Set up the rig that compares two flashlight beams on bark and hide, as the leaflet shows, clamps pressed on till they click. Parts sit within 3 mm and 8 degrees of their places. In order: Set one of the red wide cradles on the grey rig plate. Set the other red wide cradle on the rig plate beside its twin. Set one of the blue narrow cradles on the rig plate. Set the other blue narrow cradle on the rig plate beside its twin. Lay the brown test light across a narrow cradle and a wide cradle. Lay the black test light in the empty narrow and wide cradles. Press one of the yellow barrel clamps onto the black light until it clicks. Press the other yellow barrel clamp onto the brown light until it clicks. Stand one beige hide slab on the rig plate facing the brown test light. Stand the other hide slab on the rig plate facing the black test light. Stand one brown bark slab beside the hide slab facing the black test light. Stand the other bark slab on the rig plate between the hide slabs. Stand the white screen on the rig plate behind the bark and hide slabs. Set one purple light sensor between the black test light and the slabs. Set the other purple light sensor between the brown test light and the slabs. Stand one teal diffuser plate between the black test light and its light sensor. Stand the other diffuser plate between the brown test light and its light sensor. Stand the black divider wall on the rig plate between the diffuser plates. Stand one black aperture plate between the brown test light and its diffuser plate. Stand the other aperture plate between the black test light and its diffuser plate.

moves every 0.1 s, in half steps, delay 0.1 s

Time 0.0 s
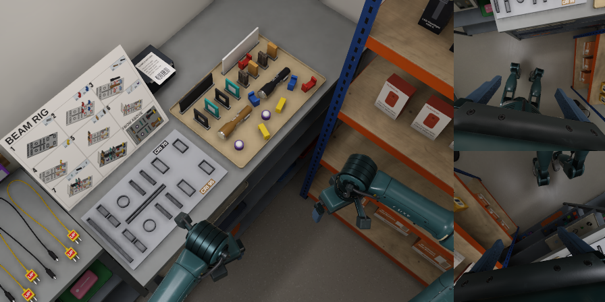C564 R560773343501600500411501455110e622731301 L487755303499600500590500545110e446715242

hold
R500498500 L500498500
R500490500e500490500 L500490500e500490500
R500478500e500478500 L500478500e500478500
R500468500e500466500 L500468500e500466500
R500460500e500460500 L500460500e500460500
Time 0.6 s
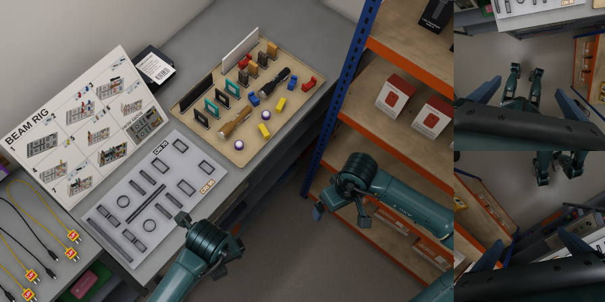C564 R560771343501600500411501455110e622729301 L487753303499600500590501545110e446713242

R500452500e498456500 L500452500e500456500
R500446500e498454498 L500446500e502456500
R500450500e498454498 L500450500e502456500
R500454500e500456500 L500454500e500456500
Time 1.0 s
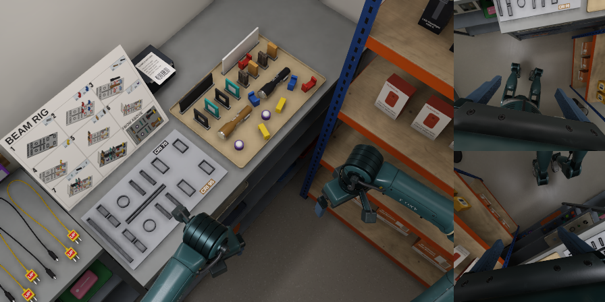C564 R560761343501600500411501455110e621720300 L487743303499600500589500545110e446704242

R500458500e500456500 L500458500e500456500
R500458500e500456500 L500458500e500458500
R500460500e500458500 L500460500e500458500
R500456500e500458500 L500458500e500458500
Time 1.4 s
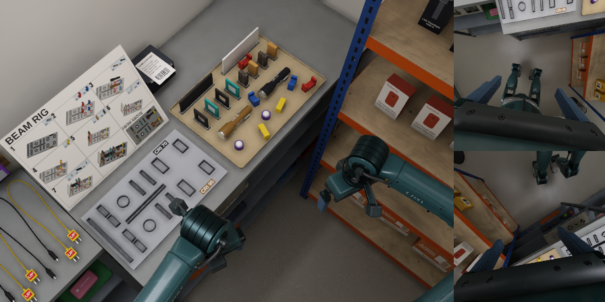C564 R560752343501600500411501455110e621711300 L487734303499600500589500545110e446695242

R500458500e500458500 L500458500e500458500
R500460500e500458500 L500460500e500458500
R500460500e500458500 L500458500e500458500
R500460500e500458500 L500460500e498458500
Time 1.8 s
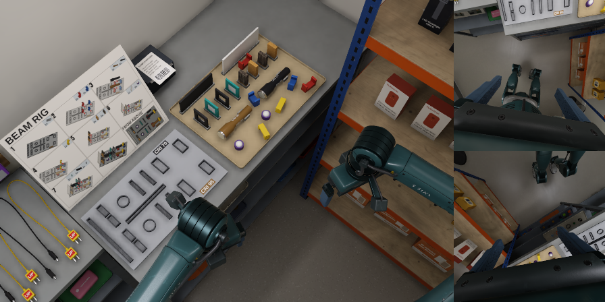C564 R560743343501600500411501455110e621702300 L487725303499600500590501545110e446687242

R500458500e500458500 L500458500e500458500
R500458500e500458500 L500458500e500458500
R500456500e500458500 L500456500e500458500
R500458500e500458500 L500458500e500458500
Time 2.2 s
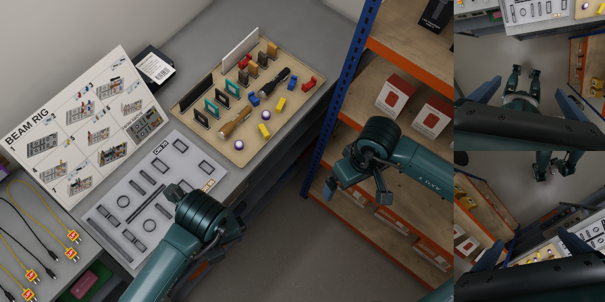C564 R560734343501600500411501455110e621693300 L487717303499600500589500545110e446678242

R500458500e500458500 L500458500e500458500
R500458500e500458500 L500458500e500458500
R500458500e500458500 L500458500e500458500
R500460500e500458500 L500460500e500458500
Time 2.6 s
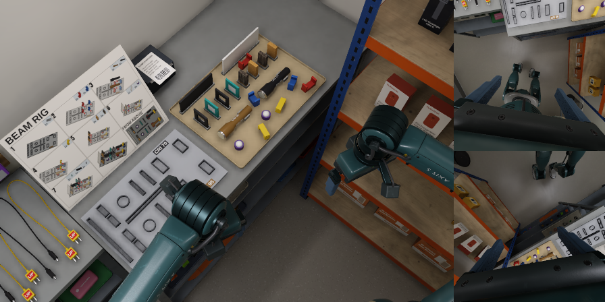C564 R560725343501600500411501455110e621684300 L487708303499600500590500545110e446669242

R500462500e502460502 L500462500e498458500
R500468500e502462502 L500468500e496458499
R500476500e502470502 L500478500e496466499
R500488500e502484502 L500488500e498482500
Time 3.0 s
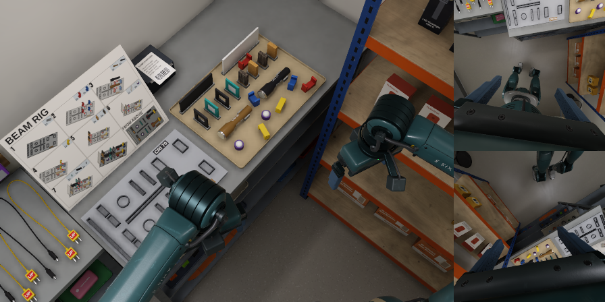C564 R560717343501600501411501455110e621676301 L487700303499600500590501545110e446660242

Le500496500
hold
hold
hold
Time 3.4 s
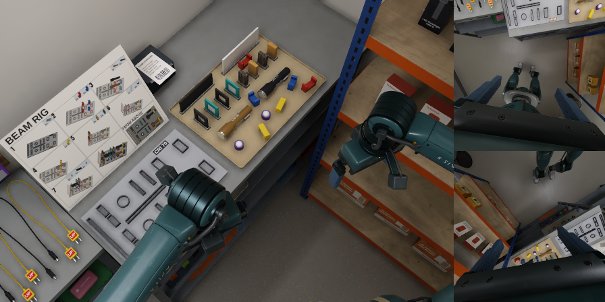C564 R560716343501600500411501455110e622674301 L487698303499600500589501545110e446658242

hold
B501499503
B502496509
B504491519
B507486530
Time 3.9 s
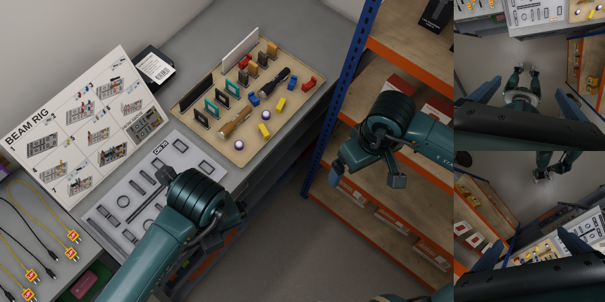C564 R559716344501600501411501454110e621674302 L486698303499600500589500545110e446658242

B510482540
B513478548
B515474557
B516471564
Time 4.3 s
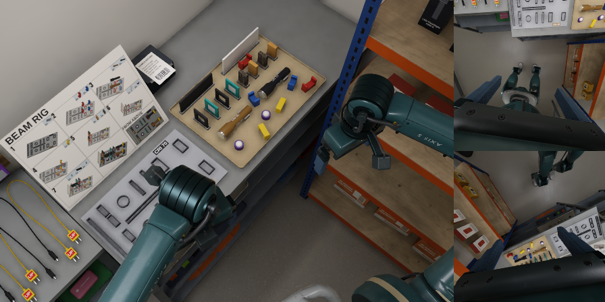C564 R551716353501600501417501445110e617674318 L483698304499600500584500555110e449658239

B518469570
B520467575
B521465580
B522463583
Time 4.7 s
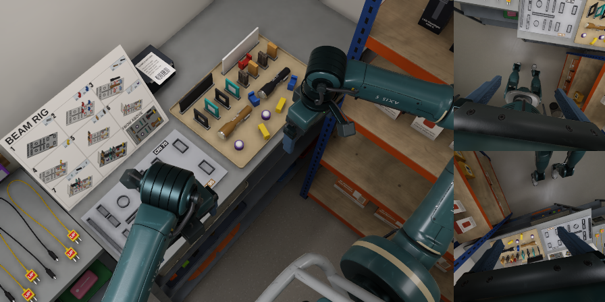C564 R534716367500600501429501429110e605674346 L476698306499600500571500570110e456658236

B522463584
R500500500 B523462585
B522463584
B522463583
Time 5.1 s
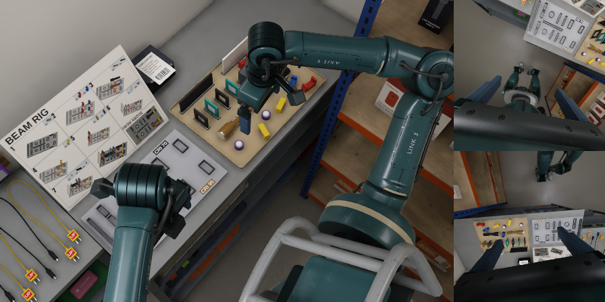C564 R509716380500600501448501414110e583674376 L468698306499600500552500585110e465658233

B521465579
B520467575
B518470569
B516472563
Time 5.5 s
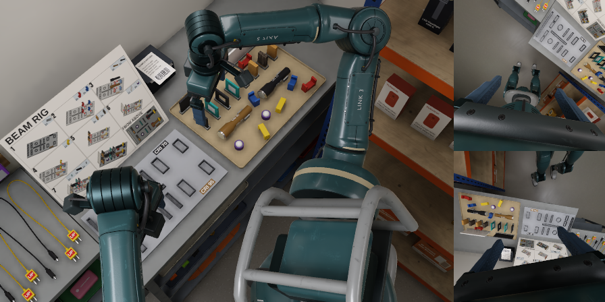C564 R483716386500600501469501405110e556674399 L460698305500600500531500595110e474658233

L500500498 B514475556
B512479548
B509483539
B507487529
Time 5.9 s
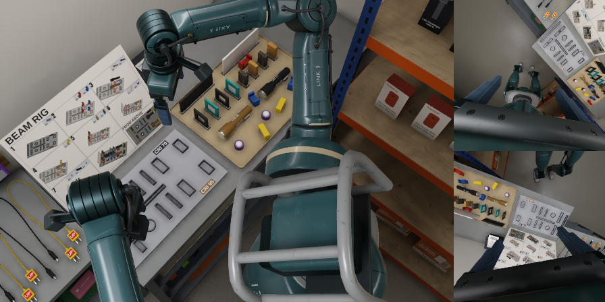C564 R463716386500600501486501401110e533674411 L454698302500600500515501599110e480658234

B504491519
B502496509
hold
hold
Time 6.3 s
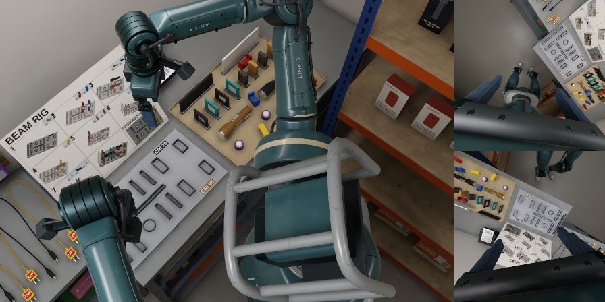C564 R456716385500600501492501400110e524674415 L452698301500600500509501600110e483658234

hold
hold
hold
R500500502500502500500
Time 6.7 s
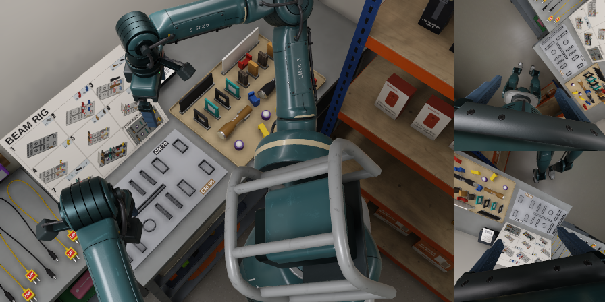C564 R456716385500600501492501400110e525674415 L452698301500600500509501600110e483658234

R499500506498508500500
R494502517498518502500
R492504529496528503500
R492506542494540503500e515504506
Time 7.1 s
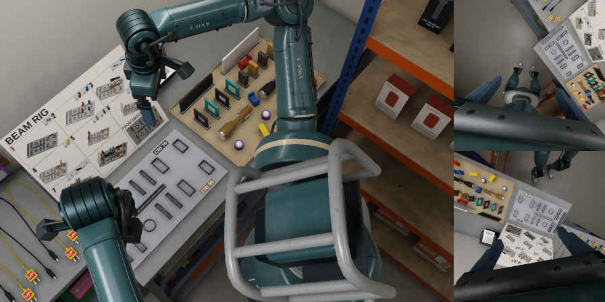C564 R456716386499600500486500401110e525674415 L452698301500600500509500600110e483658234

R492506554492550503500e519504505
R492508566492560503500e521508507
R491514576490568503500e524514511
R495520588490576503500e526516512
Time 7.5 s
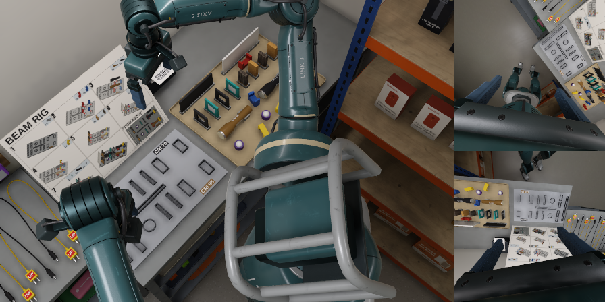C564 R454717397496600496453494412110e529676417 L452698301500600500509500600110e483658234

R501524599488584504500e528518514
R508528608488592502500e531522516
R515536615486596500500e529524516
R524546620486600498500e529526516
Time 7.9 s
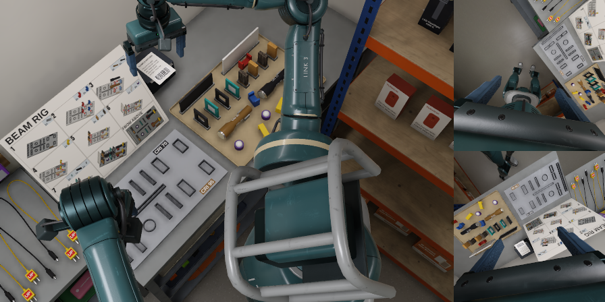C564 R454722417489599491412487454110e534680420 L452698301500600500509500600110e483658234

R532554623485604496500e531528516
R543562623485606494500
R552570622485606494500
R562576618485606492500e526534514
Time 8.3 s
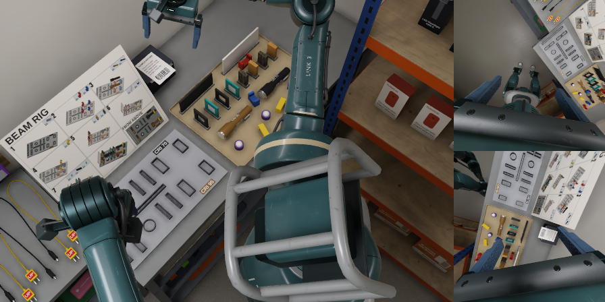C564 R461732443484598490405487527110e540686423 L452698301500600500509500600110e483658234

R571580611486604490500e524536515
R576586602488602488500e520536513
R581588593490598487500e518534511
R583588583490592487500e516534510
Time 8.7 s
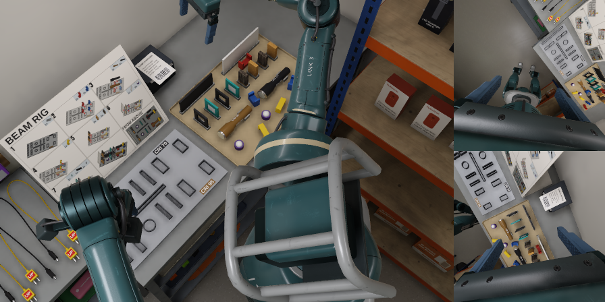C564 R475749466483598492449498586110e545693426 L452698301500600500509500600110e483658234

R584584573492586485500e513534508
R582580563494580485500e509532509
R579574553498574484500e509528507
R575566543500568486500e509522505
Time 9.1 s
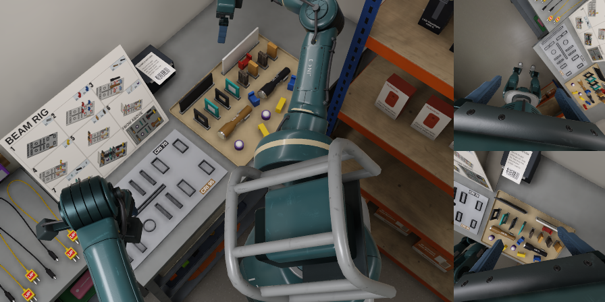C564 R493766482488599495510506599110e548701429 L452698301500600500509500600110e483658234

R568558536500560488500e505520505
R559550530500550488500e503522506
R550542523501542490500e503522506
R541534518501534492500e501516504
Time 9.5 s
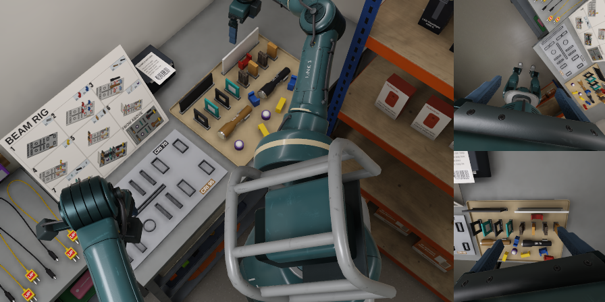C564 R507779490495600498552504585110e549706430 L452698301500600500509500600110e483658234

R532524513503526493500e501510504
R521514507501516494500
R510508502
R504502501500502498500
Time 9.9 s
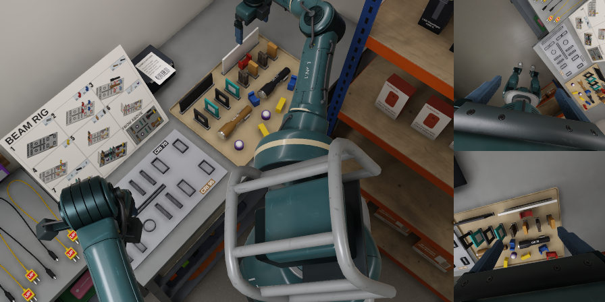C564 R514785493499600500568501573110e549708430 L452698301500600500509500600110e483658234

hold
R500500500
hold
R500506500500500500460
R496516501500500500460
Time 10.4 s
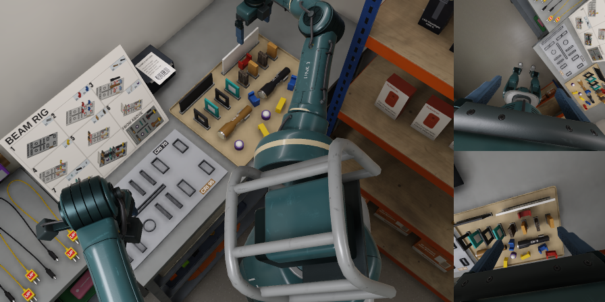C564 R515785493500600500569500573110e549708430 L452698301500600500509501600110e483658234

R492532501500500500460
R488552502500500502465
R486572502
R482590503502498500500
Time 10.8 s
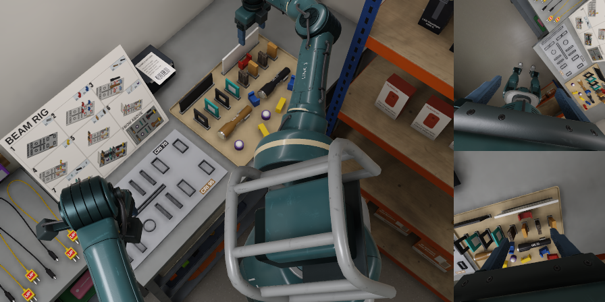C564 R514791493500600500569500573078e547711431 L452698301500600500509500600110e483658234

R482596503
R484586502
R488564502
R492542501
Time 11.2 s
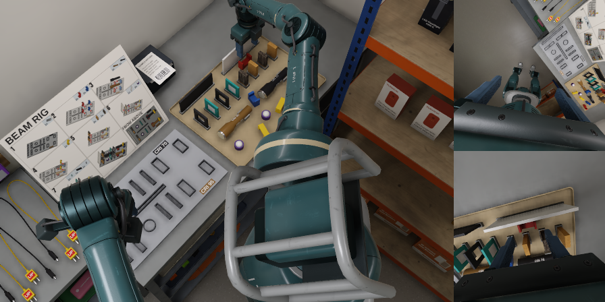C564 R510810494500600500568500573061e540721434 L452698301500600500509501600110e483658234

R496524501
hold
hold
hold
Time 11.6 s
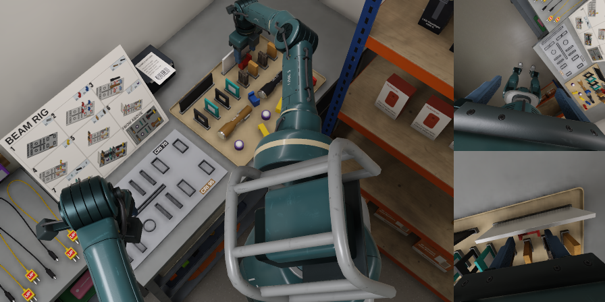C564 R509816494500600500568500573061e537726434 L452698301500600500509500600110e483658234

R500500500
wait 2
R500490500500500500472
R500476500
R500464500
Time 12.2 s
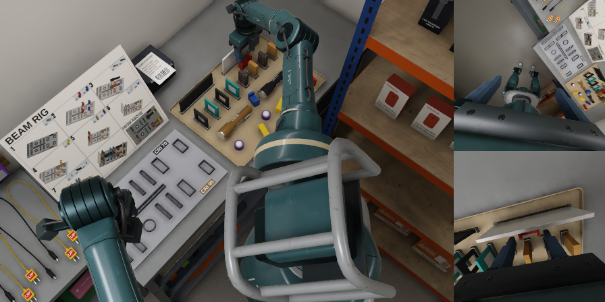C564 R509815494500600501568499573052e537725434 L452698301500600499509501600110e483658234

R503460495
R513468480500504500500
R525478462500510500500
R538494444500514500500
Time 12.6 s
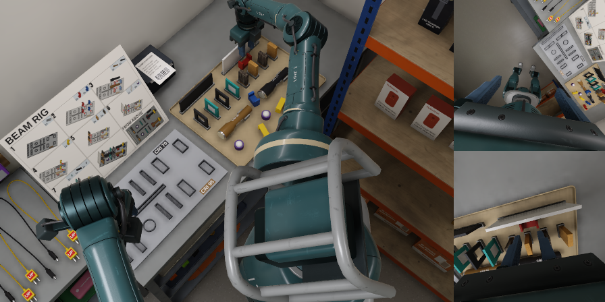C564 R511808491500600501569499572033e541719433 L452698301500600499509501600110e483658234

R543504435500518500500e548444481
R540510440500516500500
R531510451500512500500
R521508467500508500500
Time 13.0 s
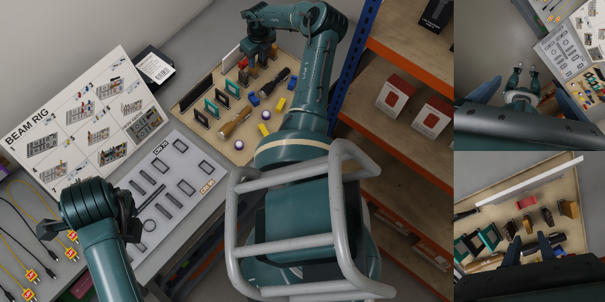C564 R519808479500600501577499564033e550708430 L452698301500600499509501600110e483658234

R513504480500506500500
R506502489
hold
R500500500
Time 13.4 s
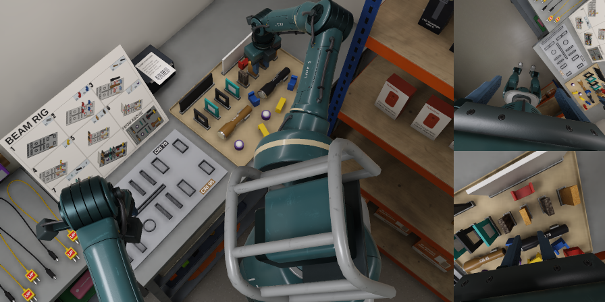C564 R521809475500600502579499561033e552704428 L452698301500600499509501600110e483658234

hold
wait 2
R493498509502498502528
R489496518505496503500
R480494529507492505500
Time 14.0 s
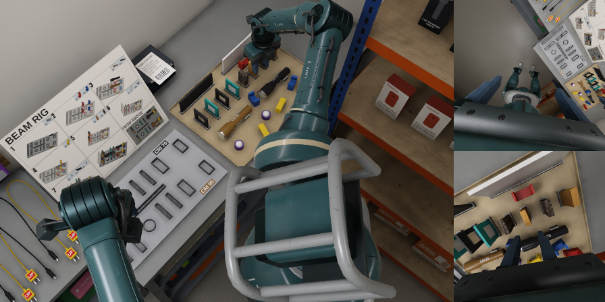C564 R520809476499600503579499562039e552704429 L452698301500600500509501600110e483658234

R474492540509490509500
R465490550512486510500
R462490556514484512500
R464490554512486512500
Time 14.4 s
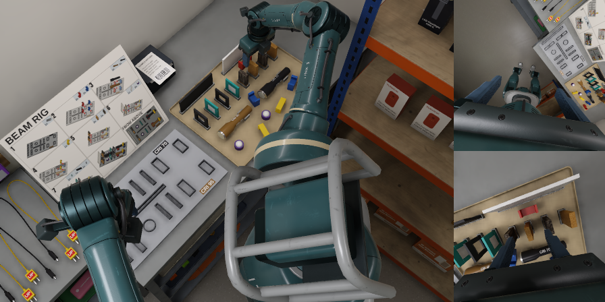C564 R514807485493599509573499568061e551707430 L452698301500600500509500600110e483658234

R470490545510490511500
R478492532507492507500
R487496518507494503500
R493498509
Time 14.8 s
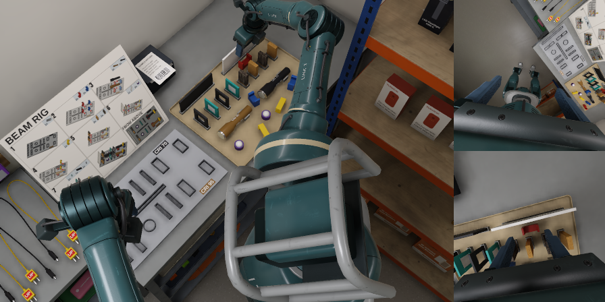C564 R509805493486598514568499573061e549711431 L452698301500600500509500600110e483658234

R498500502500500502500
hold
hold
hold
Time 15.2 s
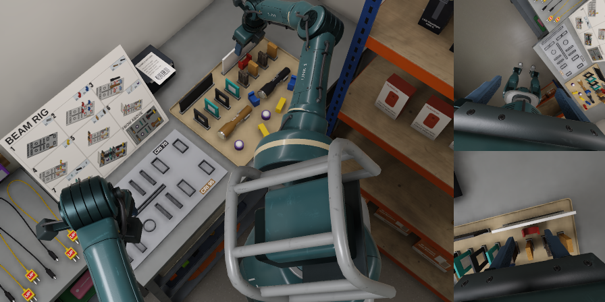C564 R508805494485598515568499573061e549712431 L452698301500600500509501600110e483658234

R500514500
R500528498
R498548498
R500560500
R498566498
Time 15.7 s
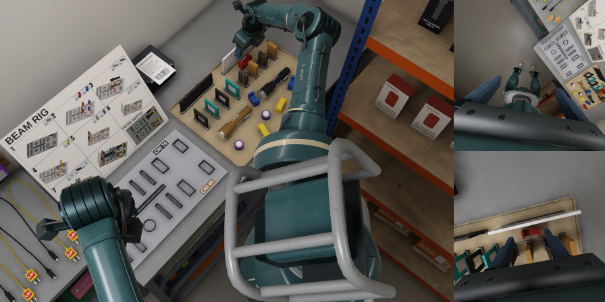C564 R508810494485598515568499573061e547715432 L452698301500600500509500600110e483658234

R500560500
R500544500
R500528500
R500512500
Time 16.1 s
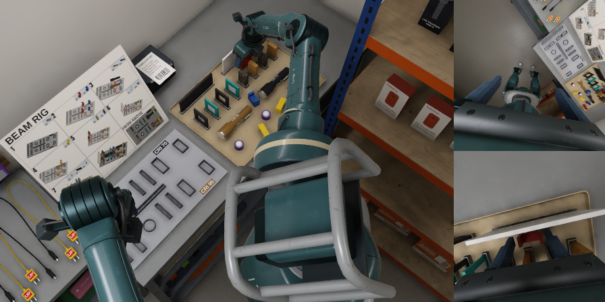C564 R508822494485598515568500573061e542722433 L452698301500600500509501600110e483658234

hold
hold
R500500500500500500473
hold
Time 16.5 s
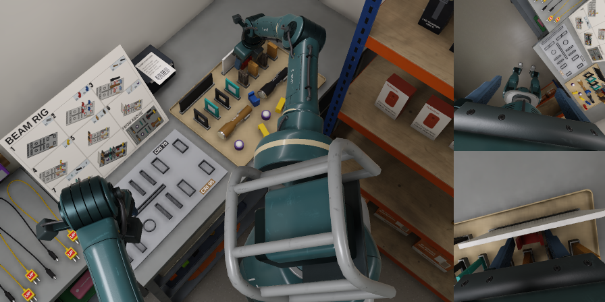C564 R508824494485598515568499573061e541723433 L452698301500600500509501600110e483658234

hold
hold
hold
hold
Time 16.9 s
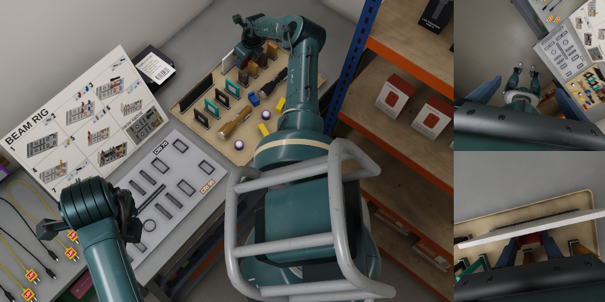C564 R508824494485598515568499573047e541723433 L452698301500600500509501600110e483658234

R500488500
R500472500
R502446500
R502428500
R502420500
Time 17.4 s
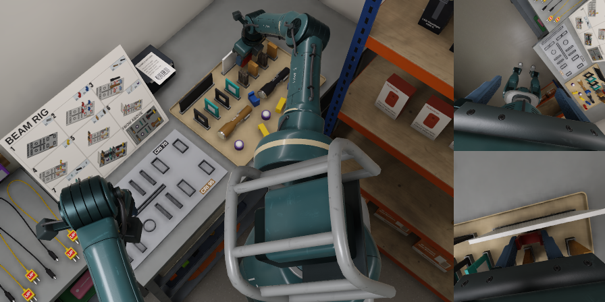C564 R508819494485598515568499573047e544719433 L452698301500600499509501600110e483658234

R500428498
R494442487500494500500e532470487
R487458470500486500500e528472488
R473470443498476500500
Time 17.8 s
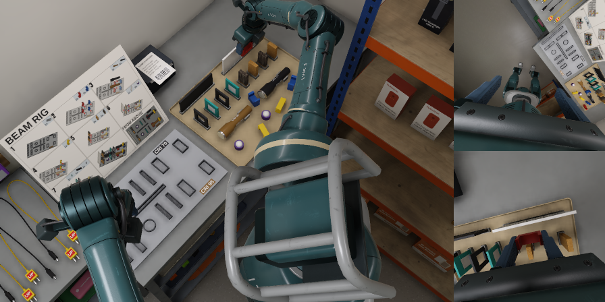C564 R508804493485598515567499574047e550711431 L452698301500600499509501600110e483658234

R464480422498468500500
R457488413500462500500
R455494412500462500500
R452498410498462500500
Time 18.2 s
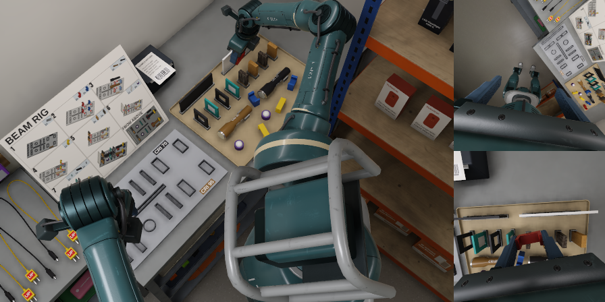C564 R501799479482598512550499587047e554704428 L452698301500600499509501600110e483658234

R450500410498462502500
R449500413500460500500
R449500415500460500500e494504503
R447500415498462500500e493508505
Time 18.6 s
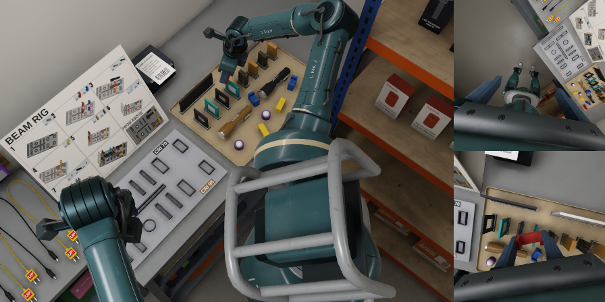C564 R491799460479598506524499597047e554701427 L452698301500600499509501600110e483658234

R445500415498462500500e487512508
R443500415500462500500e479516511
R441500418500462500500e476524514
R440498420500462500500e472534516
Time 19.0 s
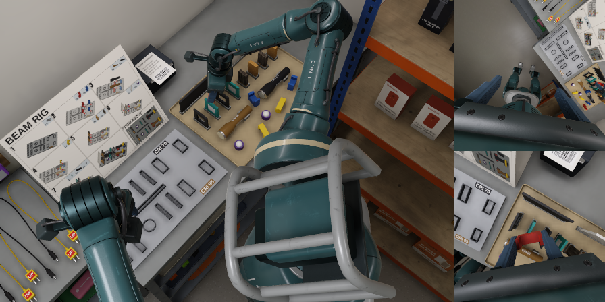C564 R479799442479598500496499600047e551703428 L452698301500600499509501600110e483658234

R440498420498462500500
R438498420498462500500
R438500422500460500500
R436500425500460502500
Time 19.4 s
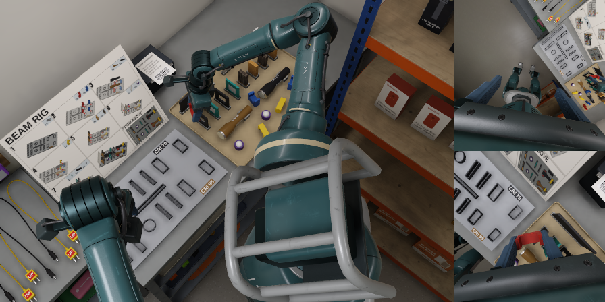C564 R467799426480598493469500595047e545712432 L452698301500600500509501600110e483658234

R434500425500462502500
R432502425500462500500
R433506429500462500500
R436510435500466500500
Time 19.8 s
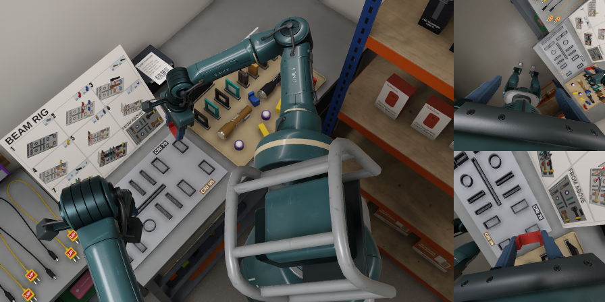C564 R453799410482598488443500582047e533727434 L452698301500600499509501600110e483658234

R445516443500470500500
R462528461500480500500
R479540479500488502500
R491552491
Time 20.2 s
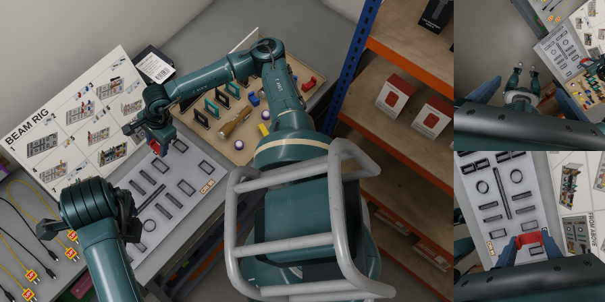C564 R442802398486598485427500569047e520741431 L452698301500600500509501600110e483658234

R497556496
R500546500500500500500
R500532500
hold
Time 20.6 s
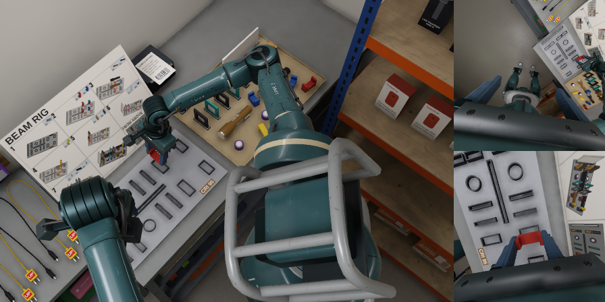C564 R441813397485598485426499567047e518745430 L452698301500600500509501600110e483658234

hold
hold
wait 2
R500508498
R502518498
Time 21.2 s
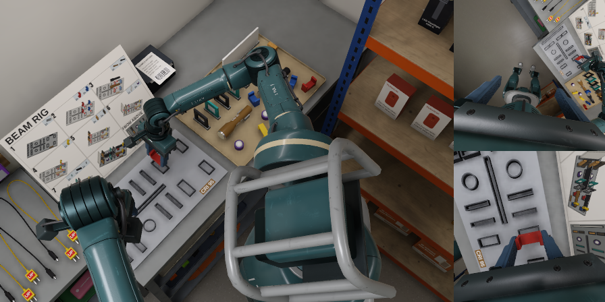C564 R441815397485598485426499567047e518746430 L452698301500600500509501600110e483658234

R501526496
R499526496
R499526496
R500524500
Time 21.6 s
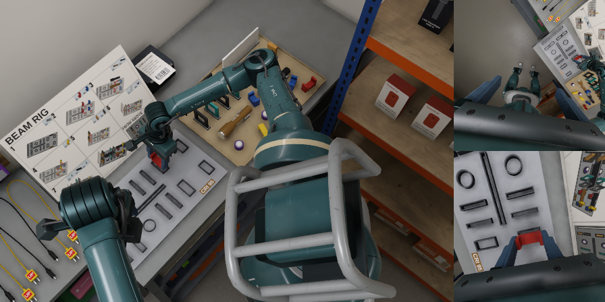C564 R441819397485598485426499567047e517748429 L452698301500600500509501600110e483658234

R500520500
R500514500
hold
hold
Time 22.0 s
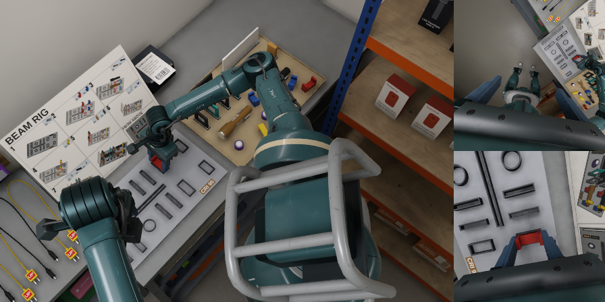C564 R441823396485598485426499567047e517749428 L452698301500600500509501600110e483658234

R500504500
hold
R500504500500500500512
hold
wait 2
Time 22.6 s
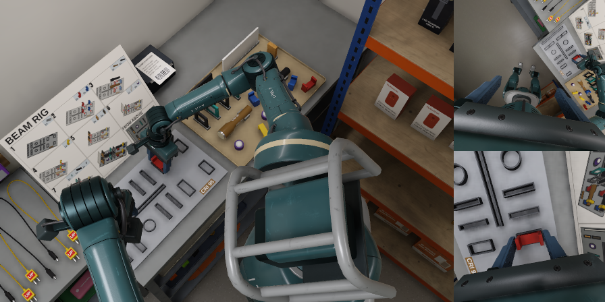C564 R441824396486598484426500567059e517750428 L452698301500600499509501600110e483658234

hold
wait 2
R500486500
R500472500
R500454500
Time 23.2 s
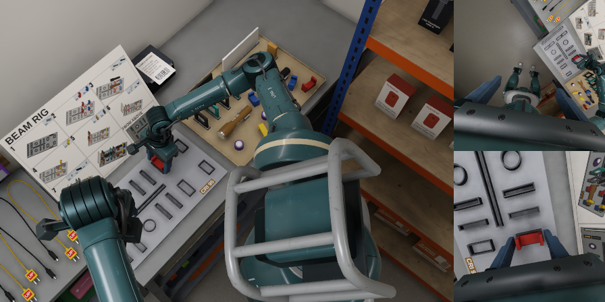C564 R441823396485598485426499567059e517749428 L452698301500600500509501600110e483658234

R500442500
R500436502
R503440504500500500503
R517452518502508498500
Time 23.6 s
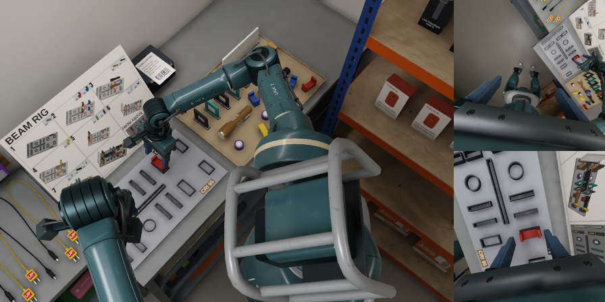C564 R441812397485598485426499567059e518745430 L452698301500600500509501600110e483658234

R532464536503516495500
R553476555505526495500
R569486567505532493500
R577494569505536493500
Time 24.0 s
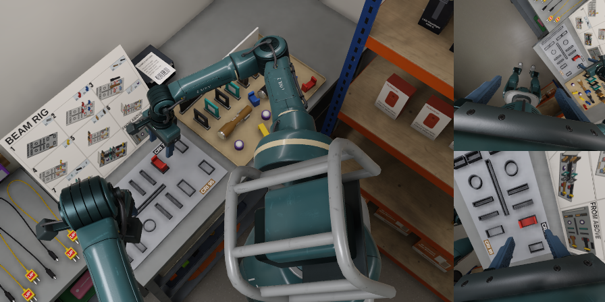C564 R447804403486598488433499574062e525737433 L452698301500600500509501600110e483658234

R581498569505538493500
R584502564505538491500
R586502562503536491500e555430492
R588502560503536491500e551432486
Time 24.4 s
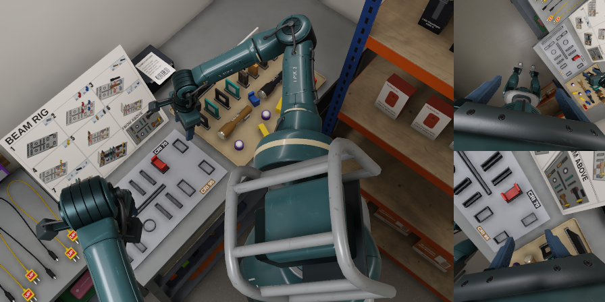C564 R464803417489599495455499589062e538720434 L452698301500600500509501600110e483658234

R588500560503536491500
R591504557502536490500
R591502555501538492500
R593502553501538490500
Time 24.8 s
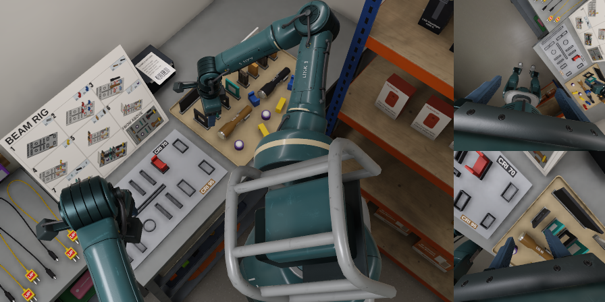C564 R482803429494600499480499598062e547706430 L452698301500600500509500600110e483658234

R592502551501536490500
R590502549501536490500
R592500549499536490500
R594500549499536490500e528480482
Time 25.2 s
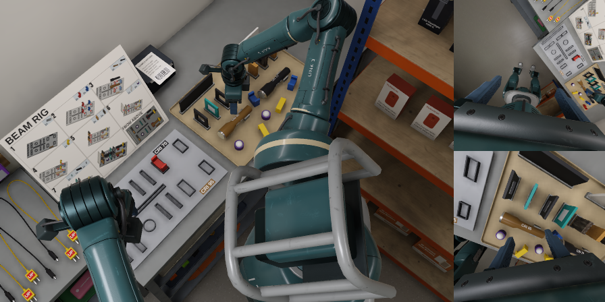C564 R501803440500600500507499600062e553697426 L452698301500600500509500600110e483658234

R594502547499536492500
R594502545499536492500
R594500545497536490500
R594500545497538490500
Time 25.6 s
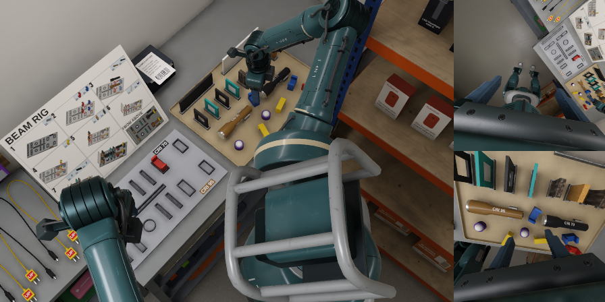C564 R521803450506600498532499595062e558693422 L452698301500600500509501600110e483658234

R594502545497538490500
R593502543495536493500
R591504541495536493500e520520501
R591506541495536493500
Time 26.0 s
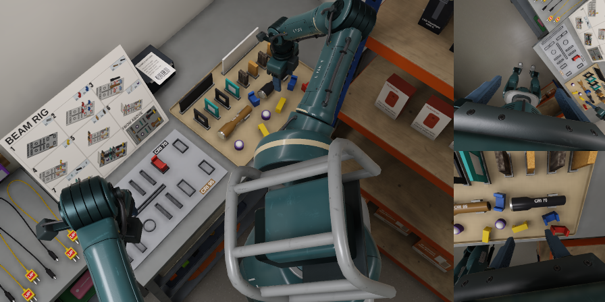C564 R541804459511599493557500582062e561694421 L452698301500600500509500600110e483658234

R586512538495534493500
R571520532495528495500
R552528523497520496500
R530536514498512498500
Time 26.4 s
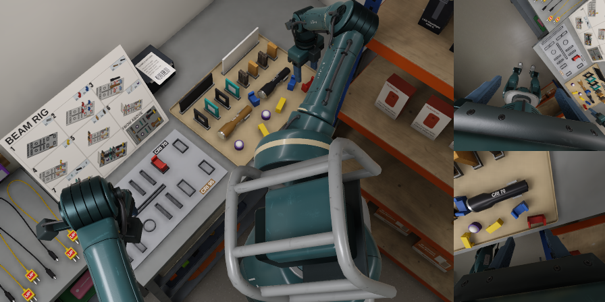C564 R558806467513598486575500566062e564700423 L452698301500600500509500600110e483658234

R513542506500504498500
R500538502
R498526500
R500512500
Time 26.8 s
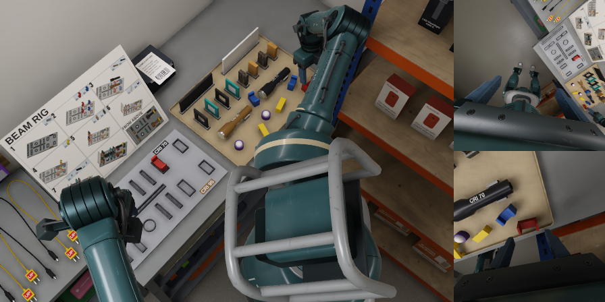C564 R562814469513598484578500562062e562706426 L452698301500600500509500600110e483658234

R500504500
hold
hold
hold
R500508500500498500500
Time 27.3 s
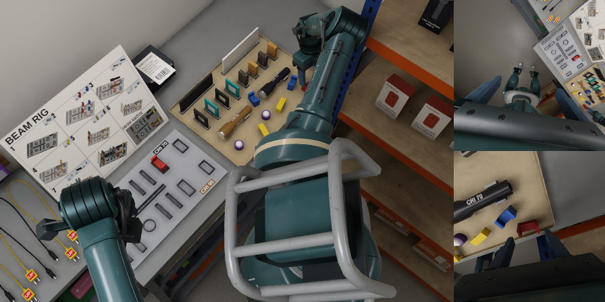C564 R562816469513598485578499562062e561707426 L452698301500600500509501600110e483658234

R500518498500496500500
R500532498500496500500
R500538500
R500534500
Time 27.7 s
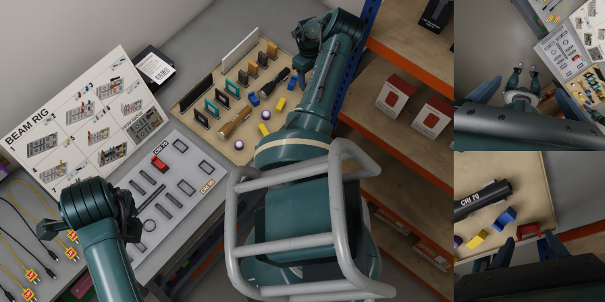C564 R562820468514598485577499564062e560710427 L452698301500600500509501600110e483658234

R498522502
hold
R500502500
hold
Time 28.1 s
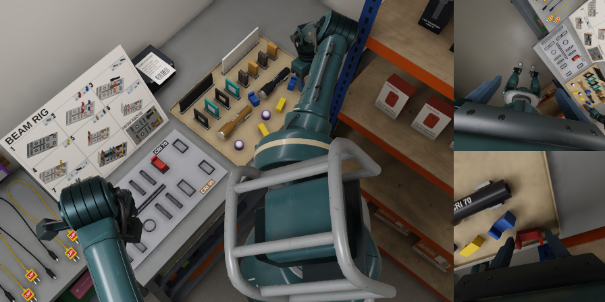C564 R562824469514598485577499564062e558713429 L452698301500600500509501600110e483658234

R500500500502500500472
hold
R500500500500500500500
hold
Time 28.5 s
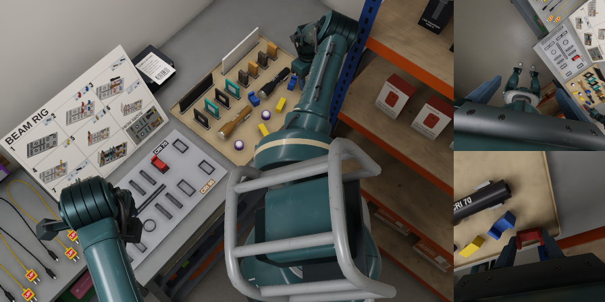C564 R562824469514598486577499564048e558713429 L452698301500600500509501600110e483658234

hold
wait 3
R500488500
R500472500
R502452500e524468484
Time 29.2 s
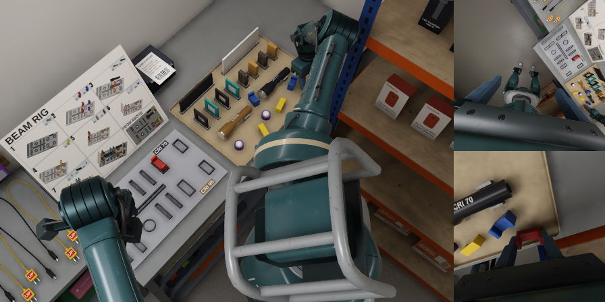C564 R562823469514598485577499564047e558713428 L452698301500600499509501600110e483658234

R502440498
R497442496500498500500
R488452490498494500500
R466464473498484500500
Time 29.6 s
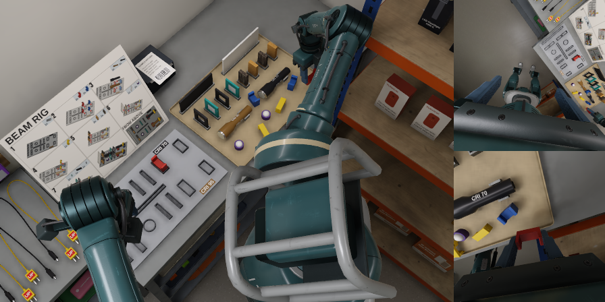C564 R562811468514598486576499565047e563705425 L452698301500600499509501600110e483658234

R443472456500474500500
R425482444500466500500
R418490439500462500500
R416498438498462500500
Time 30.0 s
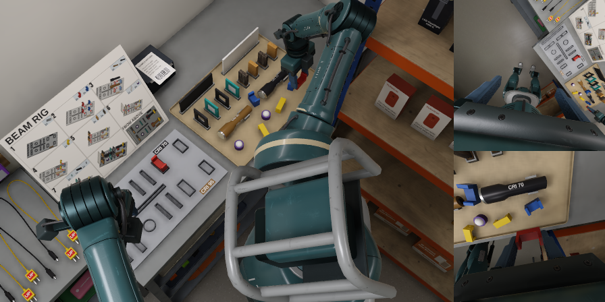C564 R549806459517598489562499579047e562696422 L452698301500600499509501600110e483658234

R418500437498462500500e480486501
R418500437500462500500e479496505
R418498437500462500500
R418498435500462500500
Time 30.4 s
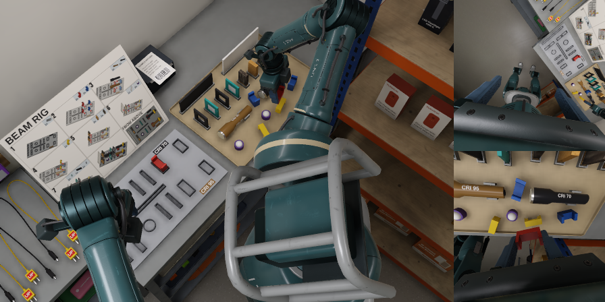C564 R532806446520598494537499593047e557693422 L452698301500600499509501600110e483658234

R418500435500462500500
R418500435500462500500
R418500435498462500500
R419500433498462500500
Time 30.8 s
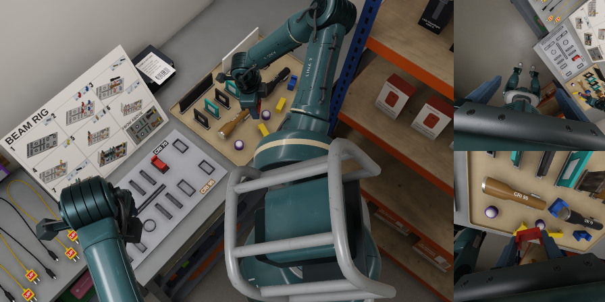C564 R514806432521598499510499599047e551694425 L452698301500600499509501600110e483658234

R419500433500462500500
R421500433500462500500
R421500431500462500500
R421500429500462500500
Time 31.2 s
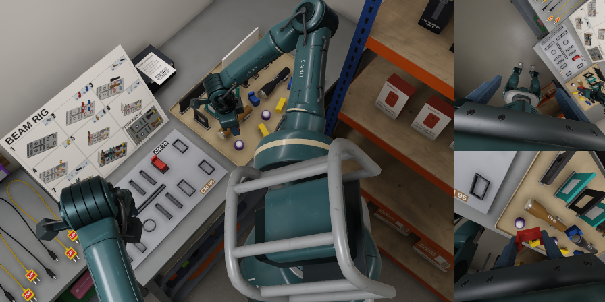C564 R498806418521598504483499599047e545705430 L452698301500600499509501600110e483658234

R422498427500462500500
R424498426500462500500
R426500424500462500500
R428502422500462500500
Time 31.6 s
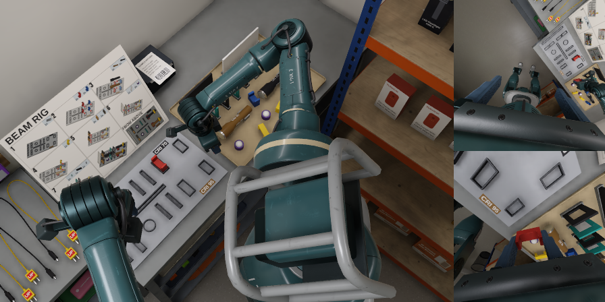C564 R482806403519598510457499590047e534726434 L452698301500600499509501600110e483658234

R430502421500462500500e417604474
R436506421500462500500
R442510424500464500500
R458520435500472500500
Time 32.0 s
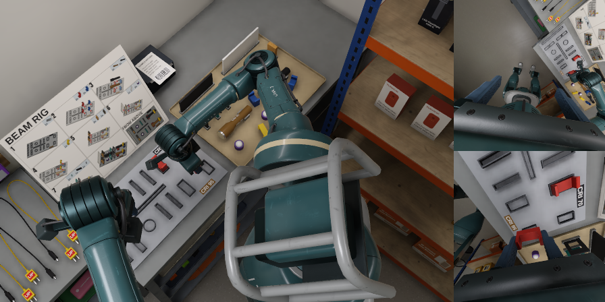C564 R468807387516598515434499575047e517748429 L452698301500600499509501600110e483658234

R471530454500480500500
R486542476
R497548490
R500542498
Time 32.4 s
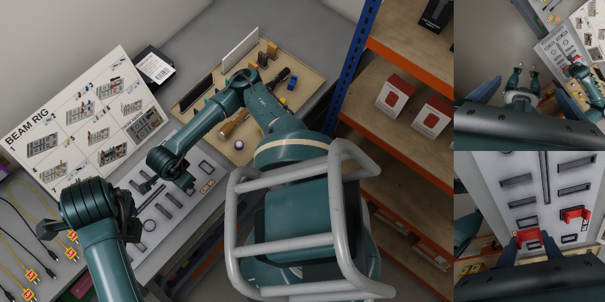C564 R462813379514598517425499567047e507758422 L452698301500600500509501600110e483658234

R500528500
R500514502
hold
hold
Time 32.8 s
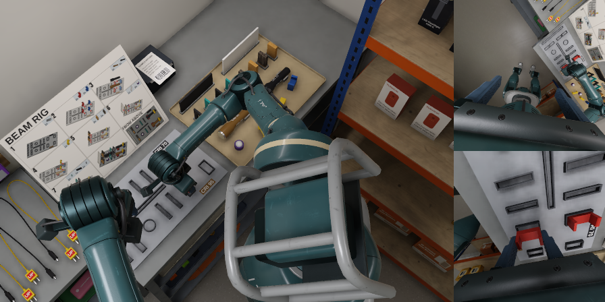C564 R462819379514598517425499567047e508760421 L452698301500600500509501600110e483658234

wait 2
R500506500498500500500
R500514500
R500520500
R500520498
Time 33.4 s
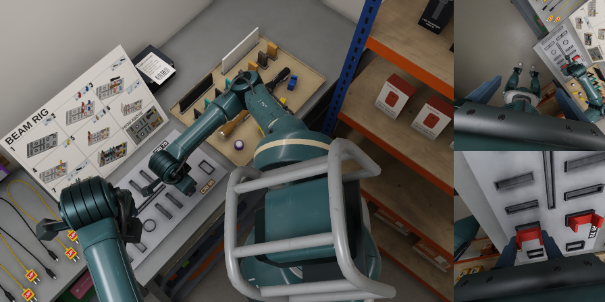C564 R462820379514598516426500567047e509760421 L452698301500600500509501600110e483658234

R500516500
R502514500
hold
hold
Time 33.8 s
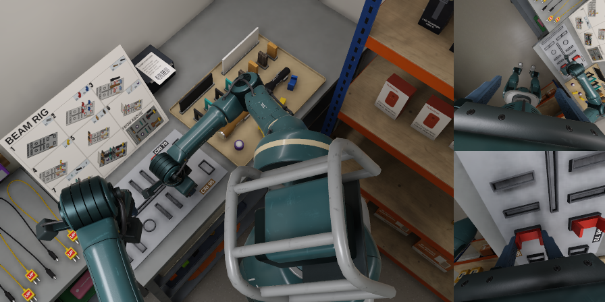C564 R462823379514598516425500567047e509761421 L452698301500600500509501600110e483658234

R500504500498498500500
hold
hold
R500504500500500500512
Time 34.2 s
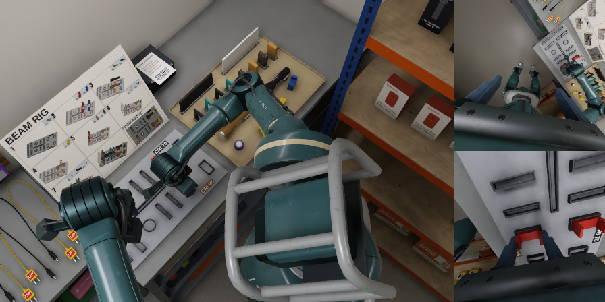C564 R462823379513598516425499566047e509761421 L452698301500600500509500600110e483658234

hold
hold
hold
hold
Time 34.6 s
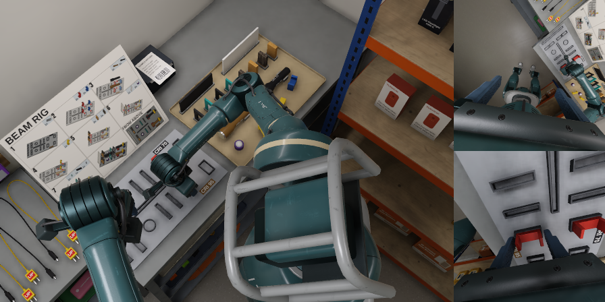C564 R462824379513598516425499566059e509761421 L452698301500600500509501600110e483658234

hold
R500488500
R500474500
R500458500
R502452502
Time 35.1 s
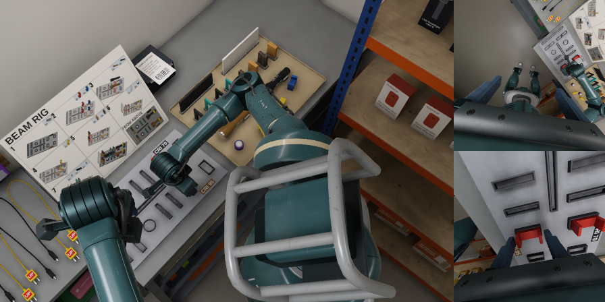C564 R462821379513598516425499566059e509761421 L452698301500600500509501600110e483658234

R508452513498502500500
R521460529496504503494
R538468551495506505500
R551476571493508507500
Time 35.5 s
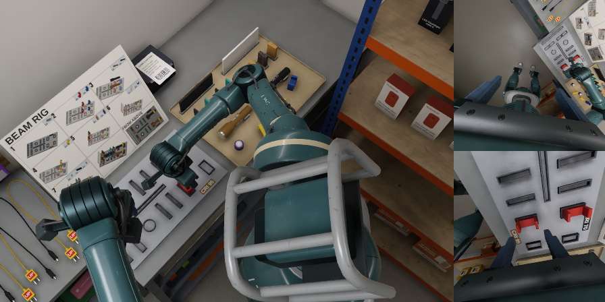C564 R464812381512598514426499567057e512755425 L452698301500600500509500600110e483658234

R557482583491510507500
R559488586489510510500
R561492586489510510500
R562492588491510509500
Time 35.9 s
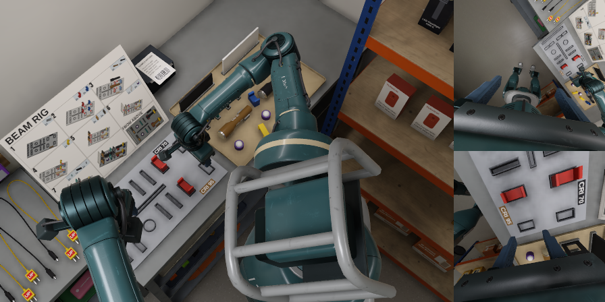C564 R476808397507599508430500572053e531733434 L452698301500600500509500600110e483658234

R560492588491510509500
R560492588492510511500e552388470
R560492588492510511500e552412468
R559492586492510511500
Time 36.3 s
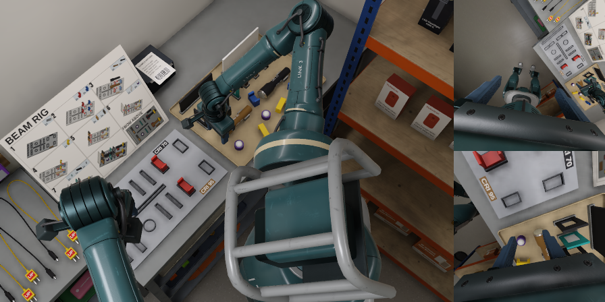C564 R488806415501600501435500576053e544704430 L452698301500600500509500600110e483658234

R559492586492508511500
R559492586492508511500
R557494587492508511500
R557496587491508509500
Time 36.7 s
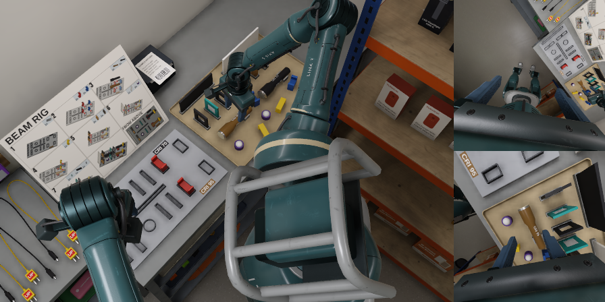C564 R501804433492600496441499581053e553694424 L452698301500600500509500600110e483658234

R554502579493508509500e547524491
R549506572495508509500
R536518553497506507500
R524528537497502505500
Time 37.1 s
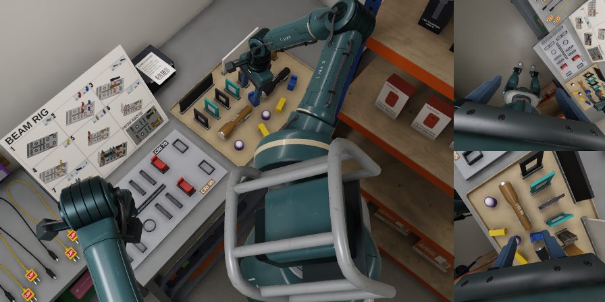C564 R512804450485598492447499585053e563698422 L452698301500600500509500600110e483658234

R511540517498500502500
R503548506
R500540500
R500526500
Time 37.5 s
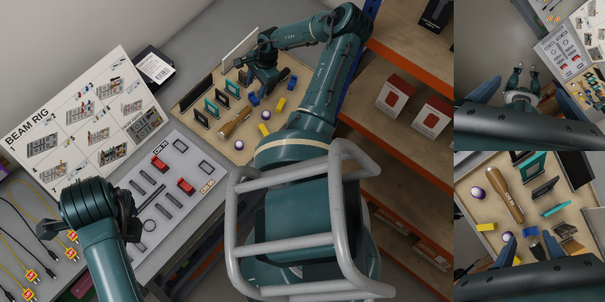C564 R516812455482598490448499585053e562704425 L452698301500600500509500600110e483658234

R500512500
hold
hold
hold
hold
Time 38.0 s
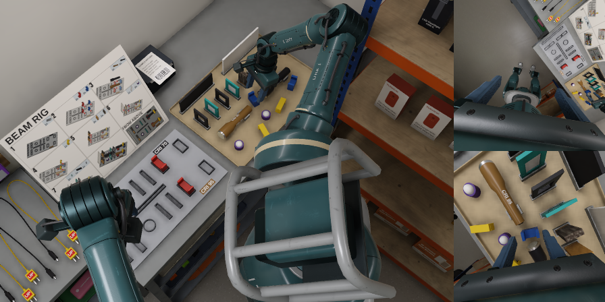C564 R516816455482598491448499585053e560706426 L452698301500600500509501600110e483658234

R498508500
R496518499
R494532499
R498538500
R500530500
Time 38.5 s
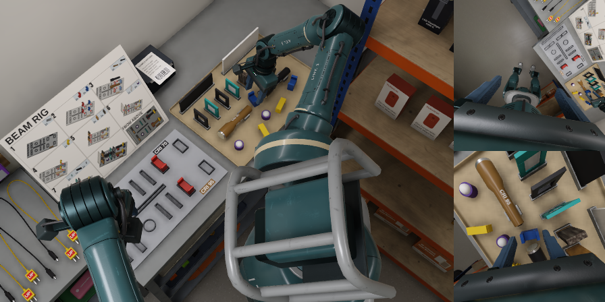C564 R515819455482598491448499585053e559708427 L452698301500600500509501600110e483658234

R500520500
hold
hold
hold
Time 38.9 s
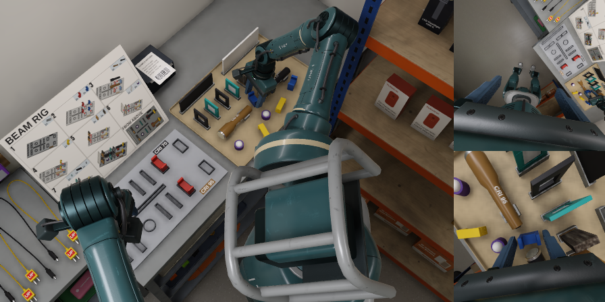C564 R515824455482598490448499585053e557711429 L452698301500600500509501600110e483658234

R500500500500500500473
hold
hold
hold
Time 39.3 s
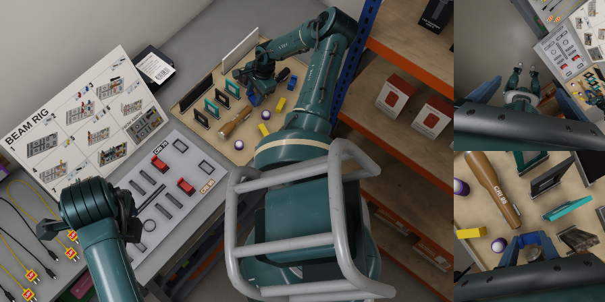C564 R515824455482598491448499585040e557711429 L452698301500600500509501600110e483658234

hold
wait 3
R502486500
R502470500
R502444500
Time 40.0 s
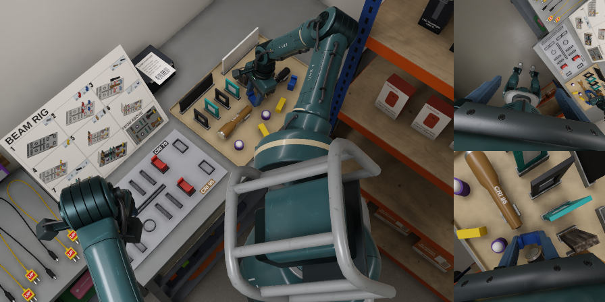C564 R515823455482598491448499585039e557710428 L452698301500600499509501600110e483658234

R500424500
R500420500
R498428498
R484444488498496500500
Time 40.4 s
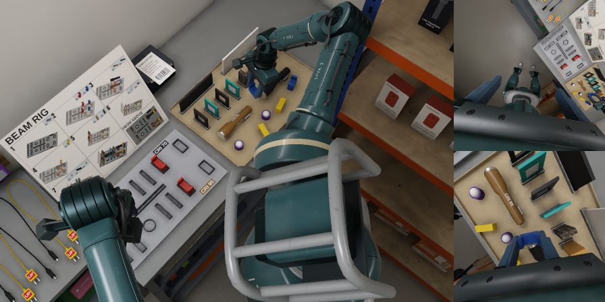C564 R515809455483598491448499585039e562702424 L452698301500600499509501600110e483658234

R466458475498494500500e505484491
R439472458500492500500e490490501
R419482443500490500500
R407492435498486500500
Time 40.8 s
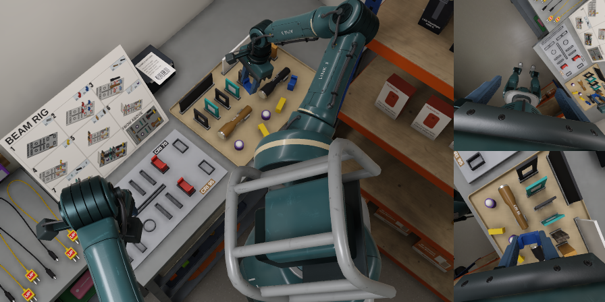C564 R508800450483598490445499583039e563697422 L452698301500600499509501600110e483658234

R405498433498486500500
R405500431500486502500
R405500431500486502500
R405500433498486500500
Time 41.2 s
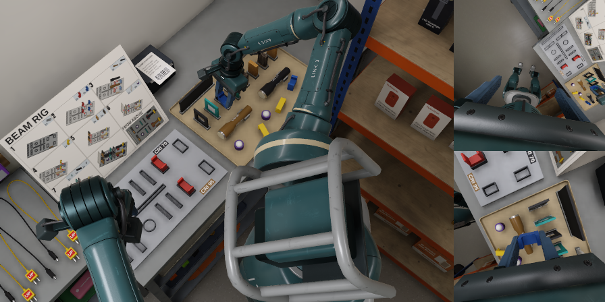C564 R489799436484598488437499577039e554699426 L452698301500600499509501600110e483658234

R405502433498488500500
R407504435500488502500
R412508436500488502500
R423516447498490500500
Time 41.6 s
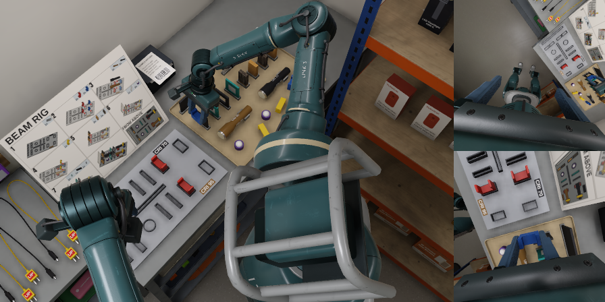C564 R469799422485598485429500571039e543711432 L452698301500600499509501600110e483658234

R437524457498492500500
R462540473500494500500
R484554488
R498564498
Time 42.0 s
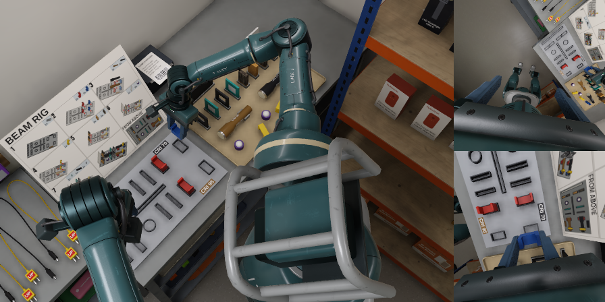C564 R456804413486598484425500566039e533727434 L452698301500600499509501600110e483658234

R500564500
R500550500
R500532500
R502514500
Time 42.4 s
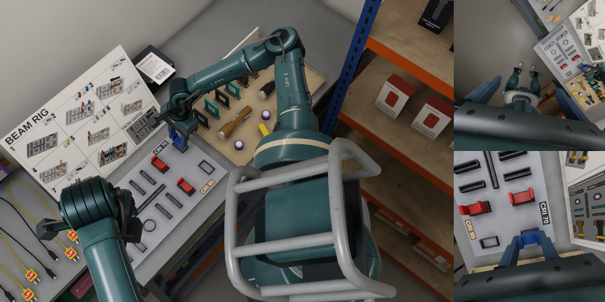C564 R455817413486598484425500566039e530733434 L452698301500600500509501600110e483658234

hold
R500500500
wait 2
R500506502
R500512502
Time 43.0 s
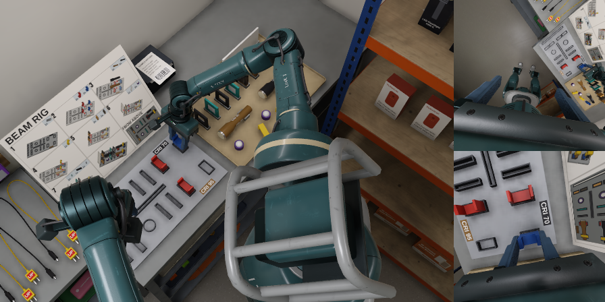C564 R456819413486598484425500566039e530734433 L452698301500600500509501600110e483658234

R500516502502502502500
R500516502
R502514500500500500500
R500516500
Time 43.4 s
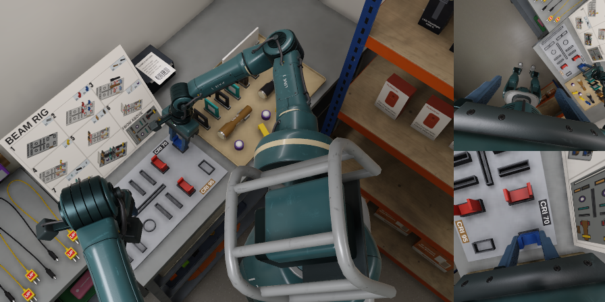C564 R456821413485598485426499567039e530735433 L452698301500600500509500600110e483658234

R500508500
hold
hold
R500506500500500500512
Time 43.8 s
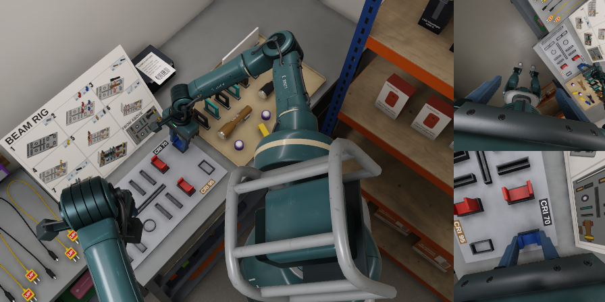C564 R456823413485598485425499566039e529735433 L452698301500600500509500600110e483658234

hold
hold
R500498500
hold
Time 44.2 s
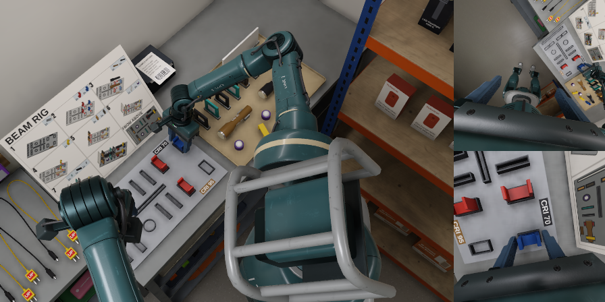C564 R456823413485598485425499566051e529736433 L452698301500600499509501600110e483658234

hold
hold
R500488500
R500472500
R500450500
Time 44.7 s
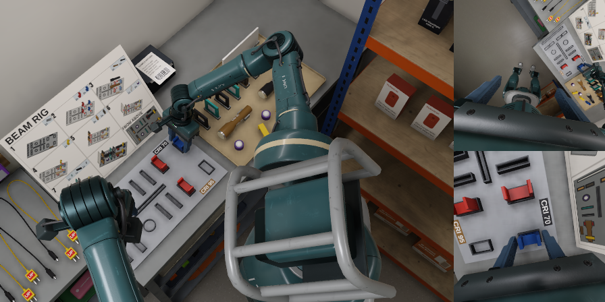C564 R456823413485598485425499566051e530735433 L452698301500600499509501600110e483658234

R500438500
R502436500
R507444505500502498503
R527456518500510498500
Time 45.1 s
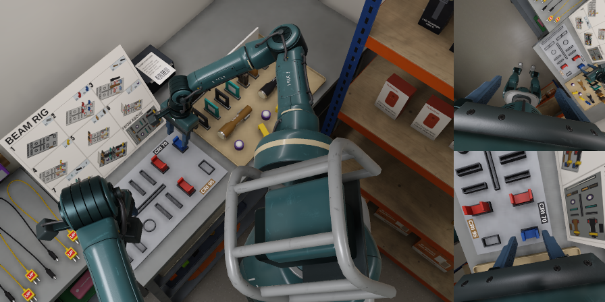C564 R456811413485598485425499566051e532729434 L452698301500600499509501600110e483658234

R549466531502520498500
R574480548503530495500
R589490557503534495500e554414484
R596496563503538495500e553420478
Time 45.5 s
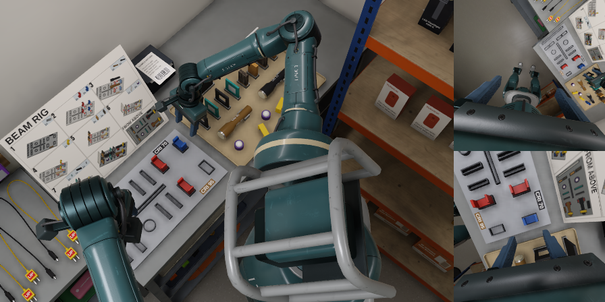C564 R465804419485598488435499576054e539716433 L452698301500600499509501600110e483658234

R596498561503538495500
R598502562503538493500
R598502562503538493500
R598502562503538493500
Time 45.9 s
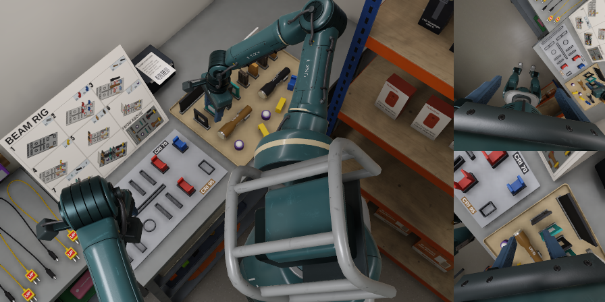C564 R485803432486599494457499590054e549701428 L452698301500600500509501600110e483658234

R596502561501538494500
R596502561501538492500
R598502560501538492500
R598502560501536492500e532492483
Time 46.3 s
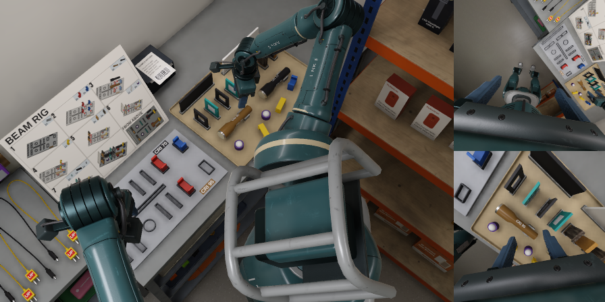C564 R505803445490599499484499599054e556693423 L452698301500600500509500600110e483658234

R598502560501538494500
R598504560499538494500
R598504558499538492500
R593508557499536492500
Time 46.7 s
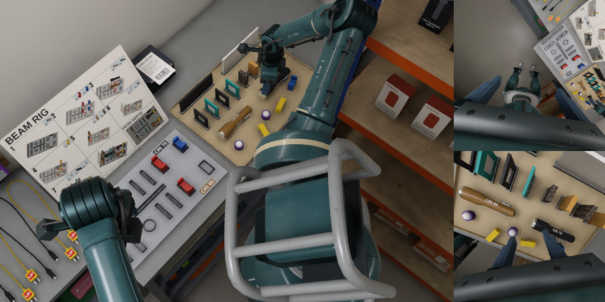C564 R526804457494600501511499599054e562692420 L452698301500600500509500600110e483658234

R589512554499534494500
R571520544499528496500
R553528533499520496500
R529540518499512496500
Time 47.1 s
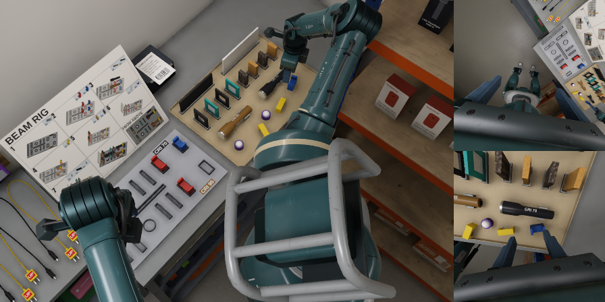C564 R544806468498600501535499594054e565696421 L452698301500600500509500600110e483658234

R511546508
R500540502
R498528500
R500514500
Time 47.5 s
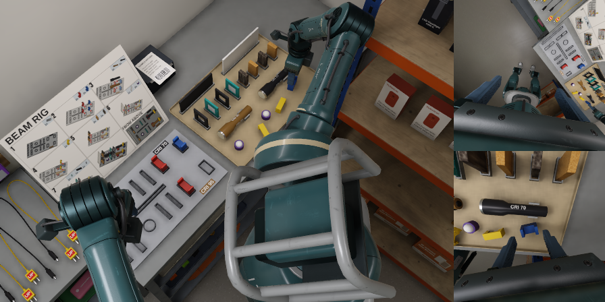C564 R548815471500600501540499592054e563703424 L452698301500600500509500600110e483658234

hold
hold
hold
hold
R498508500
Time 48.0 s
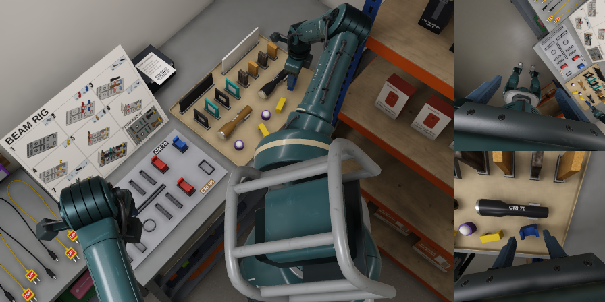C564 R548816471500600501540499592054e562704425 L452698301500600500509501600110e483658234

R498518500
R498528500
R500532500
R500526500
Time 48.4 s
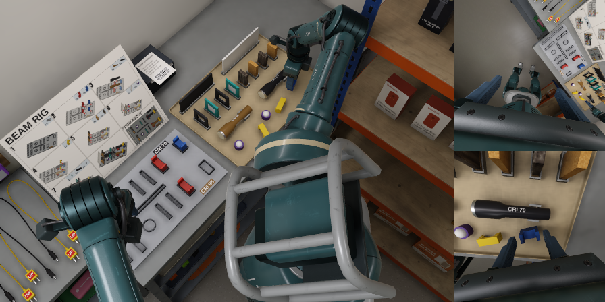C564 R548820471500600501540499592054e561706426 L452698301500600500509501600110e483658234

R500518500
hold
R500502500
hold
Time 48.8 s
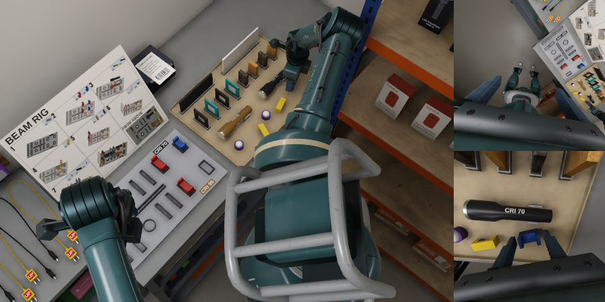C564 R548824471500600501540499592054e560709427 L452698301500600500509501600110e483658234

R500500500500500500472
hold
hold
hold
hold
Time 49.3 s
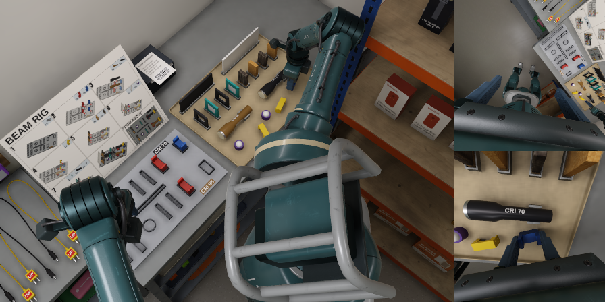C564 R548824471500600501540499592040e560709427 L452698301500600500509501600110e483658234

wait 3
R500488500
R500472500e515482490
R502454500e522470483
R499444496
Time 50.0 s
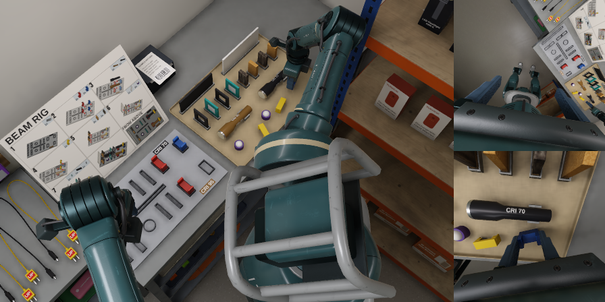C564 R548821471500600501540499592039e561707426 L452698301500600499509501600110e483658234

R494446487500496500500
R484456472500490500500
R470470448500478500500
R454480424500470500500
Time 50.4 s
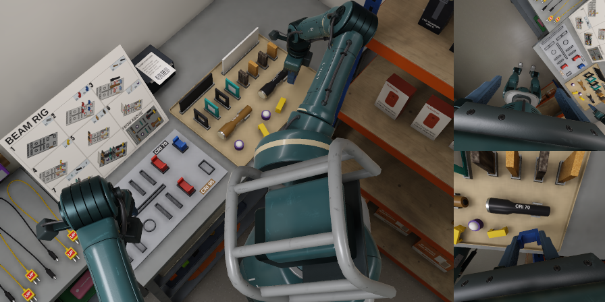C564 R546810468500600502537499593039e564699422 L452698301500600499509501600110e483658234

R442488412500464500500
R438494408498462500500
R436500408498460500500
R432502411500462500500
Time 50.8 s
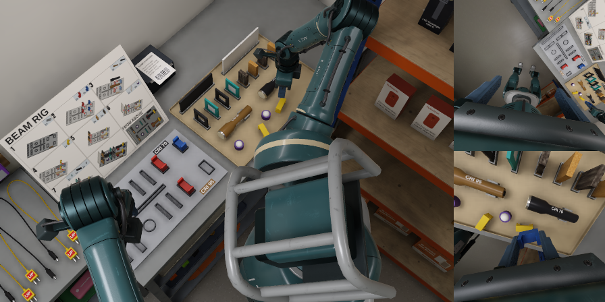C564 R535807451500600502513498599039e560689420 L452698301500600499509501600110e483658234

R431500413500462500500e453482507
R427500414500462500500
R425500418500462502500
R423500418498462500500
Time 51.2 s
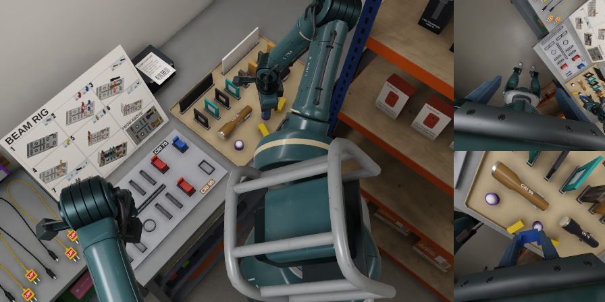C564 R521807433500600502485498599039e550685421 L452698301500600499509501600110e483658234

R420500423498462500500
R418500425500462500500
R416500426500462502500
R414500428500460502500
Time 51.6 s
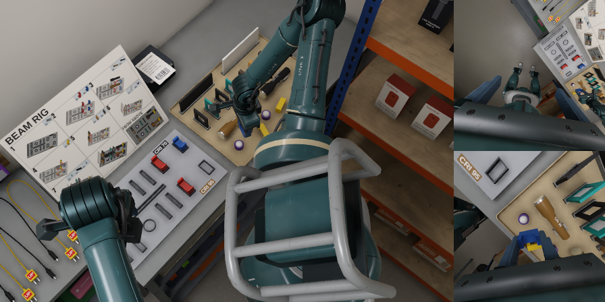C564 R504808416500600501459499591039e544690425 L452698301500600499509501600110e483658234

R413504430500460500500
R413508434500464500500
R423514445500468500500
R437520457500474500500
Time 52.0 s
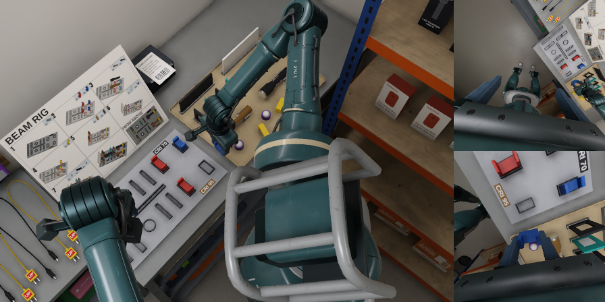C564 R489808403500600501437499578039e538709432 L452698301500600500509501600110e483658234

R460532474500484500500
R480540487500492500500
R495536495
R500526498
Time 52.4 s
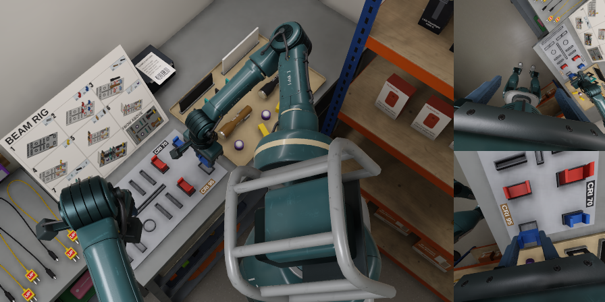C564 R477815395500600501426499567039e534730434 L452698301500600500509500600110e483658234

R500514500
hold
hold
hold
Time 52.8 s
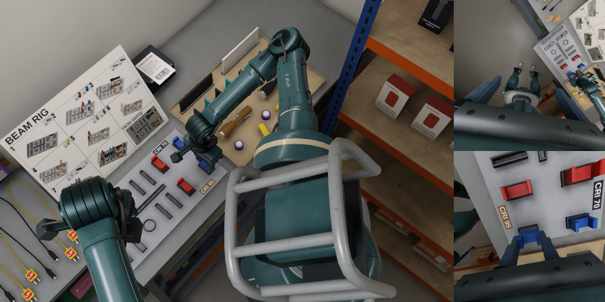C564 R477818395500600501425499567039e533733434 L452698301500600500509501600110e483658234

hold
R502506500
R502514500
R502518500498500500500
R500518498
R500516498
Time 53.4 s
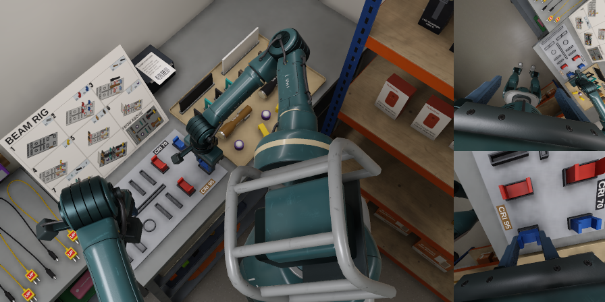C564 R477820395499600500425499566039e533734433 L452698301500600500509501600110e483658234

R502514500
hold
hold
hold
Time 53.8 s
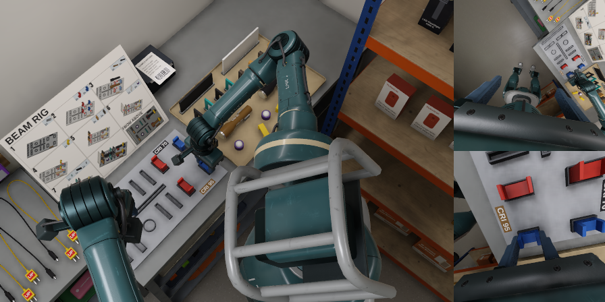C564 R477823395499600500425500567039e533735433 L452698301500600500509500600110e483658234

R500504502500500500512
hold
hold
hold
hold
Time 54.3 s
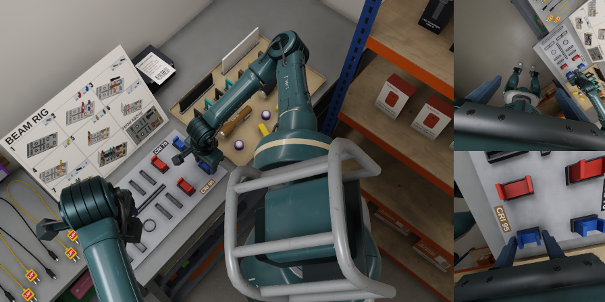C564 R477823395499600500425500567051e533736433 L452698301500600499509501600110e483658234

hold
R500486500
R500474500
R500460500
R503454504
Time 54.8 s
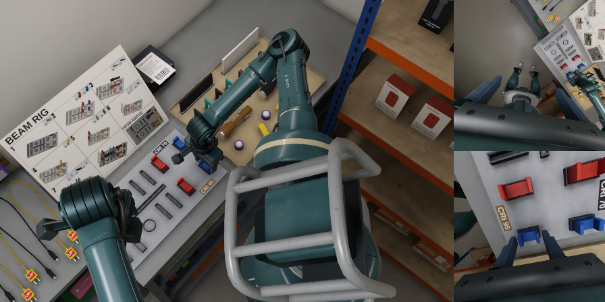C564 R477820395499600500425500566051e533734433 L452698301500600499509501600110e483658234

R511456519
R522466539500500500486
R538482565
R549492584498500502500
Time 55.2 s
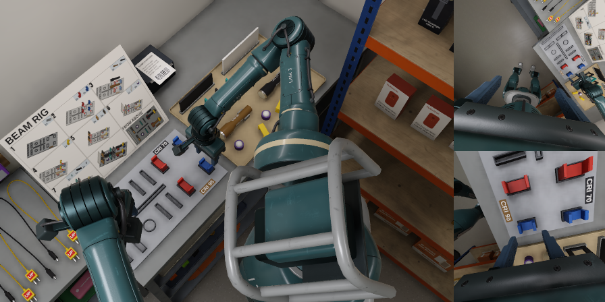C564 R479812399499600500425500566047e535721434 L452698301500600499509501600110e483658234

R554500593e523400478
R557506595498500502500e521428479
R554510591496500503500
R549510586
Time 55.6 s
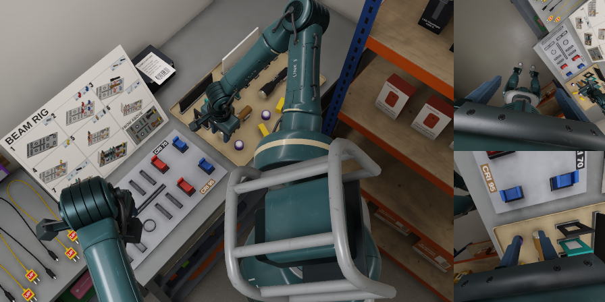C564 R490812417498600499425499567037e540701430 L452698301500600500509500600110e483658234

R541512571
R532514554
R519514532
R508512515
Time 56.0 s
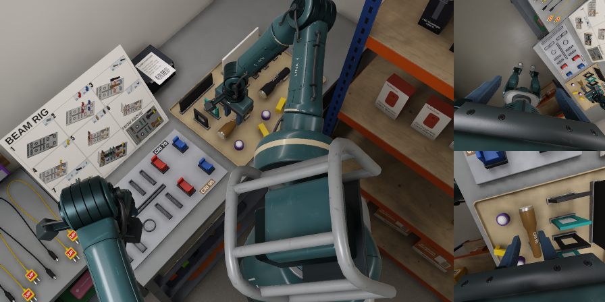C564 R499814432497600498426499567037e542697428 L452698301500600500509500600110e483658234

R503508504500500500500
hold
R500500500
hold
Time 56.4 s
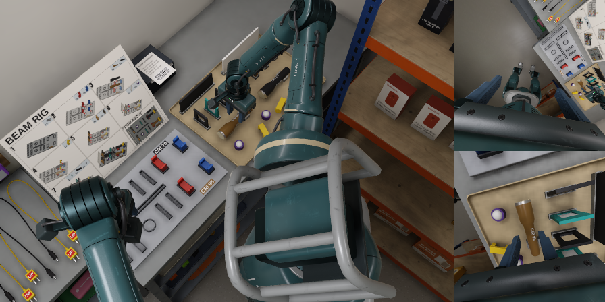C564 R500815434497600498426499567037e542698429 L452698301500600500509501600110e483658234

hold
R495510497498500502500
R491522495
R493540495
R498548498
R502542500
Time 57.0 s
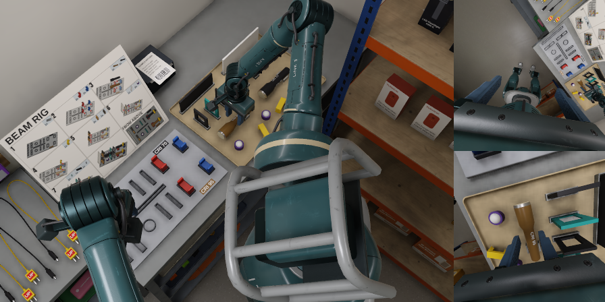C564 R499820433496600497426499567037e541702430 L452698301500600500509500600110e483658234

R500526502
R500512500
R500504500
hold
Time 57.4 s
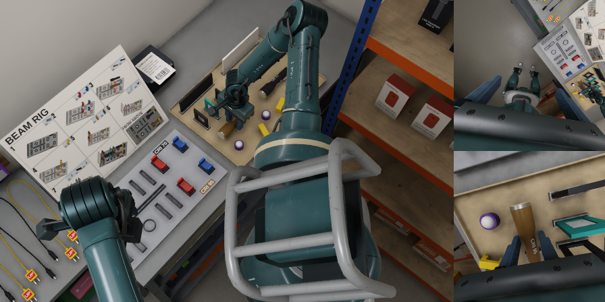C564 R499826433496600497425499567037e539707432 L452698301500600500509501600110e483658234

R500500500500500500473
hold
hold
hold
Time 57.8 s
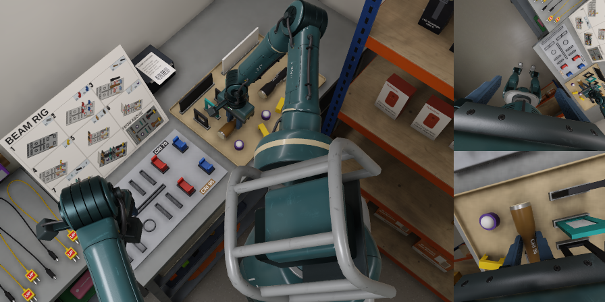C564 R499826433496600497425499567025e539707432 L452698301500600500509501600110e483658234

hold
hold
R500488500
R500474500
R500452500
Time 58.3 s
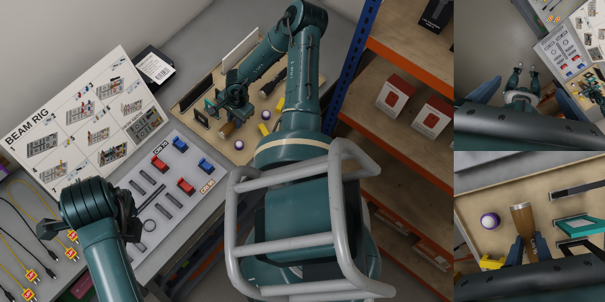C564 R499825433496600497426499567024e539707432 L452698301500600499509501600110e483658234

R500436498
R497436496
R493446491
R479460469
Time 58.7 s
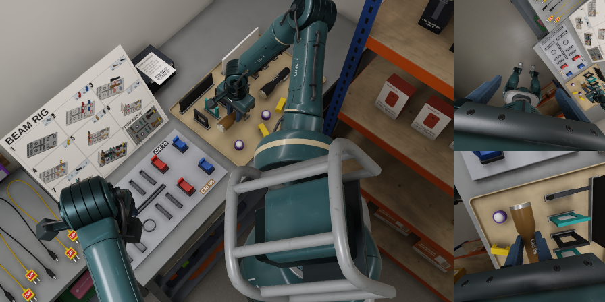C564 R499813433496600497425499567024e542697428 L452698301500600499509501600110e483658234

R465470444
R454480424502498498500
R445488415
R442494410502500498500
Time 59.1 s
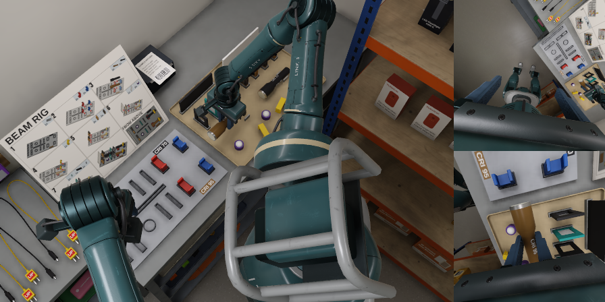C564 R491807421497600498425499566024e541694427 L452698301500600499509501600110e483658234

R442498408
R442500408502500498500
R444502409
R447508415
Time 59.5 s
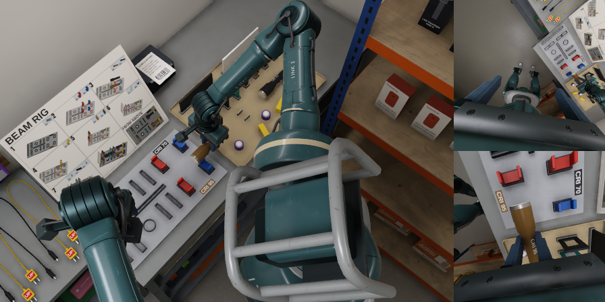C564 R479807402499600499425500566024e536709432 L452698301500600499509501600110e483658234

R452514424502502500500
R463522443
R476528461
R489528481
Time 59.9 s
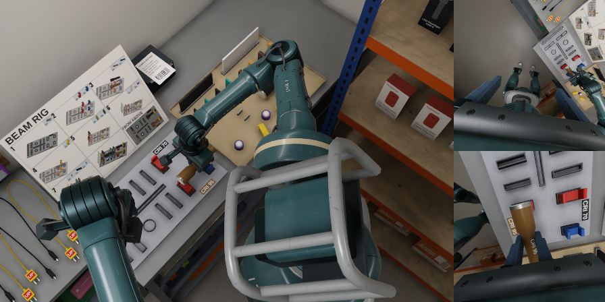C564 R471810389499600500425499567024e531743432 L452698301500600499509501600110e483658234

R499522492
R500512500
hold
hold
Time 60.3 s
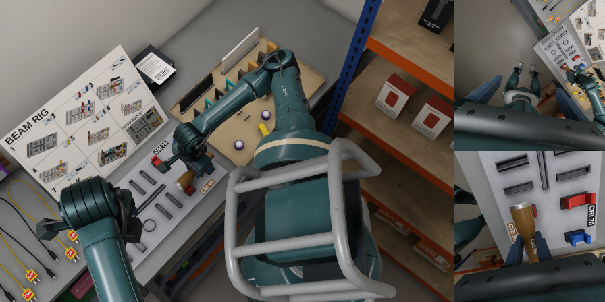C564 R469815386499600500425499567024e530749430 L452698301500600500509501600110e483658234

hold
R502498500
hold
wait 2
R500508500
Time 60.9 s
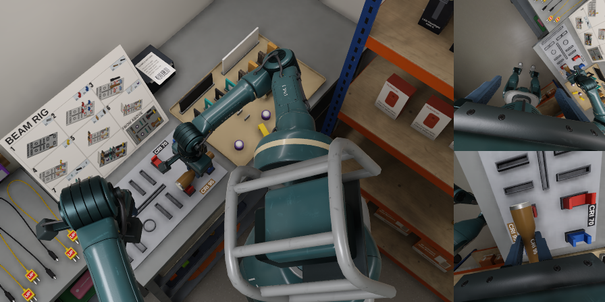C564 R469815386499600500425499566024e530749430 L452698301500600500509501600110e483658234

R500518500500498498500
R502524500
R500524500500500500500
R500520500
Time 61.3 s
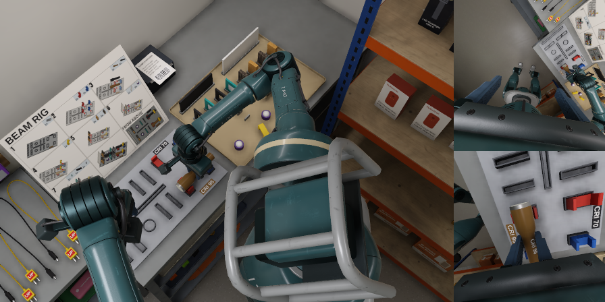C564 R470819386500600500425500566024e529751429 L452698301500600499509501600110e483658234

R500516500
R500510500
hold
hold
hold
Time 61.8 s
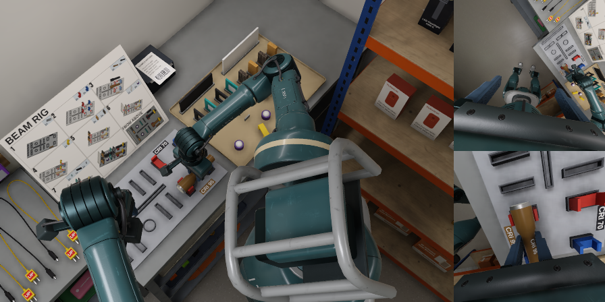C564 R470821386499600500425499566024e530752429 L452698301500600500509500600110e483658234

R500504500500500500511
hold
hold
hold
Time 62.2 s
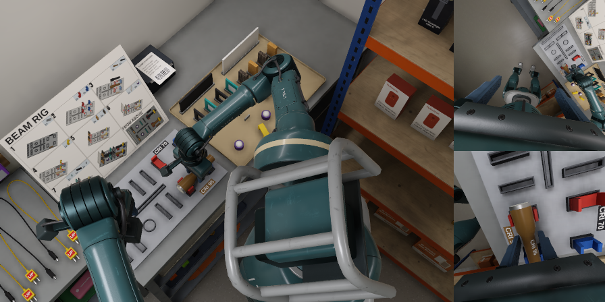C564 R469822386499600500425499566035e530752429 L452698301500600499509501600110e483658234

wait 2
R500486500
R500470500
R500452500
R500442502
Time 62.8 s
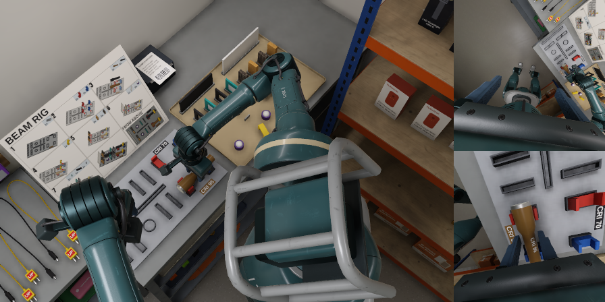C564 R470819386499600500425500566035e530751429 L452698301500600500509501600110e483658234

R505444507
R513456518
R533472544498500500500
R550486567
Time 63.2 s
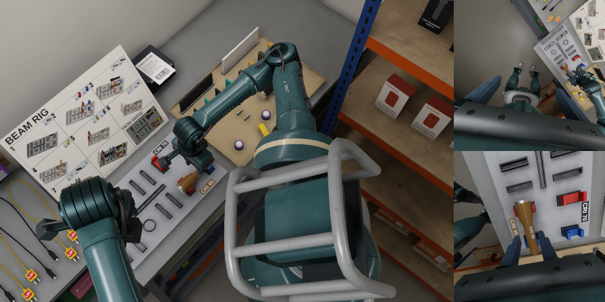C564 R471808388499600500425499566035e531742432 L452698301500600500509501600110e483658234

R563498584e526306496
R566504589498500500500
R567508595
R569510595
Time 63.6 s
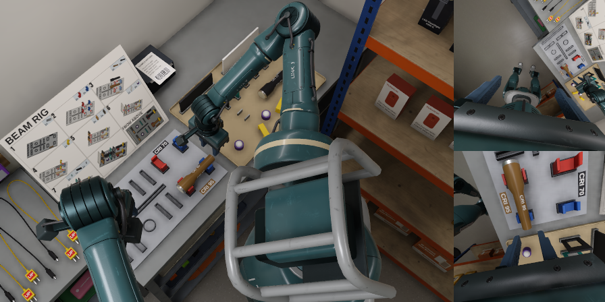C564 R483807404499600499425500566035e536707432 L452698301500600500509501600110e483658234

R569512595500500502500
R568514593498500502500
R568514591
R568514591
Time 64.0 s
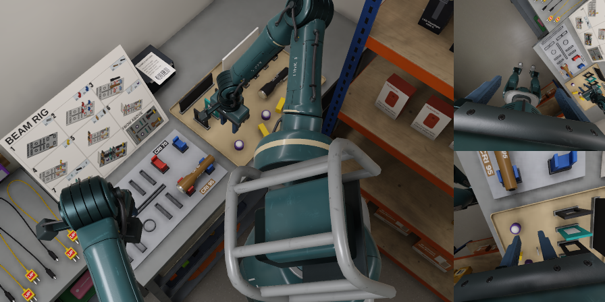C564 R497809423498600498425500566035e540692427 L452698301500600500509500600110e483658234

R568512591498498500500
R566512591
R566514591
R566514591500500502500
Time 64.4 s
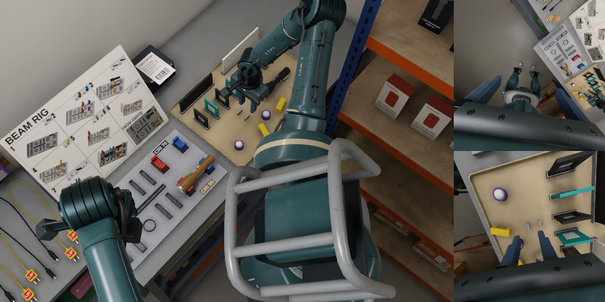C564 R511811443497600497425500567035e547693426 L452698301500600500509500600110e483658234

R566512589
R563512586498498500500
R553510573498498500500
R543508558
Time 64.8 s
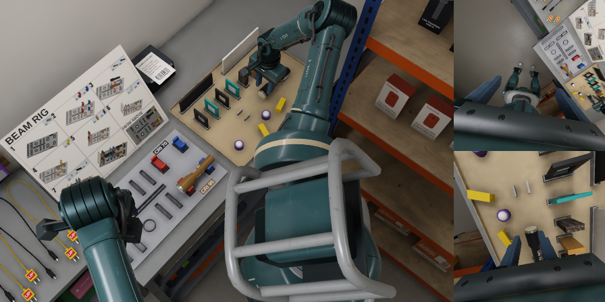C564 R525814461497600497426500567035e553700427 L452698301500600500509500600110e483658234

R528506540
R518504526
R508502513
hold
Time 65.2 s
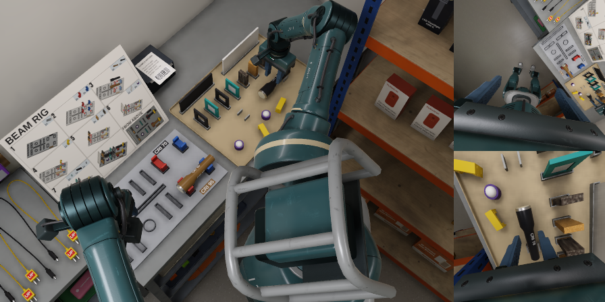C564 R532815471496600496425500566035e555705428 L452698301500600500509500600110e483658234

hold
hold
hold
hold
Re516506496
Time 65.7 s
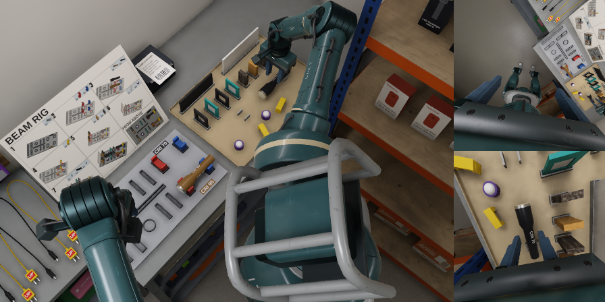C564 R532816471497600496425500566035e555705428 L452698301500600500509501600110e483658234

R500498500e525512494
Re529516494
Re525516494
Re521516495
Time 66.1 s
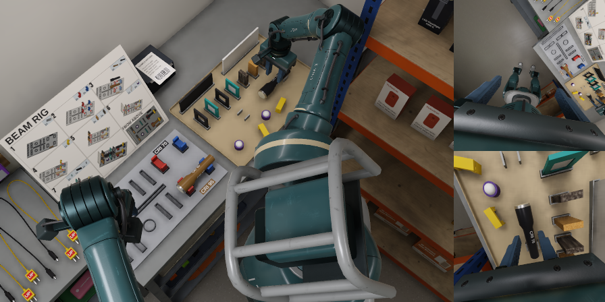C564 R532815471496600496425500566035e559707427 L452698301500600500509501600110e483658234

hold
hold
hold
R502510502502500500500
R506524501
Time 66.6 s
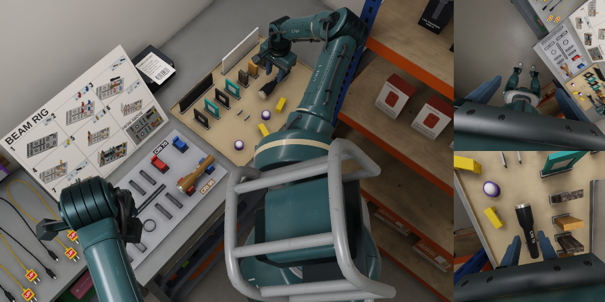C564 R532815471497600496425500567035e561709427 L452698301500600500509501600110e483658234

R506540501
R500546502
R498540500
R500526500
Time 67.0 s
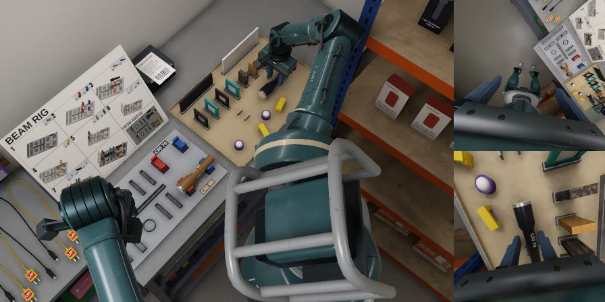C564 R533823471497600497425500567035e559713428 L452698301500600500509501600110e483658234

R502512500
hold
hold
R500500500502500500475
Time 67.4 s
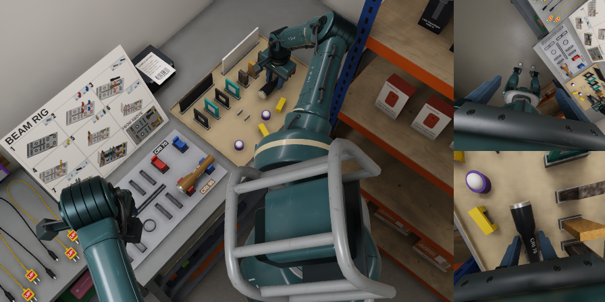C564 R533826471497600497425499567035e557715429 L452698301500600500509501600110e483658234

hold
R500500500500500500500
hold
hold
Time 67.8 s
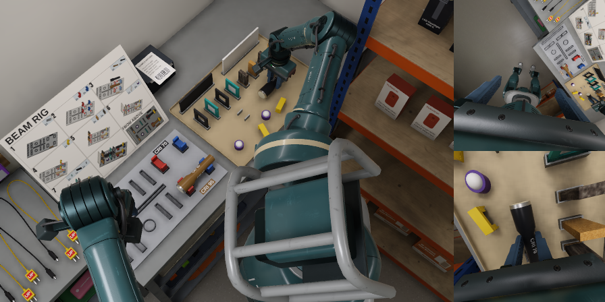C564 R533826471497600498425499567025e557715429 L452698301500600500509501600110e483658234

hold
R500488500
R500472500
R502446500
R500428500
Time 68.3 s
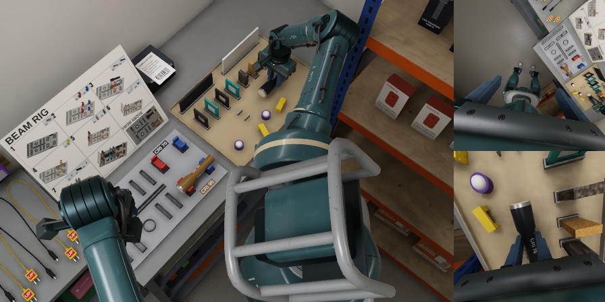C564 R533823471497600498425499567024e558713429 L452698301500600499509501600110e483658234

R502422500
R498428498
R491440491e522472483
R477454481
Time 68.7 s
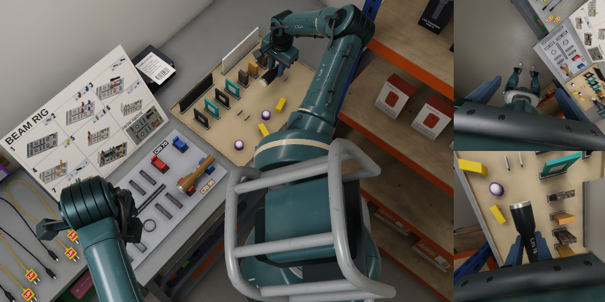C564 R533807471497600498425499566024e564705424 L452698301500600499509501600110e483658234

R454470462
R431480446500500498500
R420488435
R415492434
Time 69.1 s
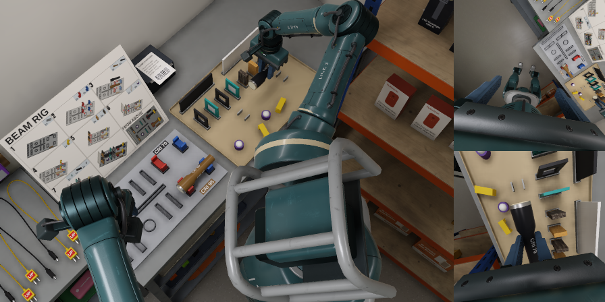C564 R522801463498600498425500567024e564699422 L452698301500600499509501600110e483658234

R413496432500500500500
R413498432502500500500
R413500430
R415500432e468524519
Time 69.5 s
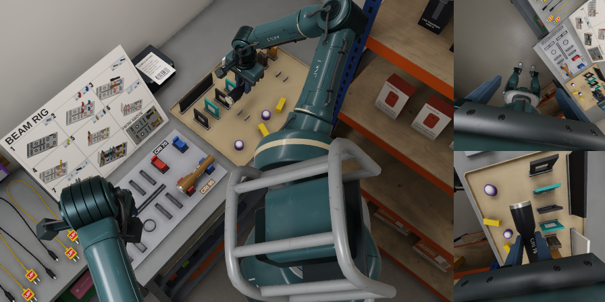C564 R504801448498600499425499566024e557697425 L452698301500600499509501600110e483658234

R413500432500500500500
R413498432
R413498432
R413498432502500498500
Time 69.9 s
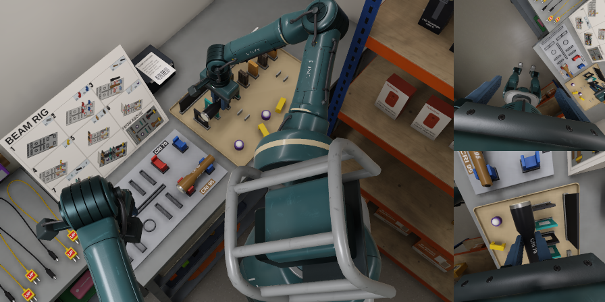C564 R486801434498600499425499566024e550703429 L452698301500600499509501600110e483658234

R413498432
R413500432
R413500432
R415502434
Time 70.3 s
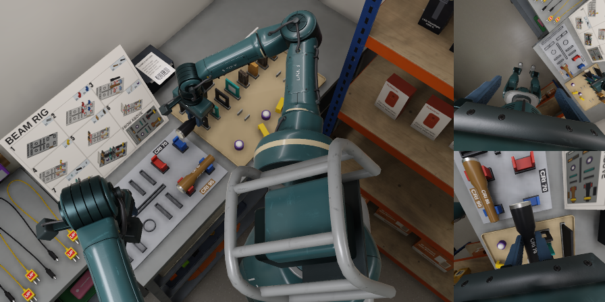C564 R468801420499600500425500566024e539718433 L452698301500600499509501600110e483658234

R420506437502500500500
R429514442
R445522456
R463530471
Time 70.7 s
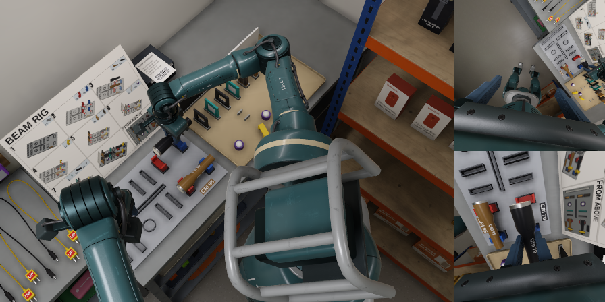C564 R452803408500600500425499566024e524738432 L452698301500600499509501600110e483658234

R482542487
R495550495
R500542500e495508497
R500528500
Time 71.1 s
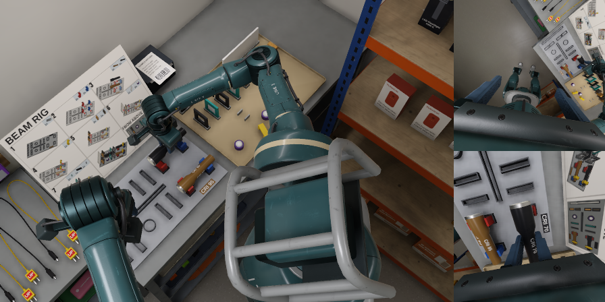C564 R449812405500600500425500566024e518745430 L452698301500600499509501600110e483658234

hold
R502504500
hold
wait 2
R502506502
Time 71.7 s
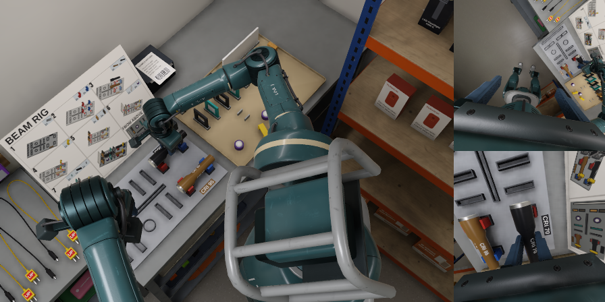C564 R449815405499600500425499566024e518746430 L452698301500600499509501600110e483658234

R503512504
R502518502502502500500
R500518500
R500518500500500500500
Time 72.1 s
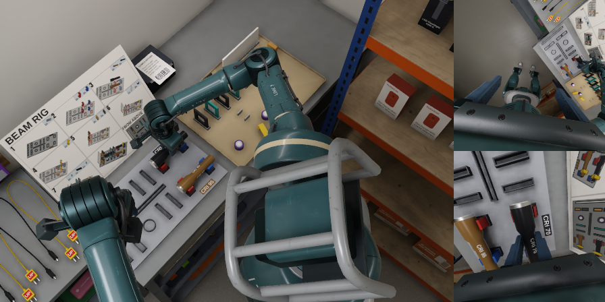C564 R449818405500600501425499567024e518746430 L452698301500600499509501600110e483658234

R500516500
R500514500
R500512500
hold
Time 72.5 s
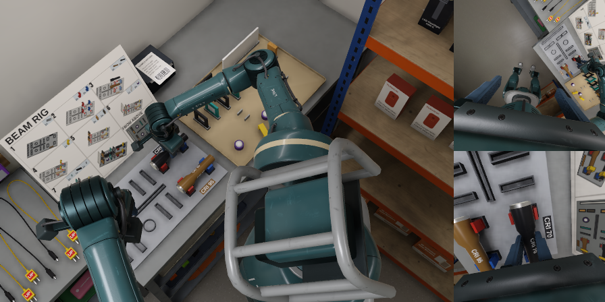C564 R449821406500600501425499566024e517748429 L452698301500600500509501600110e483658234

hold
hold
R500504500500500498511
hold
R500502500500500500500
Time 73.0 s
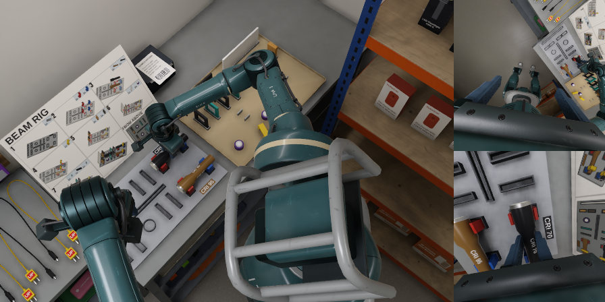C564 R449821406500600501425499566030e517748429 L452698301500600500509501600110e483658234

hold
hold
hold
R500486500500500500525
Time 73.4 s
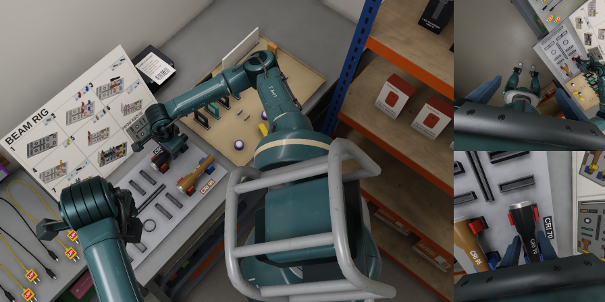C564 R449822406500600501425499566035e517748429 L452698301500600500509501600110e483658234

R500470500
R500452500
R502442500
R503442504500502500500
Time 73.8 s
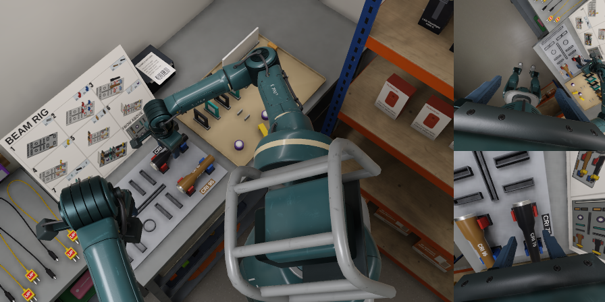C564 R449816406500600501425499566053e518746430 L452698301500600500509501600110e483658234

R511450508500506500500
R534462523500516500500
R559472542500526500500
R577484555500534500500
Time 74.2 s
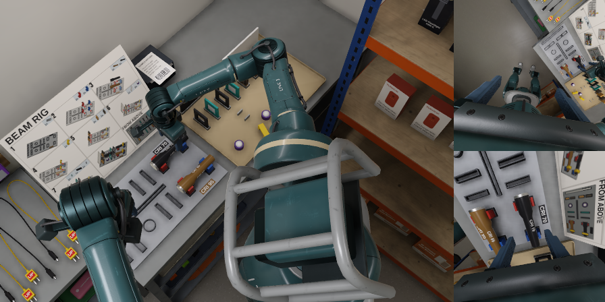C564 R454805409500600501431499572060e522740432 L452698301500600500509501600110e483658234

R583490558500538500500
R585496558500540500500
R587500558498540500500
R587502558498540500500
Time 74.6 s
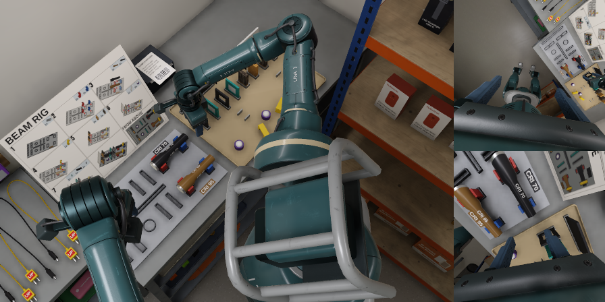C564 R471803421500600501453499588060e537721434 L452698301500600500509501600110e483658234

R589502556500538500500e547422479
R589502554500538498500e547436477
R591500553500540500500e543440473
R591500551500540500500e541450474
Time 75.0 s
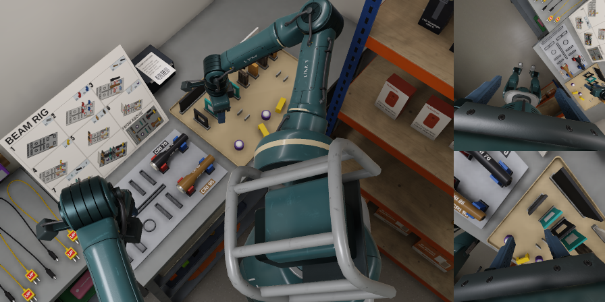C564 R489803432500600501479499598060e547704430 L452698301500600500509500600110e483658234

R594500549500538500500
R594502545500538498500
R595502542500538498500
R597502538500538500500
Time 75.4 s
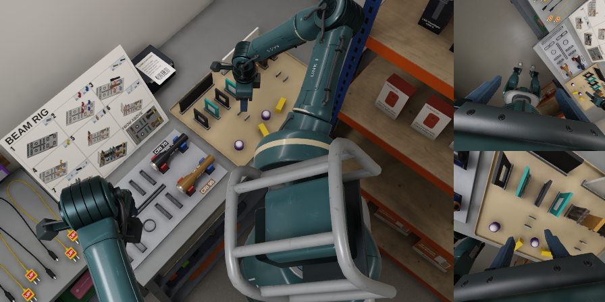C564 R509803442500600501507499600060e555694424 L452698301500600500509500600110e483658234

R598504534500540500500
R595510526500538500500
R588516519500534500500e528498484
R569524512500526500500e521508493
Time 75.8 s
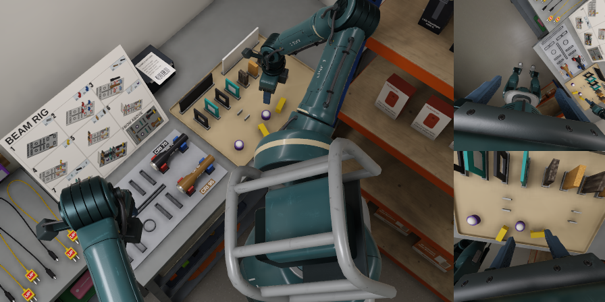C564 R529805448500600501535500594060e562690419 L452698301500600500509500600110e483658234

R547532505500518498500e507514505
R522546501e490524518
R506554501
R498546500
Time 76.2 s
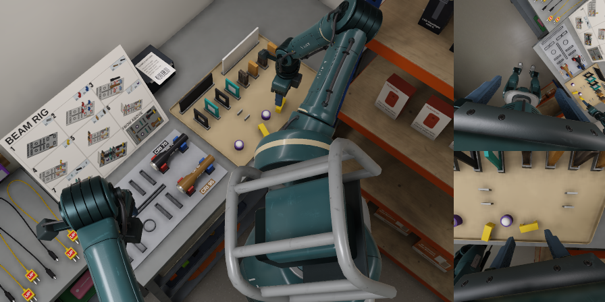C564 R538813450500600500545500589060e564693420 L452698301500600500509500600110e483658234

R498528500
R502514500502500500500
hold
hold
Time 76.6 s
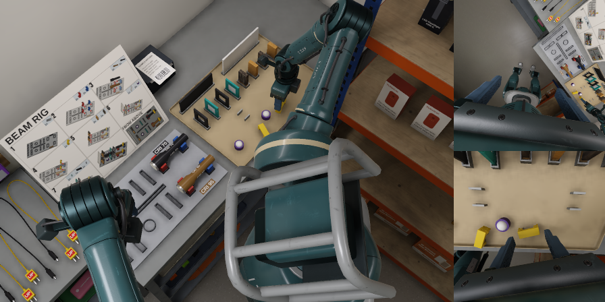C564 R538818450500600501545499590060e561697423 L452698301500600500509500600110e483658234

hold
hold
R498508500
R496520499
R498532498500498500500
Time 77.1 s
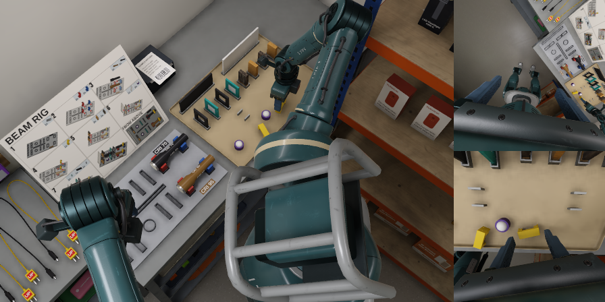C564 R537819450500600501545499589060e560698423 L452698301500600500509500600110e483658234

R500538500
R500532502
R498520500
R500508500
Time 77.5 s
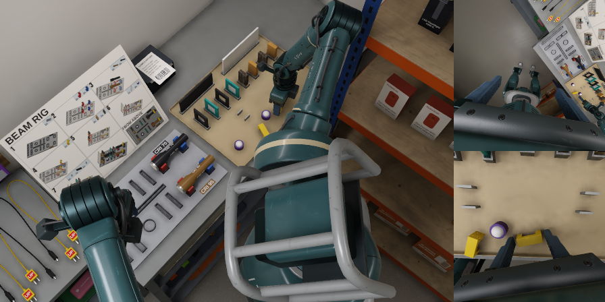C564 R537826450500600501544499590060e557702426 L452698301500600499509501600110e483658234

hold
hold
R500500500500500500473
hold
hold
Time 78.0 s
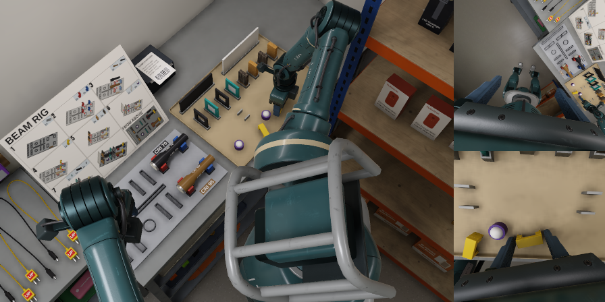C564 R537826450500600501544499590055e557703427 L452698301500600500509501600110e483658234

hold
hold
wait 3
R500488500
R500472500
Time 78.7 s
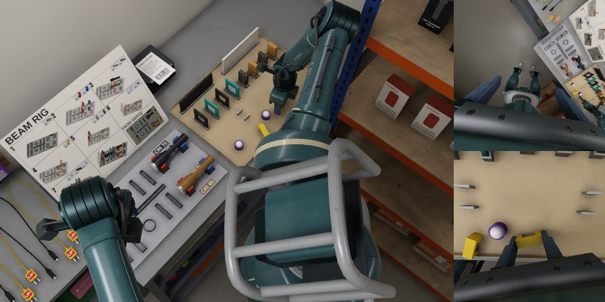C564 R537826450500600501544499590046e557703427 L452698301500600500509501600110e483658234

R500452500
R498442498
R485444494500494500500
R470452486500486500500e513472482
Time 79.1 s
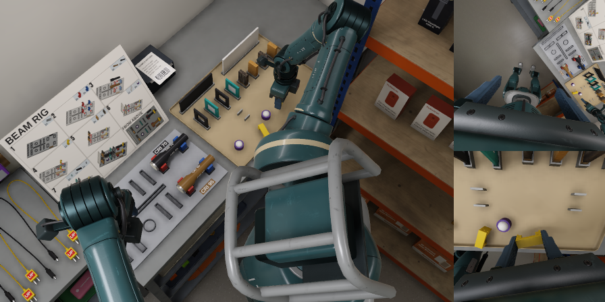C564 R537816449500600501544499590046e560697423 L452698301500600499509501600110e483658234

R446462476500474500500
R427468468500466500500
R417474462498462500500
R415480462498460500500
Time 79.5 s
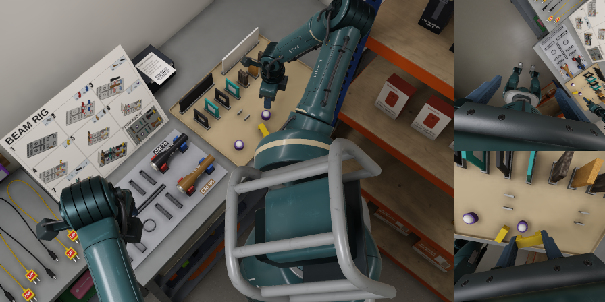C564 R524809444500600502525498597046e560692421 L452698301500600499509501600110e483658234

R415482462500460500500
R414484462500462500500
R414484462500462500500
R415486462500462500500
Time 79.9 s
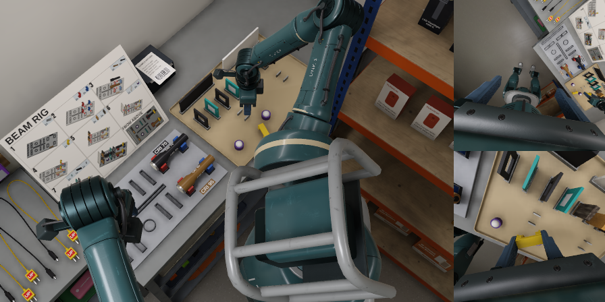C564 R507805436500600501497499600046e555693424 L452698301500600499509501600110e483658234

R415484462500462502500
R415484462498460500500
R415484462498460500500
R415486462500462500500
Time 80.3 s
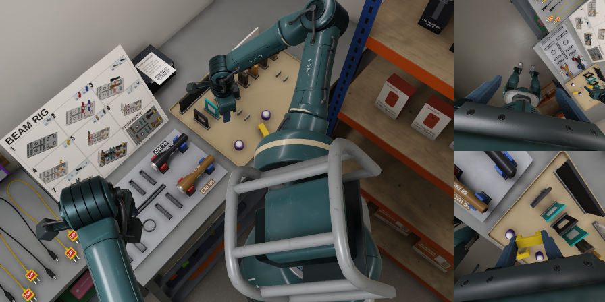C564 R489802428500600501469499595046e549700428 L452698301500600499509501600110e483658234

R415486462500462500500
R415486462500460500500
R416490464500462500500
R420494465500464500500
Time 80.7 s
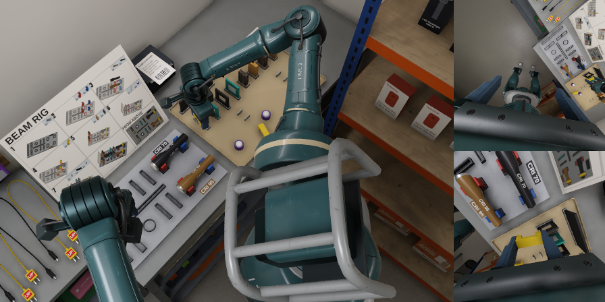C564 R471799420500600501443499582046e541714433 L452698301500600500509501600110e483658234

R429502468500468500500
R441510472500472502500
R463526483500482502500
R481542493500490500500
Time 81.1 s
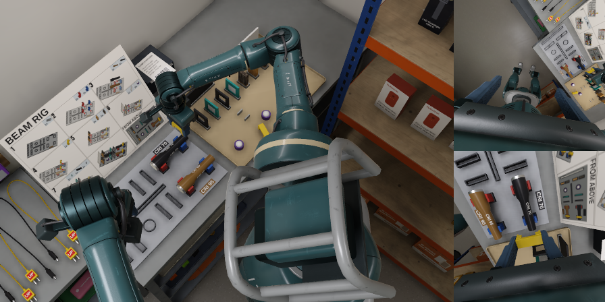C564 R458800414500600501427499568046e530732434 L452698301500600500509501600110e483658234

R493556497
R498562498
R500550500
R500532500
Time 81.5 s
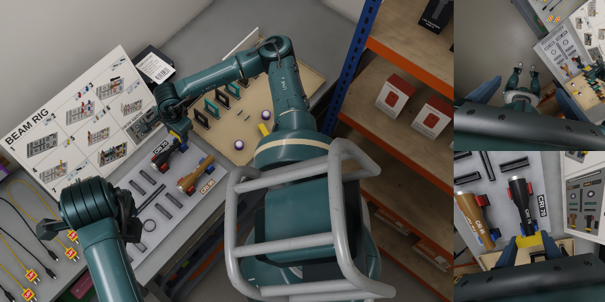C564 R456811414501600501425500566046e526739433 L452698301500600500509501600110e483658234

R500514500
R502504500
hold
hold
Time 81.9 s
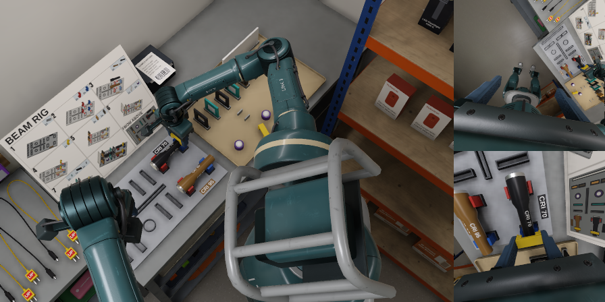C564 R456814414500600501425500566046e526740432 L452698301500600500509501600110e483658234

hold
R500506500
R500512502
R500518500
R500516500500500502500
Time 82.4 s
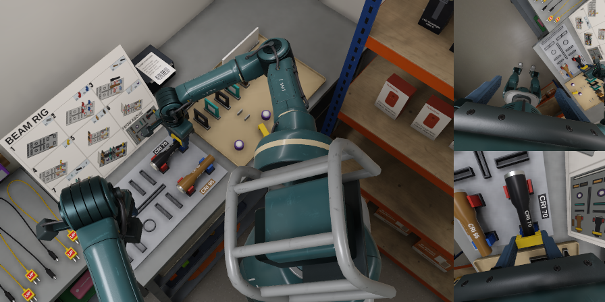C564 R456816414500600501425500566046e526741432 L452698301500600500509501600110e483658234

R500514500
R500512500
hold
hold
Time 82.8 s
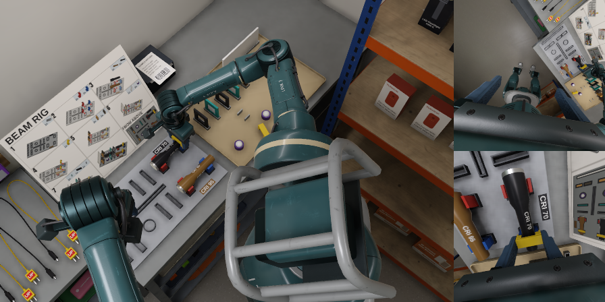C564 R456818414499600501425499566046e526742432 L452698301500600500509500600110e483658234

hold
R502512500
R502520500e494502499
R502528500
R502536500500500498500
hold
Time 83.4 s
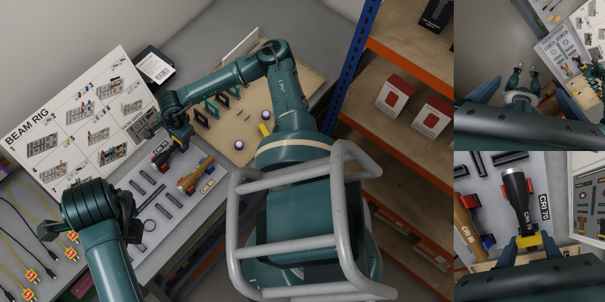C564 R456819414499600501425498566046e525741432 L453698300499600500509500600110e483658234

hold
R502536500
R502534500
R502522500
R502510500
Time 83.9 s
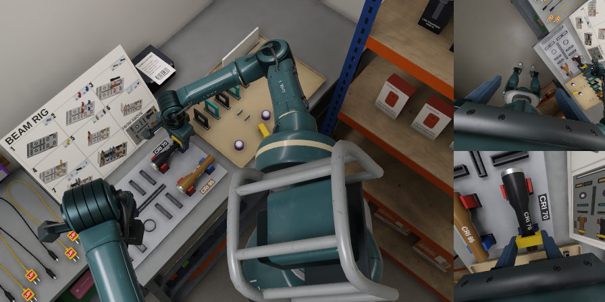C564 R456819414499600502425498566046e525742432 L453698300499600500509500600110e483658234

R502500500
R502492500
hold
hold
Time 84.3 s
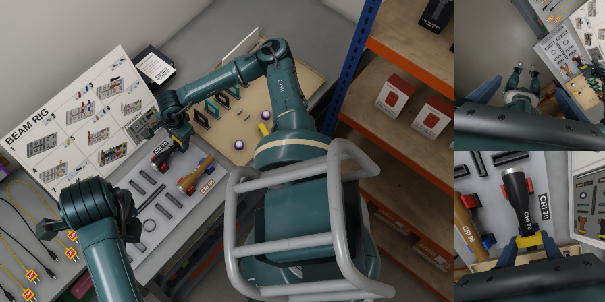C564 R456818414500600501425499566046e525741432 L452698301500600499509501600110e483658234

hold
R500498500
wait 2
R500504500
R500508500
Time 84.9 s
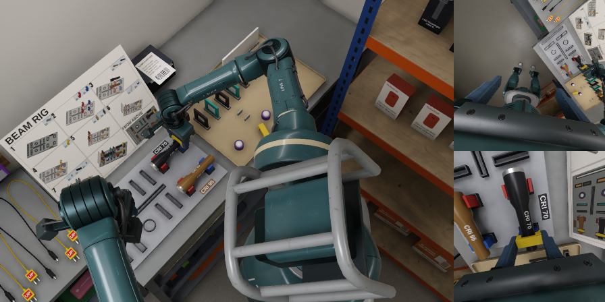C564 R456817414500600501425499566046e525741432 L452698301500600499509501600110e483658234

hold
R500502500500500500512
hold
hold
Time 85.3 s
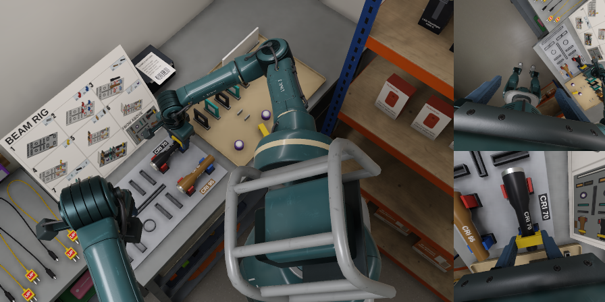C564 R456818414500600501425499566052e525741432 L452698301500600500509501600110e483658234

hold
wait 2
R500486500
R500472500
R500454500
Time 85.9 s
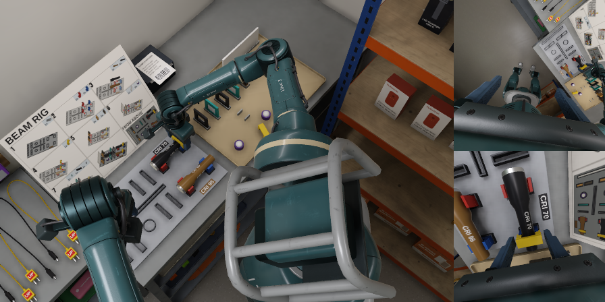C564 R457818414500600501425499566058e525741432 L452698301500600500509501600110e483658234

R502446502
R517448504500504500500
R535458507500506500500
R569472512500512500500
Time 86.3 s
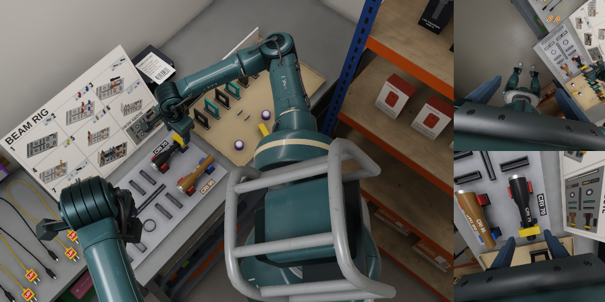C564 R458808414500600501426499567058e528735433 L452698301500600500509501600110e483658234

R596484518500518500500
R612492520500520500500
R614496519500520500500
R614500521500520498500e558396469
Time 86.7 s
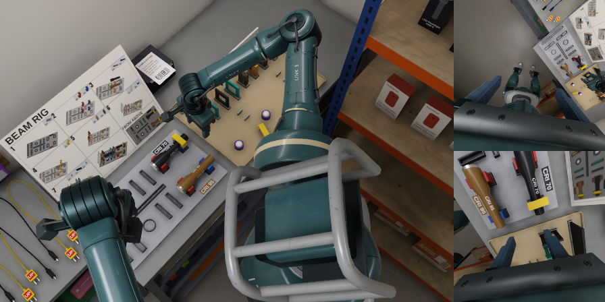C564 R475803417499600502434498575058e540714433 L452698301500600499509501600110e483658234

R616502521498520498500e555414463
R614504521498520500500e549422460
R614506521500520500500e538432458
R608510520500518500500e531448463
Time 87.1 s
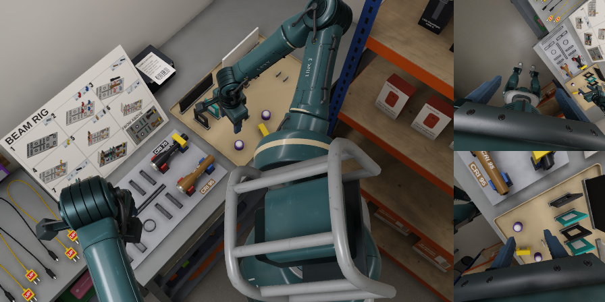C564 R499803421499600501445499584058e551695426 L452698301500600499509501600110e483658234

R598516518500516500500
R575526513500514500500
R552536508500508498500
R525548504500504498500
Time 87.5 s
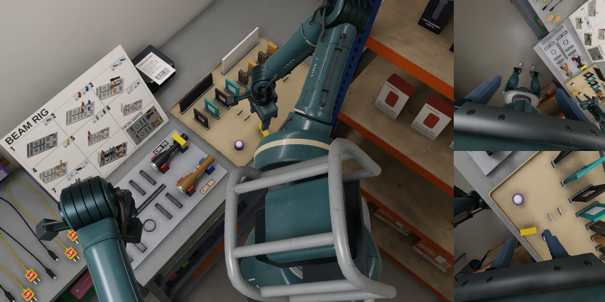C564 R519806425499600501456498590058e556687420 L452698301500600500509500600110e483658234

R507556503
R498548500
R498530500
R500514500
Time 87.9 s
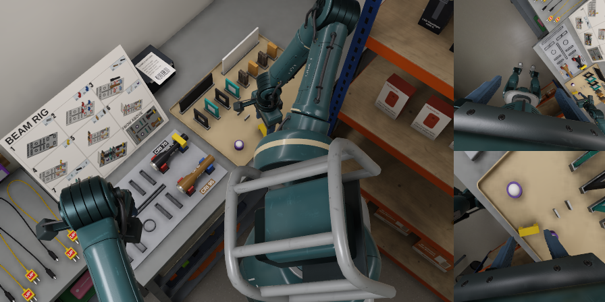C564 R522817425500600501457499590058e553694424 L452698301500600500509501600110e483658234

hold
hold
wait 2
R498506498
R498514498500498500500
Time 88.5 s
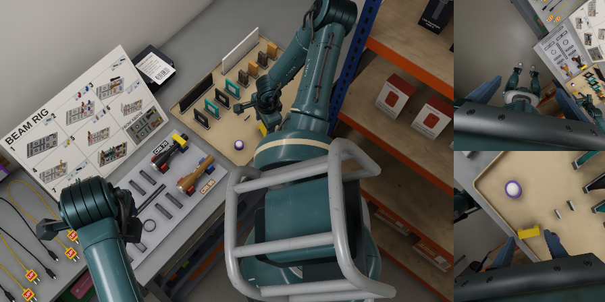C564 R522818425500600501457499590058e552695425 L452698301500600500509501600110e483658234

R500524498
R500528500
R500524500
R500516500
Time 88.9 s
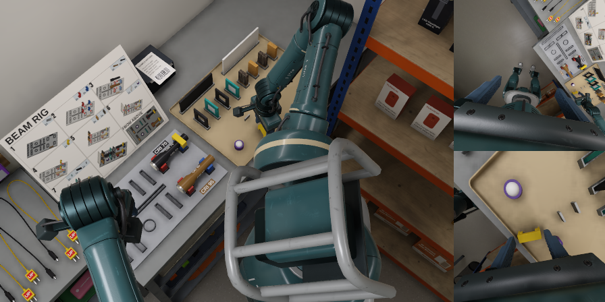C564 R522823425500600501457499590058e551699427 L452698301500600500509501600110e483658234

hold
hold
hold
R500500500500500500475
hold
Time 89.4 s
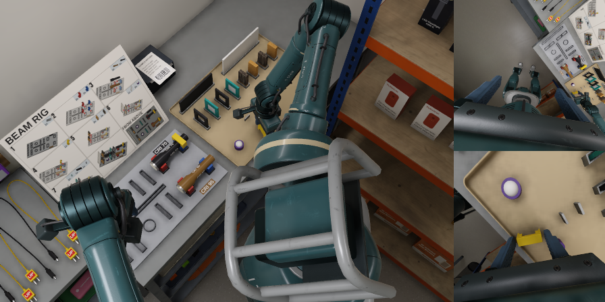C564 R522825425500600501457499590058e550701428 L452698301500600500509501600110e483658234

hold
hold
hold
hold
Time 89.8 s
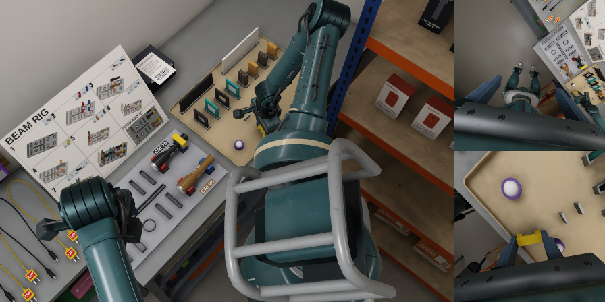C564 R522825425500600501457499590046e550701428 L452698301500600500509501600110e483658234

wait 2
R500488500
R500476500
R500462500
R495454495
R478452485500494500500
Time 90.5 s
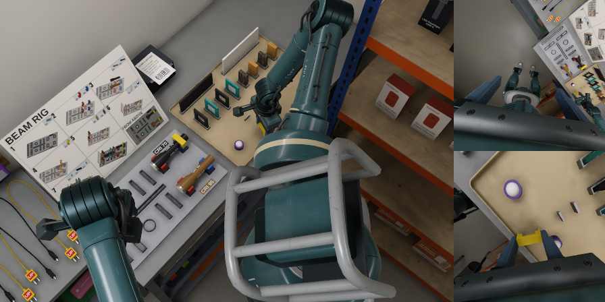C564 R522820425500600501457499590046e552697426 L452698301500600499509501600110e483658234

R457456470500488500500
R435462457500484500500
R422466449500480500500
R415470442500478500500
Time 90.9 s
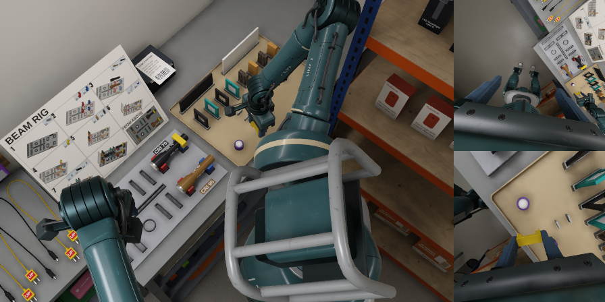C564 R514811420500600501450499587046e553692424 L452698301500600499509501600110e483658234

R413474442500478500500
R413478442500478500500
R413482442500478500500
R417486444500480500500
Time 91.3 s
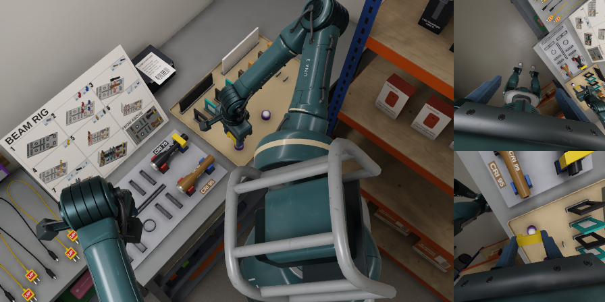C564 R496806408500600501437499578046e548701429 L452698301500600499509501600110e483658234

R422492449500482500500
R437502459500484500500
R453514469500488502500
R475528483
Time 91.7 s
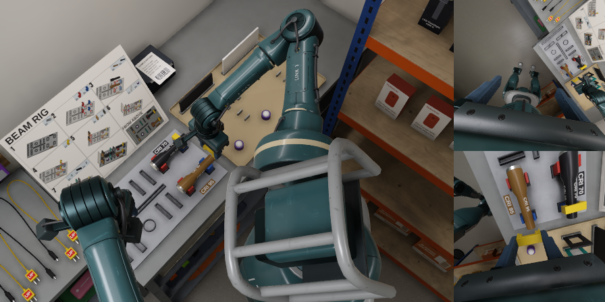C564 R482804398500600501428499570046e538719434 L452698301500600499509501600110e483658234

R491538493500498500500
R500536498
R500526500
R500512500
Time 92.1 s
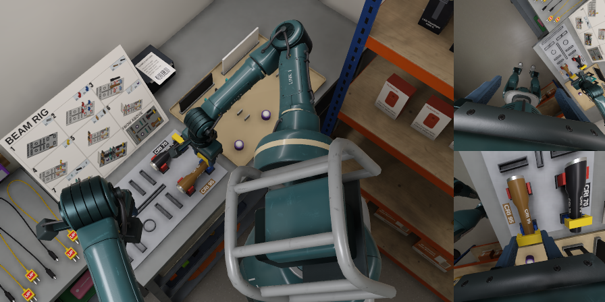C564 R477811395500600501425499566046e534727434 L452698301500600500509501600110e483658234

R500504500
hold
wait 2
R500506500
R502514500498500500500
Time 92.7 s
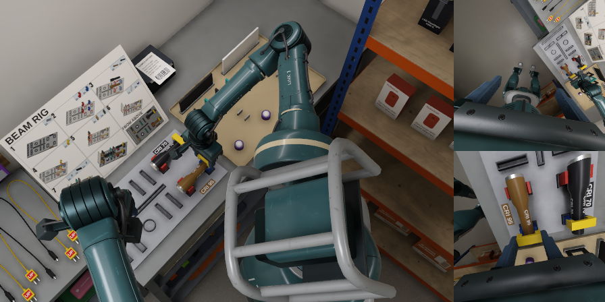C564 R477812395500600501425499566046e533728434 L452698301500600500509501600110e483658234

R502518498
R500518500
R500516498
R500512500
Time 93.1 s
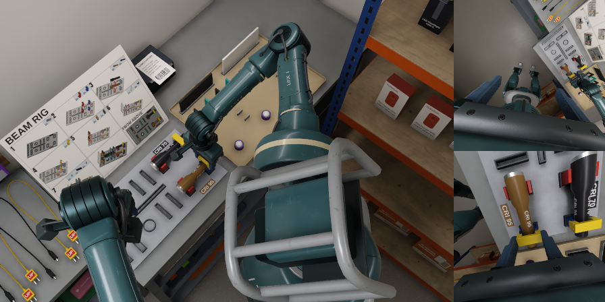C564 R477815395500600500425500566046e533730434 L452698301500600500509501600110e483658234

R500506500
hold
hold
R500512500
R500520500
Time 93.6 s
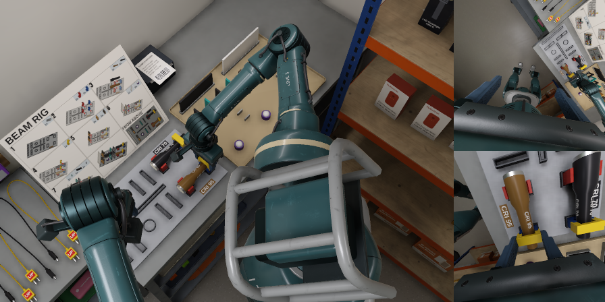C564 R477816395500600500425499566046e533730434 L452698301500600500509500600110e483658234

R500528500
R502534500
R502536500
hold
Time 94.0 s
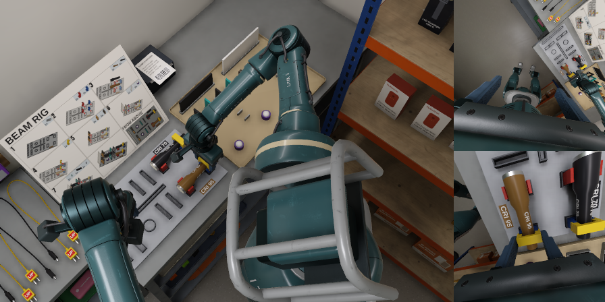C564 R477817395499600501425499566047e532731434 L453698300499600500509500600110e483658234

hold
R502522502
R502510502
R502498502
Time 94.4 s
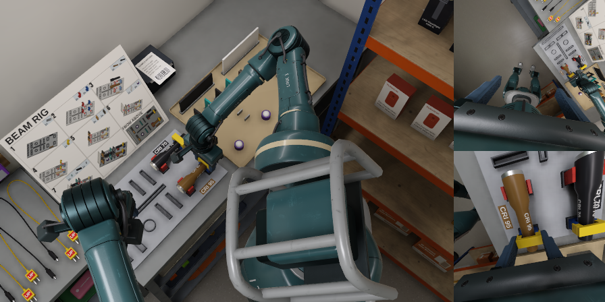C564 R477818395499600501425499566047e532732434 L453698300500600500509500600110e483658234

R502488502
R502482500
R500484500
hold
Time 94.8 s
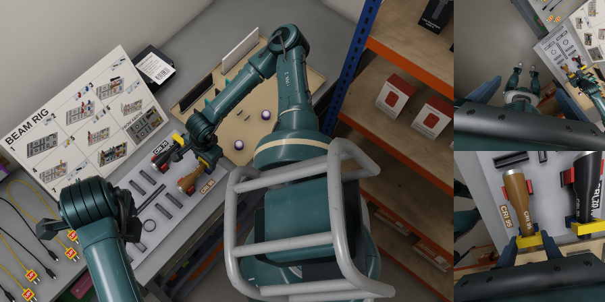C564 R477816395500600500425500566046e533730434 L452698301500600499509501600110e483658234

hold
hold
hold
R500512500
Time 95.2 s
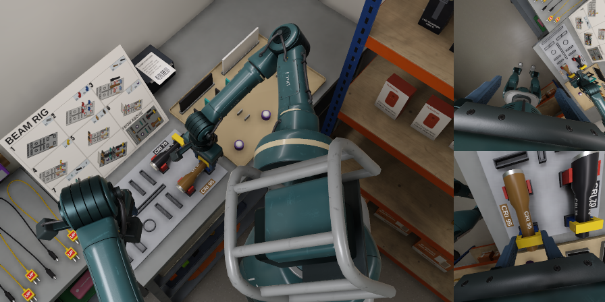C564 R477816395500600501425500566046e533730434 L452698301500600499509501600110e483658234

R500522500
R502518500
R502506500500500500512
hold
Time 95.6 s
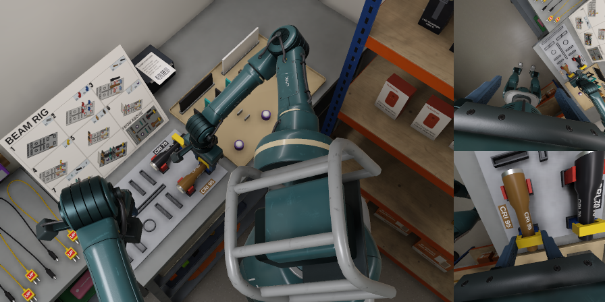C564 R477818395499600500425499566046e532731434 L452698301500600500509500600110e483658234

hold
hold
hold
hold
R498486500
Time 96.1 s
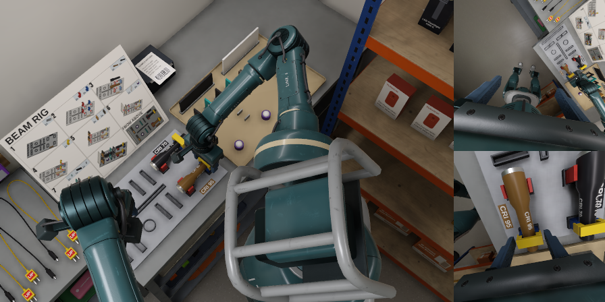C564 R477819395500600500425500566058e532731434 L452698301500600500509500600110e483658234

R498472500
R500454500
R503446504500502500500
R508450513500506500500
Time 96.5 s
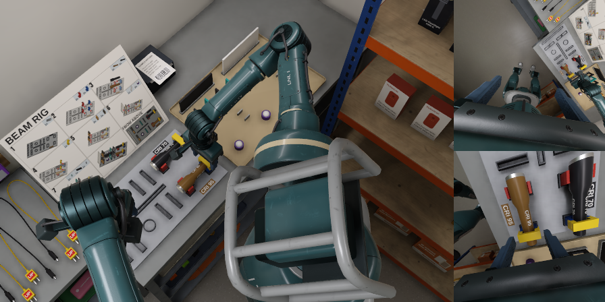C564 R477812395500600500425500566058e533728434 L452698301500600500509501600110e483658234

R514460528498512502467
R526474555498524502500e547426493
R539484575496532503500
R545494588496538503500
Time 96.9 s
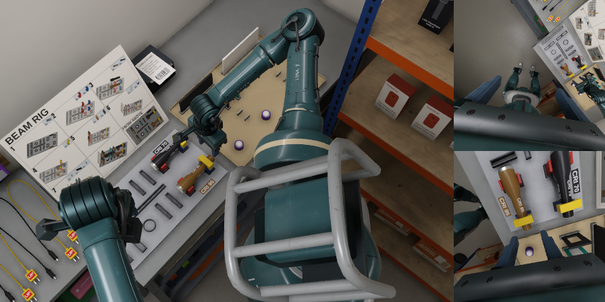C564 R481804403498600500434499575042e540717433 L452698301500600500509501600110e483658234

R548500590497538505500
R546502592497540505500
R546504592497540505500
R546504592499540504500
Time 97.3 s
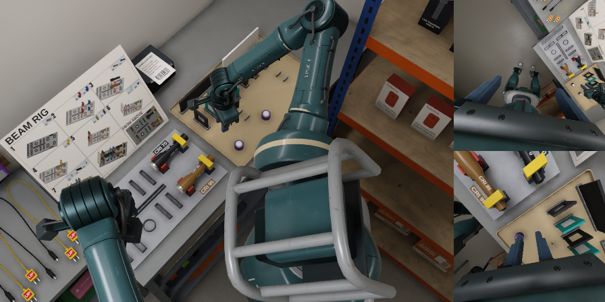C564 R491804422495600498458500591025e549701428 L452698301500600500509500600110e483658234

R546504592499538504500
R546504592499538504500e527490488
R548506592499538504500e525502492
R546504592501540506500e523508494
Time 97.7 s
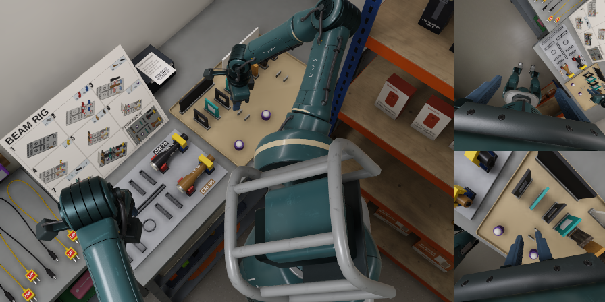C564 R501805441491600499485500599025e554697425 L452698301500600500509500600110e483658234

R546504590501540506500
R546504590501540506500
R546504592501538504500
R544506595501538504500
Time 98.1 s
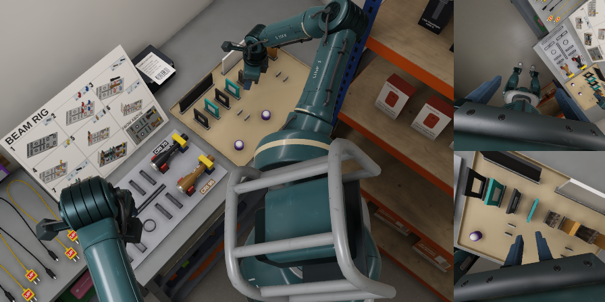C564 R511805460487599502514500599025e559699425 L452698301500600500509500600110e483658234

R544506593501538504500
R546504592503540506500
R546504592503540506500
R546504592503538504500
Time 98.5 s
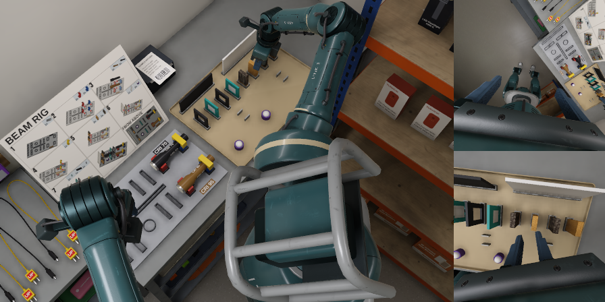C564 R520806480484599507541500591025e559704426 L452698301500600500509500600110e483658234

R543504589503536504500
R536504578503532504500
R529504562504526501500
R520506541502516502500
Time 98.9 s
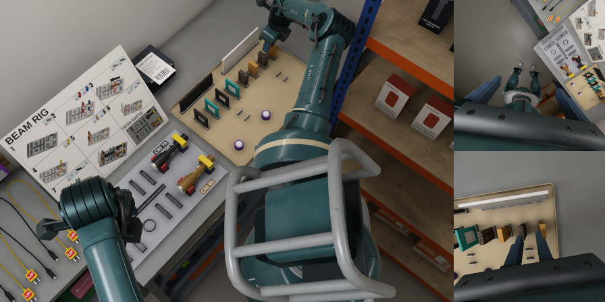C564 R529807497484598512562501579025e555712429 L452698301500600500509500600110e483658234

R514508524502510502500
hold
hold
hold
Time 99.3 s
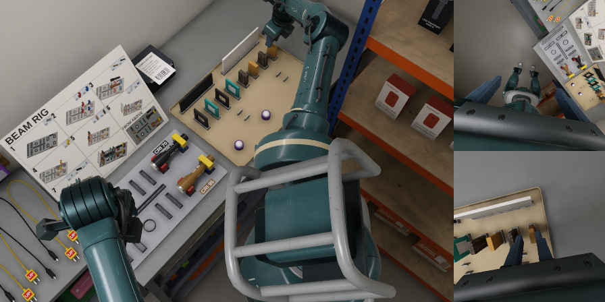C564 R531809501484598514567500575025e553716431 L452698301500600500509500600110e483658234

hold
R500500502
hold
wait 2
Re508506499
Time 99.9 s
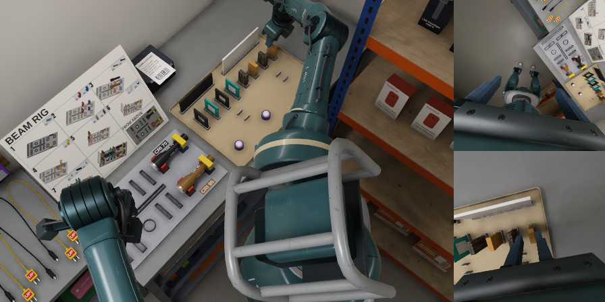C564 R531808501484598514567500575025e553716431 L452698301500600499509501600110e483658234

Re516510496
R500498500e521514495
R500498500e518516497
Re518516495
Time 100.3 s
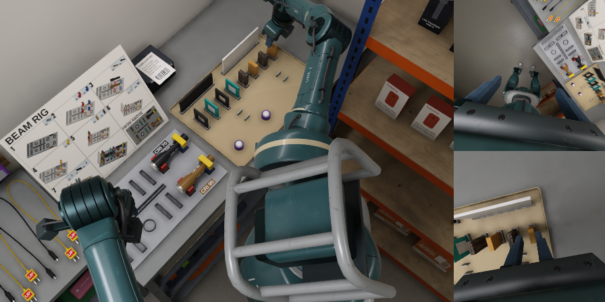C564 R531808501484598514567500575025e555718430 L452698301500600500509501600110e483658234

Re518518495
R500498500e518518495
R500498502e516520496
R502500502500500498500e510516497
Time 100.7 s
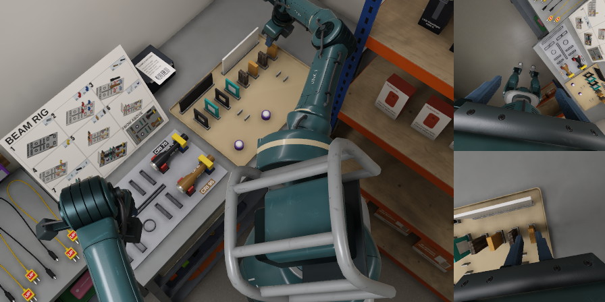C564 R531809501484598514567500575025e559722429 L452698301500600500509501600110e483658234

hold
hold
R503510504
R507522507502500498500
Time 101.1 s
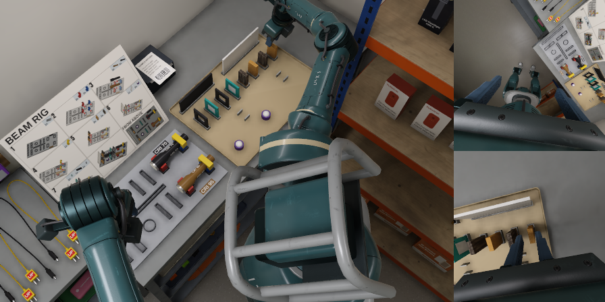C564 R531809501484598514567500575025e560724429 L452698301500600500509501600110e483658234

R507540507
R503548504
R498542502
R500526502
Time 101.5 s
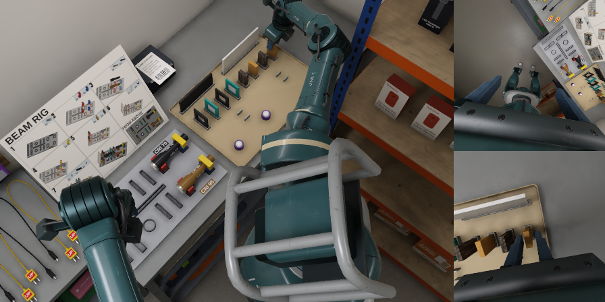C564 R533816502485598514567499575025e556727430 L452698301500600500509500600110e483658234

R500512500
R500504500
hold
R500500500500500500475
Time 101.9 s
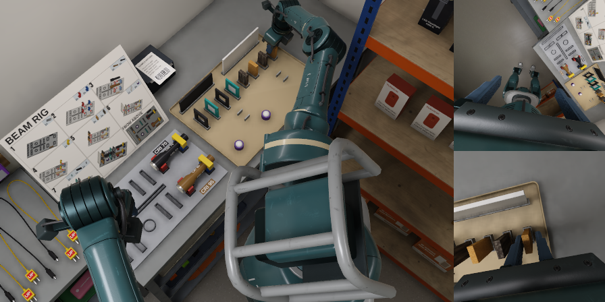C564 R533820502485598514567499575025e554729431 L452698301500600500509500600110e483658234

hold
hold
hold
hold
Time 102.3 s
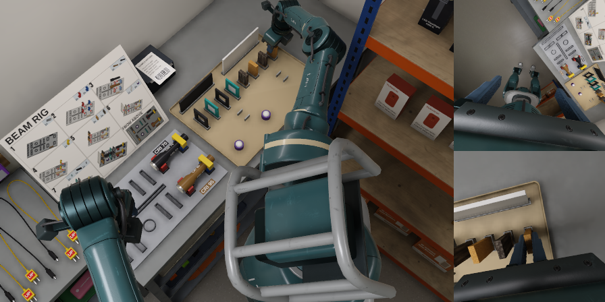C564 R532820502485598514567499575012e554729431 L452698301500600500509500600110e483658234

hold
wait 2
R505488503
R505472503
R504448501
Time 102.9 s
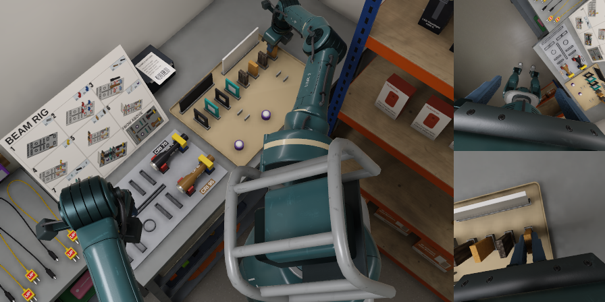C564 R532818502485598514567500575011e554729431 L452698301500600499509501600110e483658234

R504430499
R502422500
R499428496
R492444485498500500500
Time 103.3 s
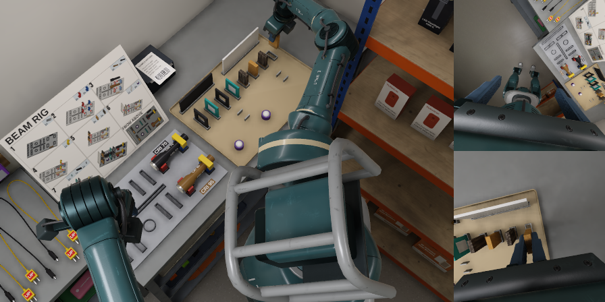C564 R533804503486598515567499575011e560722429 L452698301500600499509501600110e483658234

R484458472
R468470446e537468478
R454480422e541462474
R446488409500500500500e533458475
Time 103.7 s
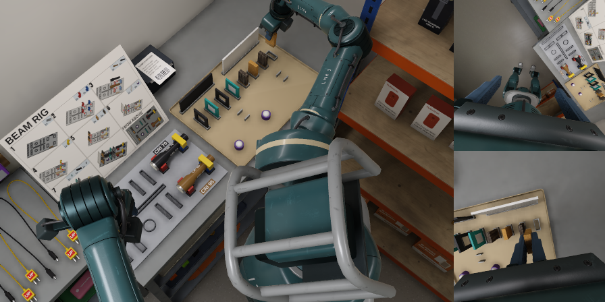C564 R528795494485598514567499575011e566715425 L452698301500600499509501600110e483658234

R443496405e521464481
R441500404e514468484
R441500404e506472489
R443500403e501474492
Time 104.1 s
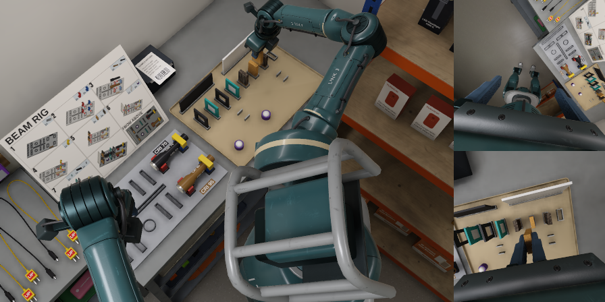C564 R516794475485598515566499575011e571707421 L452698301500600499509501600110e483658234

R443500403e493478497
R443502403e488484502
R441500404e483490507
R441500406e479498511
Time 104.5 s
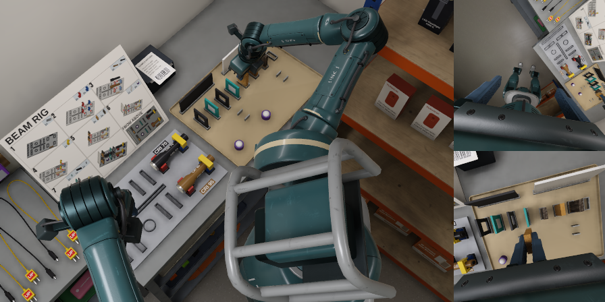C564 R504794455485598514566499575011e570702420 L452698301500600499509501600110e483658234

R441500406e474506516
R441500406e469516521
R443502403
R441500404500502500500
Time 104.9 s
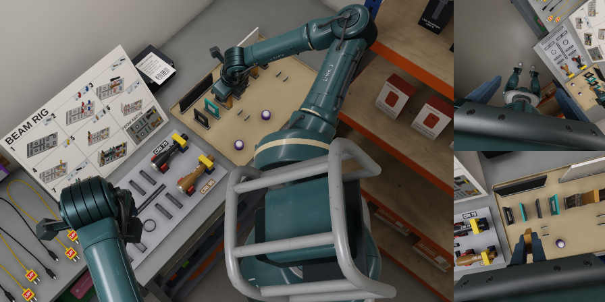C564 R491794435485598514566500575011e565703423 L452698301500600499509501600110e483658234

R441500406
R441500406500500500500
R441500406
R441500404
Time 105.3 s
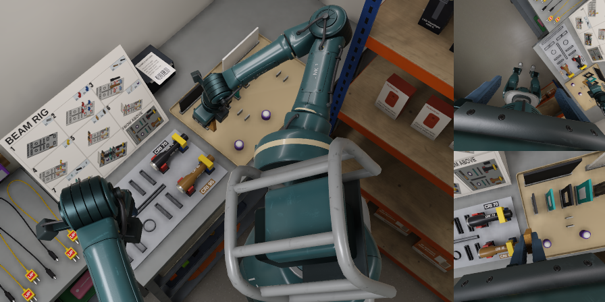C564 R479794415485598514566499575011e554710429 L452698301500600499509501600110e483658234

R441500404
R441500404
R441498404
R441498404
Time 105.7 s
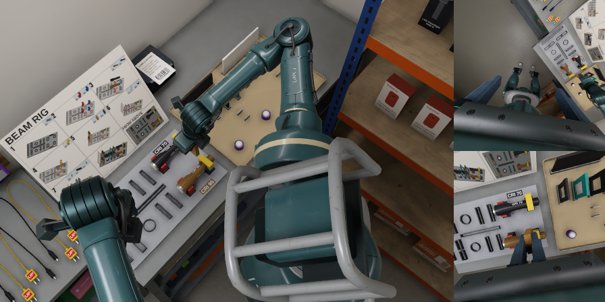C564 R467794395485598514566500575011e535724434 L452698301500600499509501600110e483658234

R441500404
R441500404500500502500
R441500404e381554451
R443500403e386542442
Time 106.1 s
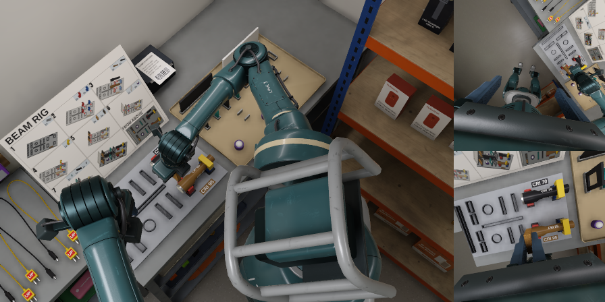C564 R455794375485598514567500575011e510740429 L452698301500600499509501600110e483658234

R443498403
R443500403
R441502404
R443504405
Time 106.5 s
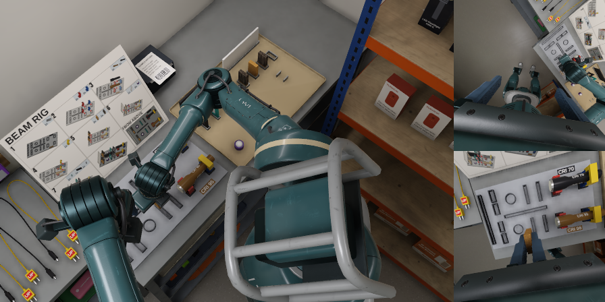C564 R443794355485598514567500575011e488749416 L452698301500600499509501600110e483658234

R446508409e427504420
R454516422e442490434
R463524439e460496447
R479538465e481508466
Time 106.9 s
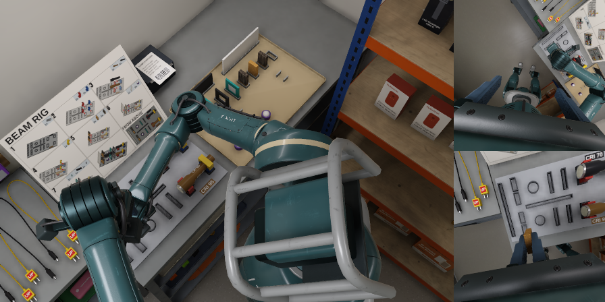C564 R432797338485598514567500575011e472750399 L452698301500600499509501600110e483658234

R491552483e498520484
R497560496
R500560500
R500546500
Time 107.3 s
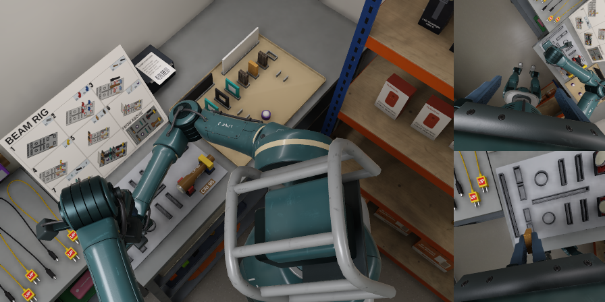C564 R430808335485598514567500575011e470753394 L452698301500600499509501600110e483658234

R500530500
R500514500
hold
hold
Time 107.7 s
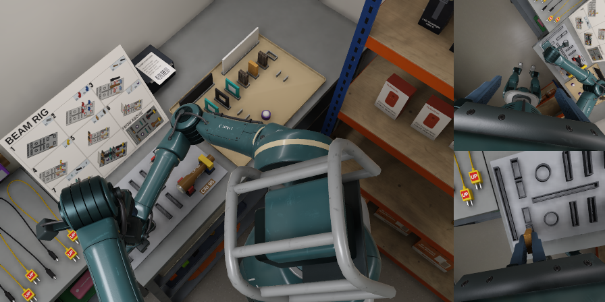C564 R430813334485598513566500575011e472756394 L452698301500600500509501600110e483658234

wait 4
R498508502
R499516504
R498520502
R500520500
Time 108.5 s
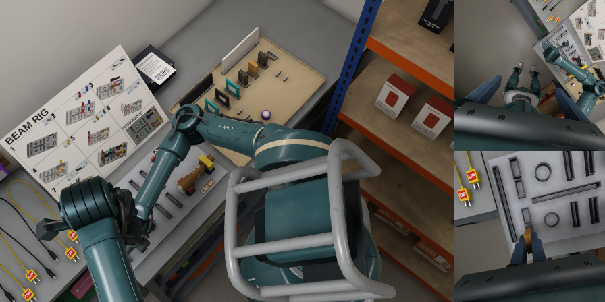C564 R430815335485598514567500575011e472757394 L452698301500600500509501600110e483658234

R500518498
R500514500
R500508500
hold
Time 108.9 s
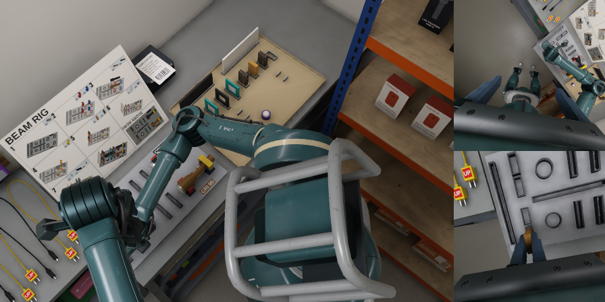C564 R430818335485598514566500575011e472758393 L452698301500600500509501600110e483658234

hold
R500502500500500500512
hold
hold
hold
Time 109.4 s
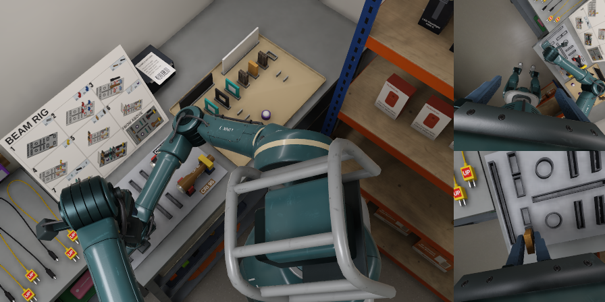C564 R430819335485598514566500575023e472758393 L452698301500600500509501600110e483658234

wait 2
R500488500
R500472500
R500454502
R500444502
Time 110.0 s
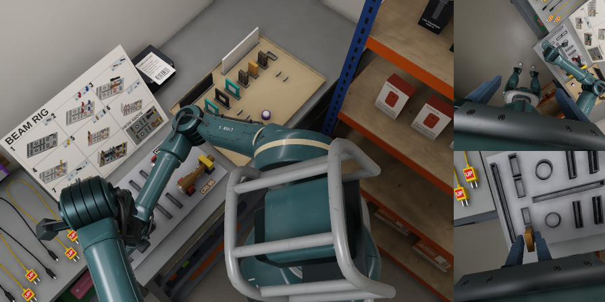C564 R430816335485598514566500575023e472757394 L452698301500600500509501600110e483658234

R503444506
R508452513500500498500
R522464539498500498500
R538476565498500498503
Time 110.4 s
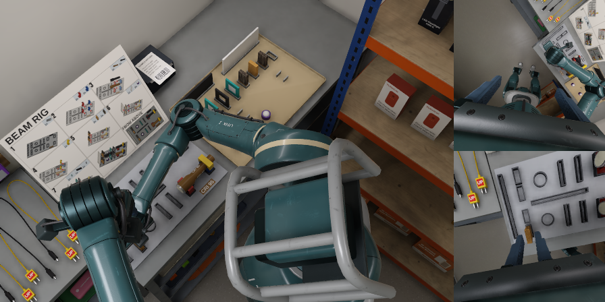C564 R431805336485598513567500575023e471753396 L452698301500600500509500600110e483658234

R549490586497500496500
R554498593
R557502599497500496500
R557504599497500496500
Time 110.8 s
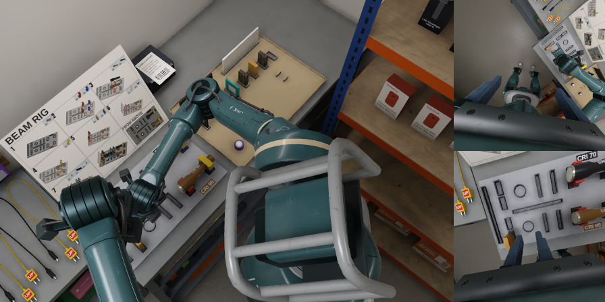C564 R440802352486598512566500575026e483750411 L452698301500600500509500600110e483658234

R557506597497500496500
R555508597497500496500
R555506597497502496500
R557506599497502496500
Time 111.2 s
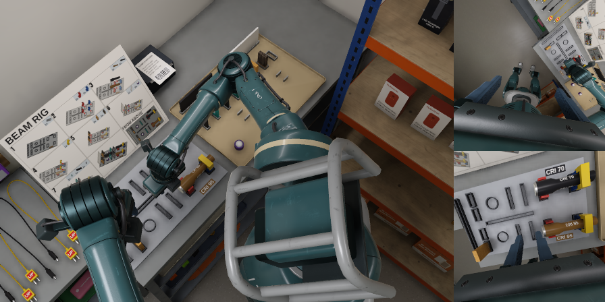C564 R452803372488599510566501575026e504744426 L452698301500600500509500600110e483658234

R557506599499500496500
R555506597499500496500
R555504597497500496500
R557504599497500496500
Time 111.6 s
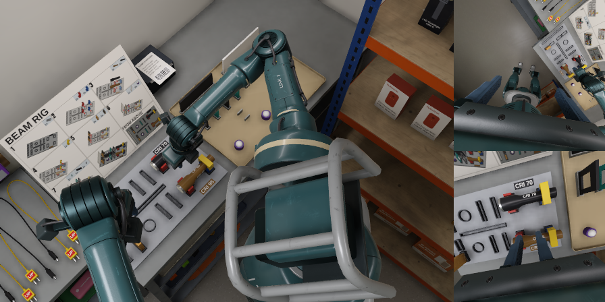C564 R463804393491599509567500575026e525732433 L452698301500600500509500600110e483658234

R557506599497500496500
R557506597497500496500
R557506597497500496500e563456487
R557506597497500496500e558464485
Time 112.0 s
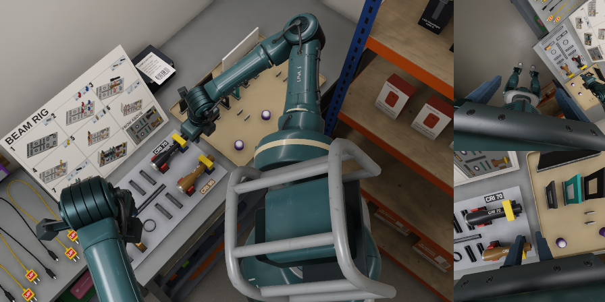C564 R475805413493600506567500575026e543719433 L452698301500600500509500600110e483658234

R555506597497500496500
R557506597497500496500
R557504597497500496500
R557504597497500496500
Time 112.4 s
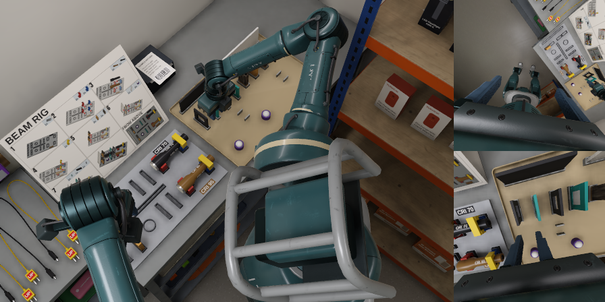C564 R487806433495600505567500574026e553712430 L452698301500600500509500600110e483658234

R555506597
R555506595498500498500e514500496
R555506595497500496500e508508499
R555504595497500496500e500510502
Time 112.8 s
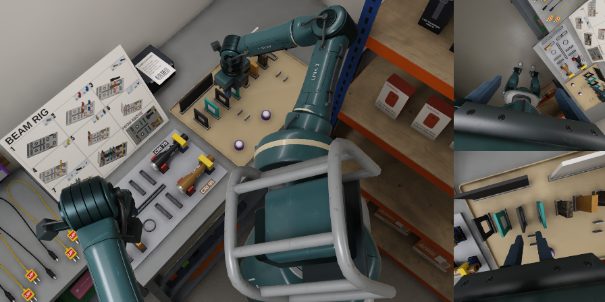C564 R499807453497600503567500574026e557710428 L452698301500600500509500600110e483658234

R554506593e495516505
R550506590498498498500
R544506576
R535506561500500498500
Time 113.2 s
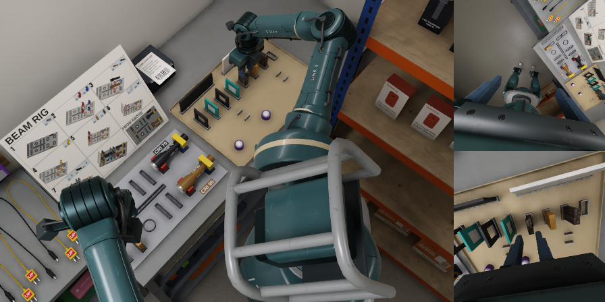C564 R509808471499600501567500574026e556713429 L452698301500600500509500600110e483658234

R522506541
R511508523500500498500
R505504509
hold
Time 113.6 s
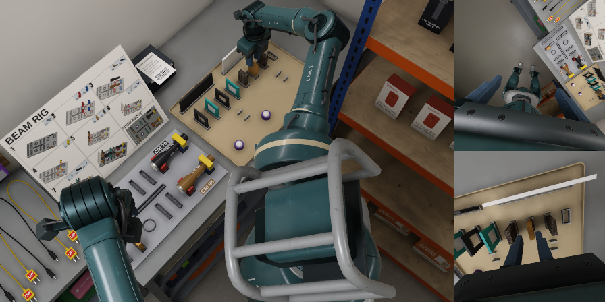C564 R515809482500600500567500574026e553716431 L452698301500600500509500600110e483658234

R500500500
hold
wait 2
R500510502
R498522502502502502500
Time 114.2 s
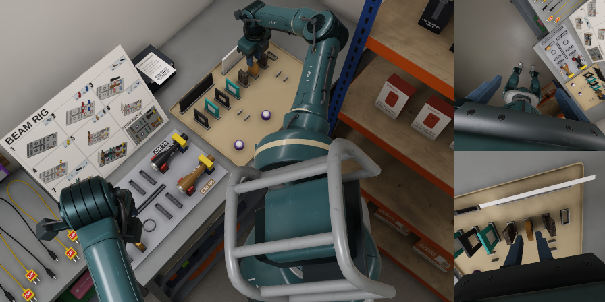C564 R516810483501600500567499574026e553716431 L452698301500600500509501600110e483658234

R498536502
R498542500
R498534500
R500522500
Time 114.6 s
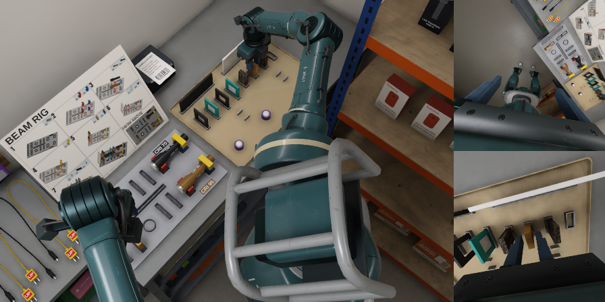C564 R515817483500600501568499574026e550718432 L452698301500600500509501600110e483658234

R502510500
hold
hold
R500500500500500500474
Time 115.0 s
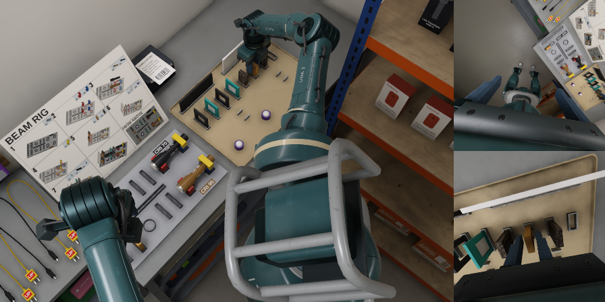C564 R516819483500600501568499574026e548720432 L452698301500600500509501600110e483658234

hold
hold
hold
hold
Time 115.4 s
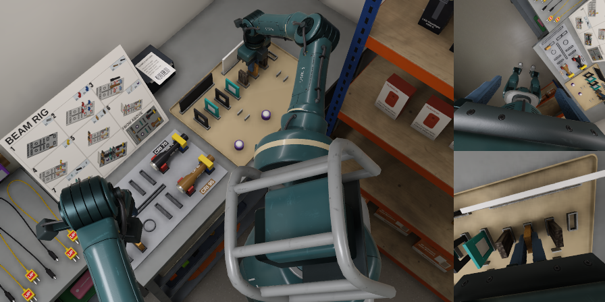C564 R516819483500600501568499574011e548719432 L452698301500600500509501600110e483658234

hold
R500486500
R500470500
R500444500
R500426500
R502420500e535478489
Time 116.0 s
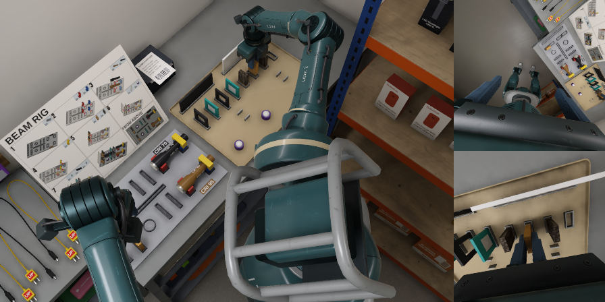C564 R515813483500600501568499574011e551717431 L452698301500600499509501600110e483658234

R500428498
R488444486
R475458469
R455472444
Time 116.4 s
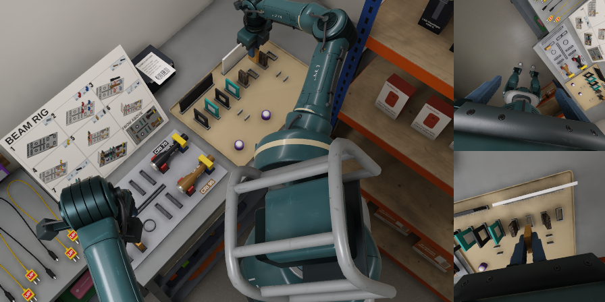C564 R515798482500600501568499574011e557712429 L452698301500600499509501600110e483658234

R438482424
R431490413
R428496412e490500503
R428500410e483512509
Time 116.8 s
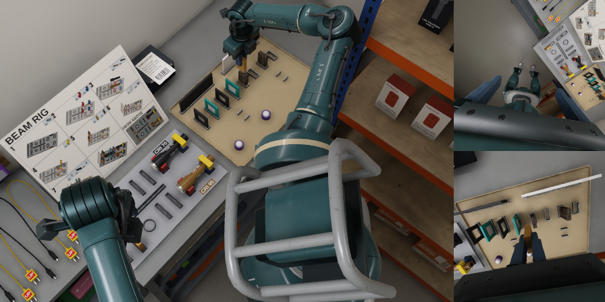C564 R503794468500600502568499574011e559708427 L452698301500600499509501600110e483658234

R426500410
R426500412
R428500410498498498500
R426500410
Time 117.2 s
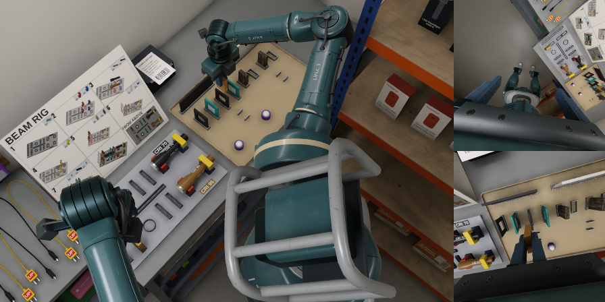C564 R488794449500600501567499574011e554711429 L452698301500600499509501600110e483658234

R428500412
R428500412
R428500412
R426500410
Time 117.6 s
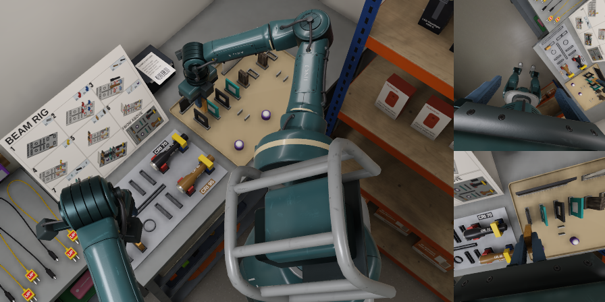C564 R473794431500600500567499574011e544718433 L452698301500600499509501600110e483658234

R426500410
R426500410
R428500410
R426500410e407548484
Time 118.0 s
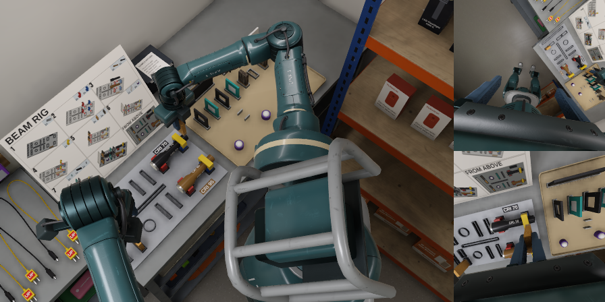C564 R457794412500600500567500574011e528729434 L452698301500600499509501600110e483658234

R428500412
R426498412
R428500410
R428500410
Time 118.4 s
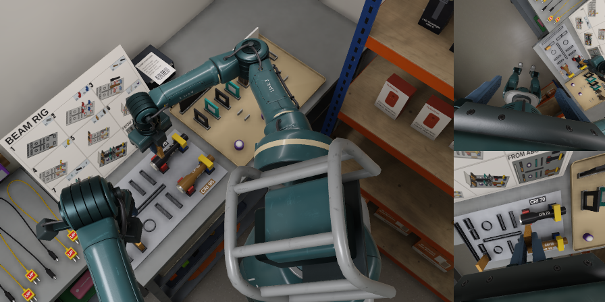C564 R442794393500600500567500574011e508739429 L452698301500600499509501600110e483658234

R428500410
R428500410
R428502410500498502500
R428504412
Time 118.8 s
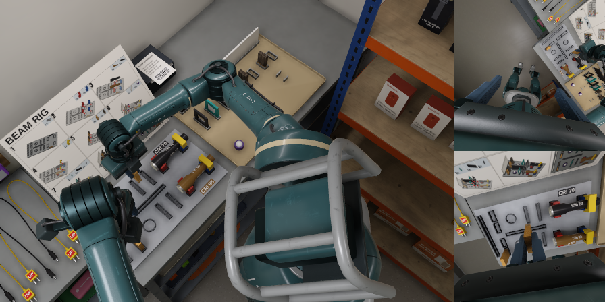C564 R427794375501600500567500574011e488745417 L452698301500600499509501600110e483658234

R431508417
R443516428
R455526444
R475542467
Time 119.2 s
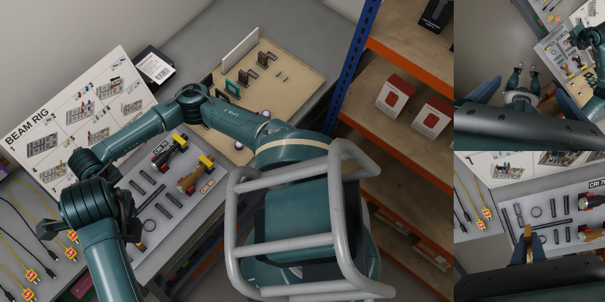C564 R413796357500600500566500575011e473747401 L452698301500600499509501600110e483658234

R488554488
R498564498
R498564500
R500552500
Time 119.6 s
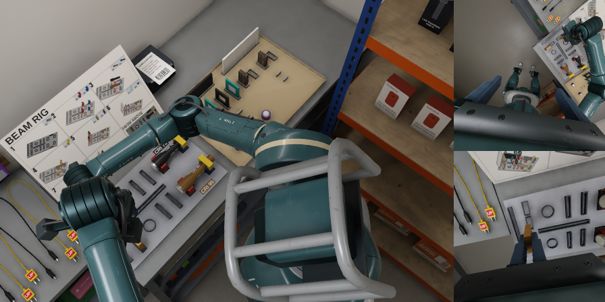C564 R409806353500600500566500575011e471751396 L452698301500600499509501600110e483658234

R500530500
R500514500
R500504500
hold
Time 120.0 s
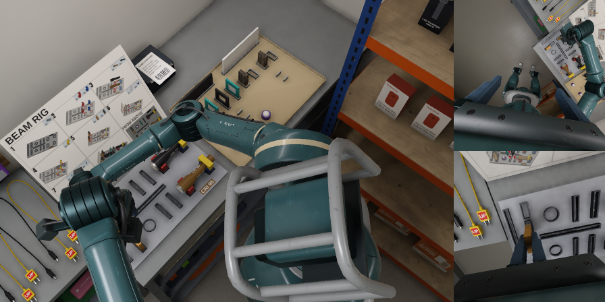C564 R409814353500600500566500575011e471754395 L452698301500600500509501600110e483658234

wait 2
R500506500
R500514500500502500500
R500518500
R500518500
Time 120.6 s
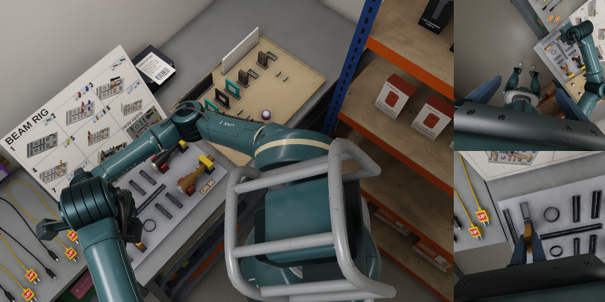C564 R409815353500600500567500575011e471755395 L452698301500600500509501600110e483658234

R500516500
R500516500
hold
hold
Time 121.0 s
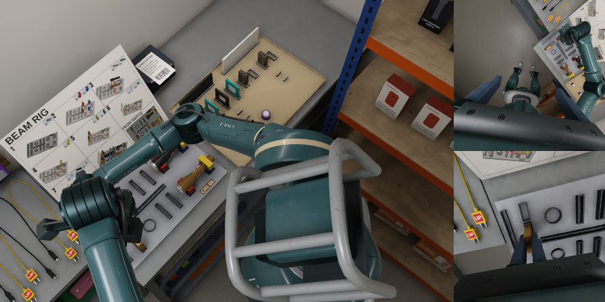C564 R410819353500600500567500574011e472756394 L452698301500600500509501600110e483658234

R500502500500500500512
hold
hold
R498500502
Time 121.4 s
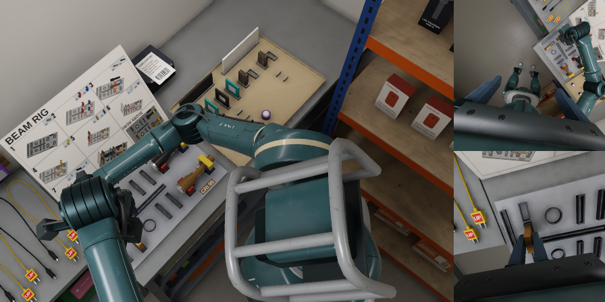C564 R410819353500600500567500575020e472756394 L452698301500600500509501600110e483658234

hold
hold
R500500500
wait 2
R500488500
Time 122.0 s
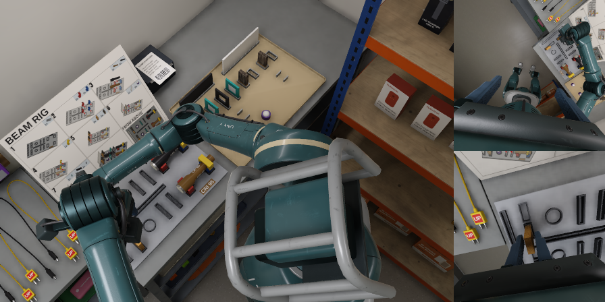C564 R409819353500600500567500574023e472756394 L452698301500600500509501600110e483658234

R500474500
R500456500
R502446500
R505446505
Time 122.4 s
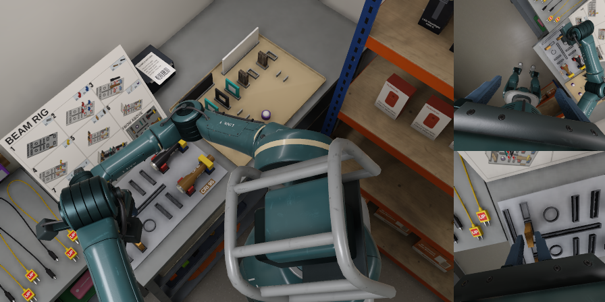C564 R410813353500600500567500574023e471754395 L452698301500600500509501600110e483658234

R510454515
R530468538
R550476561500500500503
R562488580
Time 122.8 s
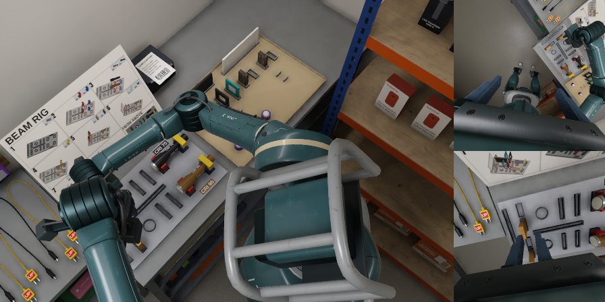C564 R414804358499600500567500574023e473751400 L452698301500600500509500600110e483658234

R567496585
R569502587
R569502587
R569504587
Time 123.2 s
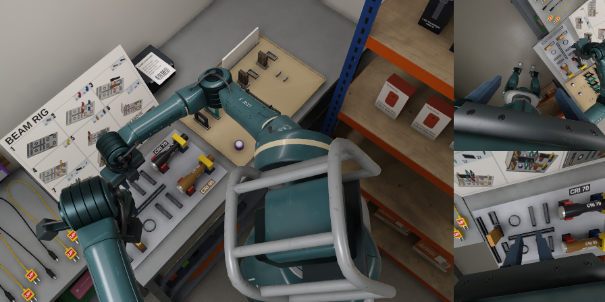C564 R428803376499600500567501574026e488748416 L452698301500600500509500600110e483658234

R569504587
R569504585
R569504585
R569504587
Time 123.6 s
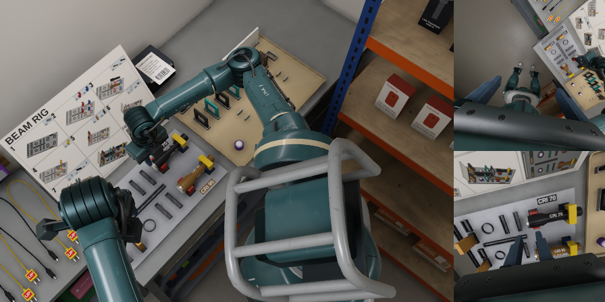C564 R442803394499600500567501575026e506743427 L452698301500600500509500600110e483658234

R569504587
R569504587
R571504586
R571504586
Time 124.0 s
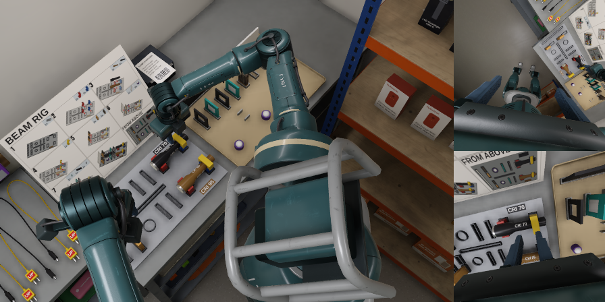C564 R457804412499600500567500575026e524733433 L452698301500600500509500600110e483658234

R569504587
R569504587
R569504587
R569504585e547462491
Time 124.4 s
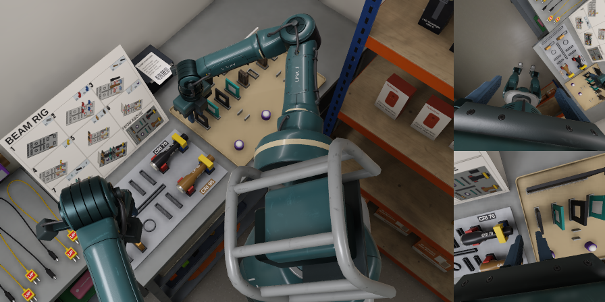C564 R472805430500600500567500575026e539721434 L452698301500600500509500600110e483658234

R569504587
R569504587
R571504586
R569504585
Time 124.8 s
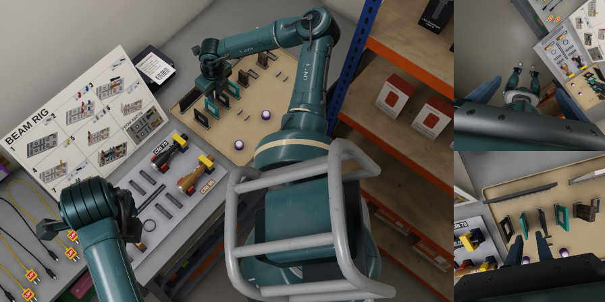C564 R486805448500600500567500574026e548714432 L452698301500600500509500600110e483658234

R567504585
R565506581
R560506574
R550508561
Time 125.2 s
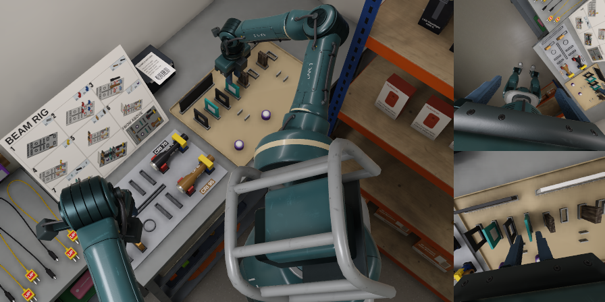C564 R500806465500600501567500574026e552710430 L452698301500600500509500600110e483658234

R537510547
R522514525
R510514511
R503510504
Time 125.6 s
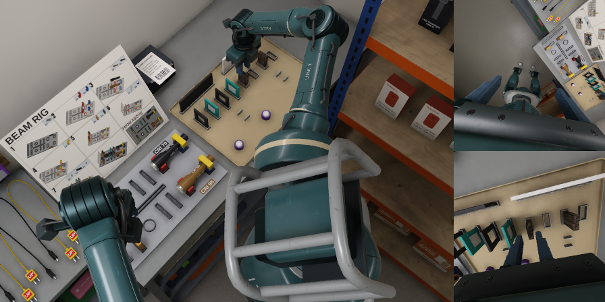C564 R507809473500600501567500575026e552711430 L452698301500600500509500600110e483658234

hold
hold
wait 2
R498510500500502500500
R496522501
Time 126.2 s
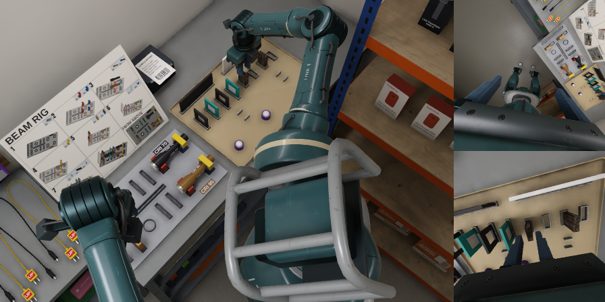C564 R507809474500600501567499574026e551712431 L452698301500600500509501600110e483658234

R498536498
R500542498
R500536500
R500524500
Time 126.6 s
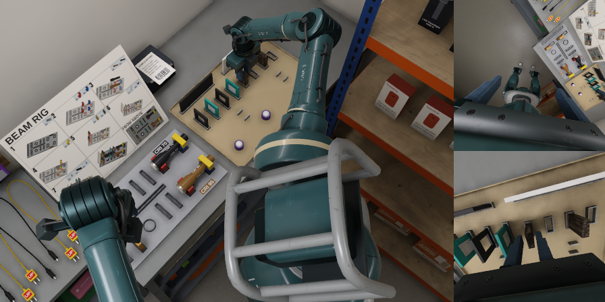C564 R507817474500600501567499574026e548715432 L452698301500600500509501600110e483658234

R500512500
hold
hold
R500498500500502500474
hold
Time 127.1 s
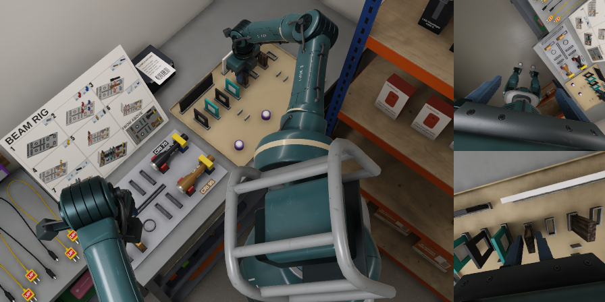C564 R507819474500600501567499574026e547716432 L452698301500600500509501600110e483658234

hold
hold
hold
hold
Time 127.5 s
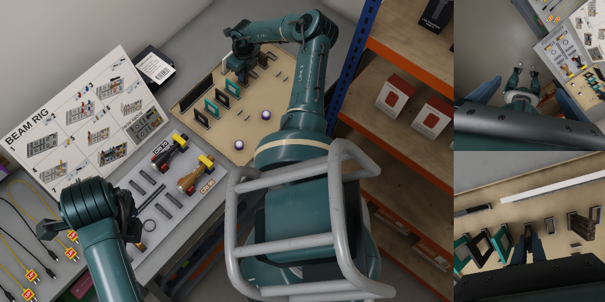C564 R507819474500600501568499573011e547716432 L452698301500600500509501600110e483658234

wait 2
R500488500
R500472500e516490496
R500448500e527482492
R500428500e533476489
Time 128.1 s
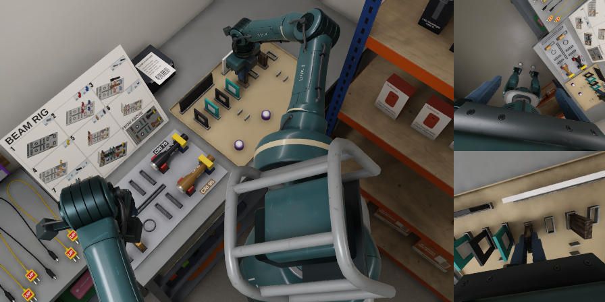C564 R507816474500600501568499573011e548715432 L452698301500600499509501600110e483658234

R500422502
R500428498
R492442489
R478454477
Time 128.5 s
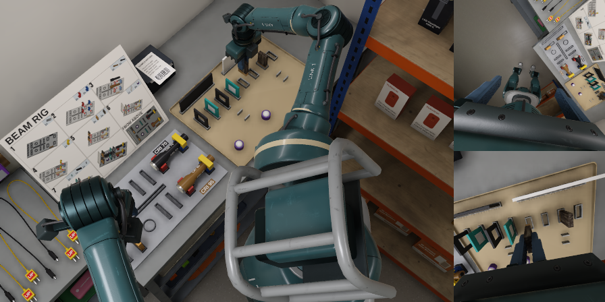C564 R507802474500600501568499573011e554710429 L452698301500600500509501600110e483658234

R457468456
R440478436
R430486423
R425492420
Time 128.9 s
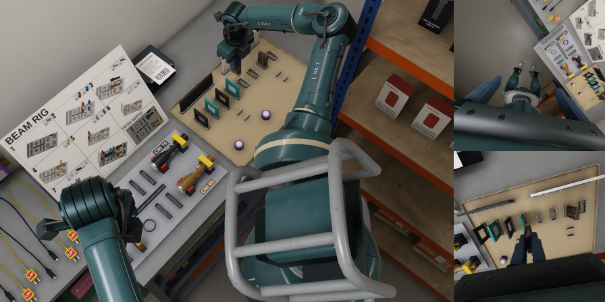C564 R499794465500600501568499573011e555707428 L452698301500600499509501600110e483658234

R423496418
R423498418
R423498418500498500500
R423498418
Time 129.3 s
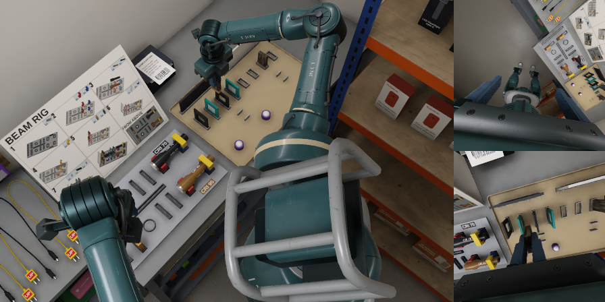C564 R483793448500600501568499573011e550710430 L452698301500600499509501600110e483658234

R423498418
R423496418
R423496418498500500500
R423498418
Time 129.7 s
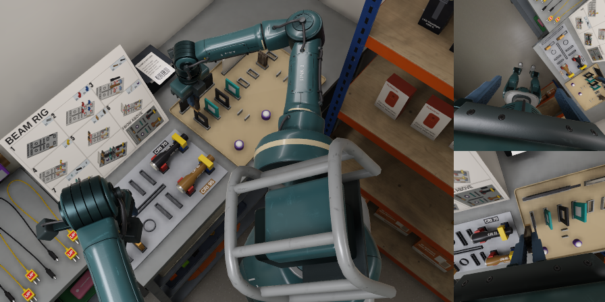C564 R467792431500600501567499574011e539719434 L452698301500600499509501600110e483658234

R425498418
R425498418e416560490
R423496418
R423496420
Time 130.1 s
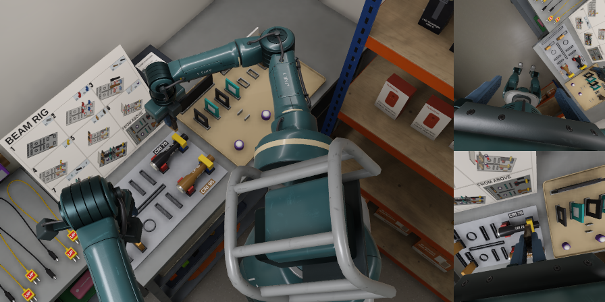C564 R451792414500600500567500574011e523733433 L452698301500600499509501600110e483658234

R425498418
R425498418
R423498418
R423498418
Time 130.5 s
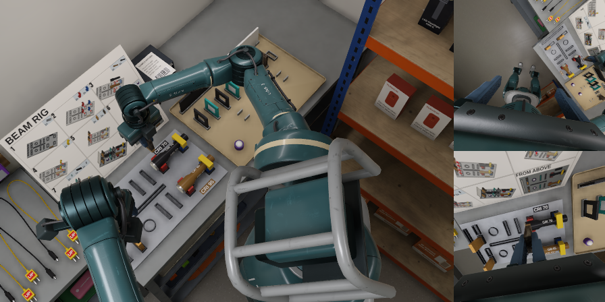C564 R435791397500600500567500574011e504743426 L452698301500600499509501600110e483658234

R423498418
R425498418
R425498418500498500500
R425500420
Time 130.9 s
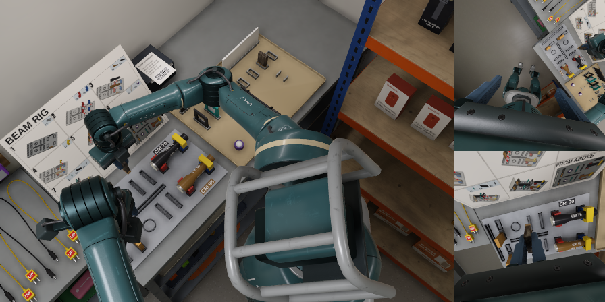C564 R419791380500600500567500574011e485747414 L452698301500600499509501600110e483658234

R430508423
R437514432
R456524452
R471534468
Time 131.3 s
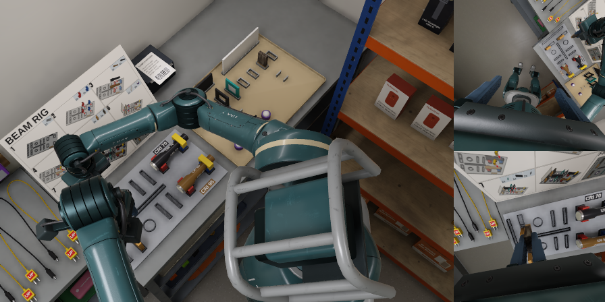C564 R405793365501600500567500574011e470747398 L452698301500600499509501600110e483658234

R486554486
R495570495
R500574500
R500566502
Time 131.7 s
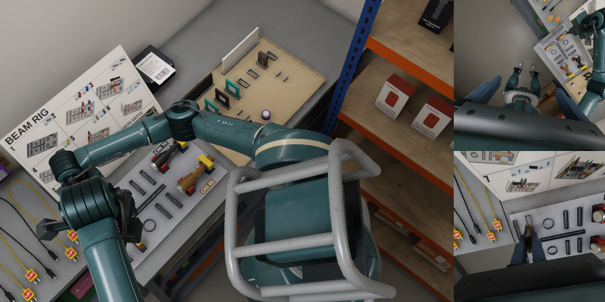C564 R401803361500600500567500574011e468751392 L452698301500600499509501600110e483658234

R500548502
R500530500
R500512498
hold
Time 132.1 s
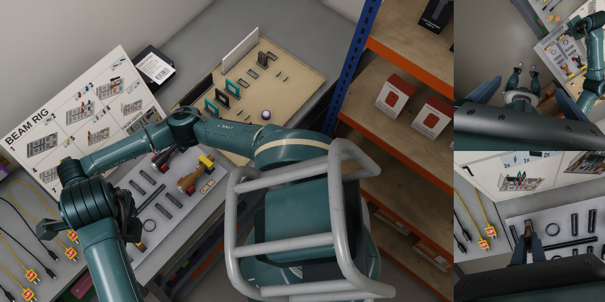C564 R401813361500600500567500574011e469755391 L452698301500600499509501600110e483658234

hold
hold
hold
R500506502
R498512502
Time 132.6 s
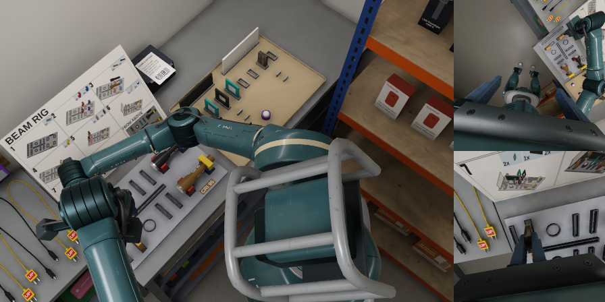C564 R401814361500600500567500574011e469755391 L452698301500600500509501600110e483658234

R498518502
R500518500
R500516500
R500512500
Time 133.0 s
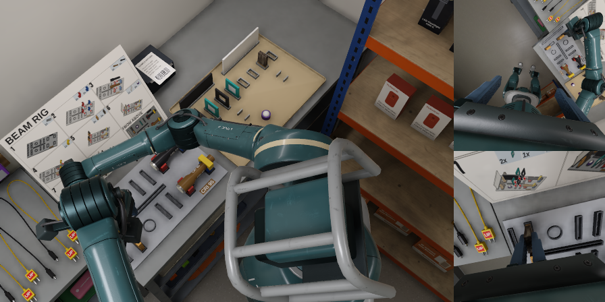C564 R401817361500600500567500574011e469756390 L452698301500600500509501600110e483658234

hold
hold
hold
R500504500500500500512
hold
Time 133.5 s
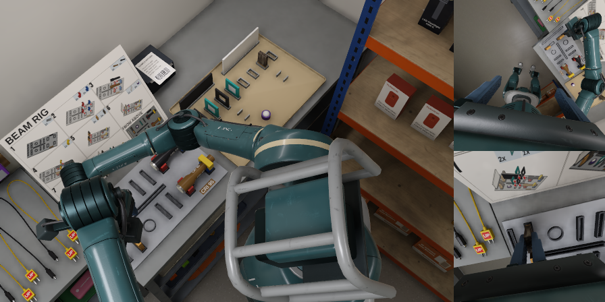C564 R401818361500600500567500574011e469756390 L452698301500600500509501600110e483658234

hold
hold
R500498500
hold
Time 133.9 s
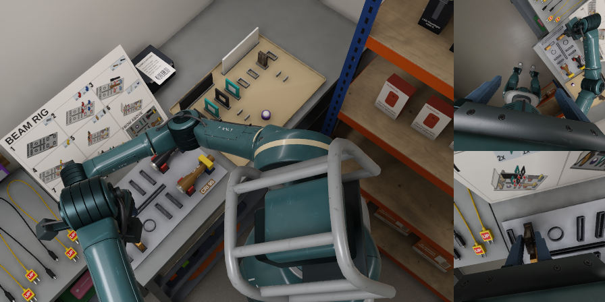C564 R401819361500600500567500574023e469757390 L452698301500600499509501600110e483658234

hold
hold
hold
R500486500
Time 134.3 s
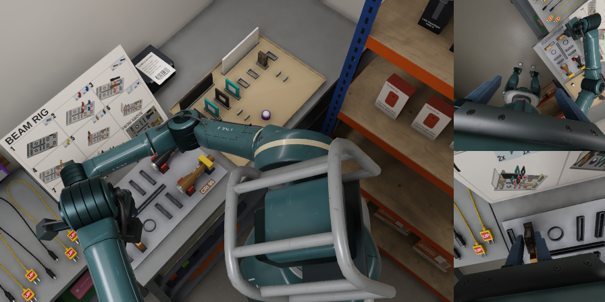C564 R401819361500600500567500574023e469756390 L452698301500600500509501600110e483658234

R500472500
R500454500
R502446502
R507446509
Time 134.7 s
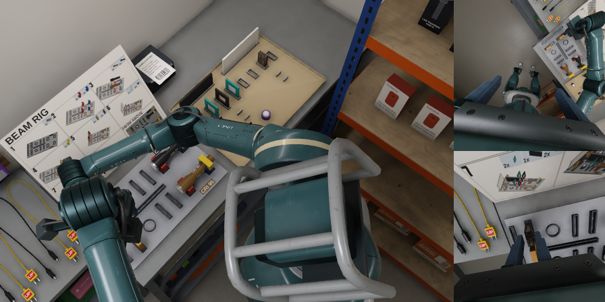C564 R401812361500600500567500574023e469755391 L452698301500600500509501600110e483658234

R519454519500500500503
R541470544
R561480568
R573492580
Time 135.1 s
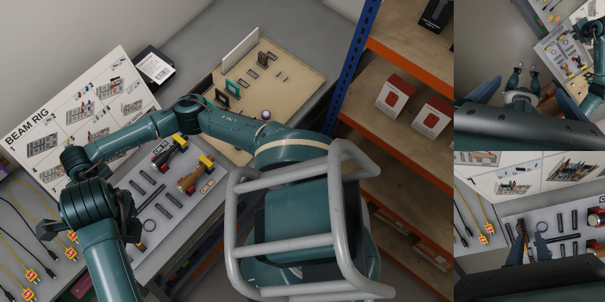C564 R407804367499600500567500574023e472751398 L452698301500600500509500600110e483658234

R577498584
R579504585
R579504585
R579504585
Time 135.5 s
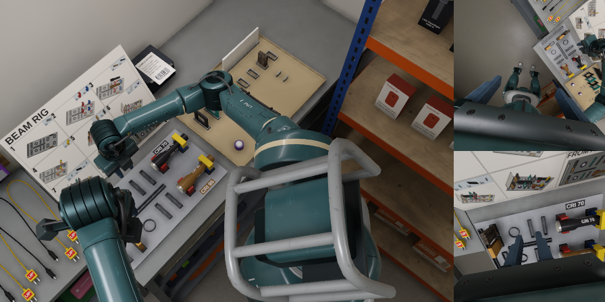C564 R423803385499600500567500574026e488751415 L452698301500600500509500600110e483658234

R579504585
R579504585
R579506585
R579506585
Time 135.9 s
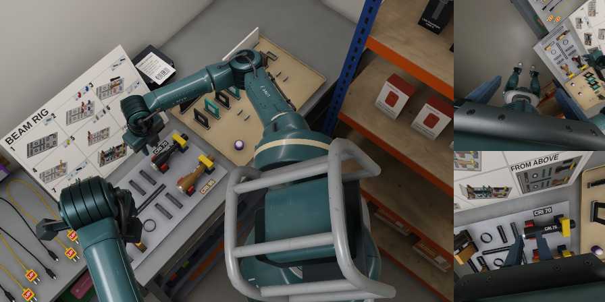C564 R440804402500600500567500575026e507745427 L452698301500600500509500600110e483658234

R579504585
R579504585
R579504585
R579504585
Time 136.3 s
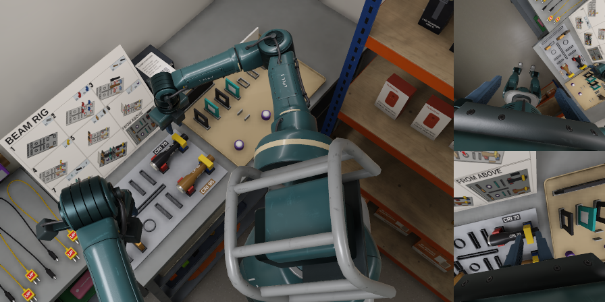C564 R456804420500600500567500575026e525734433 L452698301500600500509500600110e483658234

R579504585
R579504585
R579506585
R579504585
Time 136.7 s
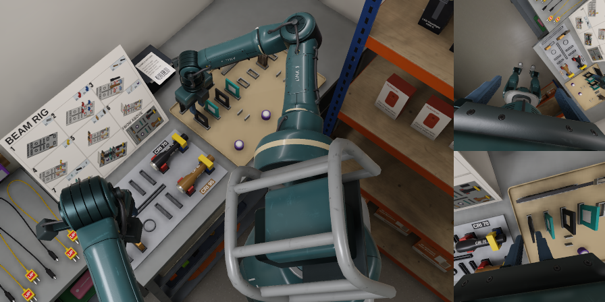C564 R473805438500600500567500575026e539720434 L452698301500600500509500600110e483658234

R579504583
R579504583
R579506585e525482492
R577504586
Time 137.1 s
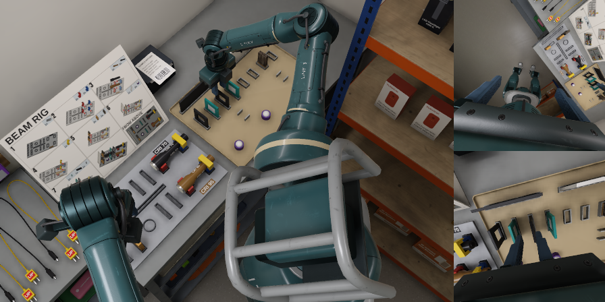C564 R489806455500600501567499575026e546710431 L452698301500600500509500600110e483658234

R577504584
R579504585
R577504584
R577506582500500500500
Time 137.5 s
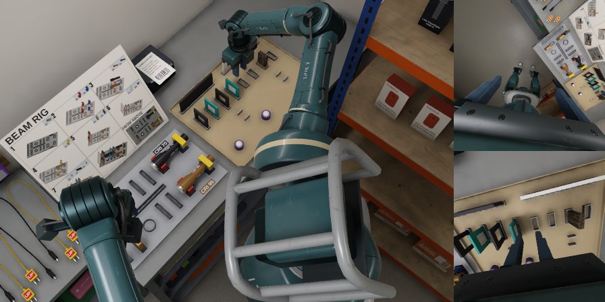C564 R506807473500600501567499574026e550709430 L452698301500600500509500600110e483658234

R572506578
R563506570
R549506555
R534508535
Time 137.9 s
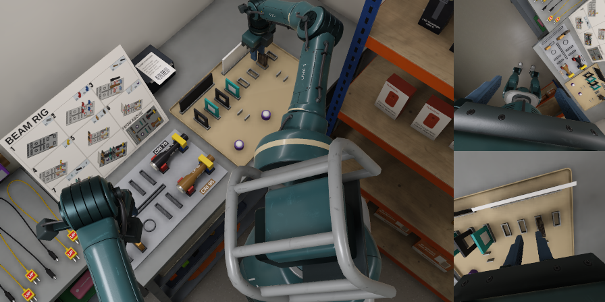C564 R520808488500600501567499574026e549713431 L452698301500600500509500600110e483658234

R517508520
R507506507
hold
hold
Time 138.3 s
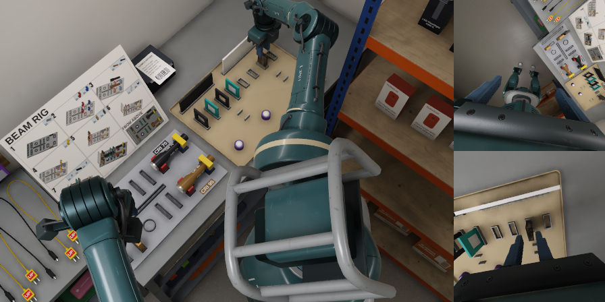C564 R524809492501600501567499574026e547716432 L452698301500600500509500600110e483658234

hold
hold
Re508506499
hold
Re512510498
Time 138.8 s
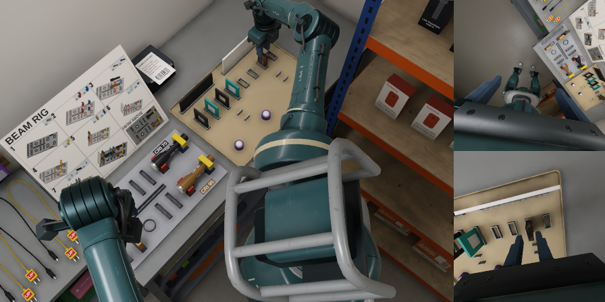C564 R524809492501600501567499574026e547716432 L452698301500600499509501600110e483658234

R500500502
Re514512498
Re516512498
R500498500e514512498
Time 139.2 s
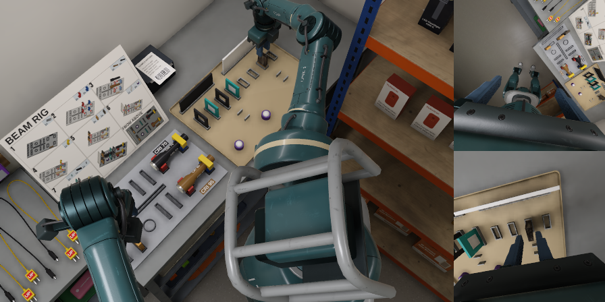C564 R524809492501600501567499574026e549718432 L452698301500600500509501600110e483658234

Re512508496
hold
hold
hold
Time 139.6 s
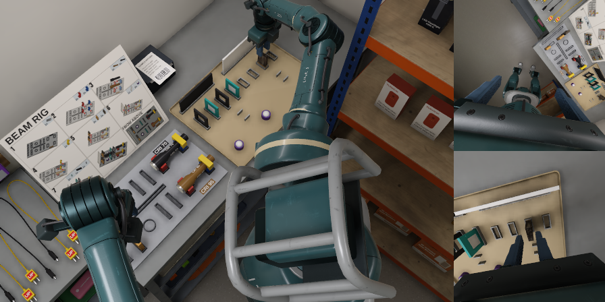C564 R524809492501600501567499574026e551719432 L452698301500600500509501600110e483658234

R500512500
R502524502502502502500
R500538502
R500544500
R498536500
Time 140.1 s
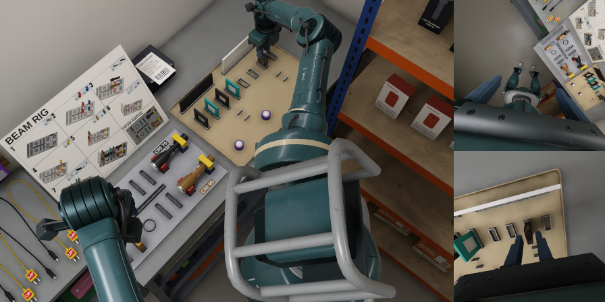C564 R524814493500600502568499574026e549721432 L452698301500600500509500600110e483658234

R500524500
R500510500
hold
hold
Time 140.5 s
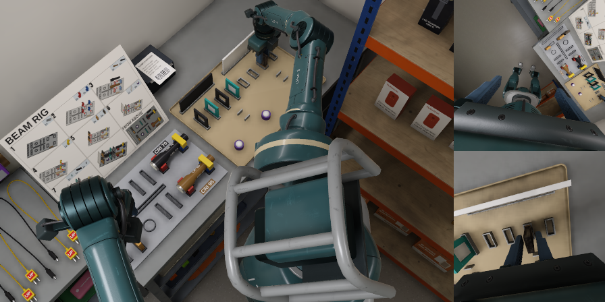C564 R524819492500600502568499574026e545723433 L452698301500600500509501600110e483658234

R500500500500500500474
hold
hold
hold
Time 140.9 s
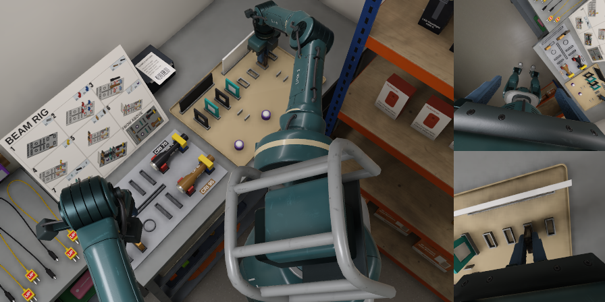C564 R524819492500600502568499574012e546723433 L452698301500600500509501600110e483658234

hold
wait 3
R500486500
R500470500
R502444500
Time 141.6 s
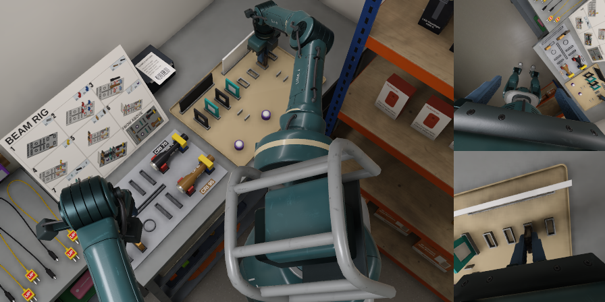C564 R524818492500600502568499574011e546723433 L452698301500600499509501600110e483658234

R502424500
R502420500
R500428498498500500500
R489444483
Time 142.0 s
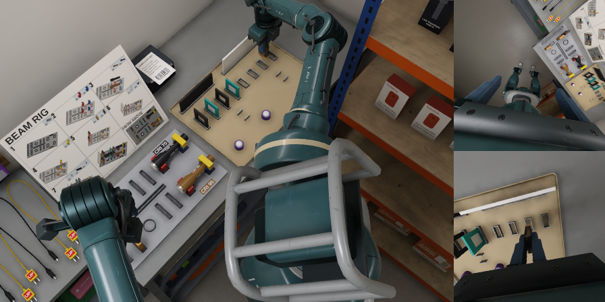C564 R524804492500600502568499574011e553717431 L452698301500600499509501600110e483658234

R477458465e530480487
R459472439
R444482419
R438492406
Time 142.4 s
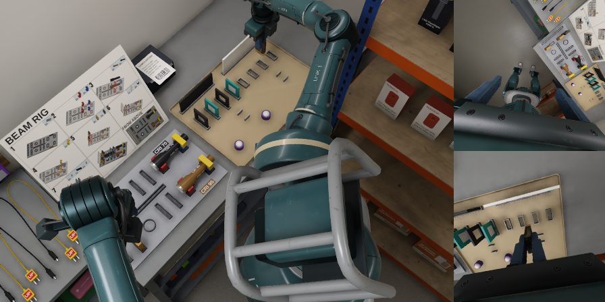C564 R519795486500600502568499574011e559712428 L452698301500600499509501600110e483658234

R435496404
R435498404
R435500402e496496501
R435500404500500500500e489506506
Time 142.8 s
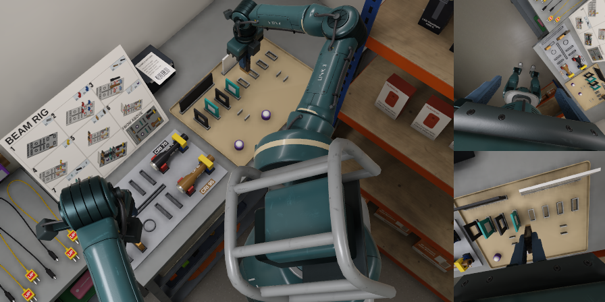C564 R506794466500600502567499574011e561707426 L452698301500600499509501600110e483658234

R433500405
R435500404
R435500402
R435500402
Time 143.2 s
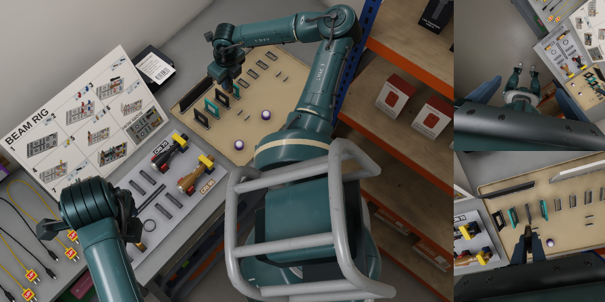C564 R494794448499600502567499574011e558708428 L452698301500600499509501600110e483658234

R433500405
R433500405
R435500404
R435500404
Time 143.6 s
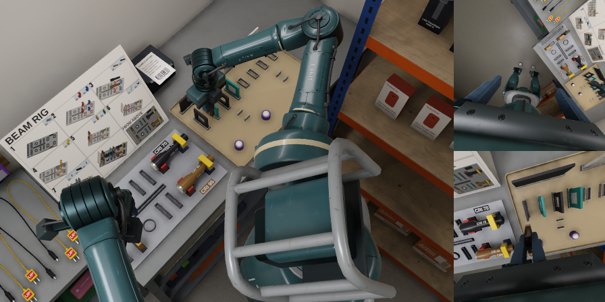C564 R478794426499600501567500574011e549714431 L452698301500600499509501600110e483658234

R435500404
R433500405
R433500405
R433500405e399562489
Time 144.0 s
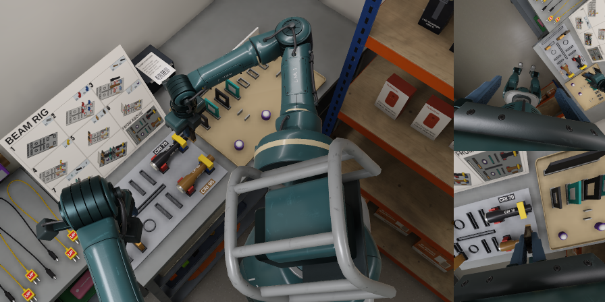C564 R467794408499600501567500574011e533726434 L452698301500600499509501600110e483658234

R433498405
R433498405
R435500402500498502500
R435500402
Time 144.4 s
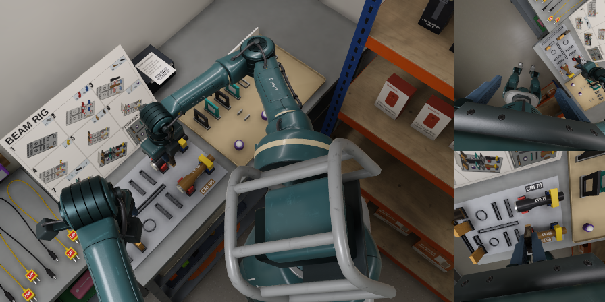C564 R451794386499600501568500574011e511738430 L452698301500600499509501600110e483658234

R435500402
R435500404
R435500404
R435504404
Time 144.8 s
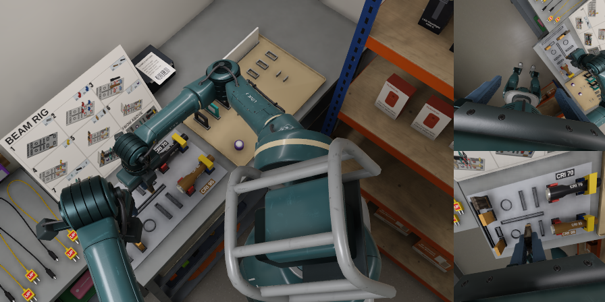C564 R437794366499600501567500574011e490747418 L452698301500600499509501600110e483658234

R438508408
R448516421
R458524437
R474540463
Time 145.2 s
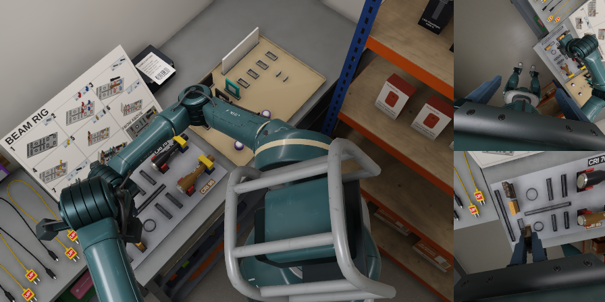C564 R425796348499600501567500574011e474750402 L452698301500600499509501600110e483658234

R490554485
R498564498
R500566500
R500552500
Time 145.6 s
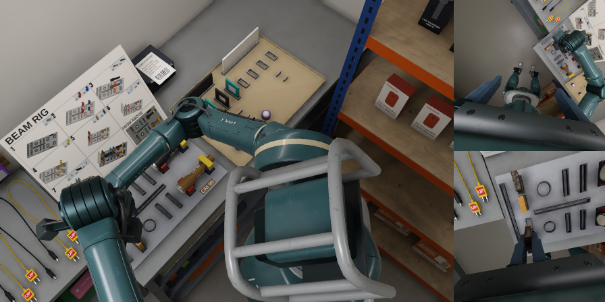C564 R421806343499600501567500574011e473754397 L452698301500600499509501600110e483658234

R500532500
R500514500
hold
hold
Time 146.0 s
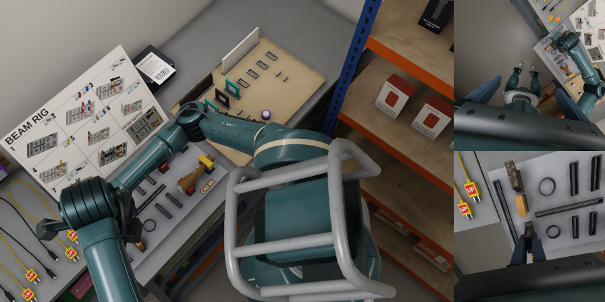C564 R421814343499600501567500574011e474757396 L452698301500600500509501600110e483658234

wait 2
R502506500
R504514497
R504518497
R502518498
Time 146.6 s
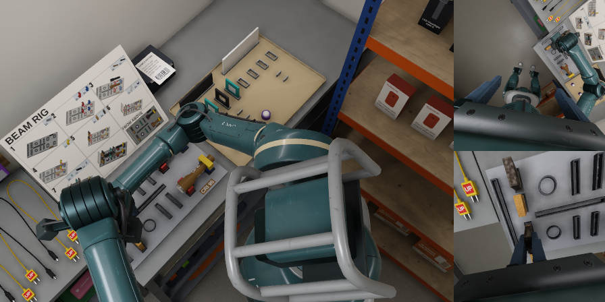C564 R422816342498600501567501574011e474758396 L452698301500600500509501600110e483658234

R500516500
R500514500
R500508500
hold
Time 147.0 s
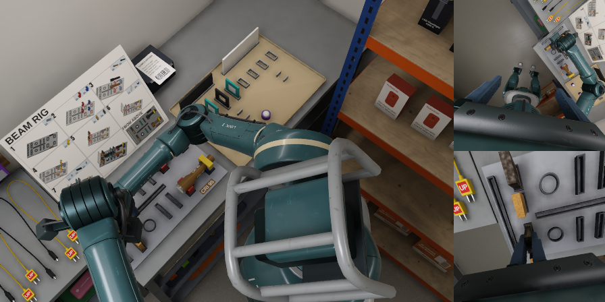C564 R422818342499600501567501574011e474759395 L452698301500600500509501600110e483658234

hold
R500502500500500498512
hold
hold
hold
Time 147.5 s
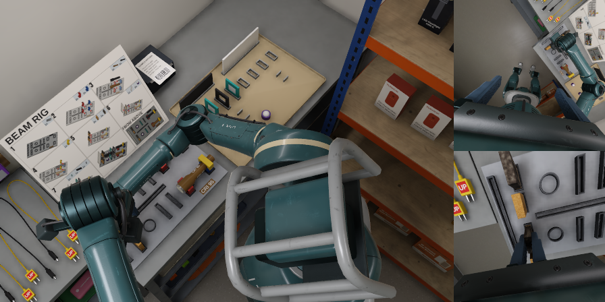C564 R422818342499600501567500574011e474759395 L452698301500600500509501600110e483658234

hold
hold
hold
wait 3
R500488500
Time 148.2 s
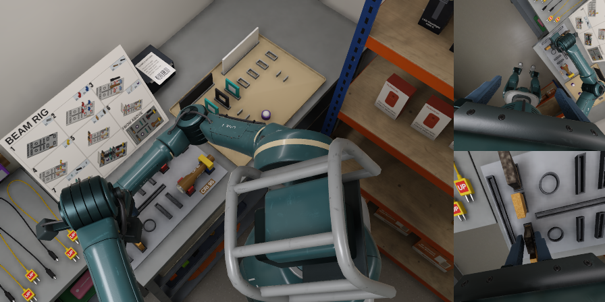C564 R422819342499600501567500574023e474759395 L452698301500600500509501600110e483658234

R500472500
R500454500
R500444502
R503444506
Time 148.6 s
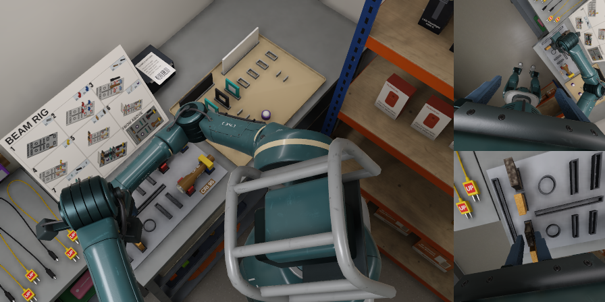C564 R422812342499600500567500574023e474757396 L452698301500600500509501600110e483658234

R508452515500504500496
R520462539502512502500
R534474568502520502500
R545486588502524502500
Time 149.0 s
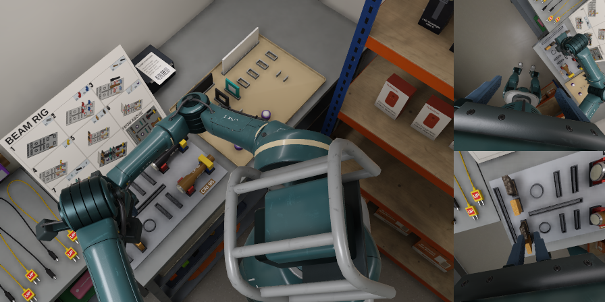C564 R425802348498600502571500571019e475753400 L452698301500600500509500600110e483658234

R551494598502526502500
R553498599502528502500
R553500601502528502500e579472567
R551502602504528501500
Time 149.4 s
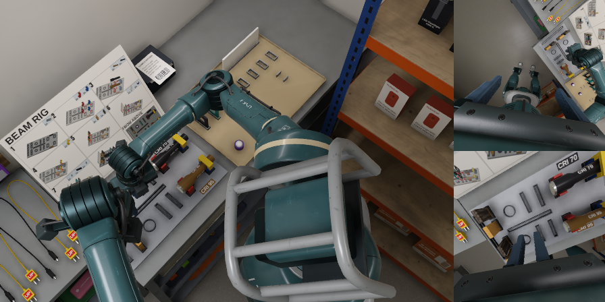C564 R435801368497600503583501556019e489751415 L452698301500600500509500600110e483658234

R551502602504528501500
R553502599504528499500
R553502599502528500500
R553502599504528501500
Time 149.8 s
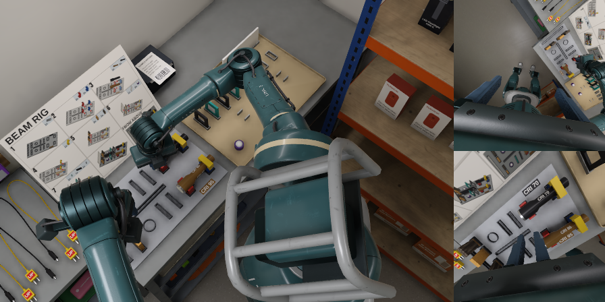C564 R446801389497600506593500538019e506744427 L452698301500600500509500600110e483658234

R553502601504528501500
R553502601504528501500
R553502601504528499500
R553500601504528499500
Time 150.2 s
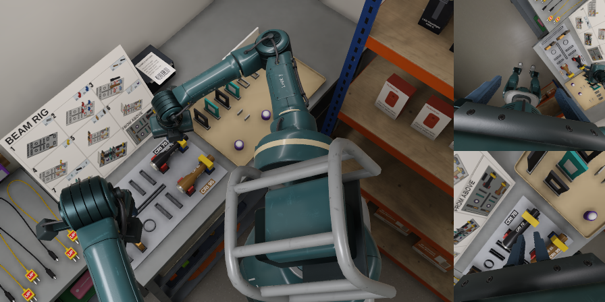C564 R457802410498599510598501519019e524734433 L452698301500600500509500600110e483658234

R553500599504528499500
R553502599504528499500
R553502599504528499500
R553502601504528499500
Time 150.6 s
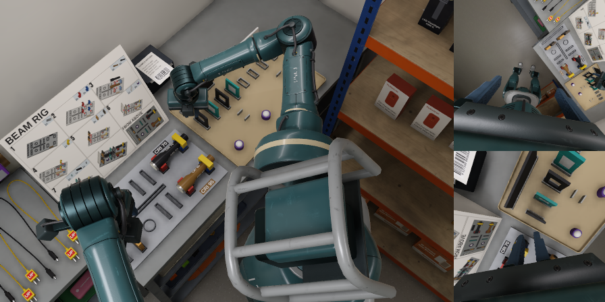C564 R468802430500599513600500499019e537723434 L452698301500600500509500600110e483658234

R553502601504528499500
R555502599504528499500e531476493
R555500599504528499500e525486494
R553500599504528499500
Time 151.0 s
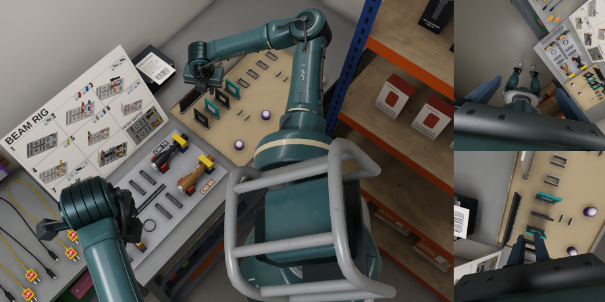C564 R480802451503599515598500478019e544716433 L452698301500600500509500600110e483658234

R553502599504528499500
R553502597504528499500
R555502599504528497500
R553502599504528497500
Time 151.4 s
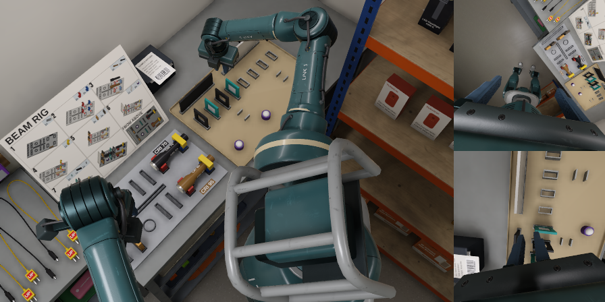C564 R491802472507598516591500459019e546714432 L452698301500600500509500600110e483658234

R553502597504528497500
R552504593504526497500
R549504588504526497500
R541504575502522500500
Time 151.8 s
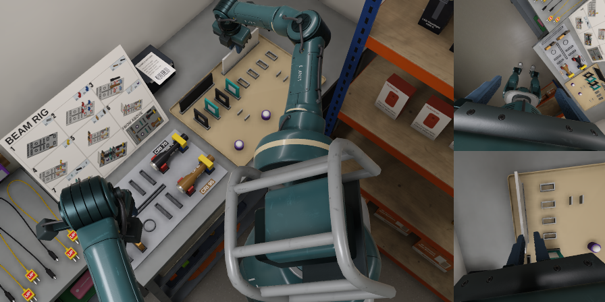C564 R502802492512598517581500442019e543718433 L452698301500600500509500600110e483658234

R531506558502516500500
R520508538502510500500
R509510519
R503506508502502500500
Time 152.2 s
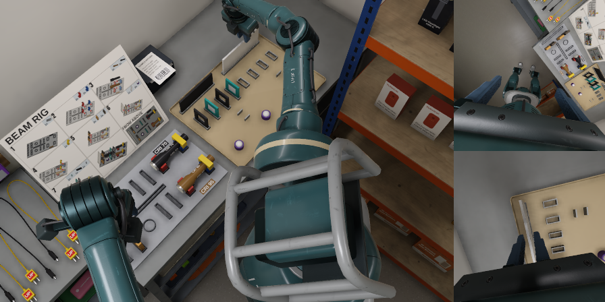C564 R508804503514598516575500434019e537724434 L452698301500600500509500600110e483658234

hold
hold
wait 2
R496510501
R492524499
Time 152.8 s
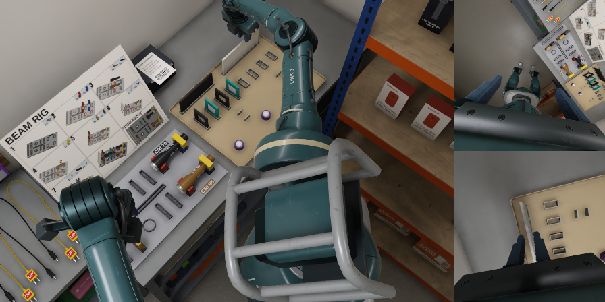C564 R508804503514598517575501433019e537725434 L452698301500600500509501600110e483658234

R491540497
R493546495502500500500
R497540494
R497526496
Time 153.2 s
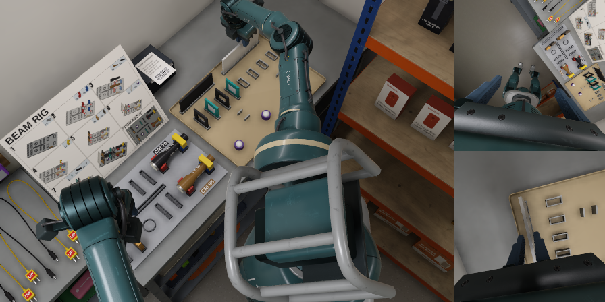C564 R507811503514598517575501433019e534728434 L452698301500600499509501600110e483658234

hold
R500504500
hold
R500500500500500500481
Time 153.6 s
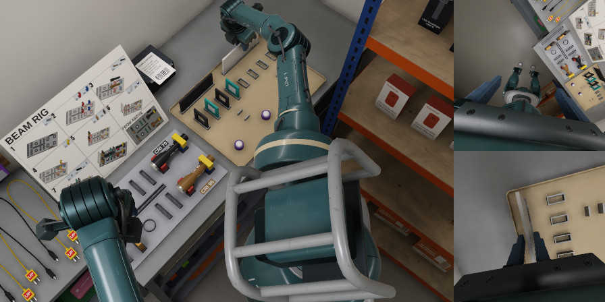C564 R507815503514597518575501433019e533730434 L452698301500600500509501600110e483658234

hold
hold
hold
hold
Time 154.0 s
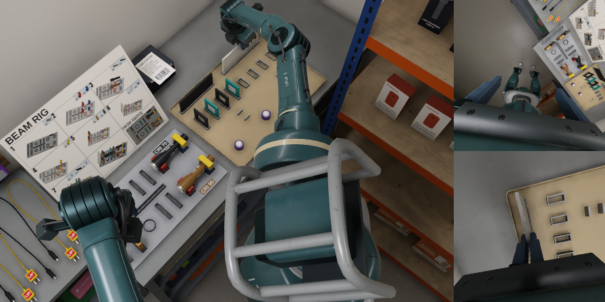C564 R507815503514597518575501433006e533730434 L452698301500600500509501600110e483658234

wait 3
R500486500
R500470500
R500444500
R500424500
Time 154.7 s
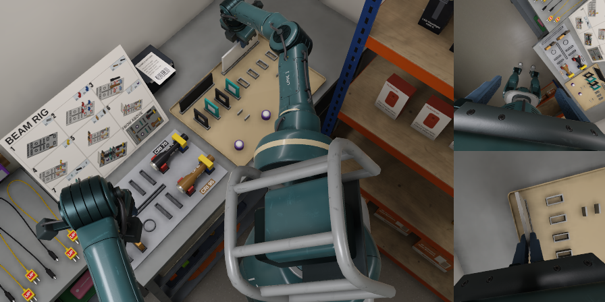C564 R507811502514597518575501433006e534728434 L452698301500600499509501600110e483658234

R502416500
R500424498
R492440487500496500500
R482456472500492500500
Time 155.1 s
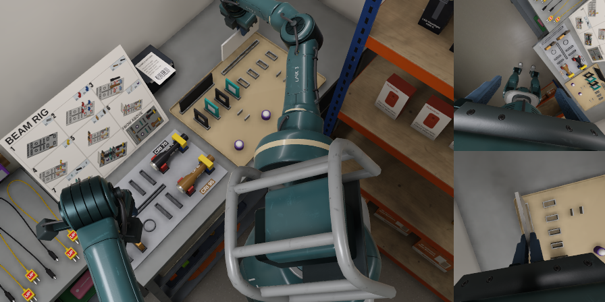C564 R506795502514597518575502433006e539721434 L452698301500600499509501600110e483658234

R465470444500484500500e532476495
R450478421498478500500
R441488406498474500500
R441494404500472500500
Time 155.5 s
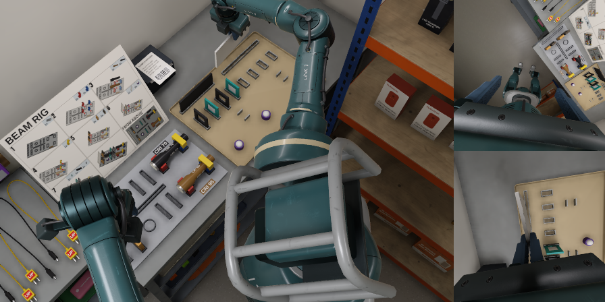C564 R498789489511597519582501443006e546716432 L452698301500600499509501600110e483658234

R439500402500472500500
R439500402498472500500
R439500402498472500500
R439500402500472500500
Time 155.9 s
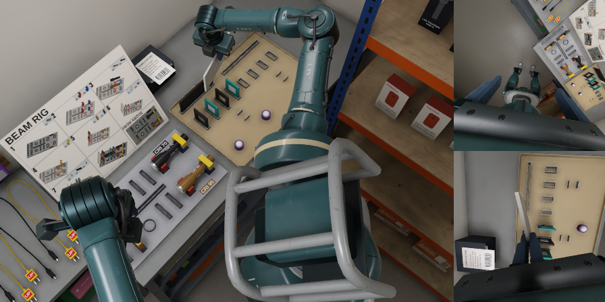C564 R486789469508597521592501461006e548713431 L452698301500600499509501600110e483658234

R439500402500474500500
R439500402498474500500
R439500402498472500500
R439500404500472500500
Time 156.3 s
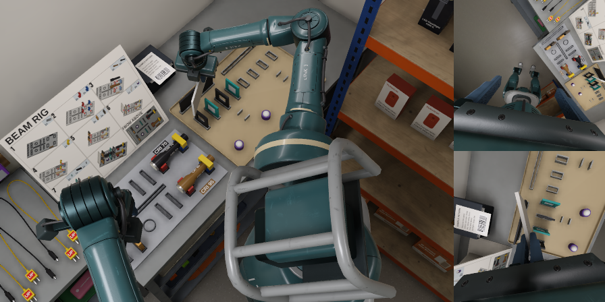C564 R473789449504598522598501480006e544716433 L452698301500600499509501600110e483658234

R439500402500472500500
R439500402500474500500
R441500402500474500500
R439500402500472500500
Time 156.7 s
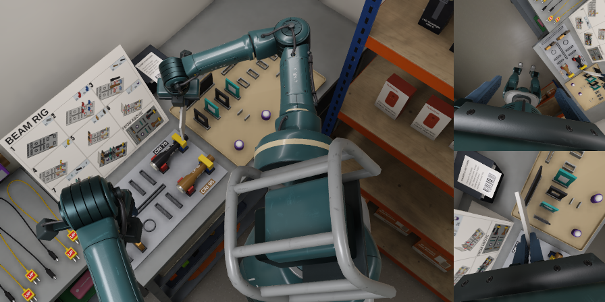C564 R460789428499597522600501499006e534725434 L452698301500600499509501600110e483658234

R439498402498472500500e422550489
R439500400498472498500e413544483
R439498400500472500500e409544475
R441500400500472500500
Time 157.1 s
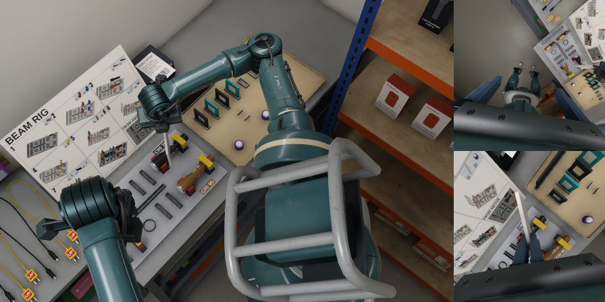C564 R448789408496598521598500519006e518735432 L452698301500600499509501600110e483658234

R441500402500472500500
R439500402500472500500
R439500402500474500500
R441500402500474500500
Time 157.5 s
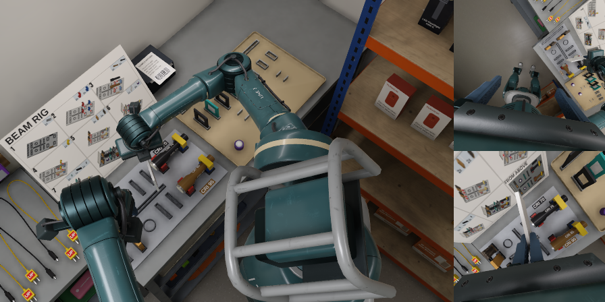C564 R435789387492598520592500538006e499744424 L452698301500600499509501600110e483658234

R441500400498472500500
R441500400498472500500
R439498400500472502500
R441500400500472502500
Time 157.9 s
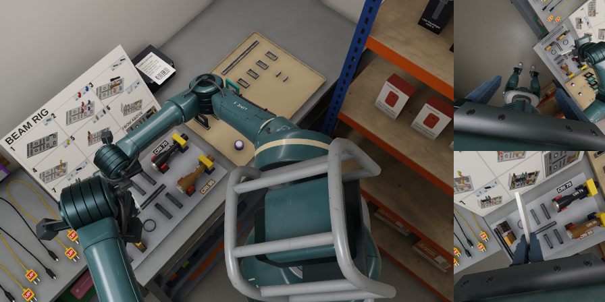C564 R422789366488598518583500556006e482748411 L452698301500600499509501600110e483658234

R441504404500474500500
R444510409498476500500
R454518422498478500500
R465526441500482502500
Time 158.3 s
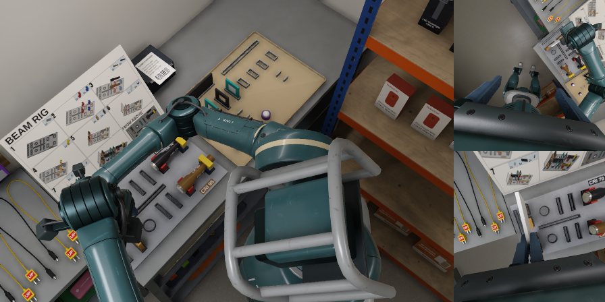C564 R410791347485598515571500570006e469749395 L452698301500600499509501600110e483658234

R481542466500490502500
R492556487
R498566498
R500564502
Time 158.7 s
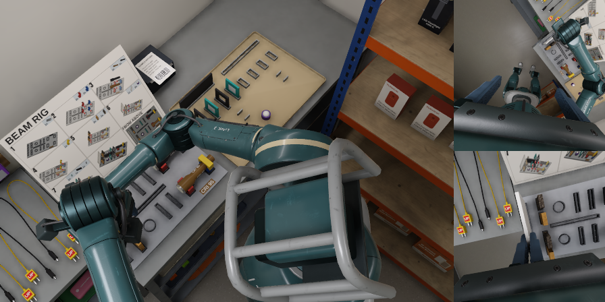C564 R407800341484598514567500574006e466751387 L452698301500600499509501600110e483658234

R500550500
R500530500
R500512500
hold
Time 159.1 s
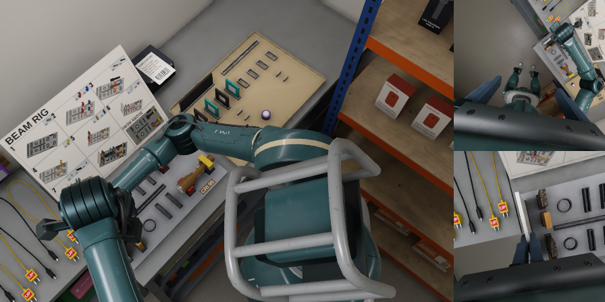C564 R407810341484598514567500574006e467756386 L452698301500600500509501600110e483658234

R500500500
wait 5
R500506500
R498514498500500498500
R500518498
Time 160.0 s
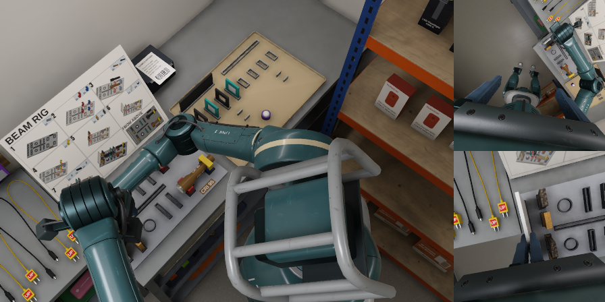C564 R407810341483598514567500574006e467756386 L452698301500600500509501600110e483658234

R500518500
R500516502
R500514500
R500508500
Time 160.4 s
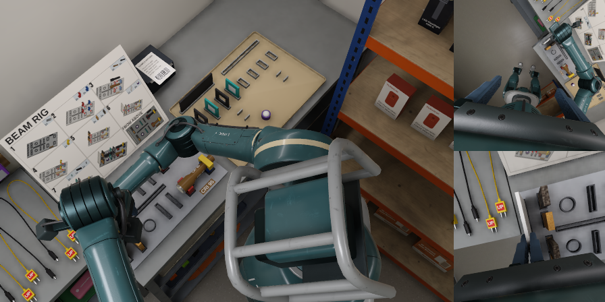C564 R406814341484598514567500574006e468757385 L452698301500600500509501600110e483658234

hold
hold
R502504500500500500510
R500504500500500500506
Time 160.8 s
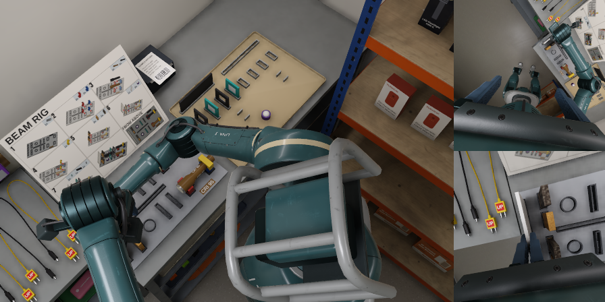C564 R406814341484598514567500574006e468757385 L452698301500600500509501600110e483658234

hold
R500500500
hold
hold
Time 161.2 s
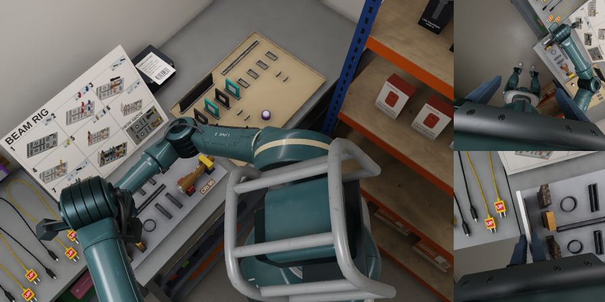C564 R406815340484598514567500574012e468758385 L452698301500600500509501600110e483658234

hold
hold
R500488500
R500474500
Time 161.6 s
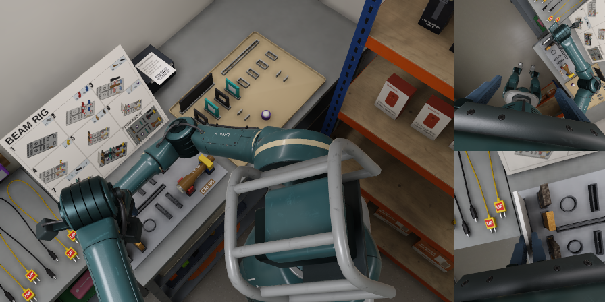C564 R407815340484598515567500574012e468758385 L452698301500600500509501600110e483658234

R500454500
R500444502
R505446503
R512454510500500498532
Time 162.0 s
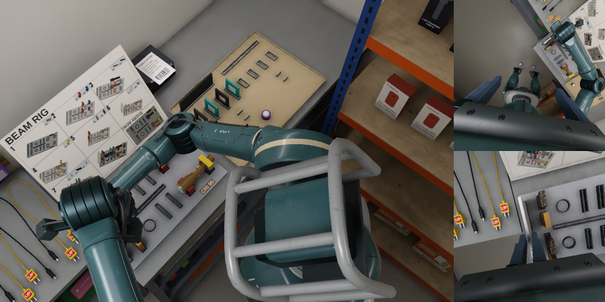C564 R406805341484598514567500574012e467755386 L452698301500600500509501600110e483658234

R534468527
R555478544497502496500
R576492560495504497500
R585500566495506495500
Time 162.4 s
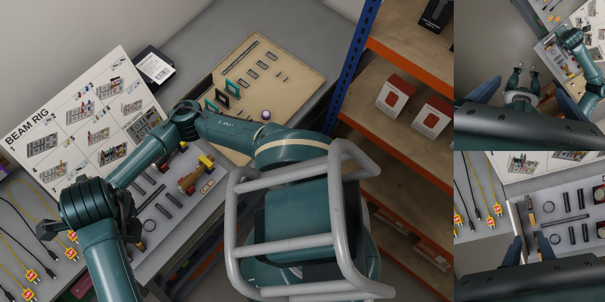C564 R415799347485598513567500574036e470752394 L452698301500600500509500600110e483658234

R589506568497506494500
R589508568497504494500
R589510568497504494500
R587512570497504494500
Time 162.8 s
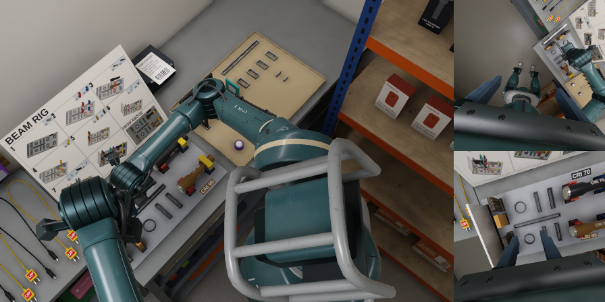C564 R433800361489599511570500571044e484753410 L452698301500600500509500600110e483658234

R587512568497506494500
R587510568495506497500
R589510568495504495500
R587510568495504495500
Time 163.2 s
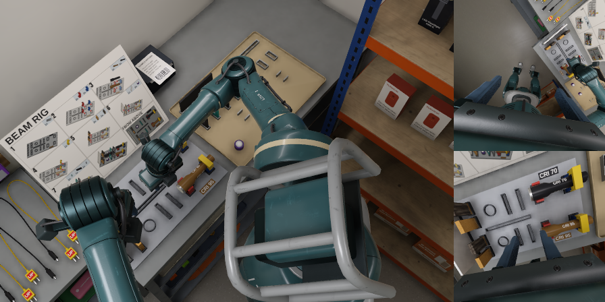C564 R452802375492599509573500569044e503748424 L452698301500600500509500600110e483658234

R587510568497504494500
R587510568497506496500
R589510568497506494500
R589510570495504495500
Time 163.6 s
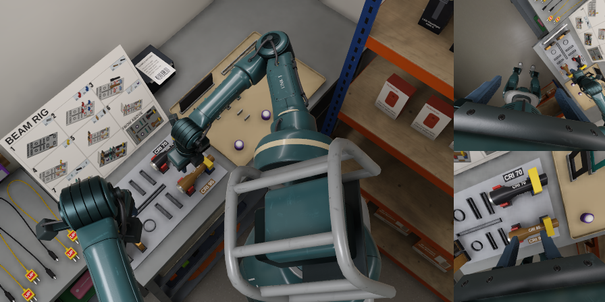C564 R470804389495600507575499566044e525735433 L452698301500600500509500600110e483658234

R589510568495504497500
R587510568495504497500e587408485
R587512566497504494500e574418479
R582516565497504496500
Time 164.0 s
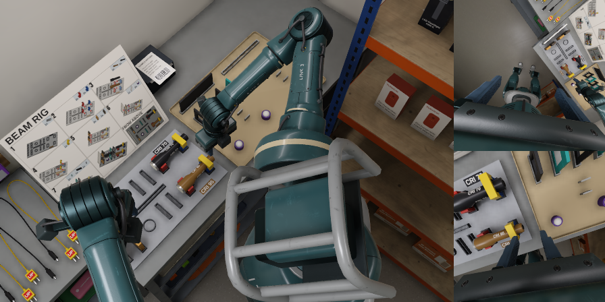C564 R488806403498600503577499564044e544715433 L452698301500600500509500600110e483658234

R573524558497504496500
R557530546497504496500
R534538527
R516542514
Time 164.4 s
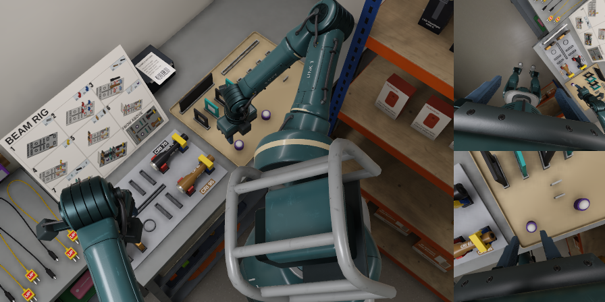C564 R502811414500600502578499562044e552704428 L452698301500600500509500600110e483658234

R505536503
R500526500
R500512500
R500504500
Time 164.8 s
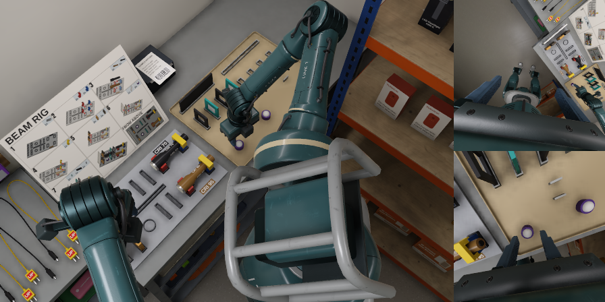C564 R503818415501600502578498562044e550707430 L452698301500600500509501600110e483658234

hold
hold
hold
R497508496498500500500
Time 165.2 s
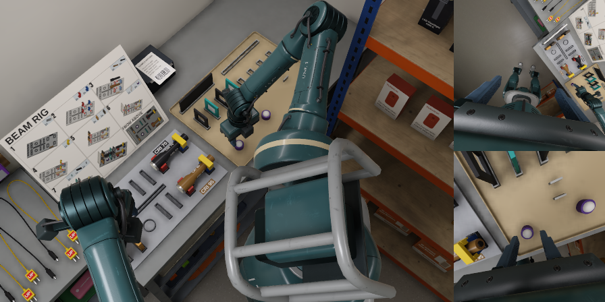C564 R503818415501600502578498562044e550707430 L452698301500600500509501600110e483658234

R497518492
R497530492
R497536496
R500530500500500502500
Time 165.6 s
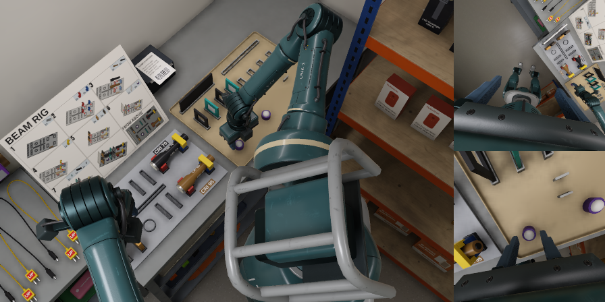C564 R503822413501600501578499562044e548710431 L452698301500600500509501600110e483658234

R500518500
R500508500
hold
hold
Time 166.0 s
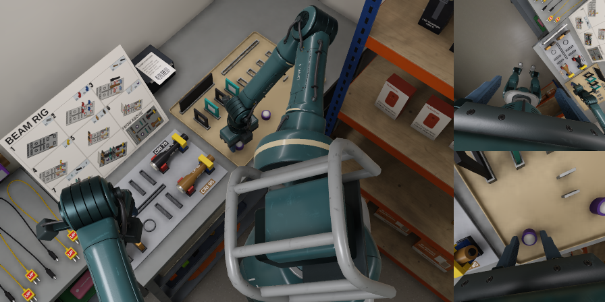C564 R503826414500600501578500562044e546713432 L452698301500600500509501600110e483658234

R500500500500500500472
hold
hold
hold
hold
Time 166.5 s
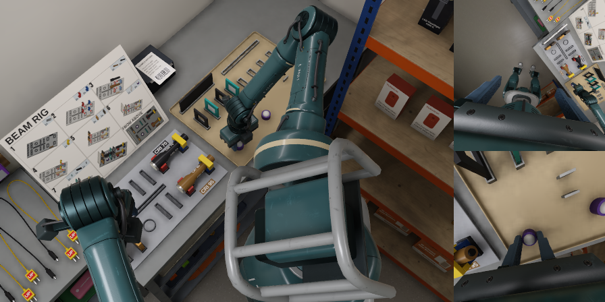C564 R503826414500600501578500562030e546713432 L452698301500600500509501600110e483658234

hold
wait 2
R500488500
R500470500
R500444500
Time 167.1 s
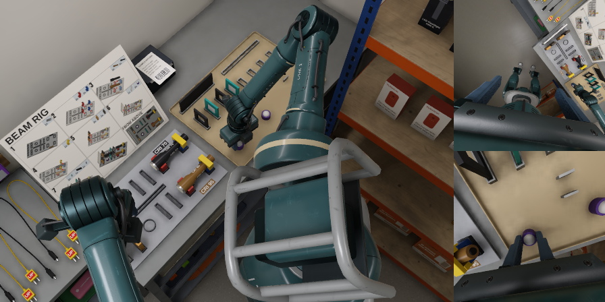C564 R503824414500600501578500562028e546712432 L452698301500600499509501600110e483658234

R500426500
R500426500
R497436496
R478450489
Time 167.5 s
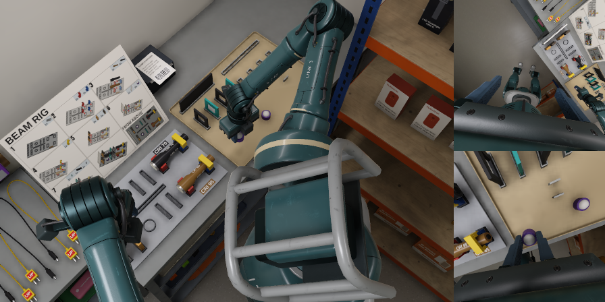C564 R503810414500600501578499562028e552703428 L452698301500600500509501600110e483658234

R454462478500498500500
R428476462498496498500
R410486453498494500500
R399494448500494500500
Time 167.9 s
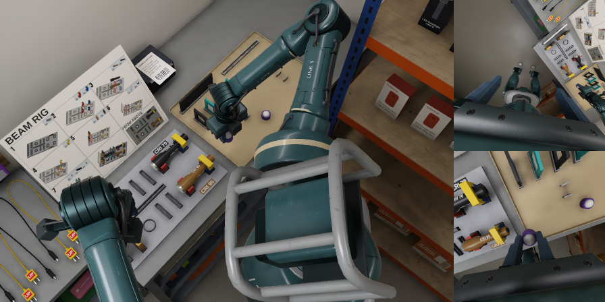C564 R492803408500600500577500564028e551705429 L452698301500600499509501600110e483658234

R397498447500494502500
R399500446500496500500
R399500446500494500500
R397500447500494502500e401594488
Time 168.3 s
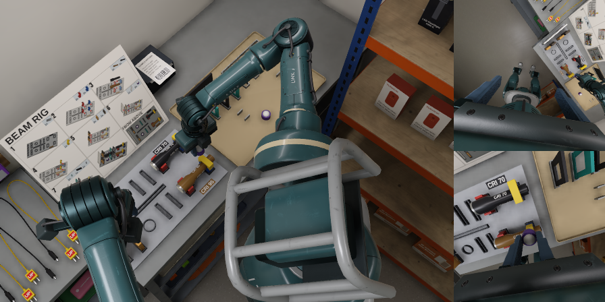C564 R471803397500600500575499567028e535725434 L452698301500600499509501600110e483658234

R397500447500494502500e397580477
R399500446500494502500e396566467
R401502446500494500500
R399502446500494500500
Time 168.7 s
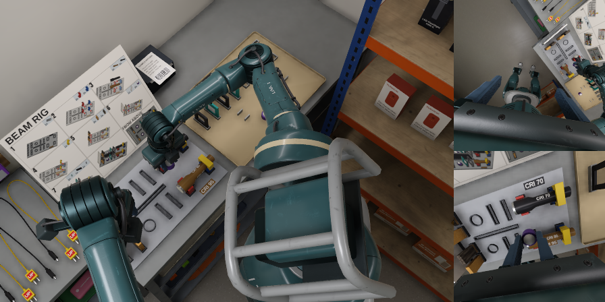C564 R450803386500600500572500570028e513743430 L452698301500600499509501600110e483658234

R399502446500494500500
R399502446500494502500
R403506448500494502500
R414514454500494502500
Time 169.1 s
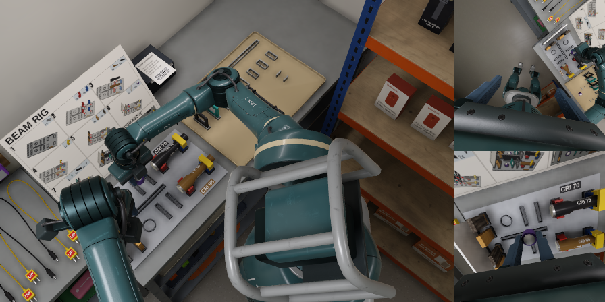C564 R428803375500600500569500573028e493751418 L452698301500600499509501600110e483658234

R428522462
R452534477498498502500
R476546487
R493558495
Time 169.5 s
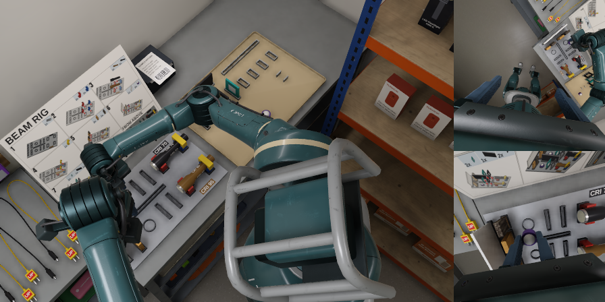C564 R415809368500600500567500574028e480754406 L452698301500600499509501600110e483658234

R498560498
R500548500
R500530500
R500514502
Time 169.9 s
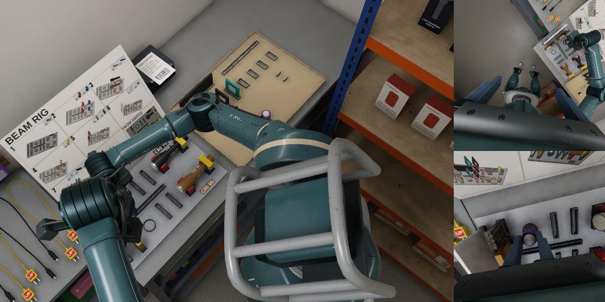C564 R415820368499600500567501574028e480758404 L452698301500600499509501600110e483658234

hold
hold
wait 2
R502506502
R502512502502500500500
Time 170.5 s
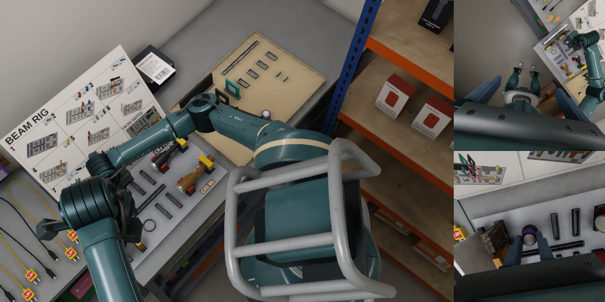C564 R415821368499600500567501574028e481759404 L452698301500600500509501600110e483658234

R502518502
R502516500
R502516500
R500512500
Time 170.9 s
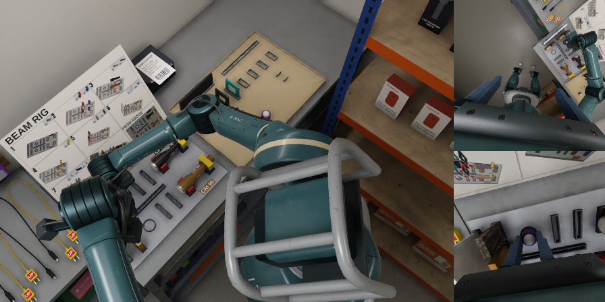C564 R415824368499600501567500574028e481760403 L452698301500600500509501600110e483658234

R498508500
hold
hold
hold
R500504500500500500513
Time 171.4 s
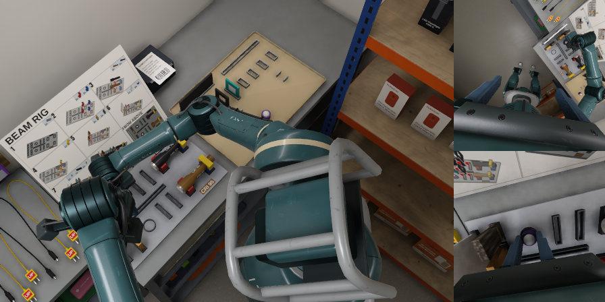C564 R415825368499600501567500575028e481760403 L452698301500600500509500600110e483658234

hold
hold
hold
hold
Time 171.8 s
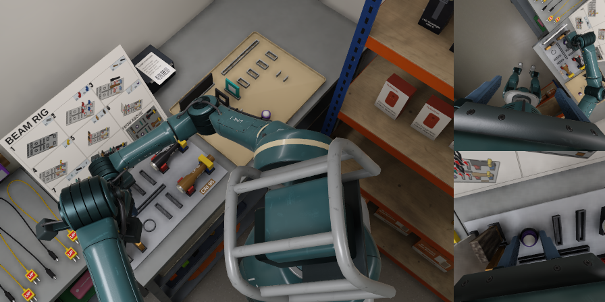C564 R415826368499600501567500575041e481761403 L452698301500600500509501600110e483658234

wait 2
R500486500
R500472500
R500452502
R500440502
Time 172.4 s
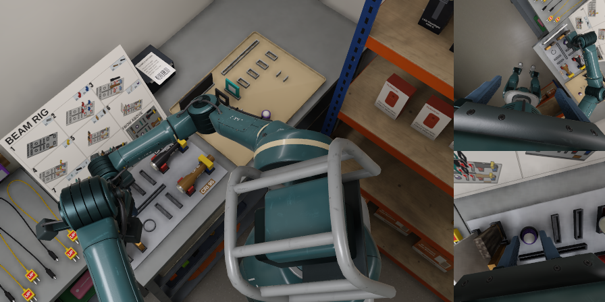C564 R415823368499600501567500575041e481760403 L452698301500600500509501600110e483658234

R502436502
R507444505500500500503
R529458518
R552468535500502500500
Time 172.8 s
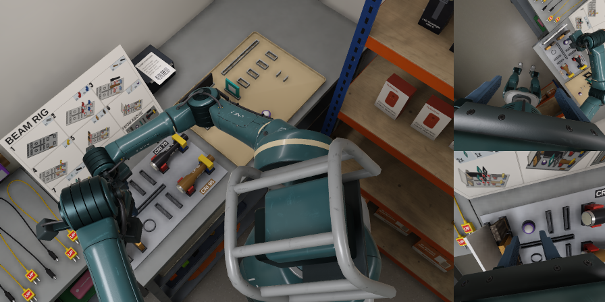C564 R416811369499600501567500574042e481755406 L452698301500600500509501600110e483658234

R574480550500504498500
R588488560500504498500
R592496563500504498500
R594500563500504500500
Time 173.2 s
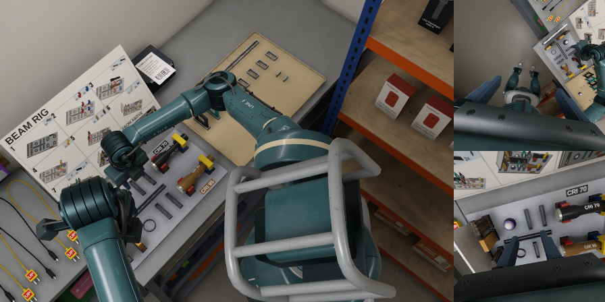C564 R430806378499600501568500573044e493752418 L452698301500600500509500600110e483658234

R594502563500504500500
R594502563500506500500
R594502563
R594502563500504498500
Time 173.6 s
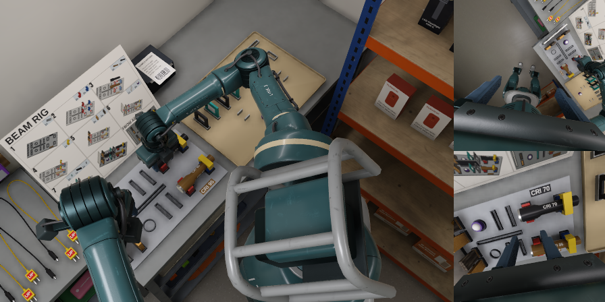C564 R450805391499600501571500571044e514744429 L452698301500600500509500600110e483658234

R594500563500504498500
R594500563500506498500
R594500563
R594502563500504500500
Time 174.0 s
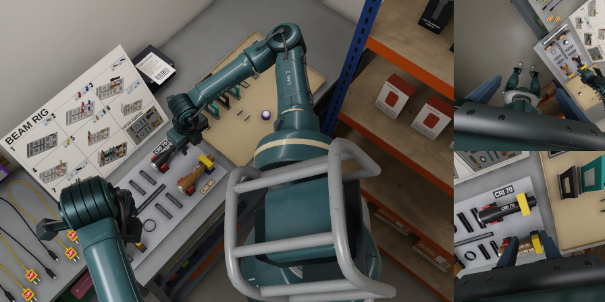C564 R469805404499600501573500569044e533727434 L452698301500600500509500600110e483658234

R594502563500504500500e570412480
R594502563500504500500e567420474
R594500563500504500500
R594500563500504498500
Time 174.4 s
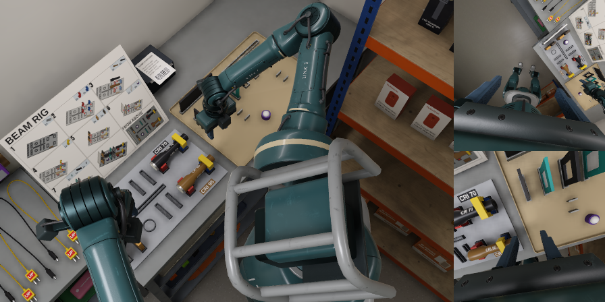C564 R489806417499600501575500567044e549708430 L452698301500600500509500600110e483658234

R594502563500506498500
R594504563
R592506561500504500500
R585512556500504500500e533484479
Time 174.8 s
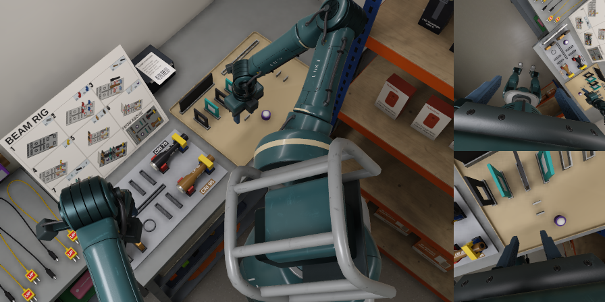C564 R508806430500600501577500564044e558695424 L452698301500600500509501600110e483658234

R570520546
R552528535500502498500
R529540520
R509546507
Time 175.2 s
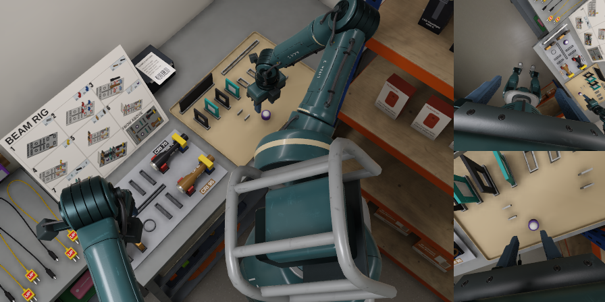C564 R523810440500600501578500562044e563694421 L452698301500600500509500600110e483658234

R500540500
R500528500
hold
hold
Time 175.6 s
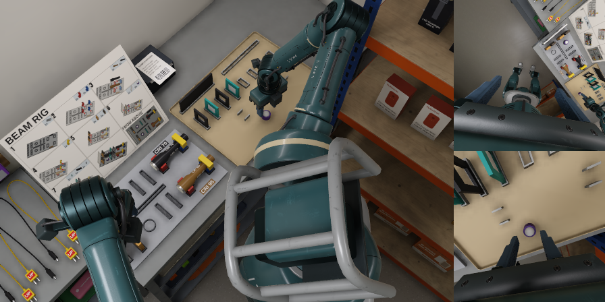C564 R525818441500600500579500562044e559698424 L452698301500600500509500600110e483658234

R500500500
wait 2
R500508500500500502500
R500518500
R500528500
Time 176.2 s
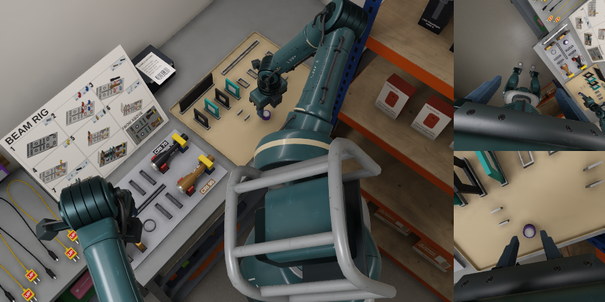C564 R525819441500600501578500562044e558699425 L452698301500600500509501600110e483658234

R500532500
R500526500
R500516500
R500508500
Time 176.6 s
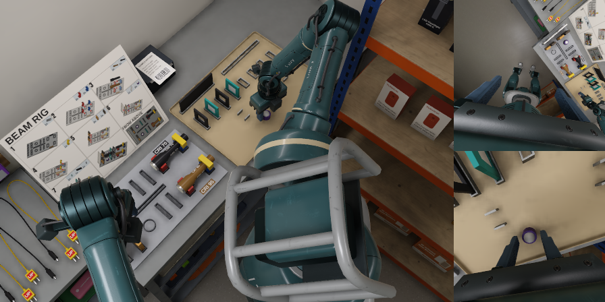C564 R525824441499600501578500562044e555703427 L452698301500600499509501600110e483658234

hold
hold
R500500500500500500472
hold
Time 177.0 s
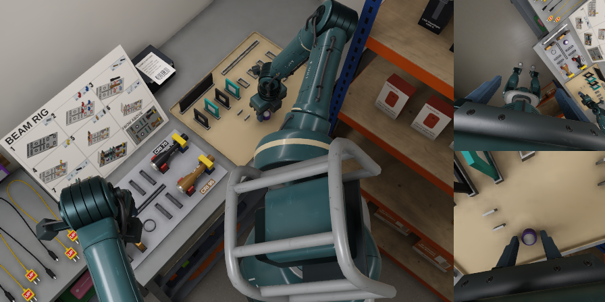C564 R525825441499600501578500562044e555703428 L452698301500600500509501600110e483658234

hold
hold
hold
hold
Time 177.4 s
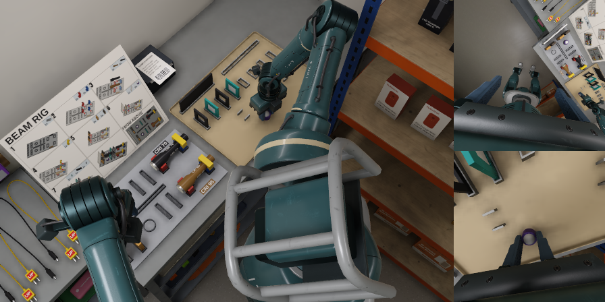C564 R525825441499600501578500562028e555703428 L452698301500600500509501600110e483658234

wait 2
R500488500
R500472500
R500450500e527472480
R500436498e536460470
R498430500e536460468
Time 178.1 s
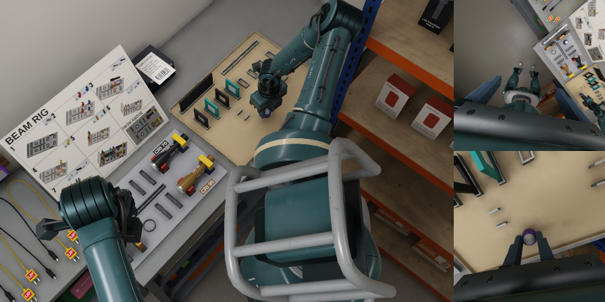C564 R525820441499600501579500562028e558700425 L452698301500600499509501600110e483658234

R498436498e532462469
R488448486e519472477
R473462470500498500500e506480487
R450472451
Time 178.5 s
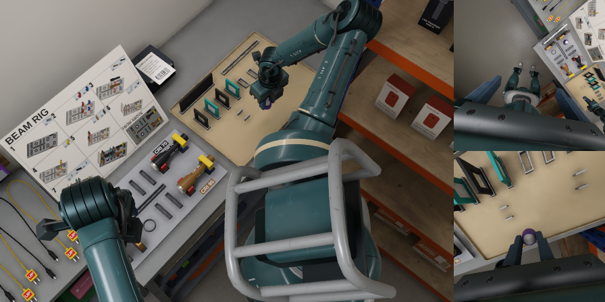C564 R524807440499600501579500562028e564692419 L452698301500600499509501600110e483658234

R434482435500496500500
R426490422
R423496420500496500500
R421498421500496500500
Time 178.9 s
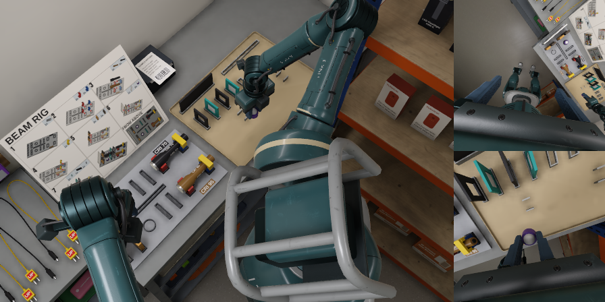C564 R512803427500600501577500564028e560691421 L452698301500600499509501600110e483658234

R421500421500496500500
R421500421500496502500
R423500420498496502500
R423498420498496500500
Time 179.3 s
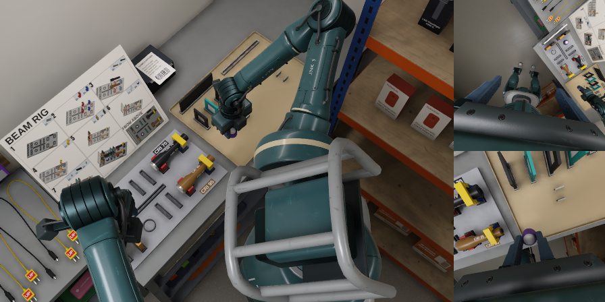C564 R495802410500600501575499566028e551701428 L452698301500600499509501600110e483658234

R421498421500496500500
R421500419500496500500
R421500419500496500500
R423500420500494500500
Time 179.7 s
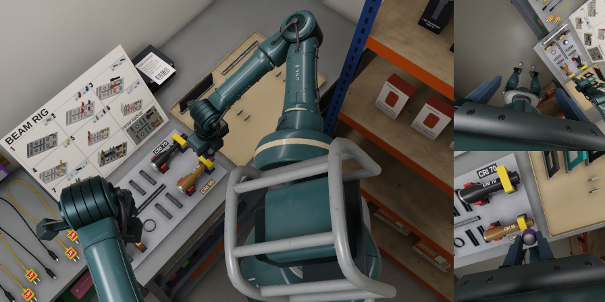C564 R479802394500600501573500569028e537722434 L452698301500600499509501600110e483658234

R423498420
R423500420500496500500e396594465
R423500418500496500500e392576455
R423500418500494502500
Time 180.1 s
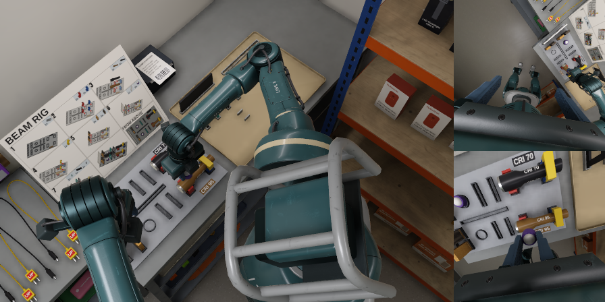C564 R463802377500600501571500571028e516745430 L452698301500600499509501600110e483658234

R423500418498494502500
R425504420498494500500
R428508424500496500500
R438514434
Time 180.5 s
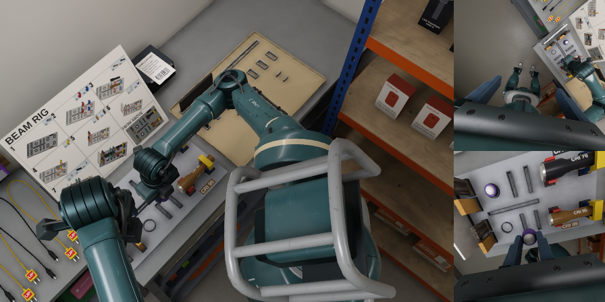C564 R447803361500600500568500573028e495756417 L452698301500600499509501600110e483658234

R452522449500498502500
R471536468
R486550486
R495560497
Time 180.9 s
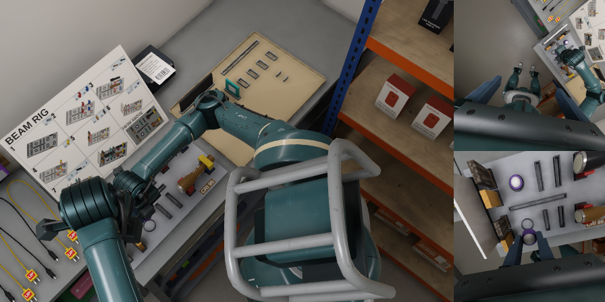C564 R437807350499600501567500574028e485761406 L452698301500600499509501600110e483658234

R500560500
R500546500
R500528500
R500512500
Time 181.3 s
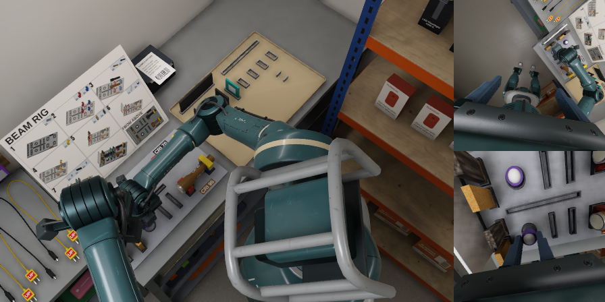C564 R436819349499600501567500574028e486765405 L452698301500600499509501600110e483658234

hold
hold
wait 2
R500506500
R502514500
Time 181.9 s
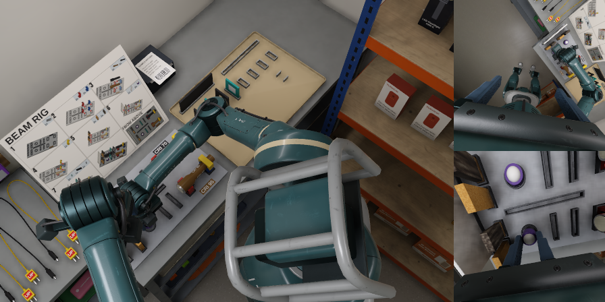C564 R436821349499600501567500574028e487765405 L452698301500600500509501600110e483658234

R502518498498498498500
R500516498
R500514500500500500500
R500512500
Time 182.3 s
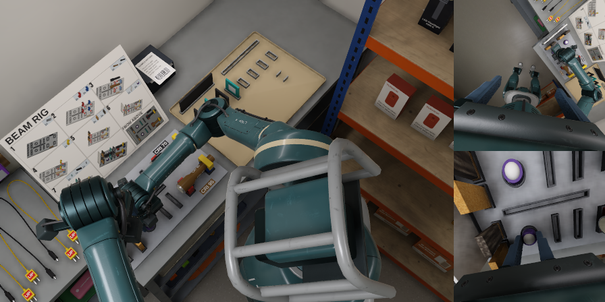C564 R436824349500600500566501575028e487766404 L452698301500600500509501600110e483658234

R500508500
hold
hold
R500500500500500500513
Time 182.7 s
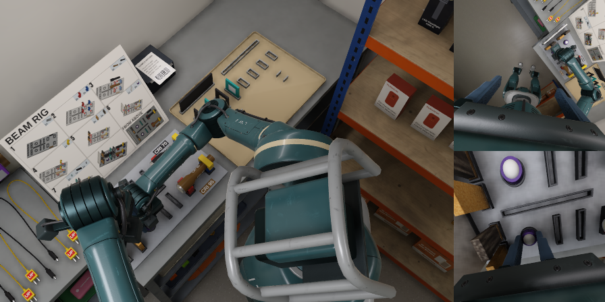C564 R436825349499600500567500575028e487767404 L452698301500600500509501600110e483658234

hold
hold
hold
hold
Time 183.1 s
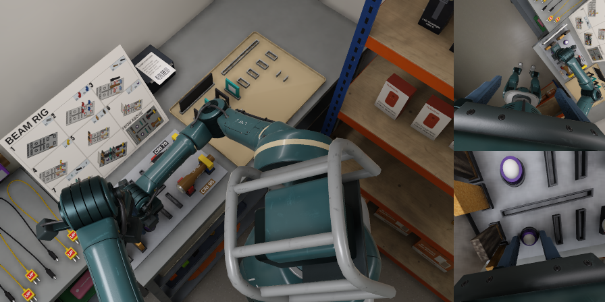C564 R436825349499600500567500575041e487767404 L452698301500600500509501600110e483658234

hold
R500488500
R500474500
R500456500
R500446502
R503444504
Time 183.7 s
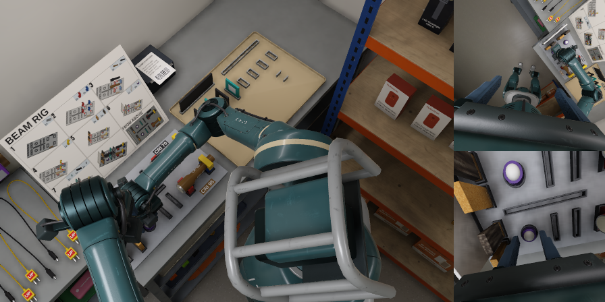C564 R437820349499600500567500575041e487765405 L452698301500600500509501600110e483658234

R506450511500500500478
R515458536
R529470562
R541480585
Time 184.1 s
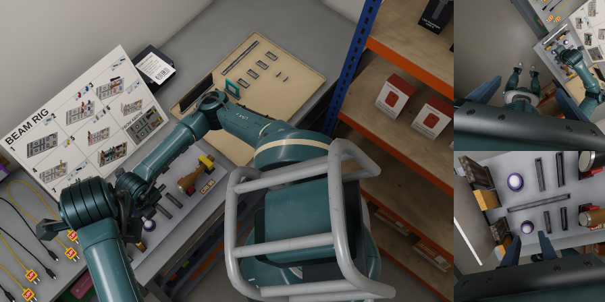C564 R438810352499600500567501575031e487761408 L452698301500600500509500600110e483658234

R544488595
R545494598
R547498600
R547498600
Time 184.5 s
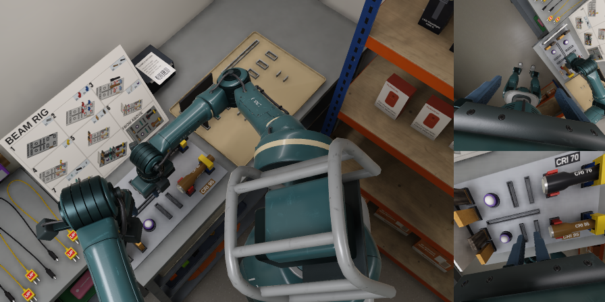C564 R447807371499600500567501575019e502754422 L452698301500600500509500600110e483658234

R547498600
R545496598
R545498600
R545498600
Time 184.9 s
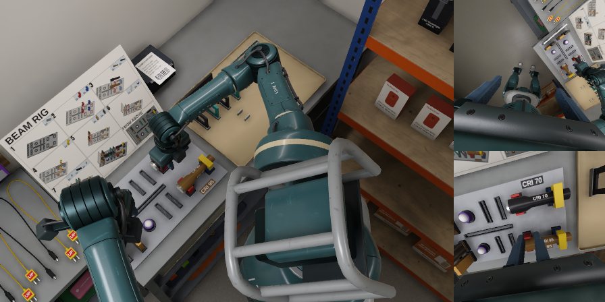C564 R457806392499600500566501575019e520742431 L452698301500600500509500600110e483658234

R547498600
R547498598
R547498600
R547498600
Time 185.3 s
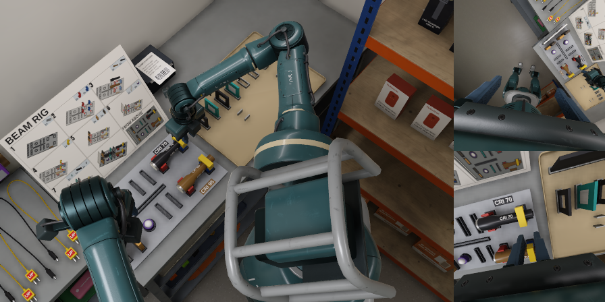C564 R466805412499600500566500575019e534726434 L452698301500600500509500600110e483658234

R547500598
R542502593
R539504585e523476494
R533508570
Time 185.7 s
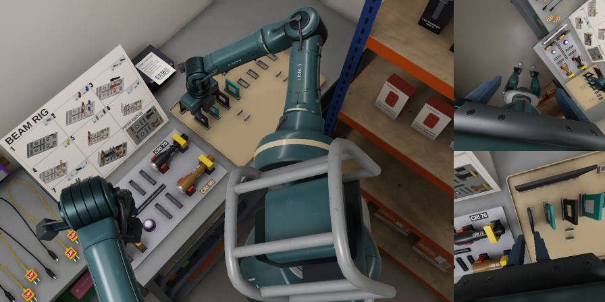C564 R476805433499600501566500575019e542714433 L452698301500600500509500600110e483658234

R524512551
R514516528
R506516511
hold
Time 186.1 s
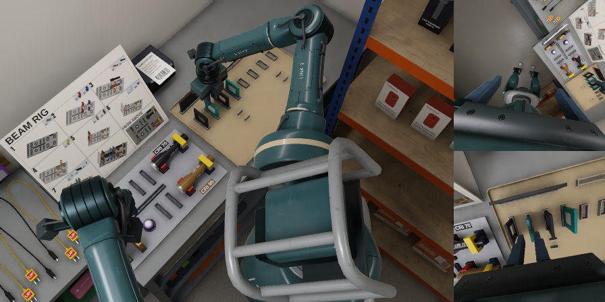C564 R481807444499600501566500575019e544713432 L452698301500600500509501600110e483658234

R500504500
hold
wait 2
R498512500
R496524501500502498500
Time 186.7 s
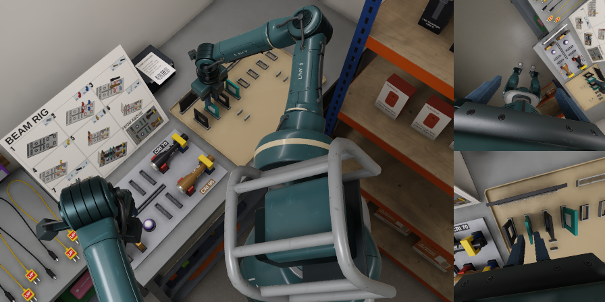C564 R481809444499600501566500575019e543713432 L452698301500600500509501600110e483658234

R498538500
R498544500
R500536500
R500524498
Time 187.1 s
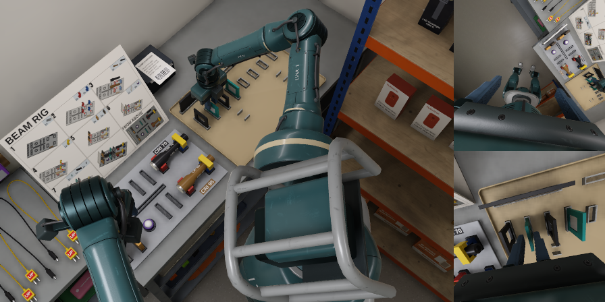C564 R481816445500600501567499574019e541717433 L452698301500600500509501600110e483658234

hold
R500504500
hold
R500500500500500500481
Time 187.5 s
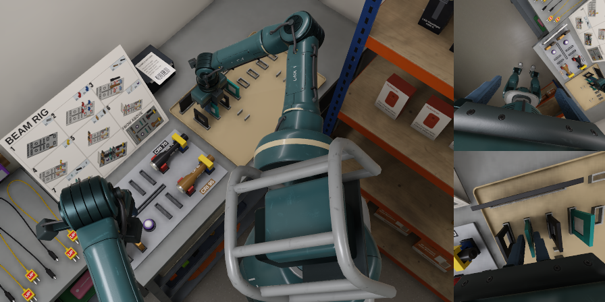C564 R481819444500600501567499574019e539719433 L452698301500600500509501600110e483658234

hold
hold
hold
hold
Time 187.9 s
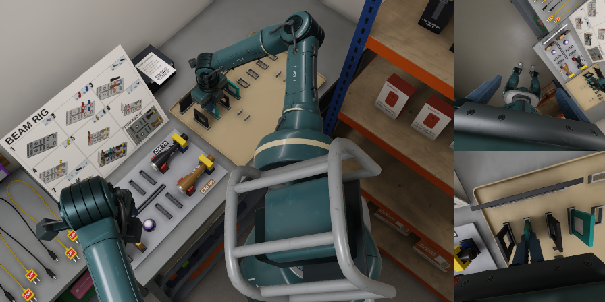C564 R481819444500600501567499574006e539719434 L452698301500600500509501600110e483658234

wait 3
R500486500
R500470500
R500444500
R500426500
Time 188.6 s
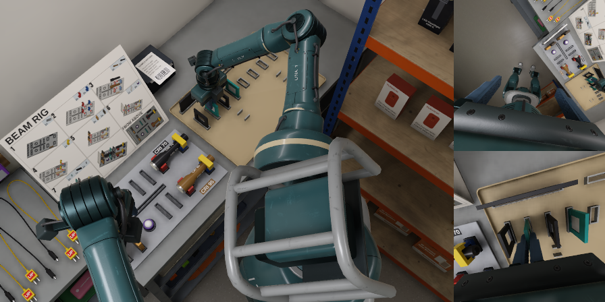C564 R481815444500600501567499574005e540718433 L452698301500600499509501600110e483658234

R500418502
R498424498
R492440489
R480458475
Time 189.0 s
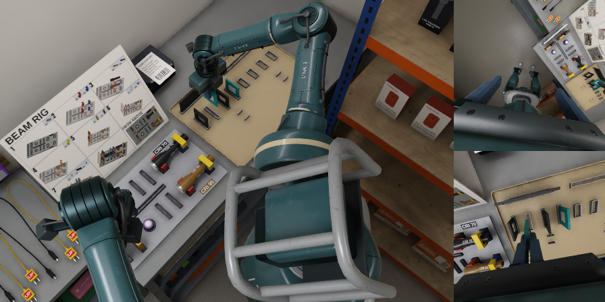C564 R480799444500600501567499574005e545710432 L452698301500600499509501600110e483658234

R458472452
R439484430
R429494416
R426502412
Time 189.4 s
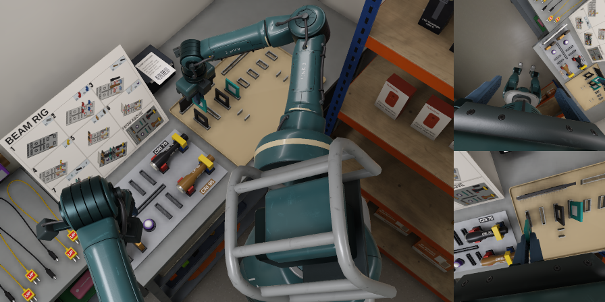C564 R471793433500600501567499574005e543713432 L452698301500600499509501600110e483658234

R426504412
R426506412
R424506412
R424506412500498500500
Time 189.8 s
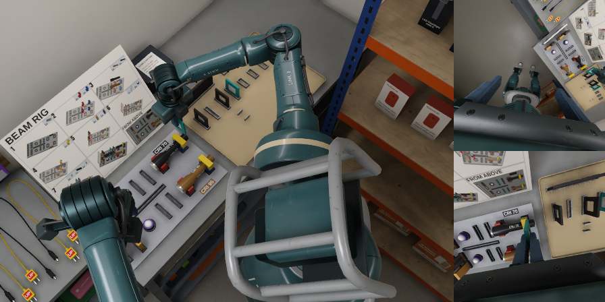C564 R456794415500600501567499574005e529730434 L452698301500600499509501600110e483658234

R426504412e407568471
R426506412
R426508412
R429512414498500500500
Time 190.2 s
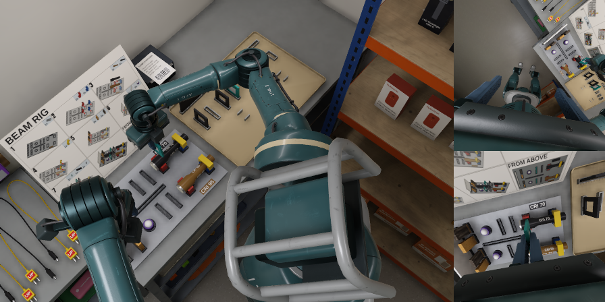C564 R440796396500600500567499575005e510745428 L452698301500600499509501600110e483658234

R434516421
R443522432
R460532451
R478542473
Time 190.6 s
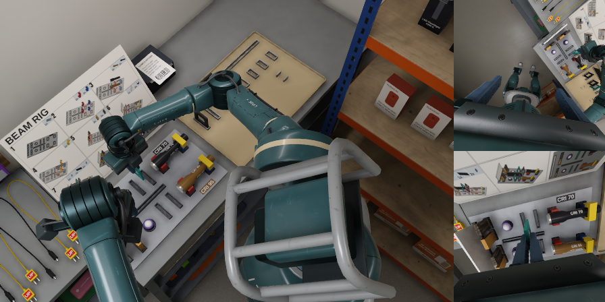C564 R427800381500600500567500575005e493753417 L452698301500600499509501600110e483658234

R491554491
R498560498
R500550500
R500530500
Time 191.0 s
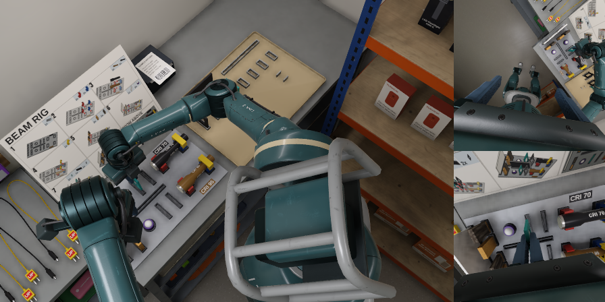C564 R425811379500600500567500575005e491758414 L452698301500600499509501600110e483658234

R502514500
hold
R500500500
hold
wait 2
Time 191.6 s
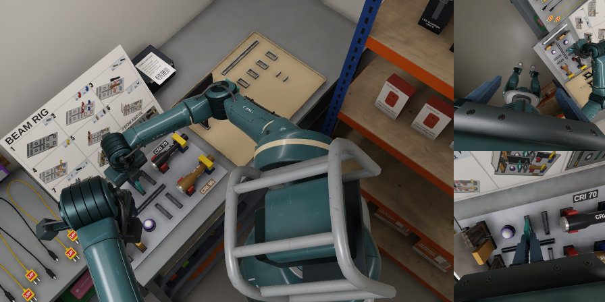C564 R425814379500600500567500575005e491759413 L452698301500600500509501600110e483658234

R498506500
R498512502
R498518502
R500518502
R500516500
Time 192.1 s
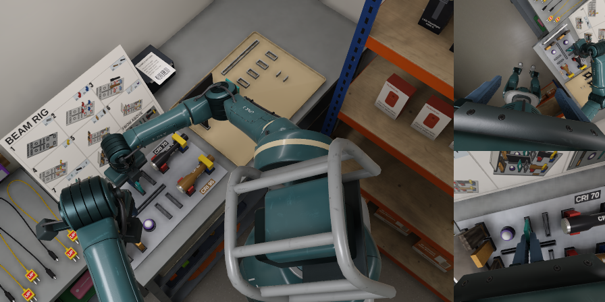C564 R425816379500600500567500575005e491760413 L452698301500600500509501600110e483658234

R500512500
hold
R500504500
hold
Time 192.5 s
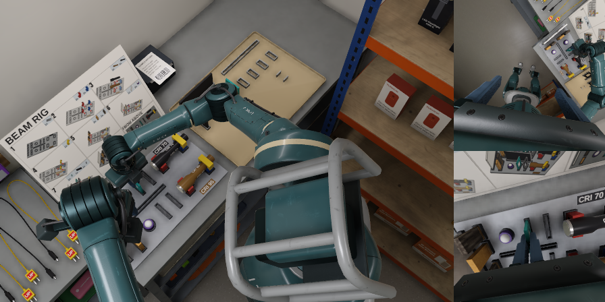C564 R425818379500600500567500575005e492760412 L452698301500600500509500600110e483658234

hold
R500504500500500500510
R500504500500500500506
hold
hold
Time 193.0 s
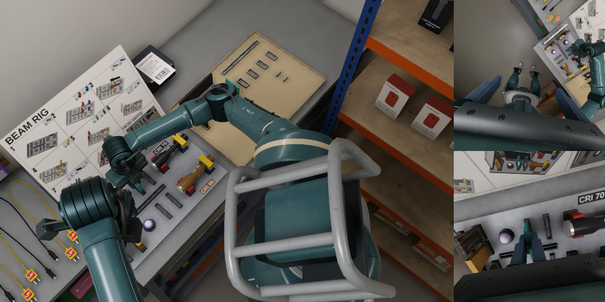C564 R425818379500600500567500575011e492761412 L452698301500600499509501600110e483658234

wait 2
R500486500
R500472500
R500454500
R502446502
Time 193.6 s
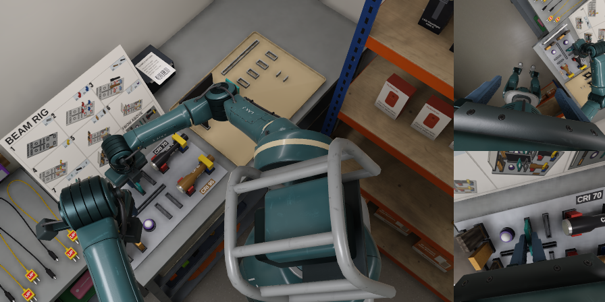C564 R425816379500600500567500575011e492760413 L452698301500600500509501600110e483658234

R503446506
R510456513
R529466534
R549478557500500500508
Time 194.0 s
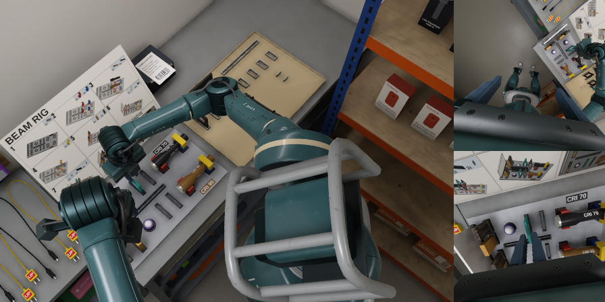C564 R426805380500600500567500575011e492756415 L452698301500600500509501600110e483658234

R566492575
R571500582
R571506584
R571508584
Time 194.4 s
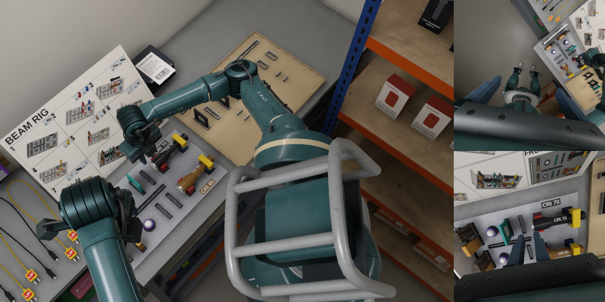C564 R438802394499600500567501575019e506750425 L452698301500600500509500600110e483658234

R573510582
R573508584
R573508584
R571508584
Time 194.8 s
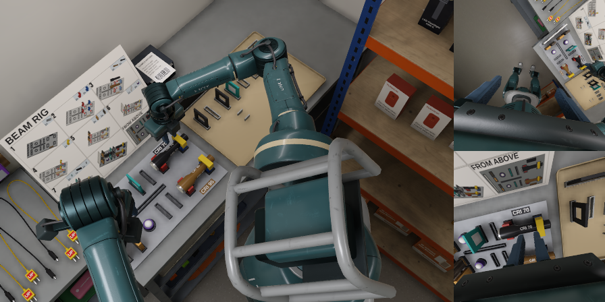C564 R453804412499600500566500575019e524738432 L452698301500600500509500600110e483658234

R571510582
R573508584
R573508584
R571508584
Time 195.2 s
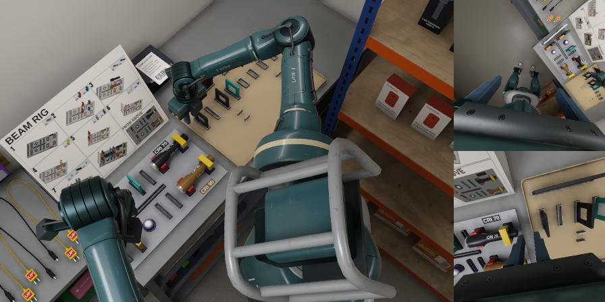C564 R468806429500600500566500575019e537721434 L452698301500600500509500600110e483658234

R571510582
R571508582e527462490
R571508581e525476492
R566508577
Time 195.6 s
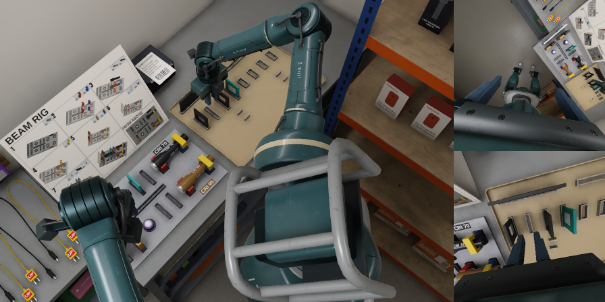C564 R483807446500600500566500575019e543710432 L452698301500600500509500600110e483658234

R556506566
R544506552
R529504534
R519502521
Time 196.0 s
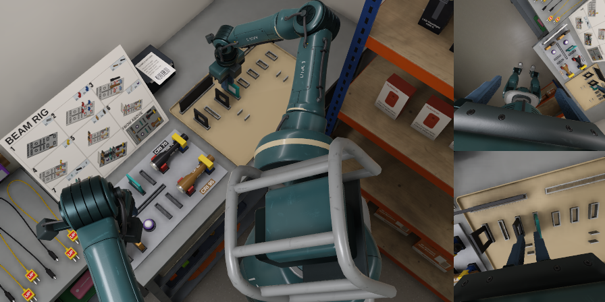C564 R495809460500600500566500575019e546708431 L452698301500600500509500600110e483658234

R510500511
hold
hold
hold
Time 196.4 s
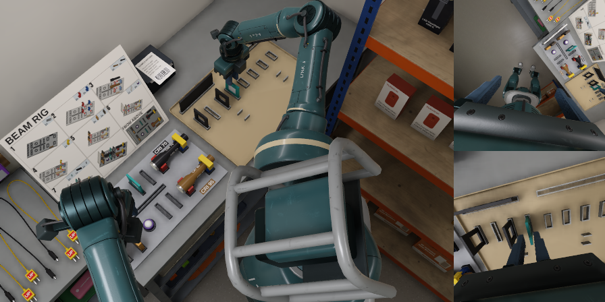C564 R498809463500600501567500575019e546707431 L452698301500600500509500600110e483658234

hold
R500512498
R500524498
R500536500502500500500
R500542500
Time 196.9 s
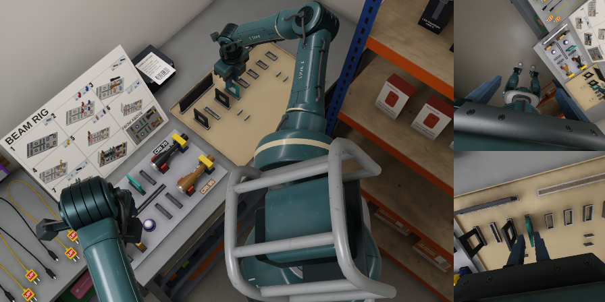C564 R498812463500600501566499575019e546709431 L452698301500600500509500600110e483658234

R500536500
R500524500
R500512500
hold
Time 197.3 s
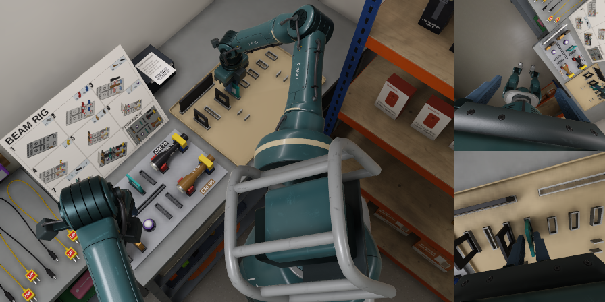C564 R498818463500600501566499575019e543712432 L452698301500600500509501600110e483658234

hold
R500498500500500500481
hold
hold
hold
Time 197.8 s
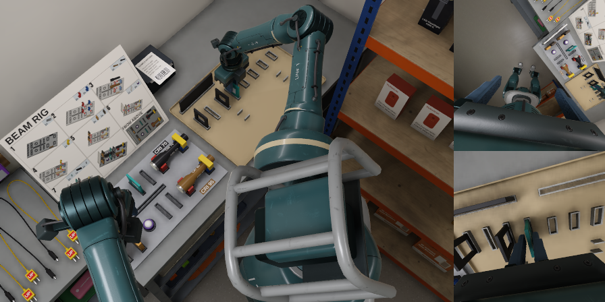C564 R498818463500600501566499575011e543713432 L452698301500600500509501600110e483658234

hold
hold
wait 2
R500488500
R500472500
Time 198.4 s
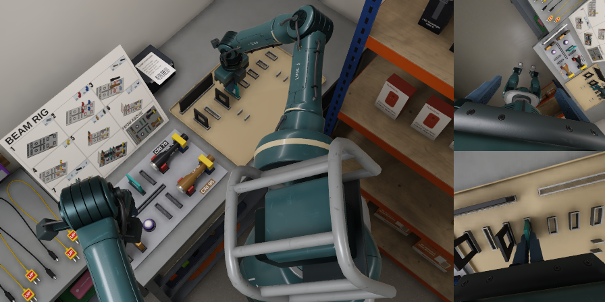C564 R498818463500600501566499575005e543713432 L452698301500600500509501600110e483658234

R500446500
R500426500
R500420500
R500428498
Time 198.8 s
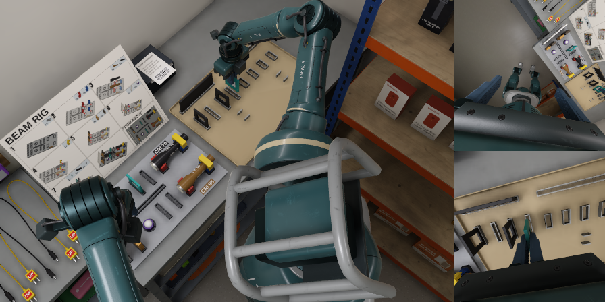C564 R497806463500600502566499575005e546707431 L452698301500600499509501600110e483658234

R494442487
R483456470
R469470442
R460480419e501492496
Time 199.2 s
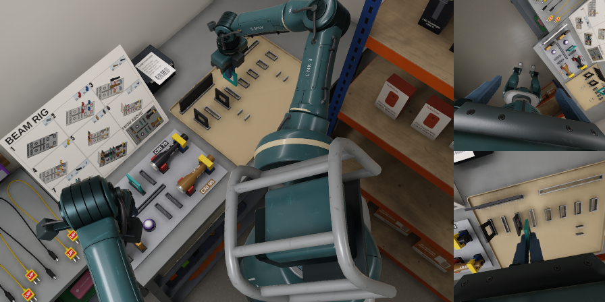C564 R496796460500600502566499575005e550700428 L452698301500600499509501600110e483658234

R454488406
R451494400
R449500398
R449500398
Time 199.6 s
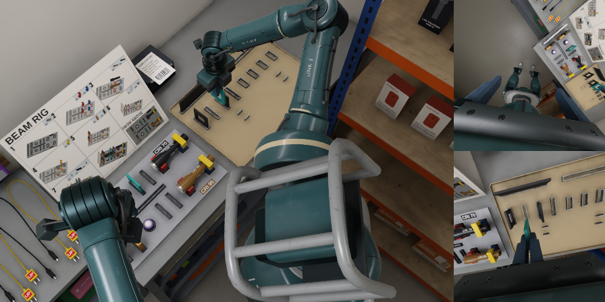C564 R485793439500600502566499575005e549699428 L452698301500600499509501600110e483658234

R449500398
R451500400
R449502400
R449500400
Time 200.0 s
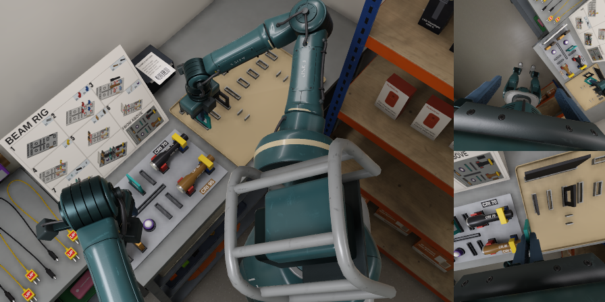C564 R475793418500600501566499575005e543706431 L452698301500600499509501600110e483658234

R449500398
R449500398
R449500398
R449500398e406626469
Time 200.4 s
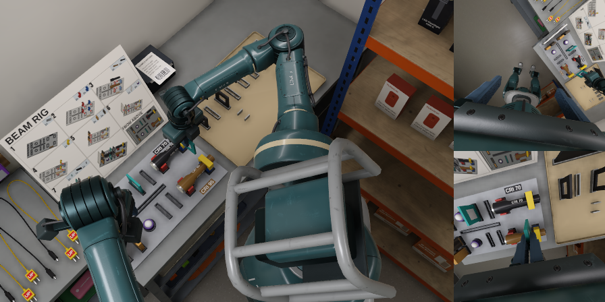C564 R464793397500600501566500575005e531730434 L452698301500600499509501600110e483658234

R450500396
R450502398e398576451
R451506400e400544452
R452510406e406520453
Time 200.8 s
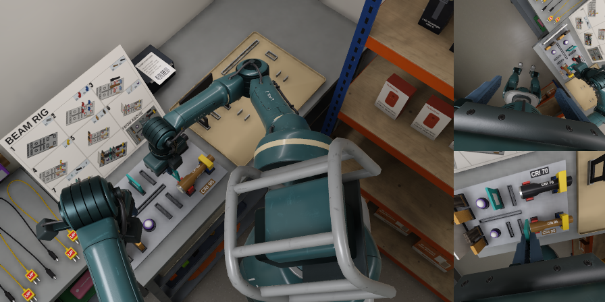C564 R454794376500600501567499575005e511753426 L452698301500600499509501600110e483658234

R460516421e425508461
R471526440e449508467
R483542466e479514481
R494556485
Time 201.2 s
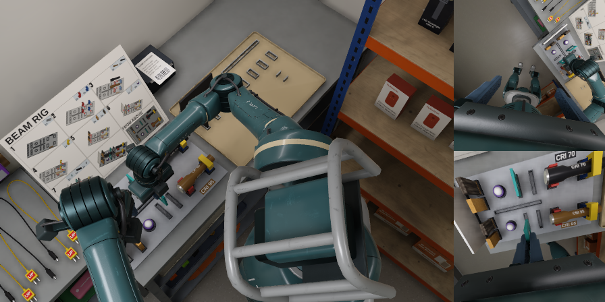C564 R446798361500600501567500575005e495756417 L452698301500600499509501600110e483658234

R499566496
R500562500
R500548500
R502530500
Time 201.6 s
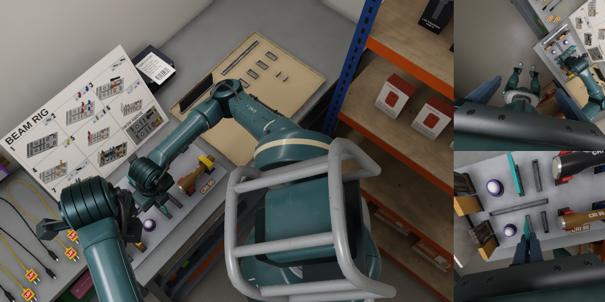C564 R446811360500600500567500575005e495760415 L452698301500600499509501600110e483658234

R500514500
hold
hold
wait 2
R502506500
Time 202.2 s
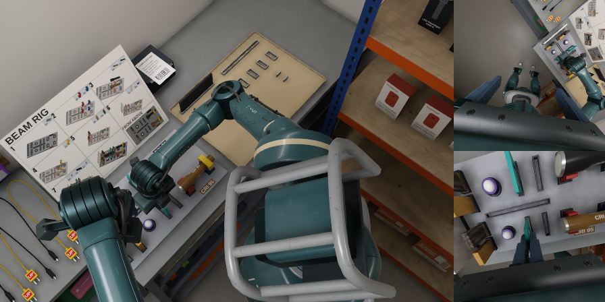C564 R446813360500600500567500575005e496761415 L452698301500600500509501600110e483658234

R502512500
R502518500
R500518500
R500516500
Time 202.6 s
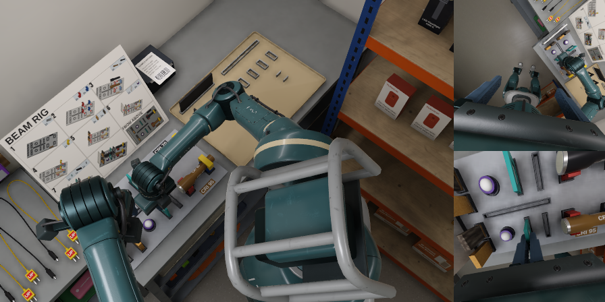C564 R446816360500600500567500575005e497762415 L452698301500600500509501600110e483658234

R500512500
hold
hold
hold
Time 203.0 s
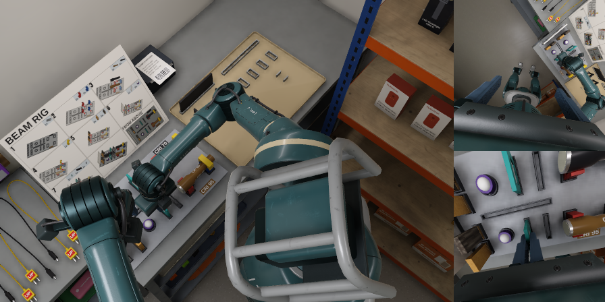C564 R446818360500600500566500575005e497763414 L452698301500600500509500600110e483658234

hold
hold
hold
R500504500500500500510
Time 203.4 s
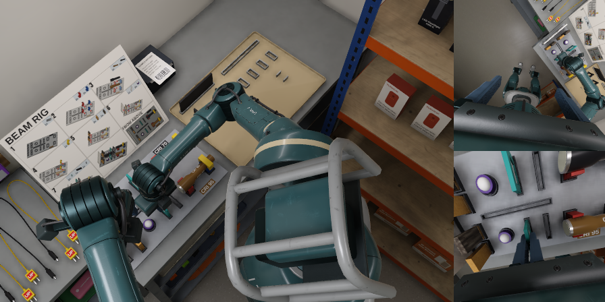C564 R446818360500600500566500575005e497763414 L452698301500600500509501600110e483658234

R500504500500500500506
hold
hold
hold
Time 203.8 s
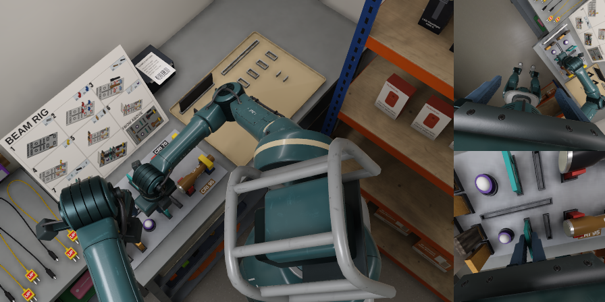C564 R446818360500600500566500575011e497763414 L452698301500600499509501600110e483658234

hold
hold
R500486502
R500470502
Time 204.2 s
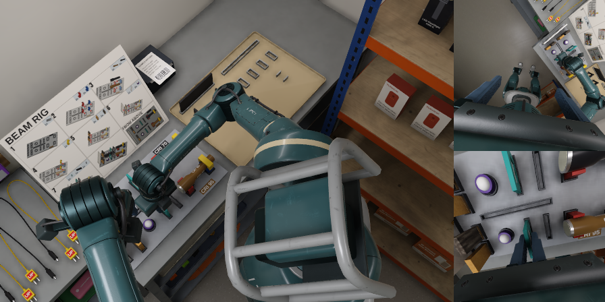C564 R446818360500600500566500575011e497763414 L452698301500600500509501600110e483658234

R500454500
R500448502
R500450512500496500500
R502460528500488500500
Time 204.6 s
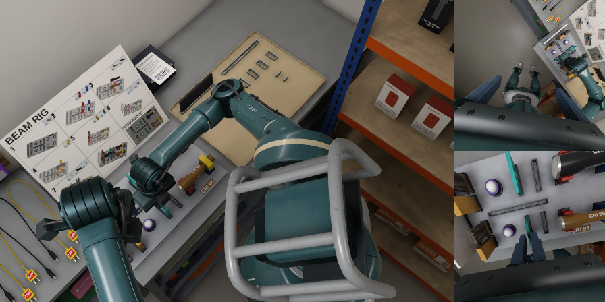C564 R446810360500600500566500575011e496760415 L452698301500600500509501600110e483658234

R504472554500476500500
R505484574498468500508
R507494586500462500500
R507498588500460498500
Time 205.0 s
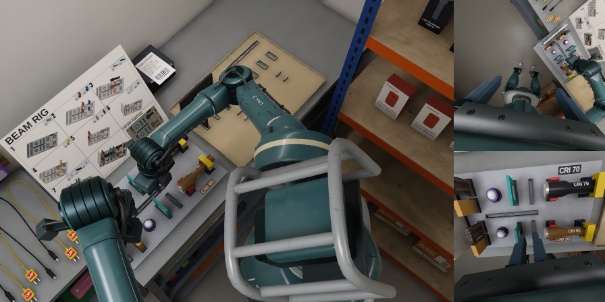C564 R447803373499600500552501585019e501754421 L452698301500600500509500600110e483658234

R509502588500460498500
R509504590500462500500
R509506590500460500500
R509506590500460500500
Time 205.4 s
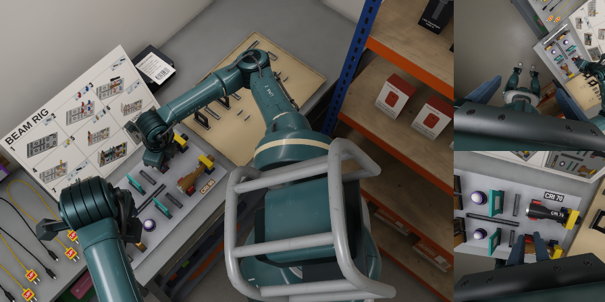C564 R449804391500600500526500597019e512746428 L452698301500600500509500600110e483658234

R511504587500460500500
R513504589500460500500
R515506587500460500500
R515506589500460500500
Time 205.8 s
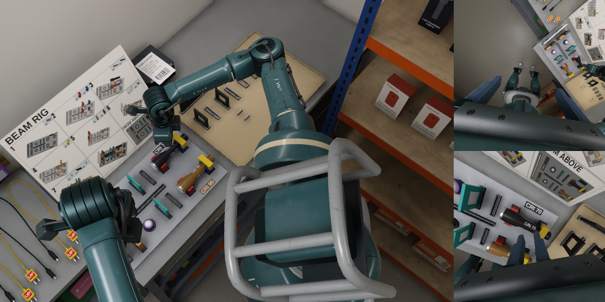C564 R451805410500600500498500600019e520739432 L452698301500600500509500600110e483658234

R517504586500460500500
R519504588500460500500
R521506586500460500500
R523506586500460500500
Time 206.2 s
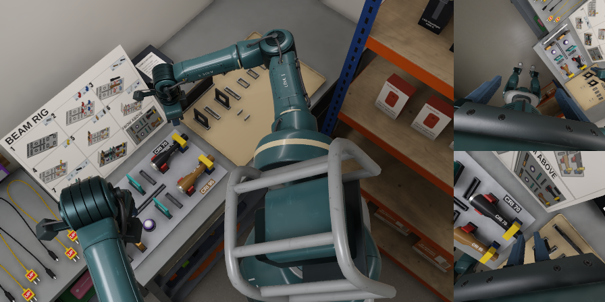C564 R455806428500600500470500595019e526734433 L452698301500600500509500600110e483658234

R527506585502460500500
R531504584502460502500
R532504580500460502500
R535506576500462500500
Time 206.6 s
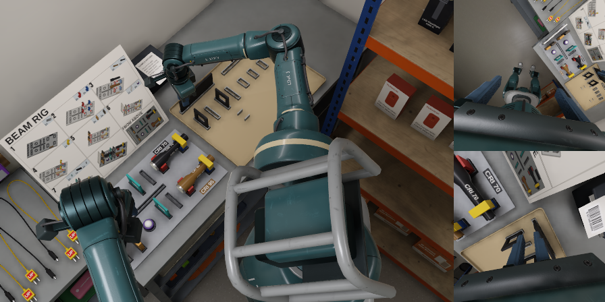C564 R461807445500600501444499583019e530730434 L452698301500600500509500600110e483658234

R531506562500468500500
R527504548500474500500
R521504531500482500500
R515504520502490500500
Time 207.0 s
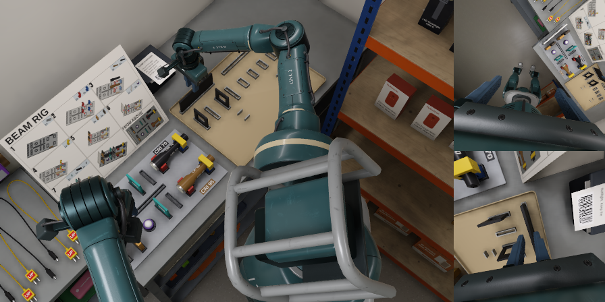C564 R467808458500600501428499569019e533727434 L452698301500600500509500600110e483658234

hold
R502500502500498500500
hold
R500500500
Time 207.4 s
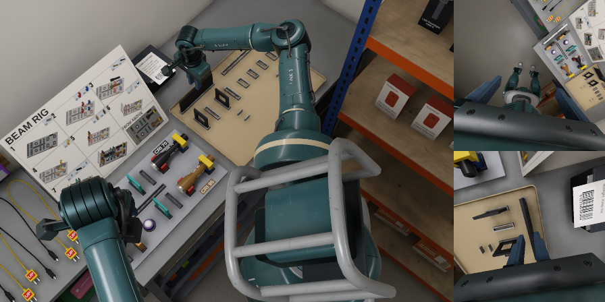C564 R468808459500600501425499567019e534726434 L452698301500600500509501600110e483658234

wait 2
R500512500
R500524500
R500538500
R500544502
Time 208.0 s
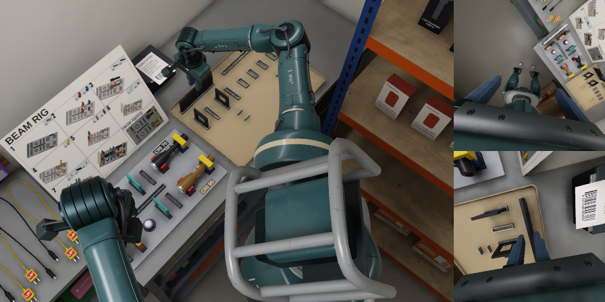C564 R468810459500600501425499566019e533728434 L452698301500600500509501600110e483658234

R498538500
R500524500
R500512500
hold
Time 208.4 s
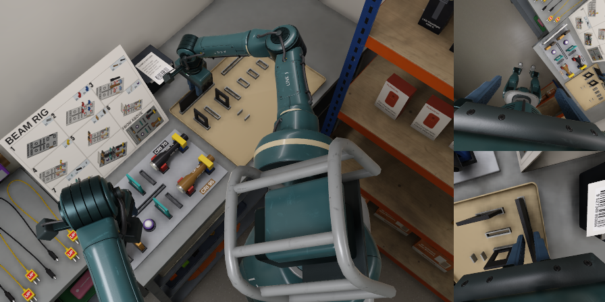C564 R468818459500600501425499567019e531731434 L452698301500600499509501600110e483658234

R500500500
R500500500500500500481
hold
hold
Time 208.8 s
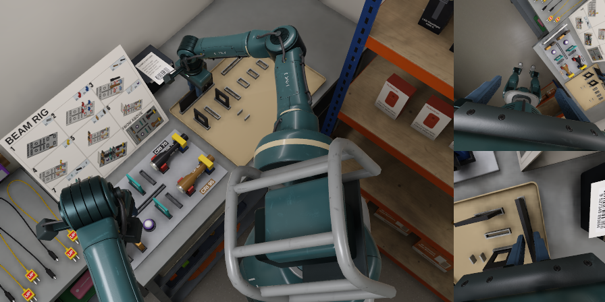C564 R468818459500600501425499566019e531731434 L452698301500600500509501600110e483658234

hold
hold
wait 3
R500486500
R500470500
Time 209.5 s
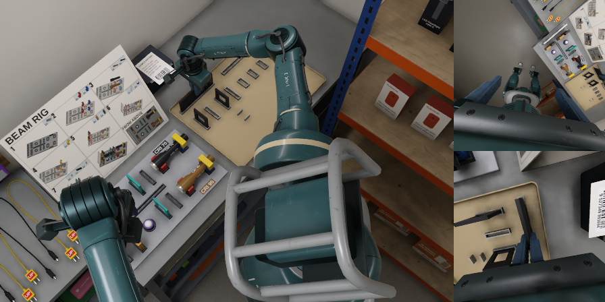C564 R468818459500600501425499566005e531731434 L452698301500600500509501600110e483658234

R500446500
R500428498
R500420500
R500428498
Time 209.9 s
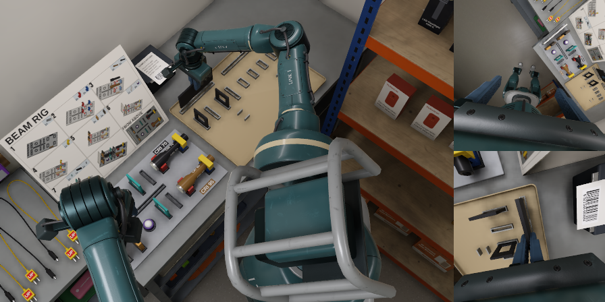C564 R468808459500600501425499567005e533727434 L452698301500600499509501600110e483658234

R494444487
R487458468
R477470439
R467476416
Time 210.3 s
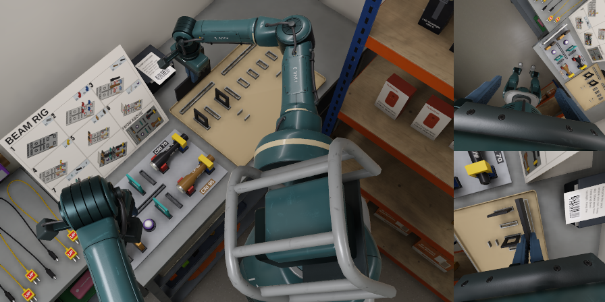C564 R467796456500600501425499567005e536722434 L452698301500600499509501600110e483658234

R461486401
R460492397
R460496395
R460496397
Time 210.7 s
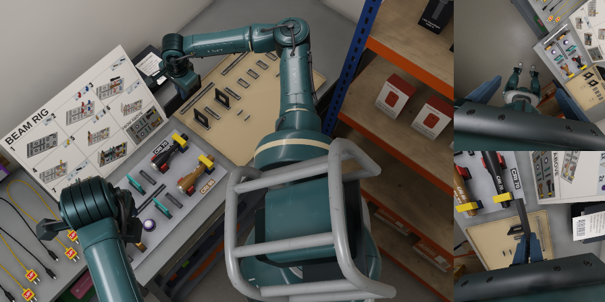C564 R460793437500600501425499567005e533725434 L452698301500600499509501600110e483658234

R460498397e451540495
R460498395
R460496395
R460498395
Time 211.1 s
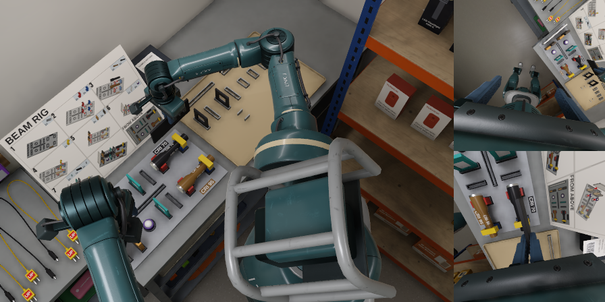C564 R451792415500600501426499567005e524734433 L452698301500600499509501600110e483658234

R460498397
R460498397
R460498397
R460500397
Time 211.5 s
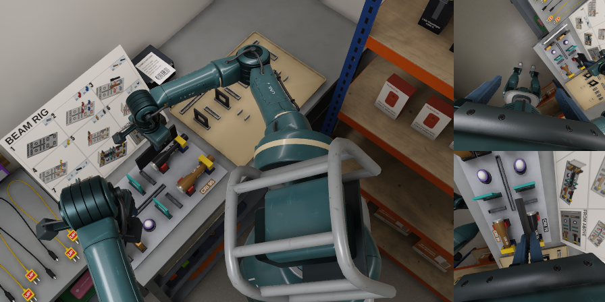C564 R443792394500600500426500567005e509744428 L452698301500600499509501600110e483658234

R463504400
R466510408
R473518427
R480530448
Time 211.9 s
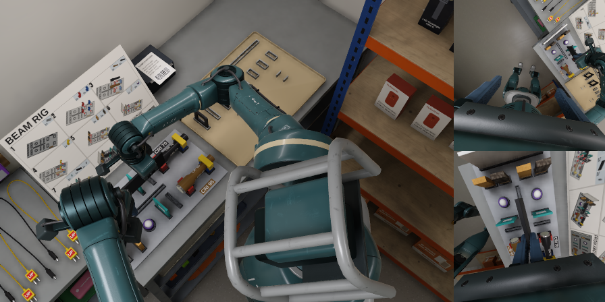C564 R435793373500600500426500567005e493751418 L452698301500600499509501600110e483658234

R490548473
R497562490
R500566500
R500564502
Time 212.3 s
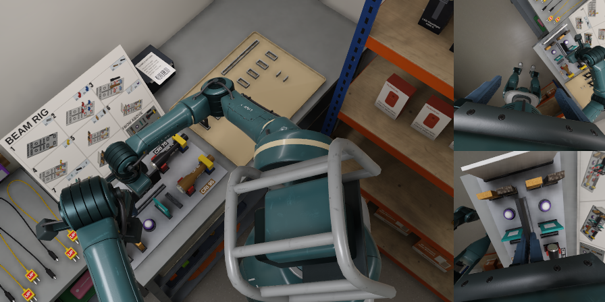C564 R432802366500600500426500567005e489756413 L452698301500600499509501600110e483658234

R500548500
R500528500
R500512500
hold
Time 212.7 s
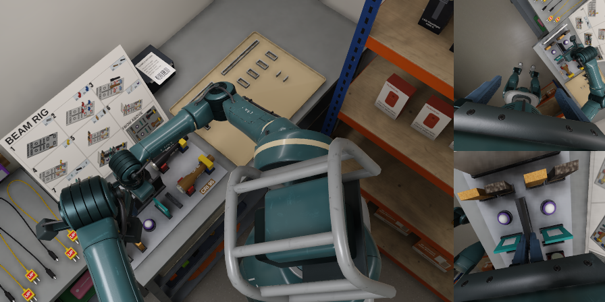C564 R433812366500600500425500567005e491759412 L452698301500600500509501600110e483658234

hold
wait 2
R500506500
R500514502
R500518502
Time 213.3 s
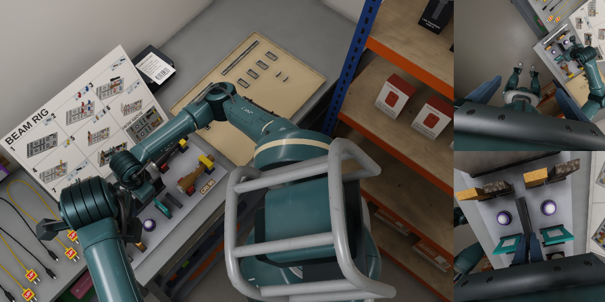C564 R432813366500600500426500567005e491760412 L452698301500600500509501600110e483658234

R500518500
R500516498
R500514500
hold
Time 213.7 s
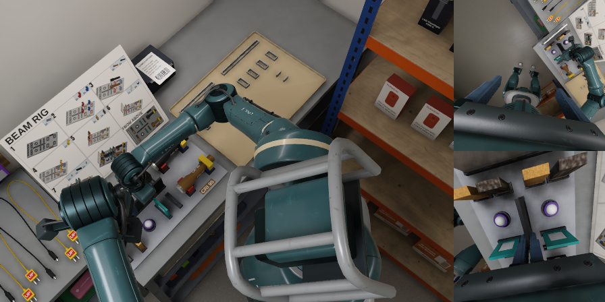C564 R433817366500600500425500567005e492761412 L452698301500600500509501600110e483658234

hold
hold
R500504500500500500510
R500504500500500500506
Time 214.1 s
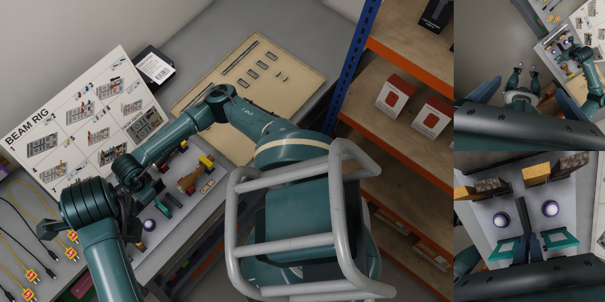C564 R432817366500600500425500567005e492761412 L452698301500600500509501600110e483658234

hold
hold
hold
hold
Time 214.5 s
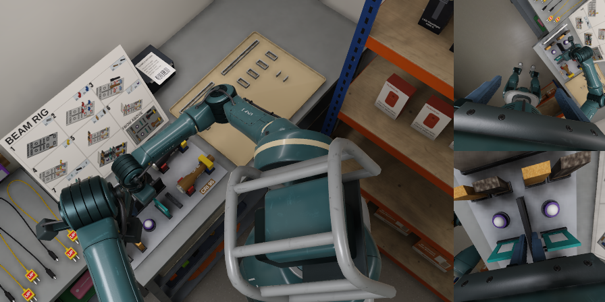C564 R433818366500600500425500567011e492761412 L452698301500600500509501600110e483658234

hold
R500486500
R500470500
R500454500
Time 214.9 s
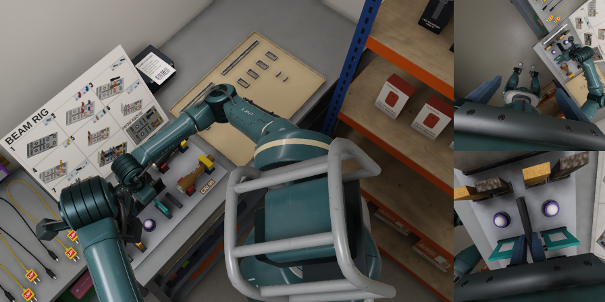C564 R432816366500600500425500567011e492761412 L452698301500600500509501600110e483658234

R502446502
R506448511500504500500
R513458522500512500500
R527472543500522500500
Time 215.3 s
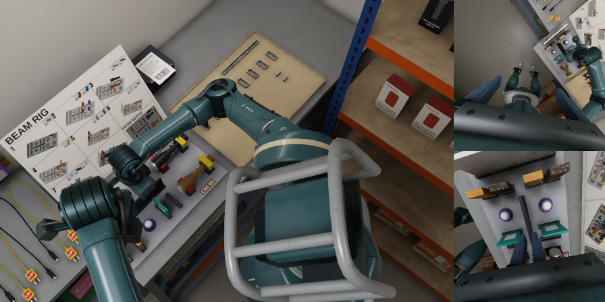C564 R433806368499600500427500568011e491757414 L452698301500600500509500600110e483658234

R539484561500532500508
R547494572500536500500
R550500576500538500500
R550504578500540500500
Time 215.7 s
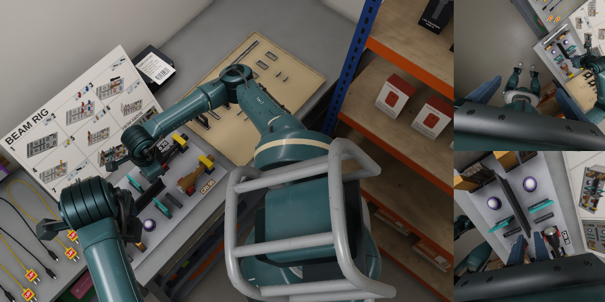C564 R441803380499600500444499583019e501753422 L452698301500600500509500600110e483658234

R550508578500540498500
R550508578500540498500
R550508578500540500500
R550506578500540500500
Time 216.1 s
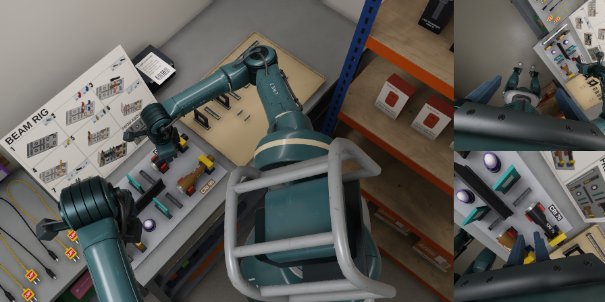C564 R452804396499600500470500595019e516745430 L452698301500600500509500600110e483658234

R550506578500540500500
R548506578500540500500
R550508578500538500500
R550508578500538500500
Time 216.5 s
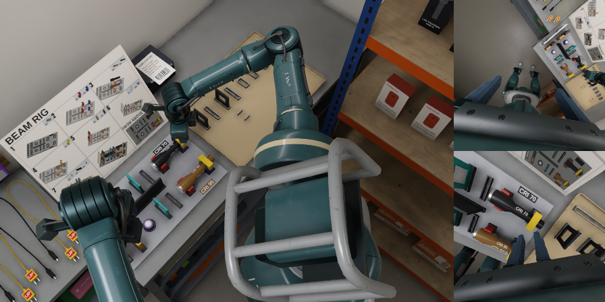C564 R462805412499600500498500600019e530732434 L452698301500600500509500600110e483658234

R550508578500540500500
R550508576500540500500
R550506576500540500500
R550506578500540500500
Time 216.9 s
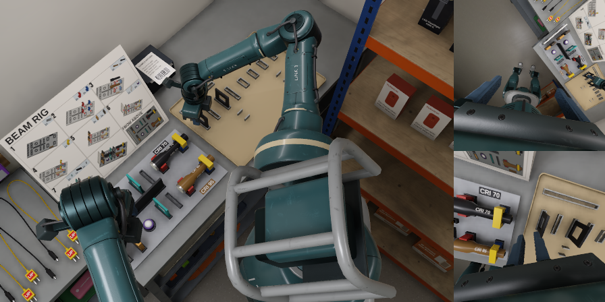C564 R473807428499600500526500596019e538718434 L452698301500600500509500600110e483658234

R550506578500540498500e521468493
R550508576500538498500e517478493
R545506570502536500500e518486495
R539506561502530500500e512488496
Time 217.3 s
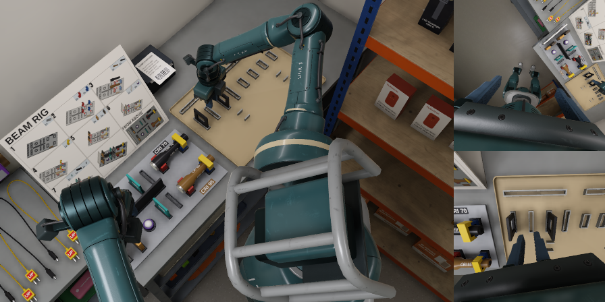C564 R483808444500600500552500585019e543711432 L452698301500600499509501600110e483658234

R532504550500524500500
R523504533500518500500
R513502520500512500500
R507502509
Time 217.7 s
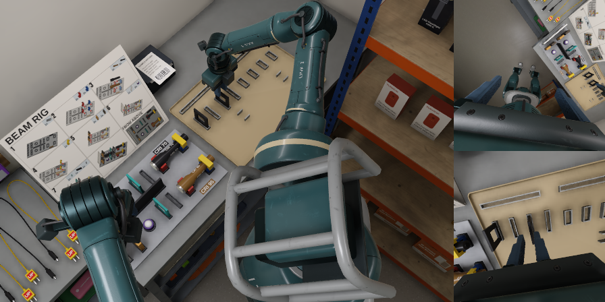C564 R489809453499600501565500576019e545709431 L452698301500600500509501600110e483658234

hold
hold
hold
hold
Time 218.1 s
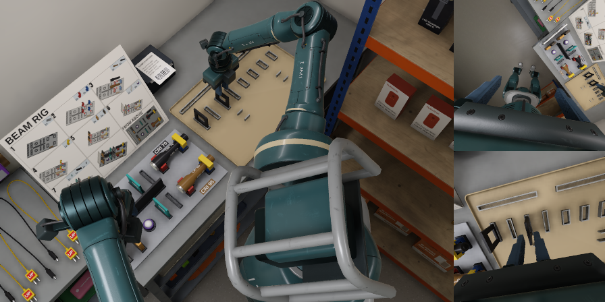C564 R490809454500600501567500575019e545709431 L452698301500600500509501600110e483658234

hold
hold
hold
hold
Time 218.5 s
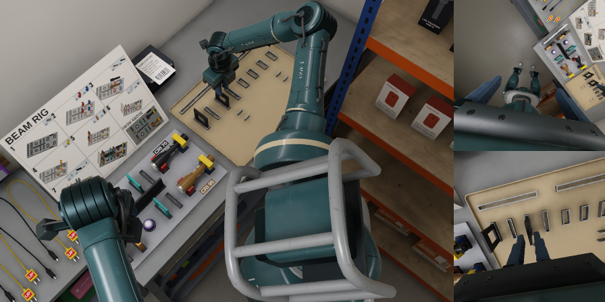C564 R489809454500600501567500575019e545709431 L452698301500600500509501600110e483658234

hold
hold
hold
hold
R498510498
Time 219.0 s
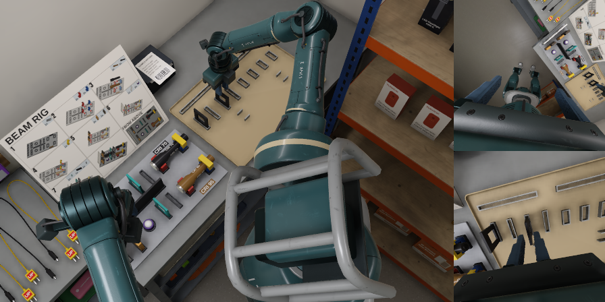C564 R489809454500600501566500575019e545709431 L452698301500600500509501600110e483658234

R498522498
R500538498
R500544500500502500500
R500536500
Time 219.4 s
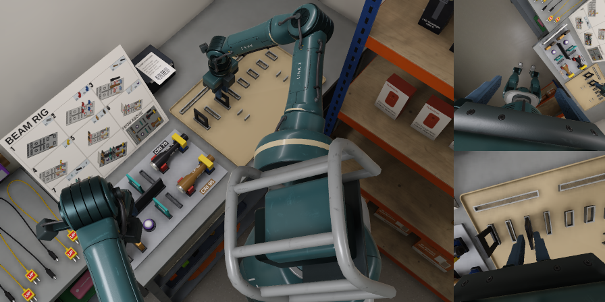C564 R489814454500600501567500575019e543711432 L452698301500600500509501600110e483658234

R500522502
R500510500
hold
hold
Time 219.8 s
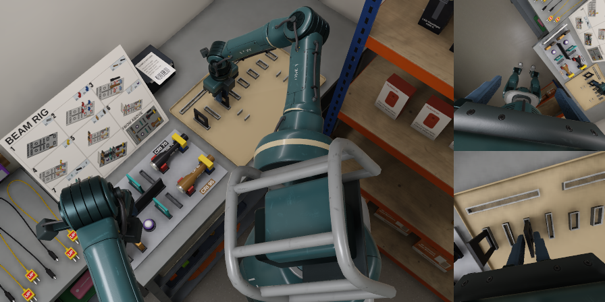C564 R489819454500600501567500574019e541714433 L452698301500600500509501600110e483658234

R500500500500500500481
hold
hold
hold
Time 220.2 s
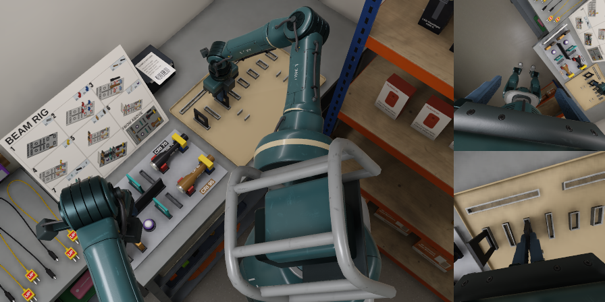C564 R489819454500600501567500574006e541715433 L452698301500600500509501600110e483658234

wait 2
R500488500
R500472500
R500446500
R500426500
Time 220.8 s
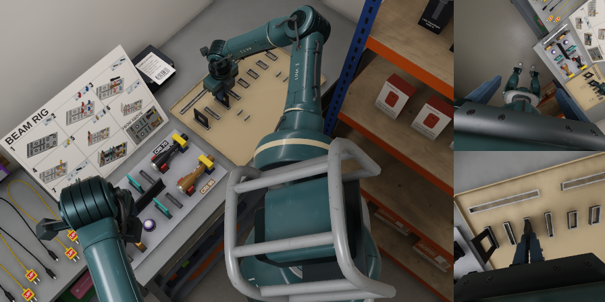C564 R489816454500600501567500574005e542713432 L452698301500600499509501600110e483658234

R500418500
R500424498
R496440488
R490454475
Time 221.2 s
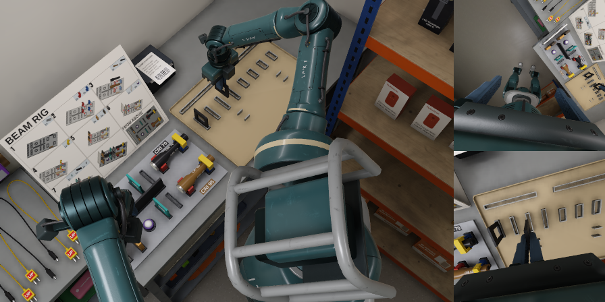C564 R489801454500600501567500574005e547704430 L452698301500600499509501600110e483658234

R476468447
R466480420e500500500
R460492405
R457498399
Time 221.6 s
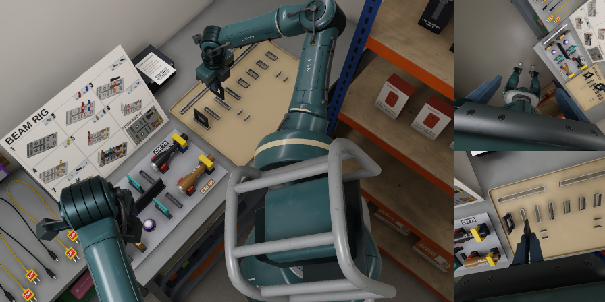C564 R485793444500600501567500574005e548701429 L452698301500600499509501600110e483658234

R456502395
R456504395500500500500
R456504397
R456504397
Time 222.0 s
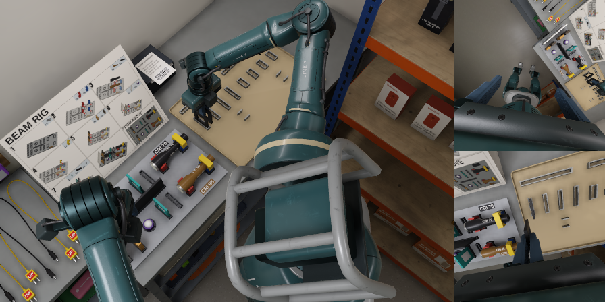C564 R476793422500600501567499574005e543708431 L452698301500600499509501600110e483658234

R456504395
R456504395
R454504396
R454504396500498500500
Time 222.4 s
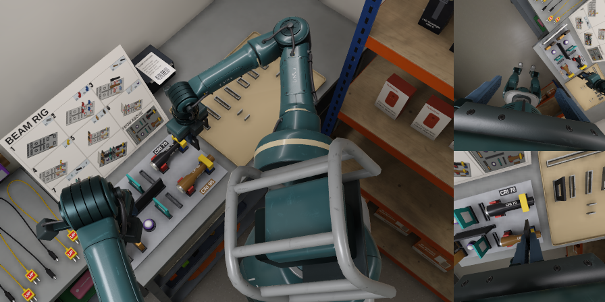C564 R467794401500600501567500574005e532727434 L452698301500600499509501600110e483658234

R456508395e406606465
R459512399e406588455
R462518411
R471524427
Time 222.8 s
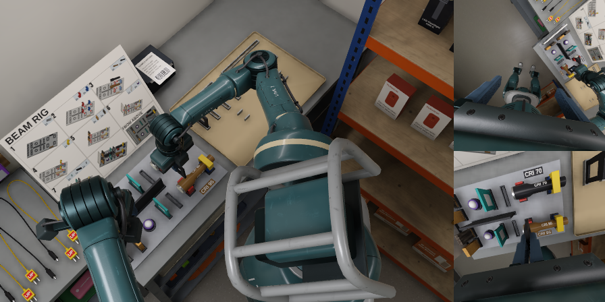C564 R458796379500600501567500575005e514750427 L452698301500600499509501600110e483658234

R481536454
R491548479
R497558492
R500560498
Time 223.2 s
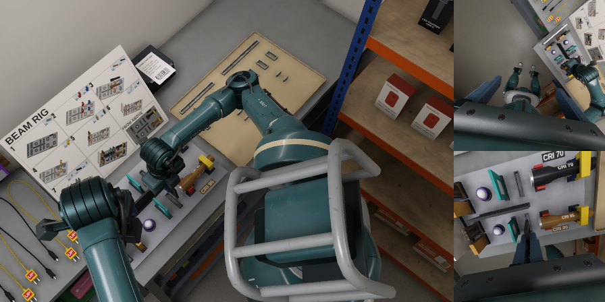C564 R453803369500600501567500575005e505759420 L452698301500600499509501600110e483658234

R500548500
R500532500
R500514500
hold
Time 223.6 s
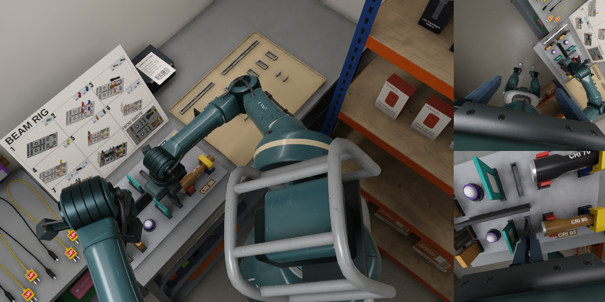C564 R453813368500600500567500575005e507762419 L452698301500600499509501600110e483658234

hold
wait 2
R502506500
R502512500
R502516500
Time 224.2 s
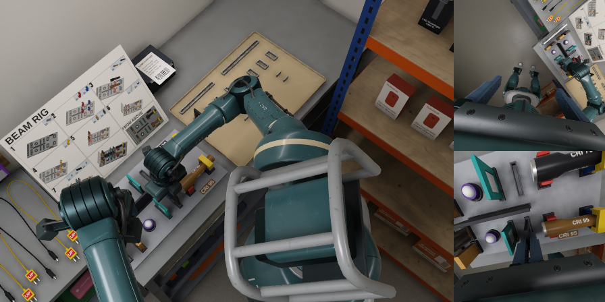C564 R453814368500600500566500575005e507763419 L452698301500600500509501600110e483658234

R500516500
R500516500
R500514500
hold
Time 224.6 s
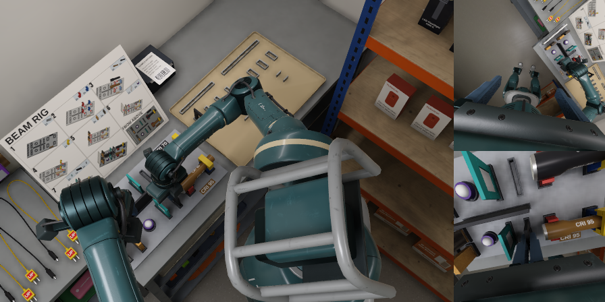C564 R453817368500600500566500575005e508764419 L452698301500600500509501600110e483658234

hold
hold
R500504500500500500510
R500504500500500500506
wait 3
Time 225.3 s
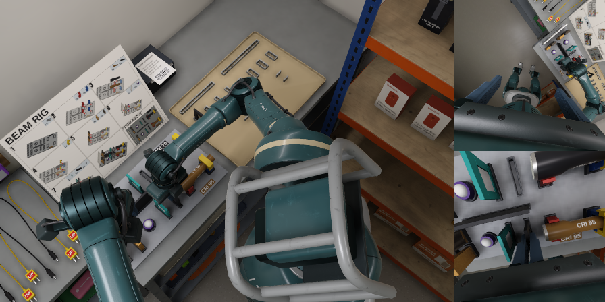C564 R453818368500600500566500575008e508764419 L452698301500600500509501600110e483658234

hold
hold
hold
hold
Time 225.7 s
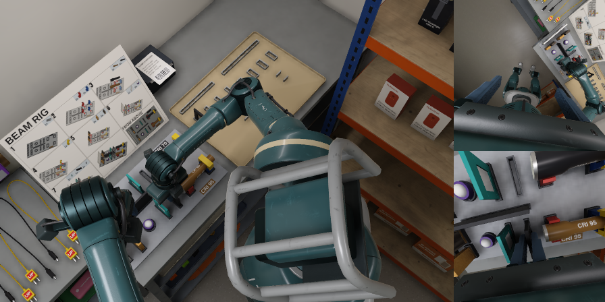C564 R453818368500600500566500575011e508764419 L452698301500600500509501600110e483658234

R500486500
R500470500
R500452500
R500442502
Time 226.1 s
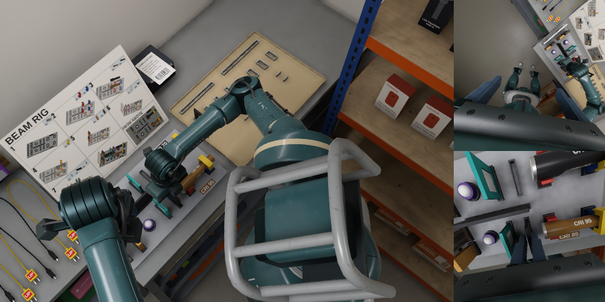C564 R453814368500600500566500575011e508763419 L452698301500600500509501600110e483658234

R501446510
R507456521500500500508
R516472550
R524486581
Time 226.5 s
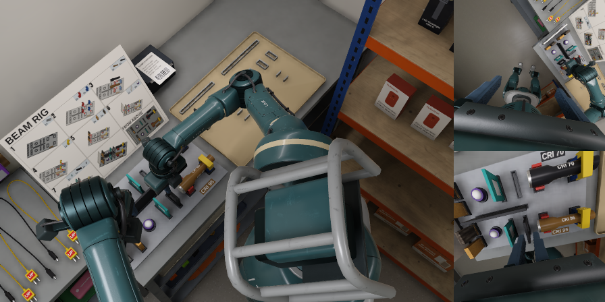C564 R454804371499600500566500575019e508759422 L452698301500600500509501600110e483658234

R529498603
R530506609
R531510611
R533514610
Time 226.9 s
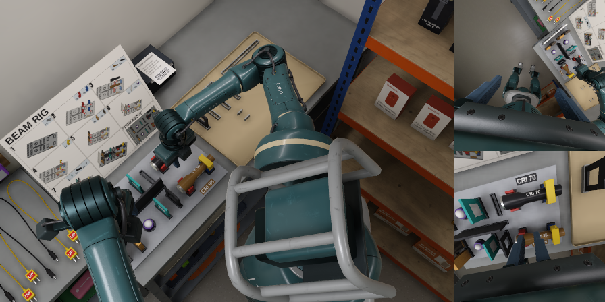C564 R459803390500600500566500575019e522745431 L452698301500600500509500600110e483658234

R533514612
R533514610
R530512609
R529512603
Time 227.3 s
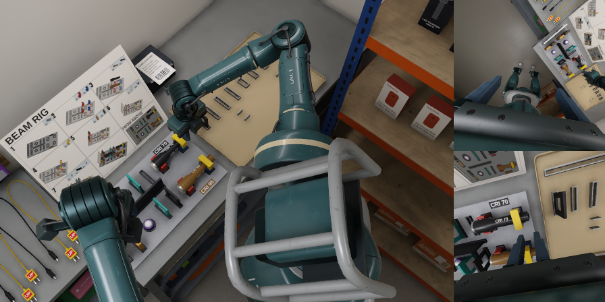C564 R467806415500600500566500575019e534727434 L452698301500600500509500600110e483658234

R525512587
R521510572
R515506548
R510504529
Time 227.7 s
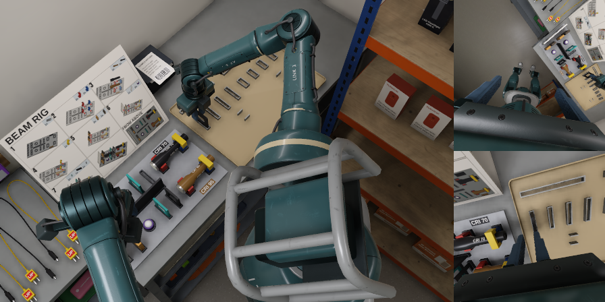C564 R472808433500600501566500575019e537717434 L452698301500600500509500600110e483658234

R504502514
hold
hold
hold
hold
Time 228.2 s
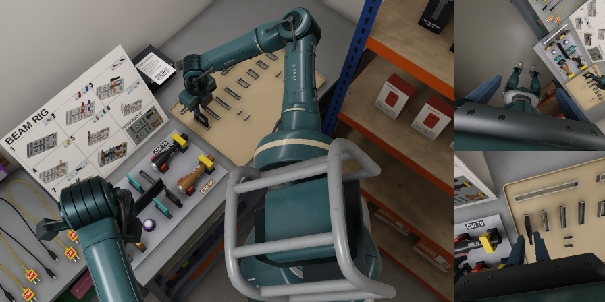C564 R473809435500600501566500575019e537716433 L452698301500600500509501600110e483658234

hold
R498510498500502500500
R498524498
R498538498500502498500
R500544500
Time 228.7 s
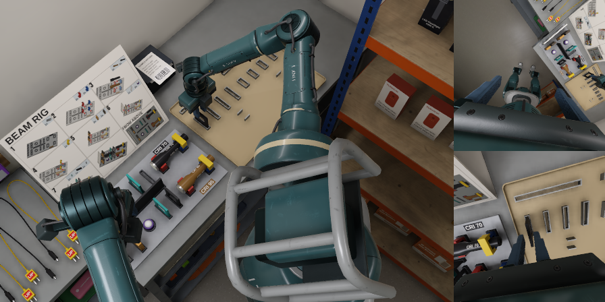C564 R472812435500600501567500574019e537718434 L452698301500600500509501600110e483658234

R500538500
R502526500
hold
R500502500
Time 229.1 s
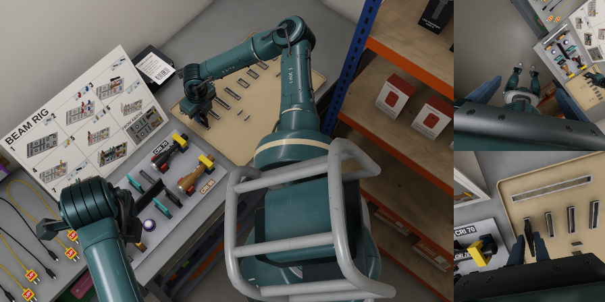C564 R472819435501600501567499574019e535724434 L452698301500600500509501600110e483658234

hold
R498500500500500502481
hold
R500500500500500500500
hold
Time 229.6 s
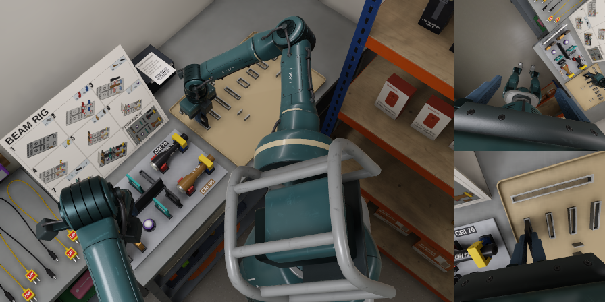C564 R472819435500600501567500574007e535724434 L452698301500600500509501600110e483658234

hold
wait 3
R500486500
R500470500
R500444500
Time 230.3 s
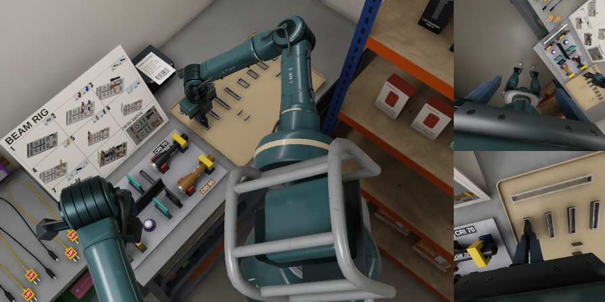C564 R472818435500600501567499574005e535723434 L452698301500600499509501600110e483658234

R500428500
R500424500
R497434496
R487448482
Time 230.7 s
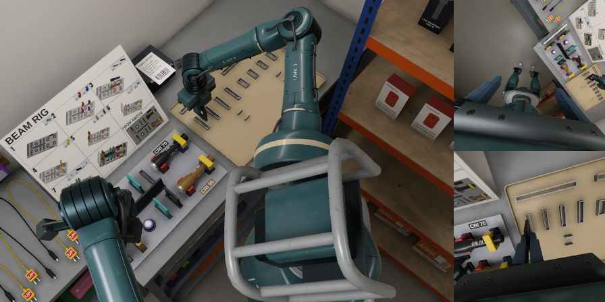C564 R472805435500600501567499574005e538714433 L452698301500600499509501600110e483658234

R470462464
R451476441
R436486423
R429492414
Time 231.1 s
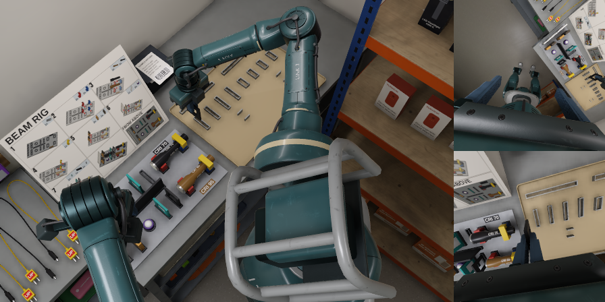C564 R466796428500600501567499574005e537717434 L452698301500600499509501600110e483658234

R426496412498498500500e428624489
R426500412
R426502412
R428506412
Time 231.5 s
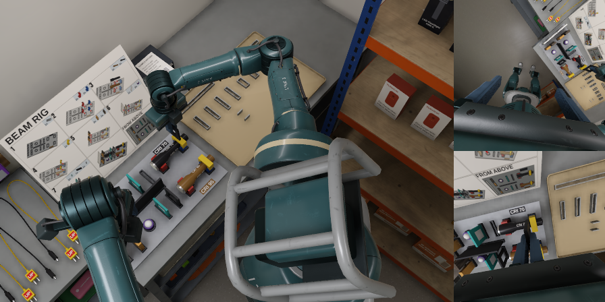C564 R451795410500600500567500574005e523742432 L452698301500600499509501600110e483658234

R431508413
R438514422
R448522437
R468534460
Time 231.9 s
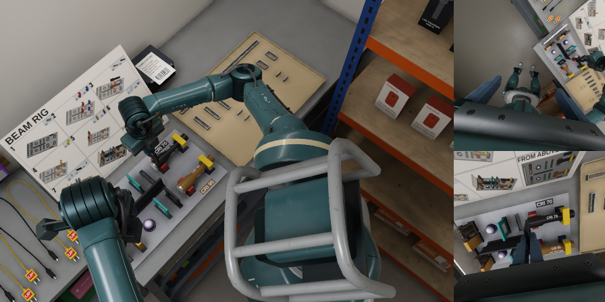C564 R437797393500600500567500574005e504755422 L452698301500600499509501600110e483658234

R485546480
R495558495
R498560498
R500548500
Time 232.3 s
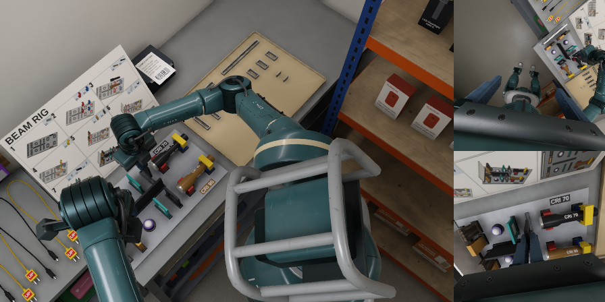C564 R433806387500600500567500574005e500760418 L452698301500600499509501600110e483658234

R502532498
R500514500
hold
hold
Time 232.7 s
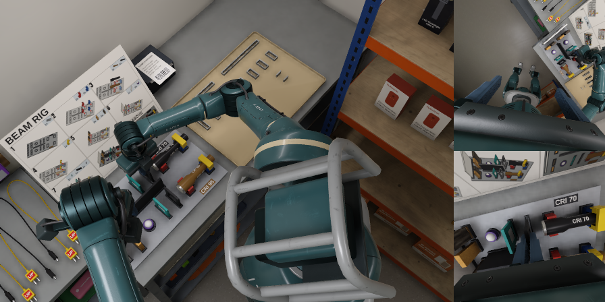C564 R433813387500600500567500574005e501762417 L452698301500600500509501600110e483658234

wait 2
R500506502
R498514502
R498518502
R500518500
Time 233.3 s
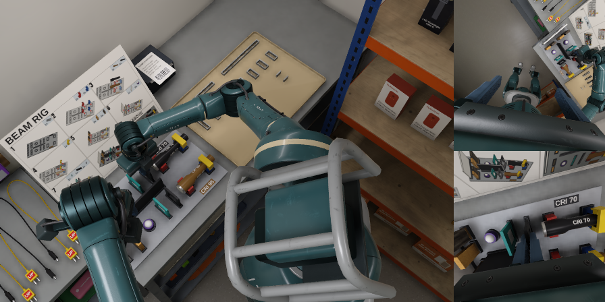C564 R433814387500600500567500574005e501763417 L452698301500600500509500600110e483658234

R500516500502500502500
R500512500
R500506500500500500500
hold
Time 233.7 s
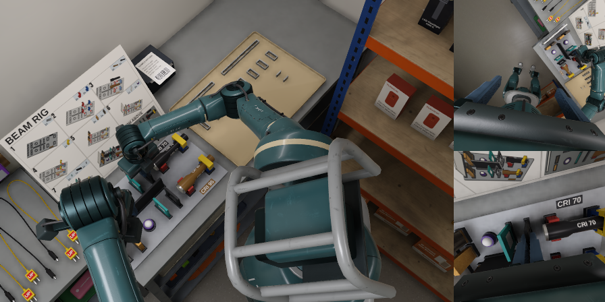C564 R432818387499600501567500574005e501764416 L452698301500600500509501600110e483658234

hold
R500504500500500500510
R500502500500500500506
R500502500
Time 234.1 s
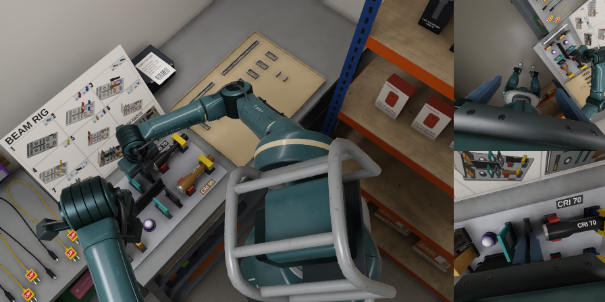C564 R432818387499600500567500574005e501764416 L452698301500600500509501600110e483658234

hold
hold
hold
hold
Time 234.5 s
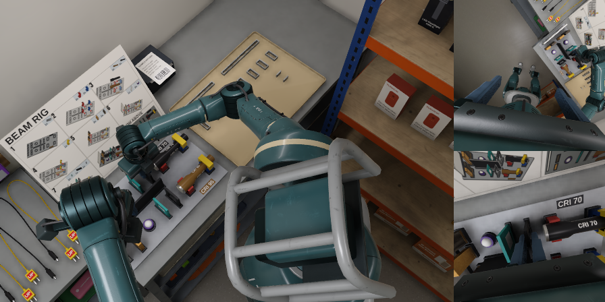C564 R432818387499600500567500574011e501764416 L452698301500600500509501600110e483658234

R500486500
R500470500
R500450500
R500436500
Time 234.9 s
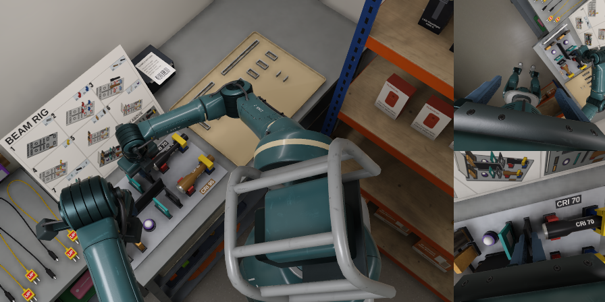C564 R432815387499600500567500574011e501763417 L452698301500600500509501600110e483658234

R500426502
R505426505500500500540
R527430518500500500540
R549436533500500500540
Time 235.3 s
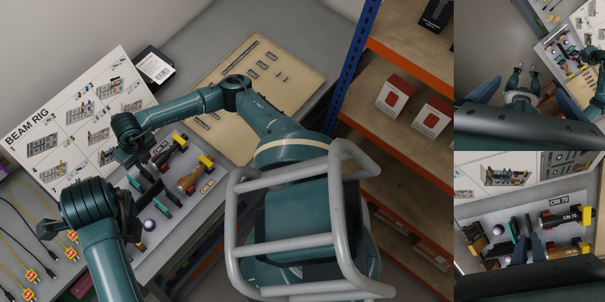C564 R433801388499600500567500574012e500758419 L452698301500600500509501600110e483658234

R568446551500500498540
R577454555500500498540
R570464550500500500540
R557472540500500500540
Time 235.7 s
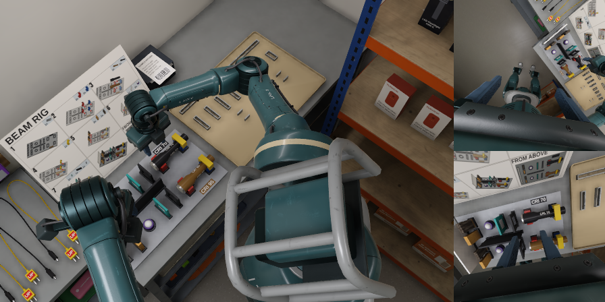C564 R445789397499600500567500574048e512749427 L452698301500600500509500600110e483658234

R539482529500500498540
R523488519500500498540
R511496508500500500535
hold
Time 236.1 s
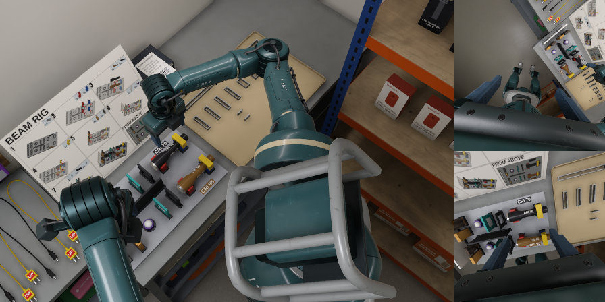C564 R454785403499600501567500574084e523740432 L452698301500600500509500600110e483658234

R500500500
hold
hold
hold
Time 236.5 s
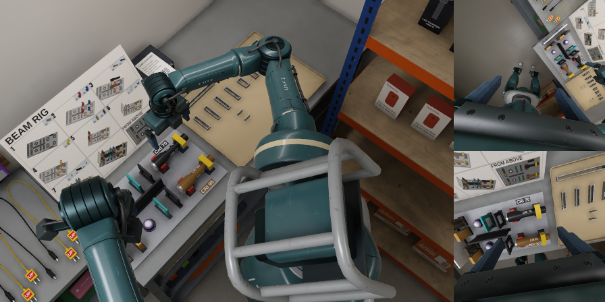C564 R455785403499600501567500574110e523739432 L452698301500600500509500600110e483658234

hold
hold
hold
hold
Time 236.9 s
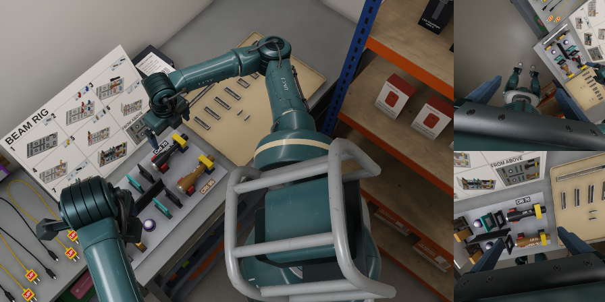C564 R455785403499600501567500574110e523739432 L452698301500600500509501600110e483658234

hold
hold
hold
hold
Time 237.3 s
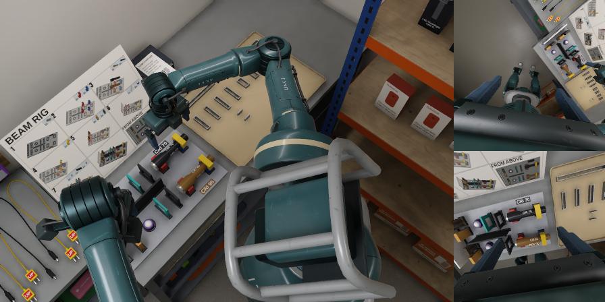C564 R455785403499600501567500574110e523739432 L452698301500600500509501600110e483658234

done
